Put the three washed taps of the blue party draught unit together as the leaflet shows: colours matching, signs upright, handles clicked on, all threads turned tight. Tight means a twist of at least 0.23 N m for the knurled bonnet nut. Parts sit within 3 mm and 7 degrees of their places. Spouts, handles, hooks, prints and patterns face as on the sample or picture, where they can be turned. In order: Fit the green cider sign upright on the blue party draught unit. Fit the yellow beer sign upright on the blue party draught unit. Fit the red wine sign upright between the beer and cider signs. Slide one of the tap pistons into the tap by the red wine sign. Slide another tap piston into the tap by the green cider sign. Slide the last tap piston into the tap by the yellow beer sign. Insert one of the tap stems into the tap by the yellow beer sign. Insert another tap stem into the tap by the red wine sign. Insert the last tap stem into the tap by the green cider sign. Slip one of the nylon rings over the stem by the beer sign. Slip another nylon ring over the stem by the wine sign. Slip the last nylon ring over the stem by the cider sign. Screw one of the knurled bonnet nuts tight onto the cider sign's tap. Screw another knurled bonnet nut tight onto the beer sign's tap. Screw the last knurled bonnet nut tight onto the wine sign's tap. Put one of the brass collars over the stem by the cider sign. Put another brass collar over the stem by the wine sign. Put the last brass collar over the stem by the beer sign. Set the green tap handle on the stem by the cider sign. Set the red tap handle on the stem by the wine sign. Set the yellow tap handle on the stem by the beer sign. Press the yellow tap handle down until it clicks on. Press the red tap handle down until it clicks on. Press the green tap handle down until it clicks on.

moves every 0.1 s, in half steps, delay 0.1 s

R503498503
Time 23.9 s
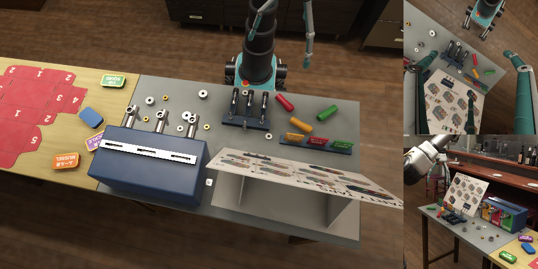C565 R541639380500600500599500484175t500404700i583548700m417548700e469534423

R503492503
R503478503e491492495
R503460503e490478494
R503442503e485468493
R503434503e487464494
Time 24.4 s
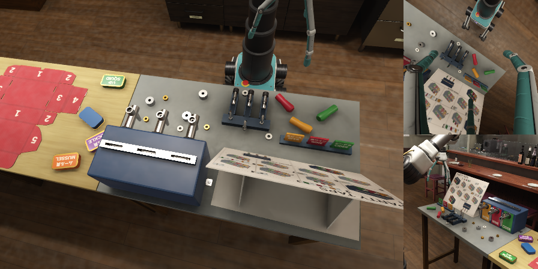C565 R541634381500600500599500484175t500404700i583548700m417548700e468531422

R502436501e487464494
R502442501e488466492
R502450501e488470490
R504462501e489476485
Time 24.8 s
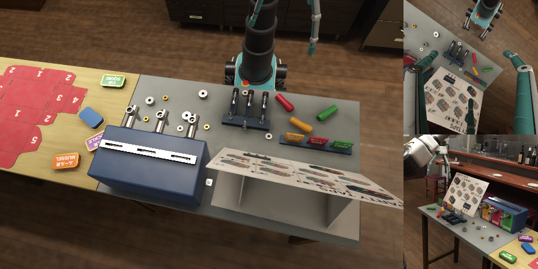C565 R541624381500600500599500484175t500404700i583548700m417548700e466525421

Re489492485
hold
R502498501
hold
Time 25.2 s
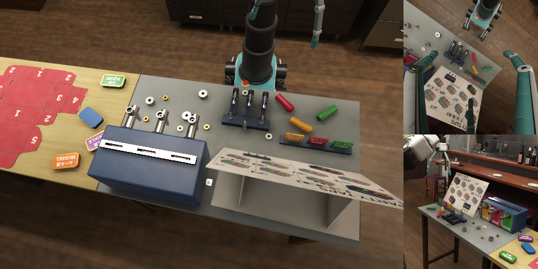C565 R541621380500600500599500484175t500404700i583548700m417548700e465524420

hold
hold
hold
B506505500
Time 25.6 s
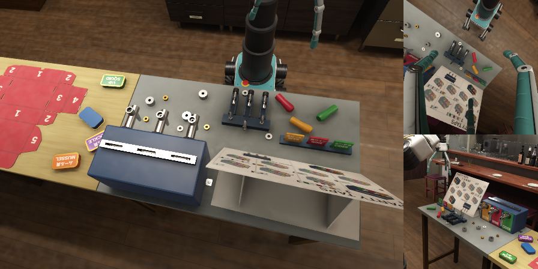C565 R541621380500600500599500484175t500404700i583548700m417548700e465524420

R503498503 B516514500
B528525500
B533531500
B532530500
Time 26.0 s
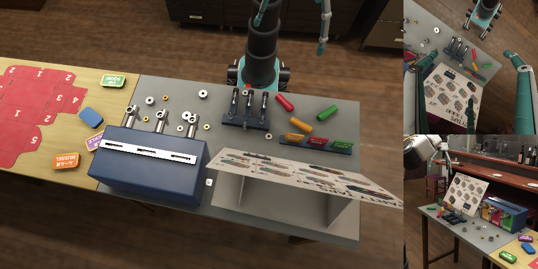C565 R547621369501600500599499484175t500404700i583548700m417548700e473524408

B524521500
B512509500
hold
hold
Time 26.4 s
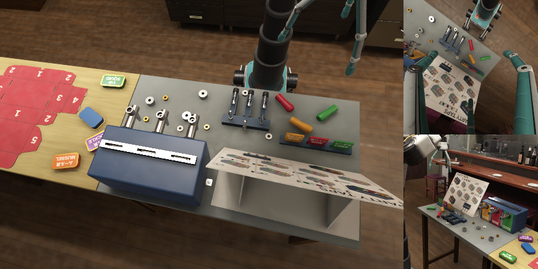C565 R555621362499600500599501484175t500404700i583548700m417548700e476523402

hold
hold
hold
hold
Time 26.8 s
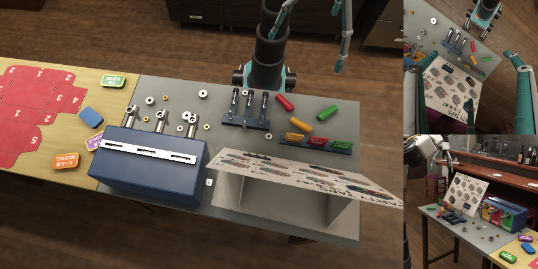C565 R551621363501600500599499484175t500404700i583548700m417548700e475524402

hold
hold
hold
hold
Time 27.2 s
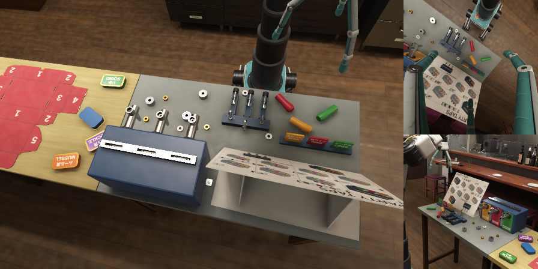C565 R553621362500600500599500484175t500404700i583548700m417548700e477524402

hold
hold
R510512495500472500500t500503500i498499500m502499500
R519528487500444500500t500508500i493496500m507496500
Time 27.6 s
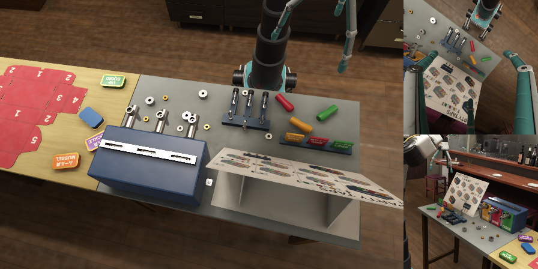C565 R553621362500600500599500487175t500404700i583548700m417548700e476524401

R528544479500414500500t500512500i490494500m510494500
R530552473500398500500t500511500i490494500m510494500
R533556473500386500500t500511500i491495500m509495500
R535558472497382500500t500511500i490495500m510495500
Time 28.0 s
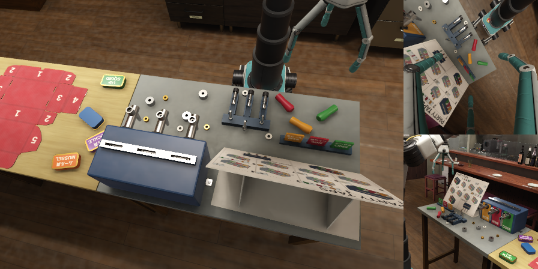C565 R557629358500600501592499540149t500419700i570540700m430540700e479534394

R535560472497382500500t500511500i491495500m509495500
R535560472497382500500t500511500i491495500m509494500
R535560472500382500500t500511500i491494500m509494500e527564468
R535558472500382500500t500511500i490494500m510494500
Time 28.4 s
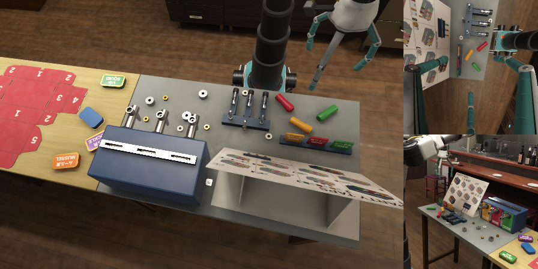C565 R562640353500600500546500589121t500434700i559534700m441533700e483545388

R535558472500382500500t500511500i490494500m510495500
R533558473498382499500t500511500i490495500m510495500
R533560473498382499500t500511500i490494500m510494500
R532560472498382499500t500512500i490494500m510494500
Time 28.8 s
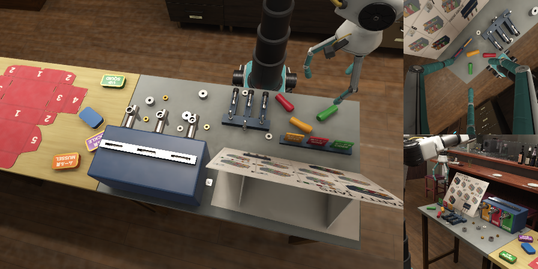C565 R568650348500600501480499598092t500448700i546527700m454527700e489556384

R535558472497380500500t500512500i490494500m510494500
R533558470497380500500t500512500i490494500m510494500
R535558472498380499500t500512500i489494500m511494500
R535560472498382499500t500512500i489494500m511494500
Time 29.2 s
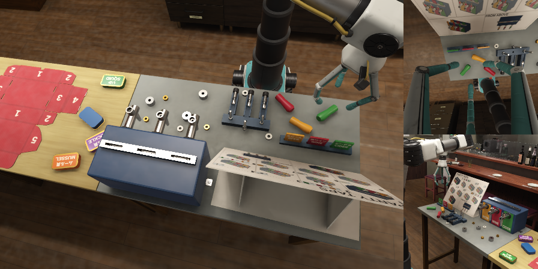C565 R573660343500600500422500563062t500464700i533519700m467519700e495566381

R533560473498382499500t500513500i489494500m511494500e541552492
R532560472497382500500t500506500i490494500m510494500
R532558472497382500500t500505500i495497500m505497500
R535558472500382500500t500504499i496498499m504498499
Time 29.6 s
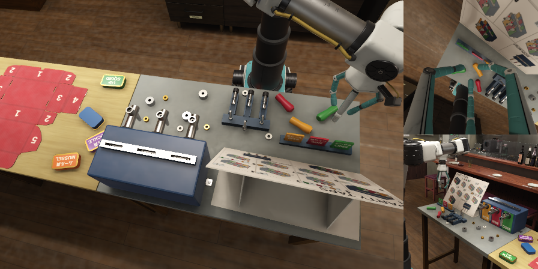C565 R578670338500600500400500500036t500475700i521512700m479512700e503575380

R535558472500382500500t500502500i499499500m501499500
R533558470500380500500
R535558472498380499500
R533560473498382499500
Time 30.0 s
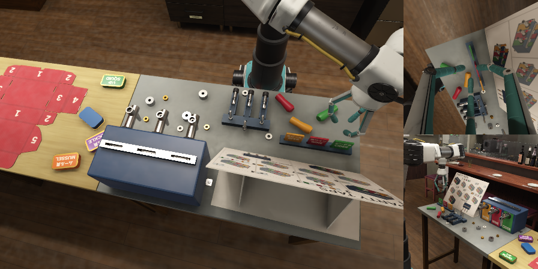C565 R583680333500600501422500437033t500477700i520511700m480512700e512584380

R530560473498386499500
R527562478497396500500
R519558484497428500500
R512552492497460500500
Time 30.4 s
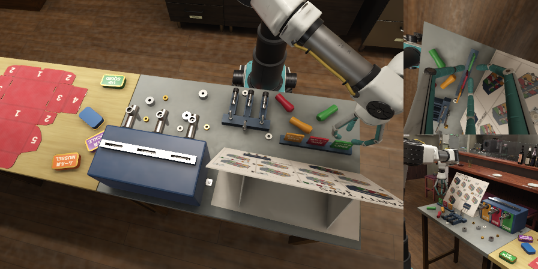C565 R588691328500600500471500404033t500477700i520511700m480511700e521593382

R505536497
hold
R502504501500500500500
hold
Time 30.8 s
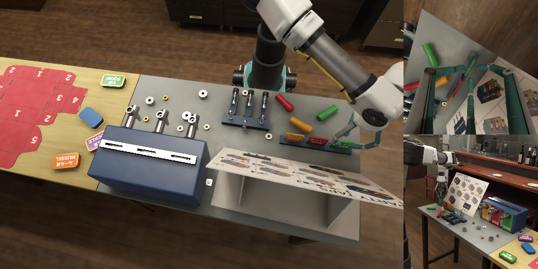C565 R588695328500600500477500403033t500477700i520511700m480511700e523596383

hold
hold
R503514503t500506500i495497500m505497500
R505528504
R505542504t500506500i495497500m505497500
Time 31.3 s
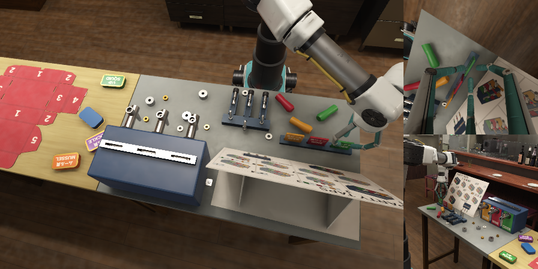C565 R589697328500600500477500403025t500482700i517509700m483509700e524598384

R506542502t500506500i495497500m505497500
R505530504t500506500i495497500m505497500
R503516503t500506500i495497500m505497500
Rt500506500i495497500m505497500
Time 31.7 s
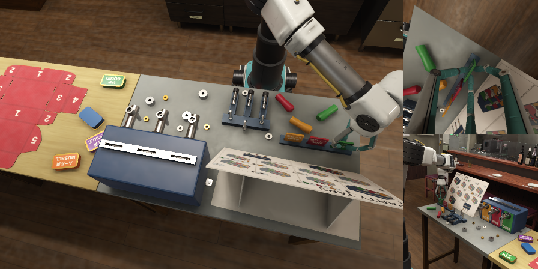C565 R589703328500600500477500403011t500489700i511506700m489506700e527602385

Rt500501500i495497500m505497500
Ri499500499m505497499
Ri500500499m506496499
Rm506496499
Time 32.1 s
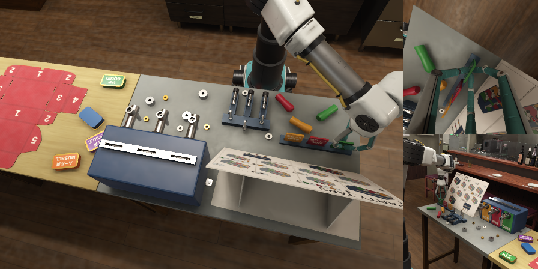C565 R589703328500600500477500403008t500488700i509506700m492505700e527602385

Rt500503499i499499500m502498499
Rt500509497i491495497m508495496
Rt500515494i484490493m516490492
R502496504t500518492i480488490m521486489
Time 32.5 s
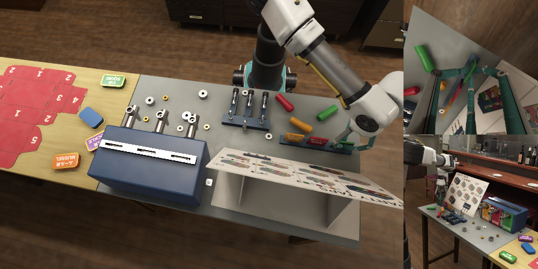C565 R589703328500600500477500403003t500490699i506505699m495505699e527602385

Ri483488492
Rt500516494i484488492m518485490
hold
hold
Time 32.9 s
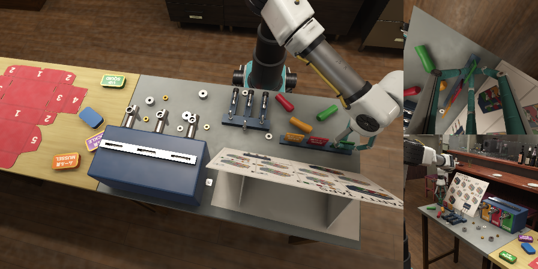C565 R589703328500600500477500403002t500491699i505505698m496504699e526601385

R502478501
R502456501500506500500
R500420503498534499500
R495398503500568500500
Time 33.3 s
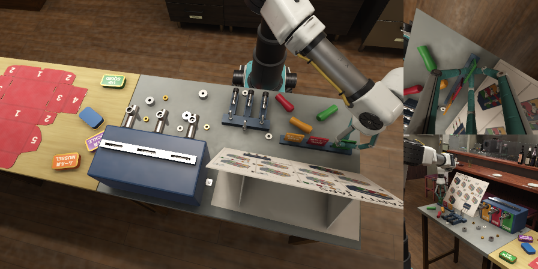C565 R590697328500600500472500404002t500491699i505504698m496504699e524598384

R476392503500596500500i485487492m517484490
R452406504500610500500
R418432507500618500500e402440485
R390452506500620500500e384446491
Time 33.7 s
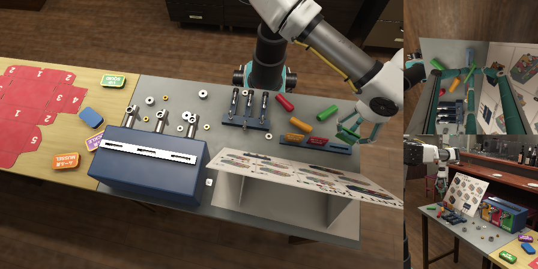C565 R583682328500600499424499435001t500490699i505504698m496504699e513586380

R373464508501622498500
R367470508501622498500i486488493m516484491
R367470508501622498500
R367472508503622500500
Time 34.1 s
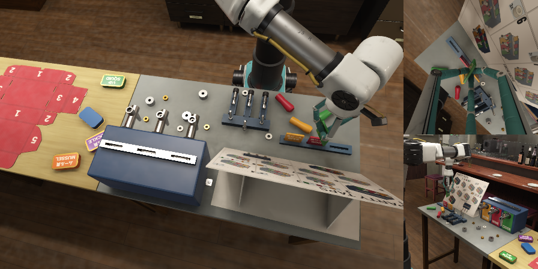C565 R561677329501600499400501499001t500490699i505504698m495504699e491579380

R369470506503622500500
R370472508502622501500
R370470508502622501500i486487493m516483491
R370470508502622501500e405466538
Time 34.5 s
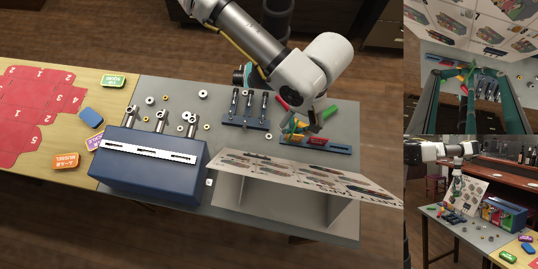C565 R539672330500600499423501564001t500490699i505504698m495504699e473573385

R369470506500622500500
R369472506500620500500
R370470508500620500500
R370472508503622500500
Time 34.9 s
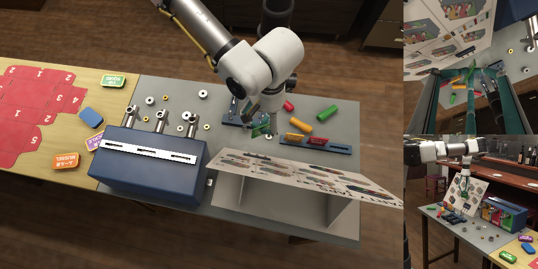C565 R516668330500600499482501598001t500490699i505503698m495503699e457568393

R370470508503622500500
R369472506502622501500i487488493m515483491e431478554
R369470506500620500500e433480554
R370470508500620500500e439482553
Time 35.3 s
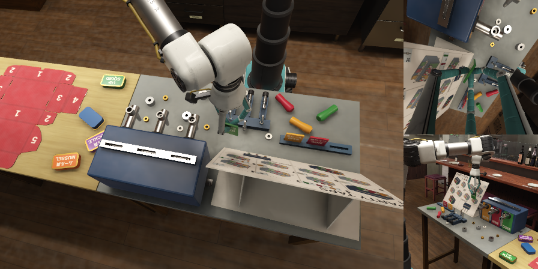C565 R494663331500600499550500586001t500490699i505503698m495503699e445564402

R369470506500620500500e443484554
R369472506502622501500
R369470506502622501500i488488494m515482491
R369470506502622501500
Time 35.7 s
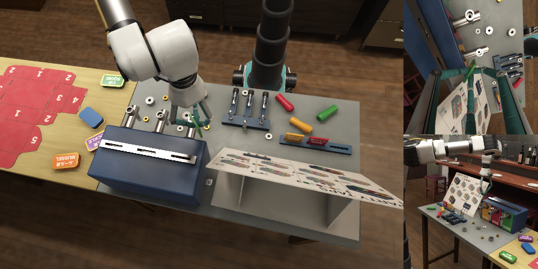C565 R472659332500600500594500534001t500490699i505503698m495503699e435561411

R370470508500620500500
R370470508500620500500
R370470508500620500500
R370470505499622502500e472512534
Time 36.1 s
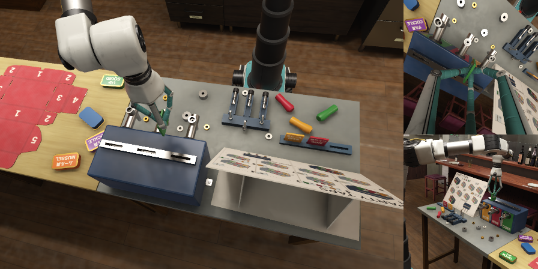C565 R449654333501600499594499465001t500489699i505503698m495503699e429561418

R369470506500622500500
R371472506500620500500i489488494m514482491
R375476502500620500500
R384484491502620501500
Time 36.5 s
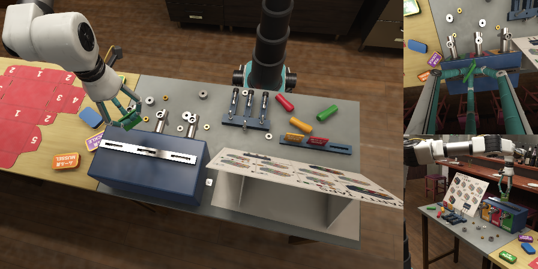C565 R427650333501600499550499413002t500489699i505503698m495502699e425562422

R412504465502618501500
R440526441500612503500
R470544440499584502500e555544426
R488546458499552502500e545534444
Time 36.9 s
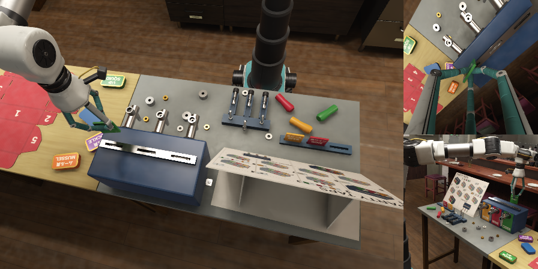C565 R414653325501600500488500401002t500489699i505503698m495502699e432567413

R497532482499524502500e528520466
hold
R502502501i490488494
hold
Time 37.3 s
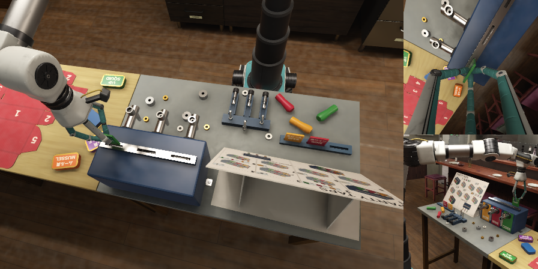C565 R413658323500600500477500403002t500489699i505503698m495502699e435569410

hold
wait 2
R504504501
R503510500503500500500
R504518498
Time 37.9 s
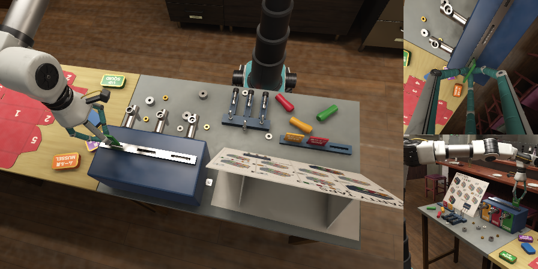C565 R413659322500600500477500403002t500489699i506503698m495502699e435569409

R504520501
R506520502
R505522504t499518493i491487494m514483491
R503516505
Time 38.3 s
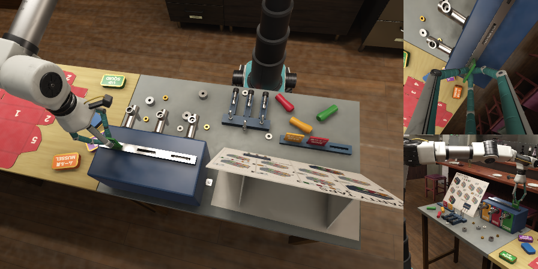C565 R413663322500600501477501403002t500489699i506502698m495502699e437572407

hold
hold
hold
R503498503t500510497i495494497m507491496
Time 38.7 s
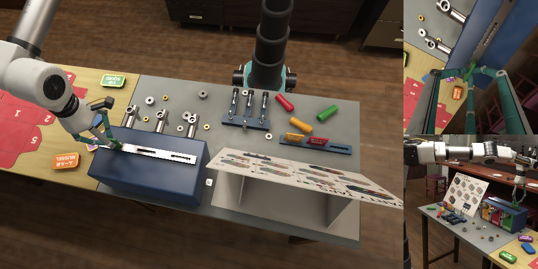C565 R413664322500600501478501403002t500489699i506502698m495502699e437573407

R503496503t500499500i499500500m500500501
Ri501500500m499500500
R503494503t500499500i502501500m499501500
Rt500499500i502501500m498501499
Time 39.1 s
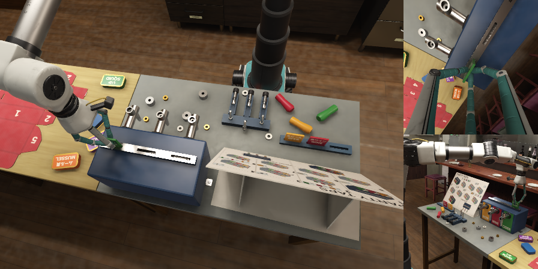C565 R413664322500600501478501403005t500486700i507503699m494503699e437573407

R503490503t500498500i503501500m497501500
R504478501t500491500i509505501m489506500
R503460500500496500500t500489500i511507501m487507501
R501436496500486500500t500493500i510506501e512496489
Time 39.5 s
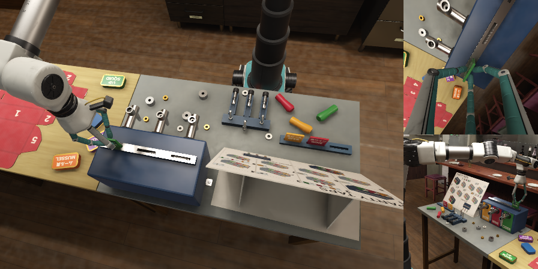C565 R413661322500600501478501402024t500478700i515508699m485508699e437572407

R505418494500468500500t500499500i505504500m495503500e512494489
R520426498501440498500t500501500
R540448505500414497500
R563482512498396499500
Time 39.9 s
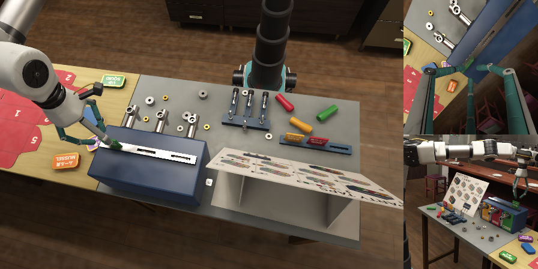C565 R415650321501600501506501400033t500477700i520512699m480511699e437569407

R582506512498386499500
R593520514500384500500
R599524513500382500500
R600526512498382499500
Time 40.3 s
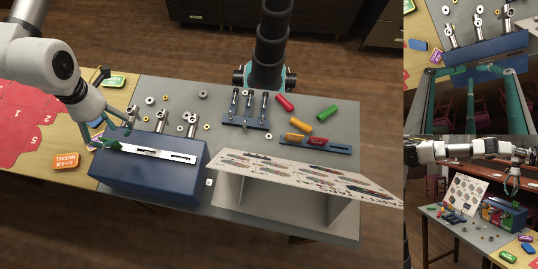C565 R429652322500600501566501425033t500477700i520512699m480511699e434566411

R601526515498382499500
R598526515500382497500
R598526515500382497500e505506494
R599526513498380499500
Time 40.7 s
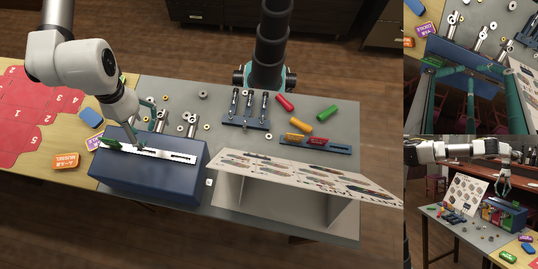C565 R445657324500600501599500484033t500477700i520512699m480511699e434567411

R599526513498380499500
R599526513500380500500
R599526513500382500500
R599526513500382500500
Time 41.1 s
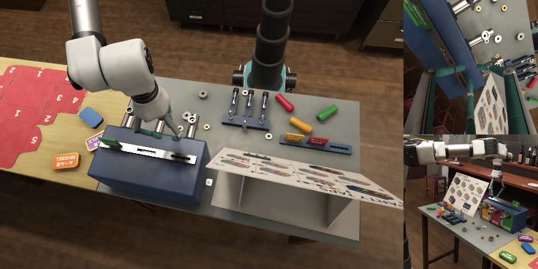C565 R461662326500600501586500551033t500477700i520512699m480511699e436568409

R598526515498382499500
R597526512500382497500
R597526512500382497500e525518474
R597528512500382500500e530516471
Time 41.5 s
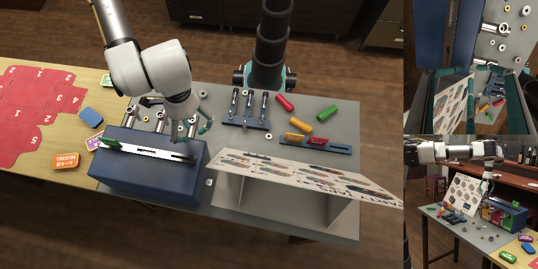C565 R477667328500600501535499594033t500477700i520512699m480511699e439571405

R599526513498380499500e532510472
R598528515498380499500e532520472
R596526513498380499500e536518470
R597524512498382499500e536522470
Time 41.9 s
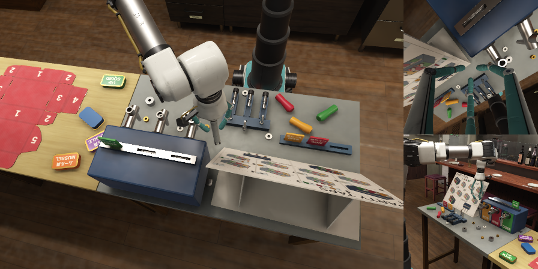C565 R493672330500600500467500594033t500477700i520512699m480511699e445573400

R599528513500382500500e541522467
R599528513500382500500
R597528512500382500500
R597526512498380499500
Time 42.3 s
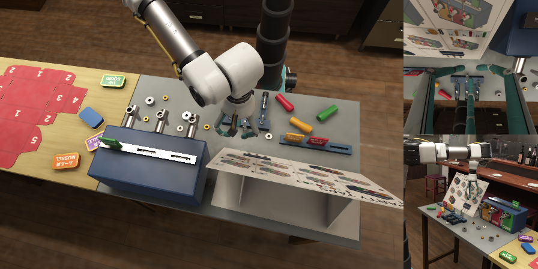C565 R509677331500600501415500553033t500477700i520512699m480511699e453576394

R596526513498380499500
R596526513498380499500
R599526513500382500500
R597528512500382500500
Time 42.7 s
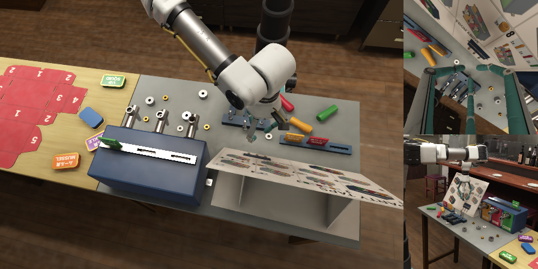C565 R525682333500600500401500486033t500477700i520512699m480511699e462580389

R597526512500382500500e565520473
R598528515498382499500
R596526513498382499500
R592532512498382499500
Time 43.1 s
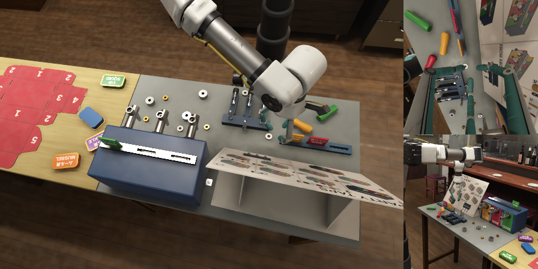C565 R541686335500600500432500427033t500477700i520512699m480511699e473584385

R583534510500388500500
R562542508500420500500
R539542507500456500500
R517534504
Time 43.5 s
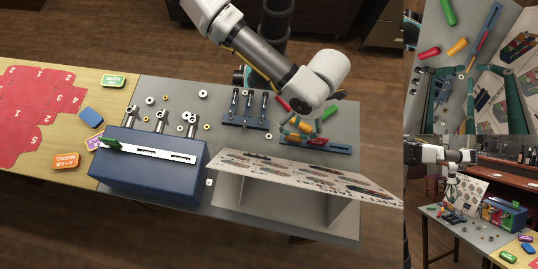C565 R552693337500600501476500403033t500477700i520512699m480511699e483589383

hold
hold
hold
hold
R502512501t500505500i496498500m504498500
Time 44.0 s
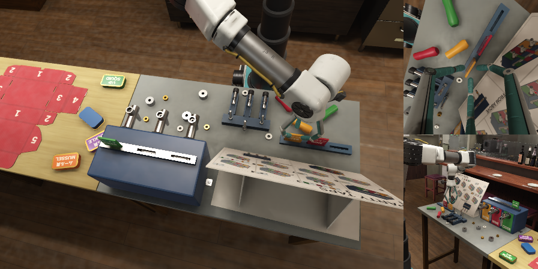C565 R553696337500600500478500403033t500477700i520512699m480511699e484591383

R502526501
R502540501497502500500t500505500i496498500m504498500
R502540501t500505500i496497500m504498500
R502528501t500505500i496497500m504498500
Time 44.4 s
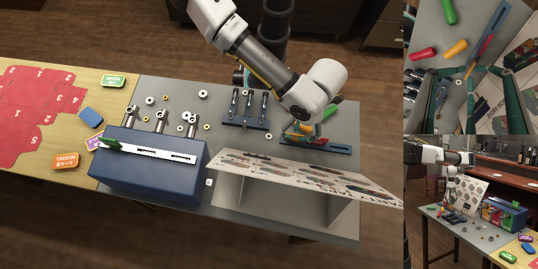C565 R553701337500600500477500403022t500483700i515509699m485509699e485594383

R502514501t500505500i496498500m504498500
Rt500505500i496498500m504498500
Rt500505500i496498500m504498500
Rt500505500i496498500m504498500
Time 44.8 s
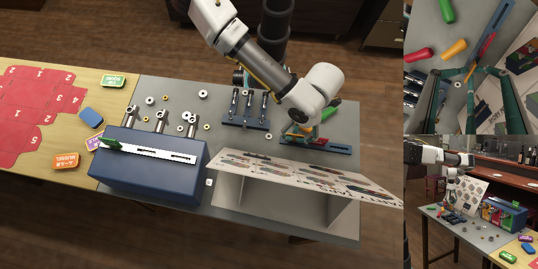C565 R553703336500600499477499403010t500490700i510506700m489506700e485595383

Rt500501500i496497500m504497500
Ri500499500m505497500
Rt500500499m505496499
R502490501m506496499
R502474501t500505498i496497498m504497498
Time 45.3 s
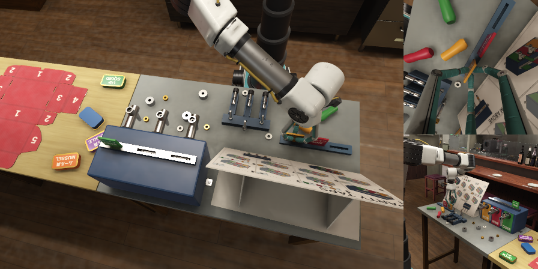C565 R553703336500600499477499403008t500489700i510506700m492505700e485595383

R486452498t500511496i488493495m511493495
R458436493t500517494i481489492m519488491
R425430489t500518493i480488491m521486489
R402428485i483488492m519486490
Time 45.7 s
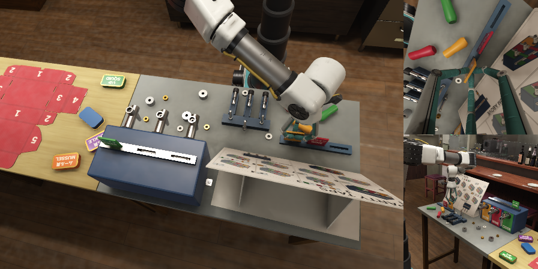C565 R549696336500600499477499403002t500491699i506504698m496505699e479589384

R391430483
R388430484
R386430482e420460532
R386430482502500501500e427460533
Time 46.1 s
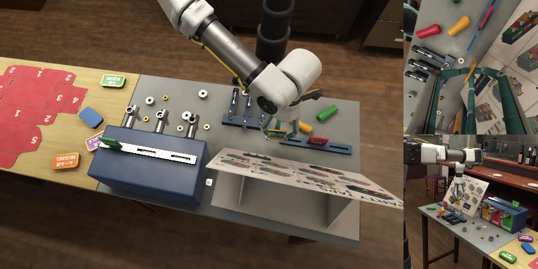C565 R531684333500600499477499403001t500491699i505504698m496504699e464582389

R386430482m517485490e431464535
R386430482e436464535
R386430482
R386430482
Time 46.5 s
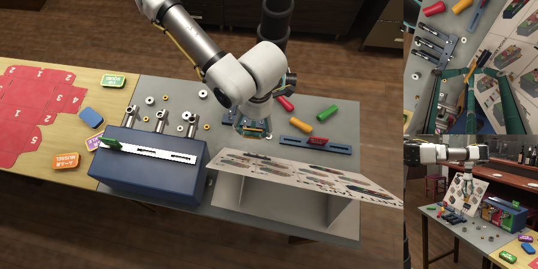C565 R511673329500600499477499403001t500491699i505504698m496504699e452576395

R388432484
R388432484
R386430482500498500500i485488493m516484491
R386430482
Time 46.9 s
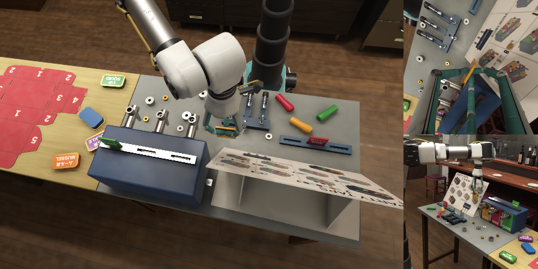C565 R492662326500600499477499403001t500491699i505504698m496504699e444572401

R388432478
R389438474
R403462457502500501500
R427496435
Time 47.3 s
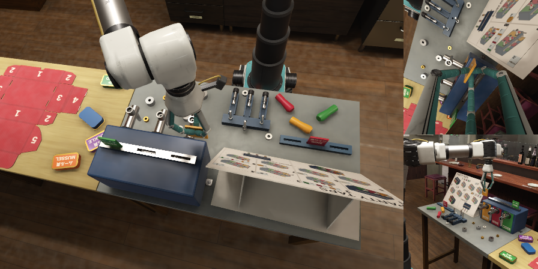C565 R473652322501600499477500403001t500490699i505504698m496504699e440569405

R456528431
R480544446
R495538472
R499522492
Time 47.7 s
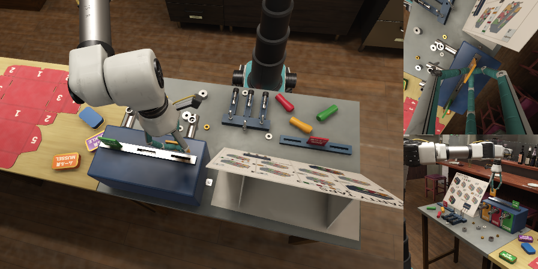C565 R465656311501600501477501403001t500490699i505504698m496504699e447574398

Ri486487493m515483491
hold
hold
hold
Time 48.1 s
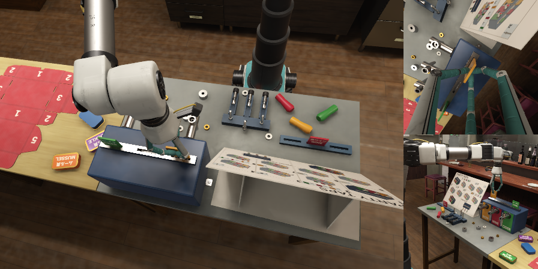C565 R464658311500600500477500403001t500490699i505503698m496503699e447575398

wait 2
R505496504
R505494504
hold
Rt499518493i487488493
hold
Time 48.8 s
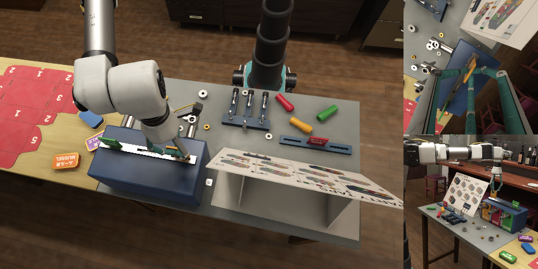C565 R464658311500600500477500403001t500490699i505503698m496503699e447574398

hold
R503504503500502503500
R504510501502504507500
R504516501
R504518501502504504500t499519493i488488494m514483491
R503522503
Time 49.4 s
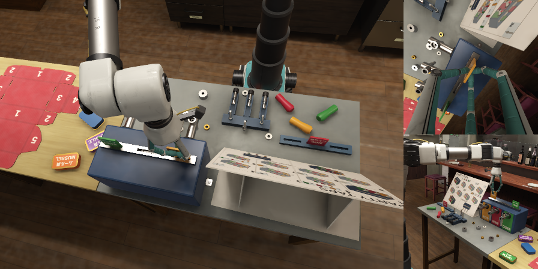C565 R465660311498600501476500403001t500490699i505503698m496503699e449575397

R502524504
hold
hold
hold
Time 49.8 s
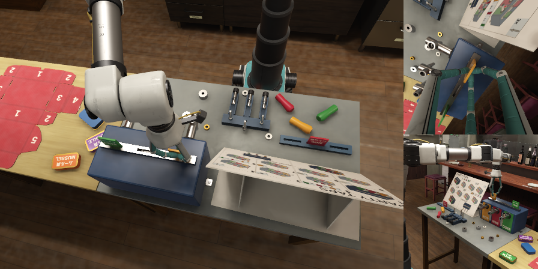C565 R464664311497600501475501403001t500490699i506503698m496503699e449577397

R503498503
hold
Rt499519493i489488494m514482491
Rt500510497i494494497m507491496
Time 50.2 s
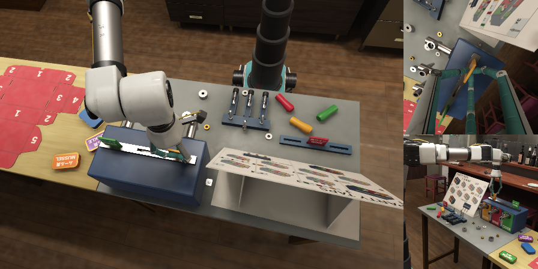C565 R464664311497600501475501403001t500490699i506503698m496503699e449577397

R503496503t500501500i500500501m501500500
R503494503t500499500i501500500m499501500
Rt500499500i501501500m499501500
R502494501t500498499i502500499m498500499
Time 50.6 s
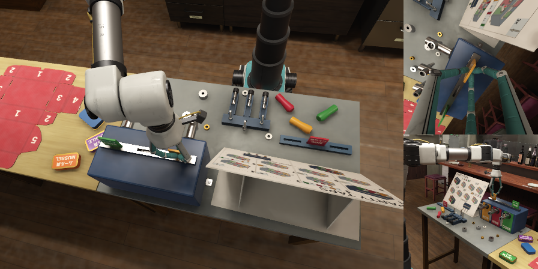C565 R464663311497600501475501403006t500488700i507505699m494505699e449577397

R502492501t500498500i503501500m497501500
R503484500t500491500i509504500m490505500
R501472498t500488500i512507500m487507500
R505458507t500492500i510506501m489505500e502476501
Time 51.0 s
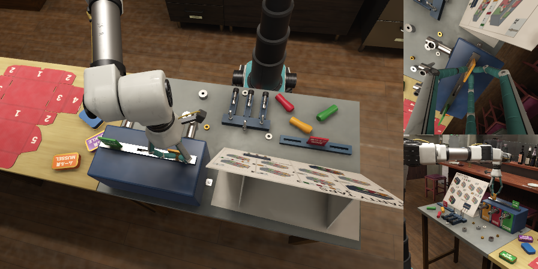C565 R464662310497600501475501403023t500479699i515508699m486509699e449576397

R508442525
R526450546
R553474564
R585508564501498498500
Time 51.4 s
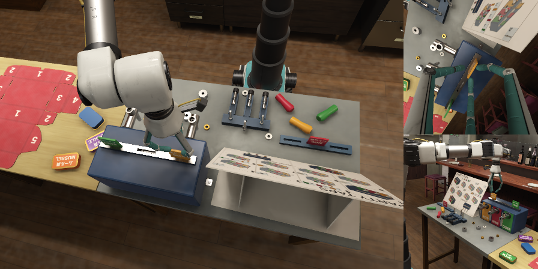C565 R468654316497600501475500403033t500476699i520512700m480511699e445570401

R610530549
R626540531
R635544520
R635544517498500499500
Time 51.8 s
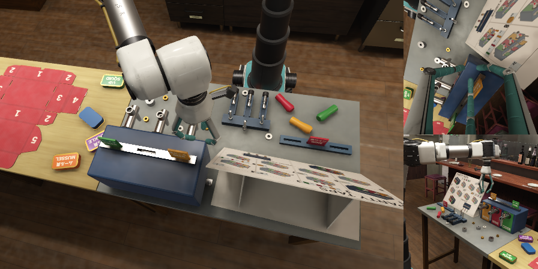C565 R486660322498600501476501403033t500476699i520512700m480511699e447572399

R635542517
R633542519
R633544519500498497500e561520460
R633544516
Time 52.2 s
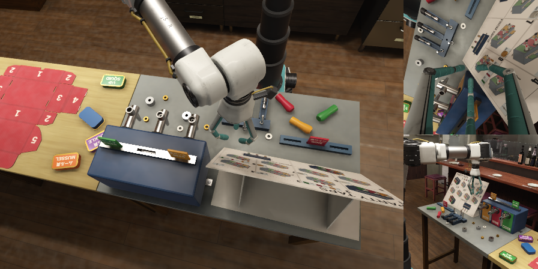C565 R509668325498600501476500403033t500476699i520512700m480511699e456575393

R632544518
R632544518
R632544518
R633544516
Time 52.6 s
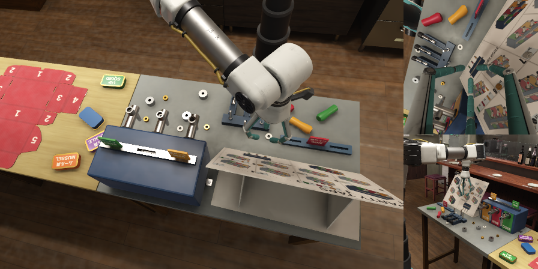C565 R530676327499600501476501403033t500476699i520512700m480511699e469579386

R633544516498498499500
R633544516
R632544518
R629546518498500499500
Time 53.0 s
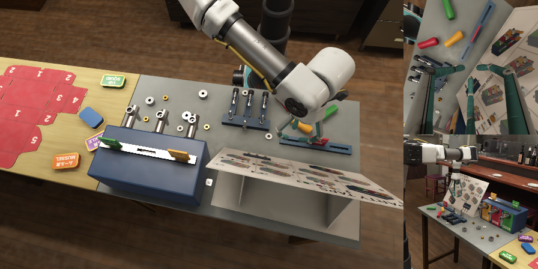C565 R552683330499600501477501403033t500476699i520512700m480511699e486585382

R622550517
R601552515
R565552510
R533542504
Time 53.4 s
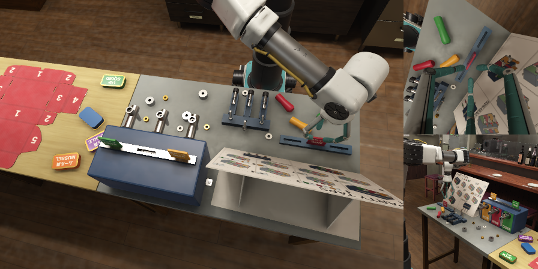C565 R570692332499600501477501403033t500476699i520512700m480511699e501591381

hold
hold
R503500503
hold
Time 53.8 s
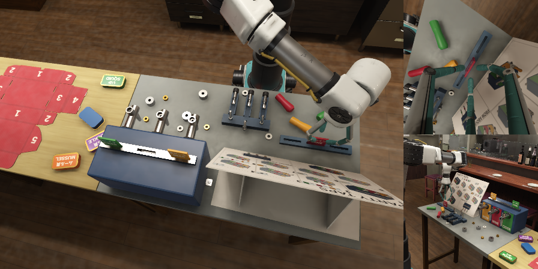C565 R571696332500600500477500403033t500476699i520512700m480511699e502594381

hold
R500512503t500503500i497498500m502499500
R500528503498500499500t500505500i495497500m504498500
R500540503t500505500
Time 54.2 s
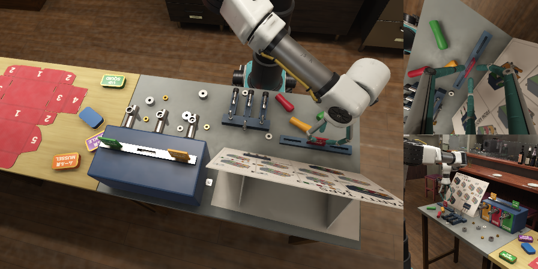C565 R571697332500600500477500403029t500479699i518510700m482511699e502595381

R502540501t500505500i495497500m504498500
R503528503t500505500i495497500m504498500
Rt500505500i495497500m504498500
Rt500505500i495497500m504498500
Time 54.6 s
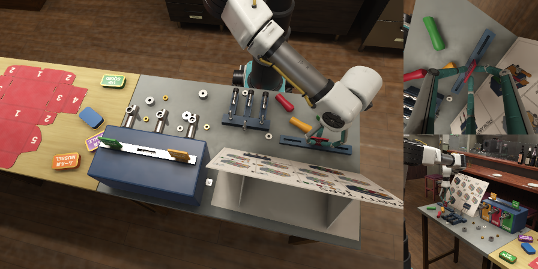C565 R571703332501600500477500403016t500486699i511507700m487508699e503598382

R500500503t500505500i495497500m504498500
Rt500505500i495497500m504498500
Rt500501500i499499499m504498500
Rt500499500m504497500
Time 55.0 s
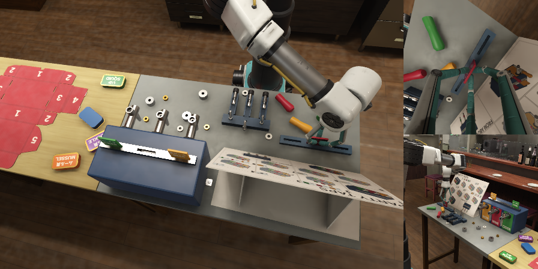C565 R571703332501600500477500403008t500489700i508505700m490506699e503598382

Rm504497500
Rm504497500
Rm505497499
R502500501t500502499m502499499
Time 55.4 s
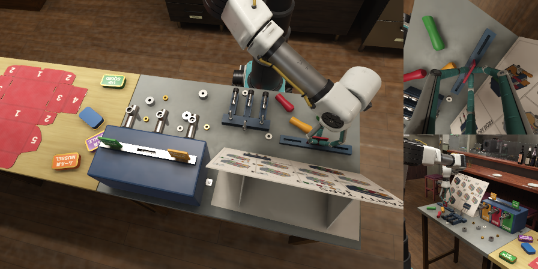C565 R571703332500600500477500403007t500487700i508505699m494504700e503598382

Rt500508497i493496497m508495496
Rt500514495i485491494m515490493
Rt500518493i480488491m520487490
Ri482489492
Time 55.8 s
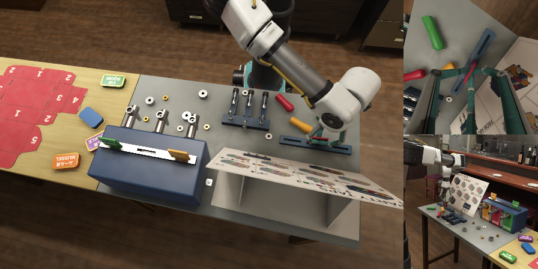C565 R571703332500600500477500403002t500490699i505504698m496504699e503598382

hold
Rt500516494i484489492
R502488501
R500472503
R482454500
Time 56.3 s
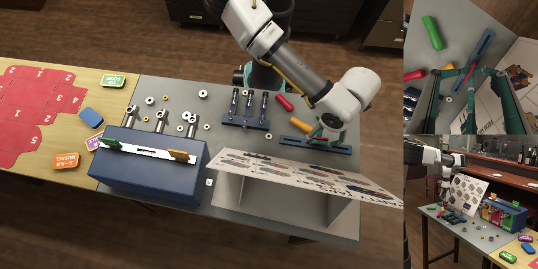C565 R571703332500600500477500403001t500490699i505504698m496504699e503597381

R448444500
R413440497e412452501
R389442498m517486490
R376444497
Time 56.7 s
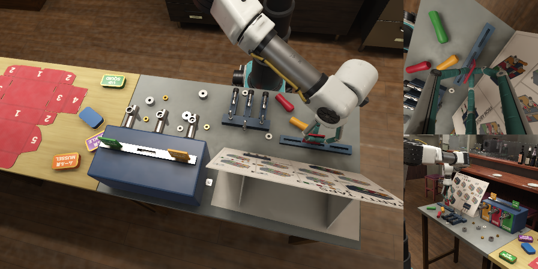C565 R562694332500600499477499403001t500490699i505504698m496504699e490590381

R372448499
R372448499
R372448499
R374448498
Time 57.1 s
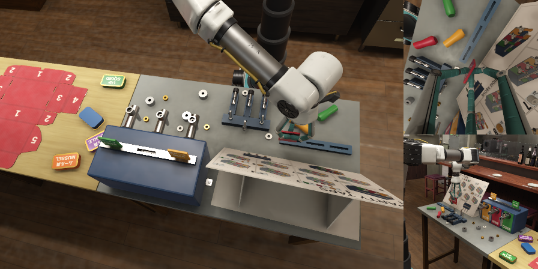C565 R540686331501600499477499403001t500490699i505504698m496504698e471583385

R374448498500500500500
R374448498
R374448498e417468545
R374448498
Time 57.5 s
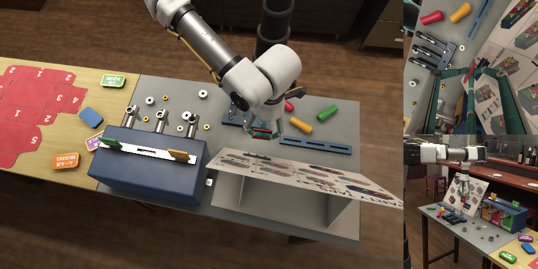C565 R518677330501600499477499403001t500490699i505504698m496504698e456578393

R374448498
R374448498
R374448498
R374448498i484488492m516485491
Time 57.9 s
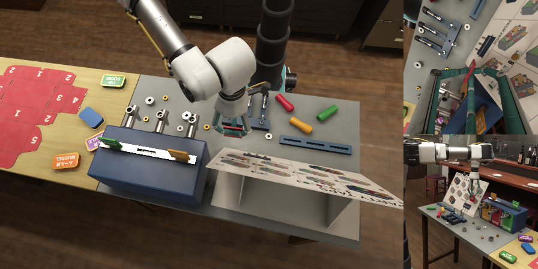C565 R497669329501600499477499403001t500490699i505504698m496504698e443574401

R374448498
R374448498
R372448499
R374448498e462484544
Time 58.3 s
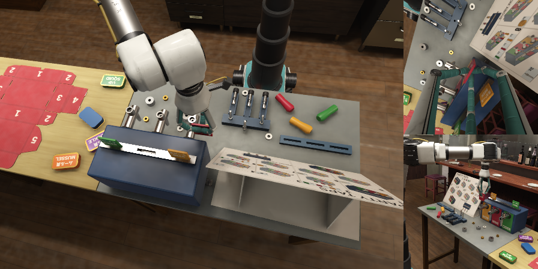C565 R475661329501600499477500403001t500490699i505503698m496503699e435572409

R374446498499500502500e468484538
R373450495e474486533
R374452490e483494520
R390472472e504504495
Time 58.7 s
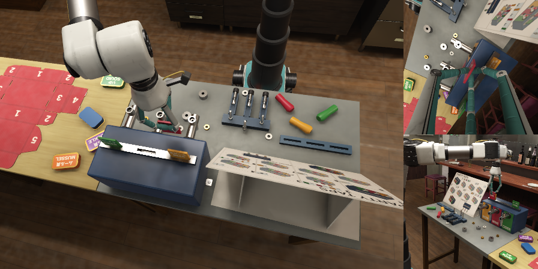C565 R453653328501600499477499403001t500490699i505503698m496503699e430569415

R416502444e533522458
R449532433e550534441
R477548447e546536449
R493540471
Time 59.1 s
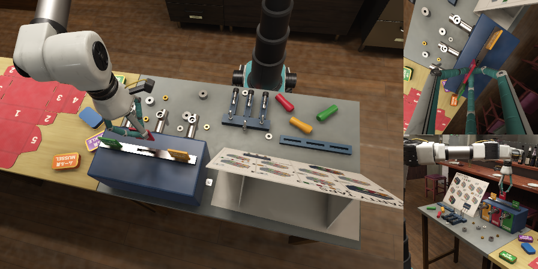C565 R439654319502600499477500403001t500490699i505503698m496503699e436573408

R499522492
hold
hold
hold
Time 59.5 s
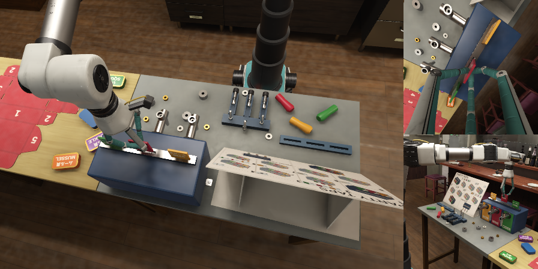C565 R439658316501600499477499403001t500490699i505503698m496503699e437574407

hold
hold
Rm515484491
R503496503
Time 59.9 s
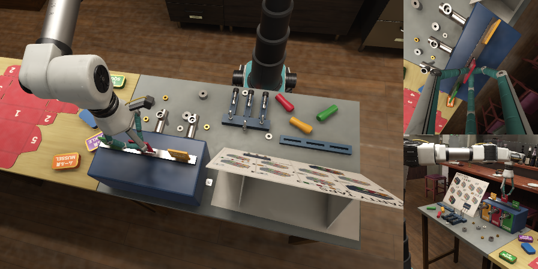C565 R439658316501600499477499403001t500490699i505503698m496503699e437574407

R505494504
hold
hold
hold
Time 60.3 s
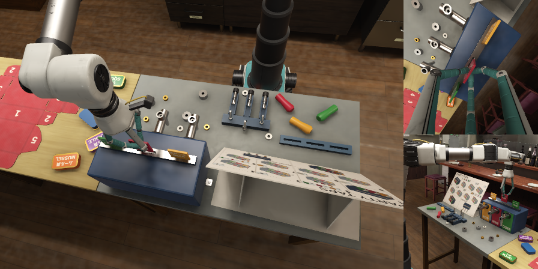C565 R439658317501600499477499403001t500490699i505503698m496503699e437574407

hold
R506500500501498498500
R506504500504500498500
R504506501
hold
Ri485488492
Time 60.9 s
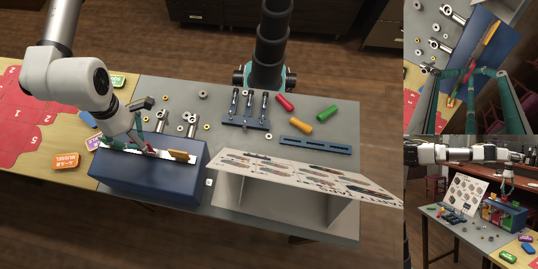C565 R439659316502600501477501403001t500490699i505503698m496503699e438575406

hold
hold
hold
R503504503
R503512503502502501500
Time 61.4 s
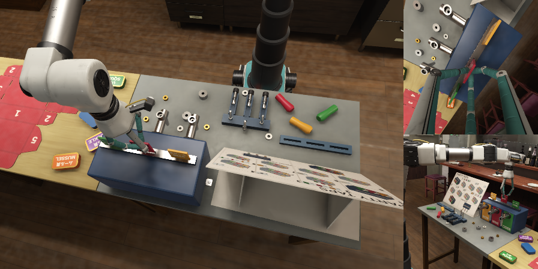C565 R439659316502600501477501403001t500490699i505503698m496503699e438575406

R503522503e508558494
R503526503e506570492
R502522504
R499512504
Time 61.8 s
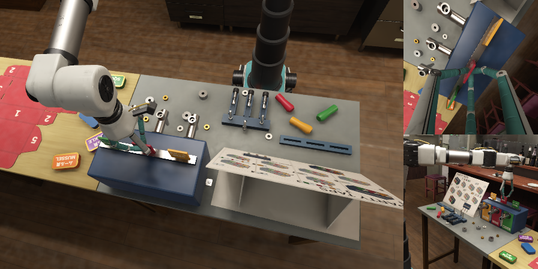C565 R439664316501600502477502403001t500490699i505503698m496503699e439583405

hold
R505500504500500500500
Ri486488493
hold
R503498503t500508497i493494497m508492496
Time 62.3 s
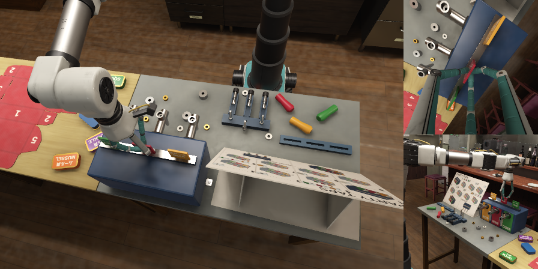C565 R439664316502600501476502403001t500490699i505503698m496503698e439584405

Rt500501500i499500500m500500501
R503496503t500499500i501501500m499501500
Rt500499500i501501500m499501500
R503494503t500498499i502500499m498500499
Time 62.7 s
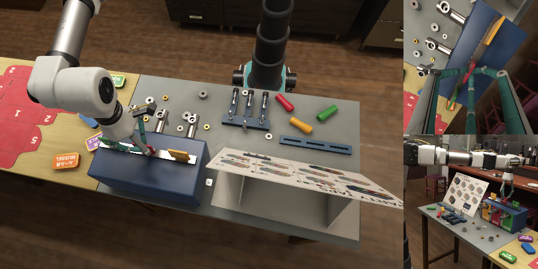C565 R439664317502600502476502403005t500487699i507504698m495505699e439584405

Rt500498500i502501500m498501500
R503486500500504500500t500491500i510505500m488506500
R501474498500508500500t500486500i514508501m484508500
R503452503500514500500t500483500i517510501m482510500
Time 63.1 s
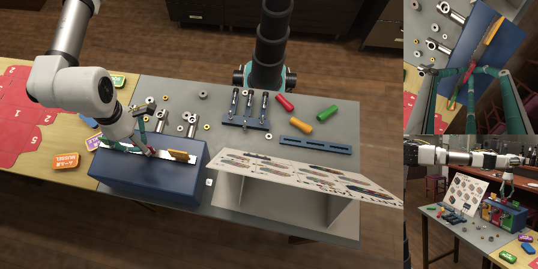C565 R439662316502600502475502403025t500478699i515509698m485509699e439583405

R507428514500518500500t500490501
R519422540500516500500m494503501
R537436571
R561470589499502502500
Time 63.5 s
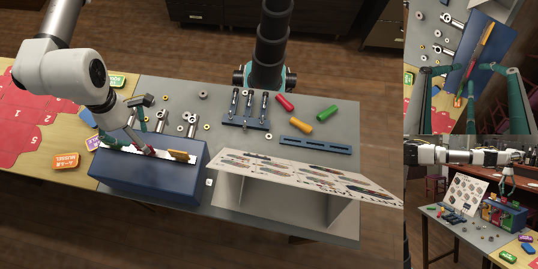C565 R441651321502600501466502406049t500468700i526515699m473516700e434578410

R584508587500498500500
R601534578500496500500
R611550568
R613554567501496498500
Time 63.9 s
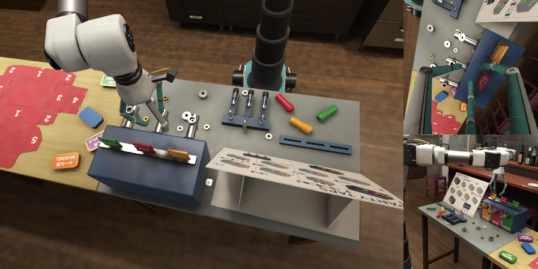C565 R456655334501600500468501405049t500468700i526515699m473515700e427580418

R612554566501496498500
R611554568500496500500
R612554566500496500500
R613554565500496500500
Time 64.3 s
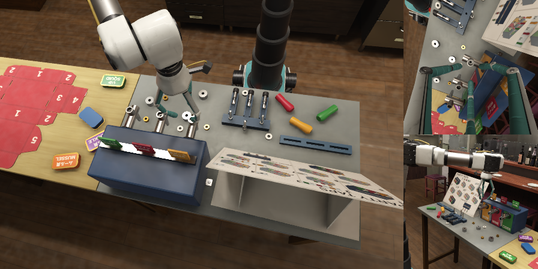C565 R474665345500600500470500405049t500468700i526515699m473515700e426584419

R612554566
R612554566501496498500
R612554566500496500500
R612554566500496500500
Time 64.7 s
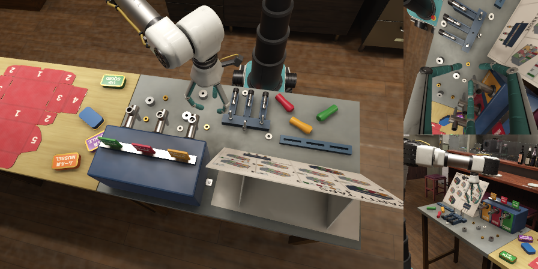C565 R492674356500600500472501404049t500468700i526515699m473515700e429589416

R610554565500496500500
R610554565500496500500
R610554565
R610554565500496500500
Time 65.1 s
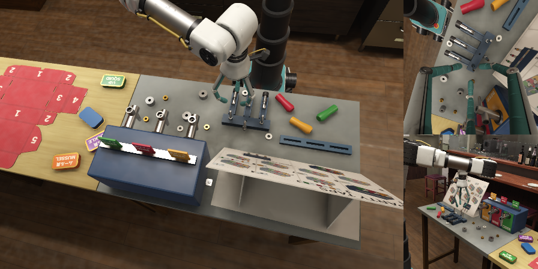C565 R510684366500600500474500403049t500468700i526515699m473515700e435595410

R612554566500496500500
R609556564
R601558560498496499500
R582558549
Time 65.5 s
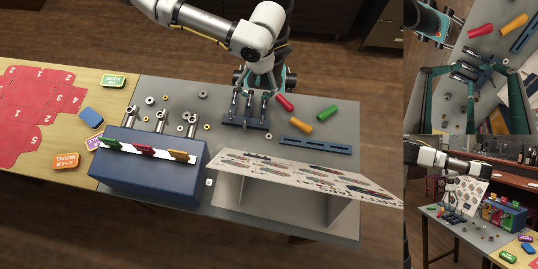C565 R528693377500600500476500403049t500468700i526515699m473515700e446603403

R554556533e534534484
R528544516
hold
hold
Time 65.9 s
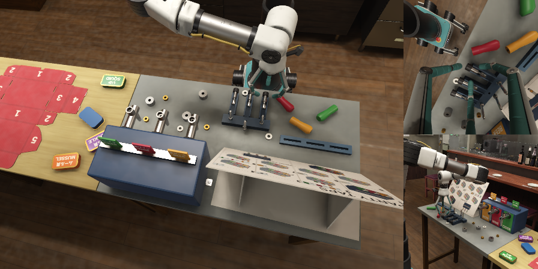C565 R535701381500600500477500403049t500468700i526515699m473515700e451607401

hold
hold
hold
hold
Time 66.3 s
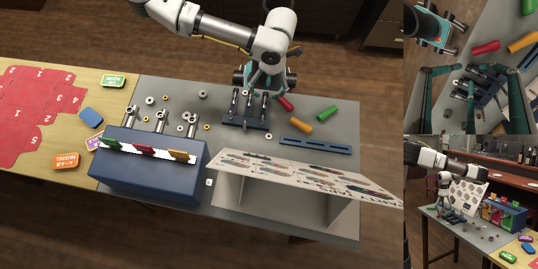C565 R535702381500600500477500403049t500468700i526515699m473515700e451607401

R502500501
hold
hold
hold
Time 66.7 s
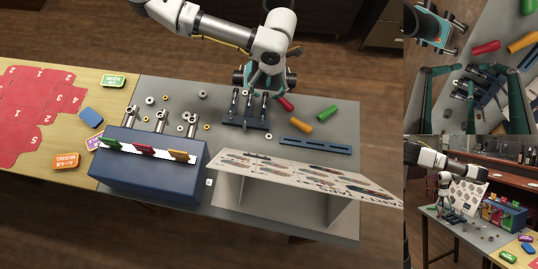C565 R535702380500600500477500403049t500468700i526515699m473515700e451608401

R502498501
hold
R502502501t500505500i497498501m504498500
R502512501t500506500m505497500
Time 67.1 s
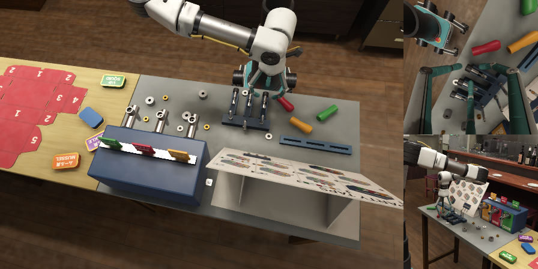C565 R535702380500600500477500403048t500469700i526515699m474515700e451608401

R500522503t500506500i496497500m505497500
R500530503502498501500t500506500i495497500m505497500
R500530503t500506500i495497500m505497500
Rt500506500i495497500m505497500
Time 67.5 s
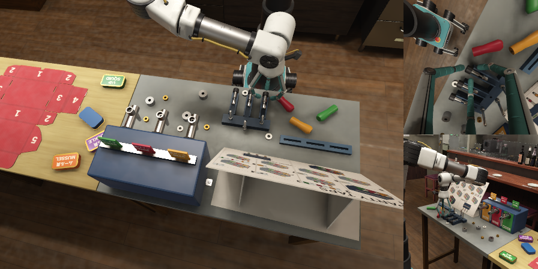C565 R534706381500600500477500403032t500478700i520512700m481511700e452610401

Rt500506500i495497500m505497500
R503502503t500506500i495497500m505497500
Rt500506500i499500500m501500500
Rt500504498i494497498m506497498
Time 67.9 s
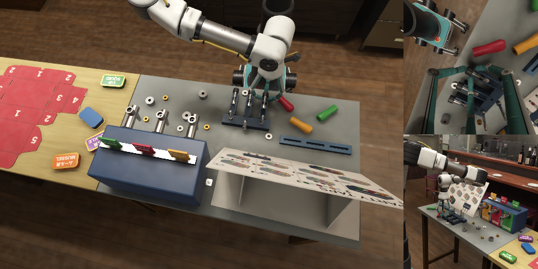C565 R534708381500600500477500403024t500483700i518510700m484509700e452610401

R502500501t500509496i486492495m513492495
Rt500515494i478487491m521487491
Rt500517494i476486490m523487490
Rt500517494i476488490
Rm523490491
R497486500
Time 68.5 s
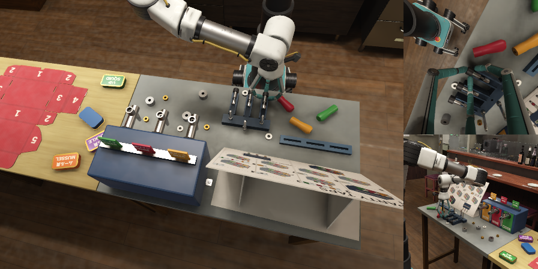C565 R534708381500600500478500403020t500485699i516508699m485507699e452610401

R490472499
R460460500499500502500
R422456499i477492492m520489492
R389458498496502502500
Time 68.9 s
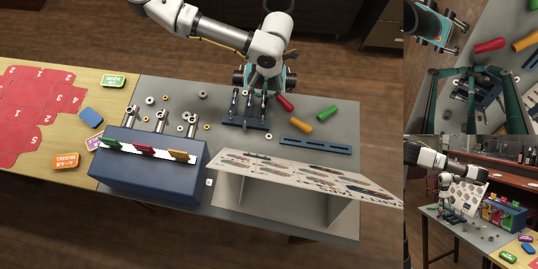C565 R529703381500600500478500403017t500486698i514508698m489509698e447607404

R374460500i480489492m518486492
R368462501494500500500
R367460500
R367462500496500502500
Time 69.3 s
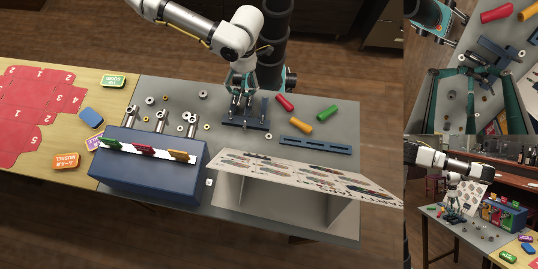C565 R507697380500600497477497403017t500486698i512509698m487508699e430599418

R368462498i482488493m520487491
R368462498496500502500
R368462498496500502500
R367460500496500502500
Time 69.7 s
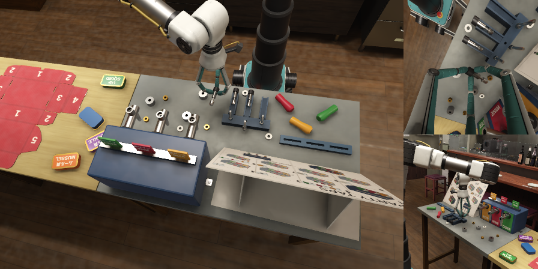C565 R484691379499600495477495403017t500486698i513508699m487508699e418593435

R367462500496500502500e455464606
R369464499e463468600
R374464498496500502500e472468589
R398472487i483488492m520486491e482480561
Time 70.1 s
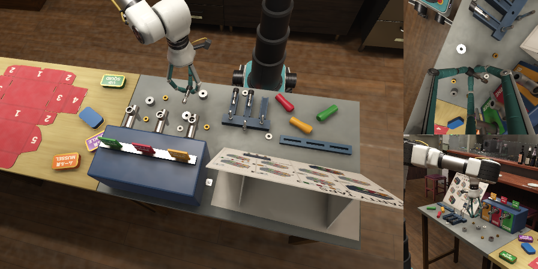C565 R462685379499600493477493403017t500486698i513508699m487508699e411587451

R429480476
R462488473
R486494483500500503500t500514495i484488493m519487491
Rt500510497i490492496m513490494
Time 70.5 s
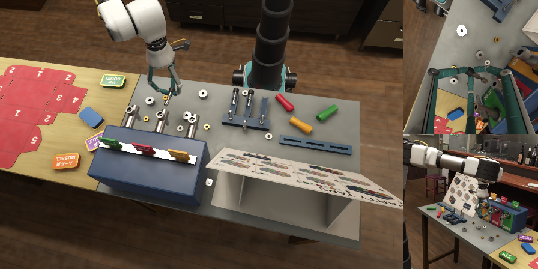C565 R452683375499600493477493403017t500486698i513508698m487507699e410586454

hold
hold
hold
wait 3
R504496501
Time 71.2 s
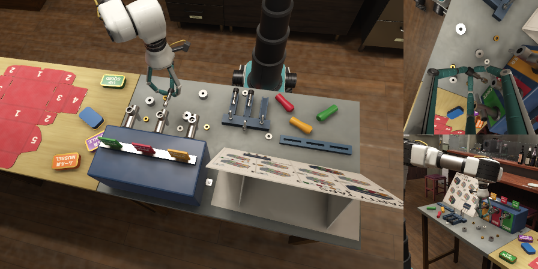C565 R452683374498600492477492403017t500485699i513508699m486507699e410586454

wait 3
R501496493497490500500
R499496483497482500500
R497496476497482500500
R495498472497488500500
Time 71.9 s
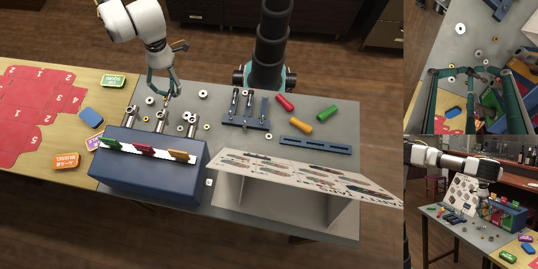C565 R452682373498600491483491402017t500485699i513508699m486507699e411586453

R494498464
R492496454i490491496m514490494
R492496448
R490496450
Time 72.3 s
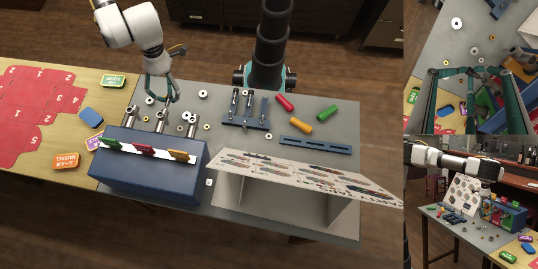C565 R451683366499600490487490401017t500485699i513507699m486507699e412587448

R493498468
hold
hold
hold
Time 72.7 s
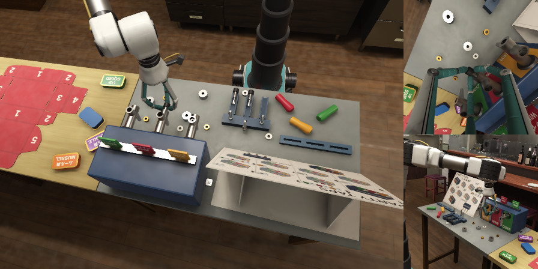C565 R449683360499600490487490401017t500485699i514507699m486507699e413587445

R503496500t500508498i492494497m511492496
Rt500503499i497498499m504497499
R503496497t500499500i501500500m499500500
Rt500499500i501501500m499501500
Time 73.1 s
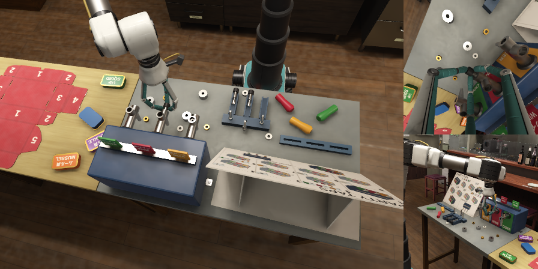C565 R449683360499600490487490401019t500484699i514507699m486507699e413587445

R503498497t500499500i502501500m499501500
R501498496t500498500i502501500m498501500
R499498486506504500500t500494500i505503500m495504500
R495498475510510498500t500487500i510506500m488509500
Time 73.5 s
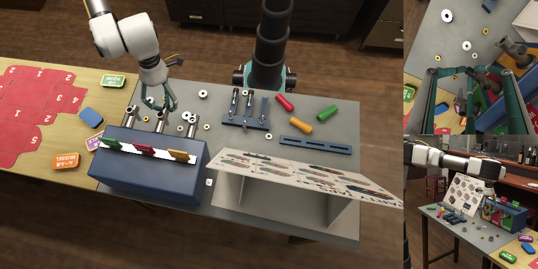C565 R449683359499600490487490401023t500481699i516509699m484507699e414587444

R493498465515514497500t500489500m486512500
R494498464515516497500t500494500i506504500m487513500
R497498476511512499500m497502500
Rm502498500
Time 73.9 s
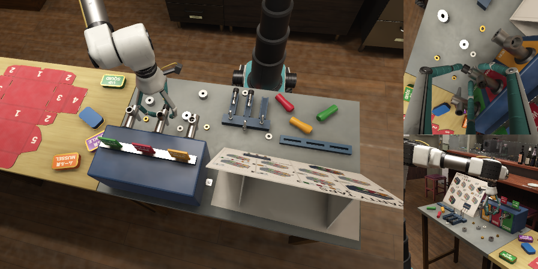C565 R448683355500600499479499402050t500470699i526514699m470518699e417588436

Rm504497501
hold
hold
hold
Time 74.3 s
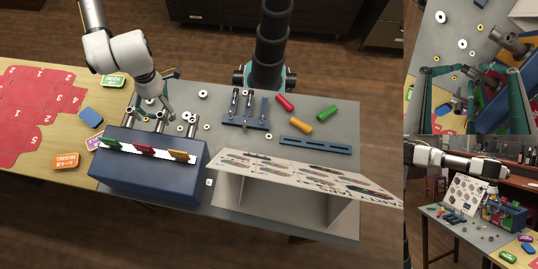C565 R448683354500600500477500403048t500469699i526515699m473516700e417588435

R504484508t500499501i501501501m499500500
R507470519
R514464549t500499500i501501500
R527472576
R552490587e480488548
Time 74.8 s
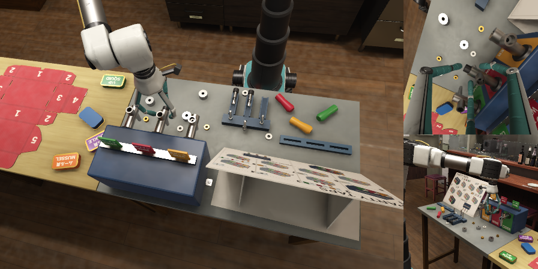C565 R449679358500600500477500403050t500468700i527516700m473516700e415587440

R582510580
R603526564
R616534552
R620536547501502498500
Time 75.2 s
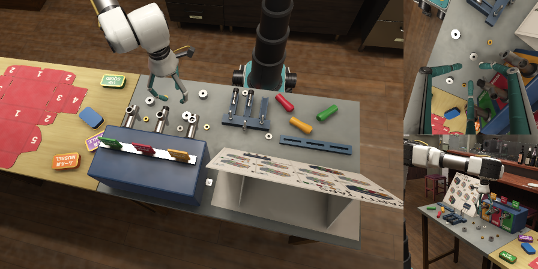C565 R461681370499600499477499403050t500468699i527516699m472516700e414587442

R624538545
R623538544
R624538542
R623536541e536528439
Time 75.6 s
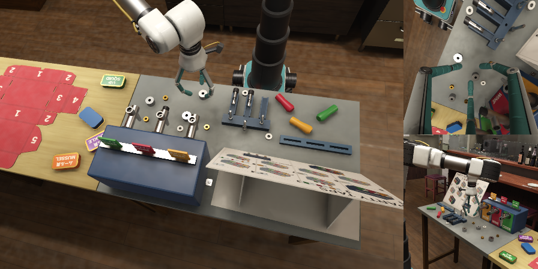C565 R481688378500600500476500403050t500468699i527516699m472516700e419591433

R621538543e542530436
R615540540
R602546537
R573546528
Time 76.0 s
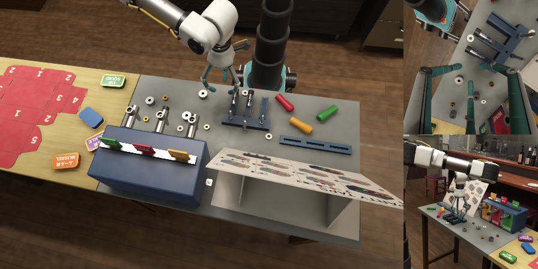C565 R501694384500600500476500403050t500468699i527516699m472516700e427597421

R542544515
R518532507
hold
R503504503
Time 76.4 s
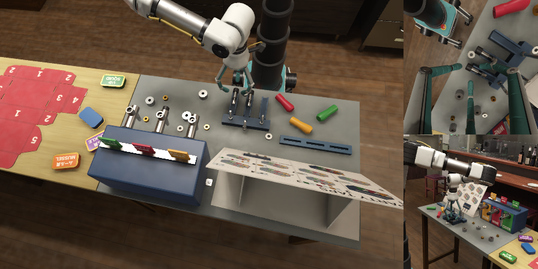C565 R508701387500600500476500403050t500468699i527516699m472516700e430601418

hold
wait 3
R500498503
hold
hold
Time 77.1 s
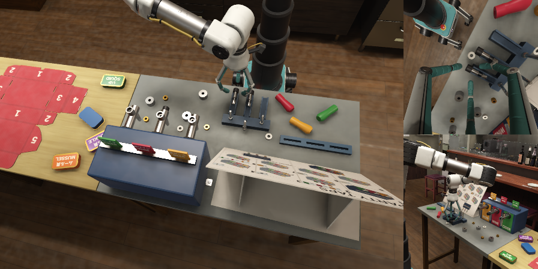C565 R508702387500600500476500403050t500468699i527516699m472516700e430601419

R502498501
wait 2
R502510501t500505500i496498500m505498500
R502520501
R503530503t500505500i496498500m505498500
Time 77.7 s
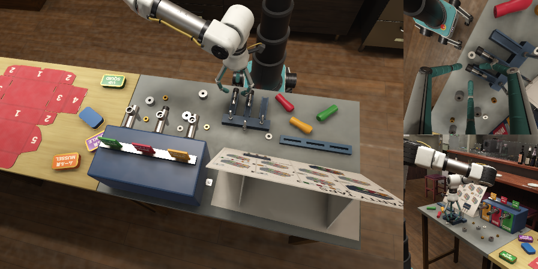C565 R508703387500600500476500403046t500471699i525515699m475515700e430602419

R503530500t500505500i496498500m504497500
R503522500t500505500i496498500m504497500
Rt500505500i496498500m504497500
Rt500505500i496497500m504497500
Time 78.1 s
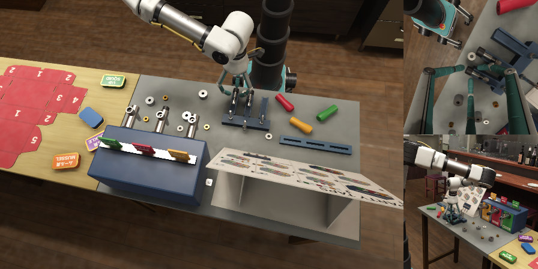C565 R508707387500600500476500403033t500477699i520512699m480511700e431604418

Rt500505500i496497500m504498500
Rt500505500i496498500m504498500
Rt500505500i500500501m501500500
Rt500503499i496498499m504498499
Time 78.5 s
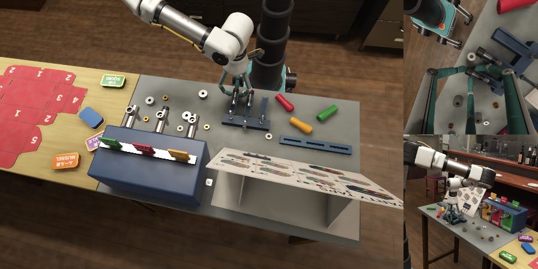C565 R508708387500600500476500403025t500483700i517510700m483510700e431604418

Rt500508497i489493496m512494496
Rt500514495i480489492m520489492
Rt500517493i477487490m523487490
Ri478489491
R499490502t500516494m522489491
R492474501i479490492
R469462500499500502500
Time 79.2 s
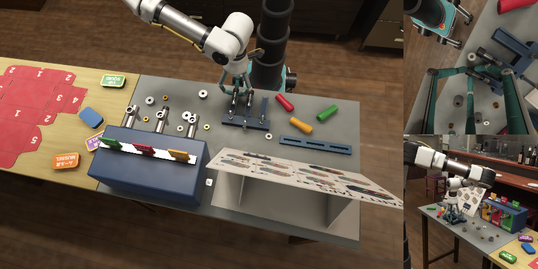C565 R508707387500600500476500403018t500485698i515507698m486507698e430604419

R432458497i479493492
R400458497i480493493m518487492
R379460500497500500500t500512497i485493495m515488494
R371462501496500502500t500513496i484491494m518487492
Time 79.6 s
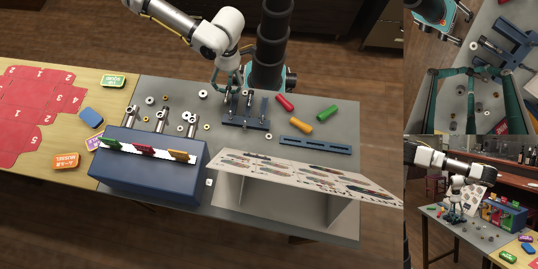C565 R496701386500600499476499403017t500486698i512508698m487508699e422597429

R368462501496500502500t500514495i484490493m521487491e442452608
R367462500496500502500
R368462498496500502500
R368462498
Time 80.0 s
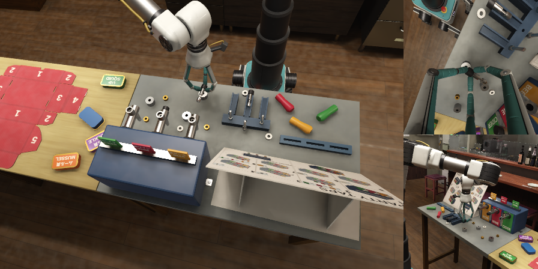C565 R474695386500600497476497403016t500486698i512508698m486508699e413590447

R369462499497500503500
R368462498496500502500
R368460498
R369460499496498502500
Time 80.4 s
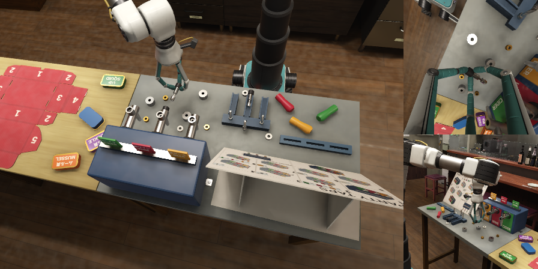C565 R451689385499600495477495403016t500486698i512508698m486508699e409586462

R374462498495498503500
R393468490i485489493m522487490
R424478478
R457488474
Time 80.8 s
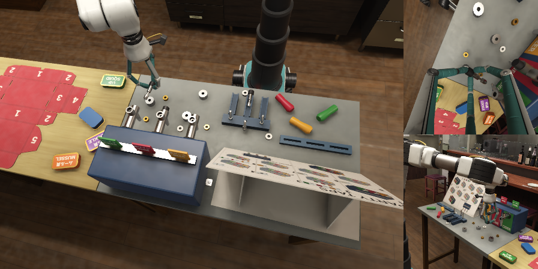C565 R431683384499600492478492403016t500486698i512508698m486508699e408584470

R483494480
hold
hold
hold
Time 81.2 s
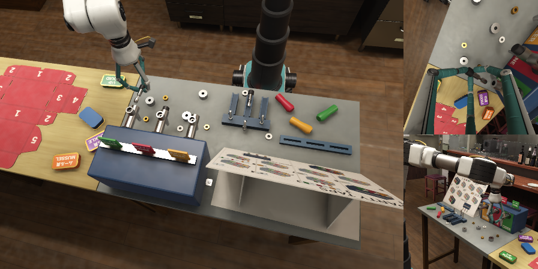C565 R427683380498600492478492403016t500486698i512507698m486508699e408584469

R504496495496492502500
R502496488493484502500
R502496486490478502500
R500496482490480502500
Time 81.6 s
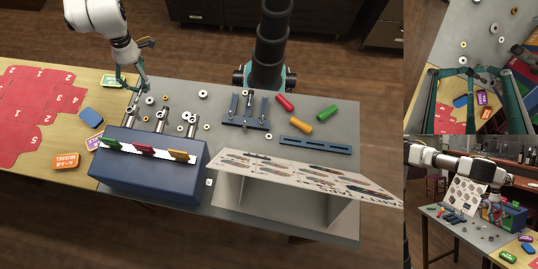C565 R427683379498599490483490402016t500486698i512507698m486508699e408584469

R498496477
R496496471
R495496462
R494496455500498500500t499508498i492494497m515490493e504500459
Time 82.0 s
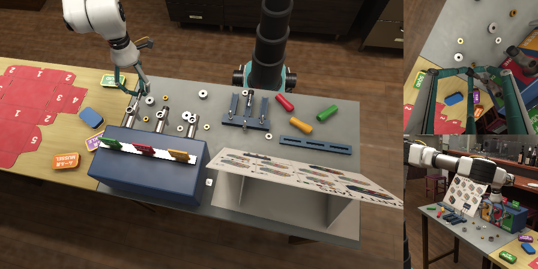C565 R426683375498599486490486401016t500486698i512507698m486508699e408584467

R492496457t499508498
R492496459t499508498
R495496475t499509497i491495497
hold
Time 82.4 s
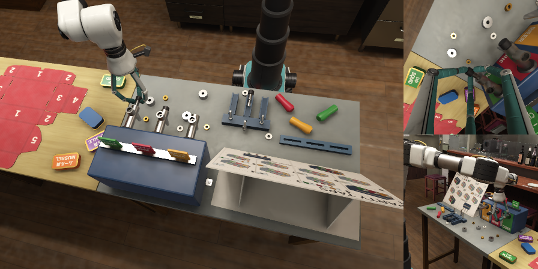C565 R424683367498599487491487401017t500485698i513507698m486507699e409584460

R501496498
Rt499511497i489493496m517489493
Rt499513496i486492495m518487492
Rt499515495i484490493m520486490
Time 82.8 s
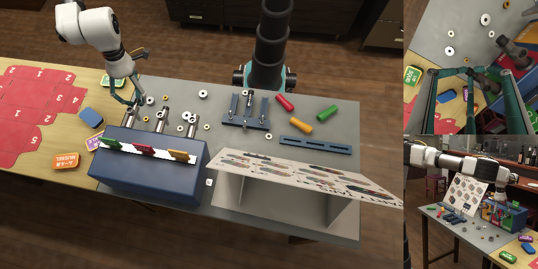C565 R424682366498599487491487401017t500485698i513507698m486507699e409584460

Rt500507498i492495497m511493496
R503498500t500499500i501500500m500501500
Ri501501500m499501500
R501496498t500498500i502501500m499501500
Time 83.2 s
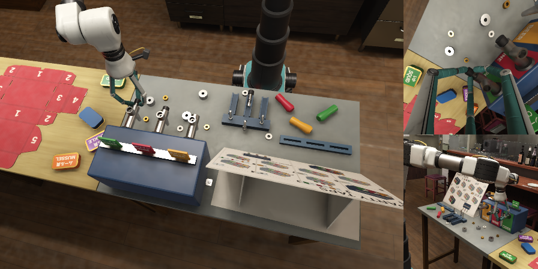C565 R424683366498599487491486401019t500484698i513507698m485508699e409584460

R501496498t500498500i502501500m499501500
R503496497t500497500i503502500m498501500
R501498493501502498500t500491500i508505500m492506500
R499498486507508498500t500489501i510506501m487509501
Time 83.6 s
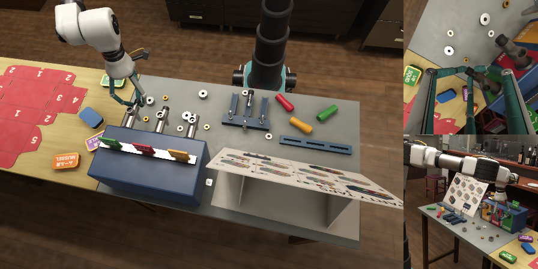C565 R424683366498599487491487401024t500481698i516509698m484507698e409585459

R497498479510512498500t500491501m486512501
R496496473515516497500i505503501
R496498473515516497500m500501500
R495496475515516497500t500499500m503498500
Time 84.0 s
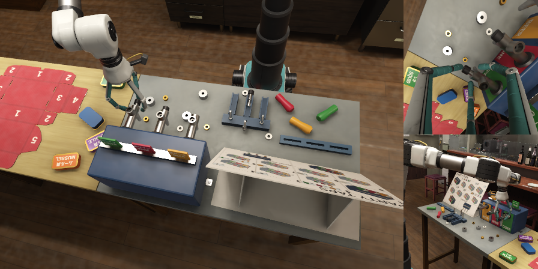C565 R423683362499600493484493402050t500470699i526515699m470518699e411585451

R496498480513512498500m504497500
R499496489
hold
hold
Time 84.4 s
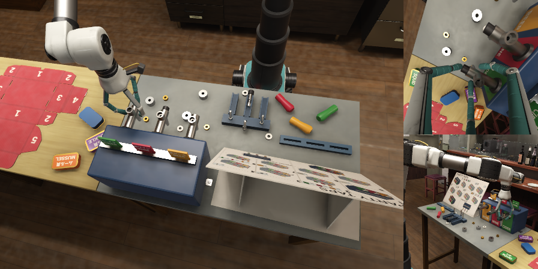C565 R422683359501600500477500403048t500469700i526515699m473515699e413586446

Rt500501500
hold
R503494503i501501500m499500500
R505480510t500501500
R509466523
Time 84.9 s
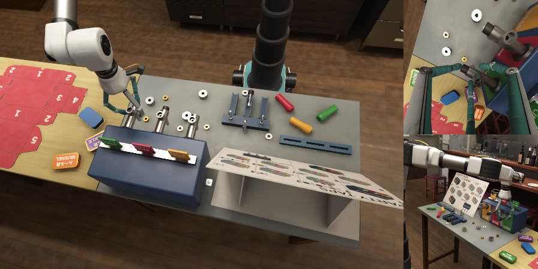C565 R422682360501600500477500403049t500469700i526515699m473515699e413586446

R520464557
R538474585t500499500
R573494583
R607510562
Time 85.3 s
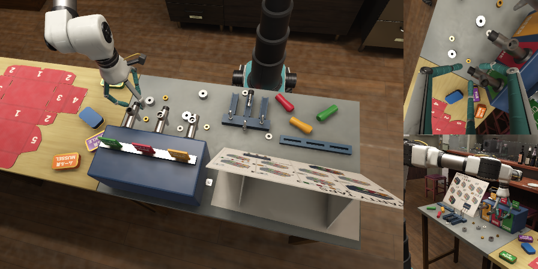C565 R426678369500600499477499403049t500469700i527516699m473515699e410584456

R634520537
R644524522e509508465
R646526519e513508451
R645526518
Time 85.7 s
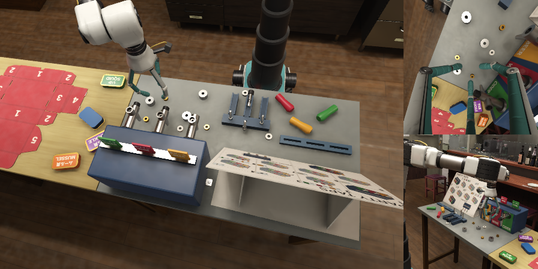C565 R447681375500600499477499403050t500468700i527516699m473515699e411585452

R645526518
R646526516
R646526516
R646524516
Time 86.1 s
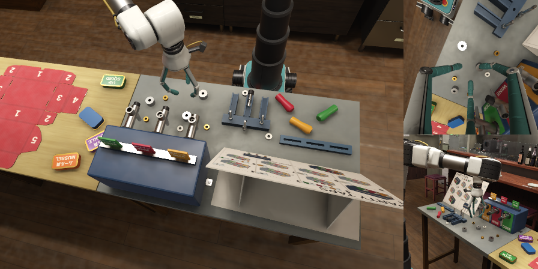C565 R471686378500600500477500403050t500468700i527516699m473515699e415588440

R645524518500500500500e547524411
R645526518
R645526518
R645526518
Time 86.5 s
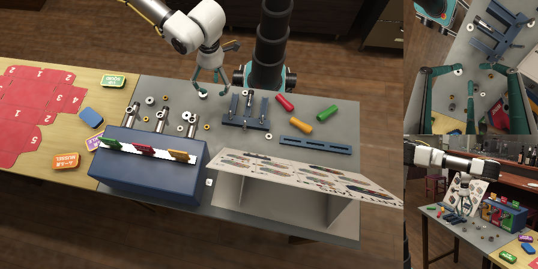C565 R494691380500600500477500403050t500468700i527516699m473515699e425593423

R639528518
R629532515
R595540512
R559544508
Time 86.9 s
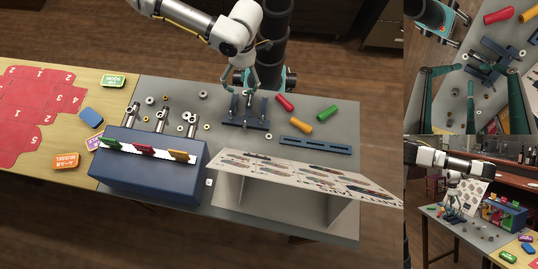C565 R517696383500600500477500403050t500468700i527516699m473515699e438600409

R525534505
hold
hold
hold
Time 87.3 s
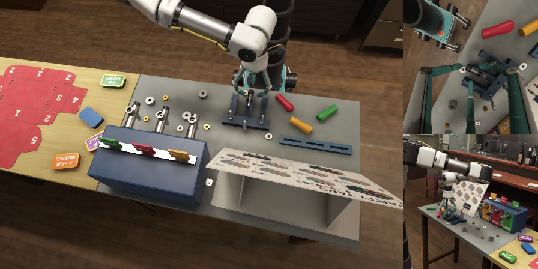C565 R522702383500600500477500403050t500468700i527516699m473515699e440603408

hold
R503498503
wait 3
R503498503
hold
hold
R503510503t500505500i496497500m504498500
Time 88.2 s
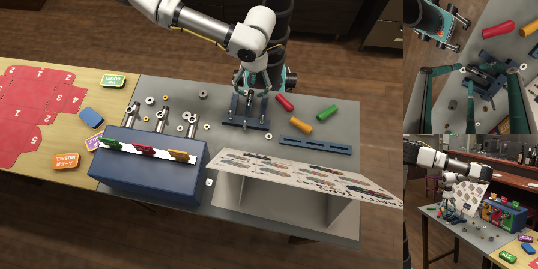C565 R522702384500600500477500403050t500468700i527516699m473515699e440603408

R500522503500498500500
R500532503t500505500i496497500m504498500
R500534503t500505500i496498500m504498500
Rt500505500i496498500m504498500
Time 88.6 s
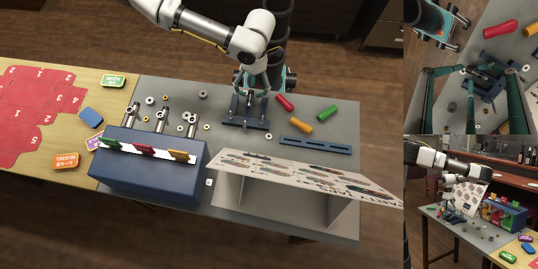C565 R522705384500600500478500402040t500474700i523513699m477513699e441605408

R502512501t500505500i496498500m504498500
Rt500505500i496498500m504498500
Rt500505500i496498500m504498500
Rt500505500i496498500m504498500
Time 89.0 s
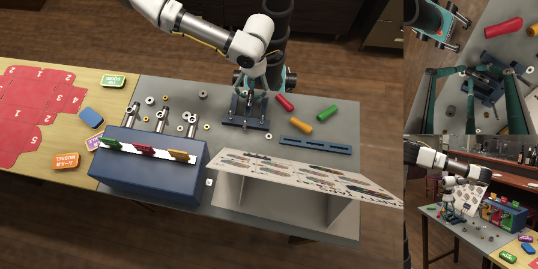C565 R522708384500600500478500402028t500481700i518510699m481511699e441606408

Rt500505500i496498500m499500500
Rt500501500i499500500m501499500
Rt500505498i494496498m507496498
R502498501t500511496i486492495m516491495
Rt500518493i478487491m523487491
R500498500t500518493i478488490m523488490
hold
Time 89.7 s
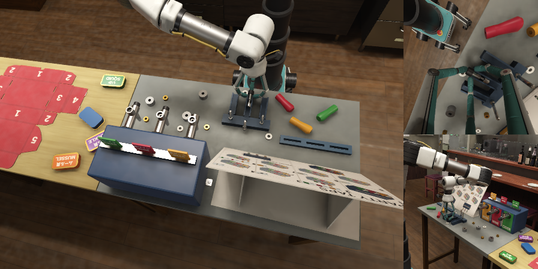C565 R521708384500600500478500402020t500485699i515507699m484508699e441606408

Rt500516494m523489491
Ri478490491
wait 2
R498482499
R488466498
R463450495499500502500
R434444488496500502500i477491491m519491493
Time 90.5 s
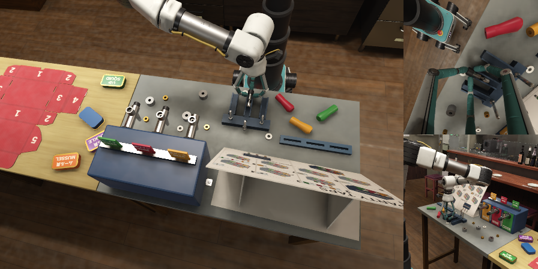C565 R521705384500600500478500402017t500486698i514507699m486508698e439604409

R411440487496500502500e431444557
R398440487494500500500t500512496i482490493m517490493
R393438487494502500500t500514496i482488492m521489491
R391440486495502503500i482487492
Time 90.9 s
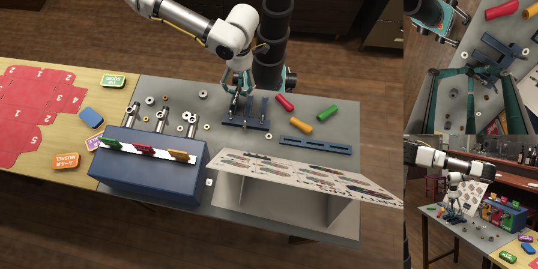C565 R506696381500600497478497402016t500487698i511509698m485508699e427595420

R390440488495502503500
R394442483495500503500
R405450469
R423462455496500502500
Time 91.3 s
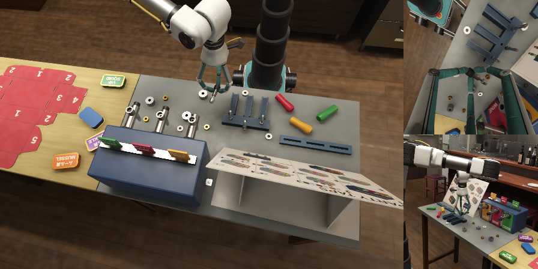C565 R487686378499600494477494403016t500487698i512508698m485508699e418589433

R449476446
R472488450
R489494467
R497496485499500502500
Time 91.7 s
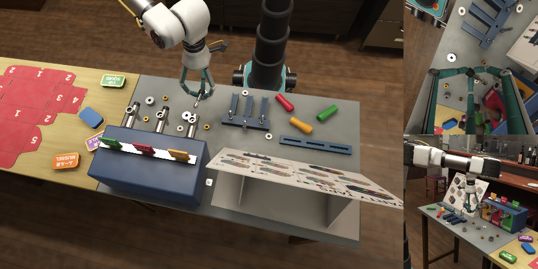C565 R478683370499600493477493403016t500487698i512508698m485508699e418587434

Rt500508497i489491495m515493494
hold
hold
R503498497497490500500m514494495
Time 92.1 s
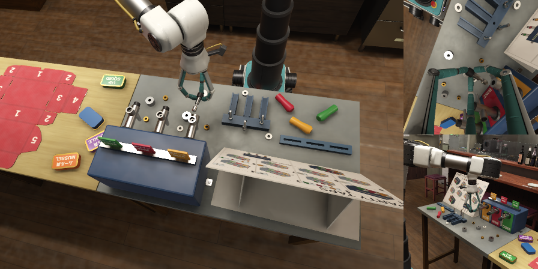C565 R477683368498600492477492403017t500486698i513507698m486508698e418587434

R504498493496480502500
R503498487496474502500
R501498483496476502500
R498498477
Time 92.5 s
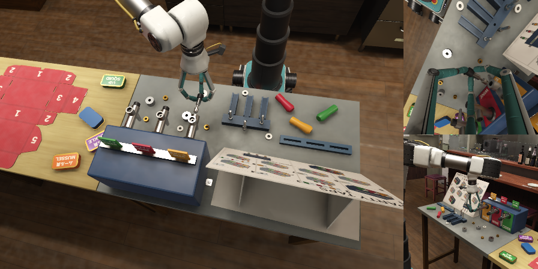C565 R478683367499600490488490401017t500486698i513507698m486509698e418587433

R495498472e504496493
R493498462500498500500e507498485
R492496454t500511497i487492495m514493495e511494478
R491496445t500517495i485495495m514496495e511498478
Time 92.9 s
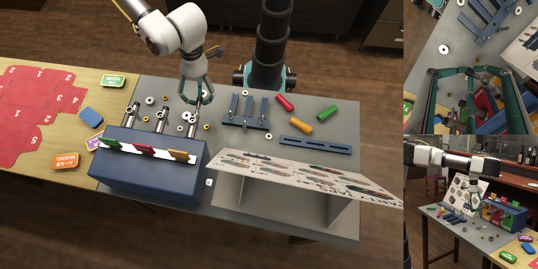C565 R477683363499600491492491401018t500481699i513503698m487504698e419587431

R491494443t500522494i486496495
R494490448t500528491i484496494m517498494
Rm516499495
Rt500520494i484487492m519489492
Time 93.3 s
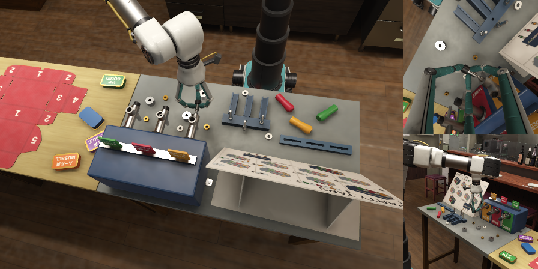C565 R475683356499600490492490401015t500481700i508506697m488505697e421587427

hold
Ri486484491m521489491
hold
Rt500509497i493492496m511495496
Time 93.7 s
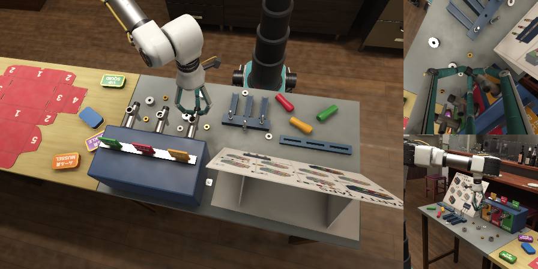C565 R475683354499599490492490401015t500482700i507507697m487506697e421587427

R502498501t500501500i500500501m500500501
Rt500499500i501501500m499500500
R501500498t500499500i501501500m499501500
R500500497t500498500i502501500m499501500
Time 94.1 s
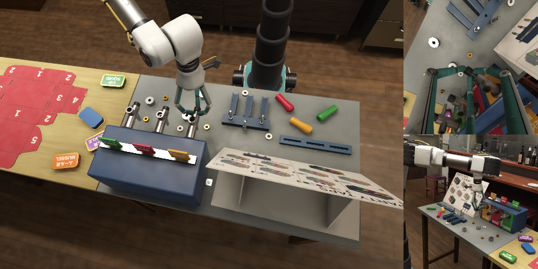C565 R475683354499599490492490401019t500480700i509508697m485506698e421587428

R501500496t500498500i502501500m498501500
R499498492503504500500t500492499i512506501m491506501
R498496480507512498500t500488499i517507501m485511501
R495496469513520498500t500491500i514505502m484513502
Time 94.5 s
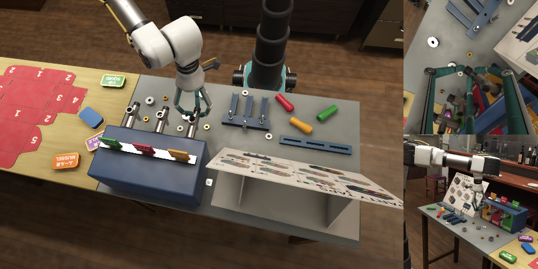C565 R474683353499600491490491401037t500472699i519513698m479509698e422587426

R494496464517526496500t500497500m488512502
R495498472515522497500t500501500m500501501
R499496483t500502500m504497500
Rm505496500
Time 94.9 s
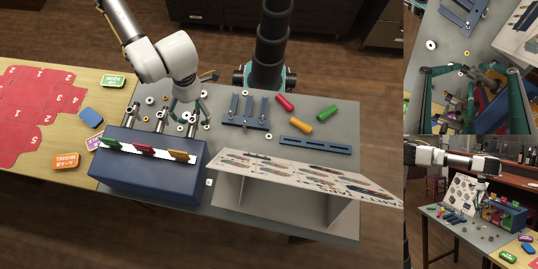C565 R473683348500600500478500402051t500469699i526515700m471517700e426588421

Rm503498500
hold
hold
R504482508
R506466518500502500500
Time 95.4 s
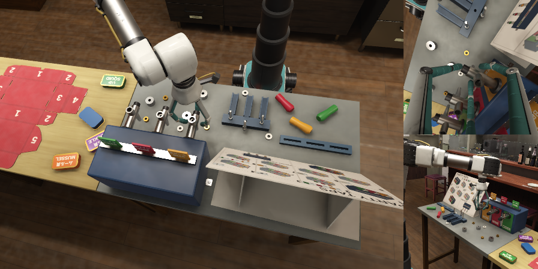C565 R473683348500600500477500403048t500469700i526515700m474515700e426588420

R514444533500512500500
R528434545500522500500
R559454539500532500500
R590486524500536500500
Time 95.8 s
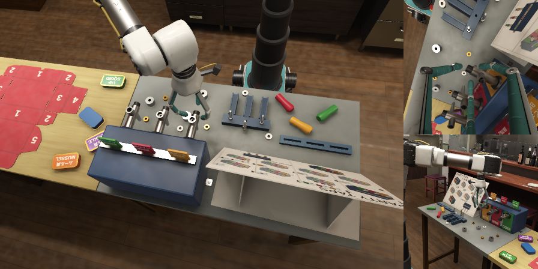C565 R476674353500600500470500405048t500469700i526515700m474515700e423584423

R616516509502540501500
R629530499502542501500e554516430
R633534498500542500500
R633534498500542500500
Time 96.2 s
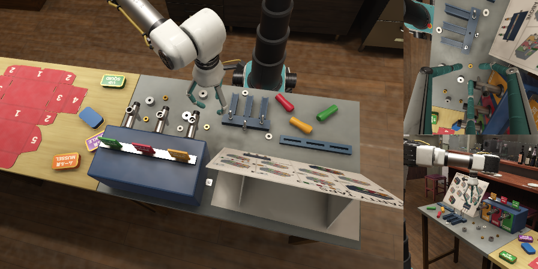C565 R494677355500600500449500414048t500469700i526515700m474515700e432586412

R632534499500542500500
R630536498500544500500
R625540498498542499500
R612542498498538499500
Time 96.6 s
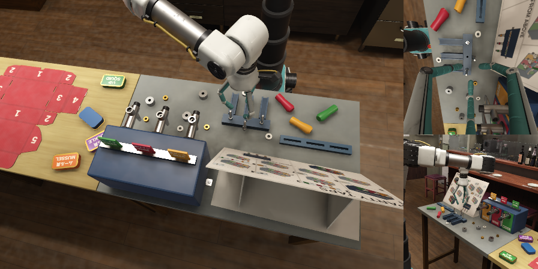C565 R515683354499600500430500429048t500469700i526515700m474515700e446591400

R581546501498526499500
R547544500
R521532503
hold
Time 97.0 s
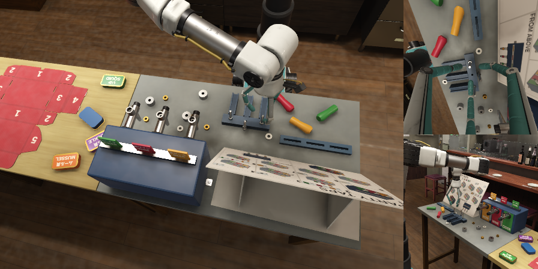C565 R528691354500600500420500440048t500469700i526515700m474515700e453597396

hold
R502498501500500500500
R502498501
hold
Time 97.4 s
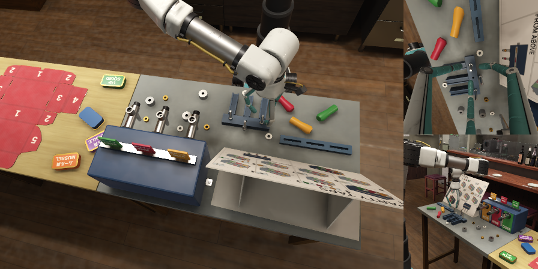C565 R529692354500600500420500440048t500469700i526515700m474515700e453597396

R502510501t500506500i495497500m505497500
R500528503t500512500i490494500m510494500
R500546503t500504499i495497499m505497499
R500556503t500508498i489494497m511494497
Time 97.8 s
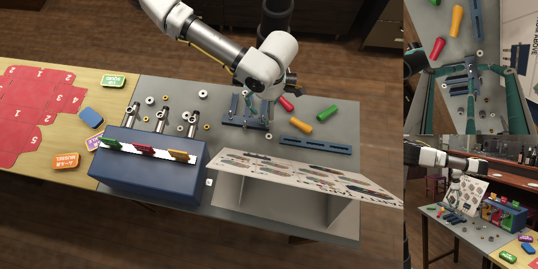C565 R528696354500600500420500440030t500478699i519511699m481511699e454599396

R502548501t500503500i498499500m502499500
R502530501t500505499i496498499m504497499
R502512501t500498501i502501502m498501502
Rt500501500i498499500m502499500
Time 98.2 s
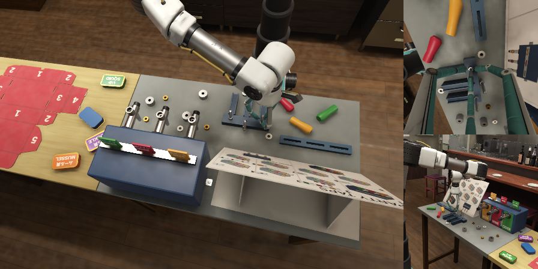C565 R528702354500600500420500440022t500482698i515509698m485508698e455602396

Rt500506499i492495498m508495498
Rt500501500i498499500m502499500
Rt500503501i497498501m503498501
Rt500503501i497498501m504498501
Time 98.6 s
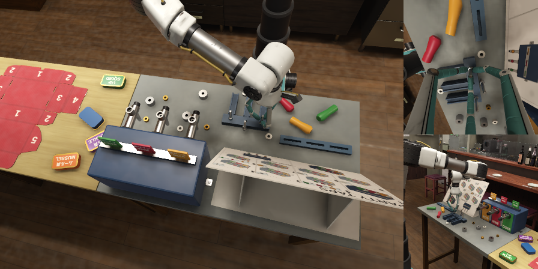C565 R528702354500600500420500440016t500484699i512507699m488507699e455602396

Rt500503501i497498501m504498501
Rt500504500i497498500
Rt500504500
hold
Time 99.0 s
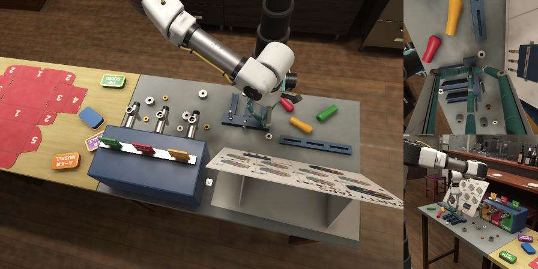C565 R528702354500600500420500440007t500489700i508505699m492505700e455602396

Rt500504500
Rt500505499i498499500m502499499
Rt500505499i497499500m503498499
Rt500505499i496498500m503497499
Ri496497500m504496499
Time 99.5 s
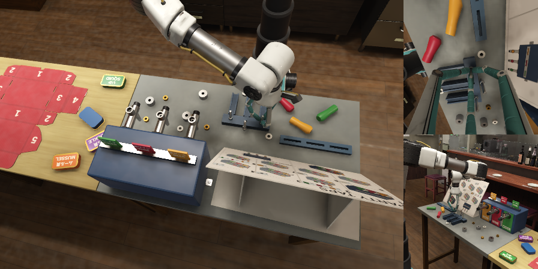C565 R528702354500600500420500440006t500491700i508506700m492505700e455602396

Ri496495499m504495498
hold
hold
R503492503
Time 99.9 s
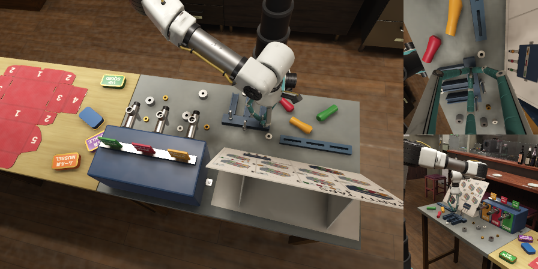C565 R528702354500600500420500440005t500491700i508505701m492504700e455602396

R503484503
R503476503
R503472503
R504460508500502500500
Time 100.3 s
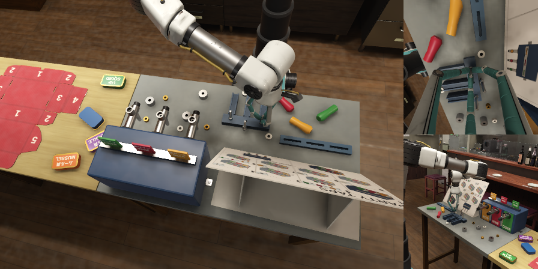C565 R528700354500600500420500440005t500491700i508505701m492504700e454601396

R501446514500506500500
R483430517500514500500
R457418516500522500500e450452525
R426416503500528500500
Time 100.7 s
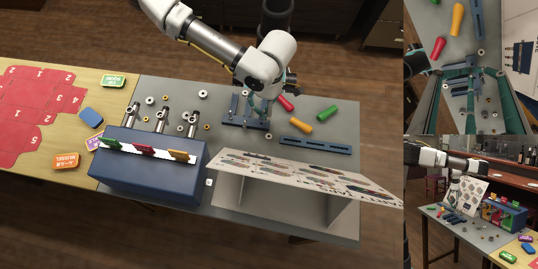C565 R527691356500600500417500444005t500491700i508505701m492504700e450596398

R403422488502528501500
R389428476502528501500
R384430470502528501500
R383430471500528500500
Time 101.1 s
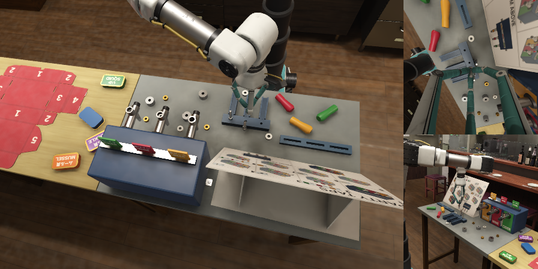C565 R511679354500600500409500458005t500491700i508505701m492504700e439588406

R384428470500528500500
R384430473500528500500
R384430470499528502500
R387432469499526502500
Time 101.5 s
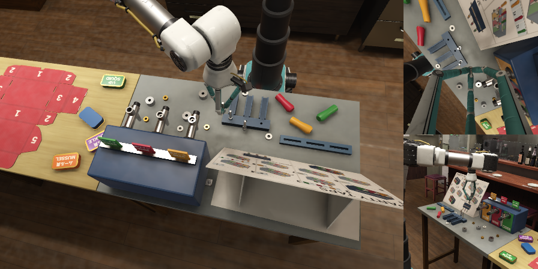C565 R491667348501600500404501473005t500491700i508505701m492504700e430583414

R394438473499524502500
R420464480500520500500
R445492487502514501500
R474508494
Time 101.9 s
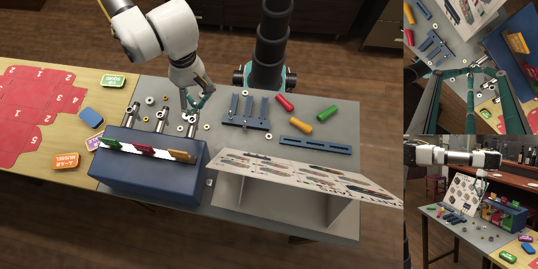C565 R474659344501600499401501486005t500491700i508505701m492504700e426581419

hold
R502502501499500502500
R503498503
hold
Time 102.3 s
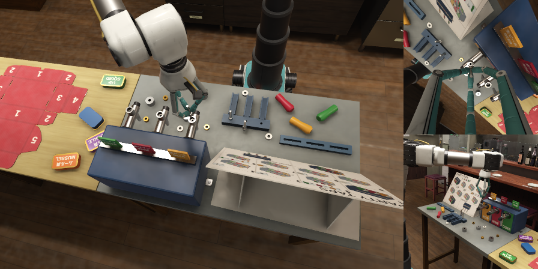C565 R472660343500600500401500488005t500491700i508505701m492504700e426581419

hold
R502502504492500501500
R503506505486500501500
R502512507487500500500e482502527
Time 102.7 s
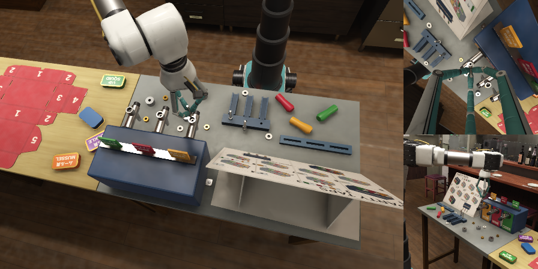C565 R471661343500600498401500488005t500491700i508505701m492504700e425581421

R503516505e490500515
R503526503e497504503
R504536501e501518498
R504536501e501518498
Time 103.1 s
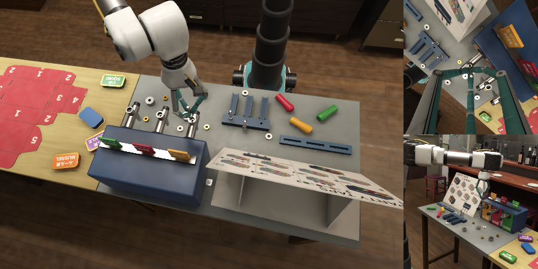C565 R472664343500600493401499488005t500491700i508505701m492504700e424582422

R503532503
R503522503
R503510503
hold
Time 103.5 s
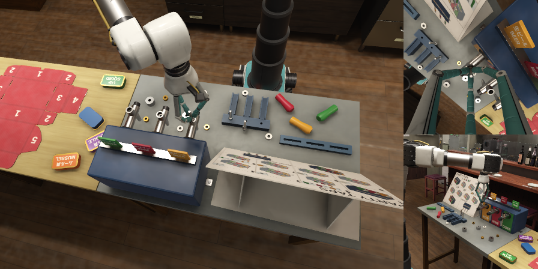C565 R472670343500600493401499488005t500491700i508505701m492504700e424584422

hold
hold
Rt500500499i500500499m501500500
R502496501t500500499m501500500
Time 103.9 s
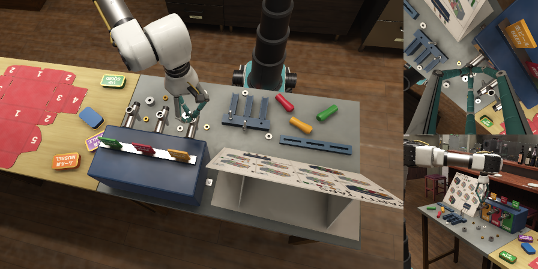C565 R472670343500600493401499488005t500491700i508505701m492504700e424584422

R502494501t500499500i501500500m499500500
R502492501m499500500
R503480503t500498500i501501500m498501499
R503464503t500498500i502501500m498501500
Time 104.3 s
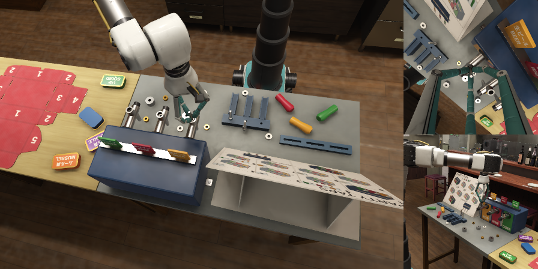C565 R472669343500600493401499488008t500489700i509505701m491505700e424583422

R503434503t500495500i505503500m495503500
R509418502t500492499i508504499m492505500
R535444506502500501500t500494499i506503499m495503500
R568490510504500501500i503502499
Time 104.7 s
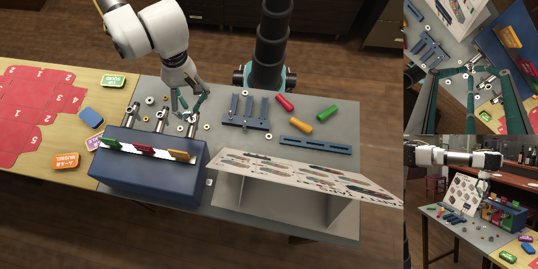C565 R473658343500600493401499488024t500481699i516509700m484509700e424580422

R592540515
R605566516506500500500i499500500
R606578517506500500500
R606580517
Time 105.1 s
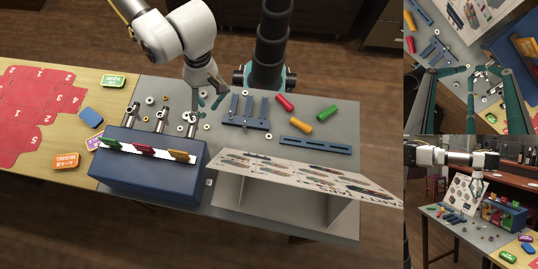C565 R488667346500600496401500488025t500481699i516510700m484509700e430584414

R607582520504500501500
R605582518503500500500
R599582519503500500500e554540454
R588582514503500500500
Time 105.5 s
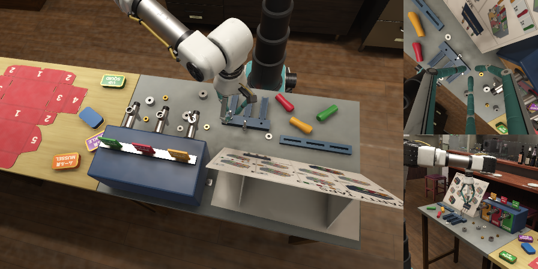C565 R506681349500600499401500488024t500481699i516509700m484509700e439591405

R562572511
R536560507
R515538504
hold
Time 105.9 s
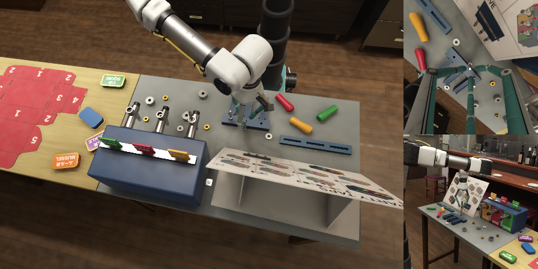C565 R513692350499600500401499488024t500481699i516509700m484509700e445596401

hold
hold
hold
R502516504
R502538504
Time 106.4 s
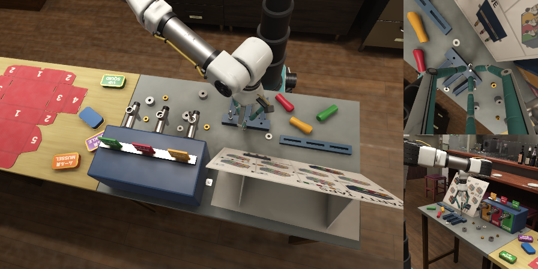C565 R514693350500600500401500488024t500481699i516509700m484509700e445597402

R502554504
R502556501
R503540503
hold
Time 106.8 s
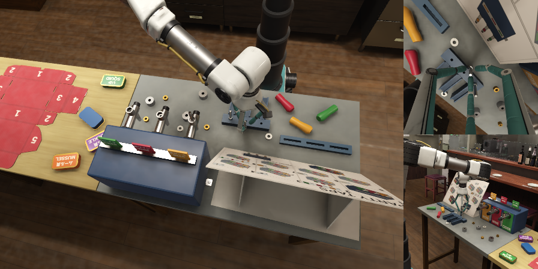C565 R513702350500600500401500488024t500481699i516509700m484509700e447601402

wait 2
R502498501
hold
Rt500503501i496498500m504498500
hold
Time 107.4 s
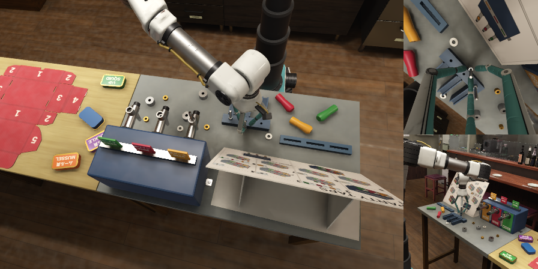C565 R513703350500600500401500488023t500481699i515509700m485509700e447602402

Rt500504501i496497501m504498501
Rt500505500i495497500m505497500
Rt500506500i495497500m505497500
Rt500506499m504498499
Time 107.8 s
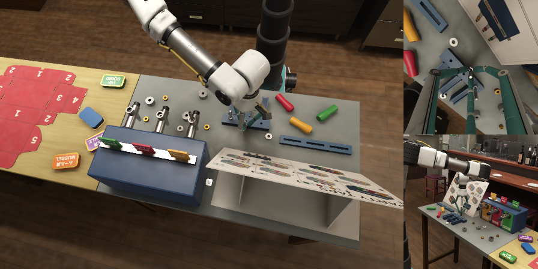C565 R513703350500600500401500488009t500488700i509505700m491505700e447602402

hold
Ri498499499
Rt500503499i497498499m502498499
Rt500504499i496497498m503498499
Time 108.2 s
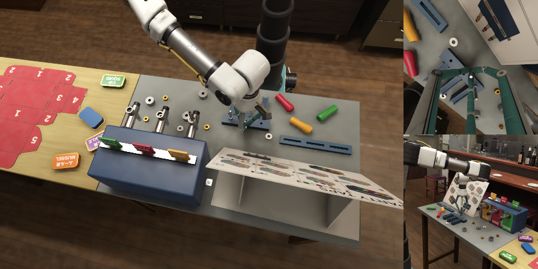C565 R513703350500600500401500488006t500490700i508505700m492505700e447602402

Rt500505499i496497498m504497499
Rt500506498m505496498
Ri495497498m506496498
hold
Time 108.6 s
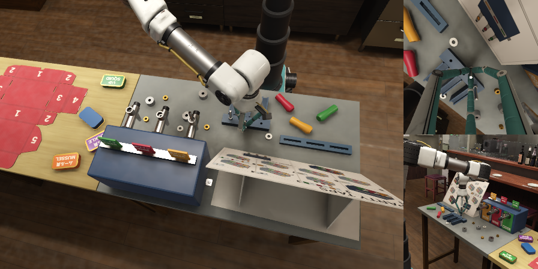C565 R513703350500600500401500488005t500492699i508505700m492505700e447602402

hold
R502490501
R502484501
R502478501
R503474503
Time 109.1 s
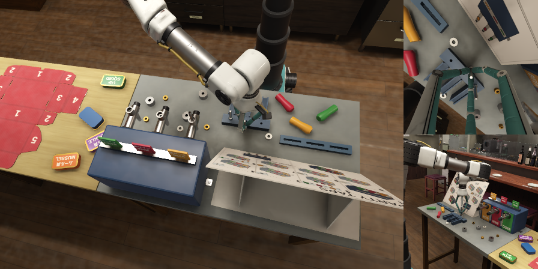C565 R513702350500600500401500488005t500492699i508505700m492505700e447601402

R503462503501502498500
R503446505501504498500
R504418511500510500500
R504394517500516500500
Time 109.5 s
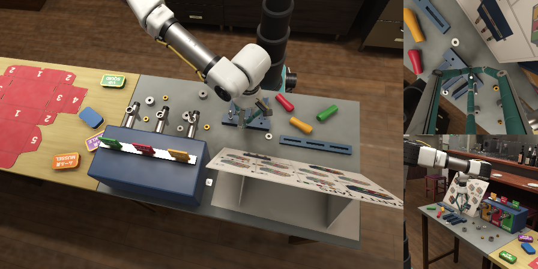C565 R514696350501600500401501489005t500492699i508505700m492505700e445597402

R497376521500522500500
R486374522502526501500
R455386516502528501500e453440534
R424406509502528501500
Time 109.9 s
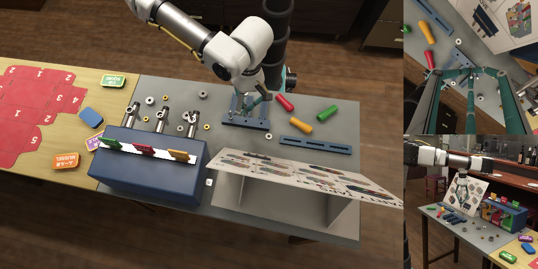C565 R512676353500600500400500502005t500492699i508505700m492505700e439588405

R395432500500528500500
R378452496500528500500
R372466493500526500500
R370470489502524501500
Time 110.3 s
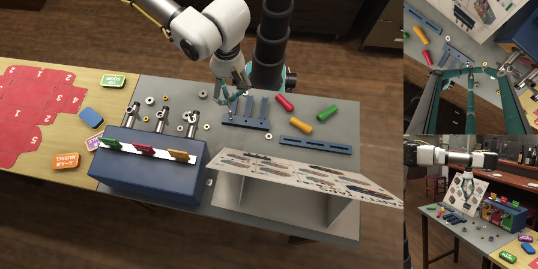C565 R495665353501600500402501518005t500492699i508505700m492505700e429583416

R370472489502524501500
R372472491502524501500
R370474492499524502500
R370474492499524502500
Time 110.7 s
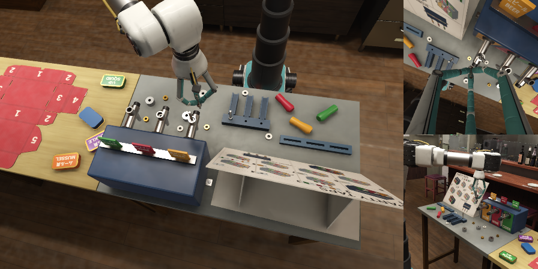C565 R473661351501600500405500532005t500492699i508505700m492505700e422581426

R373474492499524502500e474490546
R382478491500522503500e479490540
R411496493500518503500e488496524
R446514496e493502515
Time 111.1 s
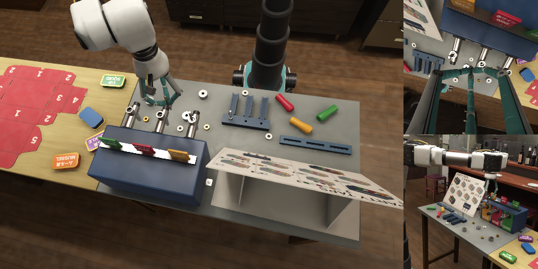C565 R451657349500600500410500544005t500492699i508505700m492505700e418580433

R477518499
hold
hold
R503498503
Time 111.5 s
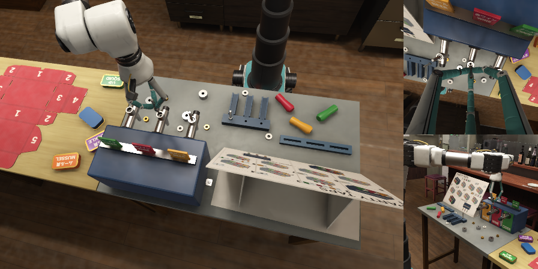C565 R446660349500600500412500547005t500492699i508505700m492505700e418580433

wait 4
R505496504
R505496504498500499500
hold
hold
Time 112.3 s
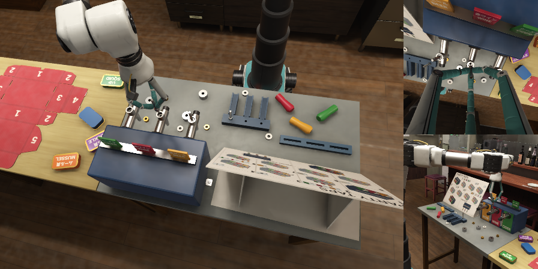C565 R446660349500600500412500547005t500492699i508505700m492505700e417580434

hold
hold
R504506498505500504500
R505516497508500506500
R507528495
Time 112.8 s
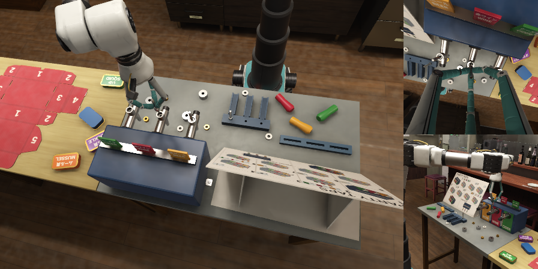C565 R446661349499600501412499547005t500492699i508505700m492505700e418580432

R504536498
R502540501
R502542504
R503530503
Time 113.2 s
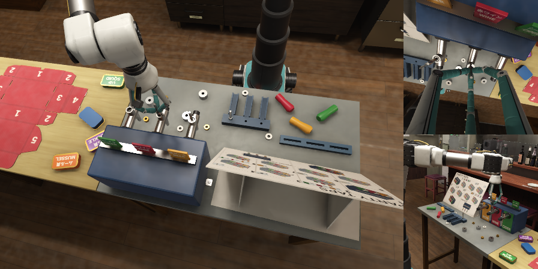C565 R447667349497600503412496547005t500492699i508505700m492505700e419583430

hold
hold
R503498503
hold
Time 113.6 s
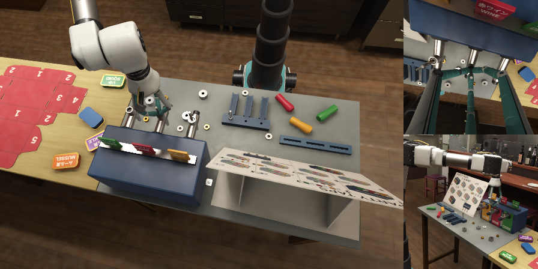C565 R447670349497600503412496547005t500492699i508505700m492505700e419584430

hold
Rt500499500i500499500m501500500
R502496501t500499500i500500501m500500501
Ri501501500m499500500
R502492501t500499500i501501500m499501500
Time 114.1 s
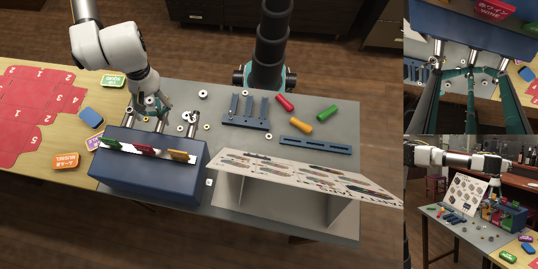C565 R447670349497600503412496547007t500490700i509506700m491505701e419584430

R503480503t500498500i502501499m498501499
R505466504t500497500i503501500m497502500
R507448519t500492500i507504500m493504500
R514440536i506503500m494503500
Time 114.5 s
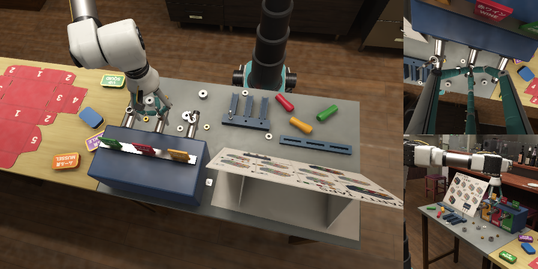C565 R447667349497600503412496547012t500488700i511507700m489507700e419582431

R534460555
R558492568498500499500
R587526553
R605544531
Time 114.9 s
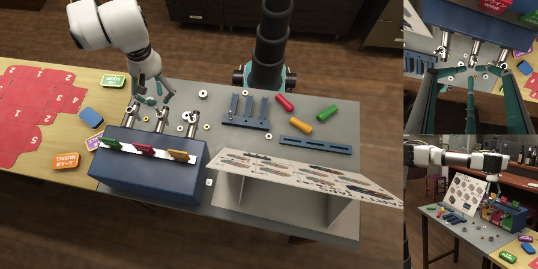C565 R452662357497600502412497547024t500482700i516510700m484509700e416581436

R617554510500500497500e523518454
R621556503
R619556502
R619554502497500497500
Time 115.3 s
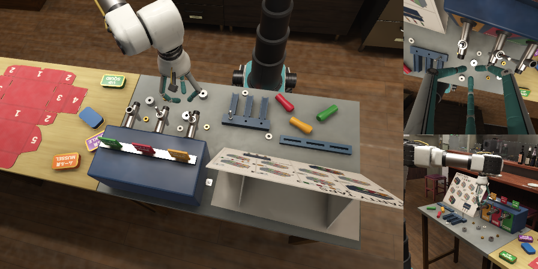C565 R471671359498600502412498547024t500482700i516510700m484509700e421584427

R621556503
R619556502
R611560502
R598562502498500499500
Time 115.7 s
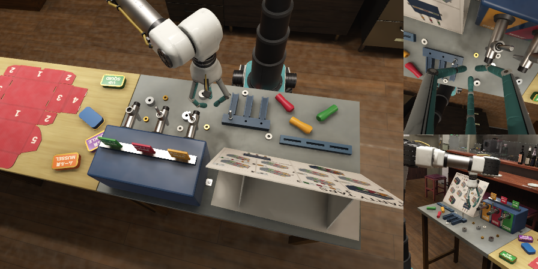C565 R491681360499600501412499547024t500482700i516510700m484509700e429590416

R568558503
R540550502
R516532503
R506516502498500499500
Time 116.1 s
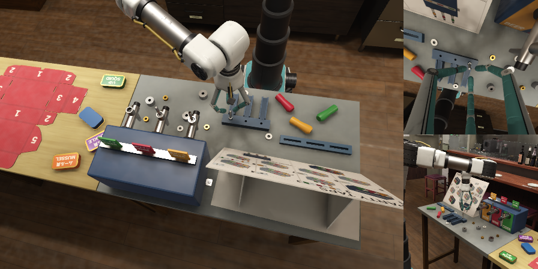C565 R502691359499600501412499547024t500482700i516510700m484509700e434595411

hold
hold
hold
R503516503
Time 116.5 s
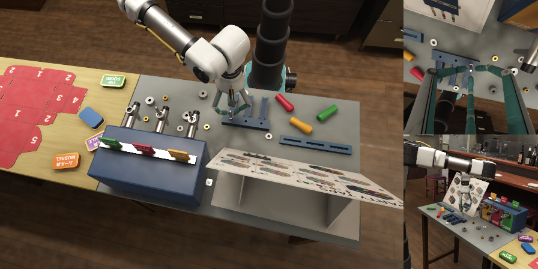C565 R502692359500600500412500547024t500482700i516510700m484509700e434596412

R502536504
R502554504
R500556503
R500540503
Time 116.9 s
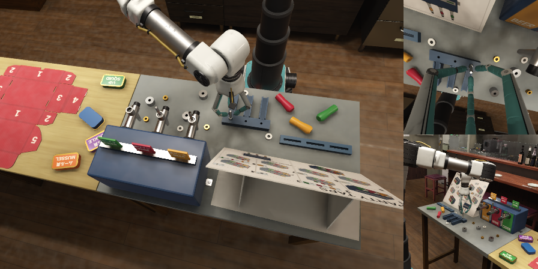C565 R502698360500600500412500547024t500482700i516510700m484509700e435599411

hold
hold
hold
hold
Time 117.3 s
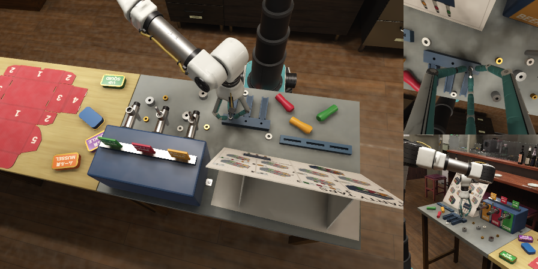C565 R502702360500600500412500547024t500482700i516510700m484509700e435601412

hold
Rt500504501i496498501m505497501
hold
Rt500505500i496497500m505497500
Rt500506499i494496499m506497499
Rt500506499
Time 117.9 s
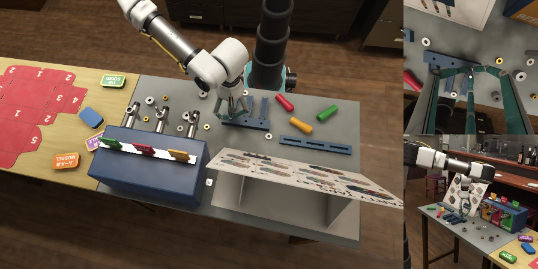C565 R502702360500600500412500547014t500486700i512507700m489507701e435601412

Rm503498499
hold
Rt500502500i497499500m502498499
Rt500503499i496498499m503497498
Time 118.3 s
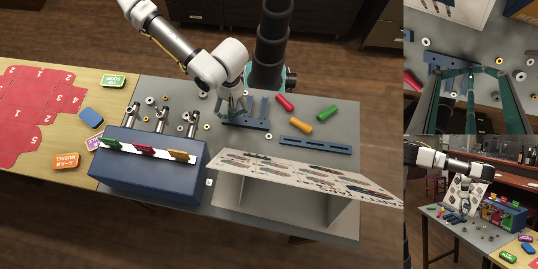C565 R502702360500600500412500547007t500490700i509505700m492505700e435601412

Rt500504499i495497499m504496498
Rt500504499i494497498
Rt500505499m505496498
Rt500505498i495496497
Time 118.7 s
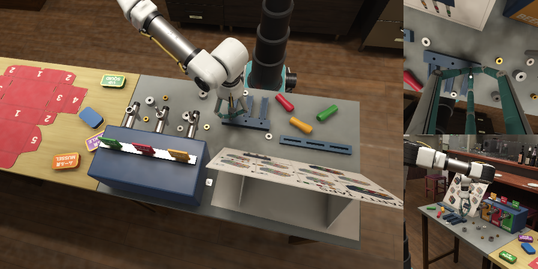C565 R502702360500600500412500547005t500491700i507505700m491504700e435601412

hold
R504494501
R504488501
R504480501
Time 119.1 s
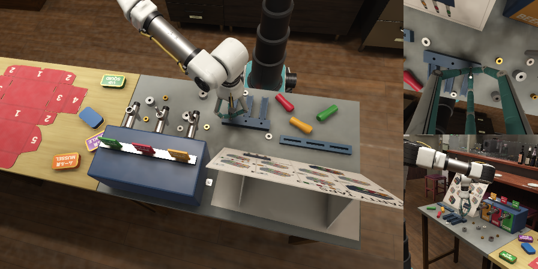C565 R502702360500600500412500547005t500491699i508505699m491504700e435600412

R502474501
R502462501500502500500e492476504
R502446501500506500500
R496422502500512500500
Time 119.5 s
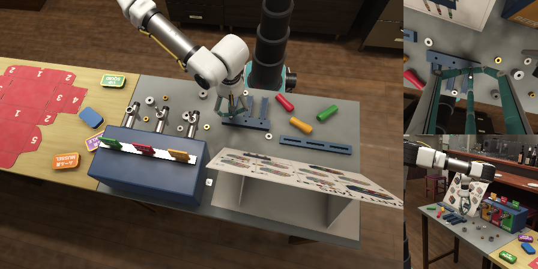C565 R502698360500600500412500548005t500491699i508505699m491504700e434597412

R487398502500522500500
R459390502500532500500
R424406503500536500500
R391428502500536500500
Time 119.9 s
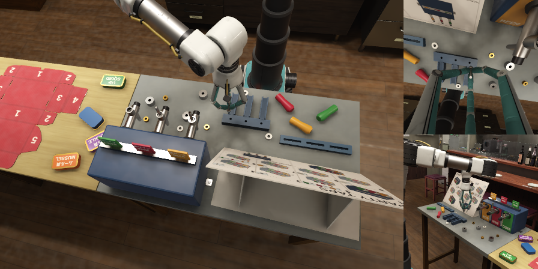C565 R498682360500600500419501559005t500491699i508505699m491504700e429590416

R371444503502536501500
R367452502502536501500
R364454503502536501500
R365456501500534500500
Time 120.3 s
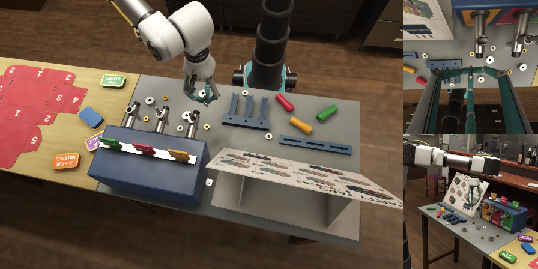C565 R477673360500600500433500574005t500491699i508505699m491504700e420586429

R365456501500534500500e465474570
R366456504500534500500e469476568
R366456504502536501500
R364454503502536501500
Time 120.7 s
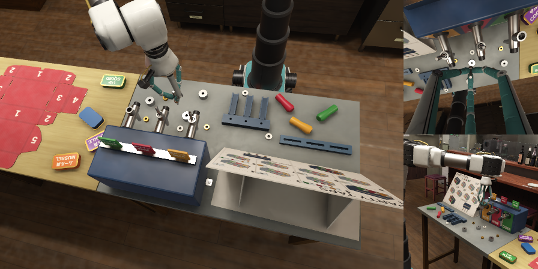C565 R454666360501600500449500586005t500491699i508505699m491504700e414582441

R365454501502536501500
R370456495499534502500
R380462484499534502500
R406478478499530502500
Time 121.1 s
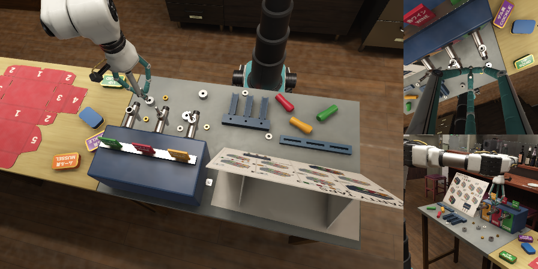C565 R431659359501600500468500595005t500491699i508505699m491504700e412580447

R443504475502520501500
R477518481502510501500
R496516489500504503500
hold
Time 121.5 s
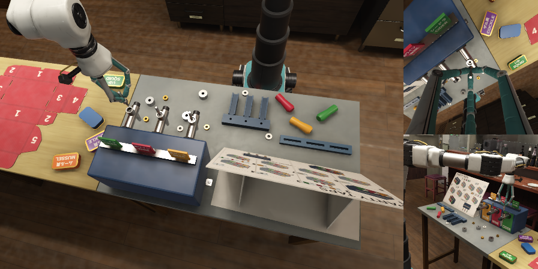C565 R421659355501600501479499598005t500491699i508505699m491504700e413581444

hold
R503498503
hold
hold
R503506500498500499500
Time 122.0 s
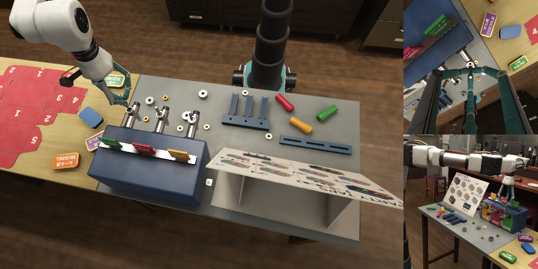C565 R421660355500600500479500598005t500491699i508505699m491504700e413581444

R503516500
R503528500497500497500
R503534500
R503540503
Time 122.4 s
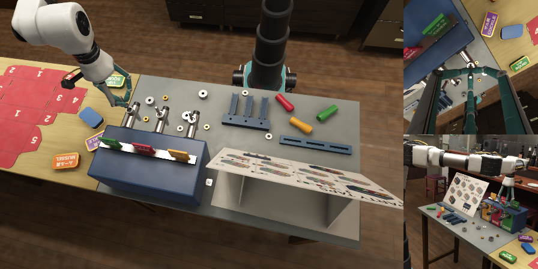C565 R421663354501600500479501598005t500491699i508505699m491504700e413583444

R503540503
R503530503
hold
hold
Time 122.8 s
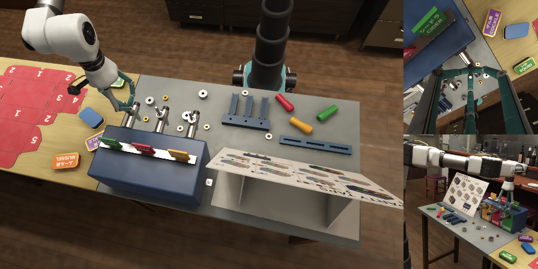C565 R421670354502600499479501598005t500491699i508505699m491504700e413585444

hold
hold
hold
Rt500500501i500500501m501500500
R502496501t500499500i500500501m500500501
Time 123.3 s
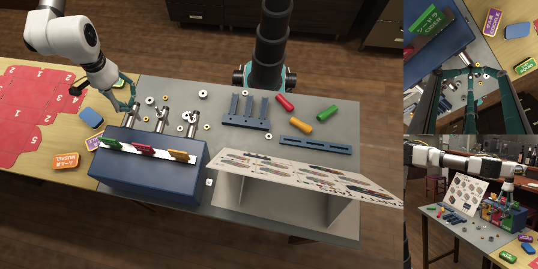C565 R421670355502600499479501598005t500491700i508505699m491504700e413585444

R502494501i501500500m499500500
R502492501t500499499i501501499m499501499
R504480501t500498500i502501499m498501499
R505462504t500497500i503501500m497502500
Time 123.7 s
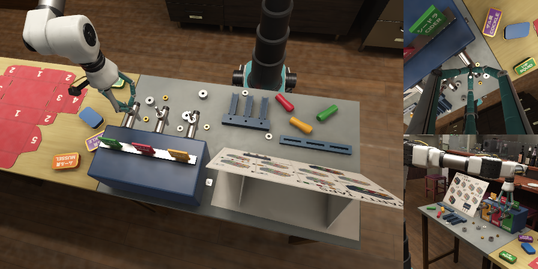C565 R421669354502600499479501598009t500489699i509506699m490505699e413584444

R505434512500502500500t500492500i507504500m493504500
R512418523502506501500t500487500i511506500m489507500e493472518
R540436536502510501500t500485500i513508500m487508500e491474526
R572470548502514501500i510506500
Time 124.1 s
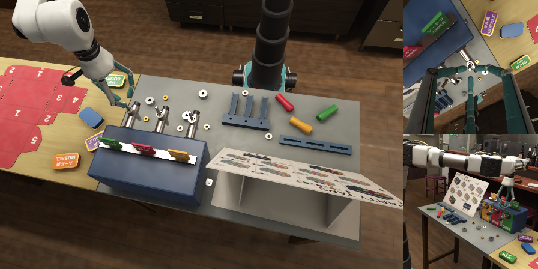C565 R422658357501600499482501598034t500476700i520512699m479512699e412580447

R599512550500516500500t500495500
R613538543500518500500m499501500
R618554540501518498500
R621560537501518498500
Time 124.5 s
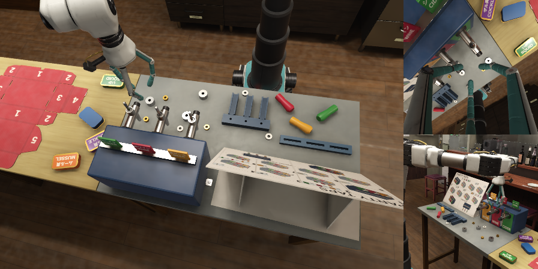C565 R439663365500600499492501600046t500471700i526515699m474515700e411581449

R621560537501518498500
R621560537500518500500
R621558537500518500500
R621558537500516500500e515518460
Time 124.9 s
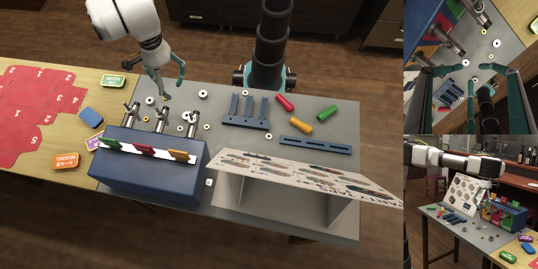C565 R459673371500600499502501600046t500471700i526515699m474515700e413585445

R621558537501516498500e518524457
R619558536501516498500e523524448
R619560539501518498500e527534447
R619560539500518500500e531536442
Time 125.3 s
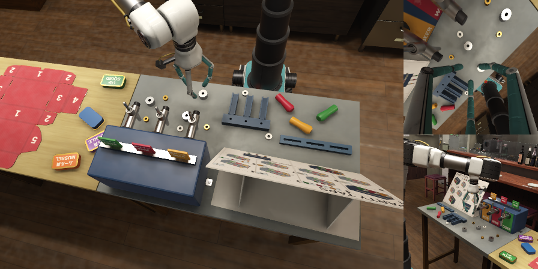C565 R479684376500600500511500599046t500471700i526515699m474515700e417589436

R619560539500518500500
R621558537500518500500
R621558537500518500500
R619560536500518500500
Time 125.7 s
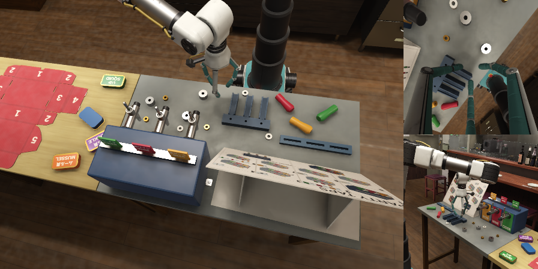C565 R498694382500600500522500598046t500471700i526515699m474515700e424597424

R612562535500516500500
R601564533500514500500
R571560524500510500500
R542552515e528532482
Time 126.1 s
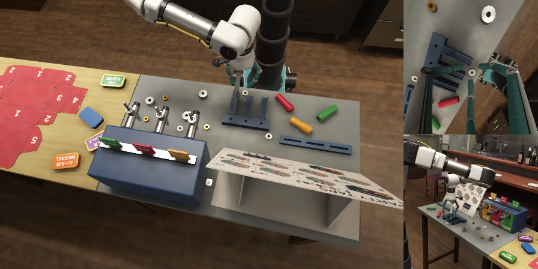C565 R515705388500600500530500595046t500471700i526515699m474515700e435607414

R518534507
hold
R502504501
R502500501
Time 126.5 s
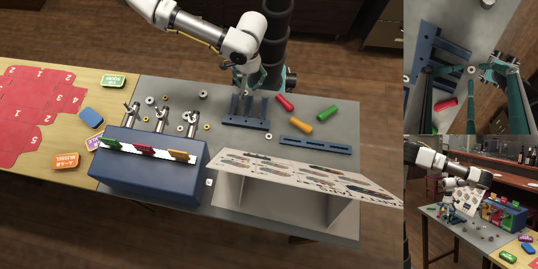C565 R517709388500600500531500595046t500471700i526515699m474515700e437609413

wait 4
R502498501
hold
hold
R502506501t500505500i496498500m505497500
R500514503
R500520503t500505500i496497500
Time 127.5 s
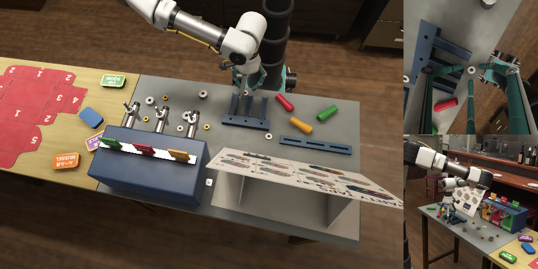C565 R517710388500600500531500595041t500474700i524514699m477513700e437609413

R500520503t500505500i496497500m505497500
R500514503t500505500i496498500
Rt500505500i496498500m505497500
Rt500505500i496498500m505497500
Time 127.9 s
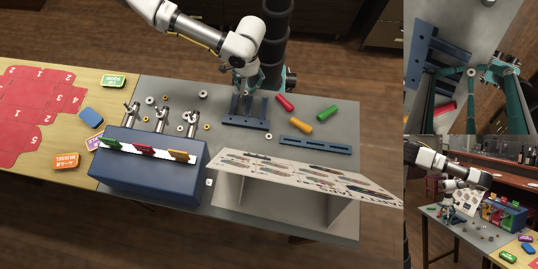C565 R517713388500600500531500595028t500480700i519511699m482510700e437611414

R502500501t500505500i496498500
Rt500505500i496498500m505497500
Rt500505500i496498500m505497500
Rt500501500i500499500m501499500
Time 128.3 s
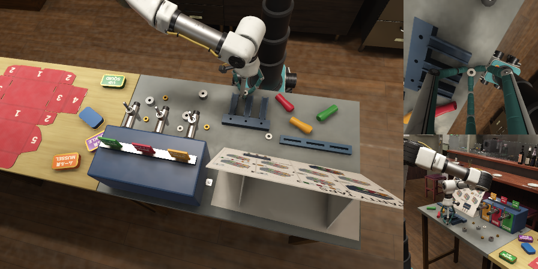C565 R517713388500600500531500595019t500485700i515509700m486508700e437611414

Rt500505498i493496497m507496497
R502498501t500510495i486492494m514492494
R502490501t500514494i482490492m518489492
R502480501t500513495i483490493
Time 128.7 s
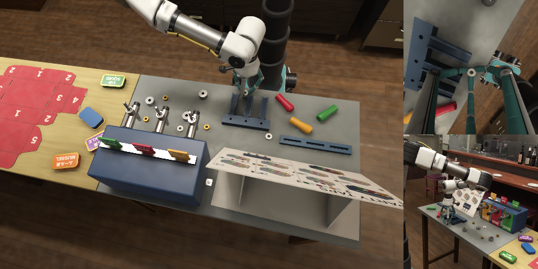C565 R517713388500600500531500595016t500487699i514508699m487507699e437611414

R502474501i483489493m517491493
R494464495500504500500m518492493
R483454483500510500500
R466438466500516500500
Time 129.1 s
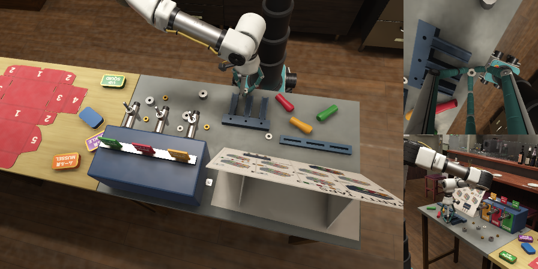C565 R516709388500600500532500595016t500488698i513509699m487507699e436608415

R448424450500522500500
R434414442500528500500
R429410435500532500500e460442529
R429410435500532500500
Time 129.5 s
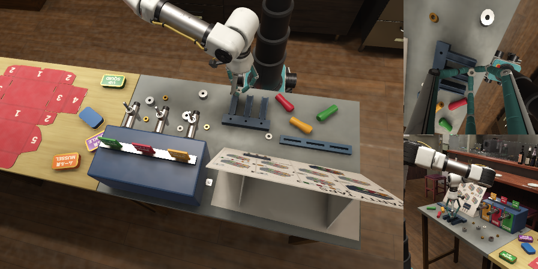C565 R507697380500600500544500590016t500488698i514509699m487507699e430600419

R429408432500532500500
R429408432500532500500i484488493m518493493
R428408434500532500500
R429410435500532500500
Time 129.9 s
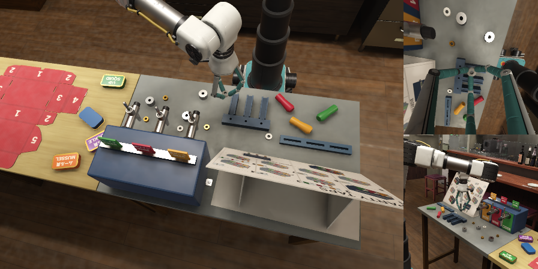C565 R495682368501600500560500580016t500488698i514508699m488508699e425592422

R429408435499530502500
R429408435500530503500
R428408434500532503500t500511497i482490493m517492494
R433416430500532500500
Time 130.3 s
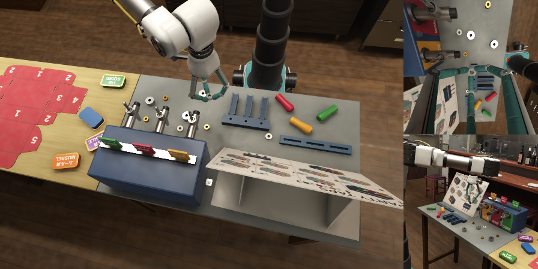C565 R482667357500600500573500568016t500488698i515508699m488508699e424586423

R440428425500530500500
R453456434500524500500
R472492453499516502500
R488514474
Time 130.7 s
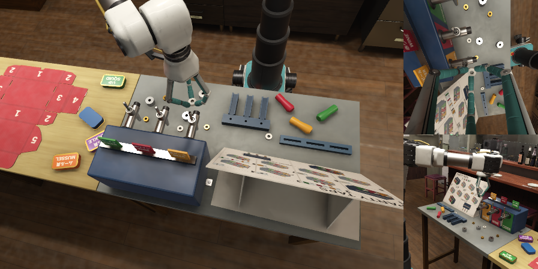C565 R472657345501600500583499555016t500487699i515508699m488508699e426583420

R499516492499504502500
R501506498
hold
hold
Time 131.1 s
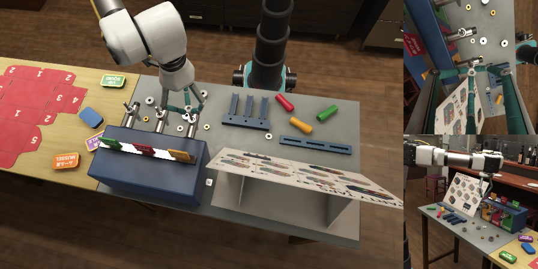C565 R471659343500600500585500553016t500487699i515508699m488508699e426584419

R503506500502500501500
R504514498503500500500
R504524498i481491493
R503530500e504508495
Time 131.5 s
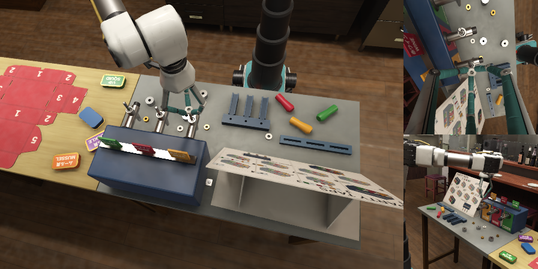C565 R472661342500600501585499553016t500487699i514508699m488508699e427585418

R502540501
R503546503
R503550503
R504544501
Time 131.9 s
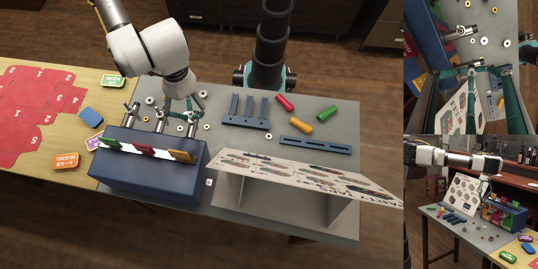C565 R471669342500600502585499553016t500488699i514509699m488508699e427587418

R503530503
hold
R502502501
hold
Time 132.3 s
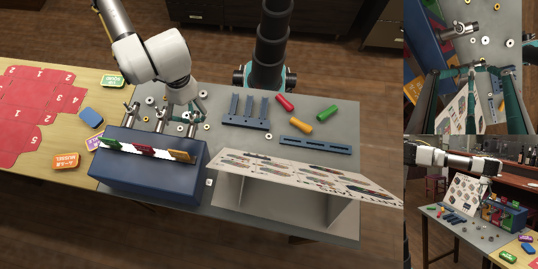C565 R472673342500600501585499553016t500488699i514509699m488508699e428589418

hold
Rt500505498i491495497m509496497
R503496503t500499500i500500501m500500501
Ri501500500m499500500
R502492501t500499500i501501500m499501500
R502480501t500498500i501501499m499501499
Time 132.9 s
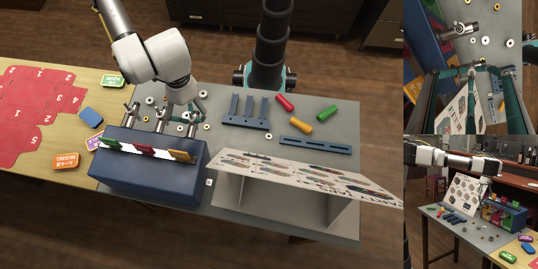C565 R472673342500600501585499553019t500486699i515510700m486508700e428589418

R502462501t500497500i502501500m498501500
R503434503t500490500i507504500m493504500
R506414502500498500500t500487500i510505500m490506500
R513414503502488501500i507503500m491505500
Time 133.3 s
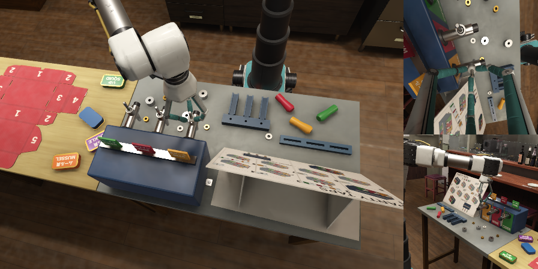C565 R471666342500600501585499553031t500479699i520512699m482511699e427586418

R524432502500476500500t500495501
R548480502500466500500
R572526501500460500500
R591562501500456500500
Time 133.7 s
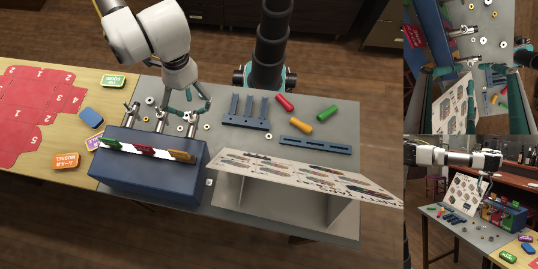C565 R476657342500600501577499564045t500471700i525514699m475515699e429584416

R602578500500454500500
R607582501498452499500e545538457
R610584504498452499500e549536455
R608584503498452499500
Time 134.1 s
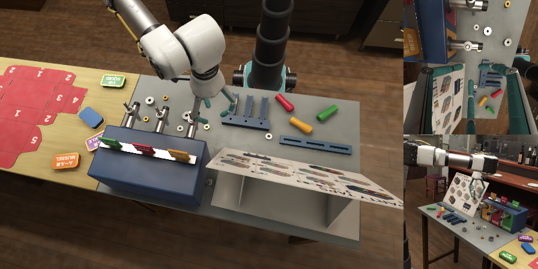C565 R492670342500600501557499582045t500471700i525514699m475515699e437589408

R609584501498454499500
R609584501497454500500
R608584503497452500500
R608584503497452500500
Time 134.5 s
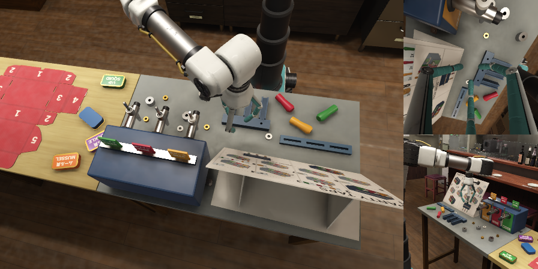C565 R510684342500600501533499594045t500471700i525514699m475515699e448597400

R607584504498452499500
R601586502498454499500
R592584502498458499500
R566576503498472499500
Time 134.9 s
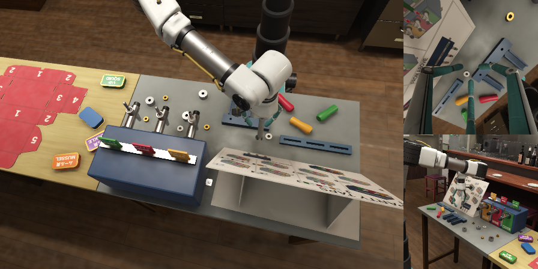C565 R527699342500600501506499600045t500471700i525514699m475515699e461605394

R538560501
R516538503
hold
hold
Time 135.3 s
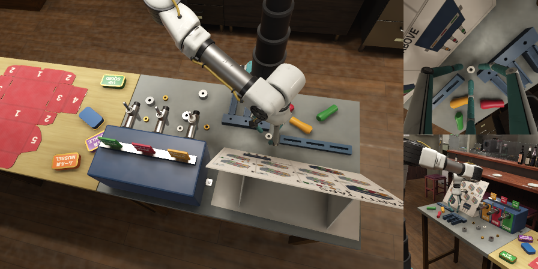C565 R534709342500600500497500600045t500471700i525514699m475515699e466609393

R502498501499500502500
hold
hold
R502506501t500506500i496498500m504497500
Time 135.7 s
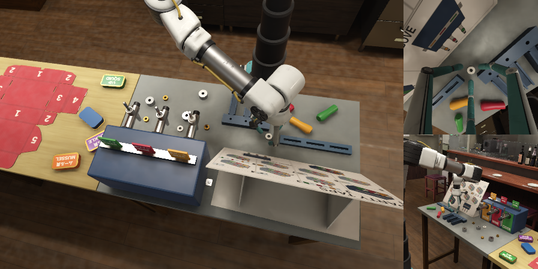C565 R534709342500600500497500600045t500471700i525514699m475515699e466609393

R503514503500498500500
R502520504t500506499i496498500
R503520503t500506499i496498500m504498500
R502514501t500505500i496498500m504498500
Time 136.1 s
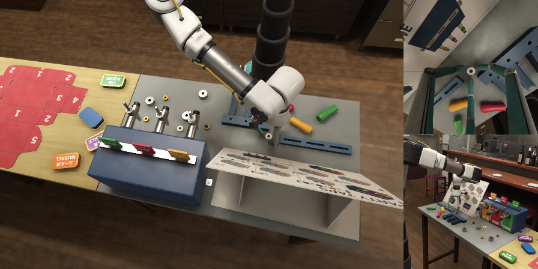C565 R534712342500600500496500600034t500478699i521512699m479512699e466611393

Ri496498500m504498500
Rt500504500i496498500m504498500
Rt500505500i497498500m504498500
Rt500505500i497498500m504498500
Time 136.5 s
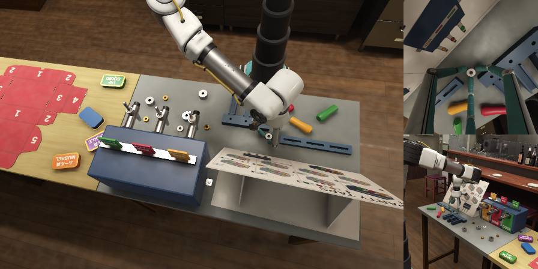C565 R534713342500600500496500600023t500483699i516510699m484510699e467611393

Rt500504500i497498500m504498500
Rt500499500i496498500m504497500
Rt500504498i495497498m505496498
R502496501t500510496i488493495m511493495
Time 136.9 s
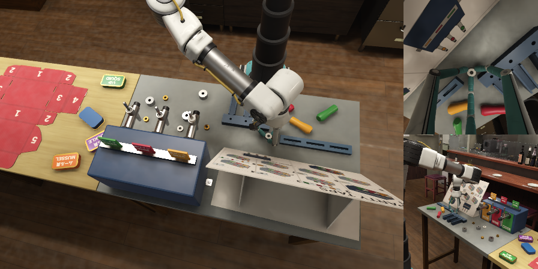C565 R534713342500600500496500600019t500485700i515509700m486508700e467611393

R502488501t500515495i483490493m517491493
R502478501
R502468501
R486460507500502500500t500512496
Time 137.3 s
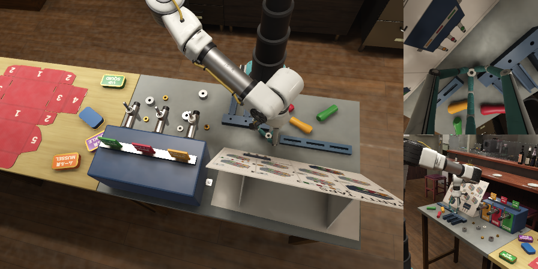C565 R534711342500600500496500600016t500488698i514508699m487508699e466610393

R460450516500508500500
R429440529500512500500
R404432536500516500500
R390426540500520500500
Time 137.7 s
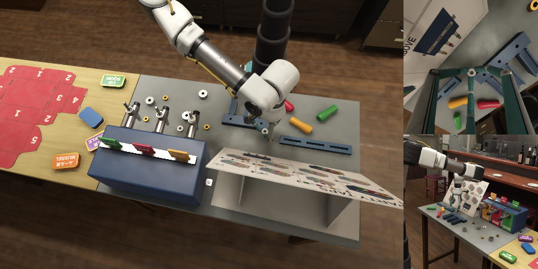C565 R526703345500600500501500600016t500488698i514508699m487508699e455605397

R386422542502520501500
R386422542502520501500e401448568
R387422543502520501500
R387424543502520501500
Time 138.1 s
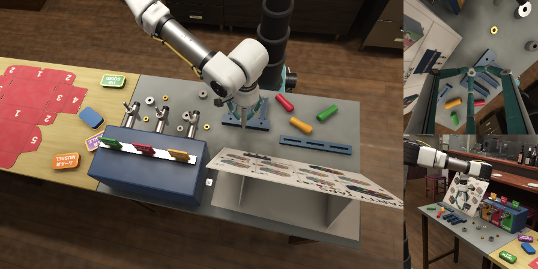C565 R507691351500600499512501599016t500488698i514508699m487508699e438597408

R387422543502522501500
R386422542502520501500
R386422542502520501500
R386422542500520500500
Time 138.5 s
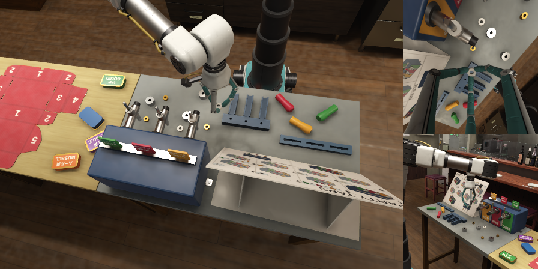C565 R487678358500600499524501597016t500488698i514508699m487508699e424590423

R387422543500520500500
R386422542500522500500
R386422542502520501500
R388428520503522500500i483489493m516493494e469470573
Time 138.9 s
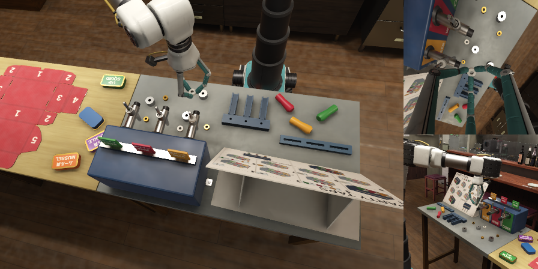C565 R468666365500600499535501594016t500488698i514508699m487508699e415584439

R395434484503524500500e483476541
R413452442502524501500e502480491
R437472404502524501500
R461496401500518503500
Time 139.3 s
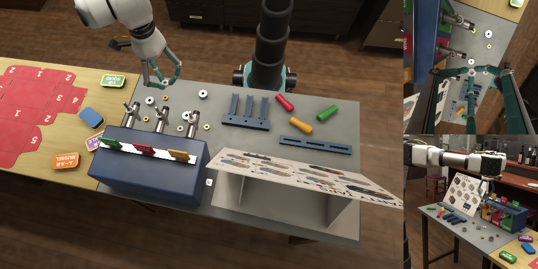C565 R450656362501600500547500588016t500488698i514508699m487508699e414580441

R479516422499512502500
R492524457499506502500
R497518485
hold
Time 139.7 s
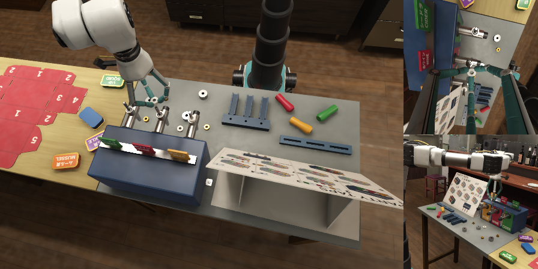C565 R446658349500600501554499584016t500488698i514508699m487508699e418582433

hold
hold
hold
R504506498502500501500
R504514495504500501500
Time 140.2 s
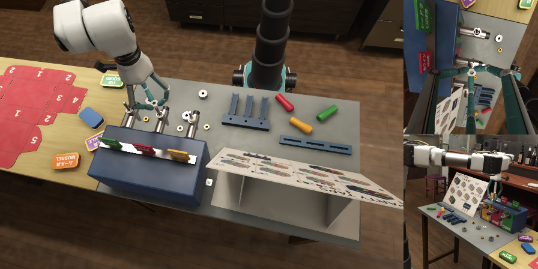C565 R446659349500600500554500584016t500488698i514508699m487508699e418582433

R504524495
R504530498
R503538503
R503546503t500511497i482490493m515491494
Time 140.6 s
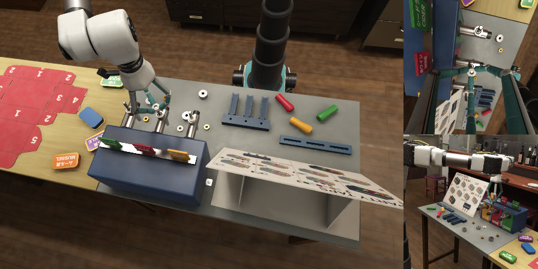C565 R446664348500600502554498584016t500488698i514508699m487508699e419584431

R503548503
R503544500
R503530503
hold
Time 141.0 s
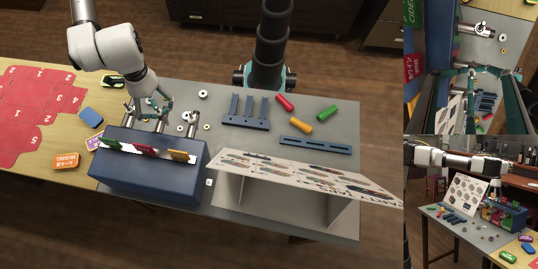C565 R446672348500600502554498584016t500488699i514508699m487508699e419587430

R503502503
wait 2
Rt500506498i491495497m508496497
R502496501t500499500i500499500m500500501
R502494501i501500500m499500500
R502492501t500498500i501501500m499501500
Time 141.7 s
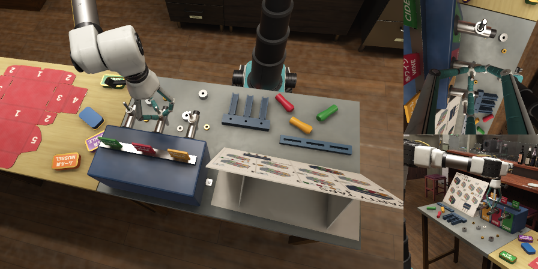C565 R446673348500600502554498584018t500487699i515509699m486508699e419587431

R503478503t500498500i501501500m498501500
R503458503t500497500i502501500m498501500
R506430508498502499500t500490500i507504500m493504500
R507412519497504497500
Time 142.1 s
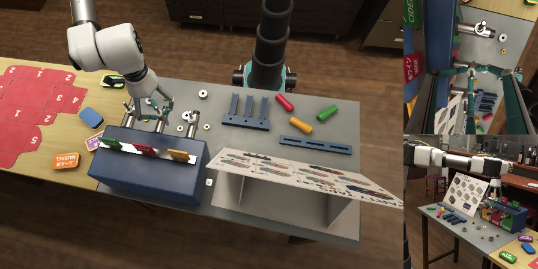C565 R446669348500600502554498584023t500483699i517510699m484509699e419585431

R515422557490510494500t500493500i504502500
R520452591482518490500
R524514602478522486500e453502633
R524570592477524483500e463516626
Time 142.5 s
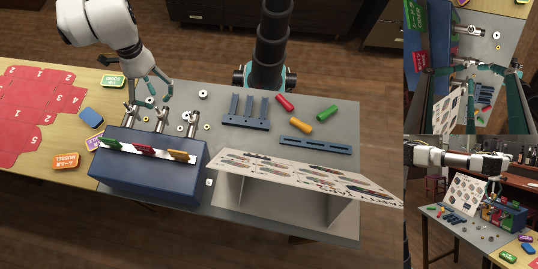C565 R449658357503600495559502580038t500475699i522513699m478513699e412583446

R523610575479522482500e476518606
R522628566481522482500e483524594
R521630562480520480500
R519630558480522480500
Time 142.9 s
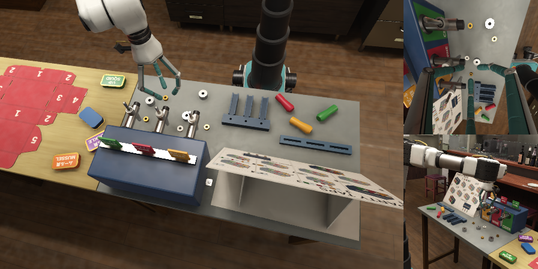C565 R452676368511598482570505572038t500475699i522513699m478513699e409586463

R511628533477524478500
R503620497477526475500
R490596450477524475500
R479568417480522478500
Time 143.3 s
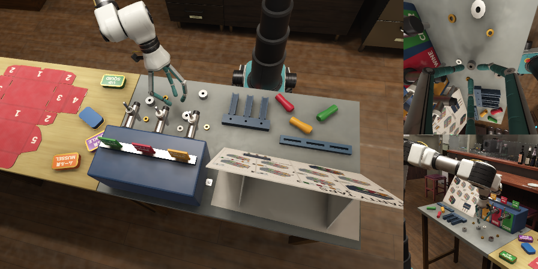C565 R455697372521593468579503561038t500475699i522513699m478513699e409591468

R479542411485516484500
R486526427489512488500
R494512458492506494500
R500504482
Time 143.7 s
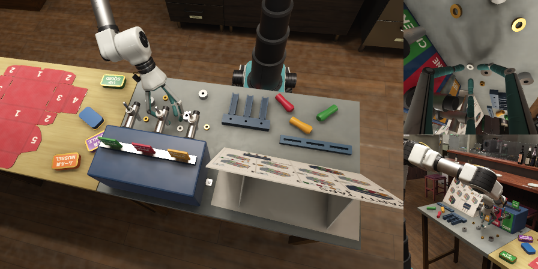C565 R451704357526587459585500553038t500475699i522513699m478513699e410597461

hold
hold
hold
hold
hold
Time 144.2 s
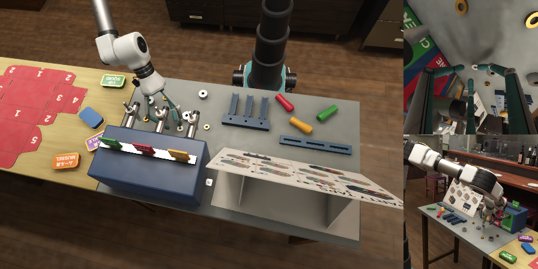C565 R451705356527586457585500553038t500475699i522513699m478513699e410597461

hold
R506496502
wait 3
R506498492
R511502483
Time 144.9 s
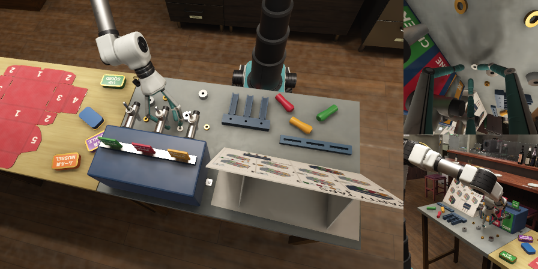C565 R451705356527586457585500553038t500475699i522513699m478513699e410597461

R516506472e507506467
R519510466e511514459
R516514472
R511516483
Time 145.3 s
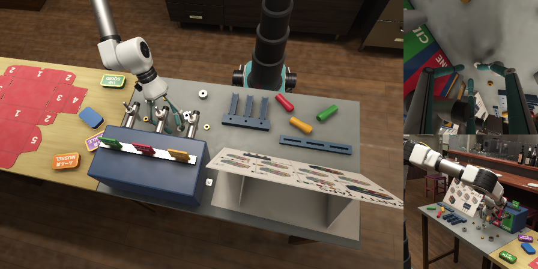C565 R454707350527587458585500553038t500475699i522513699m478513699e412599455

R502512507
R492504525
R483498541
R479498550i501500500
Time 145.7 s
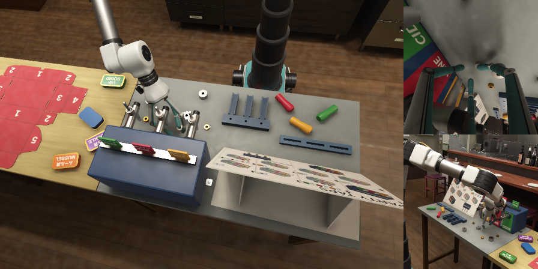C565 R453709353526587457585500553037t500475699i522513699m478513699e412599457

R479498550
R481498544
R490496531
hold
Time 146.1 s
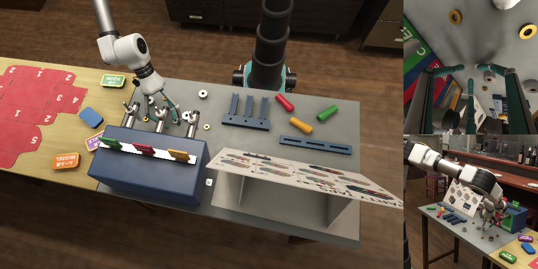C565 R449709360527586457585500553037t500475699i521512699m478513699e410597463

hold
hold
R503484503503500503500t500496500i503502500m497502500
R505472504507502504500i504503500
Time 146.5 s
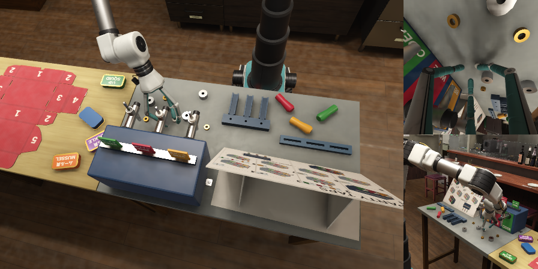C565 R449708361526587458585500553039t500474699i522513699m477513699e410596464

R507472504518506507500i503502500
R512484505531510513500
R513496503540512518500
R510502503543514521500
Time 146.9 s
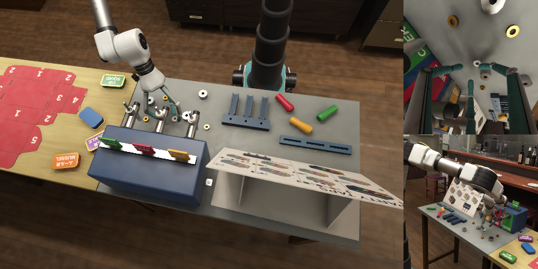C565 R449706362520593469587498549045t500471699i525515699m475515699e411595458

R509506505543516523500
R508506506540516524500
R509508505536514523500
R507508504531512519500
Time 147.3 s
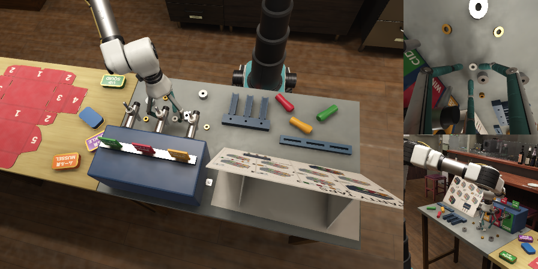C565 R450708364506599490591499540045t500471699i525515699m475515699e414596445

R507506504521508512500
hold
hold
R502498504502500501500
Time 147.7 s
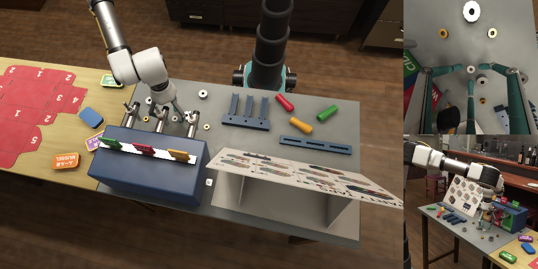C565 R450709365500600500593500537045t500471699i525515699m475515699e417597438

hold
R502498501
R502502501t500504500i496498500m504498500
R502510501
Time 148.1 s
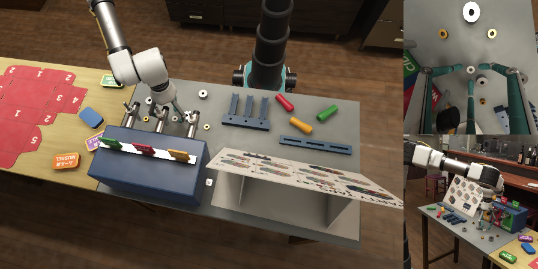C565 R450709365500600500593500537044t500471699i525515699m475514699e417597438

R502518501t500504500i496498500m504498500e504504493
R500524503500498500500t500504500i496498500m504498500
R502518501t500504500i496498500m504498500
R502510501t500504500i497498500m504497500
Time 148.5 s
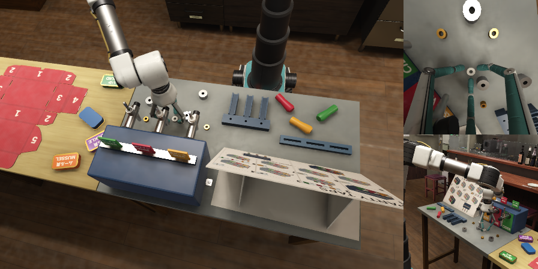C565 R449713365500600500593500538032t500477699i519512699m481511699e418598437

Rt500504500i497498500m504497500
Rt500504500i497498500
Rt500504500i497498500m504498500
Rt500504500i497498500m504498500
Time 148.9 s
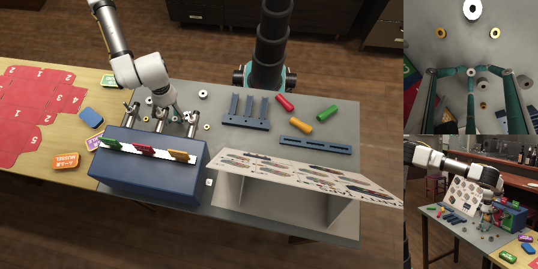C565 R449713365500600500592500538023t500482699i516509699m485509699e418598437

Rt500504500i497498500
Rt500504500i497498500m504498500
Rt500501499i498499499m502499499
R503494503t500506498i491495497m509495497
R503486503t500511496i485491494m515491494
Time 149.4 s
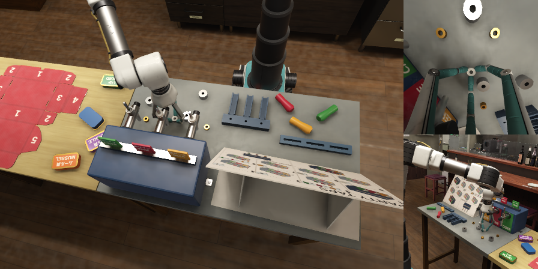C565 R449713365500600500593500538019t500485699i515509699m486508699e418598437

R503478503t500513495i483490493m517490493
R503468503t500512496
R505456515500502500500
R508438528500506500500i483490493m515492494
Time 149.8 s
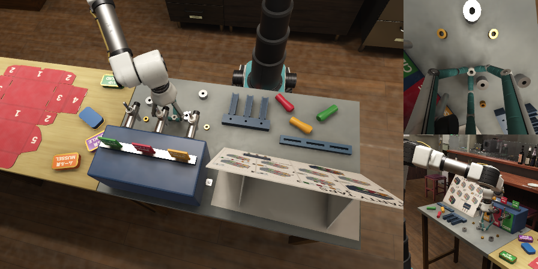C565 R450710365500600500593500538016t500487698i514508699m488507699e417596438

R508416546500510500500
R503400552500512500500
R485388537500514500500
R464388511502514501500
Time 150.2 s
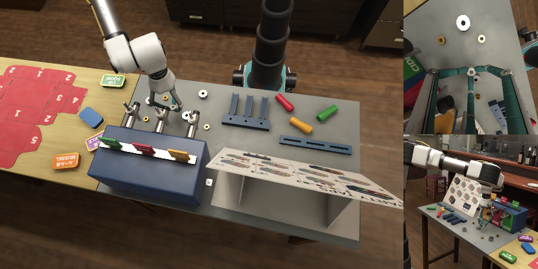C565 R450697372500600500594500533016t500487698i514508699m488507699e412590448

R442390485502514501500
R432394469503514500500
R425398462500514500500e497468503
R426398461500512500500
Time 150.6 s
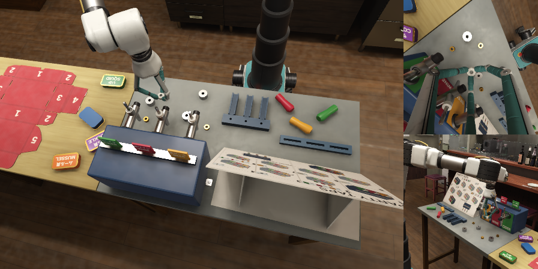C565 R440679370500600500597500525016t500487698i514508699m488507699e411585451

R424398459500512500500
R427402459500512500500
R432412450500514500500
R442432445499512502500t500510497m516493494
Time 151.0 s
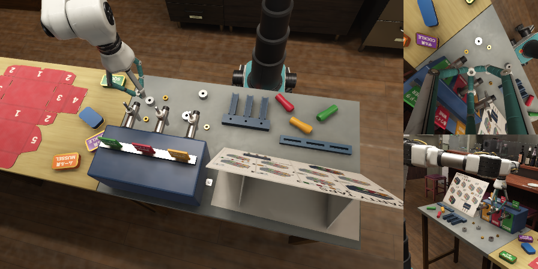C565 R427663363501600500598499518016t500487698i514508699m488507699e411580449

R462468452499510502500
R481504470
R495516488
hold
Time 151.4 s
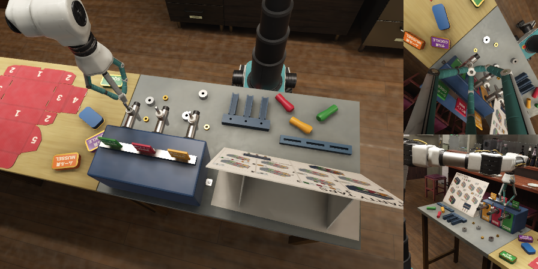C565 R421658355501600500599499513016t500487698i514508699m488507699e413580444

hold
hold
hold
hold
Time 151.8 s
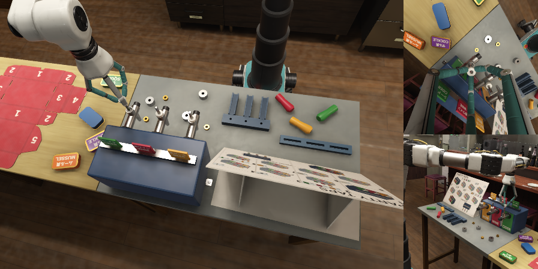C565 R421659355500600500599500513016t500487698i514508699m488507699e413580444

R503506500501500498500
R503514497503500497500
R503524497
R501530498503500497500
R502538501
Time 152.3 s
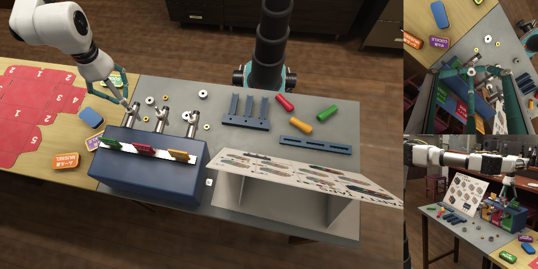C565 R421662354502600501599498513016t500487698i514508699m488507699e414582442

R503544503
R504548501
R504542501
R503528503i482491493
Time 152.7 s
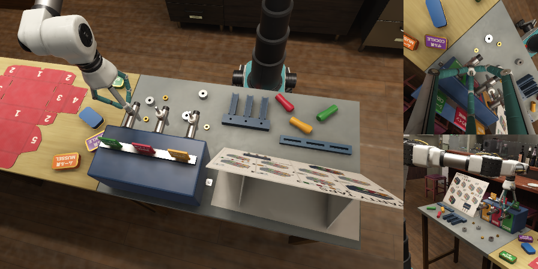C565 R421670354502600502599497512016t500487698i514508699m488507699e414584441

R503512503
hold
hold
hold
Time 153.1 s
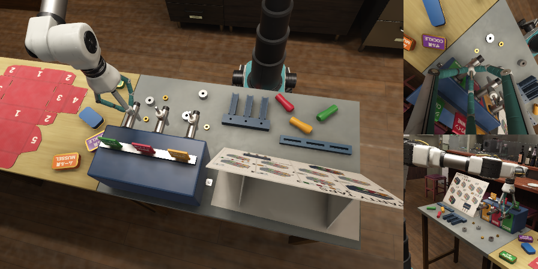C565 R421673354502600501599498513016t500487698i514508699m488507699e414585441

Rt500505499i491495497m508496498
R502496501t500499500i500500501m500500501
R502494501i501501500m499500500
R502492501t500499500i501501500m499501500
R503480503t500498500i501501499m499501499
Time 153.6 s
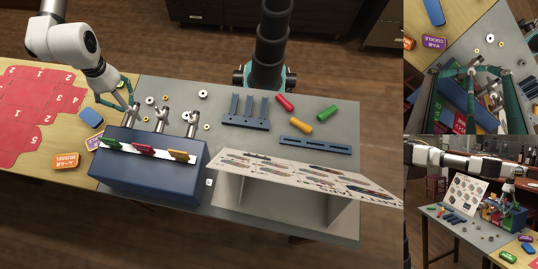C565 R421672354502600502599498513020t500485699i516510699m487508699e414585441

R503464503t500497500i502501500m498501500
R503440505499498502500t500491500i507504500m492504500
R504428514500492500500t500486500i512507500m487507500
R509462539499474502500t500485501i512507500m486508500
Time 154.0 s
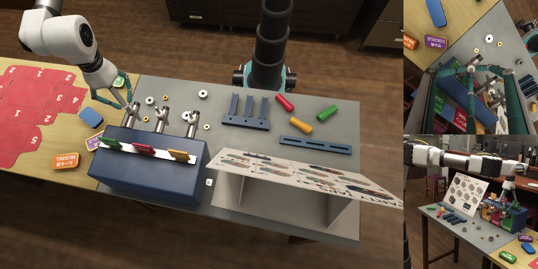C565 R421665355502600501599498514037t500476699i522513699m479512699e414583443

R511512567500454500500m491505500
R515556591499438502500i503501500
R514576601497430500500
R516582605497428500500t500499500
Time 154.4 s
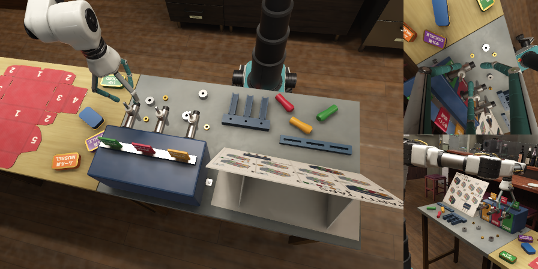C565 R422670367501600501590499543055t500466700i530517699m471517699e410583454

R515586602498426499500
R515594591500424500500
R512606573499424502500
R510614547499428502500e499516510
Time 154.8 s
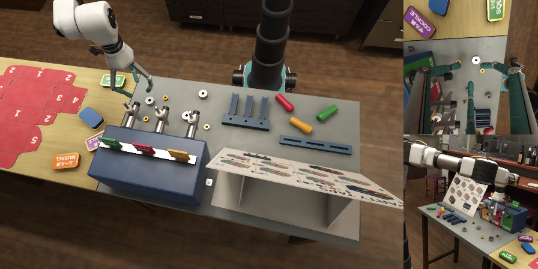C565 R424686382500600500564500577056t500465700i530517699m471517699e408586465

R506614524499438502500
R504596508500458500500
R503572503500478500500
R503540503
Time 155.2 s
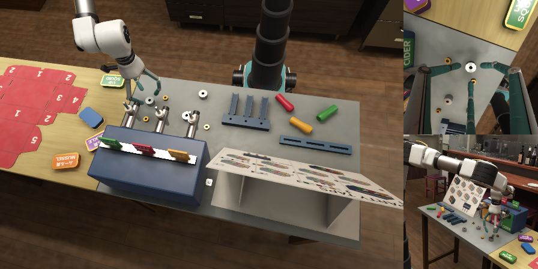C565 R424704385500600500539499592056t500465700i530517699m471517699e409589462

hold
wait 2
R503498500
hold
R503504500t500505500i496498500m504498500
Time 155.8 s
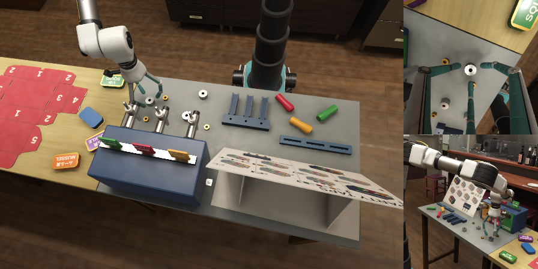C565 R424706385500600500539500592056t500465700i530517699m471517699e409590462

R503514500
R504524501t500505500i496498500m504498500
R504530501499500502500t500505500i496498500m504498500
R503526503t500505500i496498500m504498500
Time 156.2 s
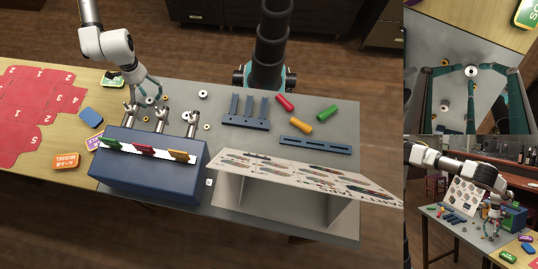C565 R425710385500600500539500592045t500472700i525515699m475515699e410591460

R502516501t500505500i496498500m504498500
Rt500505500i496498500m503498500
Rt500505500i496498500m503497500
Rt500505500i496498500m503498500
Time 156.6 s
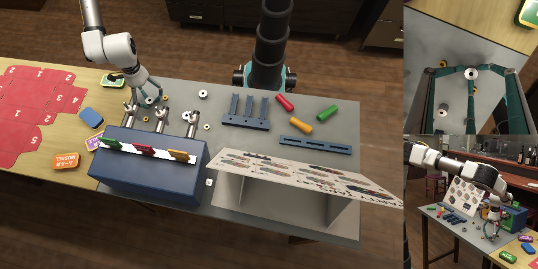C565 R424712385500600500539500592033t500479700i520512699m480512699e410592460

Rt500505500i496498500m503498500
Rt500501500i500499500m501500500
Rt500508497i491494497m510494497
R503494503500498500500t500516494i481489493m519488493
R505478507500492500500t500521492i474485489m526484489
R507460511500480500500
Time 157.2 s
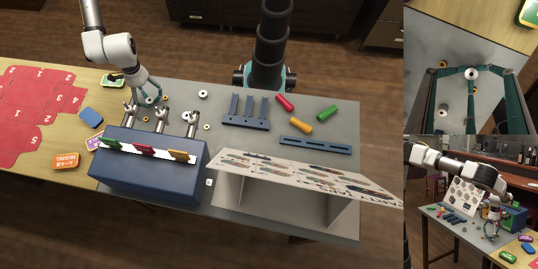C565 R425712385500600500538500592027t500482699i518511699m481511699e410592460

R507440519500450500500
R509428523500418500500t500518494
R508420509500394500500
R503416490500384500500
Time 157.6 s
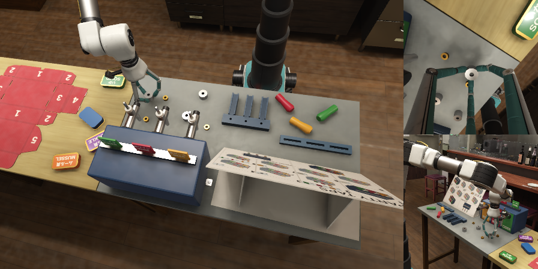C565 R425703388500600499508501600027t500483698i517511699m481511699e408588466

R499414470500382500500
R498414462502380501500e499480489
R498412459502380501500
R498412459502380501500
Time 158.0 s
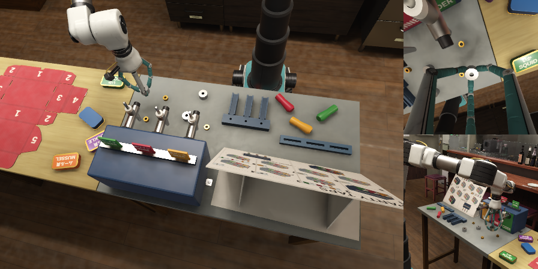C565 R425689383500600499444500583027t500483698i517511699m481511699e408585465

R500412460500380500500
R500412460500380500500
R498412459500380500500m526486489
R498412459500380500500
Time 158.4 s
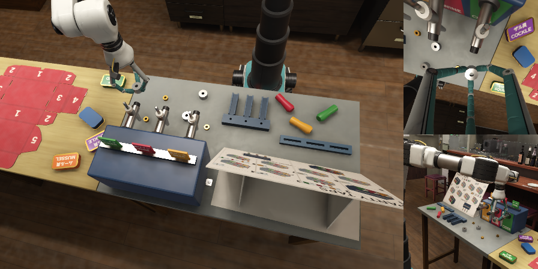C565 R424675376500600500404500528027t500483698i517511699m481511699e409583462

R499412457500380500500e504482467
R498414459500380500500e506480465
R496420455500378500500e508480460
R493434449500380500500
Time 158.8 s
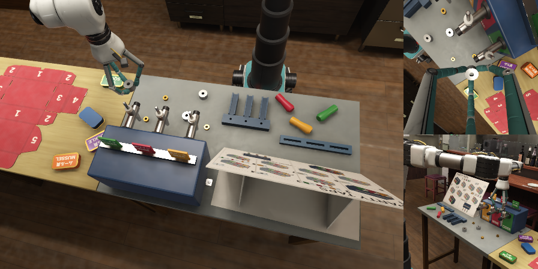C565 R424661369500600500408500460027t500483698i518511699m482511699e410580456

R491456437500380500500
R487478432499386502500
R491502443499412502500
R494520461499444502500
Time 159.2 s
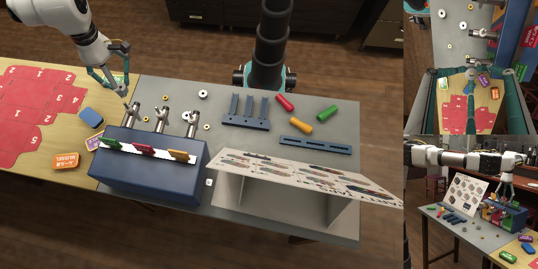C565 R422654358501600500453500412027t500483698i518511699m482511699e412579446

R497520482499472502500
R500512494
hold
hold
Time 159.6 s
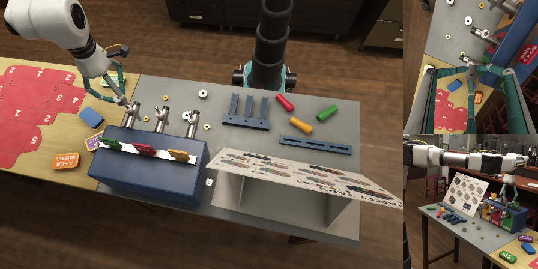C565 R421658354500600500470500405027t500483698i518511699m482511699e413580444

hold
hold
R505504507497500500500
R507514511496500502500
R507524511496500502500
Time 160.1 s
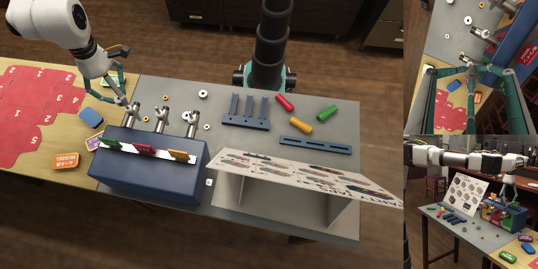C565 R421659355500600499470499405027t500483698i518511699m482511699e413580445

R506532508
R505542504t500517494i474485489m526485489
R503550503
R503552503
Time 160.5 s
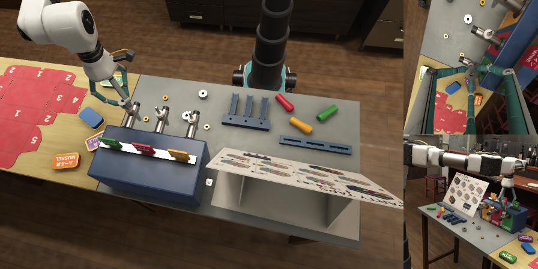C565 R421666355499600498470498405027t500483698i518511699m482511699e413582445

R503548503
R503532503
hold
hold
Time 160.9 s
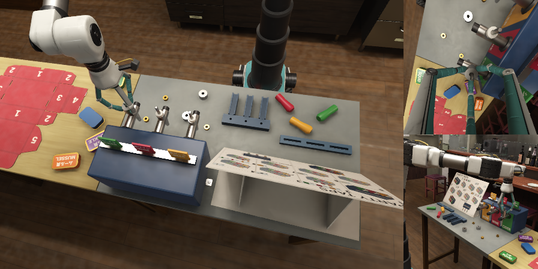C565 R421672355499600498470498405027t500483698i517511699m482511699e413584445

R503498503
hold
hold
R503496503500514500500t500514496i478487491m522487491
R503496503498532499500t500512497i481489493m519489493e500494497
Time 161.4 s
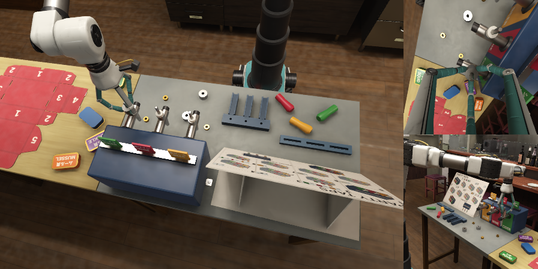C565 R421673355499600498468498405027t500483698i518511699m482511699e413585445

R503496503498568499500t500510498i483490494m517490494
R503496503500600497500t500509498i484491494m516490494
R503498503500624497500t500508498i485492495m515491495
R502498501500636497500t500507499i487494496m512492496
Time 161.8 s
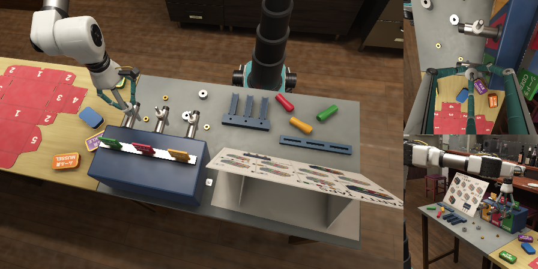C565 R421672355500600498428498431027t500482699i518511699m482511699e413584445

R502496501500640497500t500506498i488495496m510493496
R500496503500640497500t500505499i489496497m509494497
R502498504500640497500t500505499i490497497m507495498
R502498504500640497500t500505499i491497497e500496500
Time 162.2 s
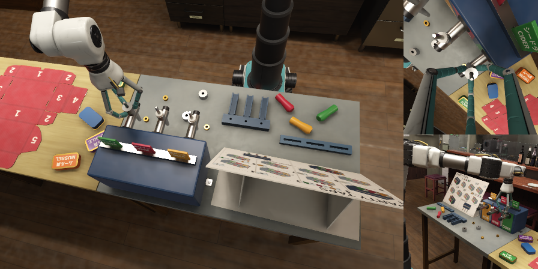C565 R421672355500600498400500504028t500481700i519511699m482511699e413584444

R502498504500640497500m506496498
R502496504500640497500t500505499i491498498
R502496504501640498500t500505499m505496499
R502498504501640498500
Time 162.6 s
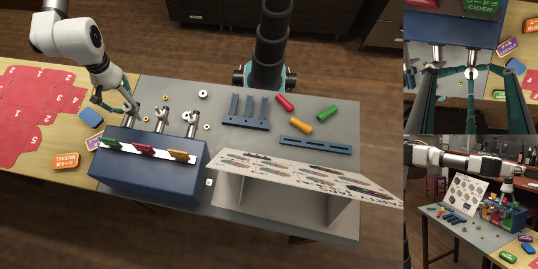C565 R421672355500600498433501574029t500480700i519510699m482511699e413584444

R502498504501638498500m504497499
R502498504501638498500t500504499i493499499m504498499
R503498505501640498500t500503499i495500499m502499499
R503498505501640498500i497500499m502499499e501496496
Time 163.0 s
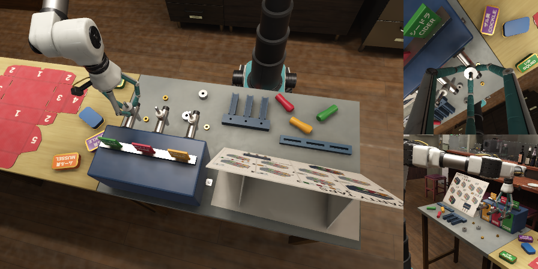C565 R421672355500600499507501600029t500479700i519510699m481510699e413584444

R505496504500640500500t500503499m501500500
R503496503500640500500t500505498i496500499m503499499
R503496503500640497500t500509497i492498498m508497498
R503496503500640497500t500511497i490497497m510495497
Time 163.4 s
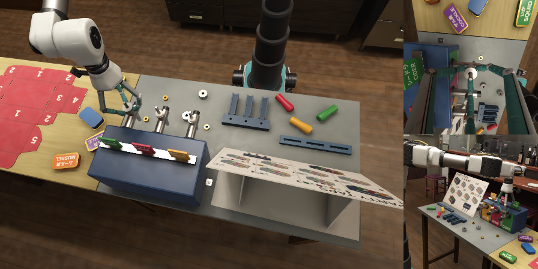C565 R421673355500600499576501564029t500479699i518510699m481510699e413584443

R505496504500638497500t500512497i487494496m514493496
R506496502501638498500t500513496i486493495m515492495
R506496502501640498500t500511497i488493496
R504496501501640498500t500510497i489494496m513493495e502496494
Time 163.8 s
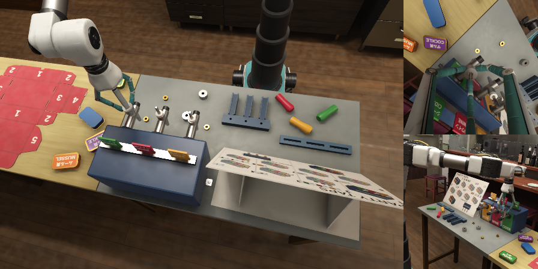C565 R421673355500600499600500490028t500481699i517510699m481510699e413584443

R504496501500640500500m512494496
R504496501500640500500i490495497
R504496501500640500500
R504494501500632500500i489494496m512493496
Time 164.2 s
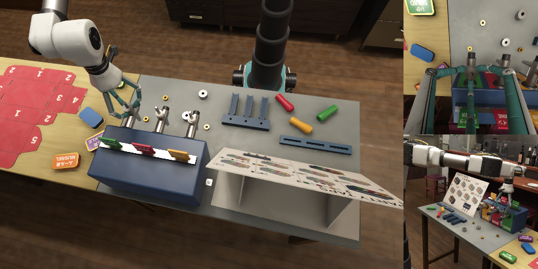C565 R421673355500600500562500422028t500481699i518510699m481511699e414584443

R504494501500594500500
R504496501500552500500
hold
hold
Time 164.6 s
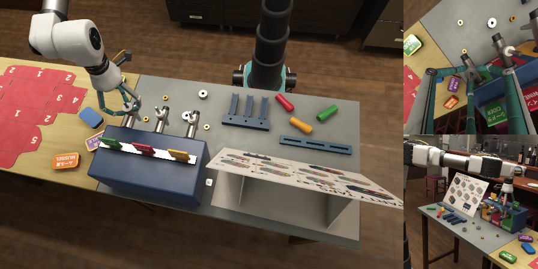C565 R421673355500600500525500403028t500481699i518510699m481511699e414584443

hold
hold
R503496500500498500500t500505499i494497498m506496498
R503496500500494500500t500501500i500500501m501500500
R503496500500484500500t500499500i501500500m499501500
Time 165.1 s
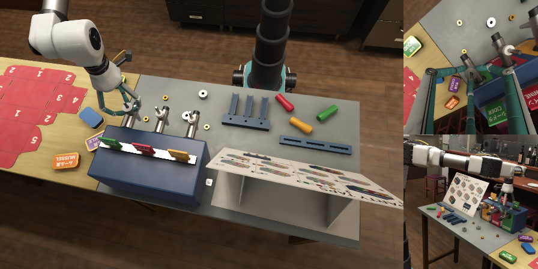C565 R421673355500600500526500403029t500480699i518510699m481510699e414584443

R503496503500470500500t500499500i501501500m499501500
R503496503500436500500t500498500i502501500m498502500
R503496503500400500500t500498500i503502500m498502500
R502496501500374500500t500494499i504502500m496503500
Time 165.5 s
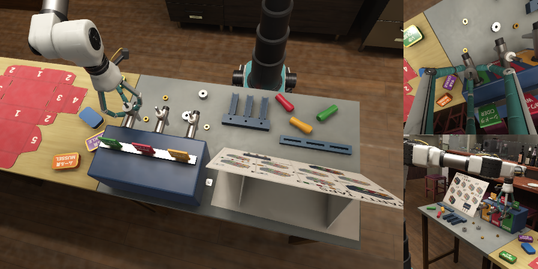C565 R421672355500600500554500416034t500477700i520512699m479512699e414584443

R502498501500362500500t500495500i503502500m497501500e500496500
R503498503500360500500m498501500
R503496503499358502500i501501500
R503496503499358502500
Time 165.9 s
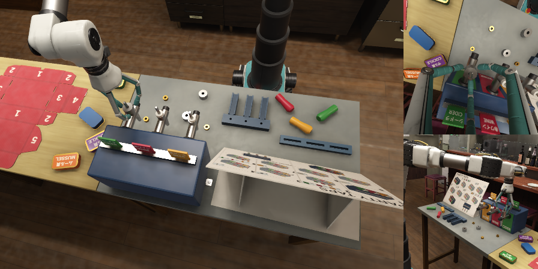C565 R421673355500600500598500479042t500472700i523513699m476514699e414584443

R502496501500358500500
R503498503500360500500
R502496501500360500500
R503496503500360500500
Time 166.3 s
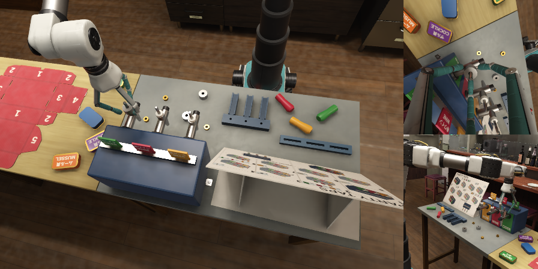C565 R421672355500600500582500557043t500472700i524514699m476514699e414584443

R503496503500358500500e501500498
R503498503500358500500
R503498503499358502500
R503498503499358502500
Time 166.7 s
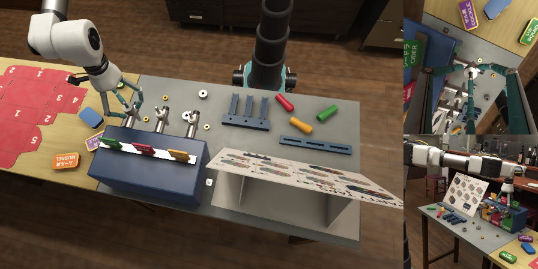C565 R421672355500600500515500599043t500472700i524514699m476514699e414584443

R503496503500358500500
R502496501500358500500e500498500
R502496501500360500500
R502496501500360500500
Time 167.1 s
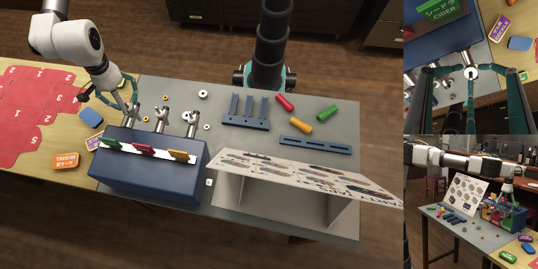C565 R421672355500600500439500579043t500472700i524514699m476514699e414584443

R503496503500360500500
R503498503500358500500
R503498503500358500500
R503498503500358500500e500498500
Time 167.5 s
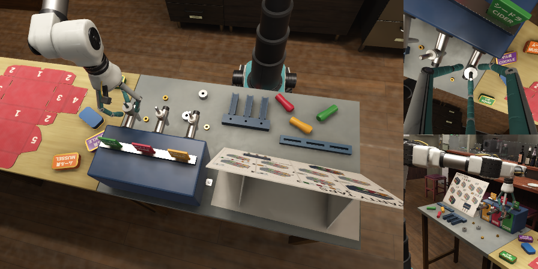C565 R421672355500600500401500510043t500472700i524514699m476514699e414584443

R503496503500358500500
R503496503500358500500
R502496501500360500500
R502496501500360500500
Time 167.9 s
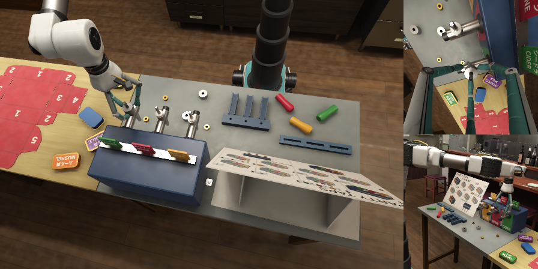C565 R421672355500600500424500435043t500472700i524514699m476514699e414584443

R502496501500366500500
R504496501500404500500
R503498503500446500500
hold
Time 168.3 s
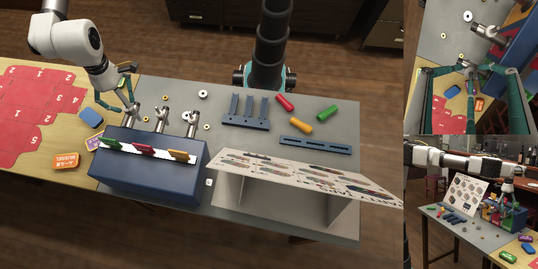C565 R421672355500600500475500403043t500472700i524514699m476514699e414585443

hold
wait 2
R503496503500504500500t500505500i496498500m504498500
R503496503500506500500
R503496503500516500500t500505500
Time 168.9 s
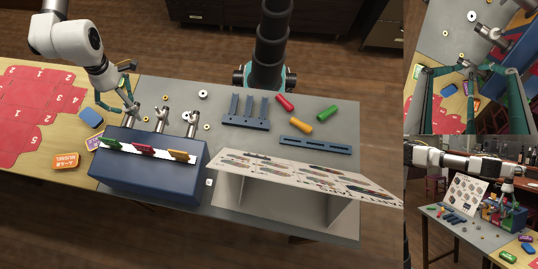C565 R421672355500600500477500403038t500475700i522513699m478513699e414585443

R503498503500530500500t500504500i497498500m504498500
R503498503500566500500t500509497i490494497m510494497e501496496
R503498500500600500500t500502500i499499500m501499500
R503496500500626500500t500505498i493496498m506495498
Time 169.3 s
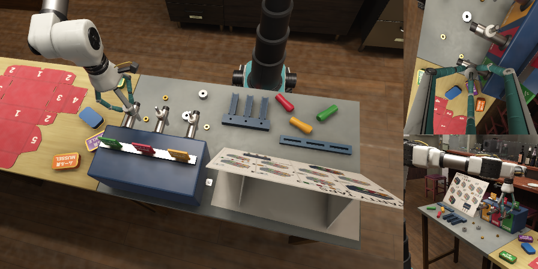C565 R421672355500600500455500411029t500480699i519511699m482511699e414584443

R503496500500638500500t500512497i484492495m515491495
R503496503500642500500t500519493i477488491m523487491
R503496503500642500500t500518494i478489492m521488492
R503496503500642500500t500516495i480490493m519489493
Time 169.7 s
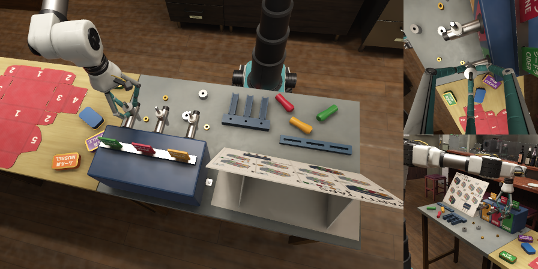C565 R421673355501600500405501468027t500481698i518510699m482511699e414584443

R502496501500642500500t500515496i481490493e500496500
R502496501500642500500t500514496m518488493
R502496501502642501500i482490493m518489493
R503496503502642501500t500514496i482491494m517489494
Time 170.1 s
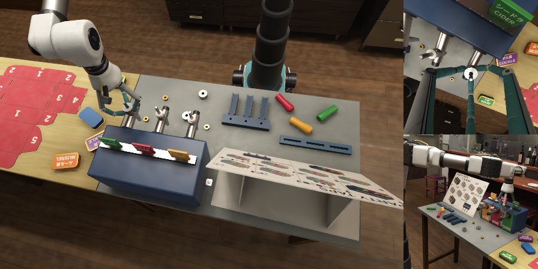C565 R421673355501600500412501547027t500480699i518510699m482510699e414584443

R503496503500642500500
R503496503499642502500t500513496i483491494m517490494
R502496504500642500500
R503496503500642500500m516490494
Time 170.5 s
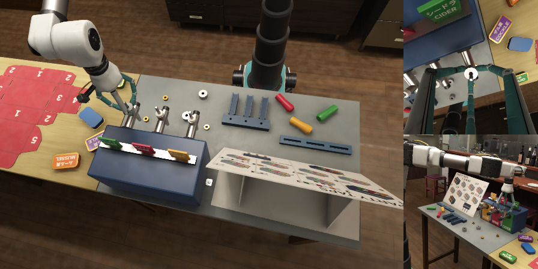C565 R421673355500600500474500596027t500480699i518510699m482510699e414584443

R503496503500642500500e501500496
R503496503500642500500
R503496503500642500500
R503496503500642500500m517490494
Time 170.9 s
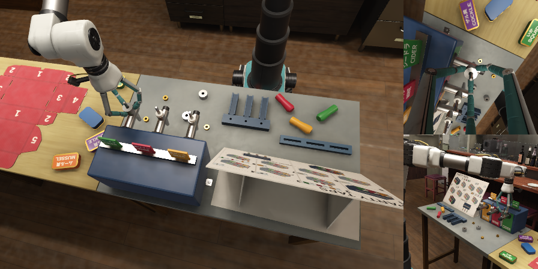C565 R421673355500600500552500585027t500480699i518510699m482510699e414584443

R503496503500642500500e501500496
R503496503500642500500
R503496503500642500500
R504496501500642500500
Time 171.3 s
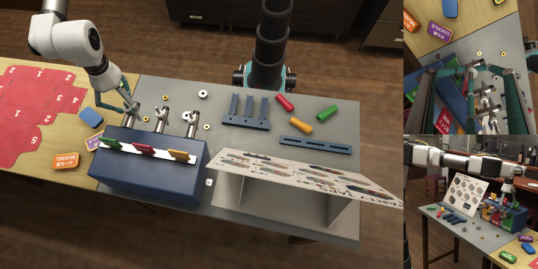C565 R421673355500600500598500521027t500480699i518510699m482511699e414584443

R504496501500642500500
R504496501500642500500e501498496
R504496501500642500500
R504496501500642500500
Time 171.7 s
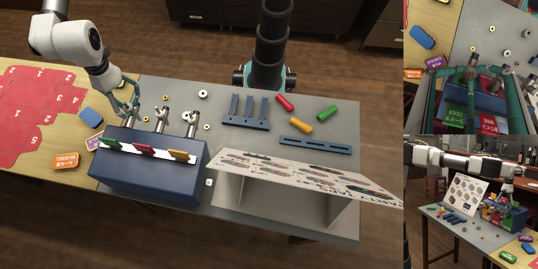C565 R421673355500600500582500443027t500480699i518510699m482510699e414584443

R503496500500636500500
R503496500500598500500
hold
hold
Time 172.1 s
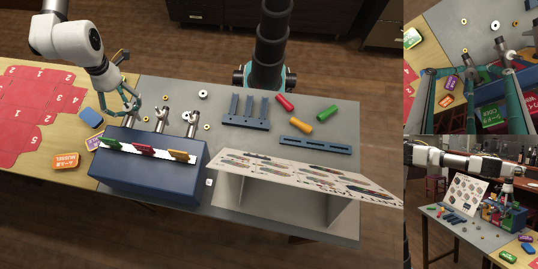C565 R421673355500600500527500404027t500480699i518510699m482510699e414584442

hold
hold
hold
Rt500507498i491496497m509495497
R503496503500494500500t500501500i500500501m500500501
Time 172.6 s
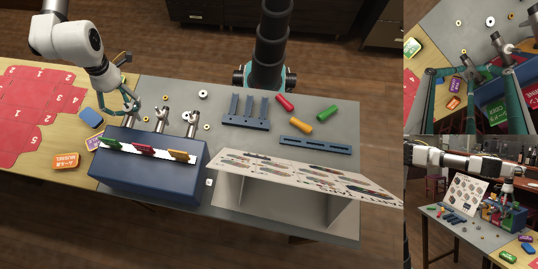C565 R421673355500600500522500403028t500480699i518510699m482510699e414584442

R503496503500484500500t500499500i501500500m499500500
R503496503500468500500t500499500i501501500m499501500
R502498501500434500500t500498499i502501499m499501499
R502498501500400500500t500498500i502501500m498502500
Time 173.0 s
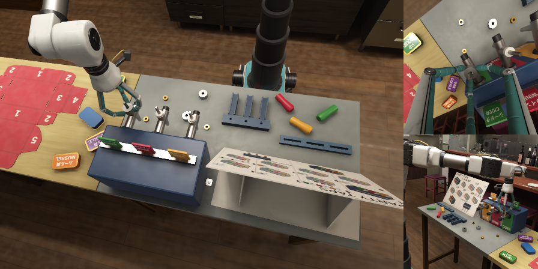C565 R421673355500600500538500408032t500477699i520511699m480511699e414584443

R503498503500374500500t500496500i503502500m497502500e500498503
R503498503500362500500t500497500
R503496503499358502500t500498500i502502500m498501500
R503496503499358502500t500499500i502501500
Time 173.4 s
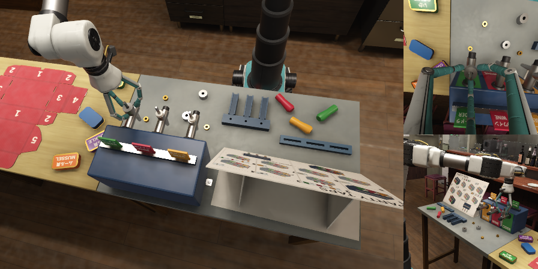C565 R421673355500600500591500458039t500474699i523513699m477513699e414584442

R503496503500358500500m499501500
R503498503500358500500t500499500
R502498501500358500500
R502496501500358500500t500499500e501498496
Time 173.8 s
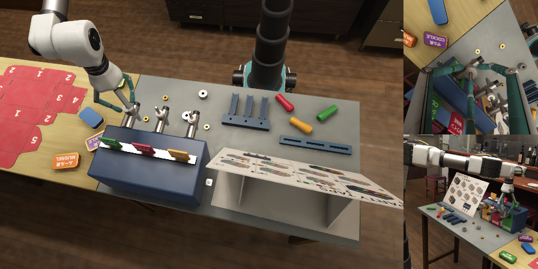C565 R421673355500600500593500538041t500473699i524513699m476514699e414585443

R502496501500358500500t500499501
R503496503499358502500
R504496501499358502500m499500500
R503498503500358500500
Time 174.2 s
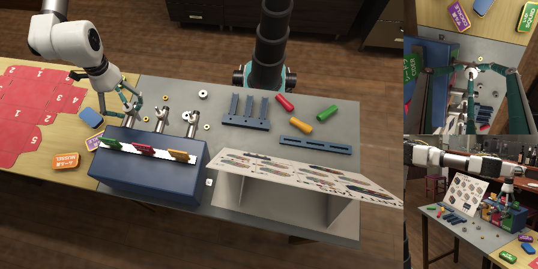C565 R421673355500600500536500593042t500472700i524513699m476514699e414584443

R503498503500358500500
R503498503500358500500e500498500
R503496503500358500500
R503494503500360500500
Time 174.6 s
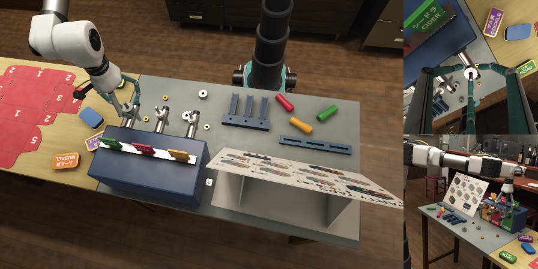C565 R421673355500600500457500590043t500472700i524513699m476514699e414584443

R503496503500360500500
R502498501500358500500
R502498501500358500500
R503498503500358500500
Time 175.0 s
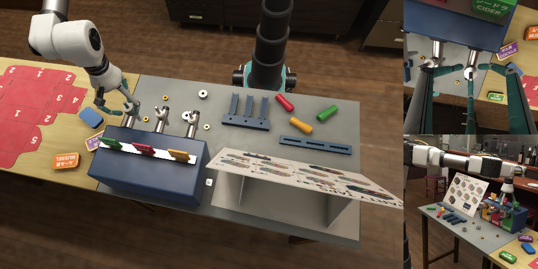C565 R421673355500600500405500531043t500472700i524513699m476514699e414584443

R503496503500358500500e500498500
R503496503500358500500
R502496501500358500500
R503498503500358500500
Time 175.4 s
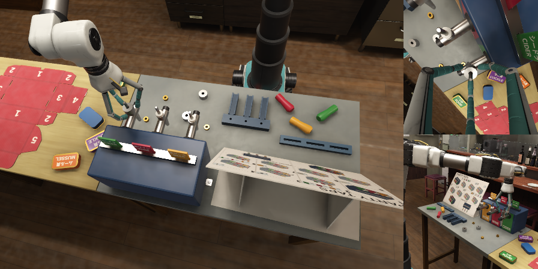C565 R421673355500600500412500452043t500472700i524513699m476514699e414584443

R502496501500358500500
R503496503500366500500
R503496503500404500500
R503498503500448500500
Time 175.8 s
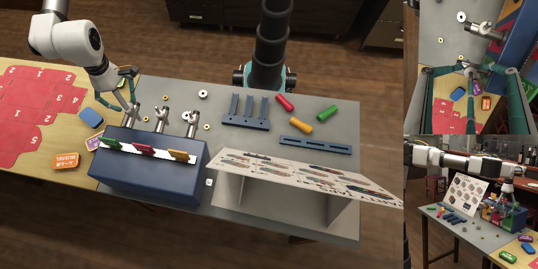C565 R421673355500600500469500405043t500472700i524513699m476514699e414585443

R503496500500480500500
hold
hold
R503496503
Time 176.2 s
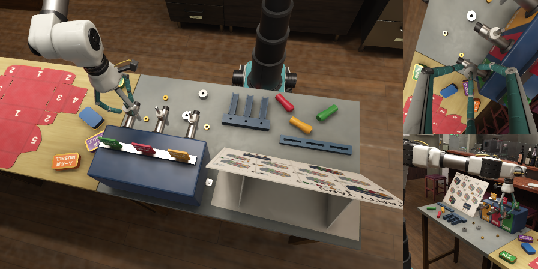C565 R421673355500600500477500403043t500472700i524513699m476514699e414585443

R503498503500502500500t500506500i496498501m504498501
R503498503500504500500
R503498503500510500500t500506500i496498500m504498500
R503496503500520500500t500504499i495498499m505497499
R503496503500546500500t500512496i485492495m515491495e500494500
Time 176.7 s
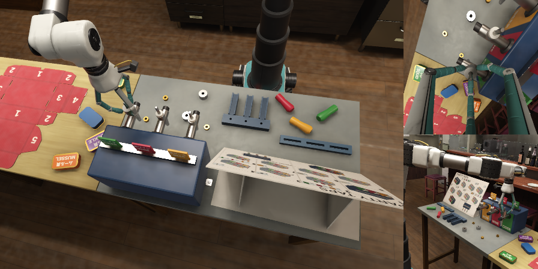C565 R421673355500600500474500403033t500478700i520511700m480512700e414585443

R502496501500584500500t500516495i481489493m519489493
R503496500500616500500t500514496m517490494
R503496500500634500500t500513496i483491494m515491494
R503496503499640502500t500512497i484491495m514491495
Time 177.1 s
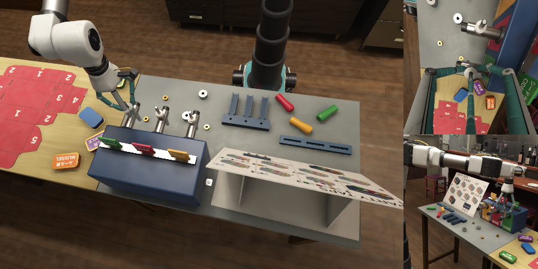C565 R421673355500600500432500426027t500480699i518510699m482510699e414584442

R503496503499642502500i485492495m514492495
R503496503500642500500
R502496501500642500500t500511497i486492495e501496496
R502496501500642500500m513493496
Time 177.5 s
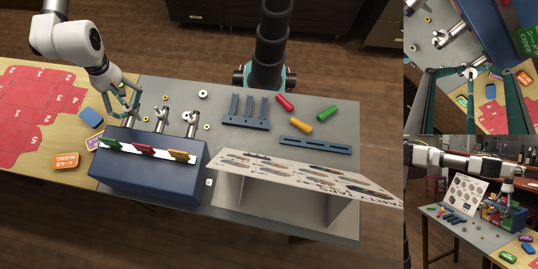C565 R421673355500600500400500498028t500480699i518510699m482510699e414585443

R502496501500642500500t500510497i487493496m512493496
R502496501500642500500i488493496
R502496501500642500500t500509497
R502496501500642500500
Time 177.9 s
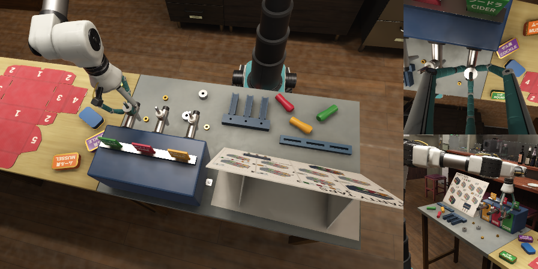C565 R421673355500600500430500571028t500480699i518510699m482510699e414584443

R503496503500642500500
R503496503500642500500t500511497i487492495m514492495
R503496503500642500500t500512497i485491495m515491495e500500500
R503496503502642501500m516491494
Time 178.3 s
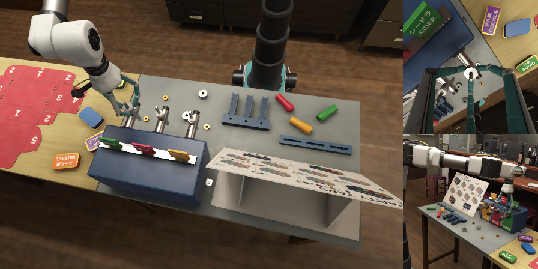C565 R421673355501600500504500600028t500480699i518510699m482510699e414585443

R503496503502642501500
R503496503500642500500t500511497m515492495
R503496503500642500500i486491495m514492495
R503496503500642500500t500510497i487492495m513492495e501498496
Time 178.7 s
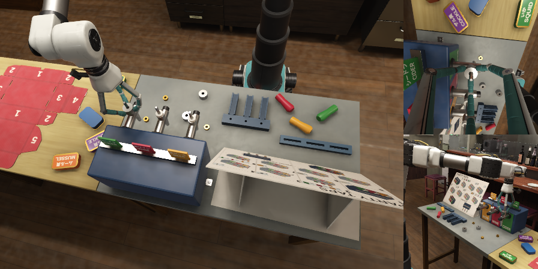C565 R421673355500600500575500566028t500480699i518510699m482510699e414585443

R503496503500642500500
R503496503500642500500m512492496
R503496503500642500500
R503496503500642500500i486492495m513492495
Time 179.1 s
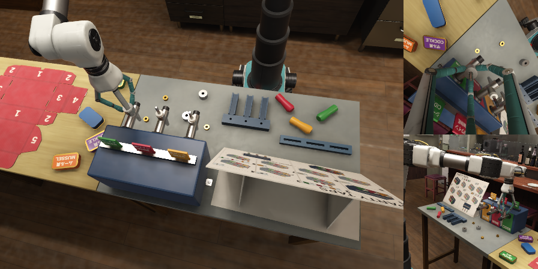C565 R421673355500600500600500490028t500480699i518510699m482510699e414584443

R503496503500642500500
R503496503500642500500e501500496
R502496501500642500500
R503496500500618500500
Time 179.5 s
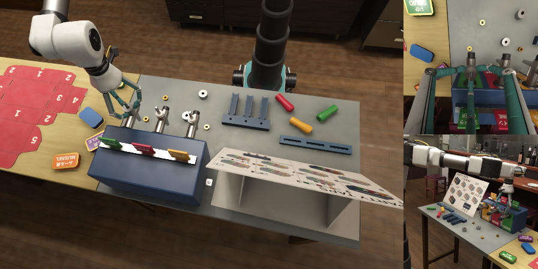C565 R421673355500600500561500421028t500480699i518510699m482510699e414584443

R503496500500574500500
R503496503500534500500t500511497i485492495m514491495
Rt500512497i484491495
Ri484491494
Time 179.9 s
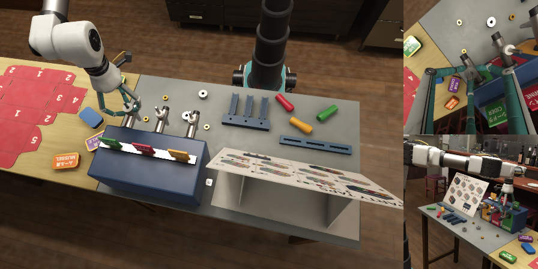C565 R421673355500600500523500403028t500480699i518510699m482510699e414584443

hold
Rt500509497i488493496m511493496
R503496503500498500500t500503499i496498499m504498499
R503496503500494500500t500499500i501500500m499500500
R502496501500484500500t500499500i501501500m499501500
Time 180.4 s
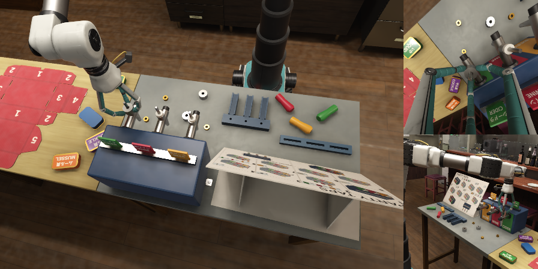C565 R421673355500600500524500403030t500479699i519511699m481511699e414584443

R503496500500470500500t500498500i502501500m499501500
R504496501499438502500t500498500i502501500m498501500
R504496501499404502500t500495500i504502500m496502500
R503496503500380500500m496502500e500496500
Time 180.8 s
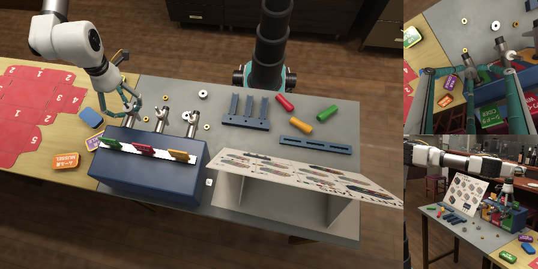C565 R421673355500600500551500414036t500476699i522512699m479512699e414585443

R502498501500370500500m497502500
R502498501500366500500
R503498503500366500500t500499500
R503496503500366500500
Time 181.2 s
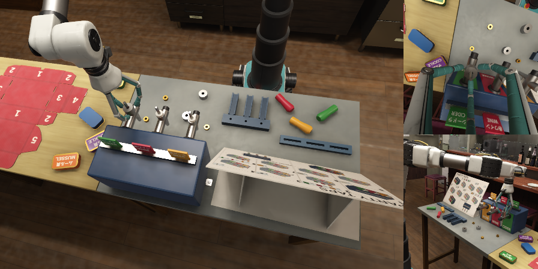C565 R421673354500600500596500473042t500473699i524514699m476514699e414584442

R503496503499366502500
R503496503499366502500
R503498503500366500500
R503498503500366500500e501498496
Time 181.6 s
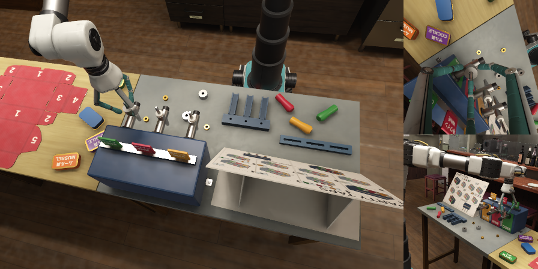C565 R421673355500600500588500547042t500472699i524514699m476514699e414585443

R502498501500366500500
R502496501500364500500
R503496503499364502500
R503496503499366502500
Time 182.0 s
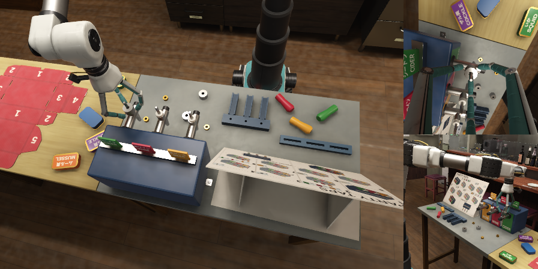C565 R421673355500600500530500596042t500472699i524514699m476514699e414584442

R503496503500366500500
R503496503500366500500
R503498503500366500500e501498496
R503498503500366500500
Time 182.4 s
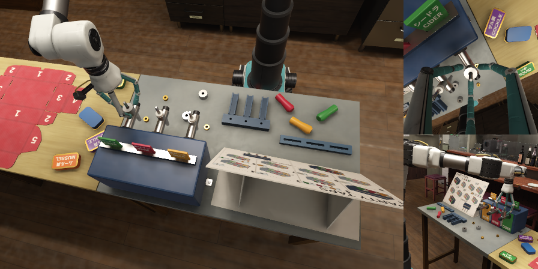C565 R421673355500600500455500589042t500472699i524514699m476514699e414585443

R502496501500366500500
R503496500500366500500
R503496500500366500500
R503498503500366500500
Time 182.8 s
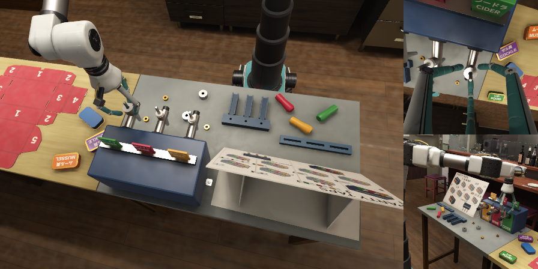C565 R421673354500600500405500533042t500472699i524514699m476514699e414584442

R503498503500364500500
R503498503500364500500
R503496503500366500500e500498500
R503496503500366500500
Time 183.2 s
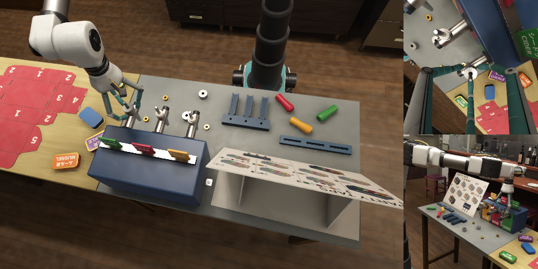C565 R421673355500600500410500457042t500472699i524514699m476514699e414585442

R503496503500372500500
R503496503500408500500
R502496501500450500500
hold
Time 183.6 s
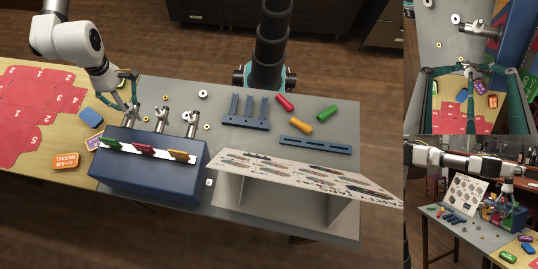C565 R421673355500600500448500415042t500472699i524514699m476514699e414584443

hold
R503498503
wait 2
R503496503500502500500t500502500i498499500m502499500
R503496503500506500500t500504500i496498500m504498500
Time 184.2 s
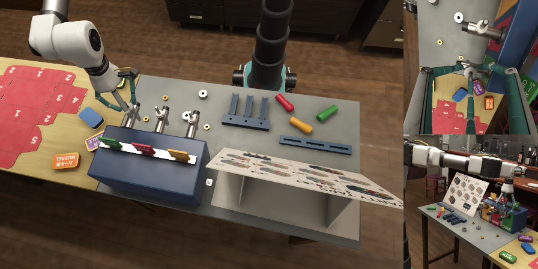C565 R421673355500600500450500414042t500472699i524513699m476514699e414584443

R503496503500516500500
R503498503500530500500t500504500i496498500m504498500
R503498503500562500500t500504500i496498500m504498500
R502498501500594500500
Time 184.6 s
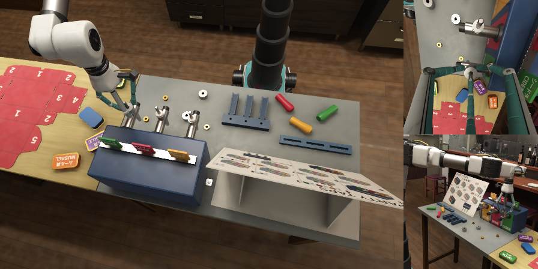C565 R421673355500600500436500423031t500478699i519511699m481511699e414585443

R502496501500618500500t500502499i495497498m504497498
R502496501500628500500t500512496i482491494m516490494e501498496
R504496501499632502500t500522492i471485487m527484488
R504496501499632502500t500526490i466482484m531481485
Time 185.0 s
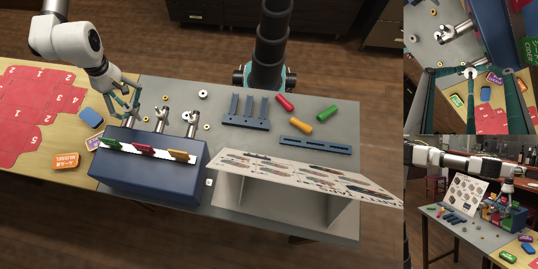C565 R421673355500600500402500482027t500479698i518509699m483510698e414584442

R504496501499632502500t500526490m532481485
R502496501500632500500
R502496501500634500500t500526491i465481484m534480484
R502494501500634500500t500519493i473485488m527484488e501498496
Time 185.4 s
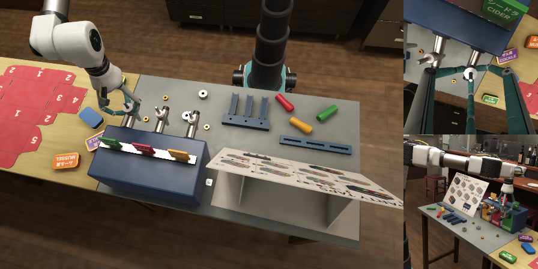C565 R421673355500600500416500555026t500480698i517509699m483510698e414585442

R502494501500634500500
R502496501500632500500t500519494
R502496501500632500500t500522493i470484487m529482487
R503496503499632502500t500525491i466481484m534480484
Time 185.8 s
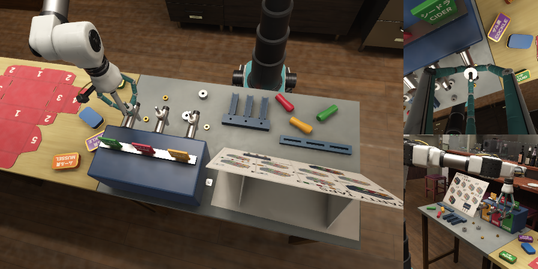C565 R421673355500600500477500597026t500480698i517509699m483510698e414584442

R503496503499632502500t500529489i462479481m538477481
R503494503499632502500t500530488i461477479m539477479e500498497
R502494501500634500500t500523492i469483486m531481486
R502494501500634500500t500519494i472485488m527484488
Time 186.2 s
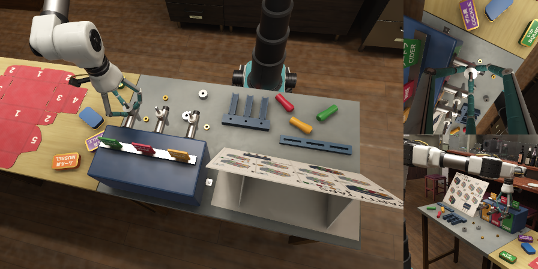C565 R421673355500600500550500586026t500481697i517509699m484511698e414584442

R502494501500634500500m527483488
R503496503500628500500t500521493i470484487m528481487
R503496503500610500500t500524491i465483483m531478484
R502496504500590500500t500527490i459483481m533474482
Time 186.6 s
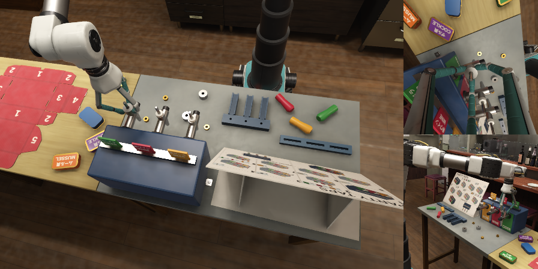C565 R421673354500600500595500531026t500480698i520506699m487513698e414585442

R502496504500574500500t500529489i455485479m531472482
R502494507500568500500t500528489i454488480m527470483e500498500
R503494505500566500500i454491480m525468483
R503494505500562500500t500526490i455494481m523465483
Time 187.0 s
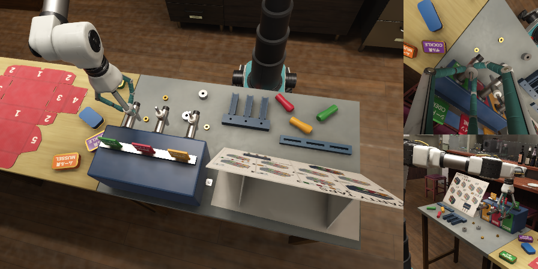C565 R421674354500600500600500491026t500481697i521501698m491517698e414584443

R505494504500546500500t500525491i455497482m521463484
R505494504t501524492i455500483m519461484
Rt501524492i456502484m518460484
Rt501523492i456504484m516458484
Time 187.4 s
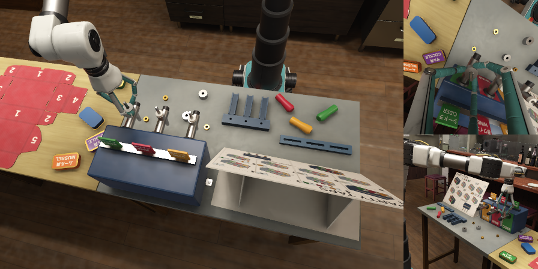C565 R421674354500600500596500472026t500481697i520501698m491517698e414584443

Rt501523492i456505484m515457484
Rt501523492i456507484
Rt501512497i477502494m508477494
R503492503t500501500i500500501m501500500
Rt500499500i501500500m500501500
R503492503t500499500i501502500m498501500
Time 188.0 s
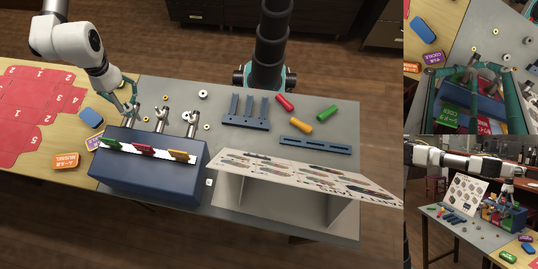C565 R421673354500600500596500472030t500479698i523500699m491519698e414584443

R505492504t500498499i501502499
R503492503t500498500i501503500m497500500
R503484503t500490500i507510500m486501500
R502470501t500487502i508512501m484500501
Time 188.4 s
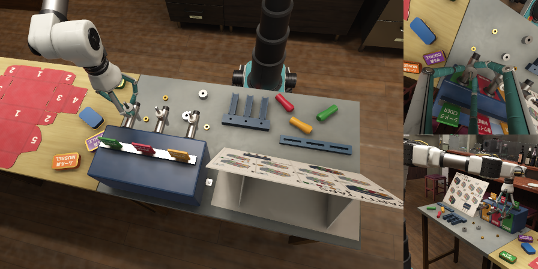C565 R421672355500600500596499471036t500475698i525505698m485519698e414584443

R503448505500498500500t500490502i506511501m486499501
R505424512502496501500t500497501i502506501
R516426537500482500500i500503500m497499500
R536454572500460500500i500502500m498499500
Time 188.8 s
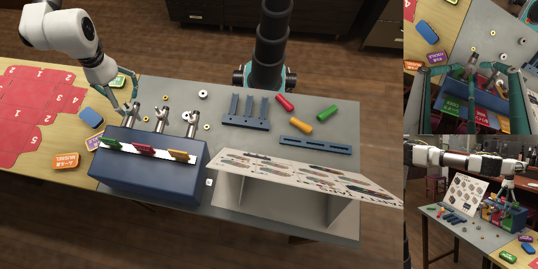C565 R421662356500600500597500474055t500466699i530516699m471518699e413581445

R559498595500440500500
R585532591500430500500t500499500
R604554575500428500500
R614564563502430501500e496508517
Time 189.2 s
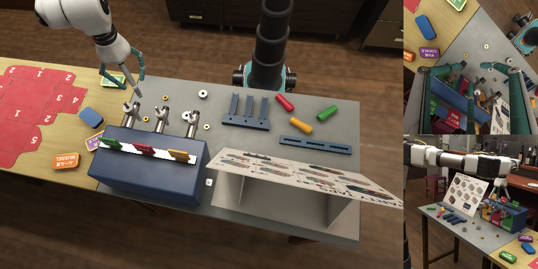C565 R433665370500600499599500510056t500465699i530517699m470517699e410582456

R617566560502430501500
R616566562501430498500
R615570556501426498500
R611578545501420498500
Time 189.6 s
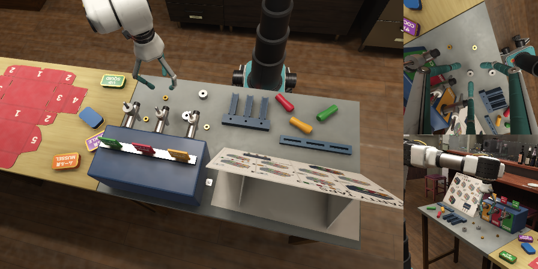C565 R452677380499600500587501549056t500465699i530517699m470517699e410584456

R592584512501416498500
R560590467501412498500
R524592429500416500500
R498590409498422499500e533536421
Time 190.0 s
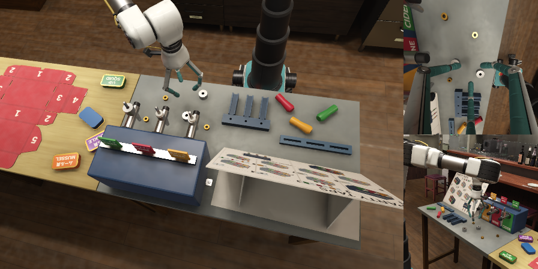C565 R464692378500600501553500585056t500465699i530517699m470517699e414590444

R488580419498440499500e531528432
R488568446497464500500e523528457
R494550474e515522476
R499528492
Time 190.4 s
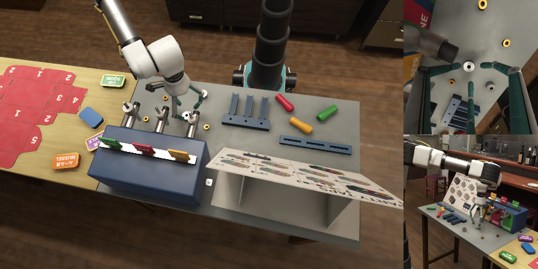C565 R462705367500600501529499596056t500465699i530517699m470517699e418594435

hold
hold
R503498503500500500500
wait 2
R502508501t500502500i498499500m502499500
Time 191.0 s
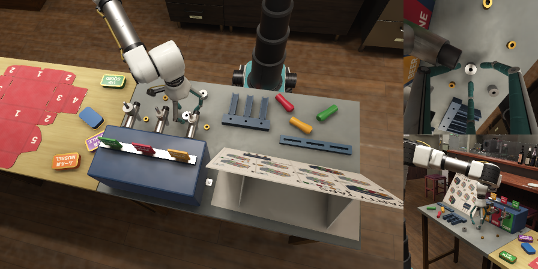C565 R462706366500600500529500596056t500465699i530517699m470517699e419595434

R500520500t500504500i496498500m504498500
R500530500t500504500i496498500
R500530500t500504500i496498500m503498500
R502522501t500504500i496498500m503498500
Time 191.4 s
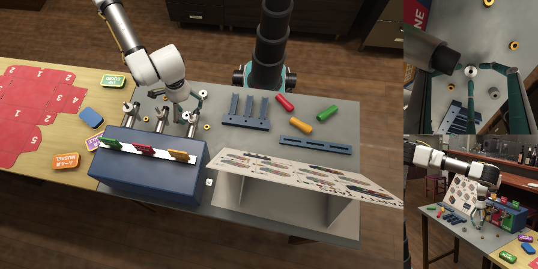C565 R461710366500600500529500596047t500469699i526515699m474515699e419597433

Rt500504500i496498500m503498500
Rt500504500i496498500m503498500
Rt500504500i496498500m503498500
Rt500504500i496498500m503498500
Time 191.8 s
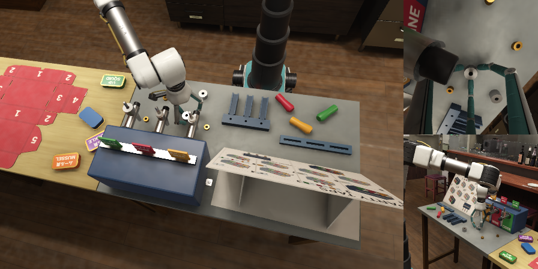C565 R461712366500600500529500596037t500475699i521512699m478513699e420598433

Rt500504500i496498500m503498500
Rt500504500i496498500m503498500
Rt500504500i496498500m503498500
Rt500499500i501500500m503498500
Rt500504499i494496498m505497499
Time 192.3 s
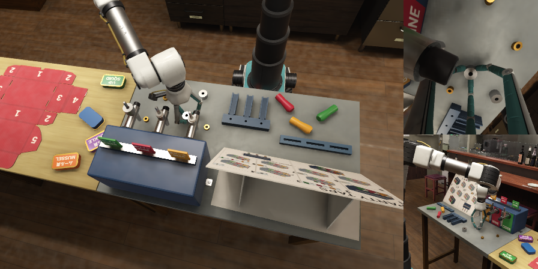C565 R461712366500600500529500596030t500479699i518511700m481511699e420598433

R500498500t500512496i484490494m515492495
Rt500515495i480489493m517490494
hold
Rt500513496i482490493
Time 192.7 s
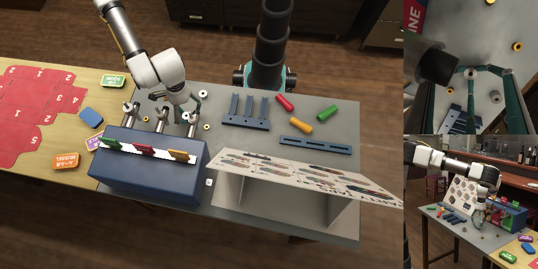C565 R461712366500600500529500596027t500480698i517510699m482511699e420598433

hold
hold
R505478504500494500500
R505460507500482500500
R505436515500450500500
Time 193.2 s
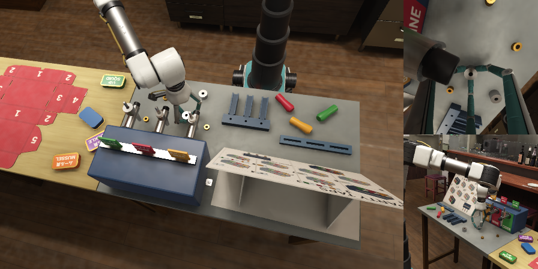C565 R461710366500600500526500597027t500480698i517510699m482511699e419597434

R508424525500418500500
R508416531500396500500t500514496i480487492m520489492
R511416533500386500500t500516495i478486491m523487491e480460533
R511416528500384500500t500518494i475484489m525486489
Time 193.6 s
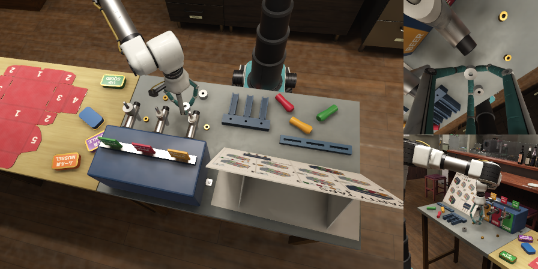C565 R462697370500600500474500597027t500480698i517510699m482511699e416591439

R512418523500382500500i475485489
R512422513500382500500
R513424503500382500500m523486490
R516428490502382501500
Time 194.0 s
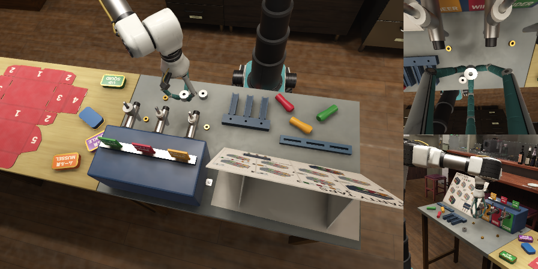C565 R464684373500600499419501559026t500480698i517509699m483511698e414586442

R518428479502382501500e503476487
R520432467502382501500e508474475
R519434456500384500500e514472465
R520438449500384500500
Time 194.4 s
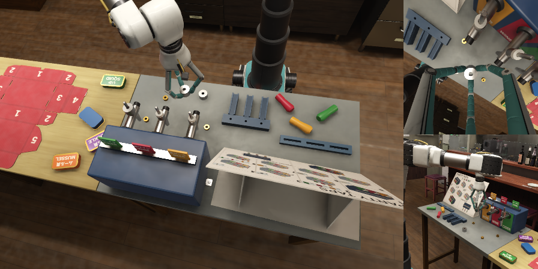C565 R466673368500600500400500496026t500480698i517509699m483511698e415581438

R521438442500382500500
R521438439500382500500
R522438437500382500500
R523438439500382500500
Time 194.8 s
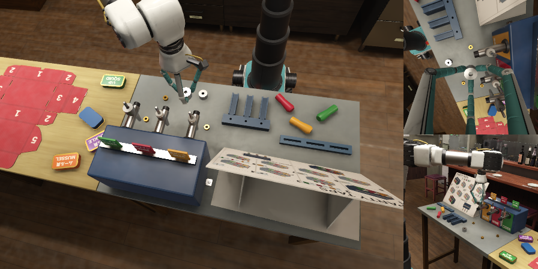C565 R469663358500600500425500434026t500480698i517509699m483511698e419578430

R522440440500382500500
R516448435499382502500
R508464436499388502500i474486489m523485490
R503492450499416502500
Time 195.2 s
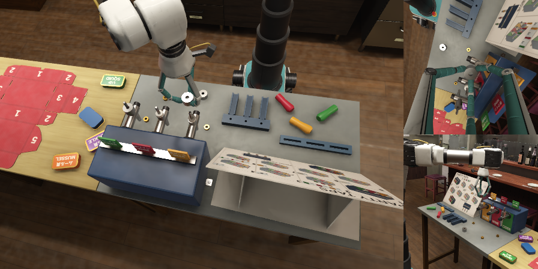C565 R472655347500600500482500402026t500480698i517510699m483510698e424576422

R500514469500448500500e511504481
R500520487500476500500e506504492
hold
hold
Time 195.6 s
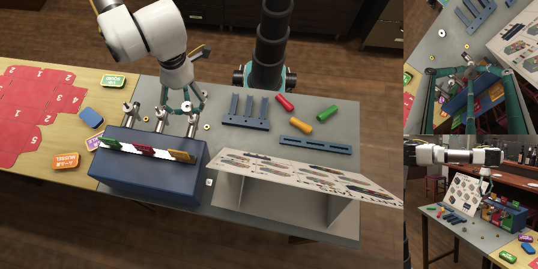C565 R471657343500600500505500400026t500480698i516510699m482510699e427576419

hold
R502498501
hold
R503502503498500499500
R506510505496498499500
R505520507
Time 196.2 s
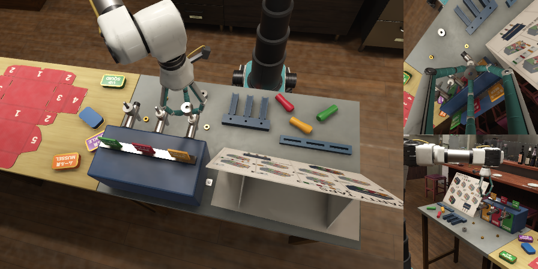C565 R471658342500600500505500400026t500480698i516510699m482510699e426577419

R505528507
R503538503
R503548503
R502552501
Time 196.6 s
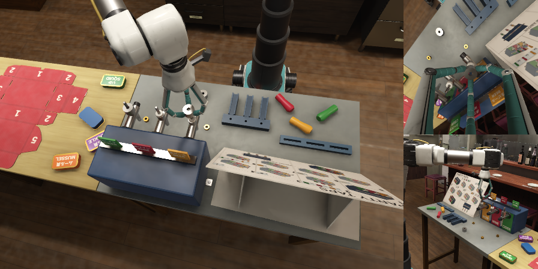C565 R472663343501600498506498400026t500480698i516510699m482510699e426579419

R503552503i475485489m525486490
R503540503
hold
hold
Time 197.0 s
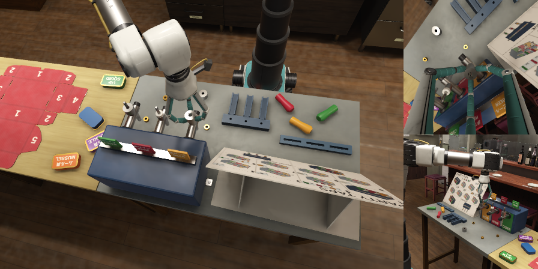C565 R472672343501600499506499400026t500480698i516510699m482510699e426583419

R502500501
R502498501
hold
R502498501500502500500t500517495i476486490m523487490
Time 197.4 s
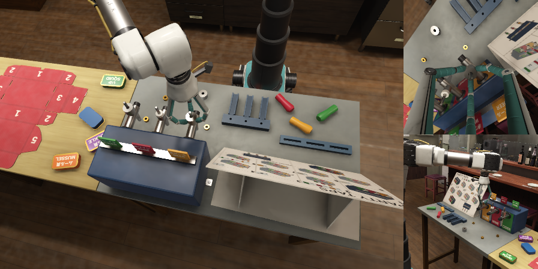C565 R472672343501600498506498400026t500480698i517509699m482510699e426583419

R502498501500514500500t500516495i477487491m522487491
R502498501500532500500
R502498501501568498500t500515496i478488492m520488492
R502498501501600498500e499498502
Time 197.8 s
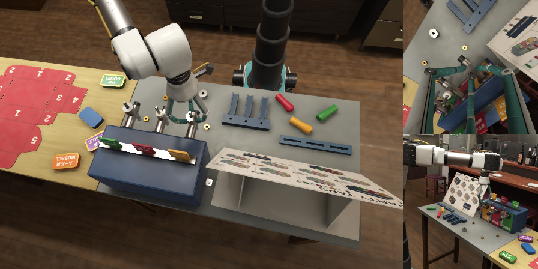C565 R472672343501600499490499401027t500480698i517509699m483510698e426583419

R502498501500624497500
R502498501501634498500t500514496i479489492m519489493
R503498503501636498500t500514496i480490492m518489493
R503498503501638498500t500513497i480490493m517490494
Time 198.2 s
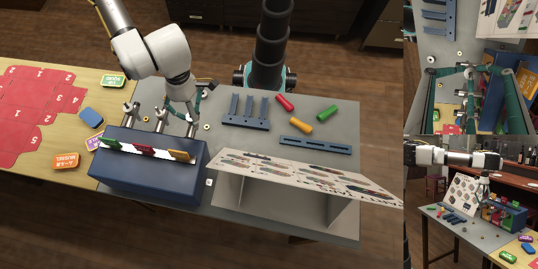C565 R472672343501600499426500433027t500480699i517509699m483510698e426583419

R503498503501638498500i481490493e500500500
R503498503501638498500
R503498503501638498500t500512496i482491493m516490494
R503498503501638498500t500511497i483492494m514491495
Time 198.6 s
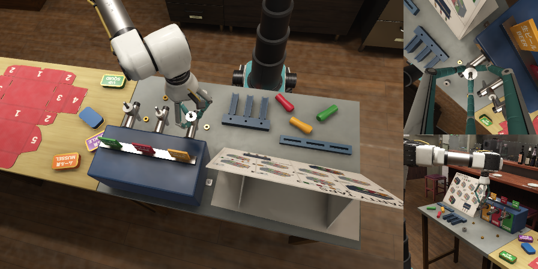C565 R472672343501600499400501505027t500480699i517509699m483511699e427583419

R503498503500638500500t500510497i484492494m513491495
R503498503500638500500e499496502
R503498503500638500500
R503498503501638498500
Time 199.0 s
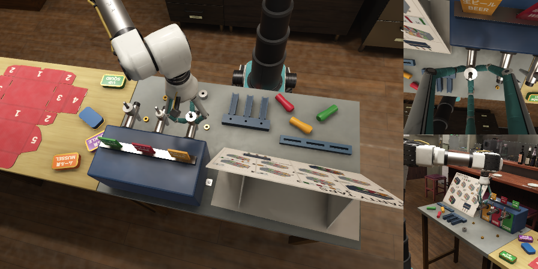C565 R472672343500600499434501575027t500480699i517510699m482510699e427582419

R503498503501638498500t500511497i483491494m514490495
R504498501501638498500m515490495
R504498501501636498500
R504498501500636500500
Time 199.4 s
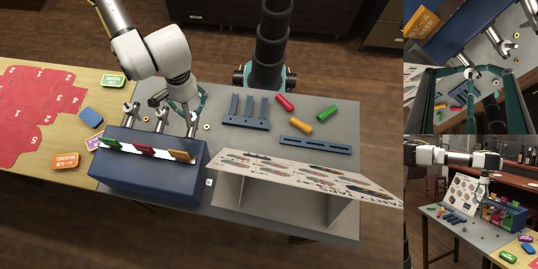C565 R472673343501600499507501600027t500480699i517510699m482510699e427583419

R503498500500638500500m514491495e500496500
R503498500500638500500
R503496500501638498500
R503498500501638498500
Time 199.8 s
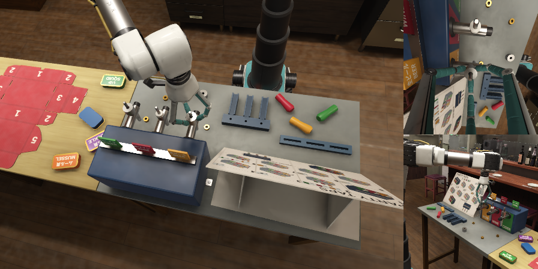C565 R472673343500600499575500566027t500480699i517510699m482510699e427582418

R502498501501638498500t500510497i484492494
R502498501500638500500
R502496501500638500500
R502496501500638500500e500500500
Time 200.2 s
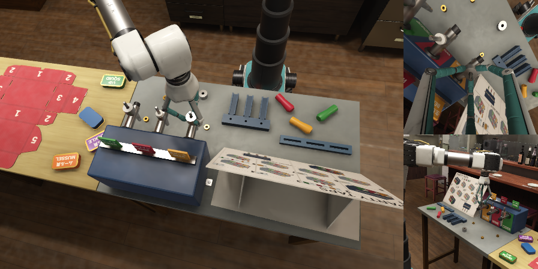C565 R472673343500600499600500493027t500480699i517510699m482510699e427583418

R502496501500638500500t500511497i483491494m515490494
R502496501500630500500
R502498501500594500500
R502496501500552500500
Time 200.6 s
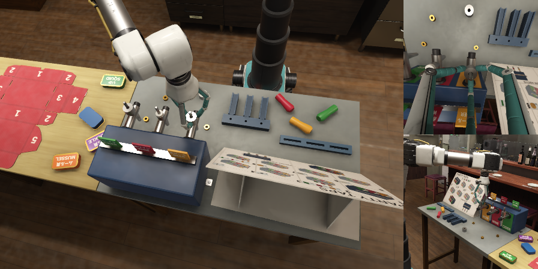C565 R472673343500600500570500428027t500480699i517510699m482510699e427583418

hold
hold
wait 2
R502498501500498500500t500505499i491496498m507495498
R502498501500494500500t500499500i500500501m500500501
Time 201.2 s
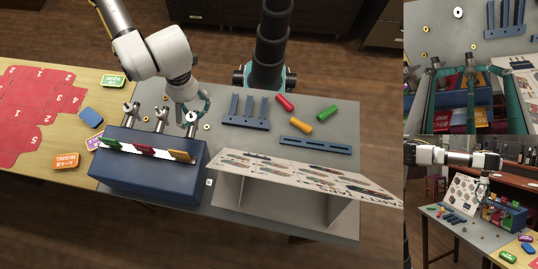C565 R472673343500600500563500423027t500480699i517510699m482510699e427583418

R502498501500484500500i501500500m499500500
R502498501500470500500t500499500i501501500m499501500
R502498501500436500500t500498500i501501499m498501499e499498502
R502498501500400500500t500497500i502501500m498502500
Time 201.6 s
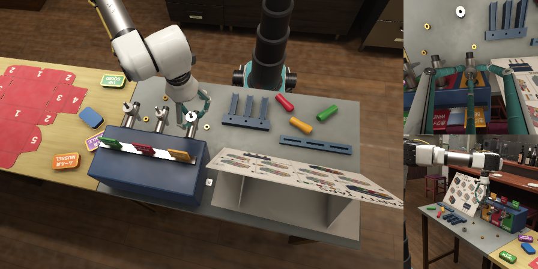C565 R472673343500600500571500430031t500478699i519511700m481511699e427583418

R503498503499374502500t500495500i505502499m496502500
R503496503499362502500i505502499
R503496503500358500500i503502500
R503496503500358500500e500500500
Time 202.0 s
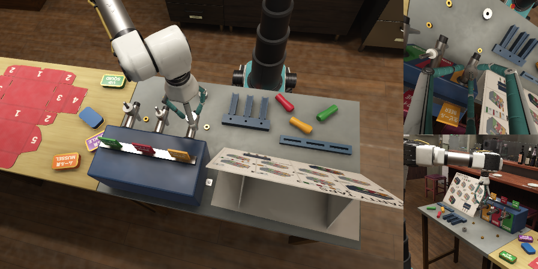C565 R472673343500600500600500492041t500473699i524514699m477513699e427583418

R503498503500358500500i500500501
R504498501499358502500
R503498503499358502500
R503498503499358502500e499498502
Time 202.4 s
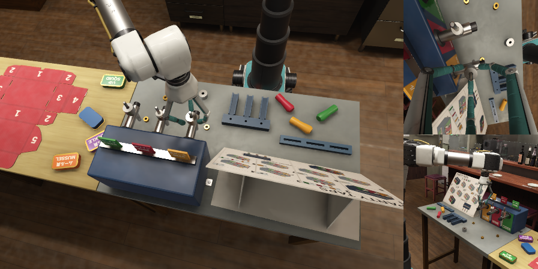C565 R472673343500600500574500567042t500473699i524514700m477513699e427583418

R502496501500358500500m499501501
R502496501500358500500
R503498503500360500500
R503498503500360500500
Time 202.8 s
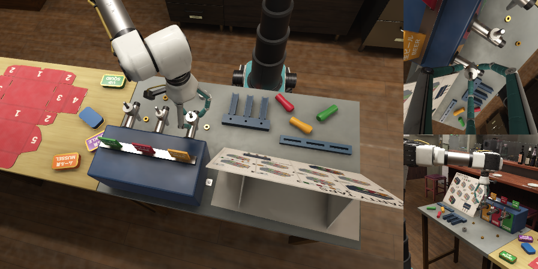C565 R472672343500600500501500600043t500473699i524514700m476514700e427583418

R503498503500358500500
R502496501500358500500e500500500
R503496500499358502500
R503496500499358502500
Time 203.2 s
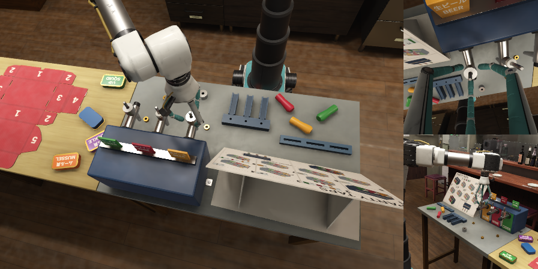C565 R472673343500600500429500570043t500473699i524514700m476514700e427583418

R503498503500358500500
R503498503500358500500e499500502
R502498501500358500500
R502496501500358500500
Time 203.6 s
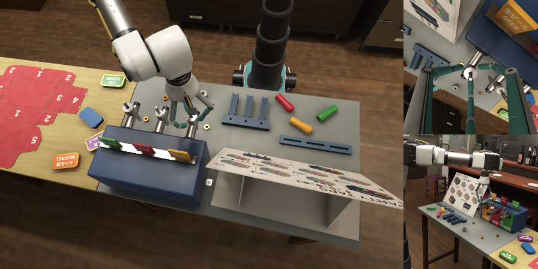C565 R472673343500600500400500496043t500473699i524514700m476514700e427583418

R503498503500358500500
R503498503500358500500
R503498503500360500500e499498502
R502496501500360500500
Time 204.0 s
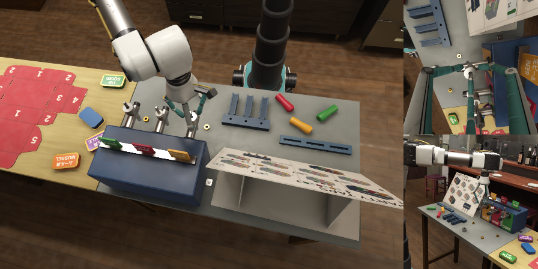C565 R472673343500600500434500424043t500473699i524514700m476514700e427583418

R502496501500358500500
R503498503500366500500
R503498503500404500500
R503498503500448500500
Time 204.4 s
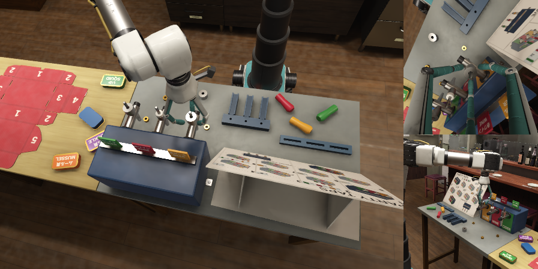C565 R472673343500600500507500400043t500473699i524514700m476514700e427583418

R503496503500480500500
hold
hold
R502498501
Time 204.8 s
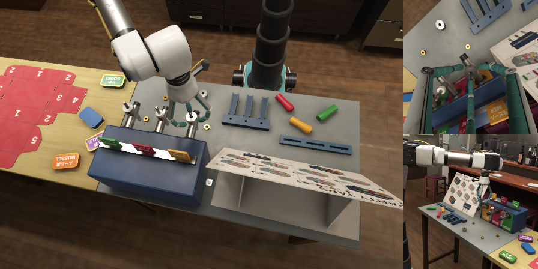C565 R472672343500600500522500402043t500473699i524514700m476514700e427583418

hold
Rt500504501i495497500m505497500
R503498503500504500500
R503496503500510500500t500504501i495497500m505497500
R503496503500520500500t500504499i495497499m505497499
R502496501500546500500t500513496i485491495m516491495
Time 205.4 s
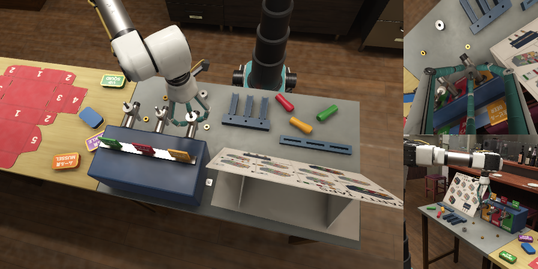C565 R472673343501600500519500402032t500477700i520511700m481511700e427583418

R502498501500584500500t500502500i498499500m501499500
R502498501500616500500m500499500e500498500
R503498503502634501500
R503498503502640501500
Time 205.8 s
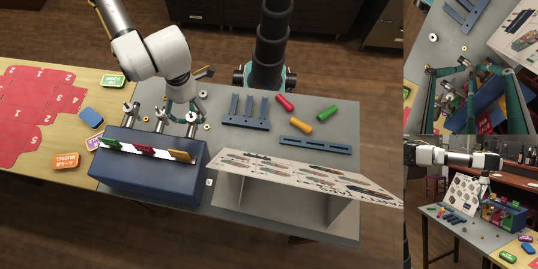C565 R472672343501600500471500404030t500478700i520510700m482511700e427583418

R503498503500642500500i497500499
R502498501499642502500t500502499
R502498501499642502500i497500499m501498499e499498502
R502498501500642500500i496500499
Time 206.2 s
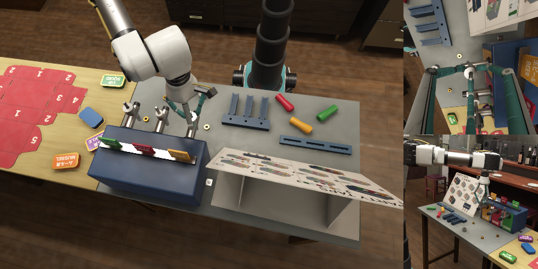C565 R472673343500600500411500455030t500478700i519510700m481511700e427583418

R503498500500642500500
R502498501500642500500t500503499
R502498501500642500500m503499499
R503498503500642500500
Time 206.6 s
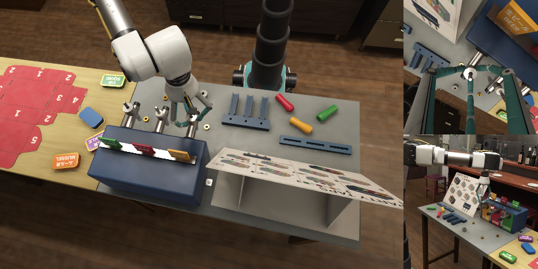C565 R472673343500600500406500534030t500479699i518511699m481510700e427583418

R502498501500642500500i497498499e499498502
R502498501500642500500t500505499i493495498m507496498
R502496501500642500500t500509497i488493496m512493496
R503498503502642501500t500511497i486492495m515491495
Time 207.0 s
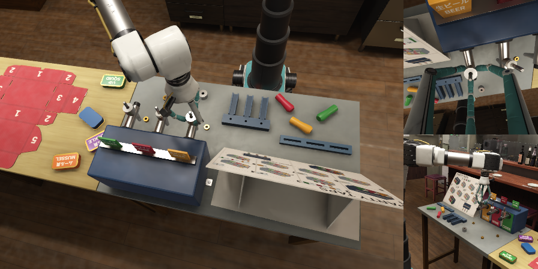C565 R472673343500600500460500592029t500479699i518510699m481511699e427583418

R503498503502642501500t500510497m513491495
R503496503500642500500t500509498i488493496
R503496503500642500500t500508498m512492496e499498502
R502496501500642500500
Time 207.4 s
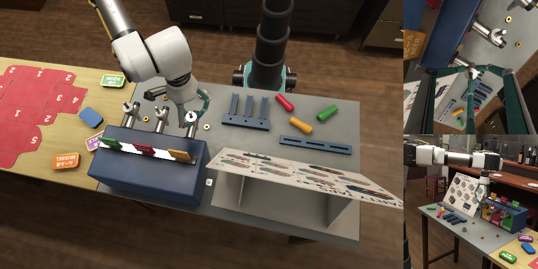C565 R472673343500600500539500592028t500480699i517510699m482510699e427583418

R502496501500642500500i489494497m511493497
R503498500500642500500t500508498
R502498501500642500500t500507498i489495497m510493497
R502498501500642500500t500506498i490495497m509493497e500502500
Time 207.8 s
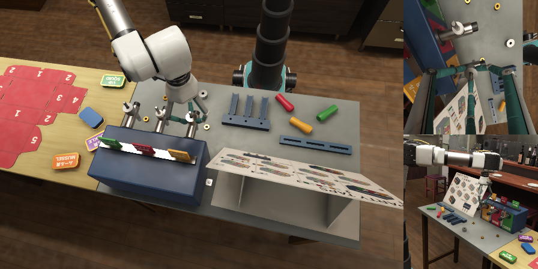C565 R472673343500600500594500534028t500480699i518510699m482511699e427583418

R503498500500642500500i491496497m507494497
R503498500500642500500t500505499
R503498500500642500500t500506499i490496497m507493497
R502496501500618500500t500508498i487494496m509492497e499500502
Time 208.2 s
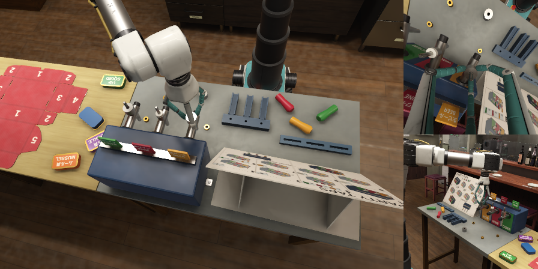C565 R472673343500600500589500455028t500480699i518510699m482510699e427583418

R502496501500574500500i486494496m510492497
R502496501500534500500i487495496m510493497
Ri488496497m509493497
Rt500507498i489496497m508494497
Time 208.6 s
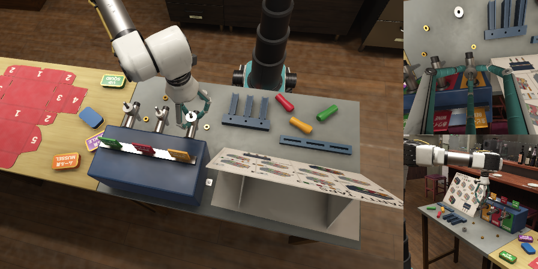C565 R472673343500600500563500422028t500480699i518510699m482510699e427583418

Ri490496497
Rt500505499i493497498m505496498
R502498501500498500500t500502499i497499499m502499499
R502498501500494500500t500499500i501500500m499500500
R502498501500484500500t500499500i501501500m499500500
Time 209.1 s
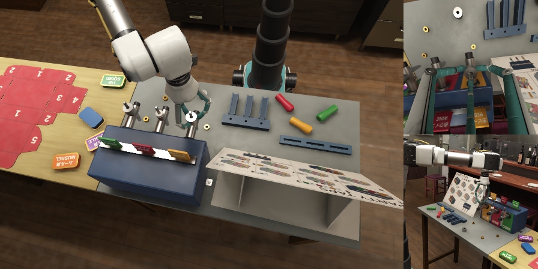C565 R472673343500600500563500423030t500479699i519511700m481510699e427583418

R502498501499470502500t500498500i501501500m498501500
R502498501499434502500t500498500i502501500m498501500
R503498503499400502500t500495500i505502500m495503500
R503496503500374500500
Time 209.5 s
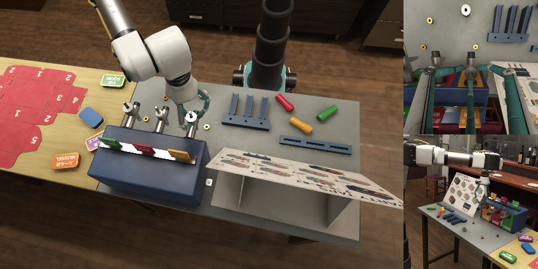C565 R472673343500600500584500446036t500476699i521513700m479512699e427583418

R503496503500364500500e500500500
R504496501500360500500t500499500
R504498501500358500500
R504498501499358502500
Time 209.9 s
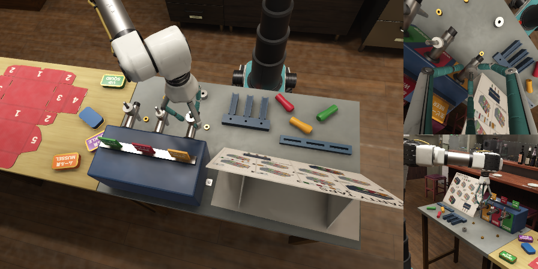C565 R472673343500600500598500522042t500473699i525514700m476513699e427583418

R502498501499358502500e499500502
R502496501499358502500
R502496501500358500500
R503496503500358500500
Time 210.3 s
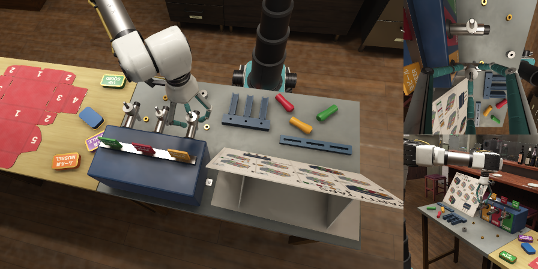C565 R472673343500600500551500586043t500473699i525514700m476513699e427583418

R503498503500358500500e499496502
R503498503500358500500
R503498503499358502500
R503498503500358500500
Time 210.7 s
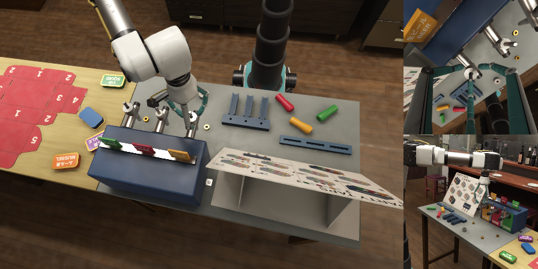C565 R472673343500600500472500596043t500473699i525514700m476513699e427582418

R503498503500358500500
R502498501500358500500
R503498503500358500500
R503496503500358500500e500500500
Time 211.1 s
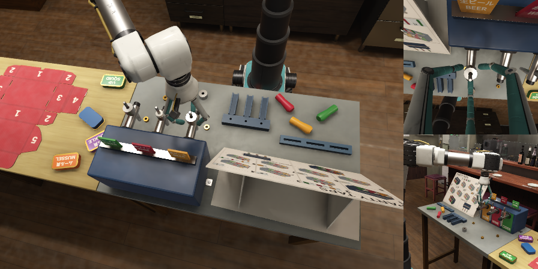C565 R472673343500600500411500546043t500473699i525514700m476513699e427583418

R502496501500358500500
R502496501500358500500
R502498501500358500500
R503498503500358500500
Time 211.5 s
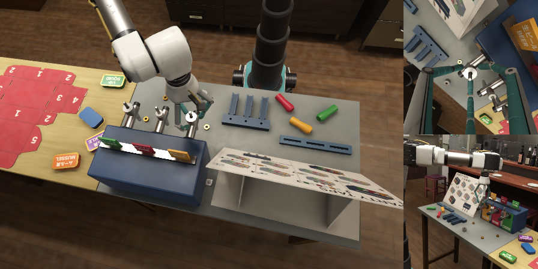C565 R472673343500600500406500467043t500473699i525514700m476513699e427583418

R503498503498358499500e497496503
R503496503498358499500
R502496501500358500500
R503498503500358500500
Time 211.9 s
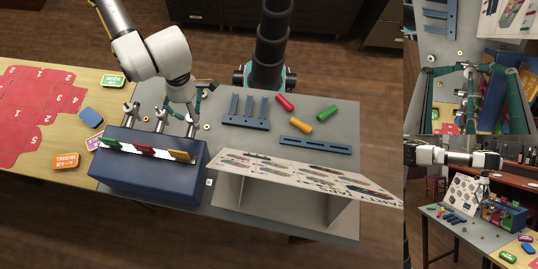C565 R472673343500600500460500408043t500473699i525514700m476513699e427582418

R502498501500366500500
R503498503500404500500
hold
R503498503499480502500
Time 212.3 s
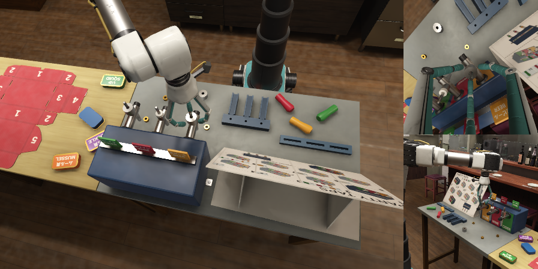C565 R472673343500600500519500402043t500473699i525514700m476513699e427583418

hold
hold
R502496501
R502496501500502500500t500504500i495497500m504498500
R502496501500504500500
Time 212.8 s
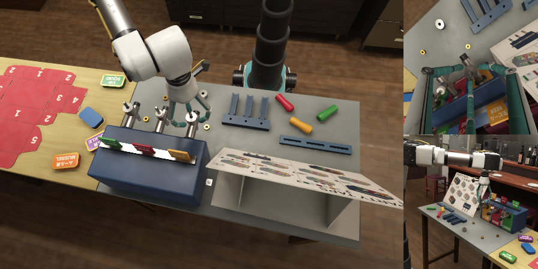C565 R472673343500600500522500402042t500473699i524514700m476513699e427583418

R502498501500510500500t500504500m504498500
R503498503500520500500t500501500m501500500
R503498503500546500500t500509498i488493496m512494497
R504498501500584500500t500520494i475486490m525486491
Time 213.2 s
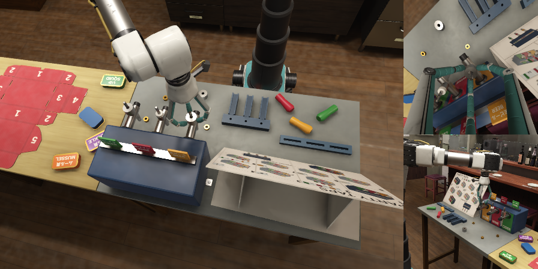C565 R472673343500600500515500401033t500477699i520511700m480511699e427583418

R503498500500616500500t500522493i471484488m527485489e500498500
R503496500500634500500t500514495i479489492m518489493
R503496500500640500500t500512496i482491494m515491494
R502496501500642500500i483491494
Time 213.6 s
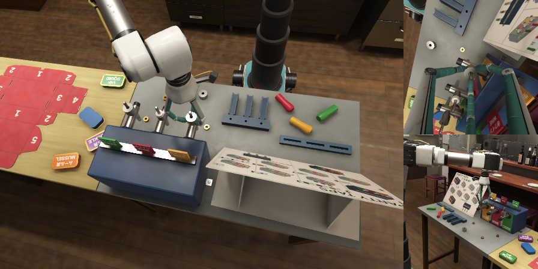C565 R472673343500600500453500412027t500480698i518509699m483509699e427583418

R502496501500642500500t500514496i482490494m517491494
R502496501500642500500t500515495i480489492m519490492e499498502
R502496501500642500500t500516495i479488492m520489492
R503496500500642500500
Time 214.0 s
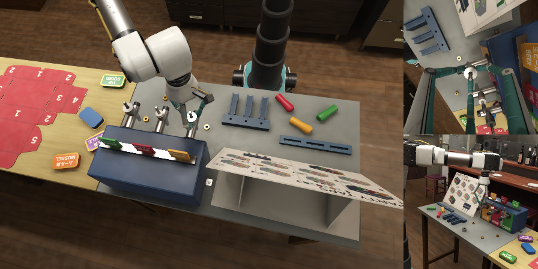C565 R472673343500600500403500474027t500479698i518509699m483509699e427583418

R503496500500642500500
R503496500500642500500
R502496501499642502500
R502496501499642502500e499498502
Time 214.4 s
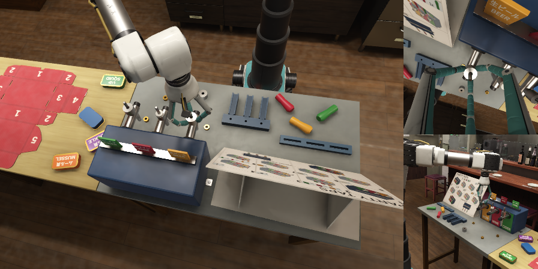C565 R472673343500600500415500552027t500480698i517510699m482509699e427583418

R502496501499642502500
R503496500500642500500
R503496500500642500500
R502496501500642500500
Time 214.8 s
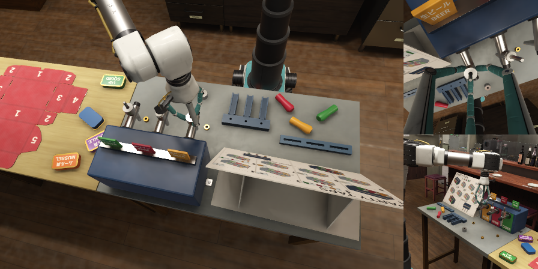C565 R472673343500600500480500598027t500480698i517510699m482510699e427583418

R502496501500642500500e499496502
R502496501500642500500
R502496501500642500500
R502496501500642500500
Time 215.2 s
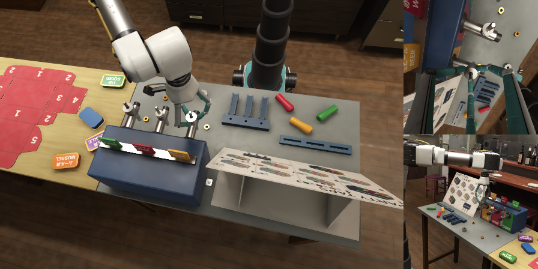C565 R472673343500600500557500582027t500480698i517510699m483510699e427583418

R502496501500642500500
R502496501500642500500t500514496i480488492m519489492
R502496501500642500500
R502496501500642500500e499498502
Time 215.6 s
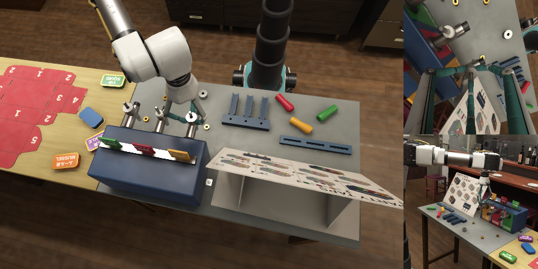C565 R472673343500600500599500515027t500480698i518510699m483510699e427583418

R502496501500642500500
R502496501500642500500
R502496501502618501500
R502496501500574500500i478489492m518488493
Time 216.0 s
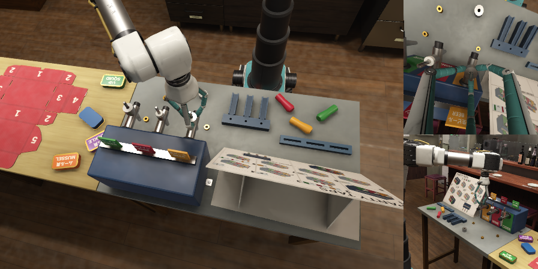C565 R472673343500600500579500438027t500480698i519509699m484510698e427583418

hold
R503496503500510500500
hold
hold
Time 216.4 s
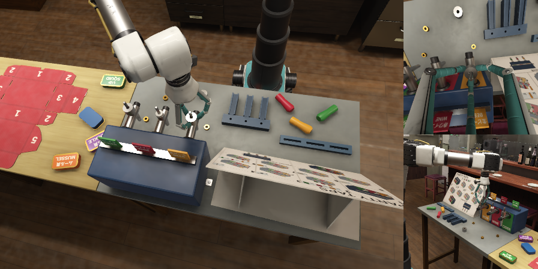C565 R472673343500600500563500422027t500480698i518510699m483510698e427583418

R502496501499498502500t500511497i483491494m514491495
R502496501499494502500t500504499i494497498m505497498
R502496501500484500500t500499500i501500500m500501500
R502496501500470500500t500499500i501501500m499501500
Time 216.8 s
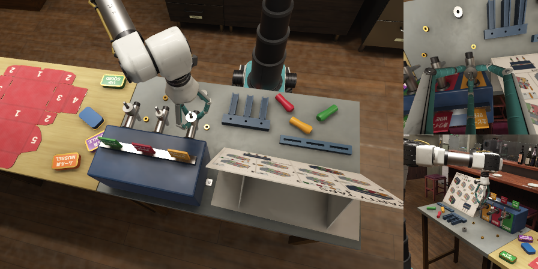C565 R472673343500600500564500423028t500479699i519510699m483510699e427583418

R503496500500436500500t500498500i501501500m499501500
R503498503500402500500t500498500i501501500m498501500
R503498503500376500500t500496500i503501500m497502500e499494502
R503498503500364500500i503501500
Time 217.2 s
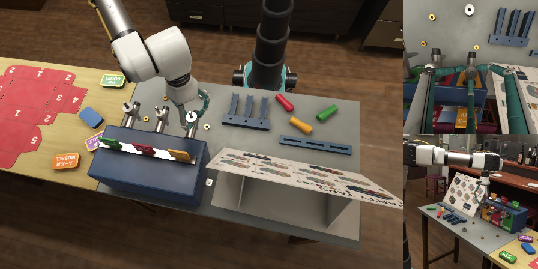C565 R472673343500600500588500453033t500477699i521512699m481511699e427583418

R503496503499360502500t500498500i503501500m497501500
R503498503499360502500t500499500m498501500
R503498503500360500500t500499501i501501500m498501501
R503498503500360500500m498501501
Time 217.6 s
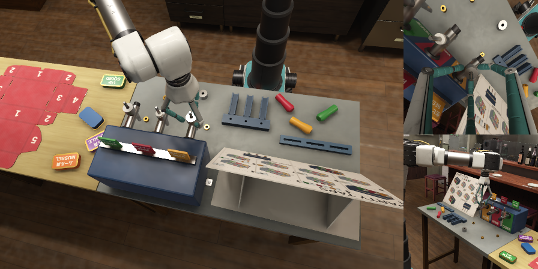C565 R472673343500600500595500531040t500474699i524513699m478513699e427583418

R503498503500360500500t500499501
R503498503500360500500t500499500
R502496501499360502500e500498500
R502496501499360502500
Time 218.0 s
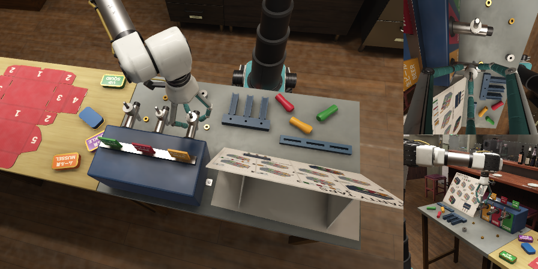C565 R472673343500600500544500590042t500472700i524514699m476514700e427584418

R503496500499360502500
R503498503500360500500
R503498503500360500500
R502498501500362500500e499498502
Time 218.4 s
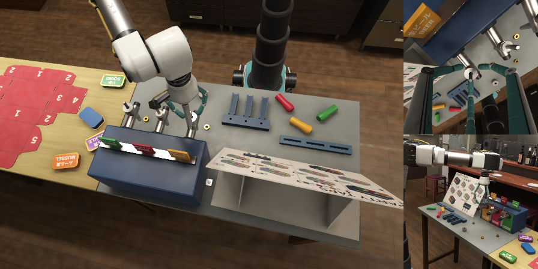C565 R472673343500600500466500594042t500472699i524514699m476514700e427583418

R502498501500362500500
R502496501500360500500
R503498503500360500500
R503498503500360500500
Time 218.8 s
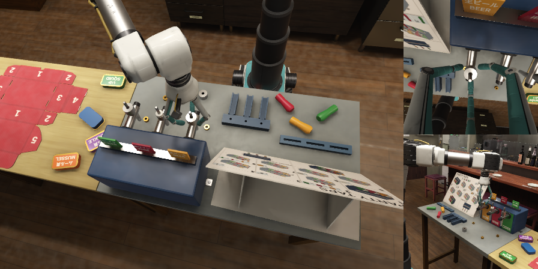C565 R472673343500600500409500541042t500472699i524514699m476514700e427583418

R503498503500360500500
R503496503500360500500e499498502
R502496501500360500500
R502496501500360500500
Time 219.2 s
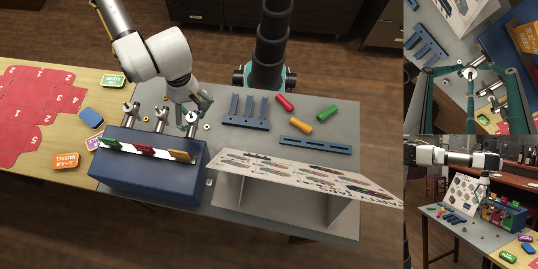C565 R472673343500600500407500463042t500472699i524514699m476514700e427583418

R503498503500360500500
R503498503500360500500
R503498503500360500500
R502498501500368500500e500500500
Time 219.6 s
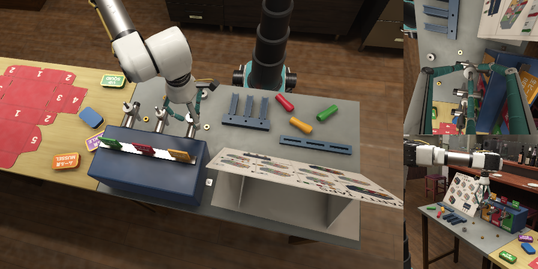C565 R472673343500600500463500407042t500472699i524514699m476514700e427583418

R503496500500406500500
R503496500500448500500
hold
hold
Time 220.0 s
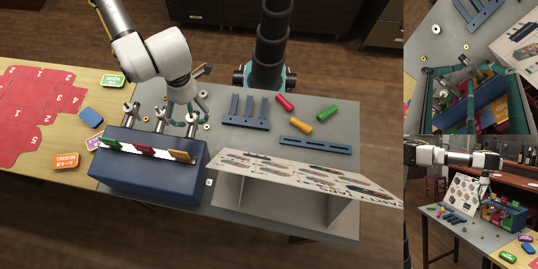C565 R472673342500600500513500401042t500472699i524514699m476514700e427583418

hold
hold
R503498503500502500500t500505500i496498500m505497500
R503498503500506500500
R503498503500516500500t500505500i496498500
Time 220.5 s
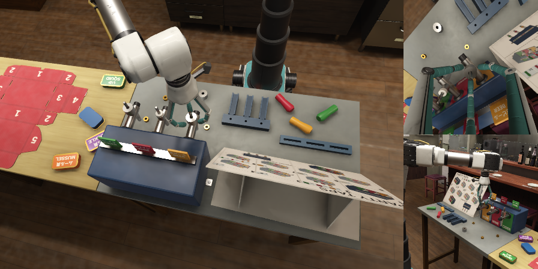C565 R472673343500600500513500401035t500476699i521512699m480512700e427583418

R503498503499530502500t500505500i496498500m503498500
R503496503499566502500t500505498i494497498m506496498
R503496503500602500500t500515495i482489493m519489493
R502498501500628500500t500525491i470482487m531482486
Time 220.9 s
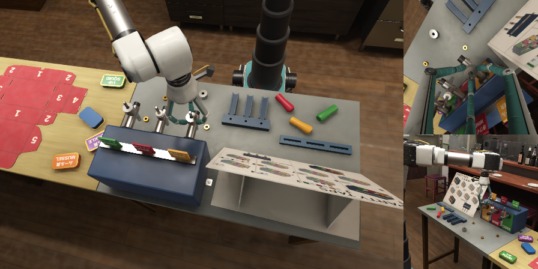C565 R472673343500600500481500402029t500479699i518511699m482510699e427583418

R503496500500638500500t500526490i467481485m533481484e500498500
R503496500500642500500t500526490i467481485m533481484
R503496500500644500500m532481485
R503496500500644500500i468481485m533481484
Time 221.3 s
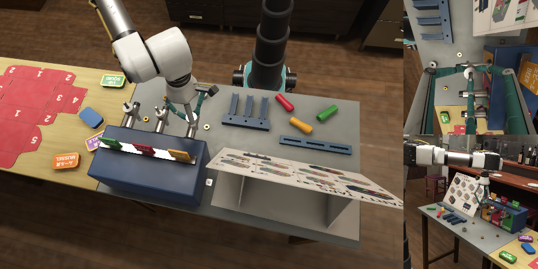C565 R472674343500600500416500445026t500480698i517510698m483510699e427583418

R502496501499644502500
R503496500499642502500e499498502
R503496500499642502500
R503496500500642500500
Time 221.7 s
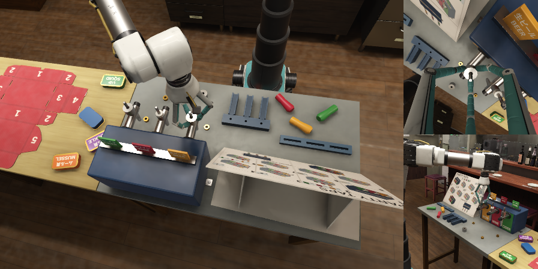C565 R472674343500600500403500524026t500480698i517511698m483510699e427583418

R502496501500644500500
R502496501500644500500i468479485m535480484
R502494501500644500500e499498502
R502496501499644502500
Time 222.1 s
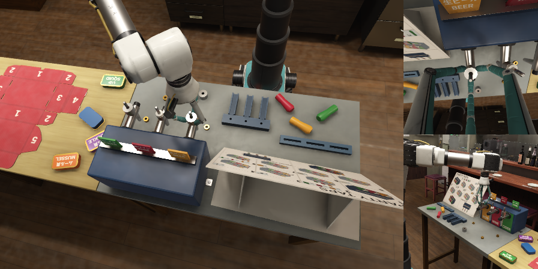C565 R472674343500600500451500587026t500480698i517510699m483510699e427583418

R502496501499644502500
R502496501499644502500
R502496501500642500500
R500496500500642500500t500525491i467481484m533479483e500502500
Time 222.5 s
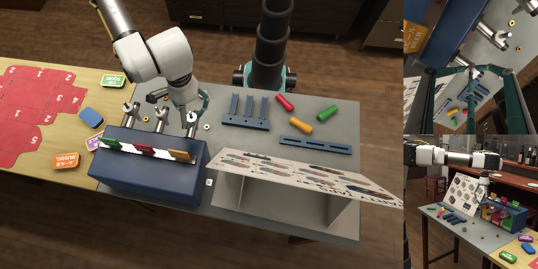C565 R472674343500600500531500595027t500480698i519509699m485511699e427583418

R499496502500640500500i466483484m531478484
R499496502500624500500t500524492i464486485m527476485
R499496504500604500500i462491485m523471486
R499494504500588500500t500522492i460496485m519469486
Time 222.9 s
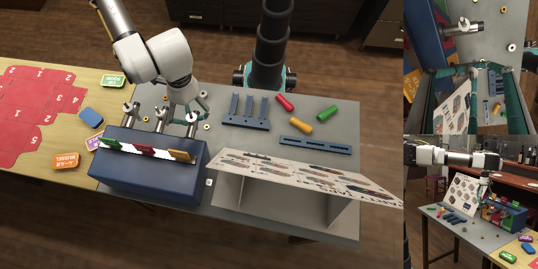C565 R472674342500600500586500551027t500481698i523503699m491516698e427584418

R499494507500580500500t500521493i460498486m516469487
R500496506500578500500t500520493i461500487m514468488e499498502
R502496507500574500500t501519494i461502487m513466488
R502494507502556501500t501519494i461505488m511464488
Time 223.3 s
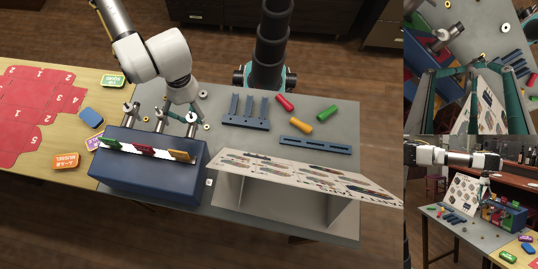C565 R472674342500600500600500510027t500481698i521501698m492518698e427583418

Rt501519494i463508489m510463488
Rt501518495i467510491m510463489
Rt501516495i470511491m509464490
Rt501515496i471511492m508465491
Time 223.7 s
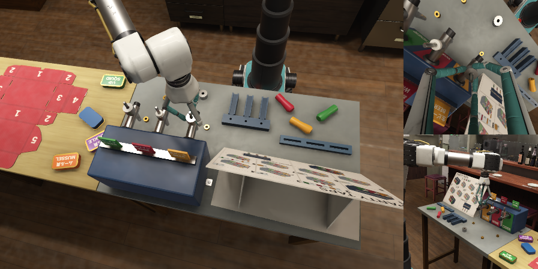C565 R471674343500600500600500497026t500482698i519500698m492519698e427583418

Rt501513496i473511493m506467492
Rt501507498i488501497m506485497
Rt500501500i499500500m501500500
R503492500t500499500i501501500m499501500
R504492501t500499500i500503500m497500500
R504492501t500498500i500503500m496499500
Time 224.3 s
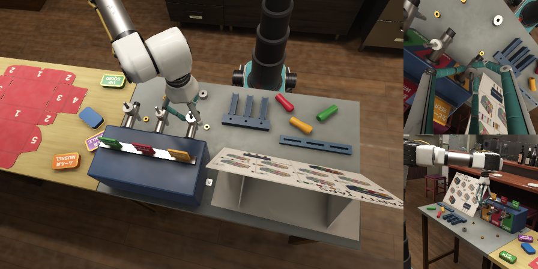C565 R471673343500600500600500496031t500479698i522499698m491521698e427583418

R504492501t500498500i500503500m497500500
R503486503t500490500i506511500m488501500
R503476503t500487501i511515501m484500501
R503456503t500490501i509517501m485498501
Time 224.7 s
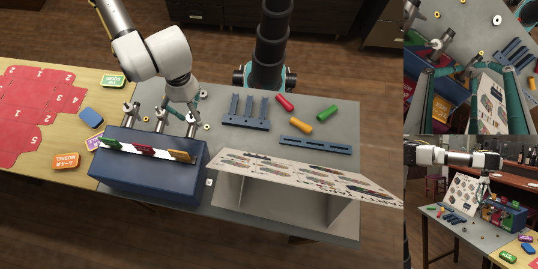C565 R472671343500600500600500496046t500470699i527509699m480521698e427582418

R502432504i504508501m491497501
R506432521500484500500i499502500
R511462552500458500500i498499500
R515510581500432500500
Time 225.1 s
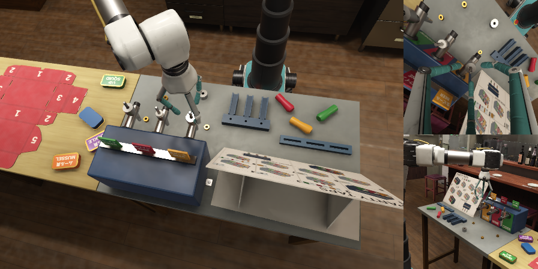C565 R472662345500600500600500504056t500466699i531517699m471518699e425579420

R513550595500416500500m499500500e465512554
R512576597500408500500e468522557
R512586597500406500500
R513588595500406500500
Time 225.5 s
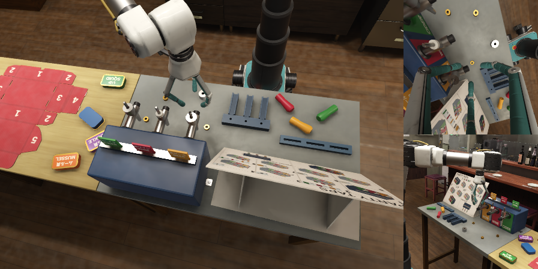C565 R474673361500600500586500552056t500466699i530517699m470518699e420582429

R512592597500406500500
R511592596500406500500
R511592596500406500500
R512590591500408500500
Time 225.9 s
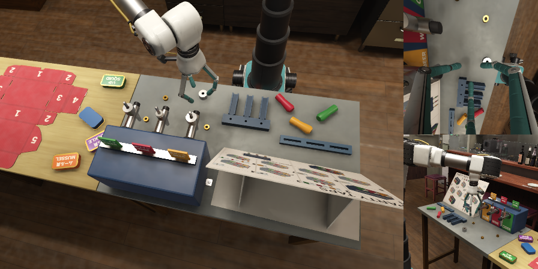C565 R475688376500600499546500589056t500466699i530517699m470518699e416587437

R513590584502414501500e489526528
R510582566500432500500e497518513
R506568542500458500500e502520504
R504546520500482500500
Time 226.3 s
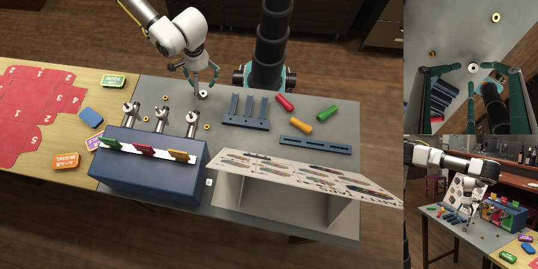C565 R477703388500600500506500600056t500466699i530517699m470518699e416591439

R504524508
hold
hold
hold
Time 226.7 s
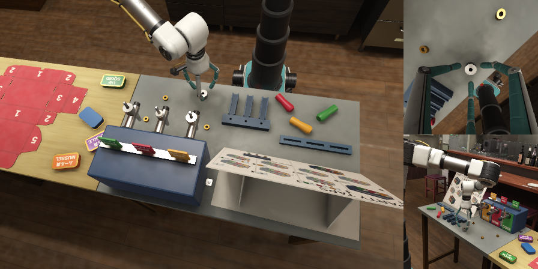C565 R477706389500600500504500600056t500466699i530517699m470518699e416592439

R502510501t500503500i498499500m502498500
R500520500t500505500i496498500m504497500
R500530500t500505500i496498500
R503530500t500505500i496498500m504498500
R503522500t500505500i496498500m504498500
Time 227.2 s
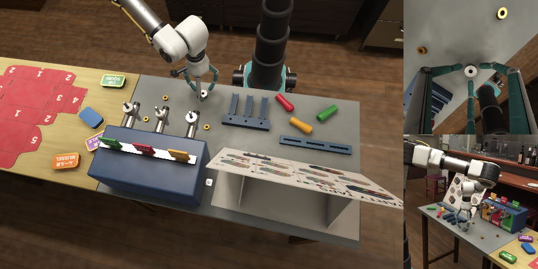C565 R477710389500600500504500600047t500471699i527515699m474515699e417594438

R502510501t500505500i496498500m504498500
Rt500505500i496498500m504498500
Rt500505500i496498500m504498500
Rt500505500i496498500m504498500
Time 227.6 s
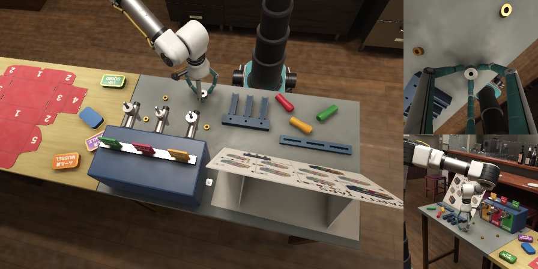C565 R477712389500600500504500600035t500477699i522513699m479513699e417595438

Rt500501500i496498500m504498500
Rt500499500i496498500m500499500
Rt500501500i500499500m500499500
R501488498500496500500t500510498i490494497m510493497
R500472497500492500500t500516495i483490493m519489493
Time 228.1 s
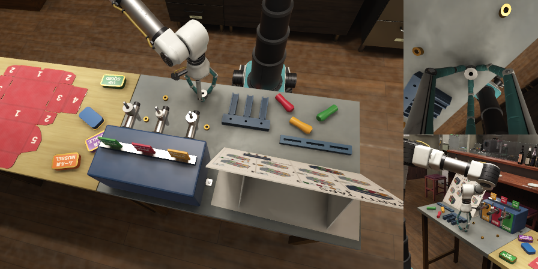C565 R476712389500600500504500600031t500479700i519511700m480512700e417595438

R492452488500470500500t500515495i481490493m519489493
R479436475500438500500m519489493
R470426461500410500500t500514495i481488493m520488492e490460512
R464422453500394500500t500516495i479487492m523487491e491458511
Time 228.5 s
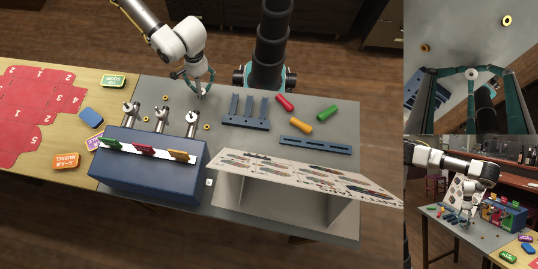C565 R474705386500600500483500598027t500482699i517511699m481511699e416591439

R462422452500388500500t500518494i477485490m525486490e491458511
R464422453500386500500t500519493i475485489m527485489
R462422455500384500500
R462420452500384500500
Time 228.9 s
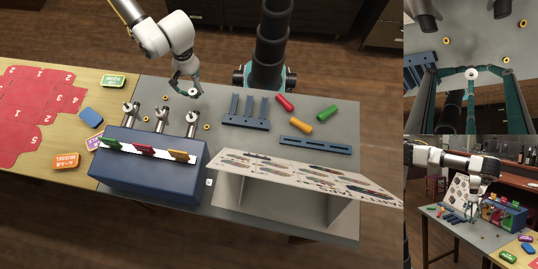C565 R468692378500600500428500569027t500482698i517511699m482512699e415584440

R461420454499384502500
R461420454499384502500
R461420454500386500500e499476502
R464422453500386500500e501474496
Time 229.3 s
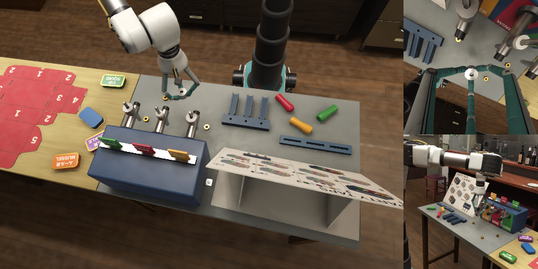C565 R461679370500600500400500509027t500482698i517511699m482512699e414580441

R462420452500384500500e504474493
R464422453500384500500e504474493
R461422454500384500500
R462422452499386502500
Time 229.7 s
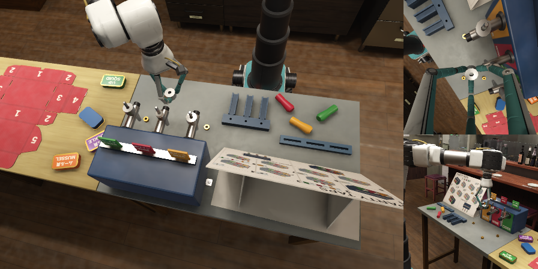C565 R454667362500600500416500447027t500482698i517511699m482512699e415576439

R465428449499386502500
R469440444499386502500
R475466450500402500500
R486498461500434500500
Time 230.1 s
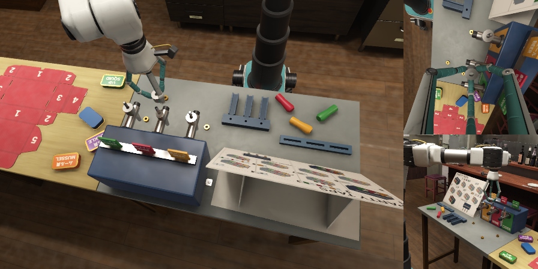C565 R448656353500600500465500406027t500482698i517511699m482512699e417573435

R493516478500464500500
R499516492499486502500
hold
hold
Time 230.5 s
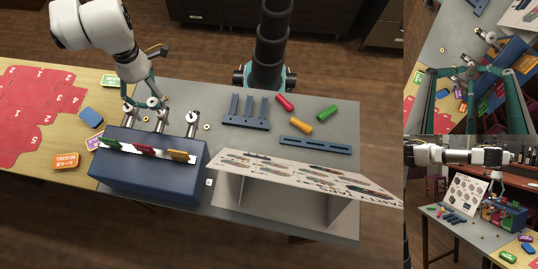C565 R446658349500600500487500401027t500482698i517511699m482512699e418575433

hold
R506506505496500502500t500517494i474486489
R508514509493500505500
R508524509
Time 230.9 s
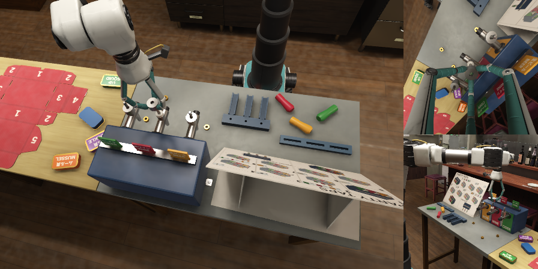C565 R446658349500600499487499401027t500482698i517511699m482511699e417575434

R505532507m528486488
R503542503e497512500
R503552503e500514497
R503552503
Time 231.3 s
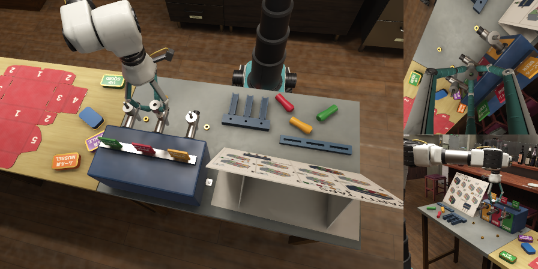C565 R447664349498600497487497401027t500482698i517511699m482512699e417577434

R503546503
R503530503
Rt500511498i482490494m520490493
hold
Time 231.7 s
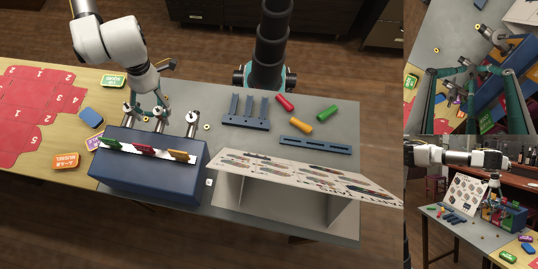C565 R447672349498600497487497401027t500482698i517511699m482512699e418579433

Rt500512497i480489493m521489492
R503498503t500511497i481490493m520490493
hold
R503498503498506499500t500506498i490495497m510495497
R503498503498520499500t500501500i500500501m501500500
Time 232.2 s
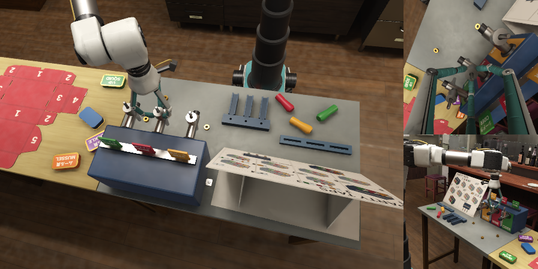C565 R447672349498600497486497401027t500482699i517511699m482512699e418579433

R502498501498548499500t500501500i500500501m501500500
R503498500498584499500t500501500i499500500m501499500
R503498500500614497500t500501500i498499499
R503500500498630496500e500500500
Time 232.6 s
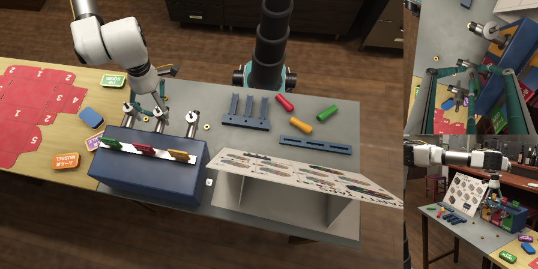C565 R447672349498600497449496414030t500481699i519512700m481513700e418579433

R502500501498636496500
R502498501498636496500t500502499i497499499
R500498503498636496500m502498499
R500498503498638496500i496499499e500498497
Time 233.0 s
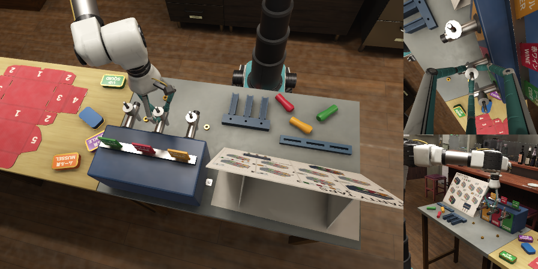C565 R447672349499600497403498474030t500481699i520511700m481513700e418579433

R500498503498638496500t500503499i495499499
R500498503500638497500
R500498503500638497500i494498498m503496499
R500498503500638497500t500507498i490495497m508493498
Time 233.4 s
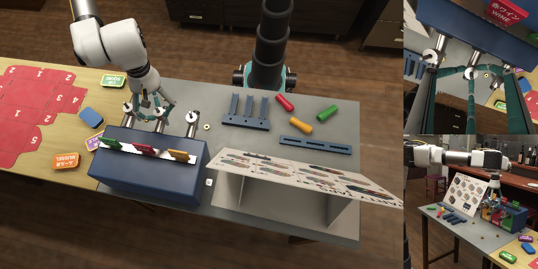C565 R447672349499600498414500551030t500480699i520510699m482512699e418579432

R502498504500638497500t500512496i485493495m513491495
R502498504500638497500t500513496m514492495e500496500
R502498504500638497500t500512497i486494496m513493496
R503496503500636497500
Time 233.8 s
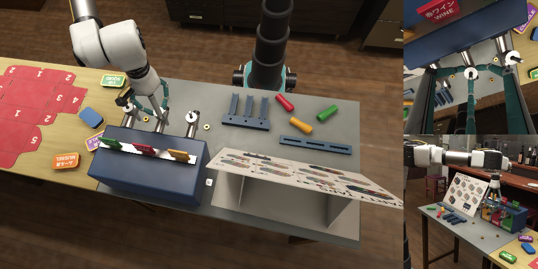C565 R447672349499600498475502597028t500480699i519509699m483511699e418578432

R502498504500636497500i486493496
R502498504500636497500i487494496
R502498504500638497500t500511497i488495497m511494497
R503496503501638498500t500510497i490495497m511495497e501496496
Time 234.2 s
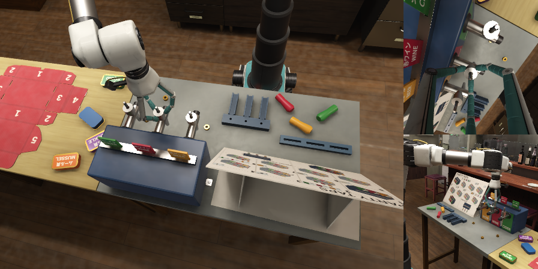C565 R446672349500600498551502586028t500480699i518509699m482511699e418579432

R503496503501638498500i491495498m510495497
R503496503501638498500t500509498i492495498
R505498504501638498500t500508498
R505498504500638500500m509495497
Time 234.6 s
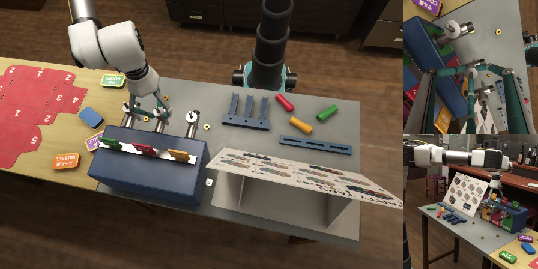C565 R446672349500600499597500524028t500480699i519509699m482511699e418578431

R503498503500638500500i492496498
R503496503500636500500t500507498i493496498m508496497e500498500
R503496503500636497500
R504496501501638498500i494496498
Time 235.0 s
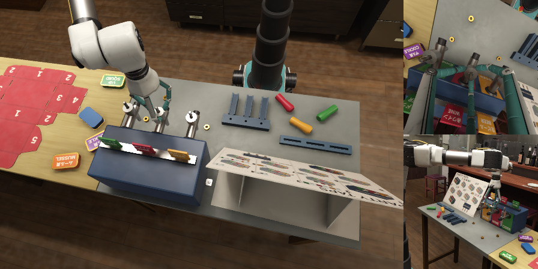C565 R446672349500600500586500448028t500480699i519510699m482512699e419578431

R504498501500614500500t500508498i493495498m509495497
R504498501500572500500i491495497m510494497
Ri492496498m508494498
Rt500506498i494497498m506496498
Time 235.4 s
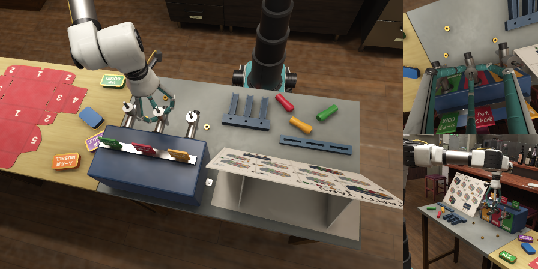C565 R446673349500600500550500413028t500480699i519510699m482512699e419578431

Rm507496498
hold
Rt500505499i496497499m505497499
R504496501500498500500t500502500i498499500m502499500
R504496501500494500500t500499500i500501500m499500500
R504496501500486500500t500499500i501501500m499501500
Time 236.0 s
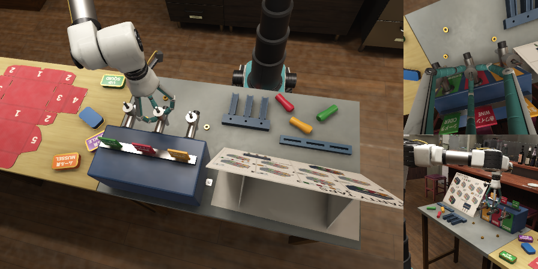C565 R446672349500600500550500413030t500479699i519510699m481512700e419578431

R503498503500470500500t500498500i502501500m498501500
R503498503500436500500t500498500i503501500m498502500e499496502
R502498501499400502500t500495500i504502500m496502500
R502496501499374502500i503503500
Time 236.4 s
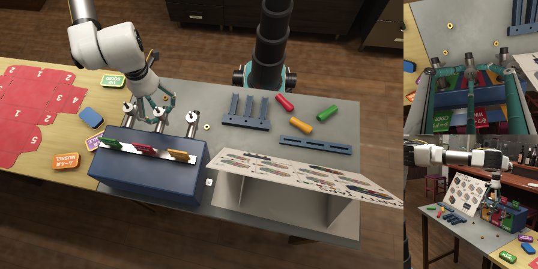C565 R447673349500600500574500433037t500476699i522511699m478513700e419578431

R502496501499364502500
R502496501500360500500t500499500
R503498503500360500500
R503498503500360500500e499500502
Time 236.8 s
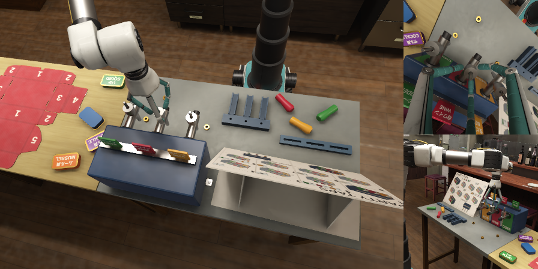C565 R446672349500600500600500505042t500473699i524514699m476514700e419578431

R503498503499360502500
R502496501499360502500
R503496503500358500500
R503496503500358500500
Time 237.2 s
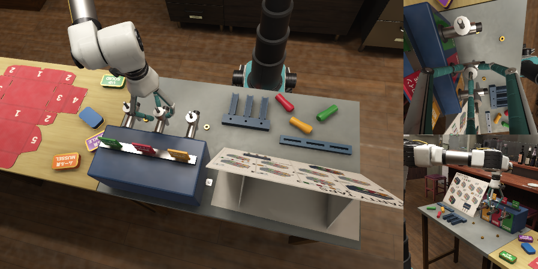C565 R446672349500600500565500576042t500473699i524514699m476514700e419578431

R503498503500358500500
R502498501499360502500e499498502
R502496501499360502500
R502496501500360500500
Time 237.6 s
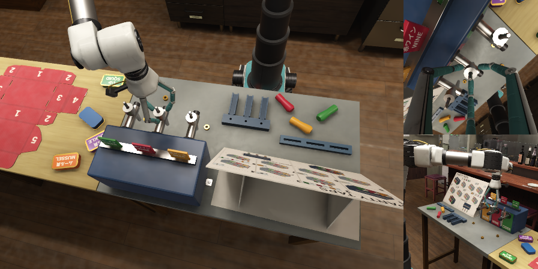C565 R446672349500600500490500600042t500473699i524514699m476514700e419578431

R503496503500360500500
R503498503500360500500
R503498503500358500500
R503496503500358500500e500504500
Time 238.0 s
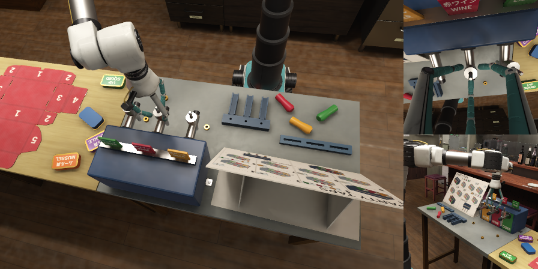C565 R446672349500600500421500562042t500473699i524514699m476514700e419579431

R502496501500358500500
R502498501500360500500
R503498503500360500500
R503498503500360500500e500500500
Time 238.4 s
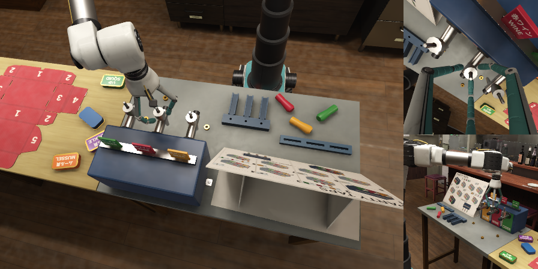C565 R446673349500600500401500486042t500473699i524514699m476514700e419580431

R503496503500360500500
R503496503498360499500
R503496503500358500500
R502498501500358500500
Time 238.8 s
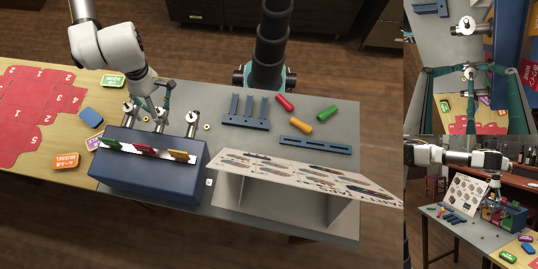C565 R446672349500600500442500419042t500473699i524514699m476514700e418580431

R503496500500366500500e500500500
R503498500500404500500
hold
R503496503
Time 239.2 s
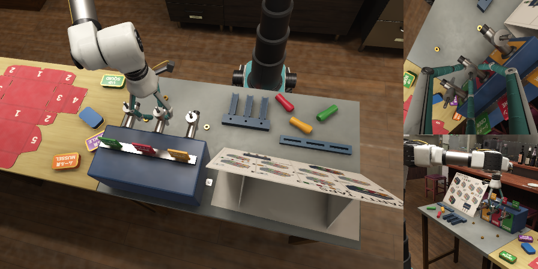C565 R446672349500600500499500400042t500473699i524514699m476514700e419580431

hold
hold
hold
R502498501500502500500t500505500i496498500m504497500
R502498501500506500500
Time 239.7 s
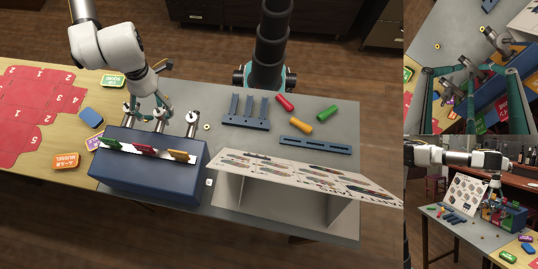C565 R446672349500600500500500400040t500473699i523513699m477514700e419580431

R503498503500514500500t500505500i496498500m504497500
R503496503500530500500t500501500
R503496503499564502500t500508498i489494497m511494497
R503498503499600502500t500517494i479488492m521488492
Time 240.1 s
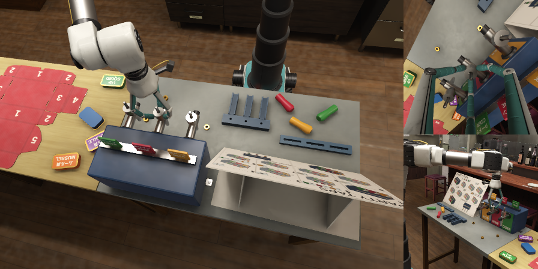C565 R446672349500600500484500401031t500478699i519511699m481511700e419580431

R503498503500626500500t500516495i480489493
R502496501500638500500t500513496i483490494m517489494e500498500
R502496501500642500500t500512497
R502496501500642500500i482490494m517489494
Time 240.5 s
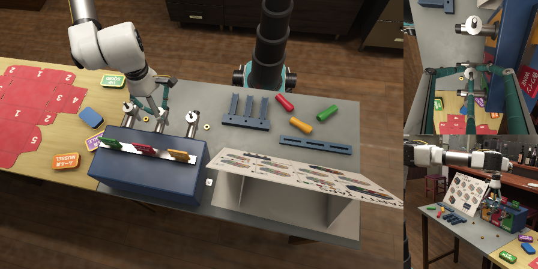C565 R446673349500600500421500438028t500480699i518510699m483511699e419579431

R503496503500642500500t500515496i481490493m518488493
R503496503500642500500i480490493m519488493
R502496501500642500500t500515495e500498500
R502496501499642502500i481490493m518489493
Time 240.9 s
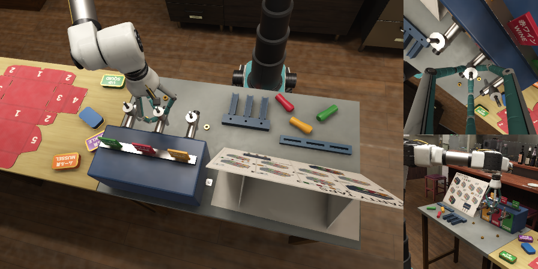C565 R446673349500600500401500515028t500480699i518510699m483510699e419580431

R502496501499642502500t500514496i482490493
R503496503500642500500
R502496501500642500500e500498500
R502496501500642500500
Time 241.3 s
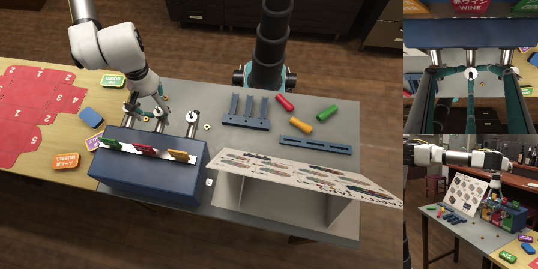C565 R446673349500600500443500582028t500480699i518510699m482510699e419579431

R503496503500642500500
R503496503500642500500
R503496503500642500500
R503496503500642500500e501498496
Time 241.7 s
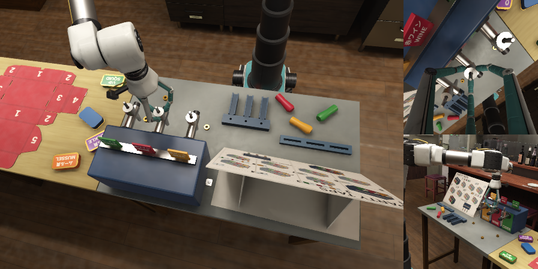C565 R446673349500600500520500598028t500480699i518510699m482510699e419579431

R503496503500642500500
R503496503500642500500
R502496501500642500500
R502496501500642500500e501498496
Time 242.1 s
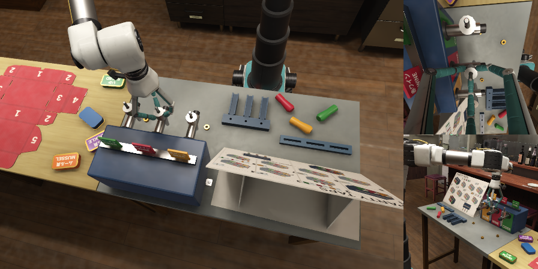C565 R446673349500600500585500552028t500480699i518510699m482510699e419579431

R502496501500642500500
R503496503500642500500
R503496503500642500500
R503496503500642500500
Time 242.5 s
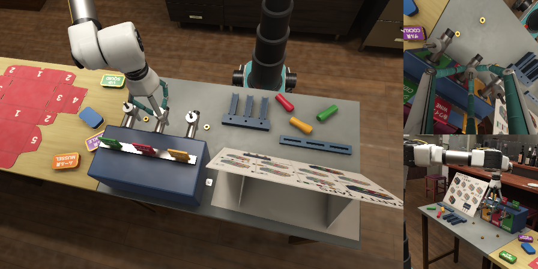C565 R446673349500600500597500474028t500480699i518510699m483511699e419578431

R502496501500642500500e501498496
R502496501500634500500
R502496501500596500500
R502496501500554500500
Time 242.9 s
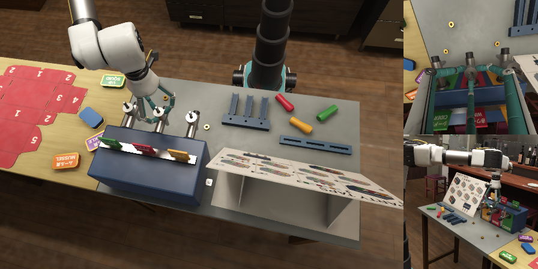C565 R446673349500600500553500415028t500480699i518510699m483511699e419578431

hold
hold
hold
hold
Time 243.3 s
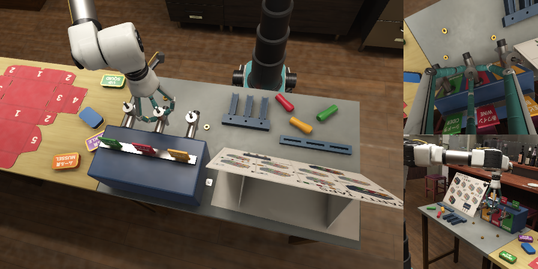C565 R446673349500600500545500411028t500480699i518510699m483511699e419578431

R503496503500496500500t500507498i491495497m509494497
R503496503500494500500t500499500i500500501m500500501
R503496503500484500500i501500500m499501500
R503496503500470500500t500499500i501501500m499501500
R503498503500434500500t500498500i502501499m499501499
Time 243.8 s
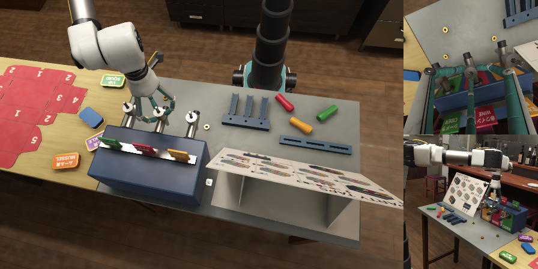C565 R446673349500600500552500415032t500478699i520511699m481512700e419578431

R502498501500400500500t500497500m498501500
R502498501500374500500t500497500i503501500m497502500e500500497
R503498500500364500500t500497500m496502500
R504496501500358500500i502501500
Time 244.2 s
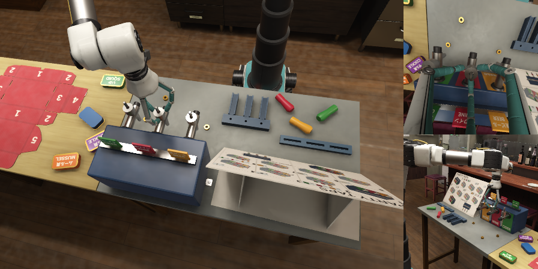C565 R446673349500600500592500462038t500475699i522513699m478513699e419578431

R503496503500358500500t500498500i501501500
R503496503500358500500m499500500
R503498503499358502500e499500502
R503498503499358502500
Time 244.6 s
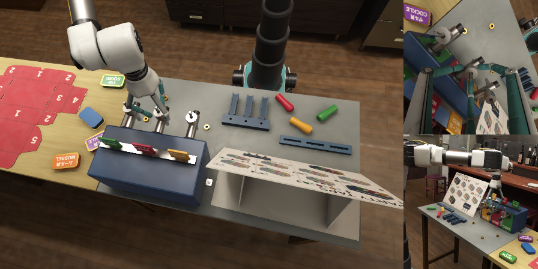C565 R446673349500600500591500541041t500473699i523513699m476514699e419579431

R503498503500358500500
R503496503500358500500t500499501i501501501
R502498501500358500500
R502496501500358500500
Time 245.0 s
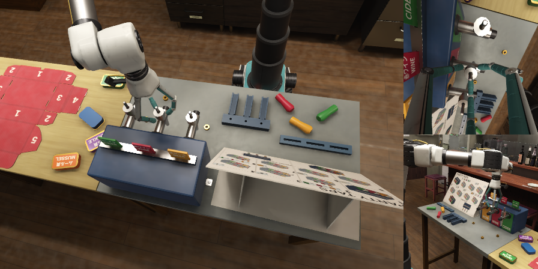C565 R446673349500600500532500595043t500472700i524514700m476514699e419579431

R503496503500358500500e500502500
R503496503500360500500
R503498503500360500500
R503498503500358500500
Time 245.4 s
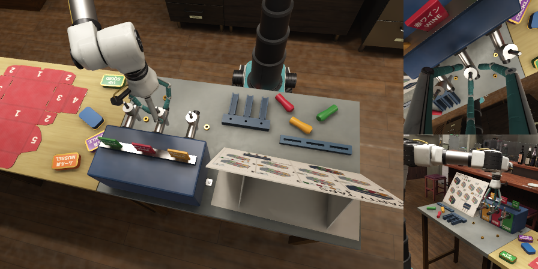C565 R446673349500600500454500589043t500472700i524514700m476514699e419579431

R502498501500358500500
R502496501500358500500e499498502
R503496503498358499500
R504496501498358499500
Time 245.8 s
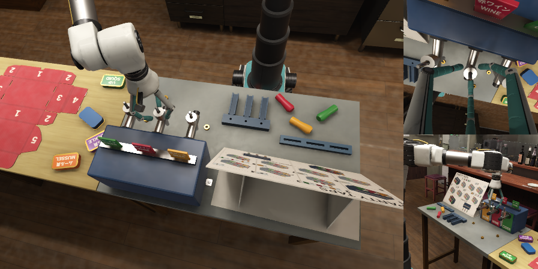C565 R446673349500600500404500527043t500472700i524514700m476514699e419579431

R503496503500358500500
R502496501500358500500
R502498501500358500500
R502498501500358500500e500502500
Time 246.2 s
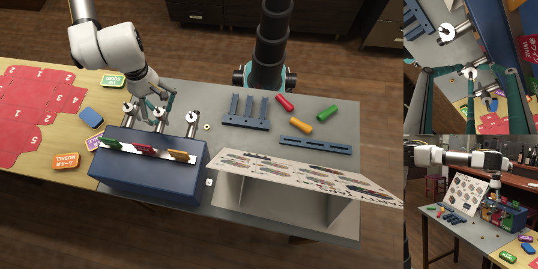C565 R446673349500600500414500448043t500472700i524514700m476514699e419580431

R503498503500360500500
R503496503500360500500
R503498503500366500500
R503498503500402500500
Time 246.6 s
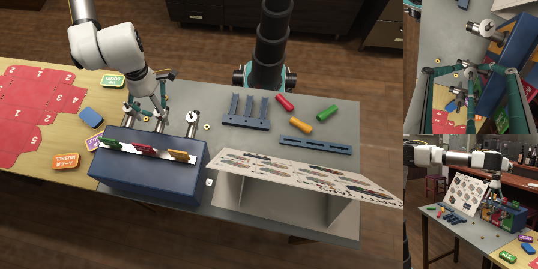C565 R446673349500600500477500403043t500472700i524514700m476514699e419580431

hold
hold
hold
hold
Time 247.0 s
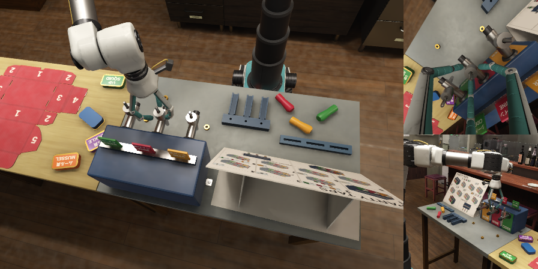C565 R446673349500600500500500400043t500472700i524514700m476514699e419581431

hold
R502496501499502502500t500506500i495497500m504498501
R502496501499506502500
R502496501500514500500t500506500i495497500m504497500
R503498503500530500500t500504499i495497499m505497499
R504498501500566500500t500510497i487493496m513493496e500496500
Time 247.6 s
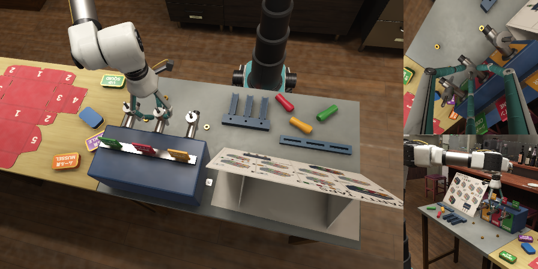C565 R446673349500600500496500400032t500478700i520512700m480511700e419581431

R504498501500602500500t500508498i489494497m510494497
R503496500500626500500t500506498i492496497m507496497
R502496501500636500500t500506498i492496497
R502498501500640500500t500507498m508496497
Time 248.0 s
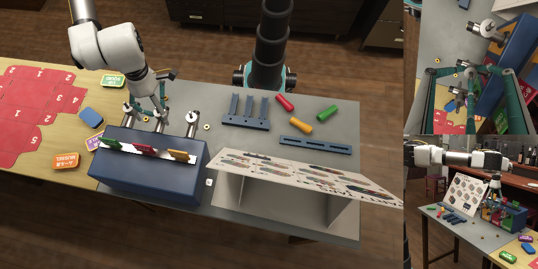C565 R446673349500600500443500418029t500479699i519511699m482510699e419580431

R502496501500642500500t500508498i491495497m509495497e500496500
R502496501500642500500t500512497i486492496m514493496
R503496500499642502500i485492495
R502498501499642502500t500514496i484491495m516492495
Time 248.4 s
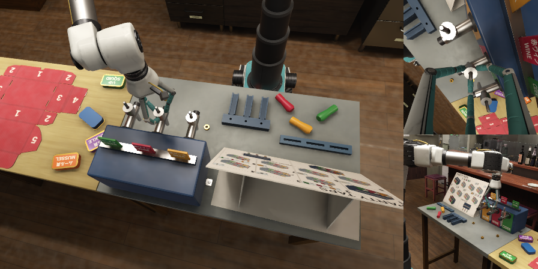C565 R446673349501600500401501484028t500479699i518510699m482510699e419579431

R502496501499642502500i484491494m517491494
R502496501500642500500
R502496501500642500500t500512497i486491495m516492495e500498500
R502496501500642500500t500511497i487491495m515493495
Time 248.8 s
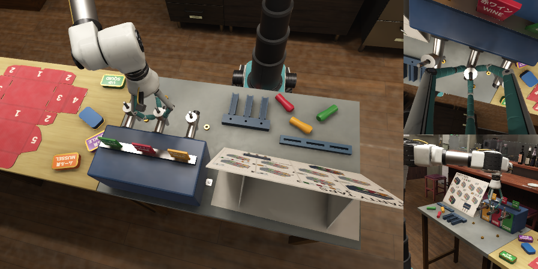C565 R446673349500600500421500561028t500480699i517511699m482510699e419580431

R502496501500642500500i488492496m514493495
R502496501500642500500t500510497
R502496501500642500500i488492496m513493496
R502496501500642500500
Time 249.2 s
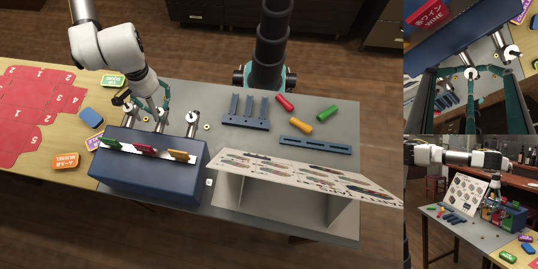C565 R446673349500600500490500600028t500480699i518511699m482510699e419580431

R502496501500642500500e501494496
R502496501500642500500
R502496501500642500500
R503498503500642500500
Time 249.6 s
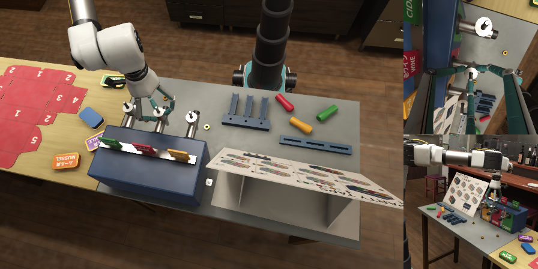C565 R446673349500600500566500575028t500480699i518511699m482511699e419579431

R503498503500642500500e501498496
R503496503500642500500
R503496503502642501500
R502496501500642500500
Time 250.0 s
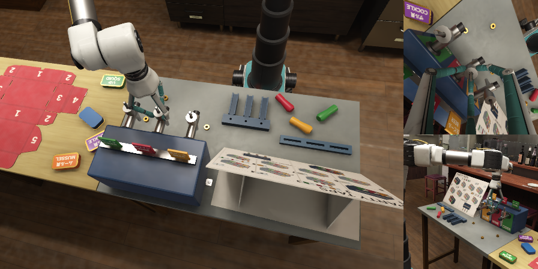C565 R446673349500600500600500504028t500480699i518511699m482511699e419578431

R502496501500642500500
R502496501500642500500e500496497
R504496501500634500500
R504496501500596500500t500508498i487493496m512492496
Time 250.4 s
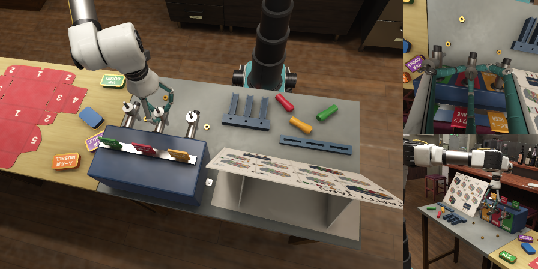C565 R446673349500600500572500430028t500480699i519510699m483511699e419578431

R504496501500554500500
hold
Rt500506498i491496497m507495497
hold
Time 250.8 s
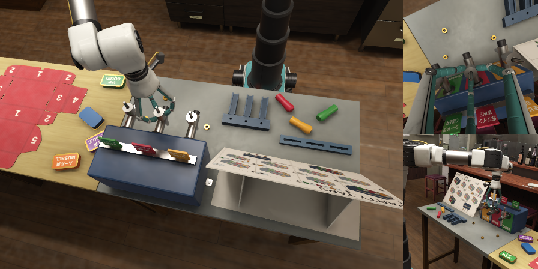C565 R446673349500600500545500411028t500479699i519510699m482510699e419577431

hold
R502496501500496500500t500503500i496498499m504498499
R502496501500494500500t500501500i501500500m501500500
R502496501500484500500t500499500m500501500
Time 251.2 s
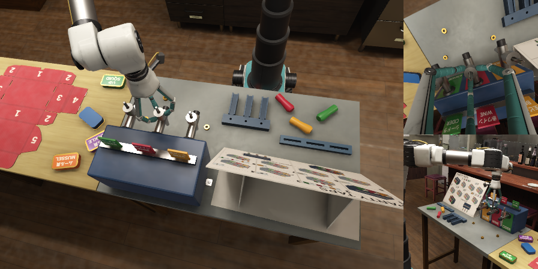C565 R446673349500600500546500411030t500478699i519511699m482510699e419578431

R503498503500470500500t500499500i501501500m499501500
R503498503499434502500t500498500i502501500m498502500
R503498503499400502500t500497500m497502500
R503498503500374500500t500495500i504502500m496503500
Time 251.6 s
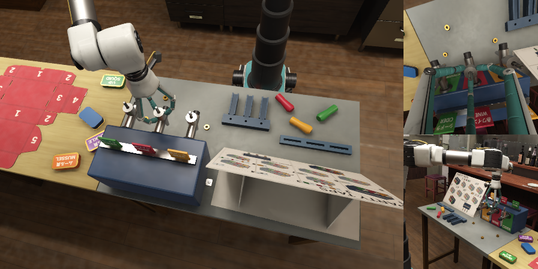C565 R446673348500600500565500424034t500476699i521512700m480511699e419578431

R503498503500364500500t500497500m496502500e499500502
R502498501500360500500
R502496501499358502500
R503496503499358502500
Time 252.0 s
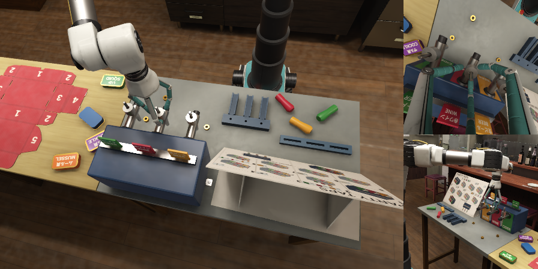C565 R446673348500600500600500491042t500473699i524514700m476514699e419578431

R503498503500358500500
R503498503500358500500
R502498501500358500500e500502500
R503496503499358502500
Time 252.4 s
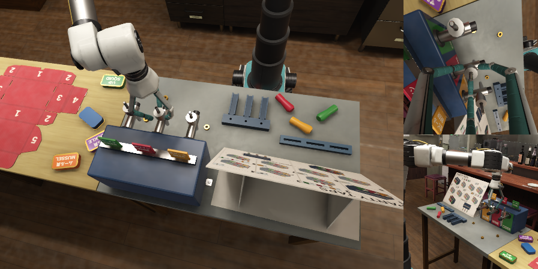C565 R446673349500600500575500566042t500473699i524514700m476514699e419579431

R503496503499358502500
R503496503499358502500
R502498501500358500500
R502498501500358500500e500504500
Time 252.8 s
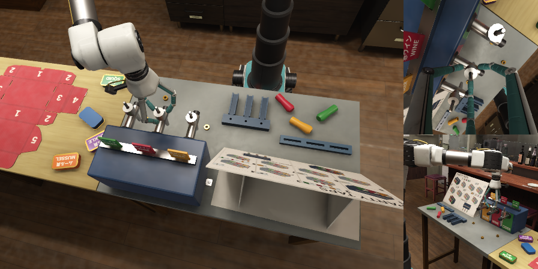C565 R446673349500600500503500600042t500473699i524514700m476514699e419579431

R502498501500358500500
R503496503500358500500
R503496503500358500500
R503498503500358500500e500500500
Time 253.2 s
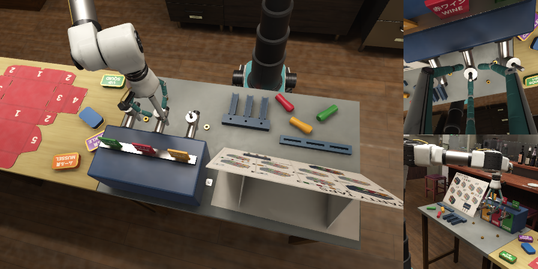C565 R446673349500600500429500571042t500473699i524514700m476514699e419580431

R503498503500360500500
R504496501500360500500
R504496501500358500500
R502496501500358500500
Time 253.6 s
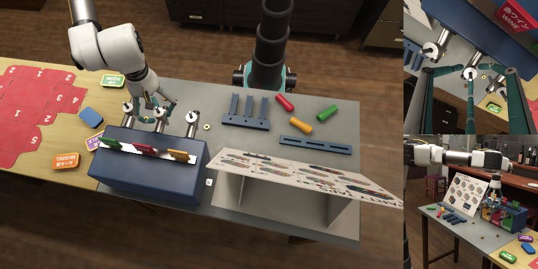C565 R446673349500600500400500498042t500473699i524514700m476514699e419580431

R502498501500358500500
R502498501498358499500e499500502
R503498503500358500500
R503496503500358500500
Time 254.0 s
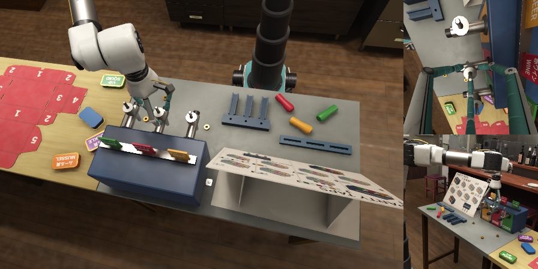C565 R446673349500600500433500425042t500473699i524514700m476514699e419580431

R503496503500366500500
R503496503500404500500
R502498501500448500500
hold
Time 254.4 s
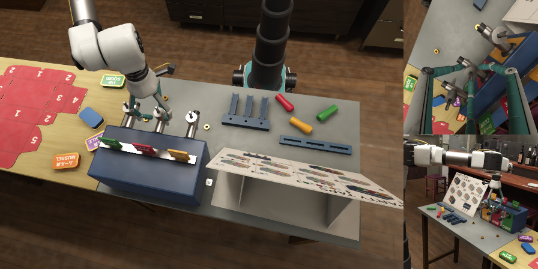C565 R446673349500600500496500400042t500473699i524514700m476514699e419580431

hold
hold
R503496503
hold
hold
R503496503
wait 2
Rt500505500i495498500m504498500
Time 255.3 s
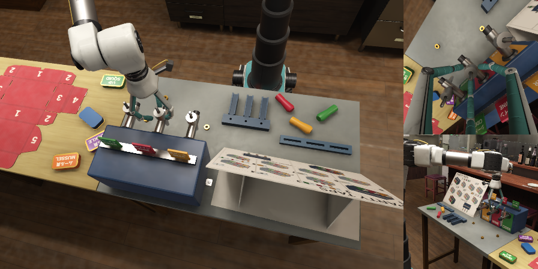C565 R446673349500600500500500400042t500473699i524514700m476514699e419580431

R503496503500504500500
R503496503500514500500t500505500i495498500m504498500
R503496503500530500500t500504500i496498500m504498500
R503498503499564502500t500506498i493495497m507496498
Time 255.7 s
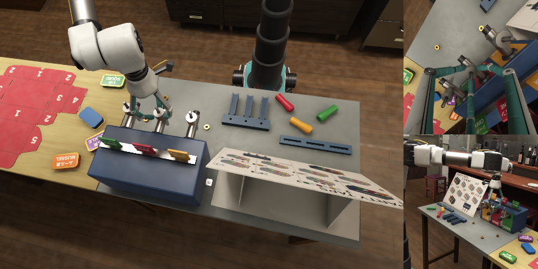C565 R446673349500600500493500400032t500478700i519511700m480511699e419580431

R503498503499596502500t500516495i479488492m520489493e499496502
R503498503500620500500t500519493i475486490m523487491
R502496501500630500500t500520493i474485489m524486490
R502496501500634500500t500518494i475486490m523486491
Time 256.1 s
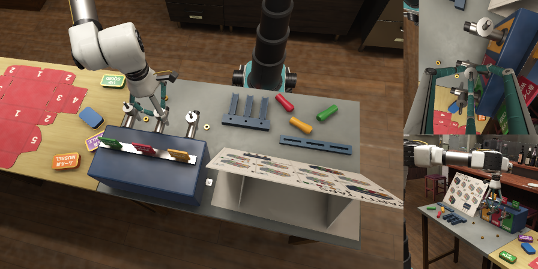C565 R446673349500600500438500422027t500480698i518510699m483510699e419580431

R502496501500636500500i476486490m522487491
R502496501500636500500
R502496501500636500500e500496500
R502496501500634500500t500517495i477487491m521488492
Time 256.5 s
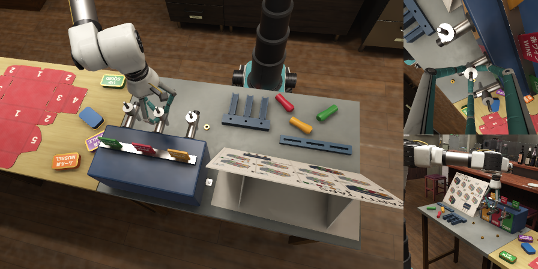C565 R446673349500600500401500488027t500480698i517510699m482510699e419580431

R502496501499634502500t500518494i476486490m523487491
R502496501499634502500t500521493i473484488m526485489
R502496501500636500500t500523492i470482487m529484487
R502496501500636500500t500524491i469481486m531483486
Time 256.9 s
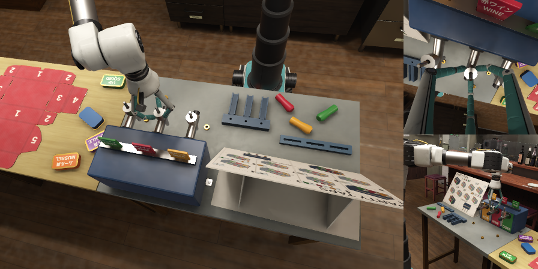C565 R446673349500600500420500561027t500480698i517510699m482510699e419580431

R502496501500636500500t500521493i473484489m527485489e500496500
R503496503500634500500t500516495i479487492m521489492
R503496503500634500500t500517495i478486491m523488491
R503496503500634500500t500520493i474484489m526486489
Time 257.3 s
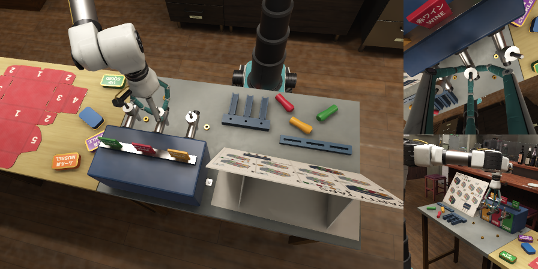C565 R446673349500600500486500599027t500480698i517510699m482510699e419579431

R503496503500636500500t500516495i478487491m521488492
R503496503500636500500m520488492e500498500
R503496503500636500500i477488491m519487492
R502496504500636500500t500519494i472488489m521483490
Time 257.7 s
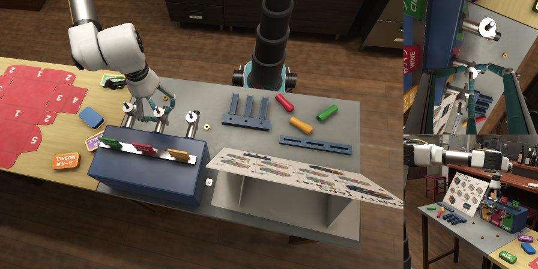C565 R446673349500600500559500581028t500480698i520506699m485514698e419579431

R502496504500636500500t500521492i466490487m523478488
R502496504502636501500t500524491i461492485m523475487
R500496506502636501500t500523492i460495485m519473488e501496496
R502496507500636500500i460498486m516470488
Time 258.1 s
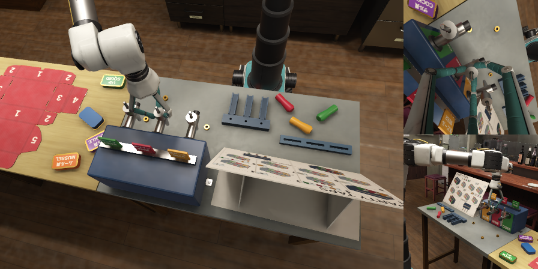C565 R446673348500600500599500517027t500482698i523501698m492517697e419579431

R504496508500634500500t501521493i459502486m512467489
R505494504498620499500t501520493i463508489m510462489
R506494500501602498500t501517494i469514492m506462491
R505492494500588500500t501513496i479516495m501465493
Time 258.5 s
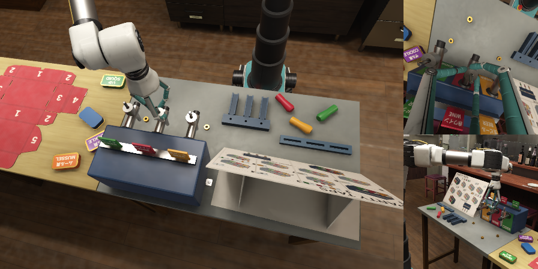C565 R446674350500600500587500450023t500484697i514493696m498523696e418578432

R505492494500580500500t501508498i485518498m495469497
R507492495500578500500t501504499i490519500m488474500e501496498
R504490493497574500500t501502500i497520502m485478501e500494500
R502490491497554500500t500499501i502516503m485485503
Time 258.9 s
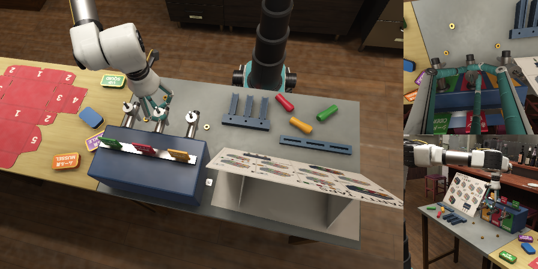C565 R447674350500600501557501418022t500484697i509489694m503523694e419578431

R501490490497532500500t500499501i505519504m482486504
R499490492t500498501i506521505m480487505
Rt500504500i503519505m484485504
Rt500504500m484486504
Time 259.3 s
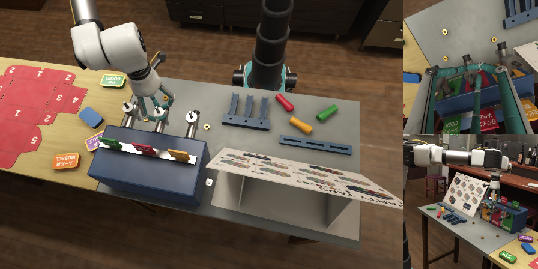C565 R448673349500600500546500411023t500480699i515499697m501519696e419578431

Ri498507501m485490503
R490494499500500500500t500503499i499499499m493498501
R490496499500498500500t500501499i501495499m500502500
R490496499499490502500t500500499i501495499m498502500
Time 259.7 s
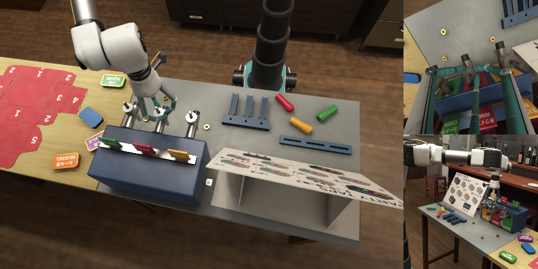C565 R448673349500600500546500411025t500478700i516505699m502519695e419578431

R493496499499480502500t500499499i501496499m496501500
R496496502499454502500t500499500i500497499
R500498503500420500500t500498500i499497498m496501500
R500498503500390500500t500492500i504503499m484503502
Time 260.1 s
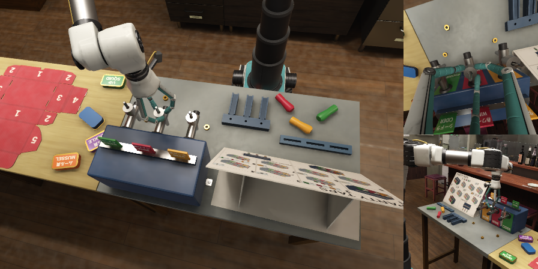C565 R447673348500600500564500423031t500476699i521506699m499521696e419578431

R500498503500374500500t500494500i504506499m479497503
R500496503500368500500t500497500i505509500m482494503e500502500
R503496503499368502500t500502500i502506501m491494502
R504496501499368502500i500502501m497496501
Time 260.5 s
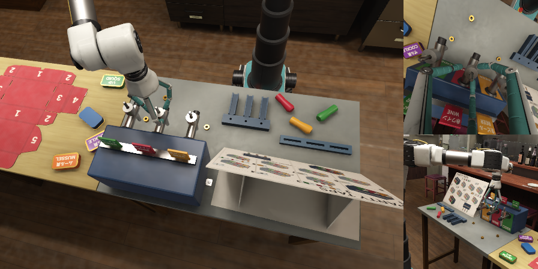C565 R446673349500600500599500486044t500471699i525514699m478516699e419578431

R506498502499368502500i499500501m499498501
R503498503500368500500m499499500
R503498503500368500500
R502496501500368500500e500500500
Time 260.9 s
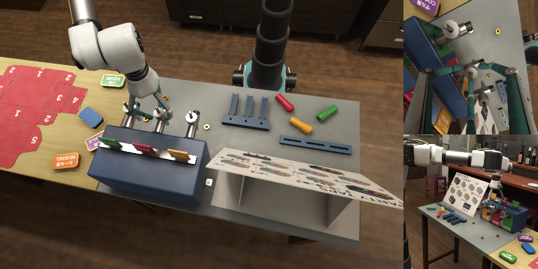C565 R446673349500600500582500558043t500472699i525513700m476514699e419579431

R503496503499368502500
R503496503499390502500
R503498503500430500500
hold
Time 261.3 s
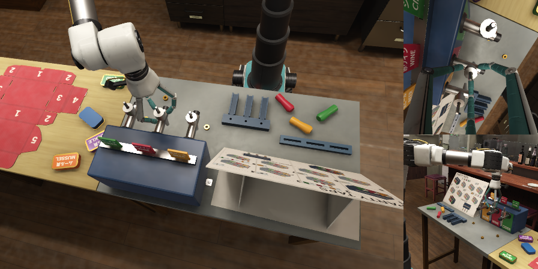C565 R446673349500600500531500595043t500472699i525513700m476514699e419579431

hold
hold
hold
R504496501499502502500t500502500i497499500m502498500
R504496501499506502500t500505500i495498500m504497500
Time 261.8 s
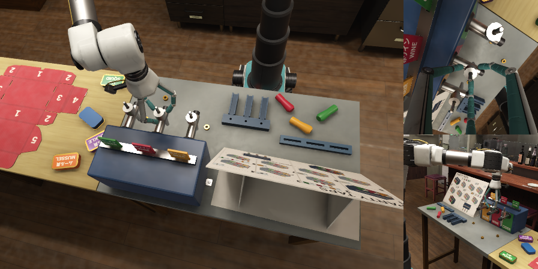C565 R446673349500600500527500596042t500473699i524513700m476514699e419579431

R503496503499516502500
R502498501500530500500t500505500i496498500m504498500
R502498501500562500500t500501500i499500500m500499500
R502498501500596500500t500510497i487493496m512493496e501496496
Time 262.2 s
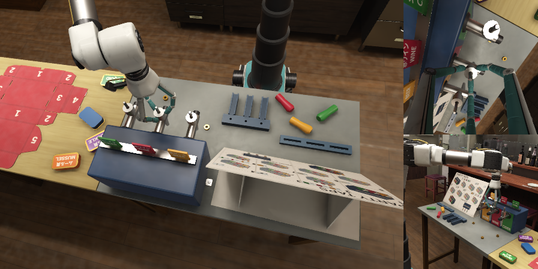C565 R446673349500600500542500591032t500478699i519511700m481512699e419579431

R503498503500620500500t500520493i474485489m526485490
R503496503500628500500t500526490i467481485m533480485
R503496503500616500500t500526490i464485484m530476485
R502494504500598500500t500527490i459489483m527471484
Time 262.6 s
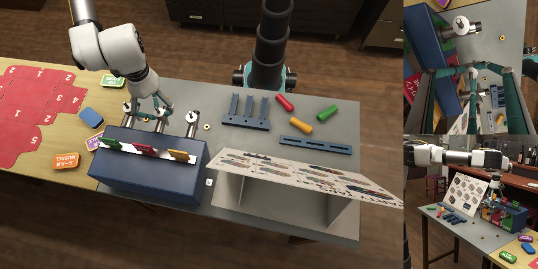C565 R446673348500600500590500544027t500481698i522501698m491517698e419579431

R502494504500586500500t500524492i459496485m519468487
R502494507500580500500t500522492i459502486m512465488
R503494505500580500500t501519494i462508489m507463490
R505494507501574498500t501516495i464513491m504464491
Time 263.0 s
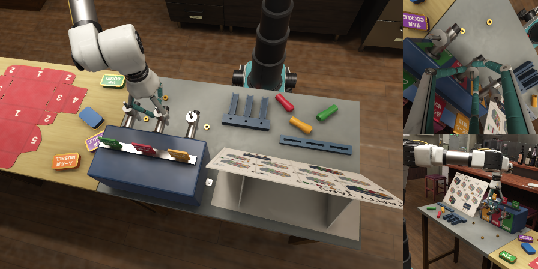C565 R446674349500600500600500499026t500482697i519495697m494520697e419579431

R504494501500554500500t501514496i472516494m504466492
Rt501512497i478517496m500468494
R506492500500514500500t501509498i481516497m497471496e501494496
Rt501508498i485517498m496473497
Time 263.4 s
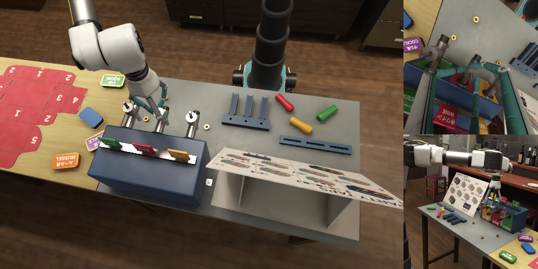C565 R446674350500600500597500476025t500482698i516494697m495522697e419579431

Rt501506498i489517499m495475498
Rt501505499i491517500m494477499
Rt501505499i492517500m494478499
Rt500503499i498505500m500493499
R504494495500498500500t500501500i500499500m501500500
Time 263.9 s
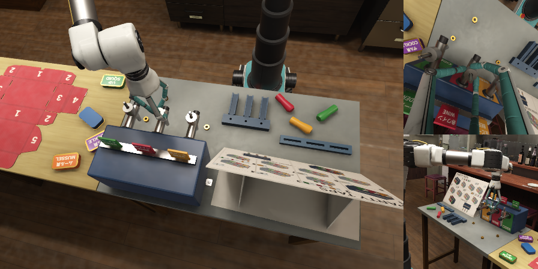C565 R446674350500600500597500475026t500481698i517496697m494521697e419578431

R502494494500490500500t500500499i500499500m499501500
R503494497500480500500t500499500i500501500
R504494498497454500500t500499499i500502499m496501500
R504496498497420500500t500498500i500502499m496501500
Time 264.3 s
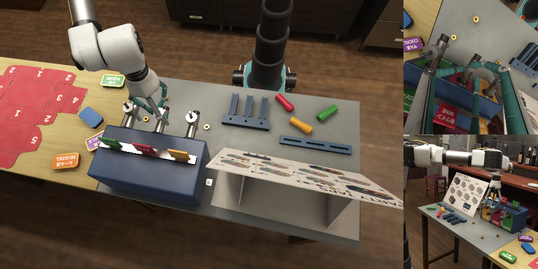C565 R446673349500600501598500482031t500479698i520495697m494523697e419578431

R504496501500390500500t500493500i506510500m490498501
R503496503500374500500t500493501i505516501m488495502
R503496503500370500500t500495501i504517502m489493502e499500502
R503498503500368500500t500500501i500510502m493495501
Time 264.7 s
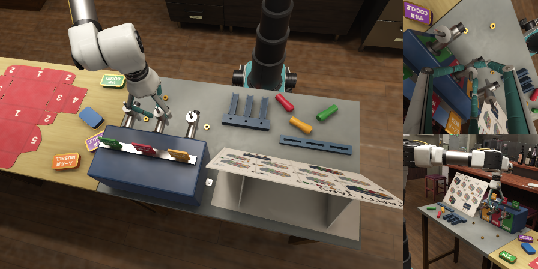C565 R446673349500600500591500541041t500472699i525508698m482519699e419579431

R503496503500368500500i498503501m496496501
R503498503500368500500m497498500
R502498501499368502500
R502498501499368502500
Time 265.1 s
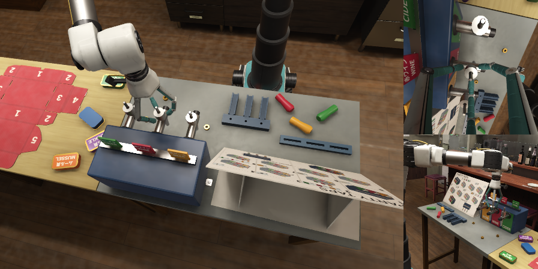C565 R446673349500600500538500593042t500473699i524514699m476514699e419579431

R503496503500368500500t500499500e500500500
R503496503500368500500
R502496501500390500500
R502498501500430500500
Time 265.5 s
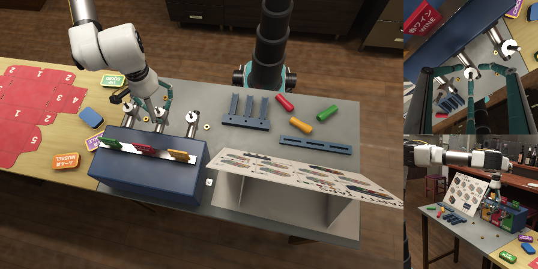C565 R446673349500600500464500593043t500472699i524514699m476514699e419579431

hold
hold
hold
hold
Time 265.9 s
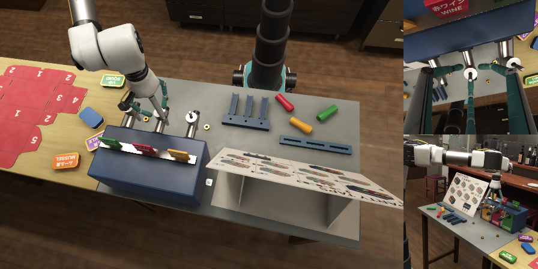C565 R446673349500600500445500584043t500472699i524514699m476514699e419579431

R503496503500502500500t500502500i498499500m502499500
R503496503500506500500t500505500i496498500m504498500
R503496503500516500500i496498500
R503498503500528500500t500504500i496498500m504498500
R503498503499544502500t500504500i496497500m504498500
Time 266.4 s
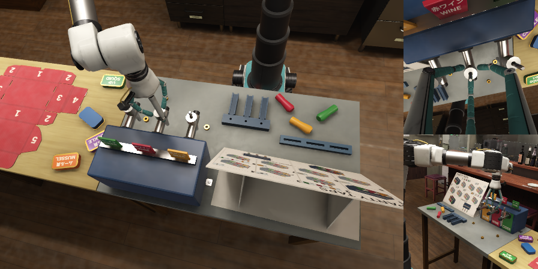C565 R446673349500600500449500586034t500476699i521512699m480512699e419579431

R503498503499560502500t500504500i496498500m503498500
R502496501500570500500t500507498i491495497m509494497
R502498501500574500500t500521492i472485488m526483488
R502498501500576500500t500534485i457478477m540473478e500498500
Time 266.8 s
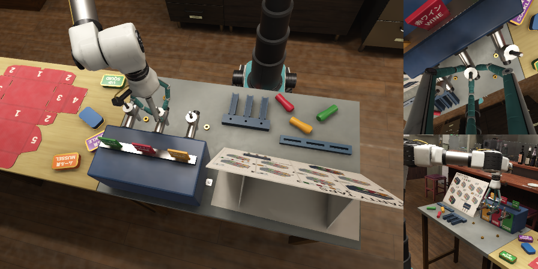C565 R446673349500600500481500598029t500479699i519508699m483513699e419580431

R503496503500576500500t500531487i458482480m536471480
R503496503500578500500t500529488i457486480m532468481
R500494503500574500500i454491480m526465482
R500494503500554500500t500527489i453496481m522462483
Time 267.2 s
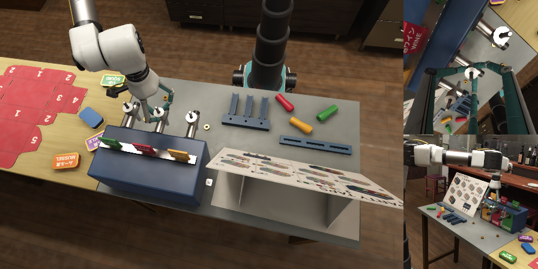C565 R447674348500600500524500597027t500482698i522500698m493519697e419579431

Rt501526490i452500482m519461483
R498494506t501525491i452504483m516459484
Rt501525491i451505483m514458485
Rt501525491i451507483m512457485
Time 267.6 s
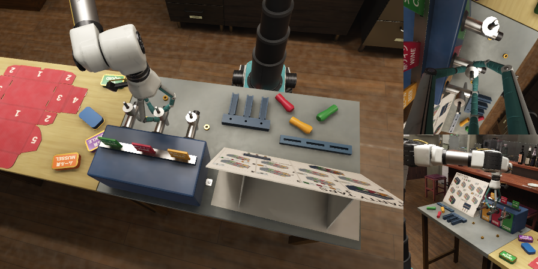C565 R447673348501600500539500592027t500482698i523500698m494518697e419579431

Rt501524491i451508483m512456484
R496494505t501513496i476497493m511482493
Rt500501500i500500501m501500500
R496492505t500499500i501500500m499501500
Rt500499500i501502500m498500500
R498492506t500499500m497499500
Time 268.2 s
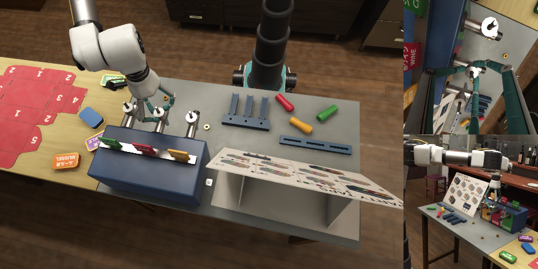C565 R446673349500600500540500591032t500479698i525500698m492521698e419579431

R500492503t500498500i503502500
R504484501t500492500i504507500m488500500
R504472501t500490501i502510501m486500501
R506448502t500494501i500510501m483496501
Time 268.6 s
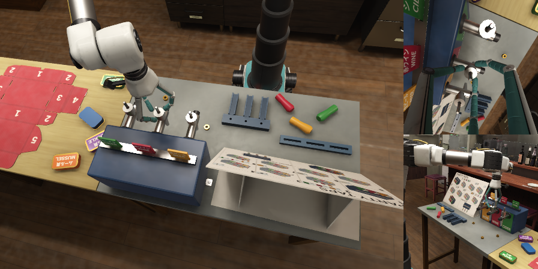C565 R446671349500600500541500591043t500471698i528507699m481520698e418579431

R505422507i498507501m492496501
R508412528i499504500m498496500
R512420566m501498500e476468556
R513462593i500501500e469488573
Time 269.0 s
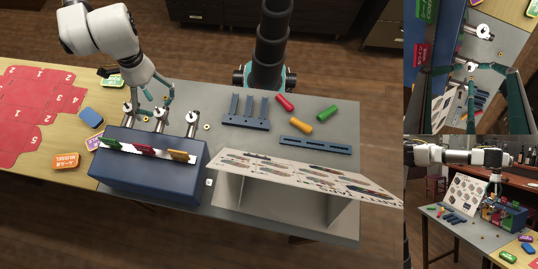C565 R447659352500600500541500591047t500470699i526514699m474516699e417574436

R504520598i500501500e468506581
R493574591
R484604581
R481616575
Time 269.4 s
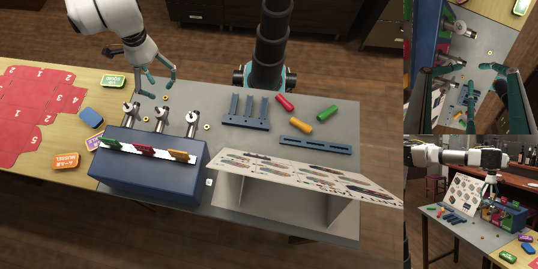C565 R446667367500600500541500591047t500470699i526515699m474515699e412576448

R480616573
R482616574
R480616573
R482616571
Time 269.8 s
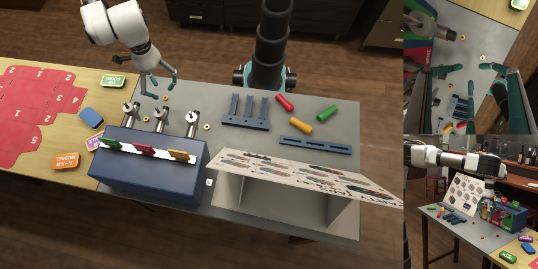C565 R443687379500600500541500591047t500470699i526515699m474515699e410582456

R483614567e496524526
R486604554
R493584533499500502500
R497556516
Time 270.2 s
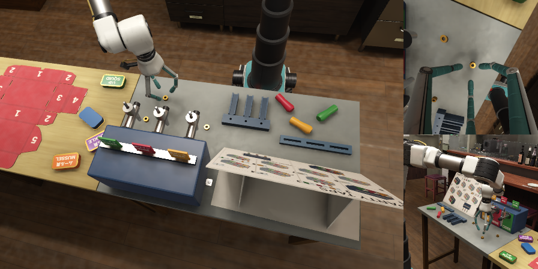C565 R440705389500600500541500591047t500470699i526515699m474515699e409586459

R502528507
hold
hold
hold
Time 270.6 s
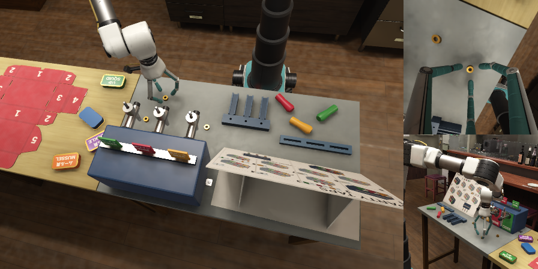C565 R440709389500600500541500591047t500470699i526515699m474515699e410587458

hold
hold
R503498500
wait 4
R502506501t500505500i495498500m504498500
R500514500t500510500i491495500m509495500
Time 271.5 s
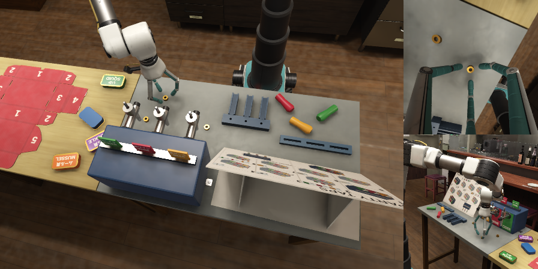C565 R440709389500600500541500591047t500470699i526515699m474515699e410587457

R500520500t500511500i490494500m509494500
R501522498t500511500i490494500m509494500
Rt500501500i499499500m501500500
Rt500505499i494496498m506497498
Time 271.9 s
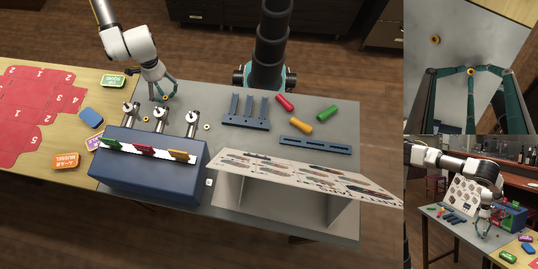C565 R439712389500600500541500591020t500484699i514508699m485508699e410589456

R502500501t500502500i498499500m501500500
Ri497498501m502498501
Rt500499501i500500501m499500501
Rt500504498i493496497m506496498
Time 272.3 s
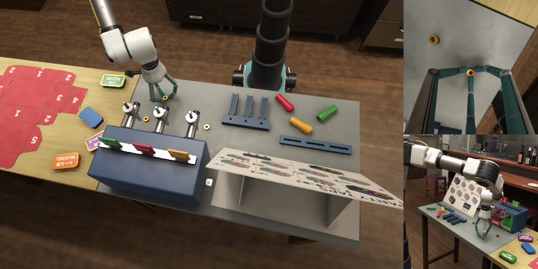C565 R439713389500600500541500591017t500485699i513507700m486508699e410589456

Rt500510496i487492494m513493495
Rt500512495i485491493m515491493
hold
Rm514492494
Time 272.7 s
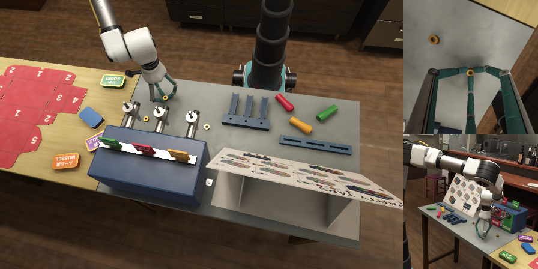C565 R439713389500600500541500591013t500486698i511506698m488507698e410589456

R503492503m513492495
R503486503
R502476501
R502470501
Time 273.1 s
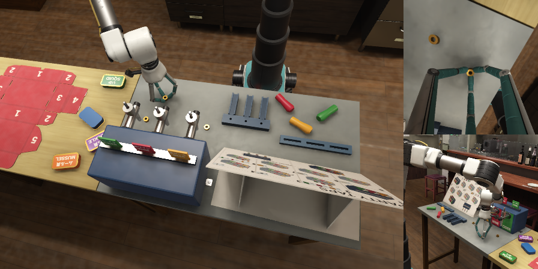C565 R439712389500600500541500591013t500486698i511506698m488507698e410588456

R498454493500502500500
R489432482500508500500
R480408468500512500500
R471388457500516500500
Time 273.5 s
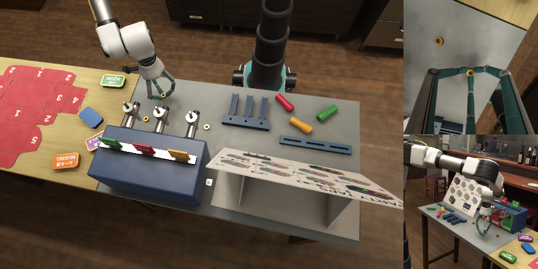C565 R438704387500600500543500590013t500486698i511506698m488507698e409586459

R466378450500518500500e497468503
R466372447500520500500
R464370446500520500500
R466368445500520500500
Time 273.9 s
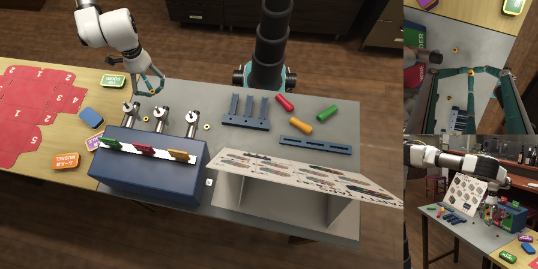C565 R432685378500600500552500585013t500486698i511506698m488507698e409581459

R464370446502520501500i488491495m513491495
R466370445502520501500
R465388433502522501500
R466416416500522500500
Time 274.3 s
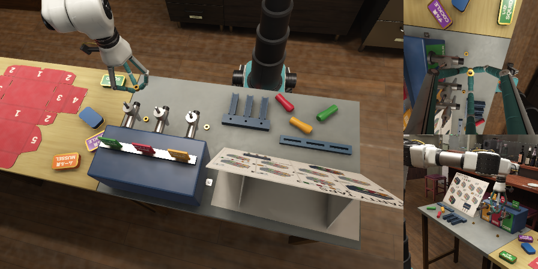C565 R426663369500600500562500579013t500486698i511506698m488507698e410576455

R473456414500518500500e522482424
R482496432500512500500
R491516461
R497516485
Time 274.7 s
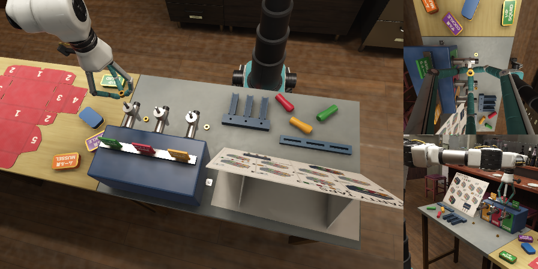C565 R421657356501600501569499572013t500486698i511506698m488507698e413574444

hold
hold
R503498503499500502500
hold
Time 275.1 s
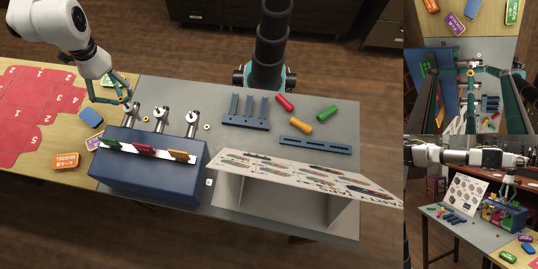C565 R421659354501600500569499572013t500486698i511506698m488507698e414575443

hold
R503504505
R505512507
R505518507
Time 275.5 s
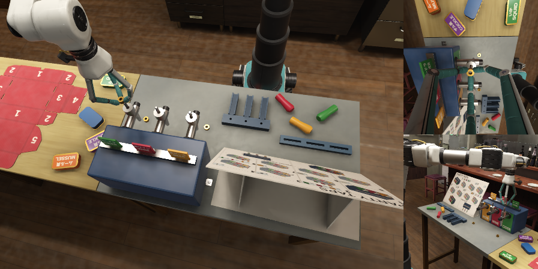C565 R421659355500600500569500572013t500486698i511506698m488507698e413575443

R503520505
R503526503t500510497i488490494m513490494
R503534503
R504536501
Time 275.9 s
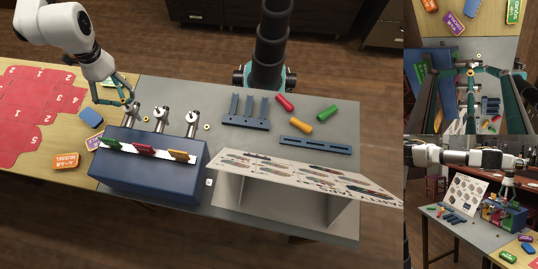C565 R421663355500600500569500572013t500486698i511506698m488507698e413577443

R503534503
R502522501
hold
hold
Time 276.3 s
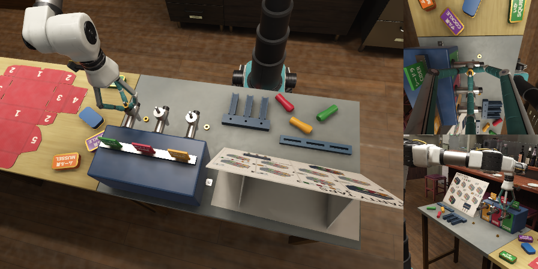C565 R421669355500600500569500572013t500486698i511505698m488506698e414578443

hold
Rt500509497i491493496m509494496
R504496501t500503499i497498499m503498499
R504494501t500499500i501500500m499500500
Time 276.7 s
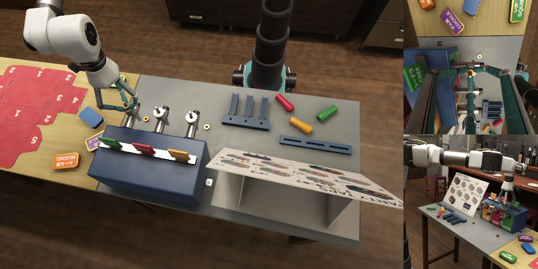C565 R421669355500600500569500572014t500485698i511506698m488506698e414578443

R504490501t500499500i501501500m499500500
R503478503t500498500i502501500m499501500
R502464504498500499500t500498500i502501500m498501500
R496452517497502495500t500494500i506503500m495503500
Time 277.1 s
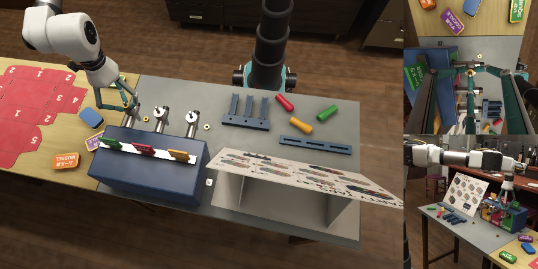C565 R421667355500600500569500572019t500483698i513507698m486507698e413577443

R487452534495504488500t500494501i507504501m494504501
R470474563490506478500t500495501i506504501
R456504589486508467500m497502501
R451534598484510460500
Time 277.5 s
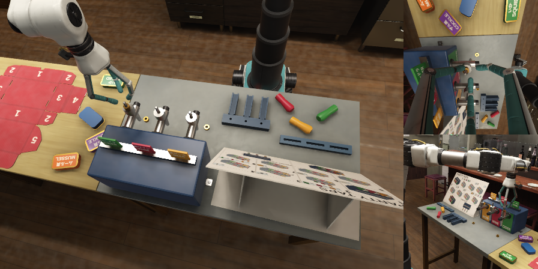C565 R417662363511599495571496570033t500477699i520511699m480511699e410578456

R452552590484510457500t500499500i501501500
R461572567482510456500
R469588542482510456500
R479606519484510457500
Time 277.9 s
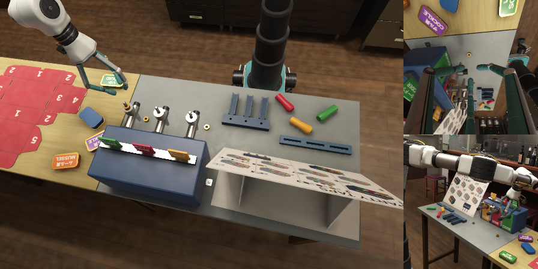C565 R412673374535592485572484567035t500476699i521512699m479512699e408583470

R483618504484510457500m500501500
R488626495484510457500e513568438
R489630491484510457500
R495622488484510460500
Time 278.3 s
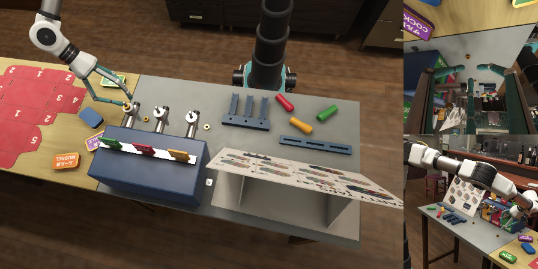C565 R411693374556579476570471565035t500476699i521512699m479512699e410593462

R502614486486510461500
R519586484489508472500
R531554482
R530522486
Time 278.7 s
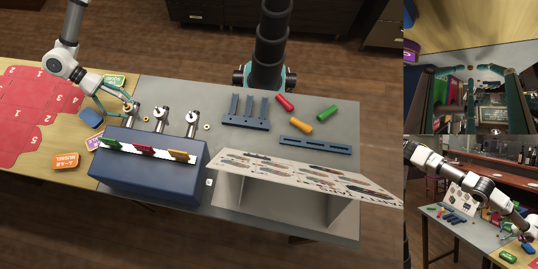C565 R412709370568566469566462564035t500476699i521512699m479512699e417611450

R522506495
hold
hold
R504496501
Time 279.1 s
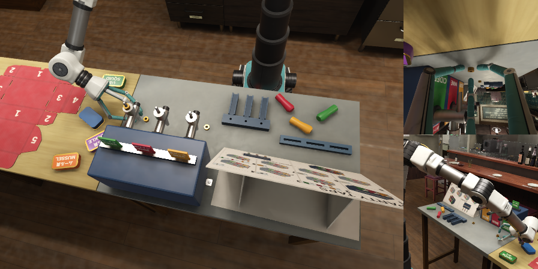C565 R415710369568566468567462564035t500476699i521512699m479512699e417612450

hold
hold
R520500496498500499500
R535504490
R545508484
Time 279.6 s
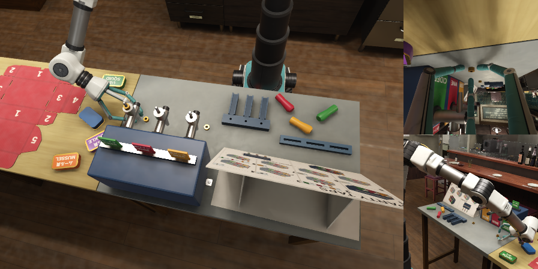C565 R417711368568565468566462564035t500476699i521512699m479512699e417612450

R544506485
R532502490
hold
hold
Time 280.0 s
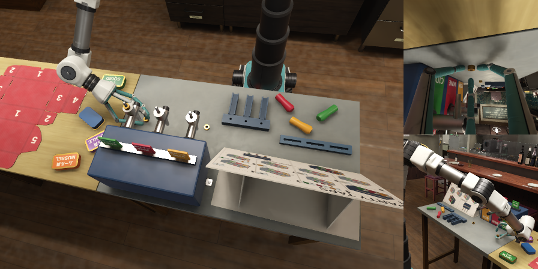C565 R422711366568565467566462565034t500477699i521512699m479512699e417611451

Rt500498501
hold
Rt500497501i501500501
Rt500504500i497497500m504497500
hold
Ri496497500
R503498503t500504500i496498500m504498500
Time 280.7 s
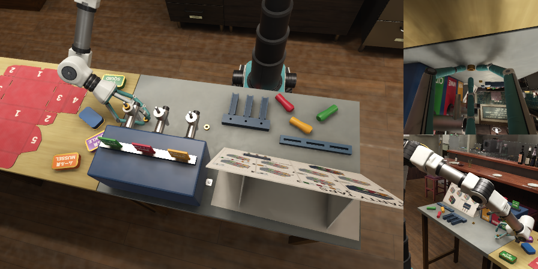C565 R422712366569565468566462565027t500481699i518510699m483510699e417611451

Ri496498500
Ri496497499m505497499
Rt500505498i493495497m507496497
hold
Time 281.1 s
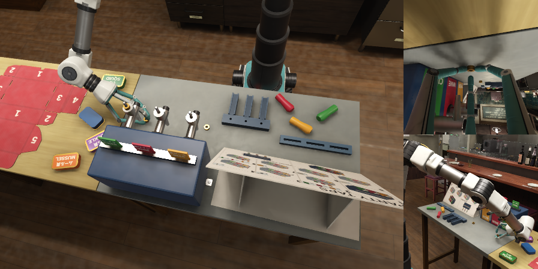C565 R422712366569565468566462565019t500483699i515509699m487507699e417612450

Rt500507498i493495498m506497498
Ri495494499m502498500
Rt500505499m501499500
Ri495493498
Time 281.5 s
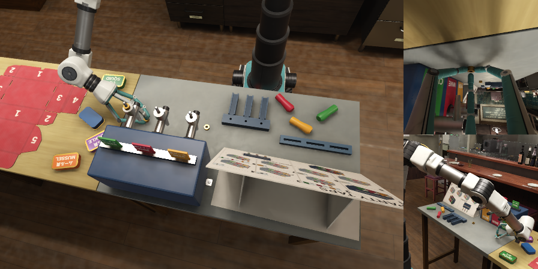C565 R422712366569565468566462564012t500485698i513510699m493504697e417612450

Rt500503500i496493498m499501501
Rt500502500i498494498m498501501
Rm498502501
Rt500503499
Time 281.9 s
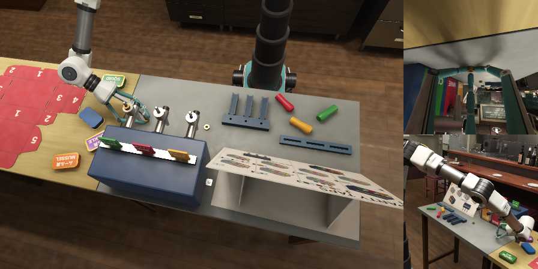C565 R422712366569565468566462564014t500484699i513509699m492504697e417612450

Ri497496499
R505496504
hold
hold
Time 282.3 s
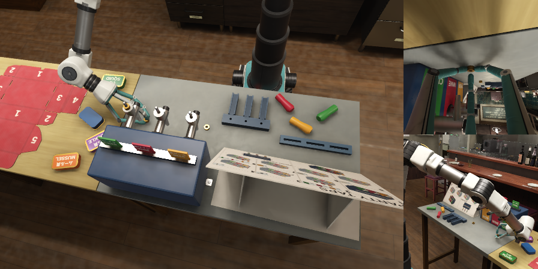C565 R422712366569565468566462565015t500484699i514509699m491505698e417612451

hold
Rm493504501
hold
Rm493503501
Rm493503501
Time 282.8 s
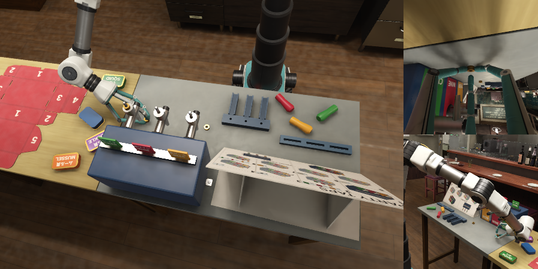C565 R422712366569565468566462564020t500484699i514509699m485509698e417612451

Rm493504501
Rm494504501
hold
hold
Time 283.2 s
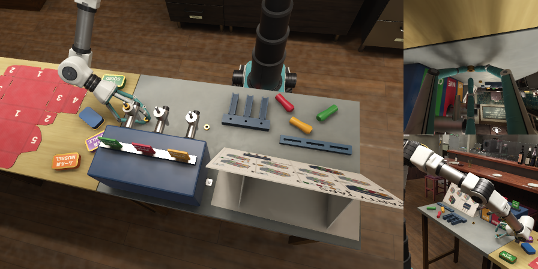C565 R422712366569565468566462564026t500484699i514509699m478513700e417612451

hold
R495490506
R485486511e505504488
R468484520
R455480528
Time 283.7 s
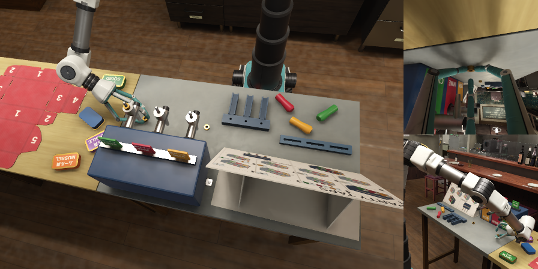C565 R419711367568565468567462564026t500484699i514509699m477513700e417611451

R458460538500498500500
R468432547500496500500
R487402549500494500500
R504384548500492500500
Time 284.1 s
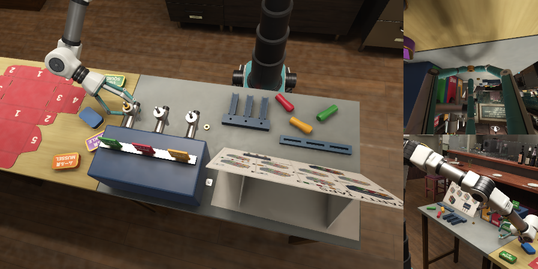C565 R413702374569565469566462565026t500484699i514509699m477513700e413605456

R524376536500492500500
R540374524500490500500
R560382501500490500500
R573392478500490500500
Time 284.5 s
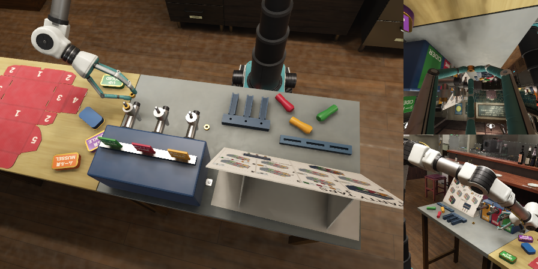C565 R418682378570566472563463569026t500484699i514509699m477513700e409592468

R586404460501492498500
R591412449501492498500
R595418444501492498500
R595420441500492500500
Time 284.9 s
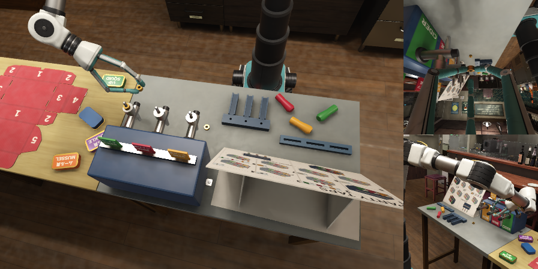C565 R432667371571566476559462571026t500484699i514509699m477513700e408588469

R593422437498492499500e502488460
R585426433498492499500
R560444420498492499500
R532466409500492500500
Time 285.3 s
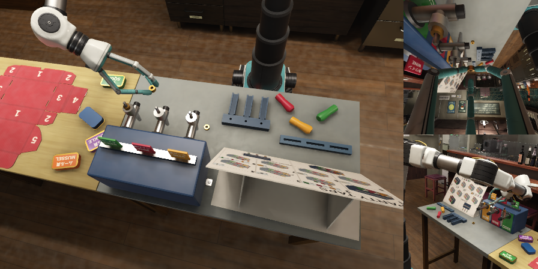C565 R446656360572566479556462574026t500484699i514509699m477513700e409586462

R509496421
R500518450
R498520480
R500510497
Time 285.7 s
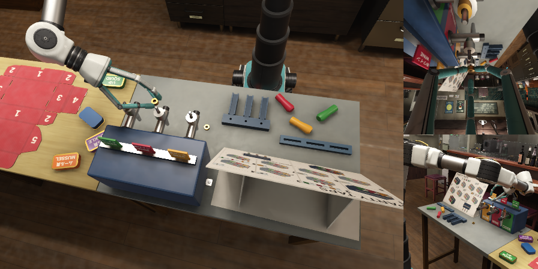C565 R447657349573565481554462575026t500484699i514509699m477513700e412588450

hold
hold
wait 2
R503506503
R504518501499500502500
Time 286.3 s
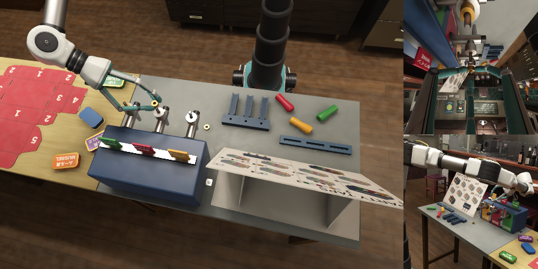C565 R447657349573565480554462575026t500484699i514509699m477513700e412588450

R504530501
R504536501
R503540503
R503540503
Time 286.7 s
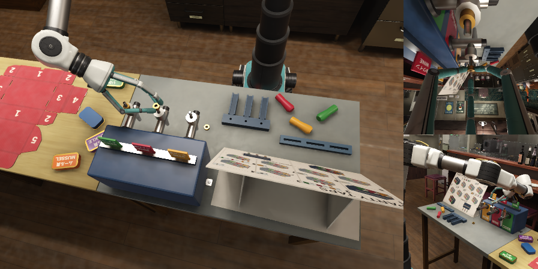C565 R447663349573566480554463575026t500484699i514509699m477513700e412590449

R503530503
hold
hold
hold
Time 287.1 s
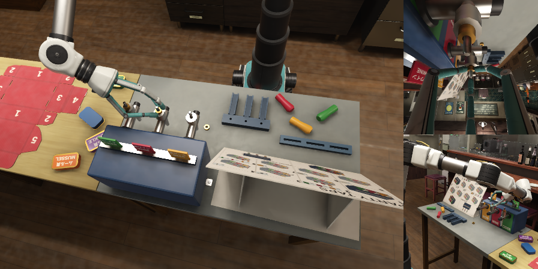C565 R447668349573566480554463575026t500484699i514509699m477513700e413592448

R503498503
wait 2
R503496503t500502499i497497499
R503494503t500501500i499499500
Rt500499500i501500500
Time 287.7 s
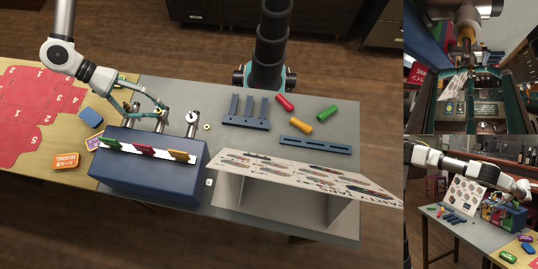C565 R447668349573566480554463575026t500484699i514509700m477513700e413592448

R503492500t500499500i501501500m499501500
Rt500498500i502501500m498501500
R504490501t500497500i502501500m497502500
R503482503t500493500i506503500m495503500
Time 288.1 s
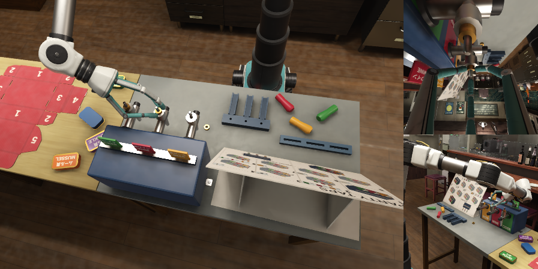C565 R447667348573566480554463575031t500481699i516510700m476514700e413592448

R503466505t500491500i507504500
R507442516505504504500m498501500
R514424533512510508500m501499500
R527428555521520515500m503498500
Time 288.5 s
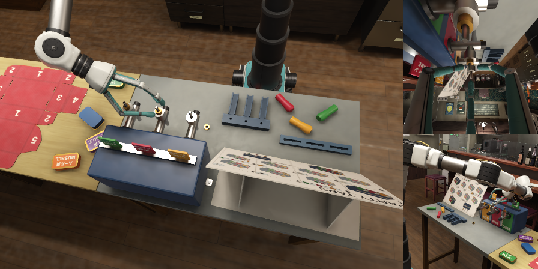C565 R447660350571567480557462573045t500473699i523514700m472516700e411588452

R541452569530528523500m504498500
R562498560535534527500m503498500
R580540542535538530500e496478515
R593572526535540530500
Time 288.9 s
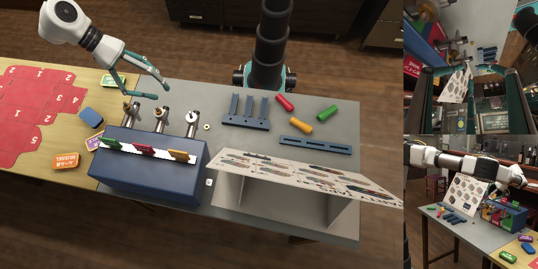C565 R455658360557580482574460554042t500473699i523514700m476514700e409583461

R598586518534542531500
R601590517531544532500
R601592515530546533500
R596592511524548534500
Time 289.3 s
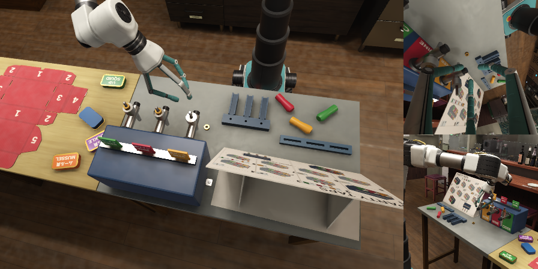C565 R469674363537592486591468527042t500473699i523514700m476514700e411581452

R588592504523548535500e539492383
R568596487520550535500e553498369
R546598468517550536500e567504360
R523600451513548534500
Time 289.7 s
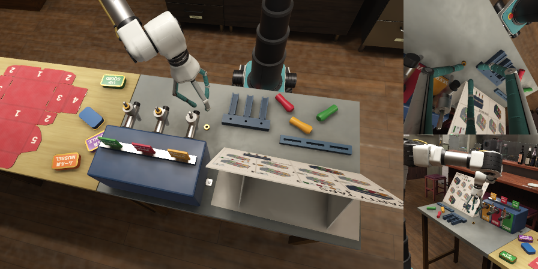C565 R480691362515598491599485498042t500473699i523514700m476514700e419580431

R507598448510544532500
R500580460506530521500
R498564477502516513500
R498538493
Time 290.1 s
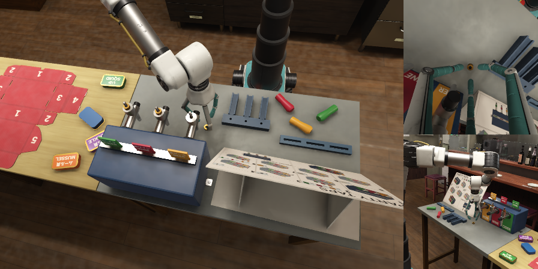C565 R480706355499600494598500478042t500473699i523514700m476514700e430585415

R500518500499502502500
hold
hold
hold
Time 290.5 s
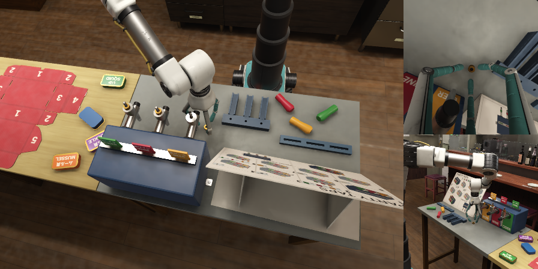C565 R479708354498600494597500477042t500473699i523514700m476514700e430587414

R503506503t500503500i497498500m503498500
R503516503t500508500i492495500m508496500
R505524504t500512500i489493500m511494500
R503526503t500512500i490494500m510494500
R503516503t500504499i494497498m506497498
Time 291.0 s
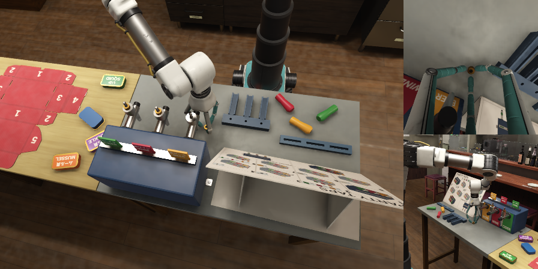C565 R480712355498600494597500477018t500484699i513508700m486508700e431589413

Rt500501500i498499500m502499500
Rt500504499i494497498m506497498
Rt500510497i489493496m512493496
Rt500515495i482490493m518489493
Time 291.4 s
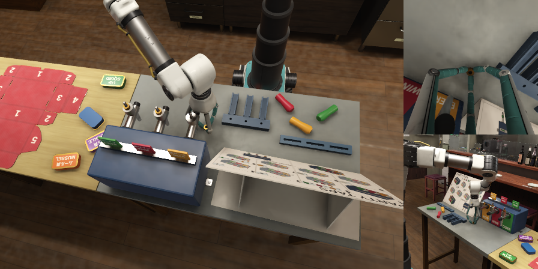C565 R480713355498600494597500477015t500486699i511507699m488507699e431589413

Ri483490493
R502500501
Ri485489493
R502496501m516489493
R503488503
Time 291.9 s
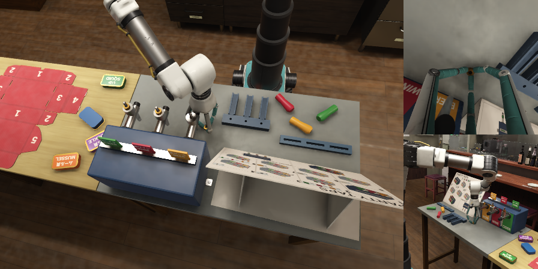C565 R480713355498600494597500477013t500486699i510507699m489507699e431589413

R503480503
R502472501
R503458505
R505438515500502500500
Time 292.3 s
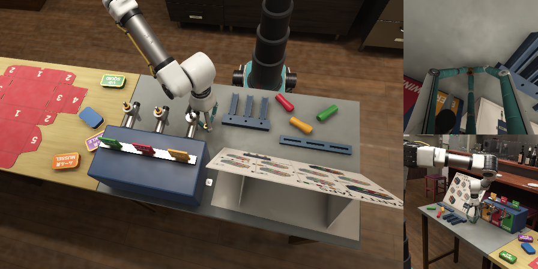C565 R480710355498600494597500477013t500486699i511506699m489507699e430587414

R509416529500504500500
R512394539500508500500m515488493
R509378539500510500500
R505368531502510501500e472436542
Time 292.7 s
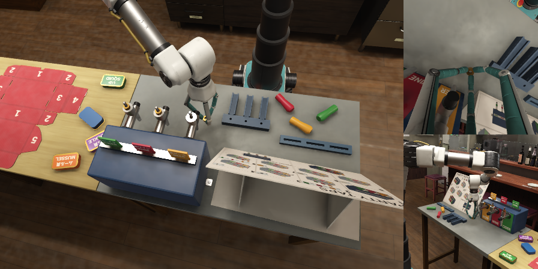C565 R481696359498600493597500474013t500486699i510506699m489507699e426580420

R497368510502510501500e481436534
R486370486503512500500
R477376462503512500500
R470380443501512498500
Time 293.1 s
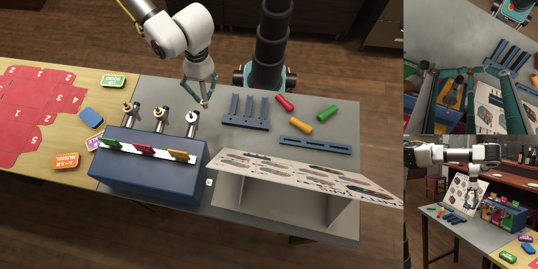C565 R479675360498600494595500468013t500486699i510506699m489507699e423570425

R467394430500510500500
R467410422500510500500
R473442430
R483484449499506502500i486489494m515487493
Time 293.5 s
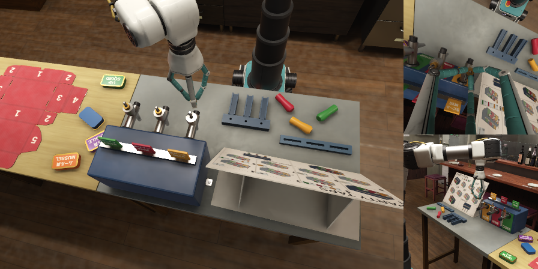C565 R474658348498600495593500463013t500486699i510506699m489507699e425565423

R492510472
R499514489499502502500
R501506498
hold
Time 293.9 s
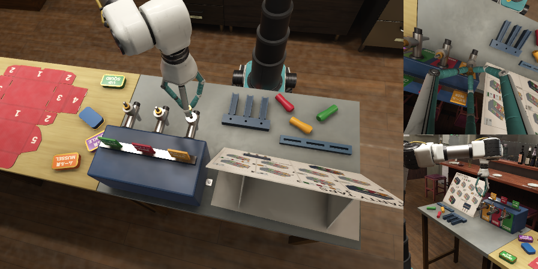C565 R472658343498600495592500461013t500486699i510506699m488506699e427566420

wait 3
R502498501
hold
R502500501
Ri487488494
hold
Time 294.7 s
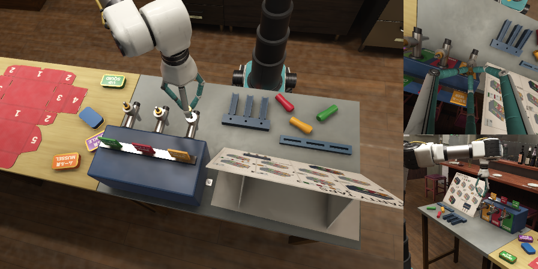C565 R472659343498600494592500461013t500486699i511506699m488506699e427567420

hold
R506504502
R509512502
R509526502
R506534502
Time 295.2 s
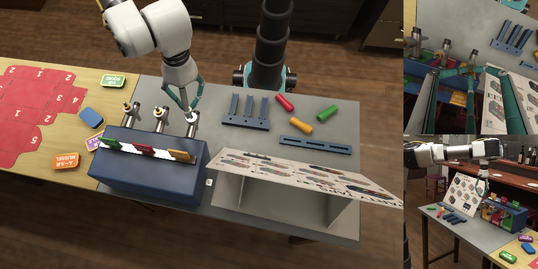C565 R472660343498600494592500461013t500486699i511505699m488506699e427567420

R503542503
R502542501
R502528501
hold
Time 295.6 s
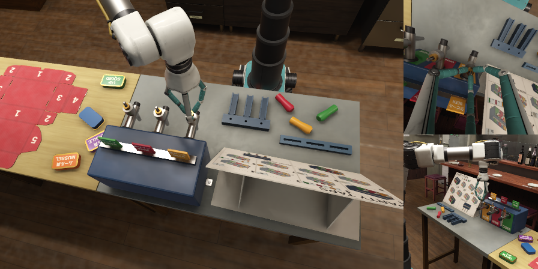C565 R472667343498600494592500461013t500486699i511505699m488506699e427570419

R503502503
hold
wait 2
Rt500507498i493495498m507493497
R503494503t500499500i500500501m500500501
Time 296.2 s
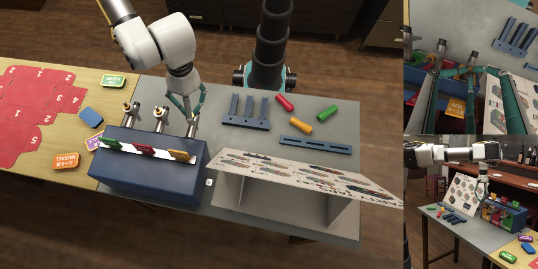C565 R472669343498600494592500461013t500486699i511505699m488506699e427571419

Ri501500500m499501500
R503492503t500499500i501501500m499501500
R503480503t500499500i502501499m498501499
R505464504499498502500t500498500m498501500
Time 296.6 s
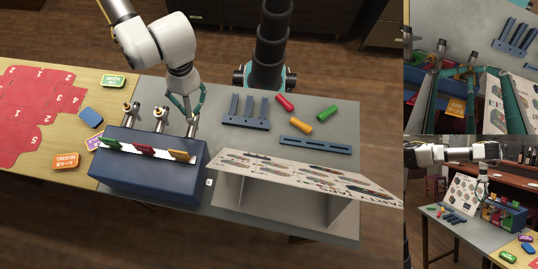C565 R472668343498600494592500461018t500484699i513507700m487508700e427570419

R513450522499484502500t500491500i508505500m492504500
R529448537502468501500t500489500i511507500m490506500
R563474540503448503500
R598506533503432503500e524496468
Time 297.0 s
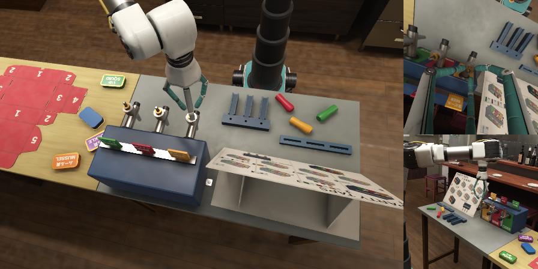C565 R475661347498600494596501471037t500474699i522512699m478512699e426567421

R622532523505422504500
R635542517505416504500
R636544519505416504500
R636544519503416503500
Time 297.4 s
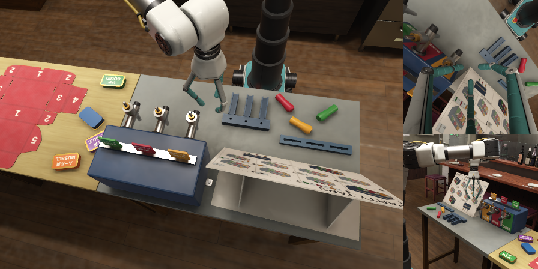C565 R494666350498600496599503515043t500472699i525514699m476514699e435568410

R635546520503418503500
R633544519503416500500e575526433
R633544519503416500500e581522435
R635544517503416500500e588528436
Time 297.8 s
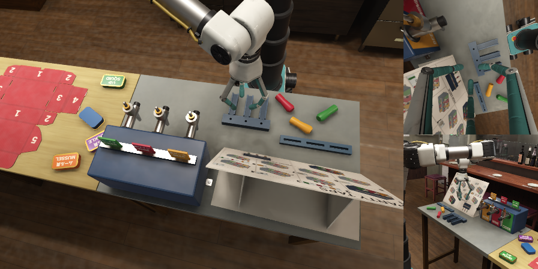C565 R516674353498600497580503559043t500472699i525514699m476514699e448572398

R636546519502418501500e594534438
R635544517502418501500e598536444
R633544519502418501500
R633544519503416500500
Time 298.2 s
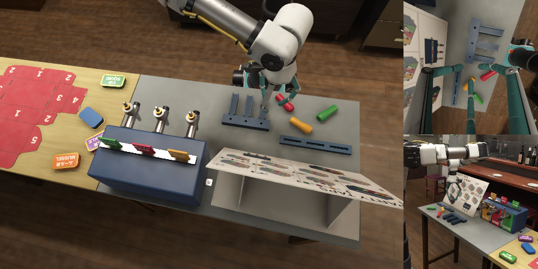C565 R538681356499600498544503590043t500472699i525514699m476514699e465577388

R633544519503416500500
R633544519501416498500
R633544519501416498500
R633544519501418498500
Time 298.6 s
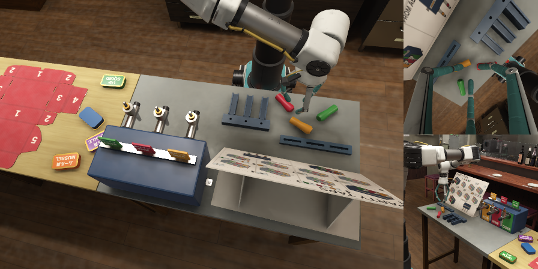C565 R560689359499600499496501600043t500472699i525514699m476514699e484585382

R629548518501418498500
R618550516500424500500
R585554512498446499500
R550550509498470499500
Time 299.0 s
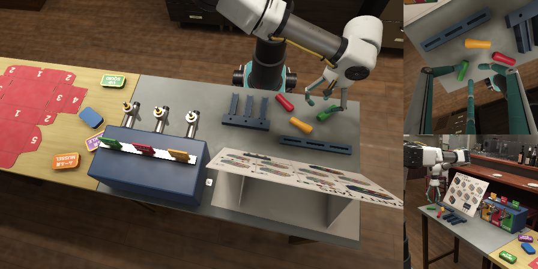C565 R581697362499600500452499588043t500472699i525514699m476514699e503593380

R520534504
R506518502
R502504501
hold
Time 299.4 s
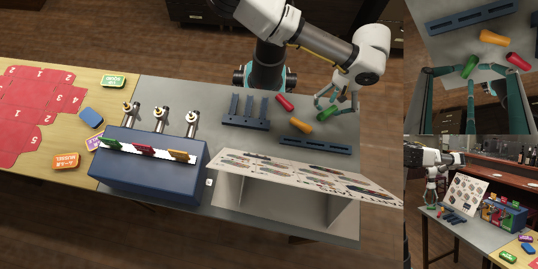C565 R585703362500600500445500584043t500472699i525514699m476514699e505596381

hold
hold
R500514503
R500530503
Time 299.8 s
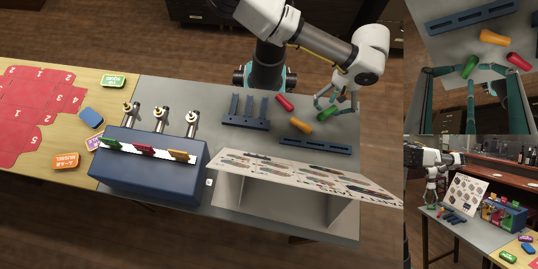C565 R585704362500600500445500584043t500472699i525514699m476514699e505596381

R502544504
R502544504
R503532503
hold
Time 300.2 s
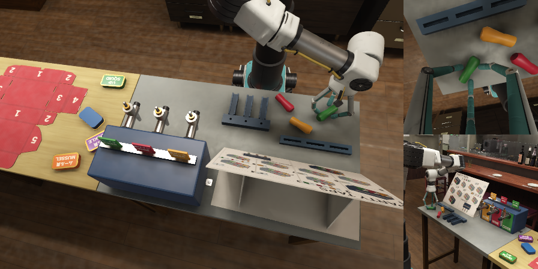C565 R585711363500600500445500584043t500472699i525514699m476514699e506601381

R502504501500500500500
hold
hold
hold
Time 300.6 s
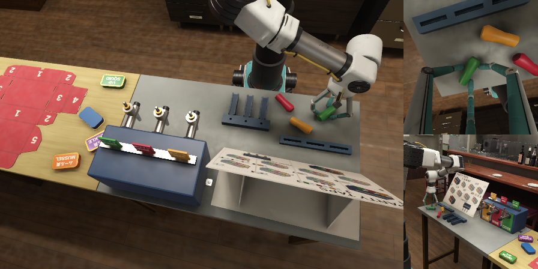C565 R585712363500600500445500584043t500472699i525514699m476514699e506601382

hold
hold
hold
Rt500503500
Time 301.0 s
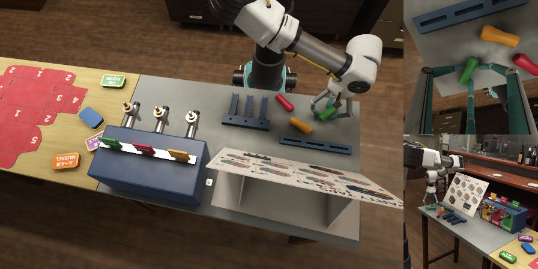C565 R585712363500600500445500584043t500472699i525514699m476514699e506601382

Rt500506501
Rt500506501
Rt500507500
Rt500507500
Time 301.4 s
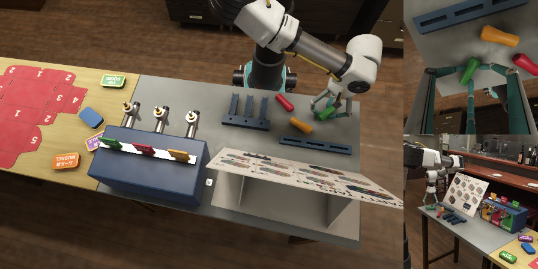C565 R585711363500600500445500584040t500477700i525515699m476515699e506601382

Rt500508500
Ri500498500
Rt500505499m500498500
Rm500497500
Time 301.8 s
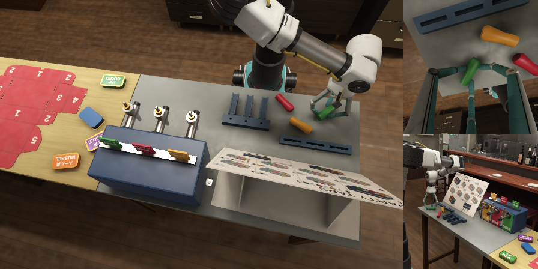C565 R585711363500600500445500584040t500480701i525516699m476516700e506601382

Ri499497500
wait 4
R502500501
hold
hold
R499484502
R493466502e485472496
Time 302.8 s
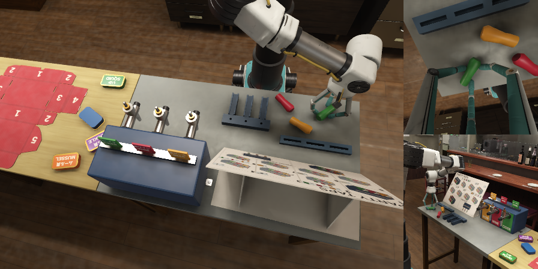C565 R585711363500600500445500584039t500480701i525516700m476516700e506601381

R463448503490494499500
R429442503481486497500
R395444506471478497500
R377448506469474497500
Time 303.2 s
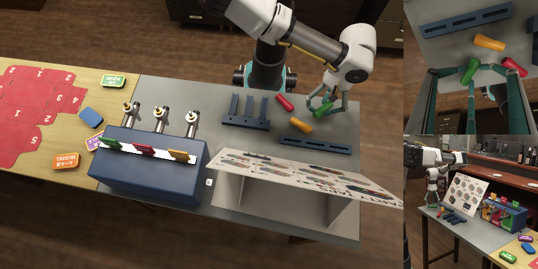C565 R576703362502600491440508580039t500480701i525516700m476516700e495591380

R371450506467472498500
R369454506466474500500
R370454505465474501500e382426537
R369456506463474503500
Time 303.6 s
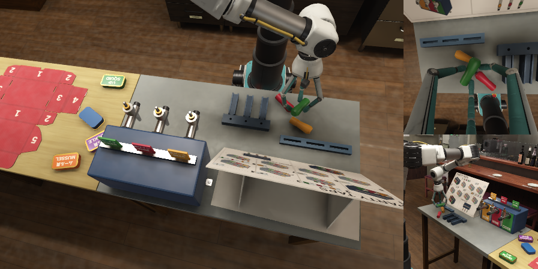C565 R553695361506596472429524566039t500480701i525516700m476516700e474578384

R371454506465474504500
R371454506464476506500e379450565
R371456503465476507500e381460575
R373456505464478509500e366480593
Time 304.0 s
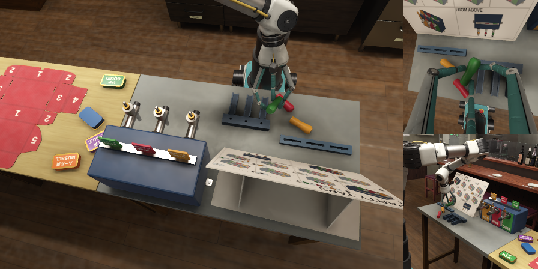C565 R531687360510588453420535549039t500480701i525516700m476516700e454569394

R373456505464478509500e350516622
R373456505463478510500e336540652
R370458505461480512500e339562683
R370456505461480512500e351564712
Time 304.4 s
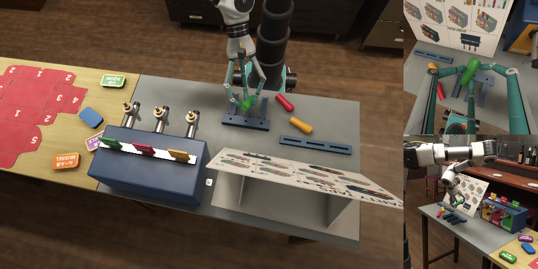C565 R510680359513577437413539530039t500480701i525516700m476516700e428573417

R371458503461482514500
R375456502463484513500e405556732
R404468502471488512500e440548685
R434478504479492509500
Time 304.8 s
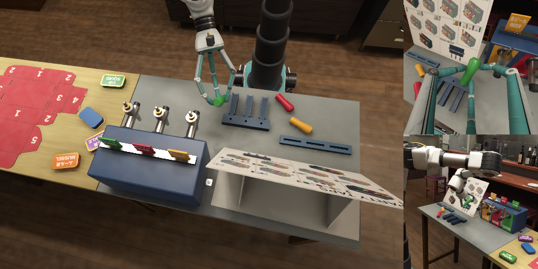C565 R489672359515564424408537514039t500480701i524516700m476516700e411583452

R460486500486494507500e482520587
R474488499489496504500e490518568
R476490501490498502500e492520564
R475490502490498502500e494522566
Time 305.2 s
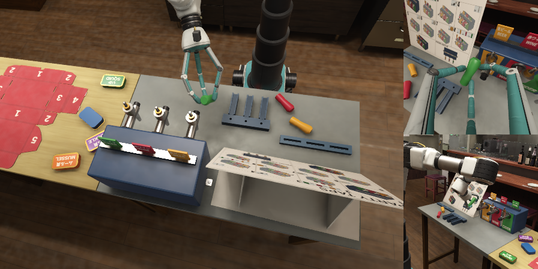C565 R483670358515558420407535508039t500480701i524516700m476516700e408586464

R475490502492498504500e495522564
R473490501492496504500e499520562
R473488501492496504500e500514558
R475488502492496504500e502510554
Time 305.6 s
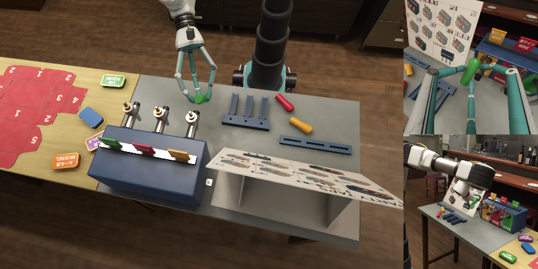C565 R479669358516555418406534505039t500480701i524516700m476516700e408590473

R480490502493498502500e502510544
R483492501493498502500e501504535
R486492501493498502500e503504531
R486490501493498502500e502500528
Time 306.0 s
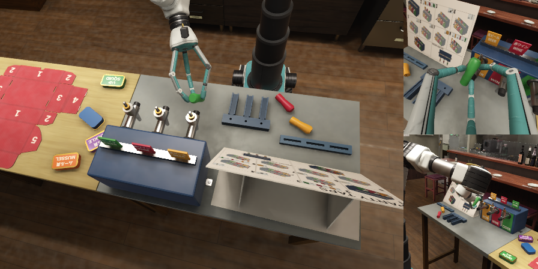C565 R475668358516552416406533502039t500480701i524516700m476516700e408592479

R489492501495498503500e501502527
R487492500495498503500e502502525
R484492500495500503500e502502525
R486492501493500502500e504504527
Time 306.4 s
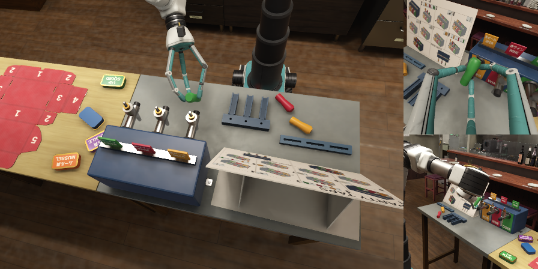C565 R472667358516550415405532500039t500480701i524516700m476516700e409593483

R487492500e502502523
R489492501494498500500e503502524
R486490498495498503500e503502524
R484492500495498503500e503498521
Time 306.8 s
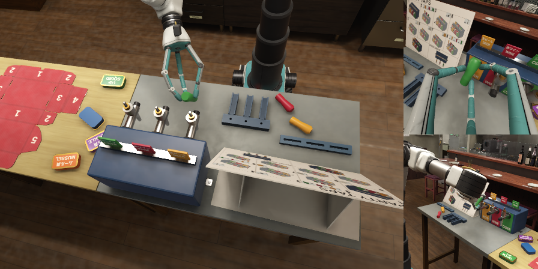C565 R470666358517548414405531499039t500480701i524516700m476516700e409595487

R486492498495498503500e502498520
R486492498495500503500e503498515
R487492500495500503500e503500518
R480490499492498504500e505506528
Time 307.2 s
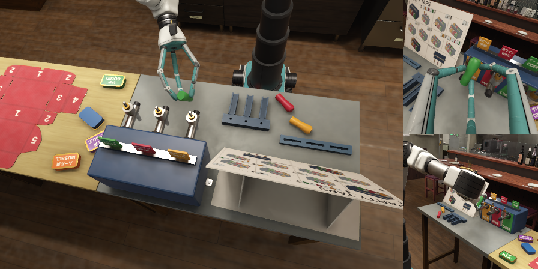C565 R466664358517545412404529497039t500480701i524516700m476516700e409594490

R462486499488496505500e511514546
R443482499482494509500e516522561
R428478499478494510500e520526567
R409472502473494514500e521522568
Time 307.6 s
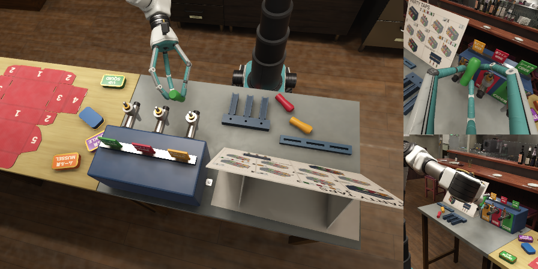C565 R458662357518539410404525492039t500480701i524516700m476516700e411597498

R392464500466494516500
R377460500462494517500
R371460501459494520500e509502523
R372460499459496520500
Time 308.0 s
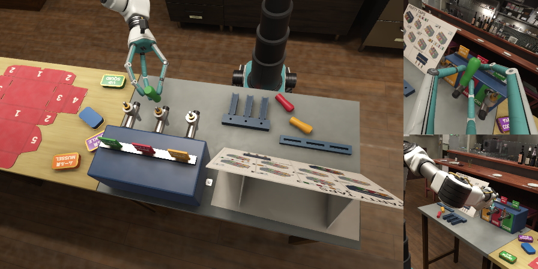C565 R439655357519522404402514484039t500480701i524516700m476516700e414599506

R378464499462498520500
R408480498470498514500e501518493
R442504500481498510500e495512478
R473514501490500505500e496508480
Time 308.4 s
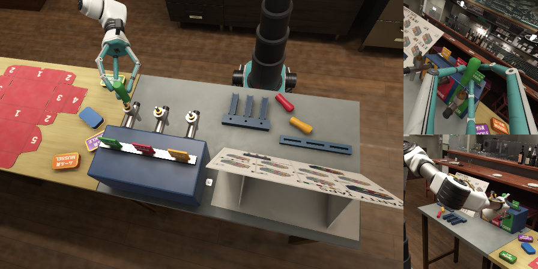C565 R422651356519506402402501481039t500480701i524516700m476516700e414601505

hold
hold
hold
hold
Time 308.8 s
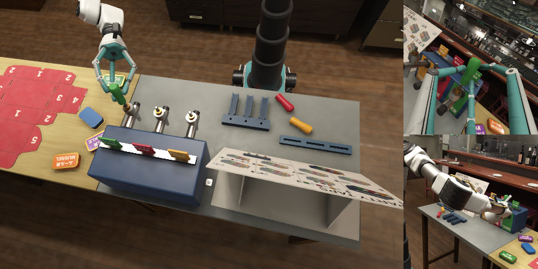C565 R420652356519504402402500481039t500480701i524516700m476516700e414601504

hold
hold
R503496503
R503494503
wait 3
R504498501501500493500
R504504501502500488500
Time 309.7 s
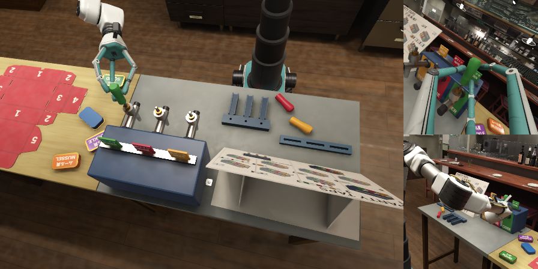C565 R420652356519505402402501481039t500480701i524516700m476516700e414601504

R504512501503500490500
R504518501
R502526501e496506480
R502530501e494502476
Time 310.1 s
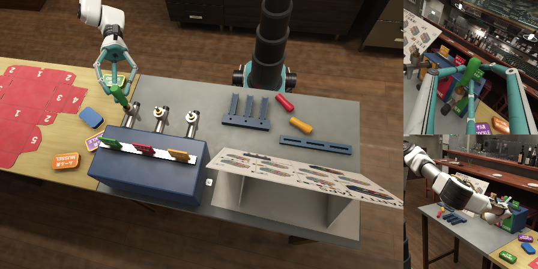C565 R420655356519505402402506481039t500480701i524516700m476516700e413602502

R502524501e494500479
hold
hold
hold
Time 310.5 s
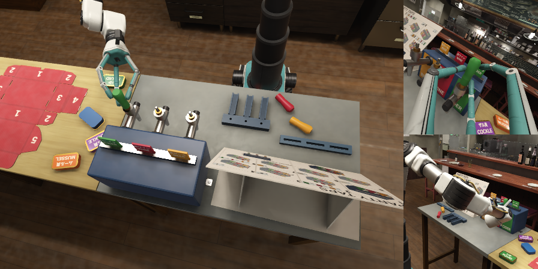C565 R420659356519505402402506481039t500480701i524516700m476516700e413602500

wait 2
R503496503t500502500i500498500m500499500
R503494503t500501500i499500500m499500500
Rt500499500i501501500
R503492503t500498500i502501500m498501500
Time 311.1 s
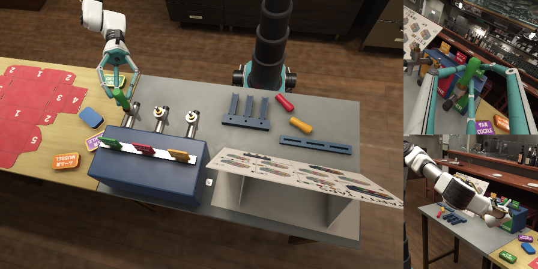C565 R420659356519505402402506481041t500479702i524517700m475517700e413602500

Rt500498500i503501500m498501500
R503492505t500497500i503501500m497502500
R500496518t500494499i503501500m496501500
R499498538500500497500t500493498i502499500m498500500
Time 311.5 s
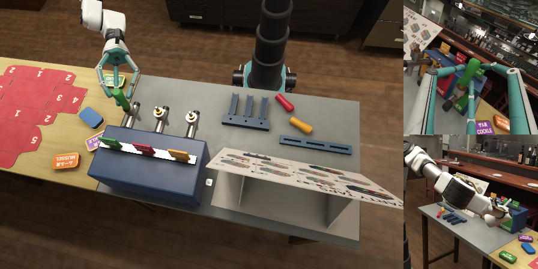C565 R420658356519505402402506481048t500475701i528518700m472518700e413601501

R507498563506500487500t500496499i500498500m500498500e513486550
R518496581515502473500t500499499i498497500m502498500e523484575
R554494569523504457500i496497500m503497500e529490583
R593490545531508442500m504497500e532502574
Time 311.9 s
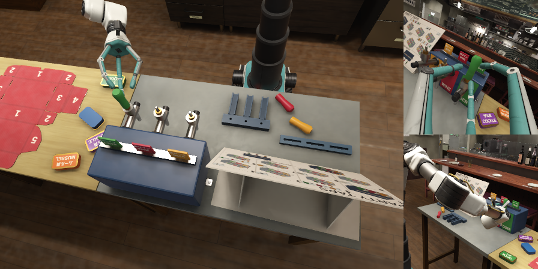C565 R423659367519510402403520483048t500471700i527516700m473516700e416599512

R624490518536510433500t500501500m503498500e527512555
R637492506537514429500e518512534
R636492503537518429500
R635494505537520429500
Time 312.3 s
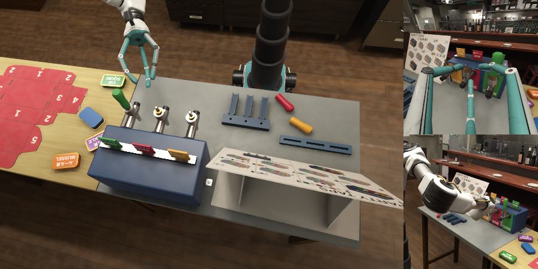C565 R444659370518522404418557498044t500472700i525515700m476514700e420601519

R634502506538522430500e502526491
R632510505538524430500e520572498
R628516504542526436500e543620502
R625516504544524443500e557644491
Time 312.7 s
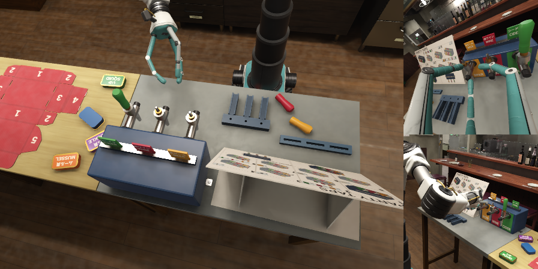C565 R464661371516536408448582524043t500472700i525515700m476514700e423613519

R622520501547524451500e558648463
R618524500549524458500e554640433
R611528500549528461500e553634406
R608532500550530463500e563632388
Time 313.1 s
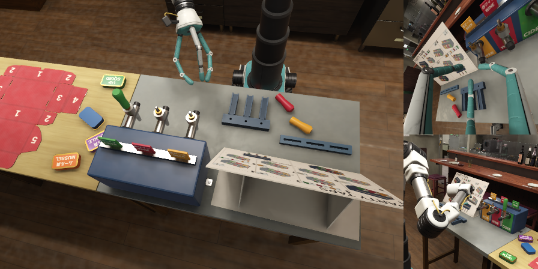C565 R484666372515555418477582552043t500472700i525515700m476514700e434639510

R606536498551534465500e568622371
R606538498550536466500e577610360
R606538498550540469500e593600356
R606540498550542472500e602586358
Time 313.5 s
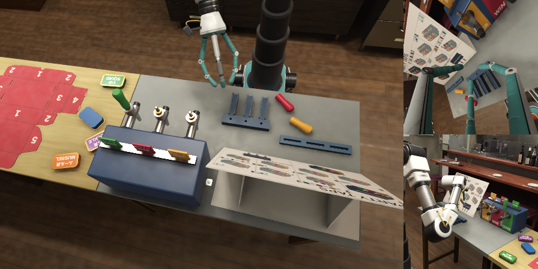C565 R501674372513574433506566575043t500472700i525515700m476514700e448659488

R606538498548544475500e589560352
R606540498548546478500e566532351
R606540498548548480500e552510350
R603540499547550482500e552498355
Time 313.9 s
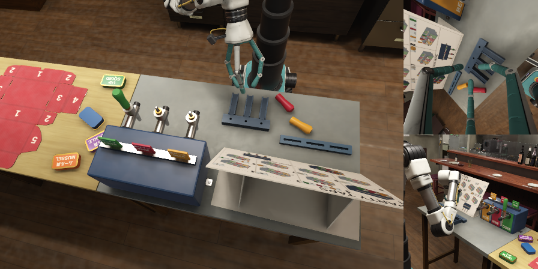C565 R518682373509588453535542584043t500472700i525515700m476514700e462667463

R605540500546552486500e557490365
R605540500546554489500e564488376
R606540498543554492500e553470372
R605542497544556495500e543458372
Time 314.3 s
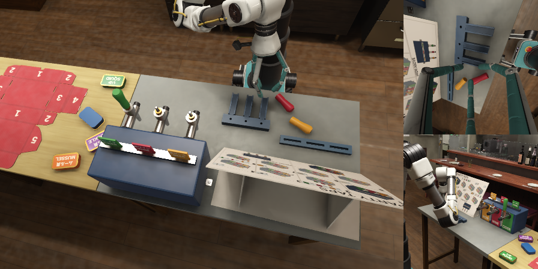C565 R535690374505597475562517577043t500472700i525515700m476514700e472665440

R600546496541556498500e541452380
R592550497540554502500e554460402
R572552498530542502500e543472434
R547550500e517480465
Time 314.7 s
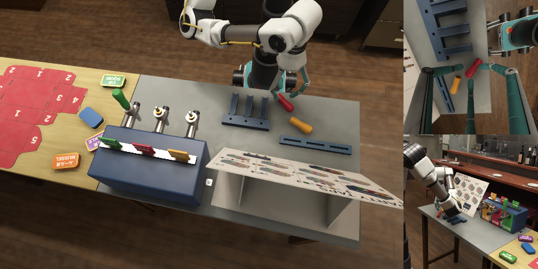C565 R550698375499600497582502557043t500472700i525515700m476514700e481658422

R521538503e495488485
R507522504e488494495
hold
hold
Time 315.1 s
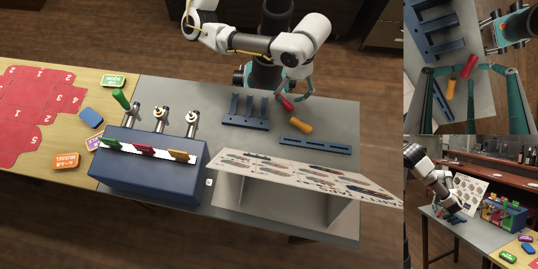C565 R553704375500600500585500553043t500472700i525515700m476514700e480657420

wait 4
R500500500
hold
hold
hold
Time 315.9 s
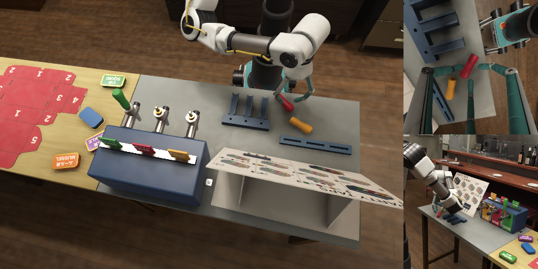C565 R553704375500600500584500554043t500472700i525515700m476514700e480657421

R502514501e490492497
R502528501500502500500e481486492
R500540500e475482489
R499540502e475482489
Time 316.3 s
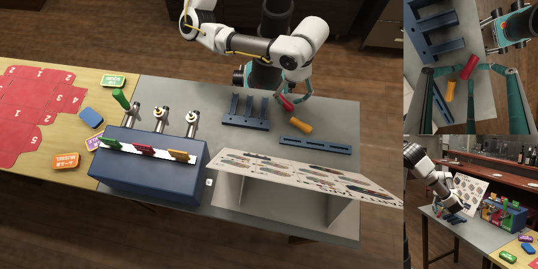C565 R553707375500600500585500553043t500472700i525515700m476514700e478655419

R500530503e481486492
R502514501501500498500
hold
R502500501
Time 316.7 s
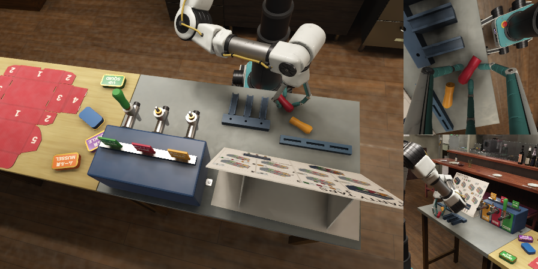C565 R553711375500600500585500553043t500472700i525515700m476514700e476654418

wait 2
Rt500507501
hold
Rt500507500
Rt500509499
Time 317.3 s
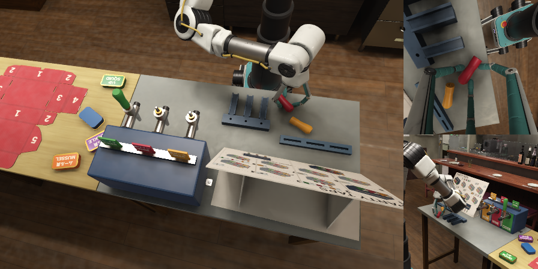C565 R553711375501600500585499553040t500477701i525515700m476515700e476654418

Rt500510499
Rt500508499i500498500m500498500
Rt500505499i500496499m500496499
hold
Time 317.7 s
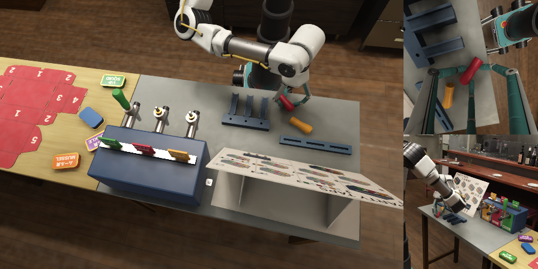C565 R553711375501600500585499553039t500481701i525517700m475517700e476654418

Rm501495499
hold
hold
R500480500e492486488
R494460500497500500500e483480483
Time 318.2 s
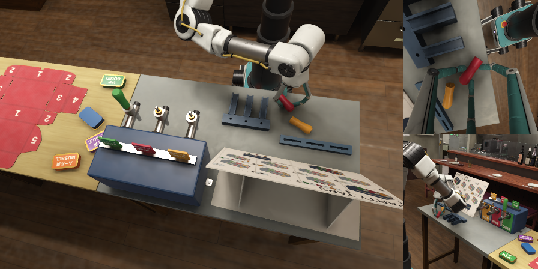C565 R553711375501600500585499553039t500480701i525516699m476516699e475653418

R467442496486504498500
R436434492473508495500
R406432491462510492500
R391434489458510491500
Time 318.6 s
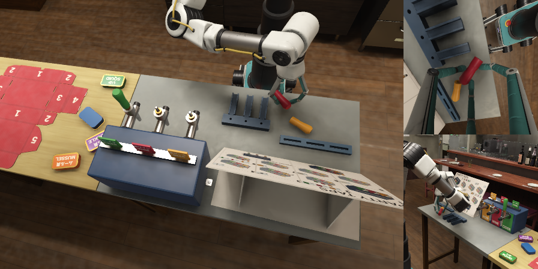C565 R544701373503599488587504550039t500480701i525516699m476516699e464650420

R385436487454510490500
R385438487454510490500
R387438485454510490500
R388440486455510488500
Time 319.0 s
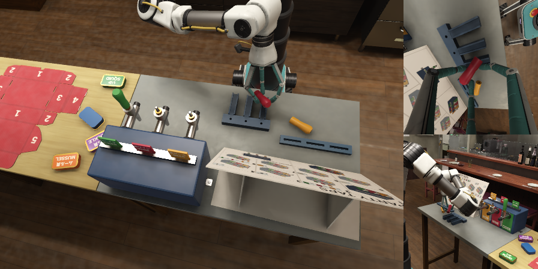C565 R525691368508592462590510543039t500480701i525516699m476516699e442643435

R387440485454510487500
R385440484455510485500
R385440484453510484500e395388639
R388442484453510484500e406374635
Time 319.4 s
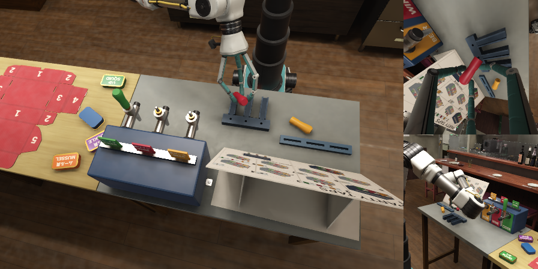C565 R505680364512578439593512534039t500480701i525516699m476516699e423630457

R388442484453508484500e421362627
R392444485455506485500e441362610
R418456488465504489500e458386580
R447470492477502491500
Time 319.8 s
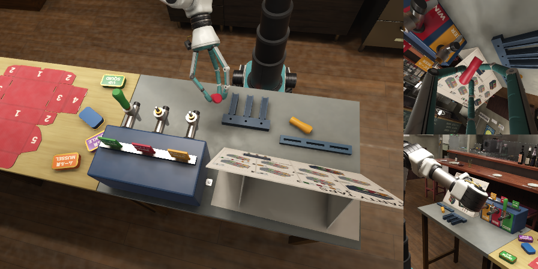C565 R487671360515560421596512527039t500480701i525516699m476516699e412609475

R468480494485502493500
R475484495488502495500
R477484496490502497500
R479484497490502497500e496472520
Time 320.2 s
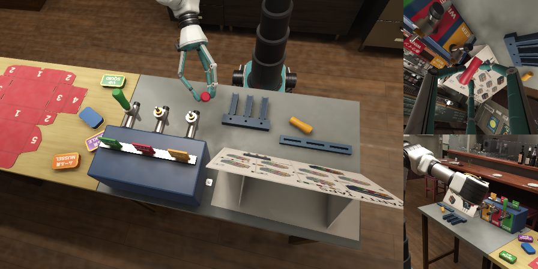C565 R482667358516553416596510525039t500480701i525516699m476516699e410602479

R479486497490502497500e498482527
R480486496490500497500e503500537
R477486496488500495500e507512548
R468482494485502496500e509518557
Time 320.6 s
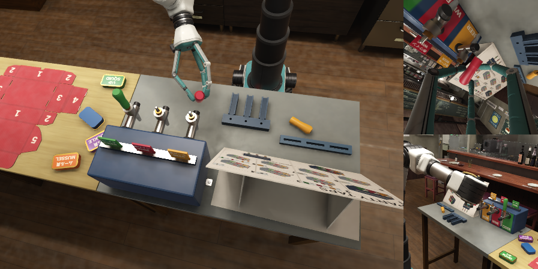C565 R478665357517547414597509524039t500480701i525516699m476516699e410602484

R460478495484504494500e514520561
R454476492481504494500e515520563
R452476491480502493500e518524562
R447472489477502491500e524534565
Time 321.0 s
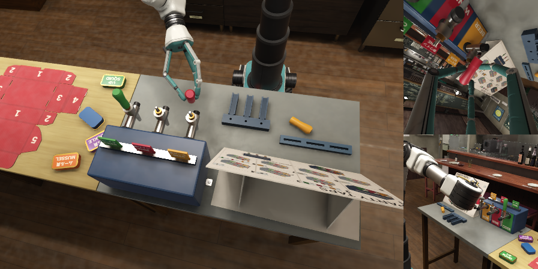C565 R471661356518538409597508522039t500480701i525516699m476516699e412606494

R424464485469504487500e533548573
R405456482463504485500e537552571
R395452482459504483500e531546553
R402458482460502485500e522536529
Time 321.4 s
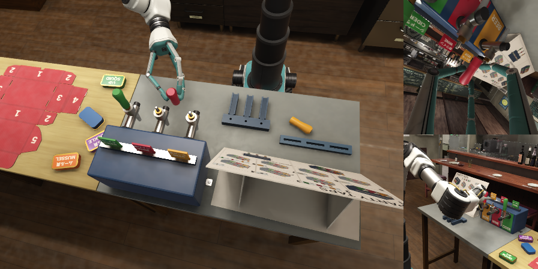C565 R457654353519520404598503520039t500480701i525516699m476516699e417613504

R424480485468504488500e513530509
R455500491478502492500e507522498
R481510497e504514495
Re501504498
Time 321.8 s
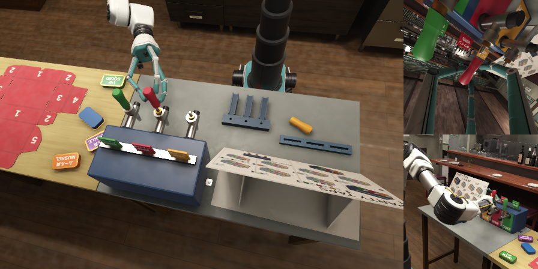C565 R446652350519505402598500519039t500480701i525516699m476516699e419618505

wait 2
R504498501
hold
R504502501500500506500
R507506501502500513500
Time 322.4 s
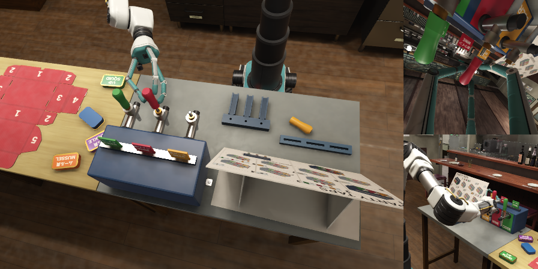C565 R446652350519504402598500519039t500480701i525516699m476516699e420618505

R507512501501500514500
R507518501
R504526501e498502490
R504532501502500501500
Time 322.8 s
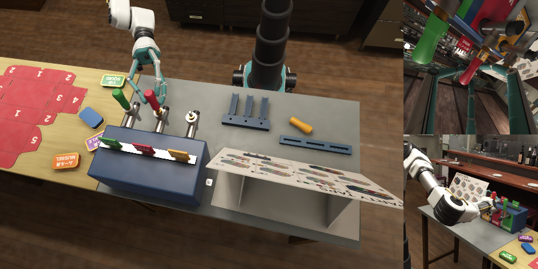C565 R447655350518506402598506519039t500480701i525516699m476516699e420620504

R502526501
hold
hold
R503500503
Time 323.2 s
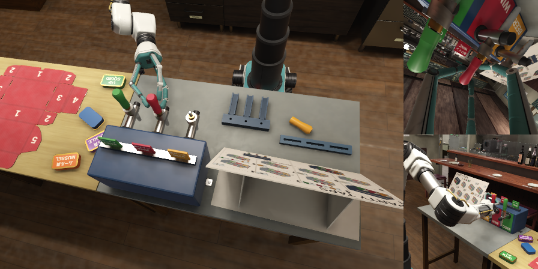C565 R447659350518506402598506519039t500480701i525516699m476516699e420620503

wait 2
Rt500503499i500498500m501498500
R502498501t500501500i500499500m500499500e492488494
R502496501t500499500i501501500m499500500e491484492
R502494501t500499500i502501500m499501500e491484492
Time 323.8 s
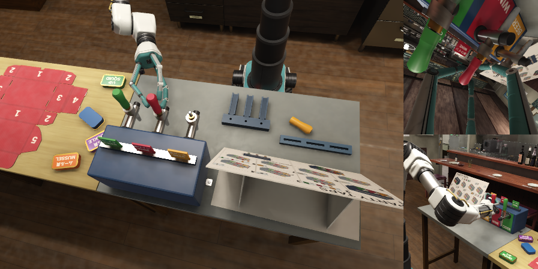C565 R447659350518506402598506519040t500478702i524516699m475516700e419619503

Rt500498500i503501500m498501500
R503494505t500498500i504501500m497502500
R502496520t500496500i504502500m496502500
R498498540m498501500
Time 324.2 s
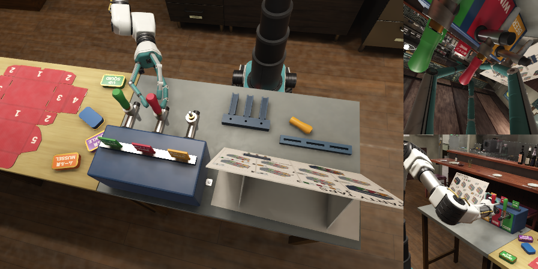C565 R447659351518507402598506519047t500476702i528518699m472518700e419618503

R508498565508500506500t500496499i501500500m500499500
R526500577517498511500t500496499i499499500m502497500
R564508557529498519500t500498498i498498500m503497500
R601520523536496523500i497497500m504497500
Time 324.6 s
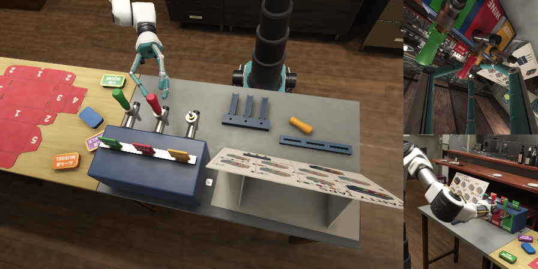C565 R450660362518516403597510520049t500471700i528517699m473516700e419611511

R627528495542496525500i497497500e523568488
R639532484543494526500i497498500m501499500e523590457
R640534483545492528500e522598427
R638536483548490527500i499499500e527606400
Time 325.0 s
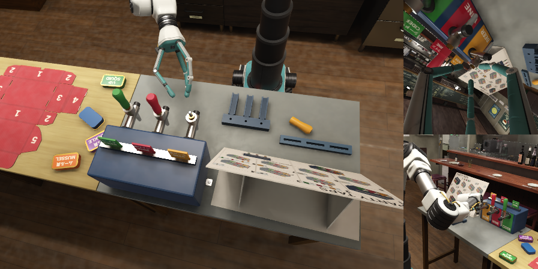C565 R471667361516540410595519526044t500471699i525515699m476514700e425627507

R638536483549488526500e533608371
R640536483549488526500e546608347
R642536481547486525500e561602326
R642536481547486525500e579594315
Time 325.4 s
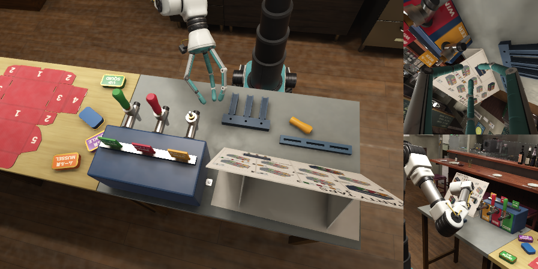C565 R494675358514565425590524537044t500471699i525514699m476514700e433647484

R643536480547484522500e595578311
R643536480547484522500
R643536480548482520500
R643536480548482520500e604502316
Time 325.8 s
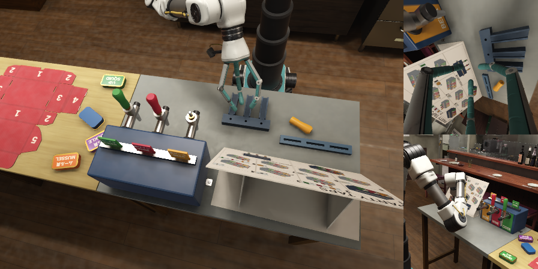C565 R517683356510584446583523551044t500471699i525514699m476514700e451659452

R643536480548482517500e587466314
R640536480548482517500e579440318
R639538479547480516500e585426328
R637540480548480515500e596418343
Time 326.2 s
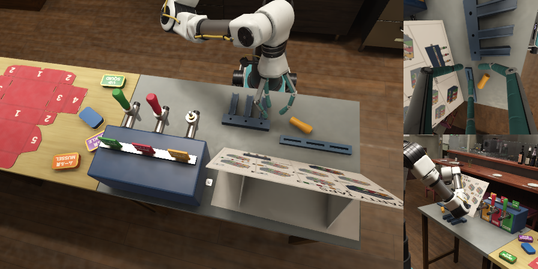C565 R540691354506596472575515565044t500471699i525514699m476514700e467652421

R633544479548480512500e605414361
R622548480545482509500e613426389
R588550486532488506500e590456435
R552550492
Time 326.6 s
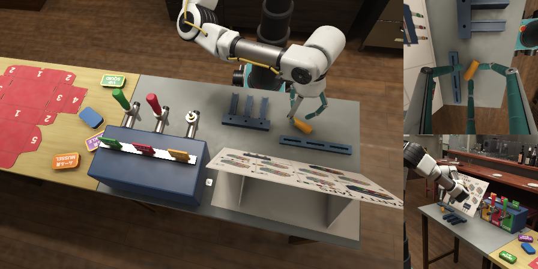C565 R561699352500600498567502574044t500471699i525514699m475514700e485639401

R521536500
hold
hold
hold
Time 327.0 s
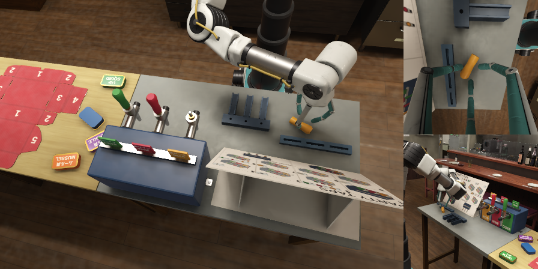C565 R563704352500600500566500575044t500471699i525514699m476514700e488640401

hold
R502512501
R502528501
R503540503
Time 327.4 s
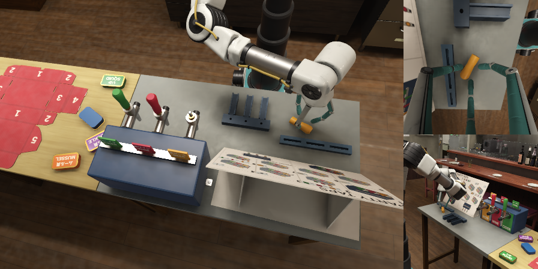C565 R563706352500600500566500575044t500471699i525514699m476514700e488641401

R503540503
R503528503
R502514501499498502500
hold
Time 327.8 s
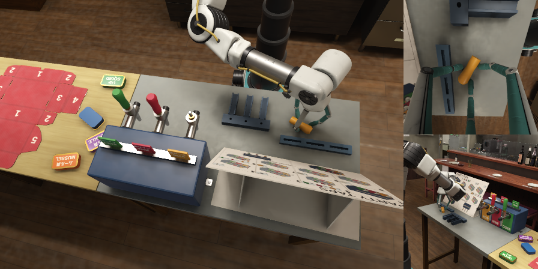C565 R563711352500600500566500575044t500471699i525514699m475514700e489642403

hold
R502498501500500500500
hold
Rt500506501
hold
Rt500506501
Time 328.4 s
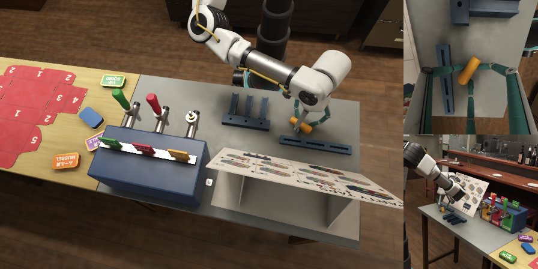C565 R563711352500600500566500575042t500474700i525514699m475514700e489642402

Rt500508500
Rt500508500
Rt500509499
Rm501497500
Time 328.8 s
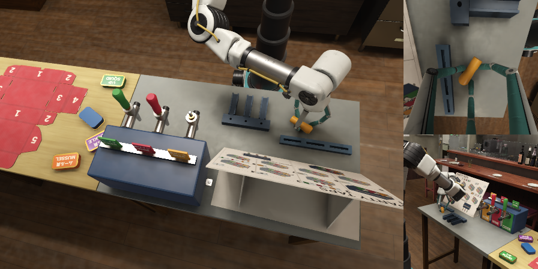C565 R563711352500600500566500575040t500480701i525516699m475516700e489642402

Ri500497500
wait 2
R502480501m501496499
R494462500497502500500
R473442501487506497500
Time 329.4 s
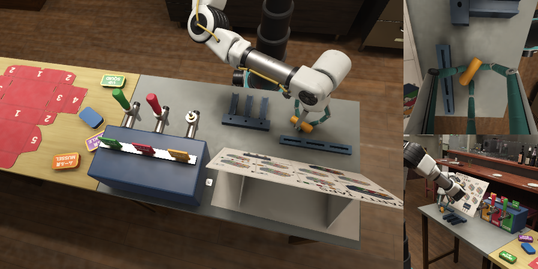C565 R563710352500600500566500575039t500481701i525516700m475517700e488641402

R445434503475512495500
R421432504462516492500
R408434506457520489500
R403436507455520488500
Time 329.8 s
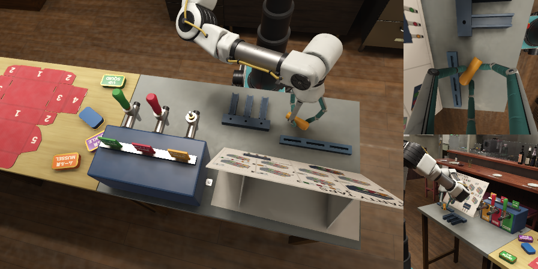C565 R554700351503599485571509570039t500481701i525516700m475517700e472641407

R403438507455520485500
R402440504455518485500
R402442504456518484500
R404440502456518484500
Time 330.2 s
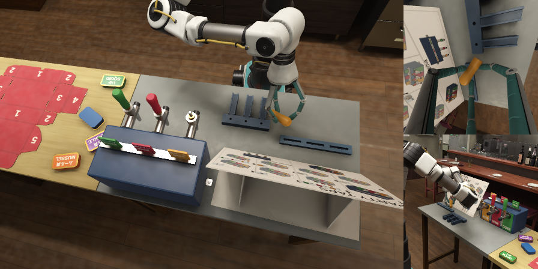C565 R537690350508591459579519558039t500481701i525516700m475517700e451640421

R404442502456518481500
R404442502454518480500
R401442502456516478500
R401442502456514478500
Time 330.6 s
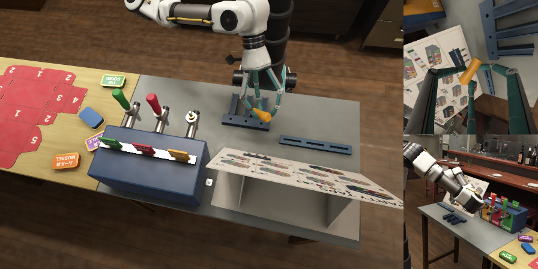C565 R521679348512576436587523543039t500481701i525516700m475517700e433636440

R404444502457514477500
R412448501458512478500
R422454499463510479500
R433458498466506481500e465466606
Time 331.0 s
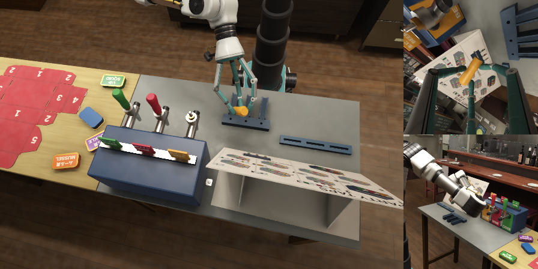C565 R505669347515557419593519531039t500481701i525516700m475517700e421627460

R443464499472504484500e490502607
R450468500475504486500e509528607
R452472501478506486500e518536599
R448470500478506486500e522532595
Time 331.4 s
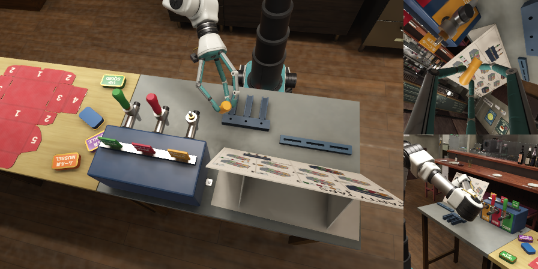C565 R495662346518541411595515526039t500481701i525516700m475517700e420630477

R436464498470506483500e527530604
R420456498464506477500e537532610
R410452497458506475500e543532604
R410458497461504475500e541530585
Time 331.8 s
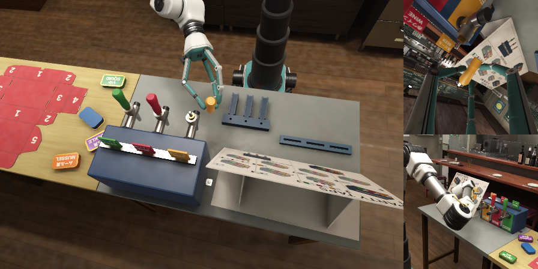C565 R484655345519524405597507521039t500481701i525516700m475517700e425635493

R430480499469504481500e534528555
R453500500479504488500e527524533
R479508500487502494500
hold
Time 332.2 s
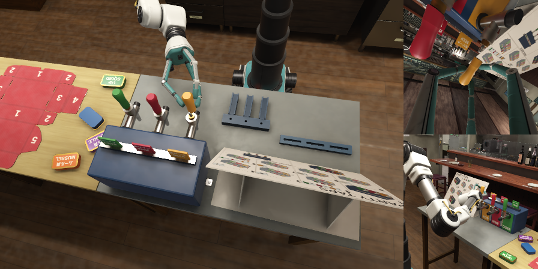C565 R472651344519506402598501519039t500481701i525516700m475517700e430639500

hold
hold
hold
hold
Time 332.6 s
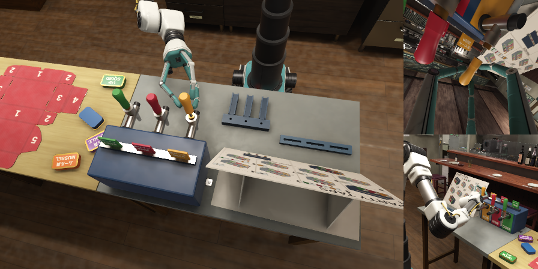C565 R472652344519504402598500519039t500481701i525516700m475517700e431640500

hold
hold
R504496501
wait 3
R504504501500500506500
R504512501499500510500
R504520501
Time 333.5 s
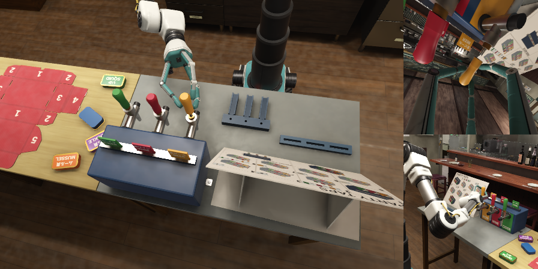C565 R472653344519505402598502519039t500481701i525516700m475517700e431640500

R503524503500500506500
R502528501
R502530501
R502522501
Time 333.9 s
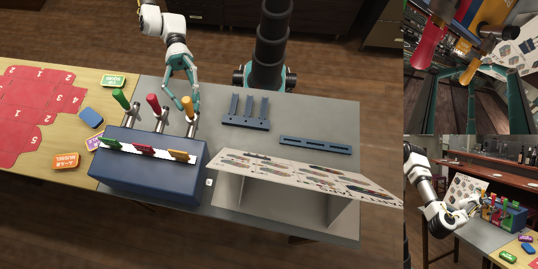C565 R472658344519505402598505519039t500481701i525516700m475517700e432641500

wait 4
Rt500505499i500498500m501497500
R503496503t500502500i500499500m500499500
Rt500499500i501500500m499500500
R503494500t500499500i502501500m499501500
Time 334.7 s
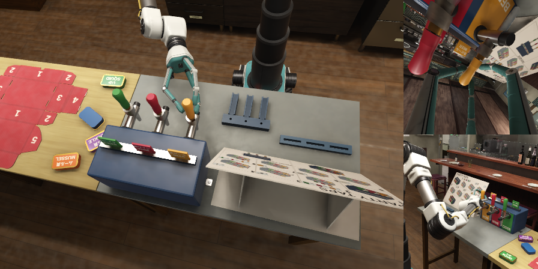C565 R472659344519505402598505519040t500480702i525516700m475517700e433642500

R503494500t500498500m498501500
R502494504t500498500i503501500m497501500
R500496518t500495499i504502500m495502500
R496496536t500492499i503501500m497500500
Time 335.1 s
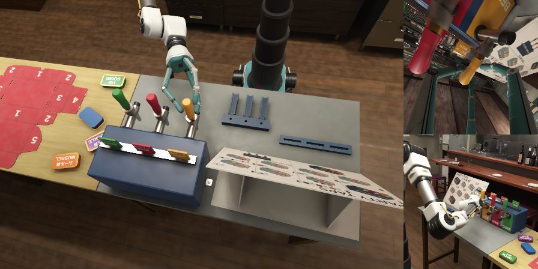C565 R472659345519505402598505519047t500477701i528518700m472519700e432641501

R495478546t500494499i501499500m499499500
R495458543502500501500t500497499i498498500m502497500
R498450527513500503500t500500499i497497500m503497500e482464524
R502458510527500505500i496497500m504497500e476466501
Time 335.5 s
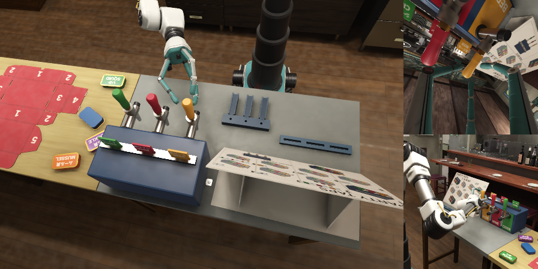C565 R471654351518507402598505519049t500471700i528517700m472517700e431637507

R504468495539500507500t500501500e468468478
R506472490545500509500m502498500e457460455
R506476490548500509500m501499500e448454438
R505478488548500509500e443444422
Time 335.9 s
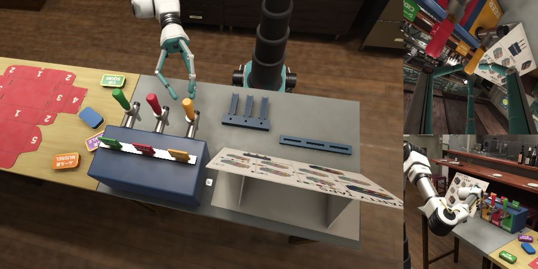C565 R471651350517531407598504520044t500472700i525514700m475514700e426632501

R505480488548500509500
R506480487548500509500
R504480485549500510500
R503480484549500510500
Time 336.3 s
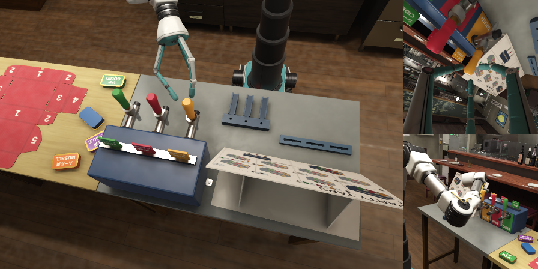C565 R471650349515556418598504521044t500472700i525514700m475514700e418624484

R504480485549500510500
R504480485548500509500
R506480484548500509500
R506480484549498507500
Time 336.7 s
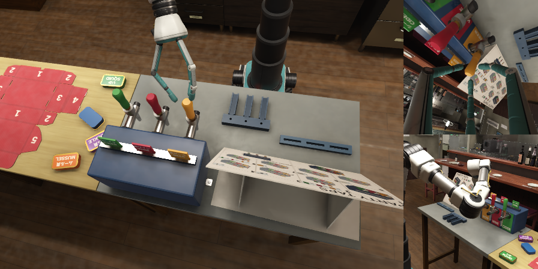C565 R471649347512577437598503521044t500472700i525514700m475514700e418624463

R507482482549498510500e524482370
R509484484549498510500e527472373
R507486485549500510500e530468381
R507488485548500509500e528454390
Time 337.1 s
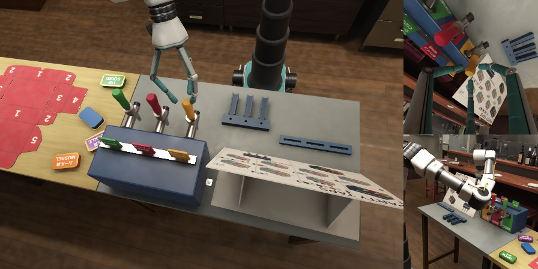C565 R471648346508592461597502523044t500472700i525514700m475514700e423621441

R506490484548500509500e525438400
R504492485546500510500e524428407
R503496484545500509500e528432414
R503500484540500508500e531440424
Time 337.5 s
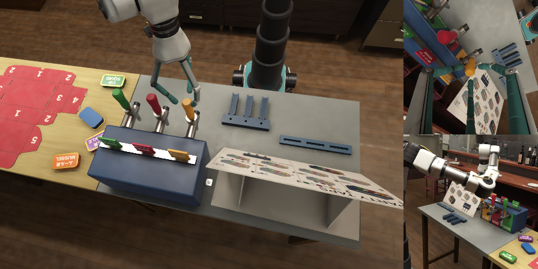C565 R472648345503599487597500523044t500472700i525514700m475514700e428610424

R503516487529500506500e520456452
R505528491e506472481
R503528497e496490502
Re495498506
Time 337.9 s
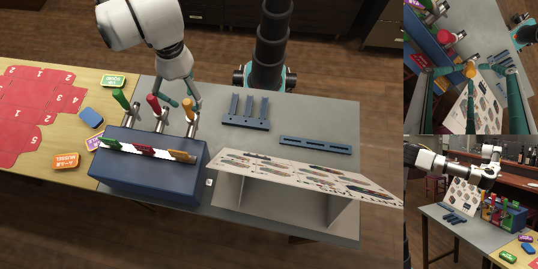C565 R472651343500600500597500523044t500472700i525514700m475514700e431604418

hold
hold
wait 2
Rt500506500i495497500m505497500
hold
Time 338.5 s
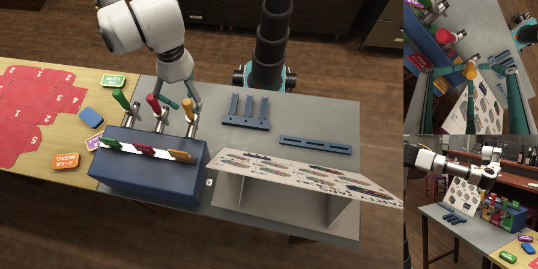C565 R471652343500600500597500523044t500472700i525514700m475514700e430604418

Rt500506500i495497500m505497500
Rt500506500i495497500m505497500
Rt500506500i495497500m505497500
Rt500506500i495497500m505497500
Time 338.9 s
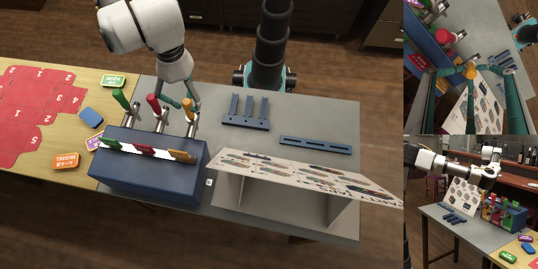C565 R471652343500600500597500523028t500481700i518510700m482510700e430604418

Rt500506498i493496497m508496497
Rt500518493i477487490m524487490
Rt500530486i462478480m538478480
Rt500533485i458476477m542475477
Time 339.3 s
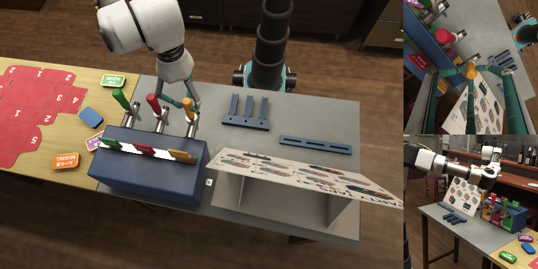C565 R471652343500600500597500523023t500484699i516510699m484510699e430605418

R503500503t500528488i461477480m538477480
R503508503t500520493i469481486m530481486e495498506
R503518503e493492505
R503524503t500522492i467481484m533480484e491490508
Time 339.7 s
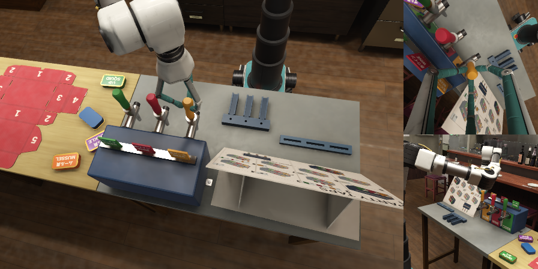C565 R472653343500600500597500523022t500485698i516510699m484510699e430604418

R502532501t500526490i463479482m536478482
R500540500t500529488i460477479m540476479
R500542500t500532486i459476478m541476478
R499540502
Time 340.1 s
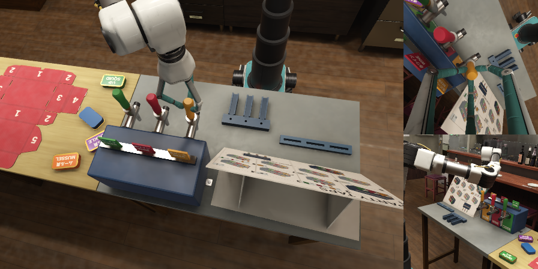C565 R472654343500600499597500523022t500485697i516509698m484509699e429603419

R499532502t500531487
R499520502
R499506502
R500494503e492480504
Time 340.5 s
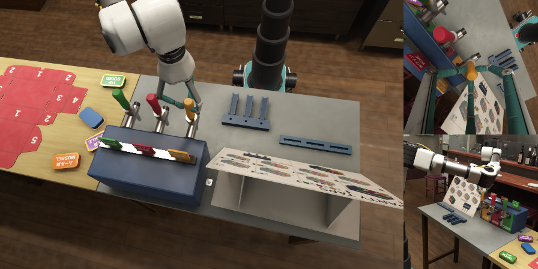C565 R472654343501600499597500523021t500485697i516510698m484510698e429602419

R500490503e490476505
R502490504e492476504
hold
Rt500524491i467481485m533481485
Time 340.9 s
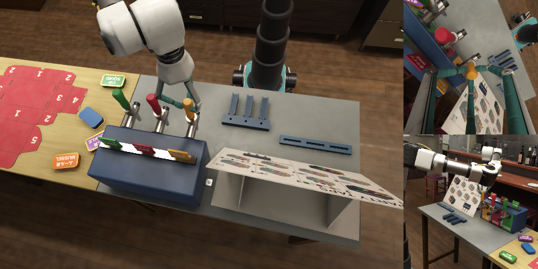C565 R472653343500600500597500523022t500485697i516509698m484510699e428599419

Rt500522493i470483487m529483487
hold
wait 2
R502492504
R502490504
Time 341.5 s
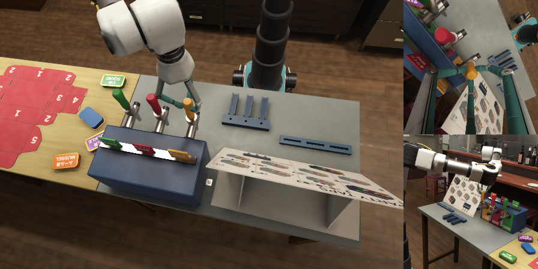C565 R472653343500600500597500523022t500484698i516509699m484510699e428599419

hold
hold
R503500503
R503512503t500525490i468482485m531481485
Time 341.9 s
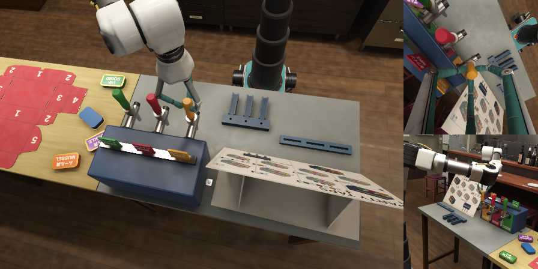C565 R471653343500600500597500523023t500484698i516509699m484510699e428599419

R503522503t500526489i466481484m533480484
R502532504
R500540503t500529488i462478481m537478481
R500546503t500531487i459476478m541476478
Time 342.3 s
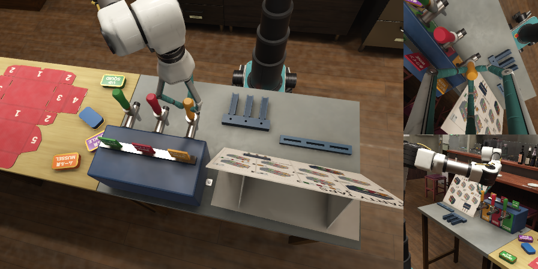C565 R472654343501600499597500523022t500485697i516510698m484510698e428599419

R499548502i459476479
R499544502m541476479
R497530503i460476480
R497516503
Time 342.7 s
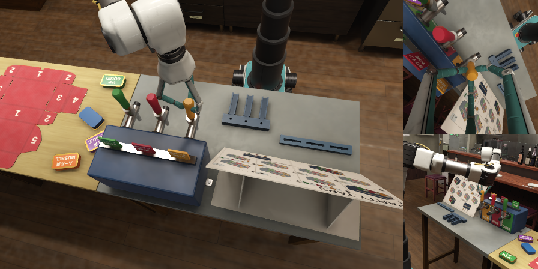C565 R472654343501600498597500523021t500485697i516510698m484510698e428600419

R499502504
R500490503
R502490504
R502490504
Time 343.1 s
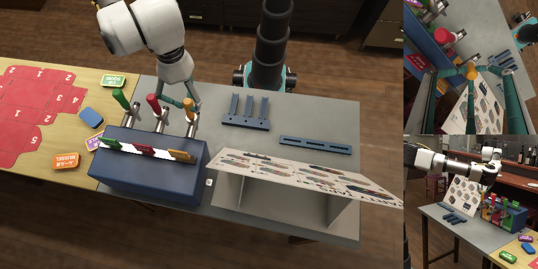C565 R471653343501600500597499523022t500485697i516510698m484510698e428599419

Rt500524492i467481485m533480485
Rt500521493i470483487m529482487
hold
Rt500523492
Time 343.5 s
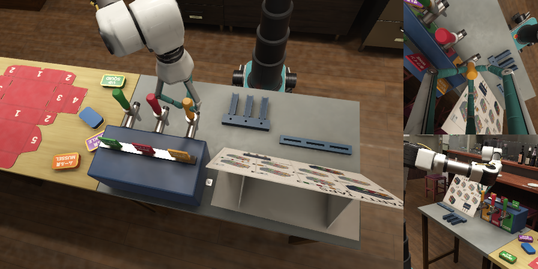C565 R471653343500600500597500523022t500484698i516509699m484510699e428599419

R505498504
R505508504
R503520503
R503530503
R502540501t500526490i466480484m534480484
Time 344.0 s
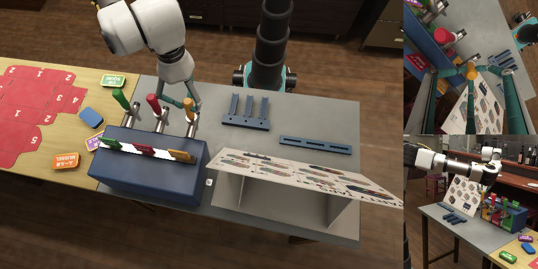C565 R472654343500600499597500523022t500485698i516510698m484510698e428599419

R500548503t500528489i463478482m538478482
R500552503t500531487i459476479m541476479
hold
R497546503
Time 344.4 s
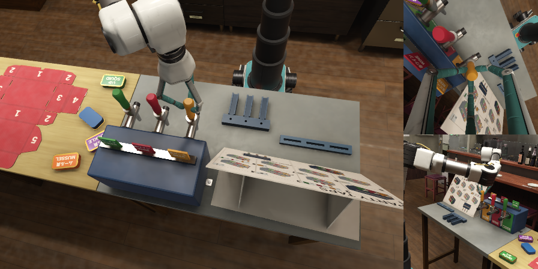C565 R472654343501600498597500523021t500485697i515509698m484510698e428600419

R497536503
R497526503
R497514503
R500504503
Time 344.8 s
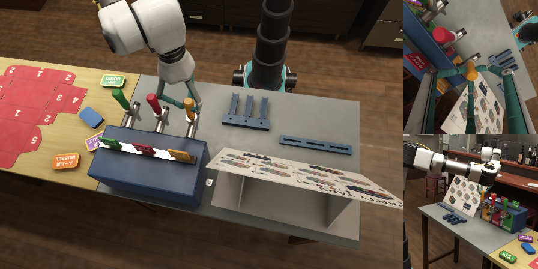C565 R472654343501600499597500523021t500485697i516509698m484510698e428600419

R500496503
R502492504
hold
Rt500528489i463478481m538478481
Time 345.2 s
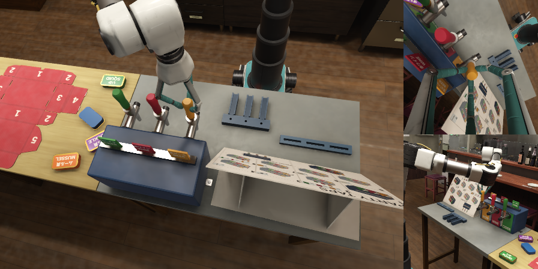C565 R471654343501600500597500523022t500485697i516509698m484510698e428599419

Rt500521493i470483487m530483487
hold
Rt500522492
Ri470483487m529483487
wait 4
R503506503
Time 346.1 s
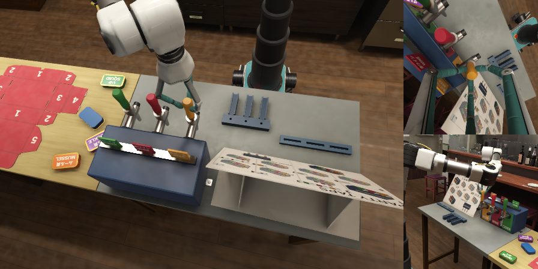C565 R472653343500600500597500523022t500484698i516509699m484509699e428599419

R503514503
R502522504
R500530503t500526490i466481484m533481485
R500538503t500529488i462479481m537478482
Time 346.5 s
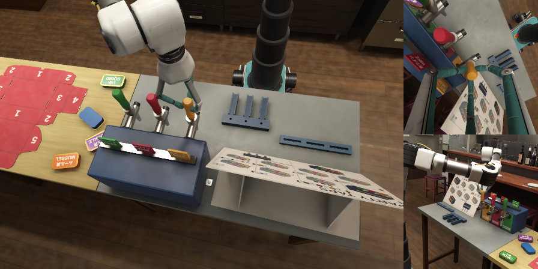C565 R472654343501600499597500523022t500485697i516509698m484510698e428600419

R500546503t500531487i459476479m541476479
R500552503
R499558502
R499558502
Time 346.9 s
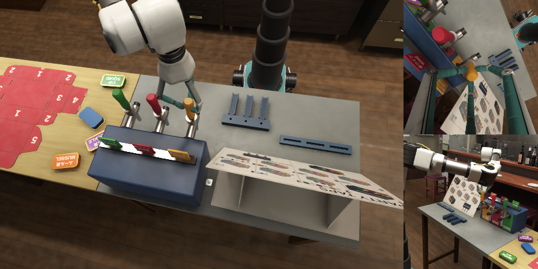C565 R472655343501600498597500523021t500486696i515509697m484509698e428600419

R497556503
R497548503
R497536503
R497524503
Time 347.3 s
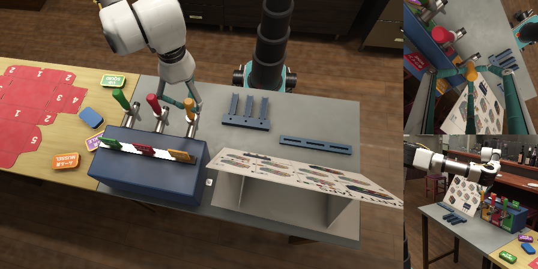C565 R472655343501600498597500524021t500485696i515509697m484509698e428600419

R497514503
R500504503
R500496503
R502496504
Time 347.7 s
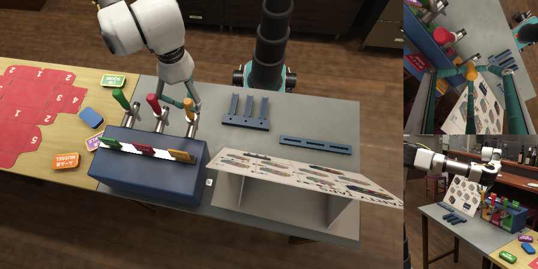C565 R472654343501600500597499523021t500485697i516509698m484509698e428600419

hold
hold
hold
hold
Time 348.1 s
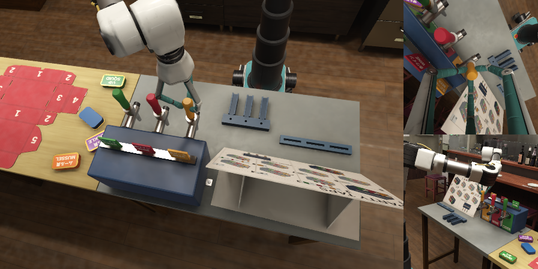C565 R472654343500600500597500523022t500485697i516509698m484509698e428599419

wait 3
R502500501
hold
hold
Rt500516495i478488492m522487492
Rt500499500i500500501m500500501
Ri501500500m499500500
Rt500499500i501501500m499501500
Rt500499499i501501499m499501499
R503500503t500498500i502501500m498501500
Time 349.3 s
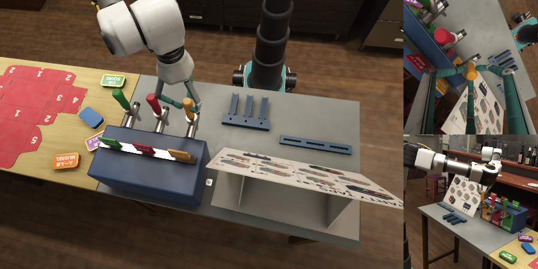C565 R471654343500600500597500523027t500483697i518510699m481511699e428599419

Rt500492501i506503500m495503500
Rt500492502m495503501
Rt500493502
Ri502501501
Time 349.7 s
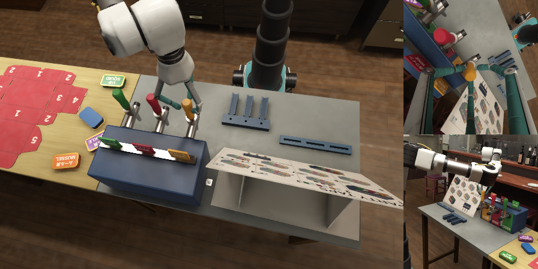C565 R471654343500600500597500523040t500475699i523513699m477514699e428600419

R503490503
R503476503t500499500
R503452503e497476497
R502426501t500499500e494446495
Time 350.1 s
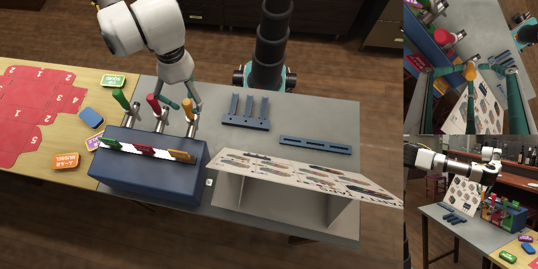C565 R471652343500600500597500523043t500472699i525514700m476514699e428598419

R484424507e485430505
R449446514e470446532
R414478524e460470553
R392502529
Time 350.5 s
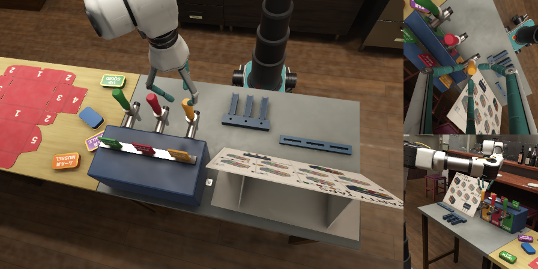C565 R467642344500600500597500523043t500472699i525514700m476514699e424589422

R394522528
R408538524
R435548518
R461548512
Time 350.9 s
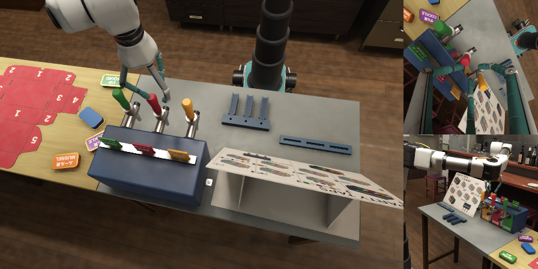C565 R449646349500600500597500523043t500472699i525514700m476514699e419590432

R486538507
hold
hold
hold
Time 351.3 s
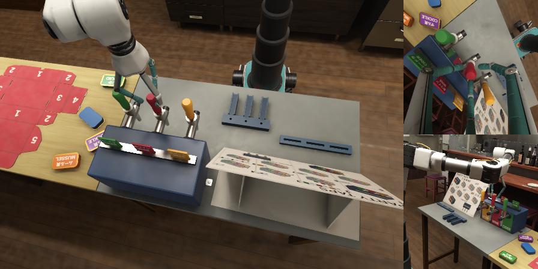C565 R446652349500600500597500523043t500472699i525514700m476514699e418591433

hold
R502498501
Rt500502500i497498500m502499500
Rt500505500i495497500m504498500
Ri495497500
Rt500505500i495497500m504498500
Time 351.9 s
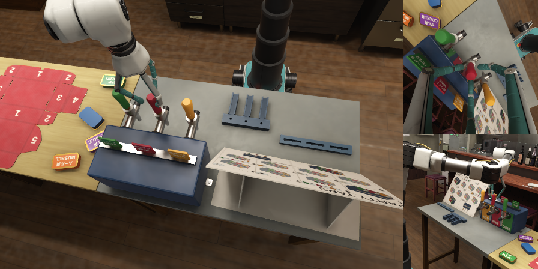C565 R446653349500600500597500523036t500475699i521512700m478513699e418592433

Rt500505500i495497500m504498500
Ri495497500m504498500
Rt500505500i495497500m504498500
Rt500505499i492496498m507496498
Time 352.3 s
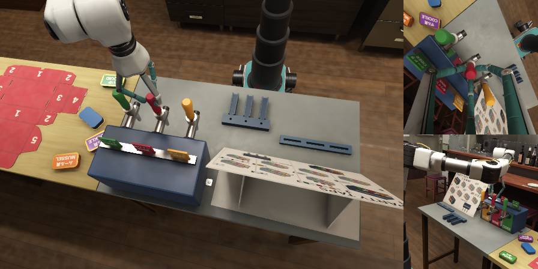C565 R446652349500600500597500523027t500480700i516509700m482511700e418592433

Rt500518494i477487490m523487491
Rt500529487i463479480m537478481
R503498503t500533485i459476476m542476477
R503504503t500531486m541475477
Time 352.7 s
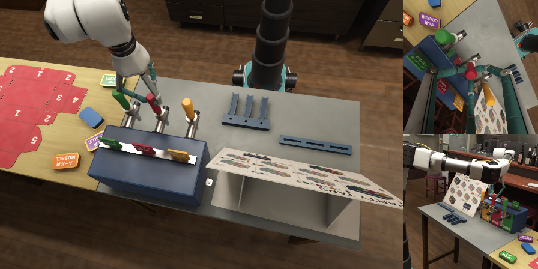C565 R446653349500600500597500523022t500484698i514509699m483511699e418592433

R503512503
R503520503t500529488m541474478
R502528501i460477478m540474479
R502536501
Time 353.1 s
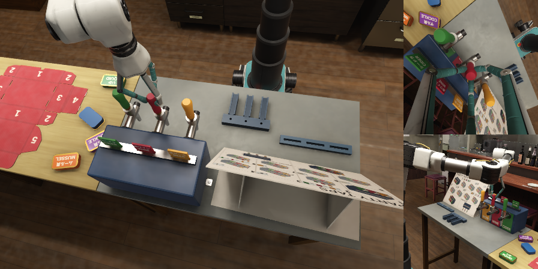C565 R446653349500600499597500523022t500483697i514508698m483511699e418592433

R500542500t500531487m540476479
R499542502
R499538502
R497526503
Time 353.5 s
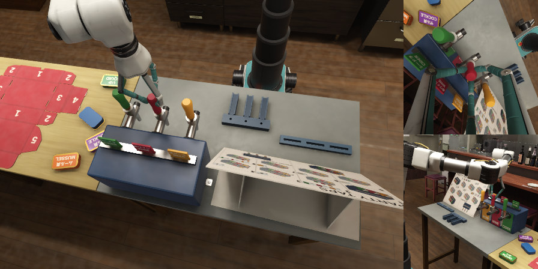C565 R447654349500600498597500523021t500484696i514508698m484511698e418593433

R497514503
R499502502
R499492502
R502490501
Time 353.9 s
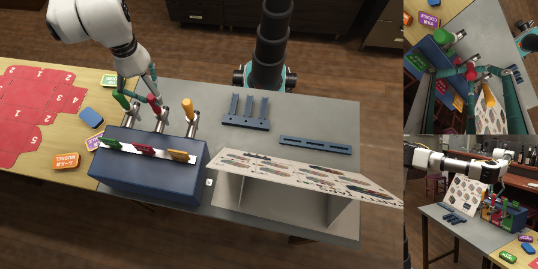C565 R446654349500600500597500523022t500484697i514508698m484511698e418592433

hold
hold
hold
hold
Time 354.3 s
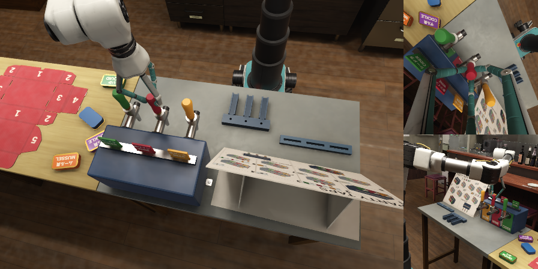C565 R446653349501600500597499523022t500484697i514508698m484511698e418592433

R503492503
R503490503
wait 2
Rt500519494i474485489m525484490
R503490503t500503499i495497499m504497499
Rt500499500i501500500m499500500
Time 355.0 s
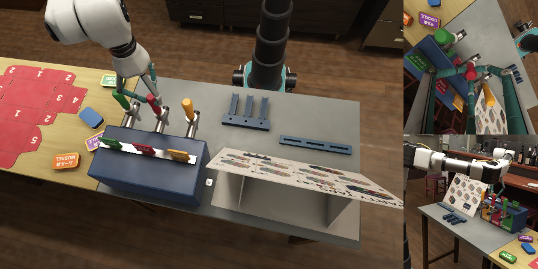C565 R446653349500600500597500523023t500483697i515508699m483511699e418592433

Rt500499500i501501500m499501500
Rt500499499i501501499m499501499
Rt500498499i501501499m499501499
Rt500493501i507504500m495502500
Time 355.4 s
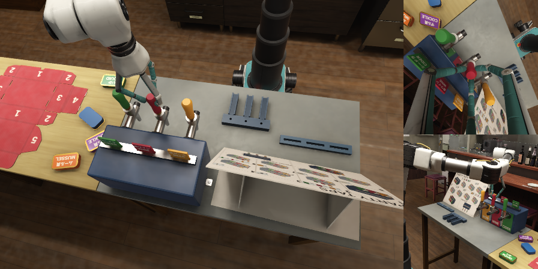C565 R446652349500600500597500523028t500481697i517510699m481513699e418592433

R504498501t500492502
Rm496501501
R503498503
R503490503
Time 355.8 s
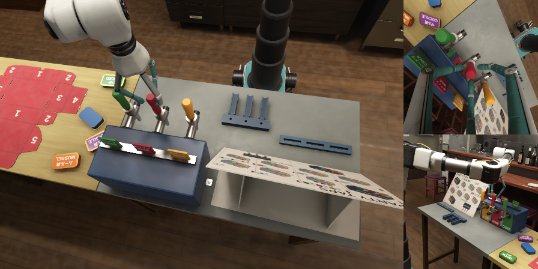C565 R446652349500600500597500523042t500472699i524514699m476515700e418592433

R503472503
R496452505
R481432507
R454434514
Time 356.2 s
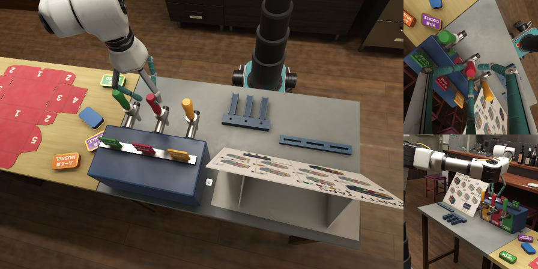C565 R445646350500600500597500523042t500472699i524514699m476515700e418590433

R418460522
R393498530
R385528531
R401544526
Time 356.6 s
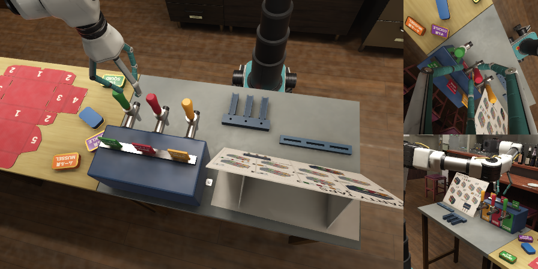C565 R429643353500600500597500523042t500472699i524514699m476515700e415588440

R435550518
R468548510
hold
R500514503
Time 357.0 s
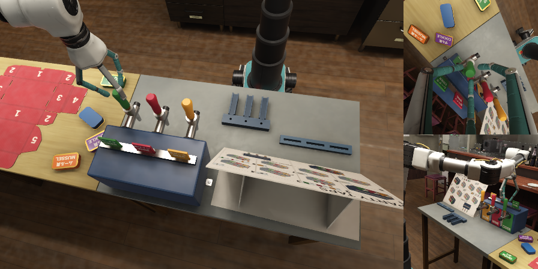C565 R421651355500600500597499524042t500472699i524514699m476515700e413590444

hold
hold
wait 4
R503498500
hold
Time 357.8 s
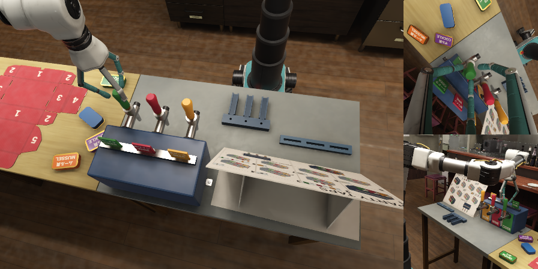C565 R421652355500600500597500523042t500472699i524514699m476515700e413590444

hold
R503498503
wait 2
Ri499500500m501499500
Rt500504500i496498500m504497500
hold
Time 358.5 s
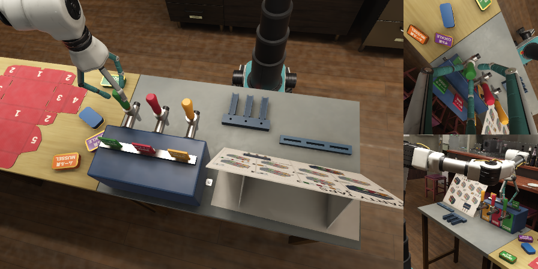C565 R421652355500600500597500523042t500472699i523514699m476514700e413590444

Ri496498500m504497500
Rt500504500i496498500m504497500
Ri496498501m505497500
Rt500504501i496498501m505498500
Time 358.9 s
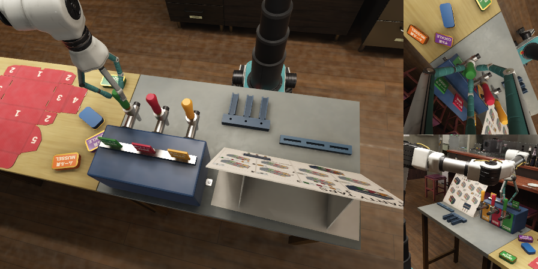C565 R421652355500600500597500523030t500478699i518511699m482510700e413590444

Rt500504501i496497500m501500500
Rt500502499i495497498m505497498
Rt500515494i479488491m521487491
Rt500524490i469482485m532481485
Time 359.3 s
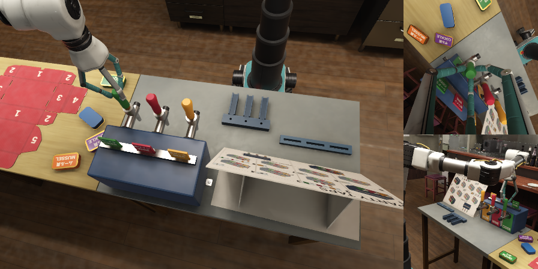C565 R420652355500600500597500523025t500480699i515509699m484509699e413590444

hold
Rt500522492i471482486
R503504503
R503512503
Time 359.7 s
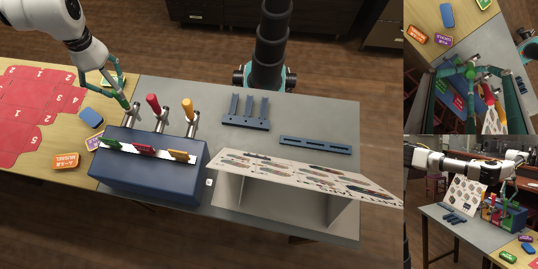C565 R421652355500600500597500523023t500481698i515510699m484509699e413590444

R503520503
R503528503t500525491i467479484m534480484
R502536501t500528489i464477481m538478481
R500542503t500531487i460476478m541476478
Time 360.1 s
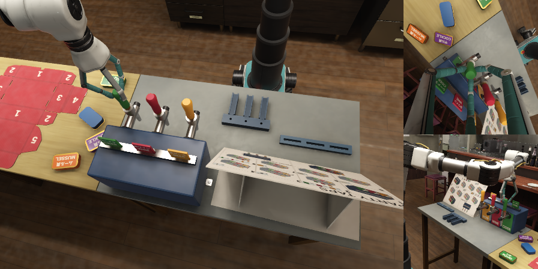C565 R421653355500600499597500523022t500482698i514510699m485509698e413591444

R499542502
hold
R497528503
R497516503
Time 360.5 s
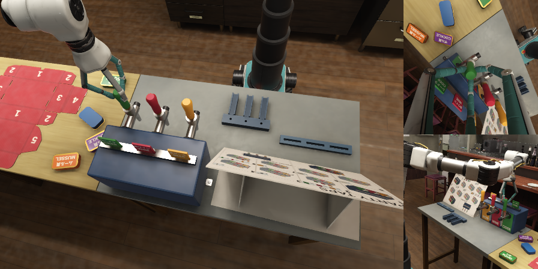C565 R421654355500600498597500523022t500482697i514510698m485509698e414591444

R497504503
R497492503
R500490503
hold
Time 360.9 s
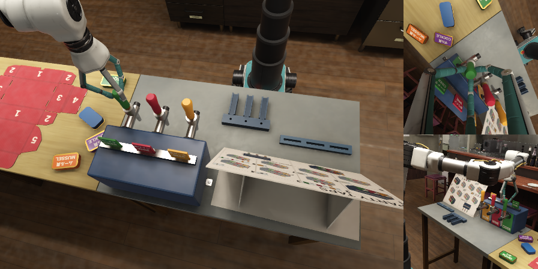C565 R420653355501600500597500523022t500482697i514510698m485509698e414591444

R505492504t500529489i462476480m539478480
Rt500522493i471482487m530483487
Rt500521493m529484487
Rt500522493
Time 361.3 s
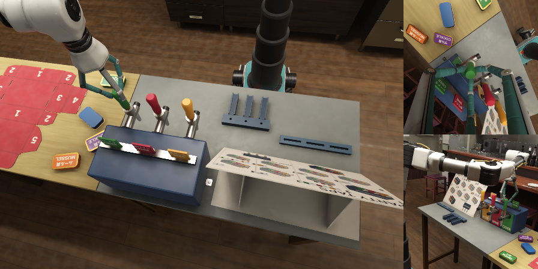C565 R421653355500600500597500523023t500481697i514509699m485509698e413590444

hold
hold
R503492503
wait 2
Rt500514496i482489493m518490493
Rt500502499i497498499m503498499
R502492504t500499500i501500500m499500500
Rt500499500i501501500m499501500
Rt500498500i501501500m499501500
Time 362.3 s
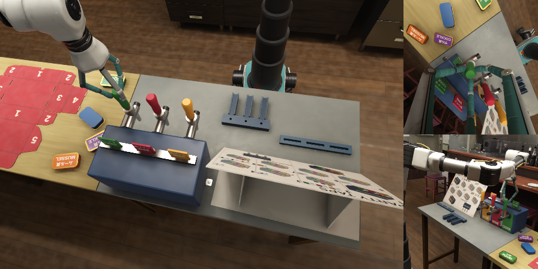C565 R421653355500600500597500523027t500479698i516510699m483510699e413590444

Rt500498500i502501500m499501500
Rt500492500i509505500m492504500
Rt500486501i513507500m488507500
Rt500482501i516508500m484509500
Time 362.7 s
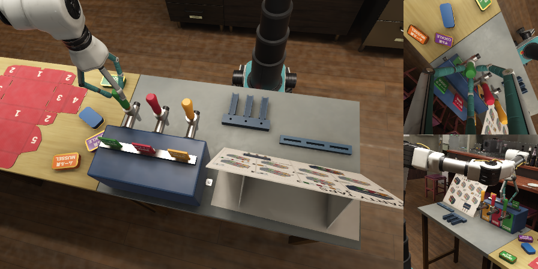C565 R420652355500600500597500523039t500473698i522514699m478512699e413590444

Rt500488501
hold
hold
R504492501i501501500
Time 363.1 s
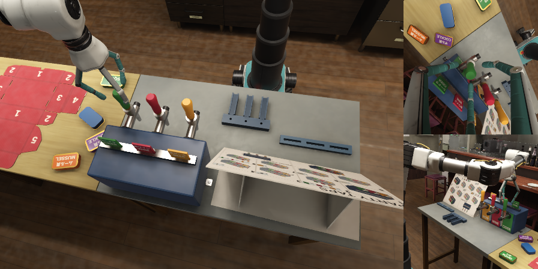C565 R420652355500600500597500523068t500459699i535520699m465520699e413590444

R504478501
R505462510
R510450532
R516444558e483476551
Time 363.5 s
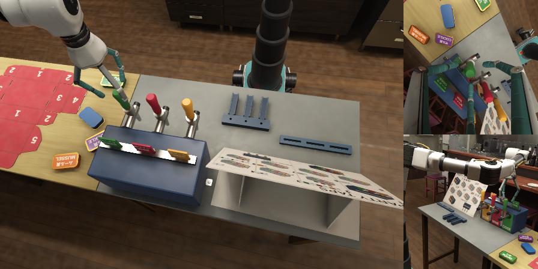C565 R421648357500600500597500523069t500459699i535521699m465520699e413589445

R523448588
R527454601
R528462606
R526466596
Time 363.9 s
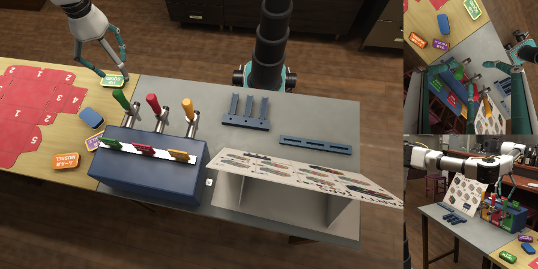C565 R424640371500600499597501523069t500459699i535521699m465520699e409585458

R522474576
R516480553
R509488529
hold
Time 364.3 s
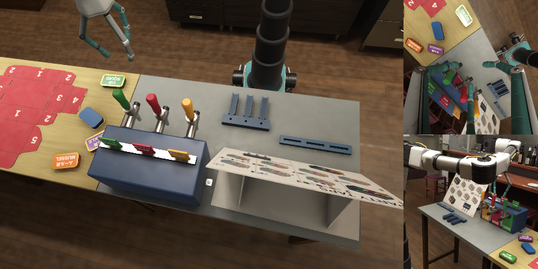C565 R427637382500600499597500523069t500459699i535521699m465520699e408583467

hold
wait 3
R504498501
R503500500
hold
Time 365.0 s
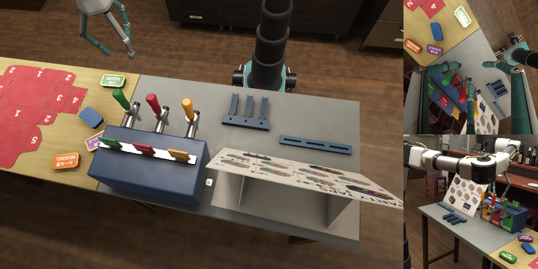C565 R427637382500600500597500523069t500459699i535521699m465520699e408583467

hold
hold
R503498503
hold
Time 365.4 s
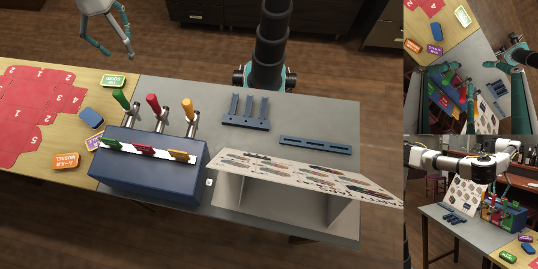C565 R427637382500600500597500523069t500459699i535521699m465520699e408583467

hold
hold
hold
hold
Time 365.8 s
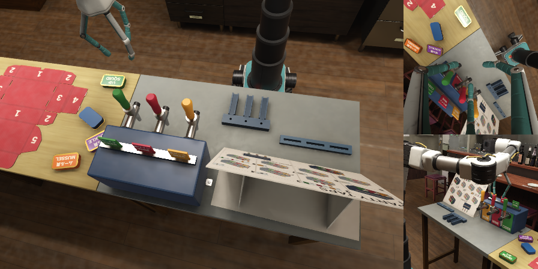C565 R427637382500600500597500523069t500459699i535521699m465520699e408583467

done
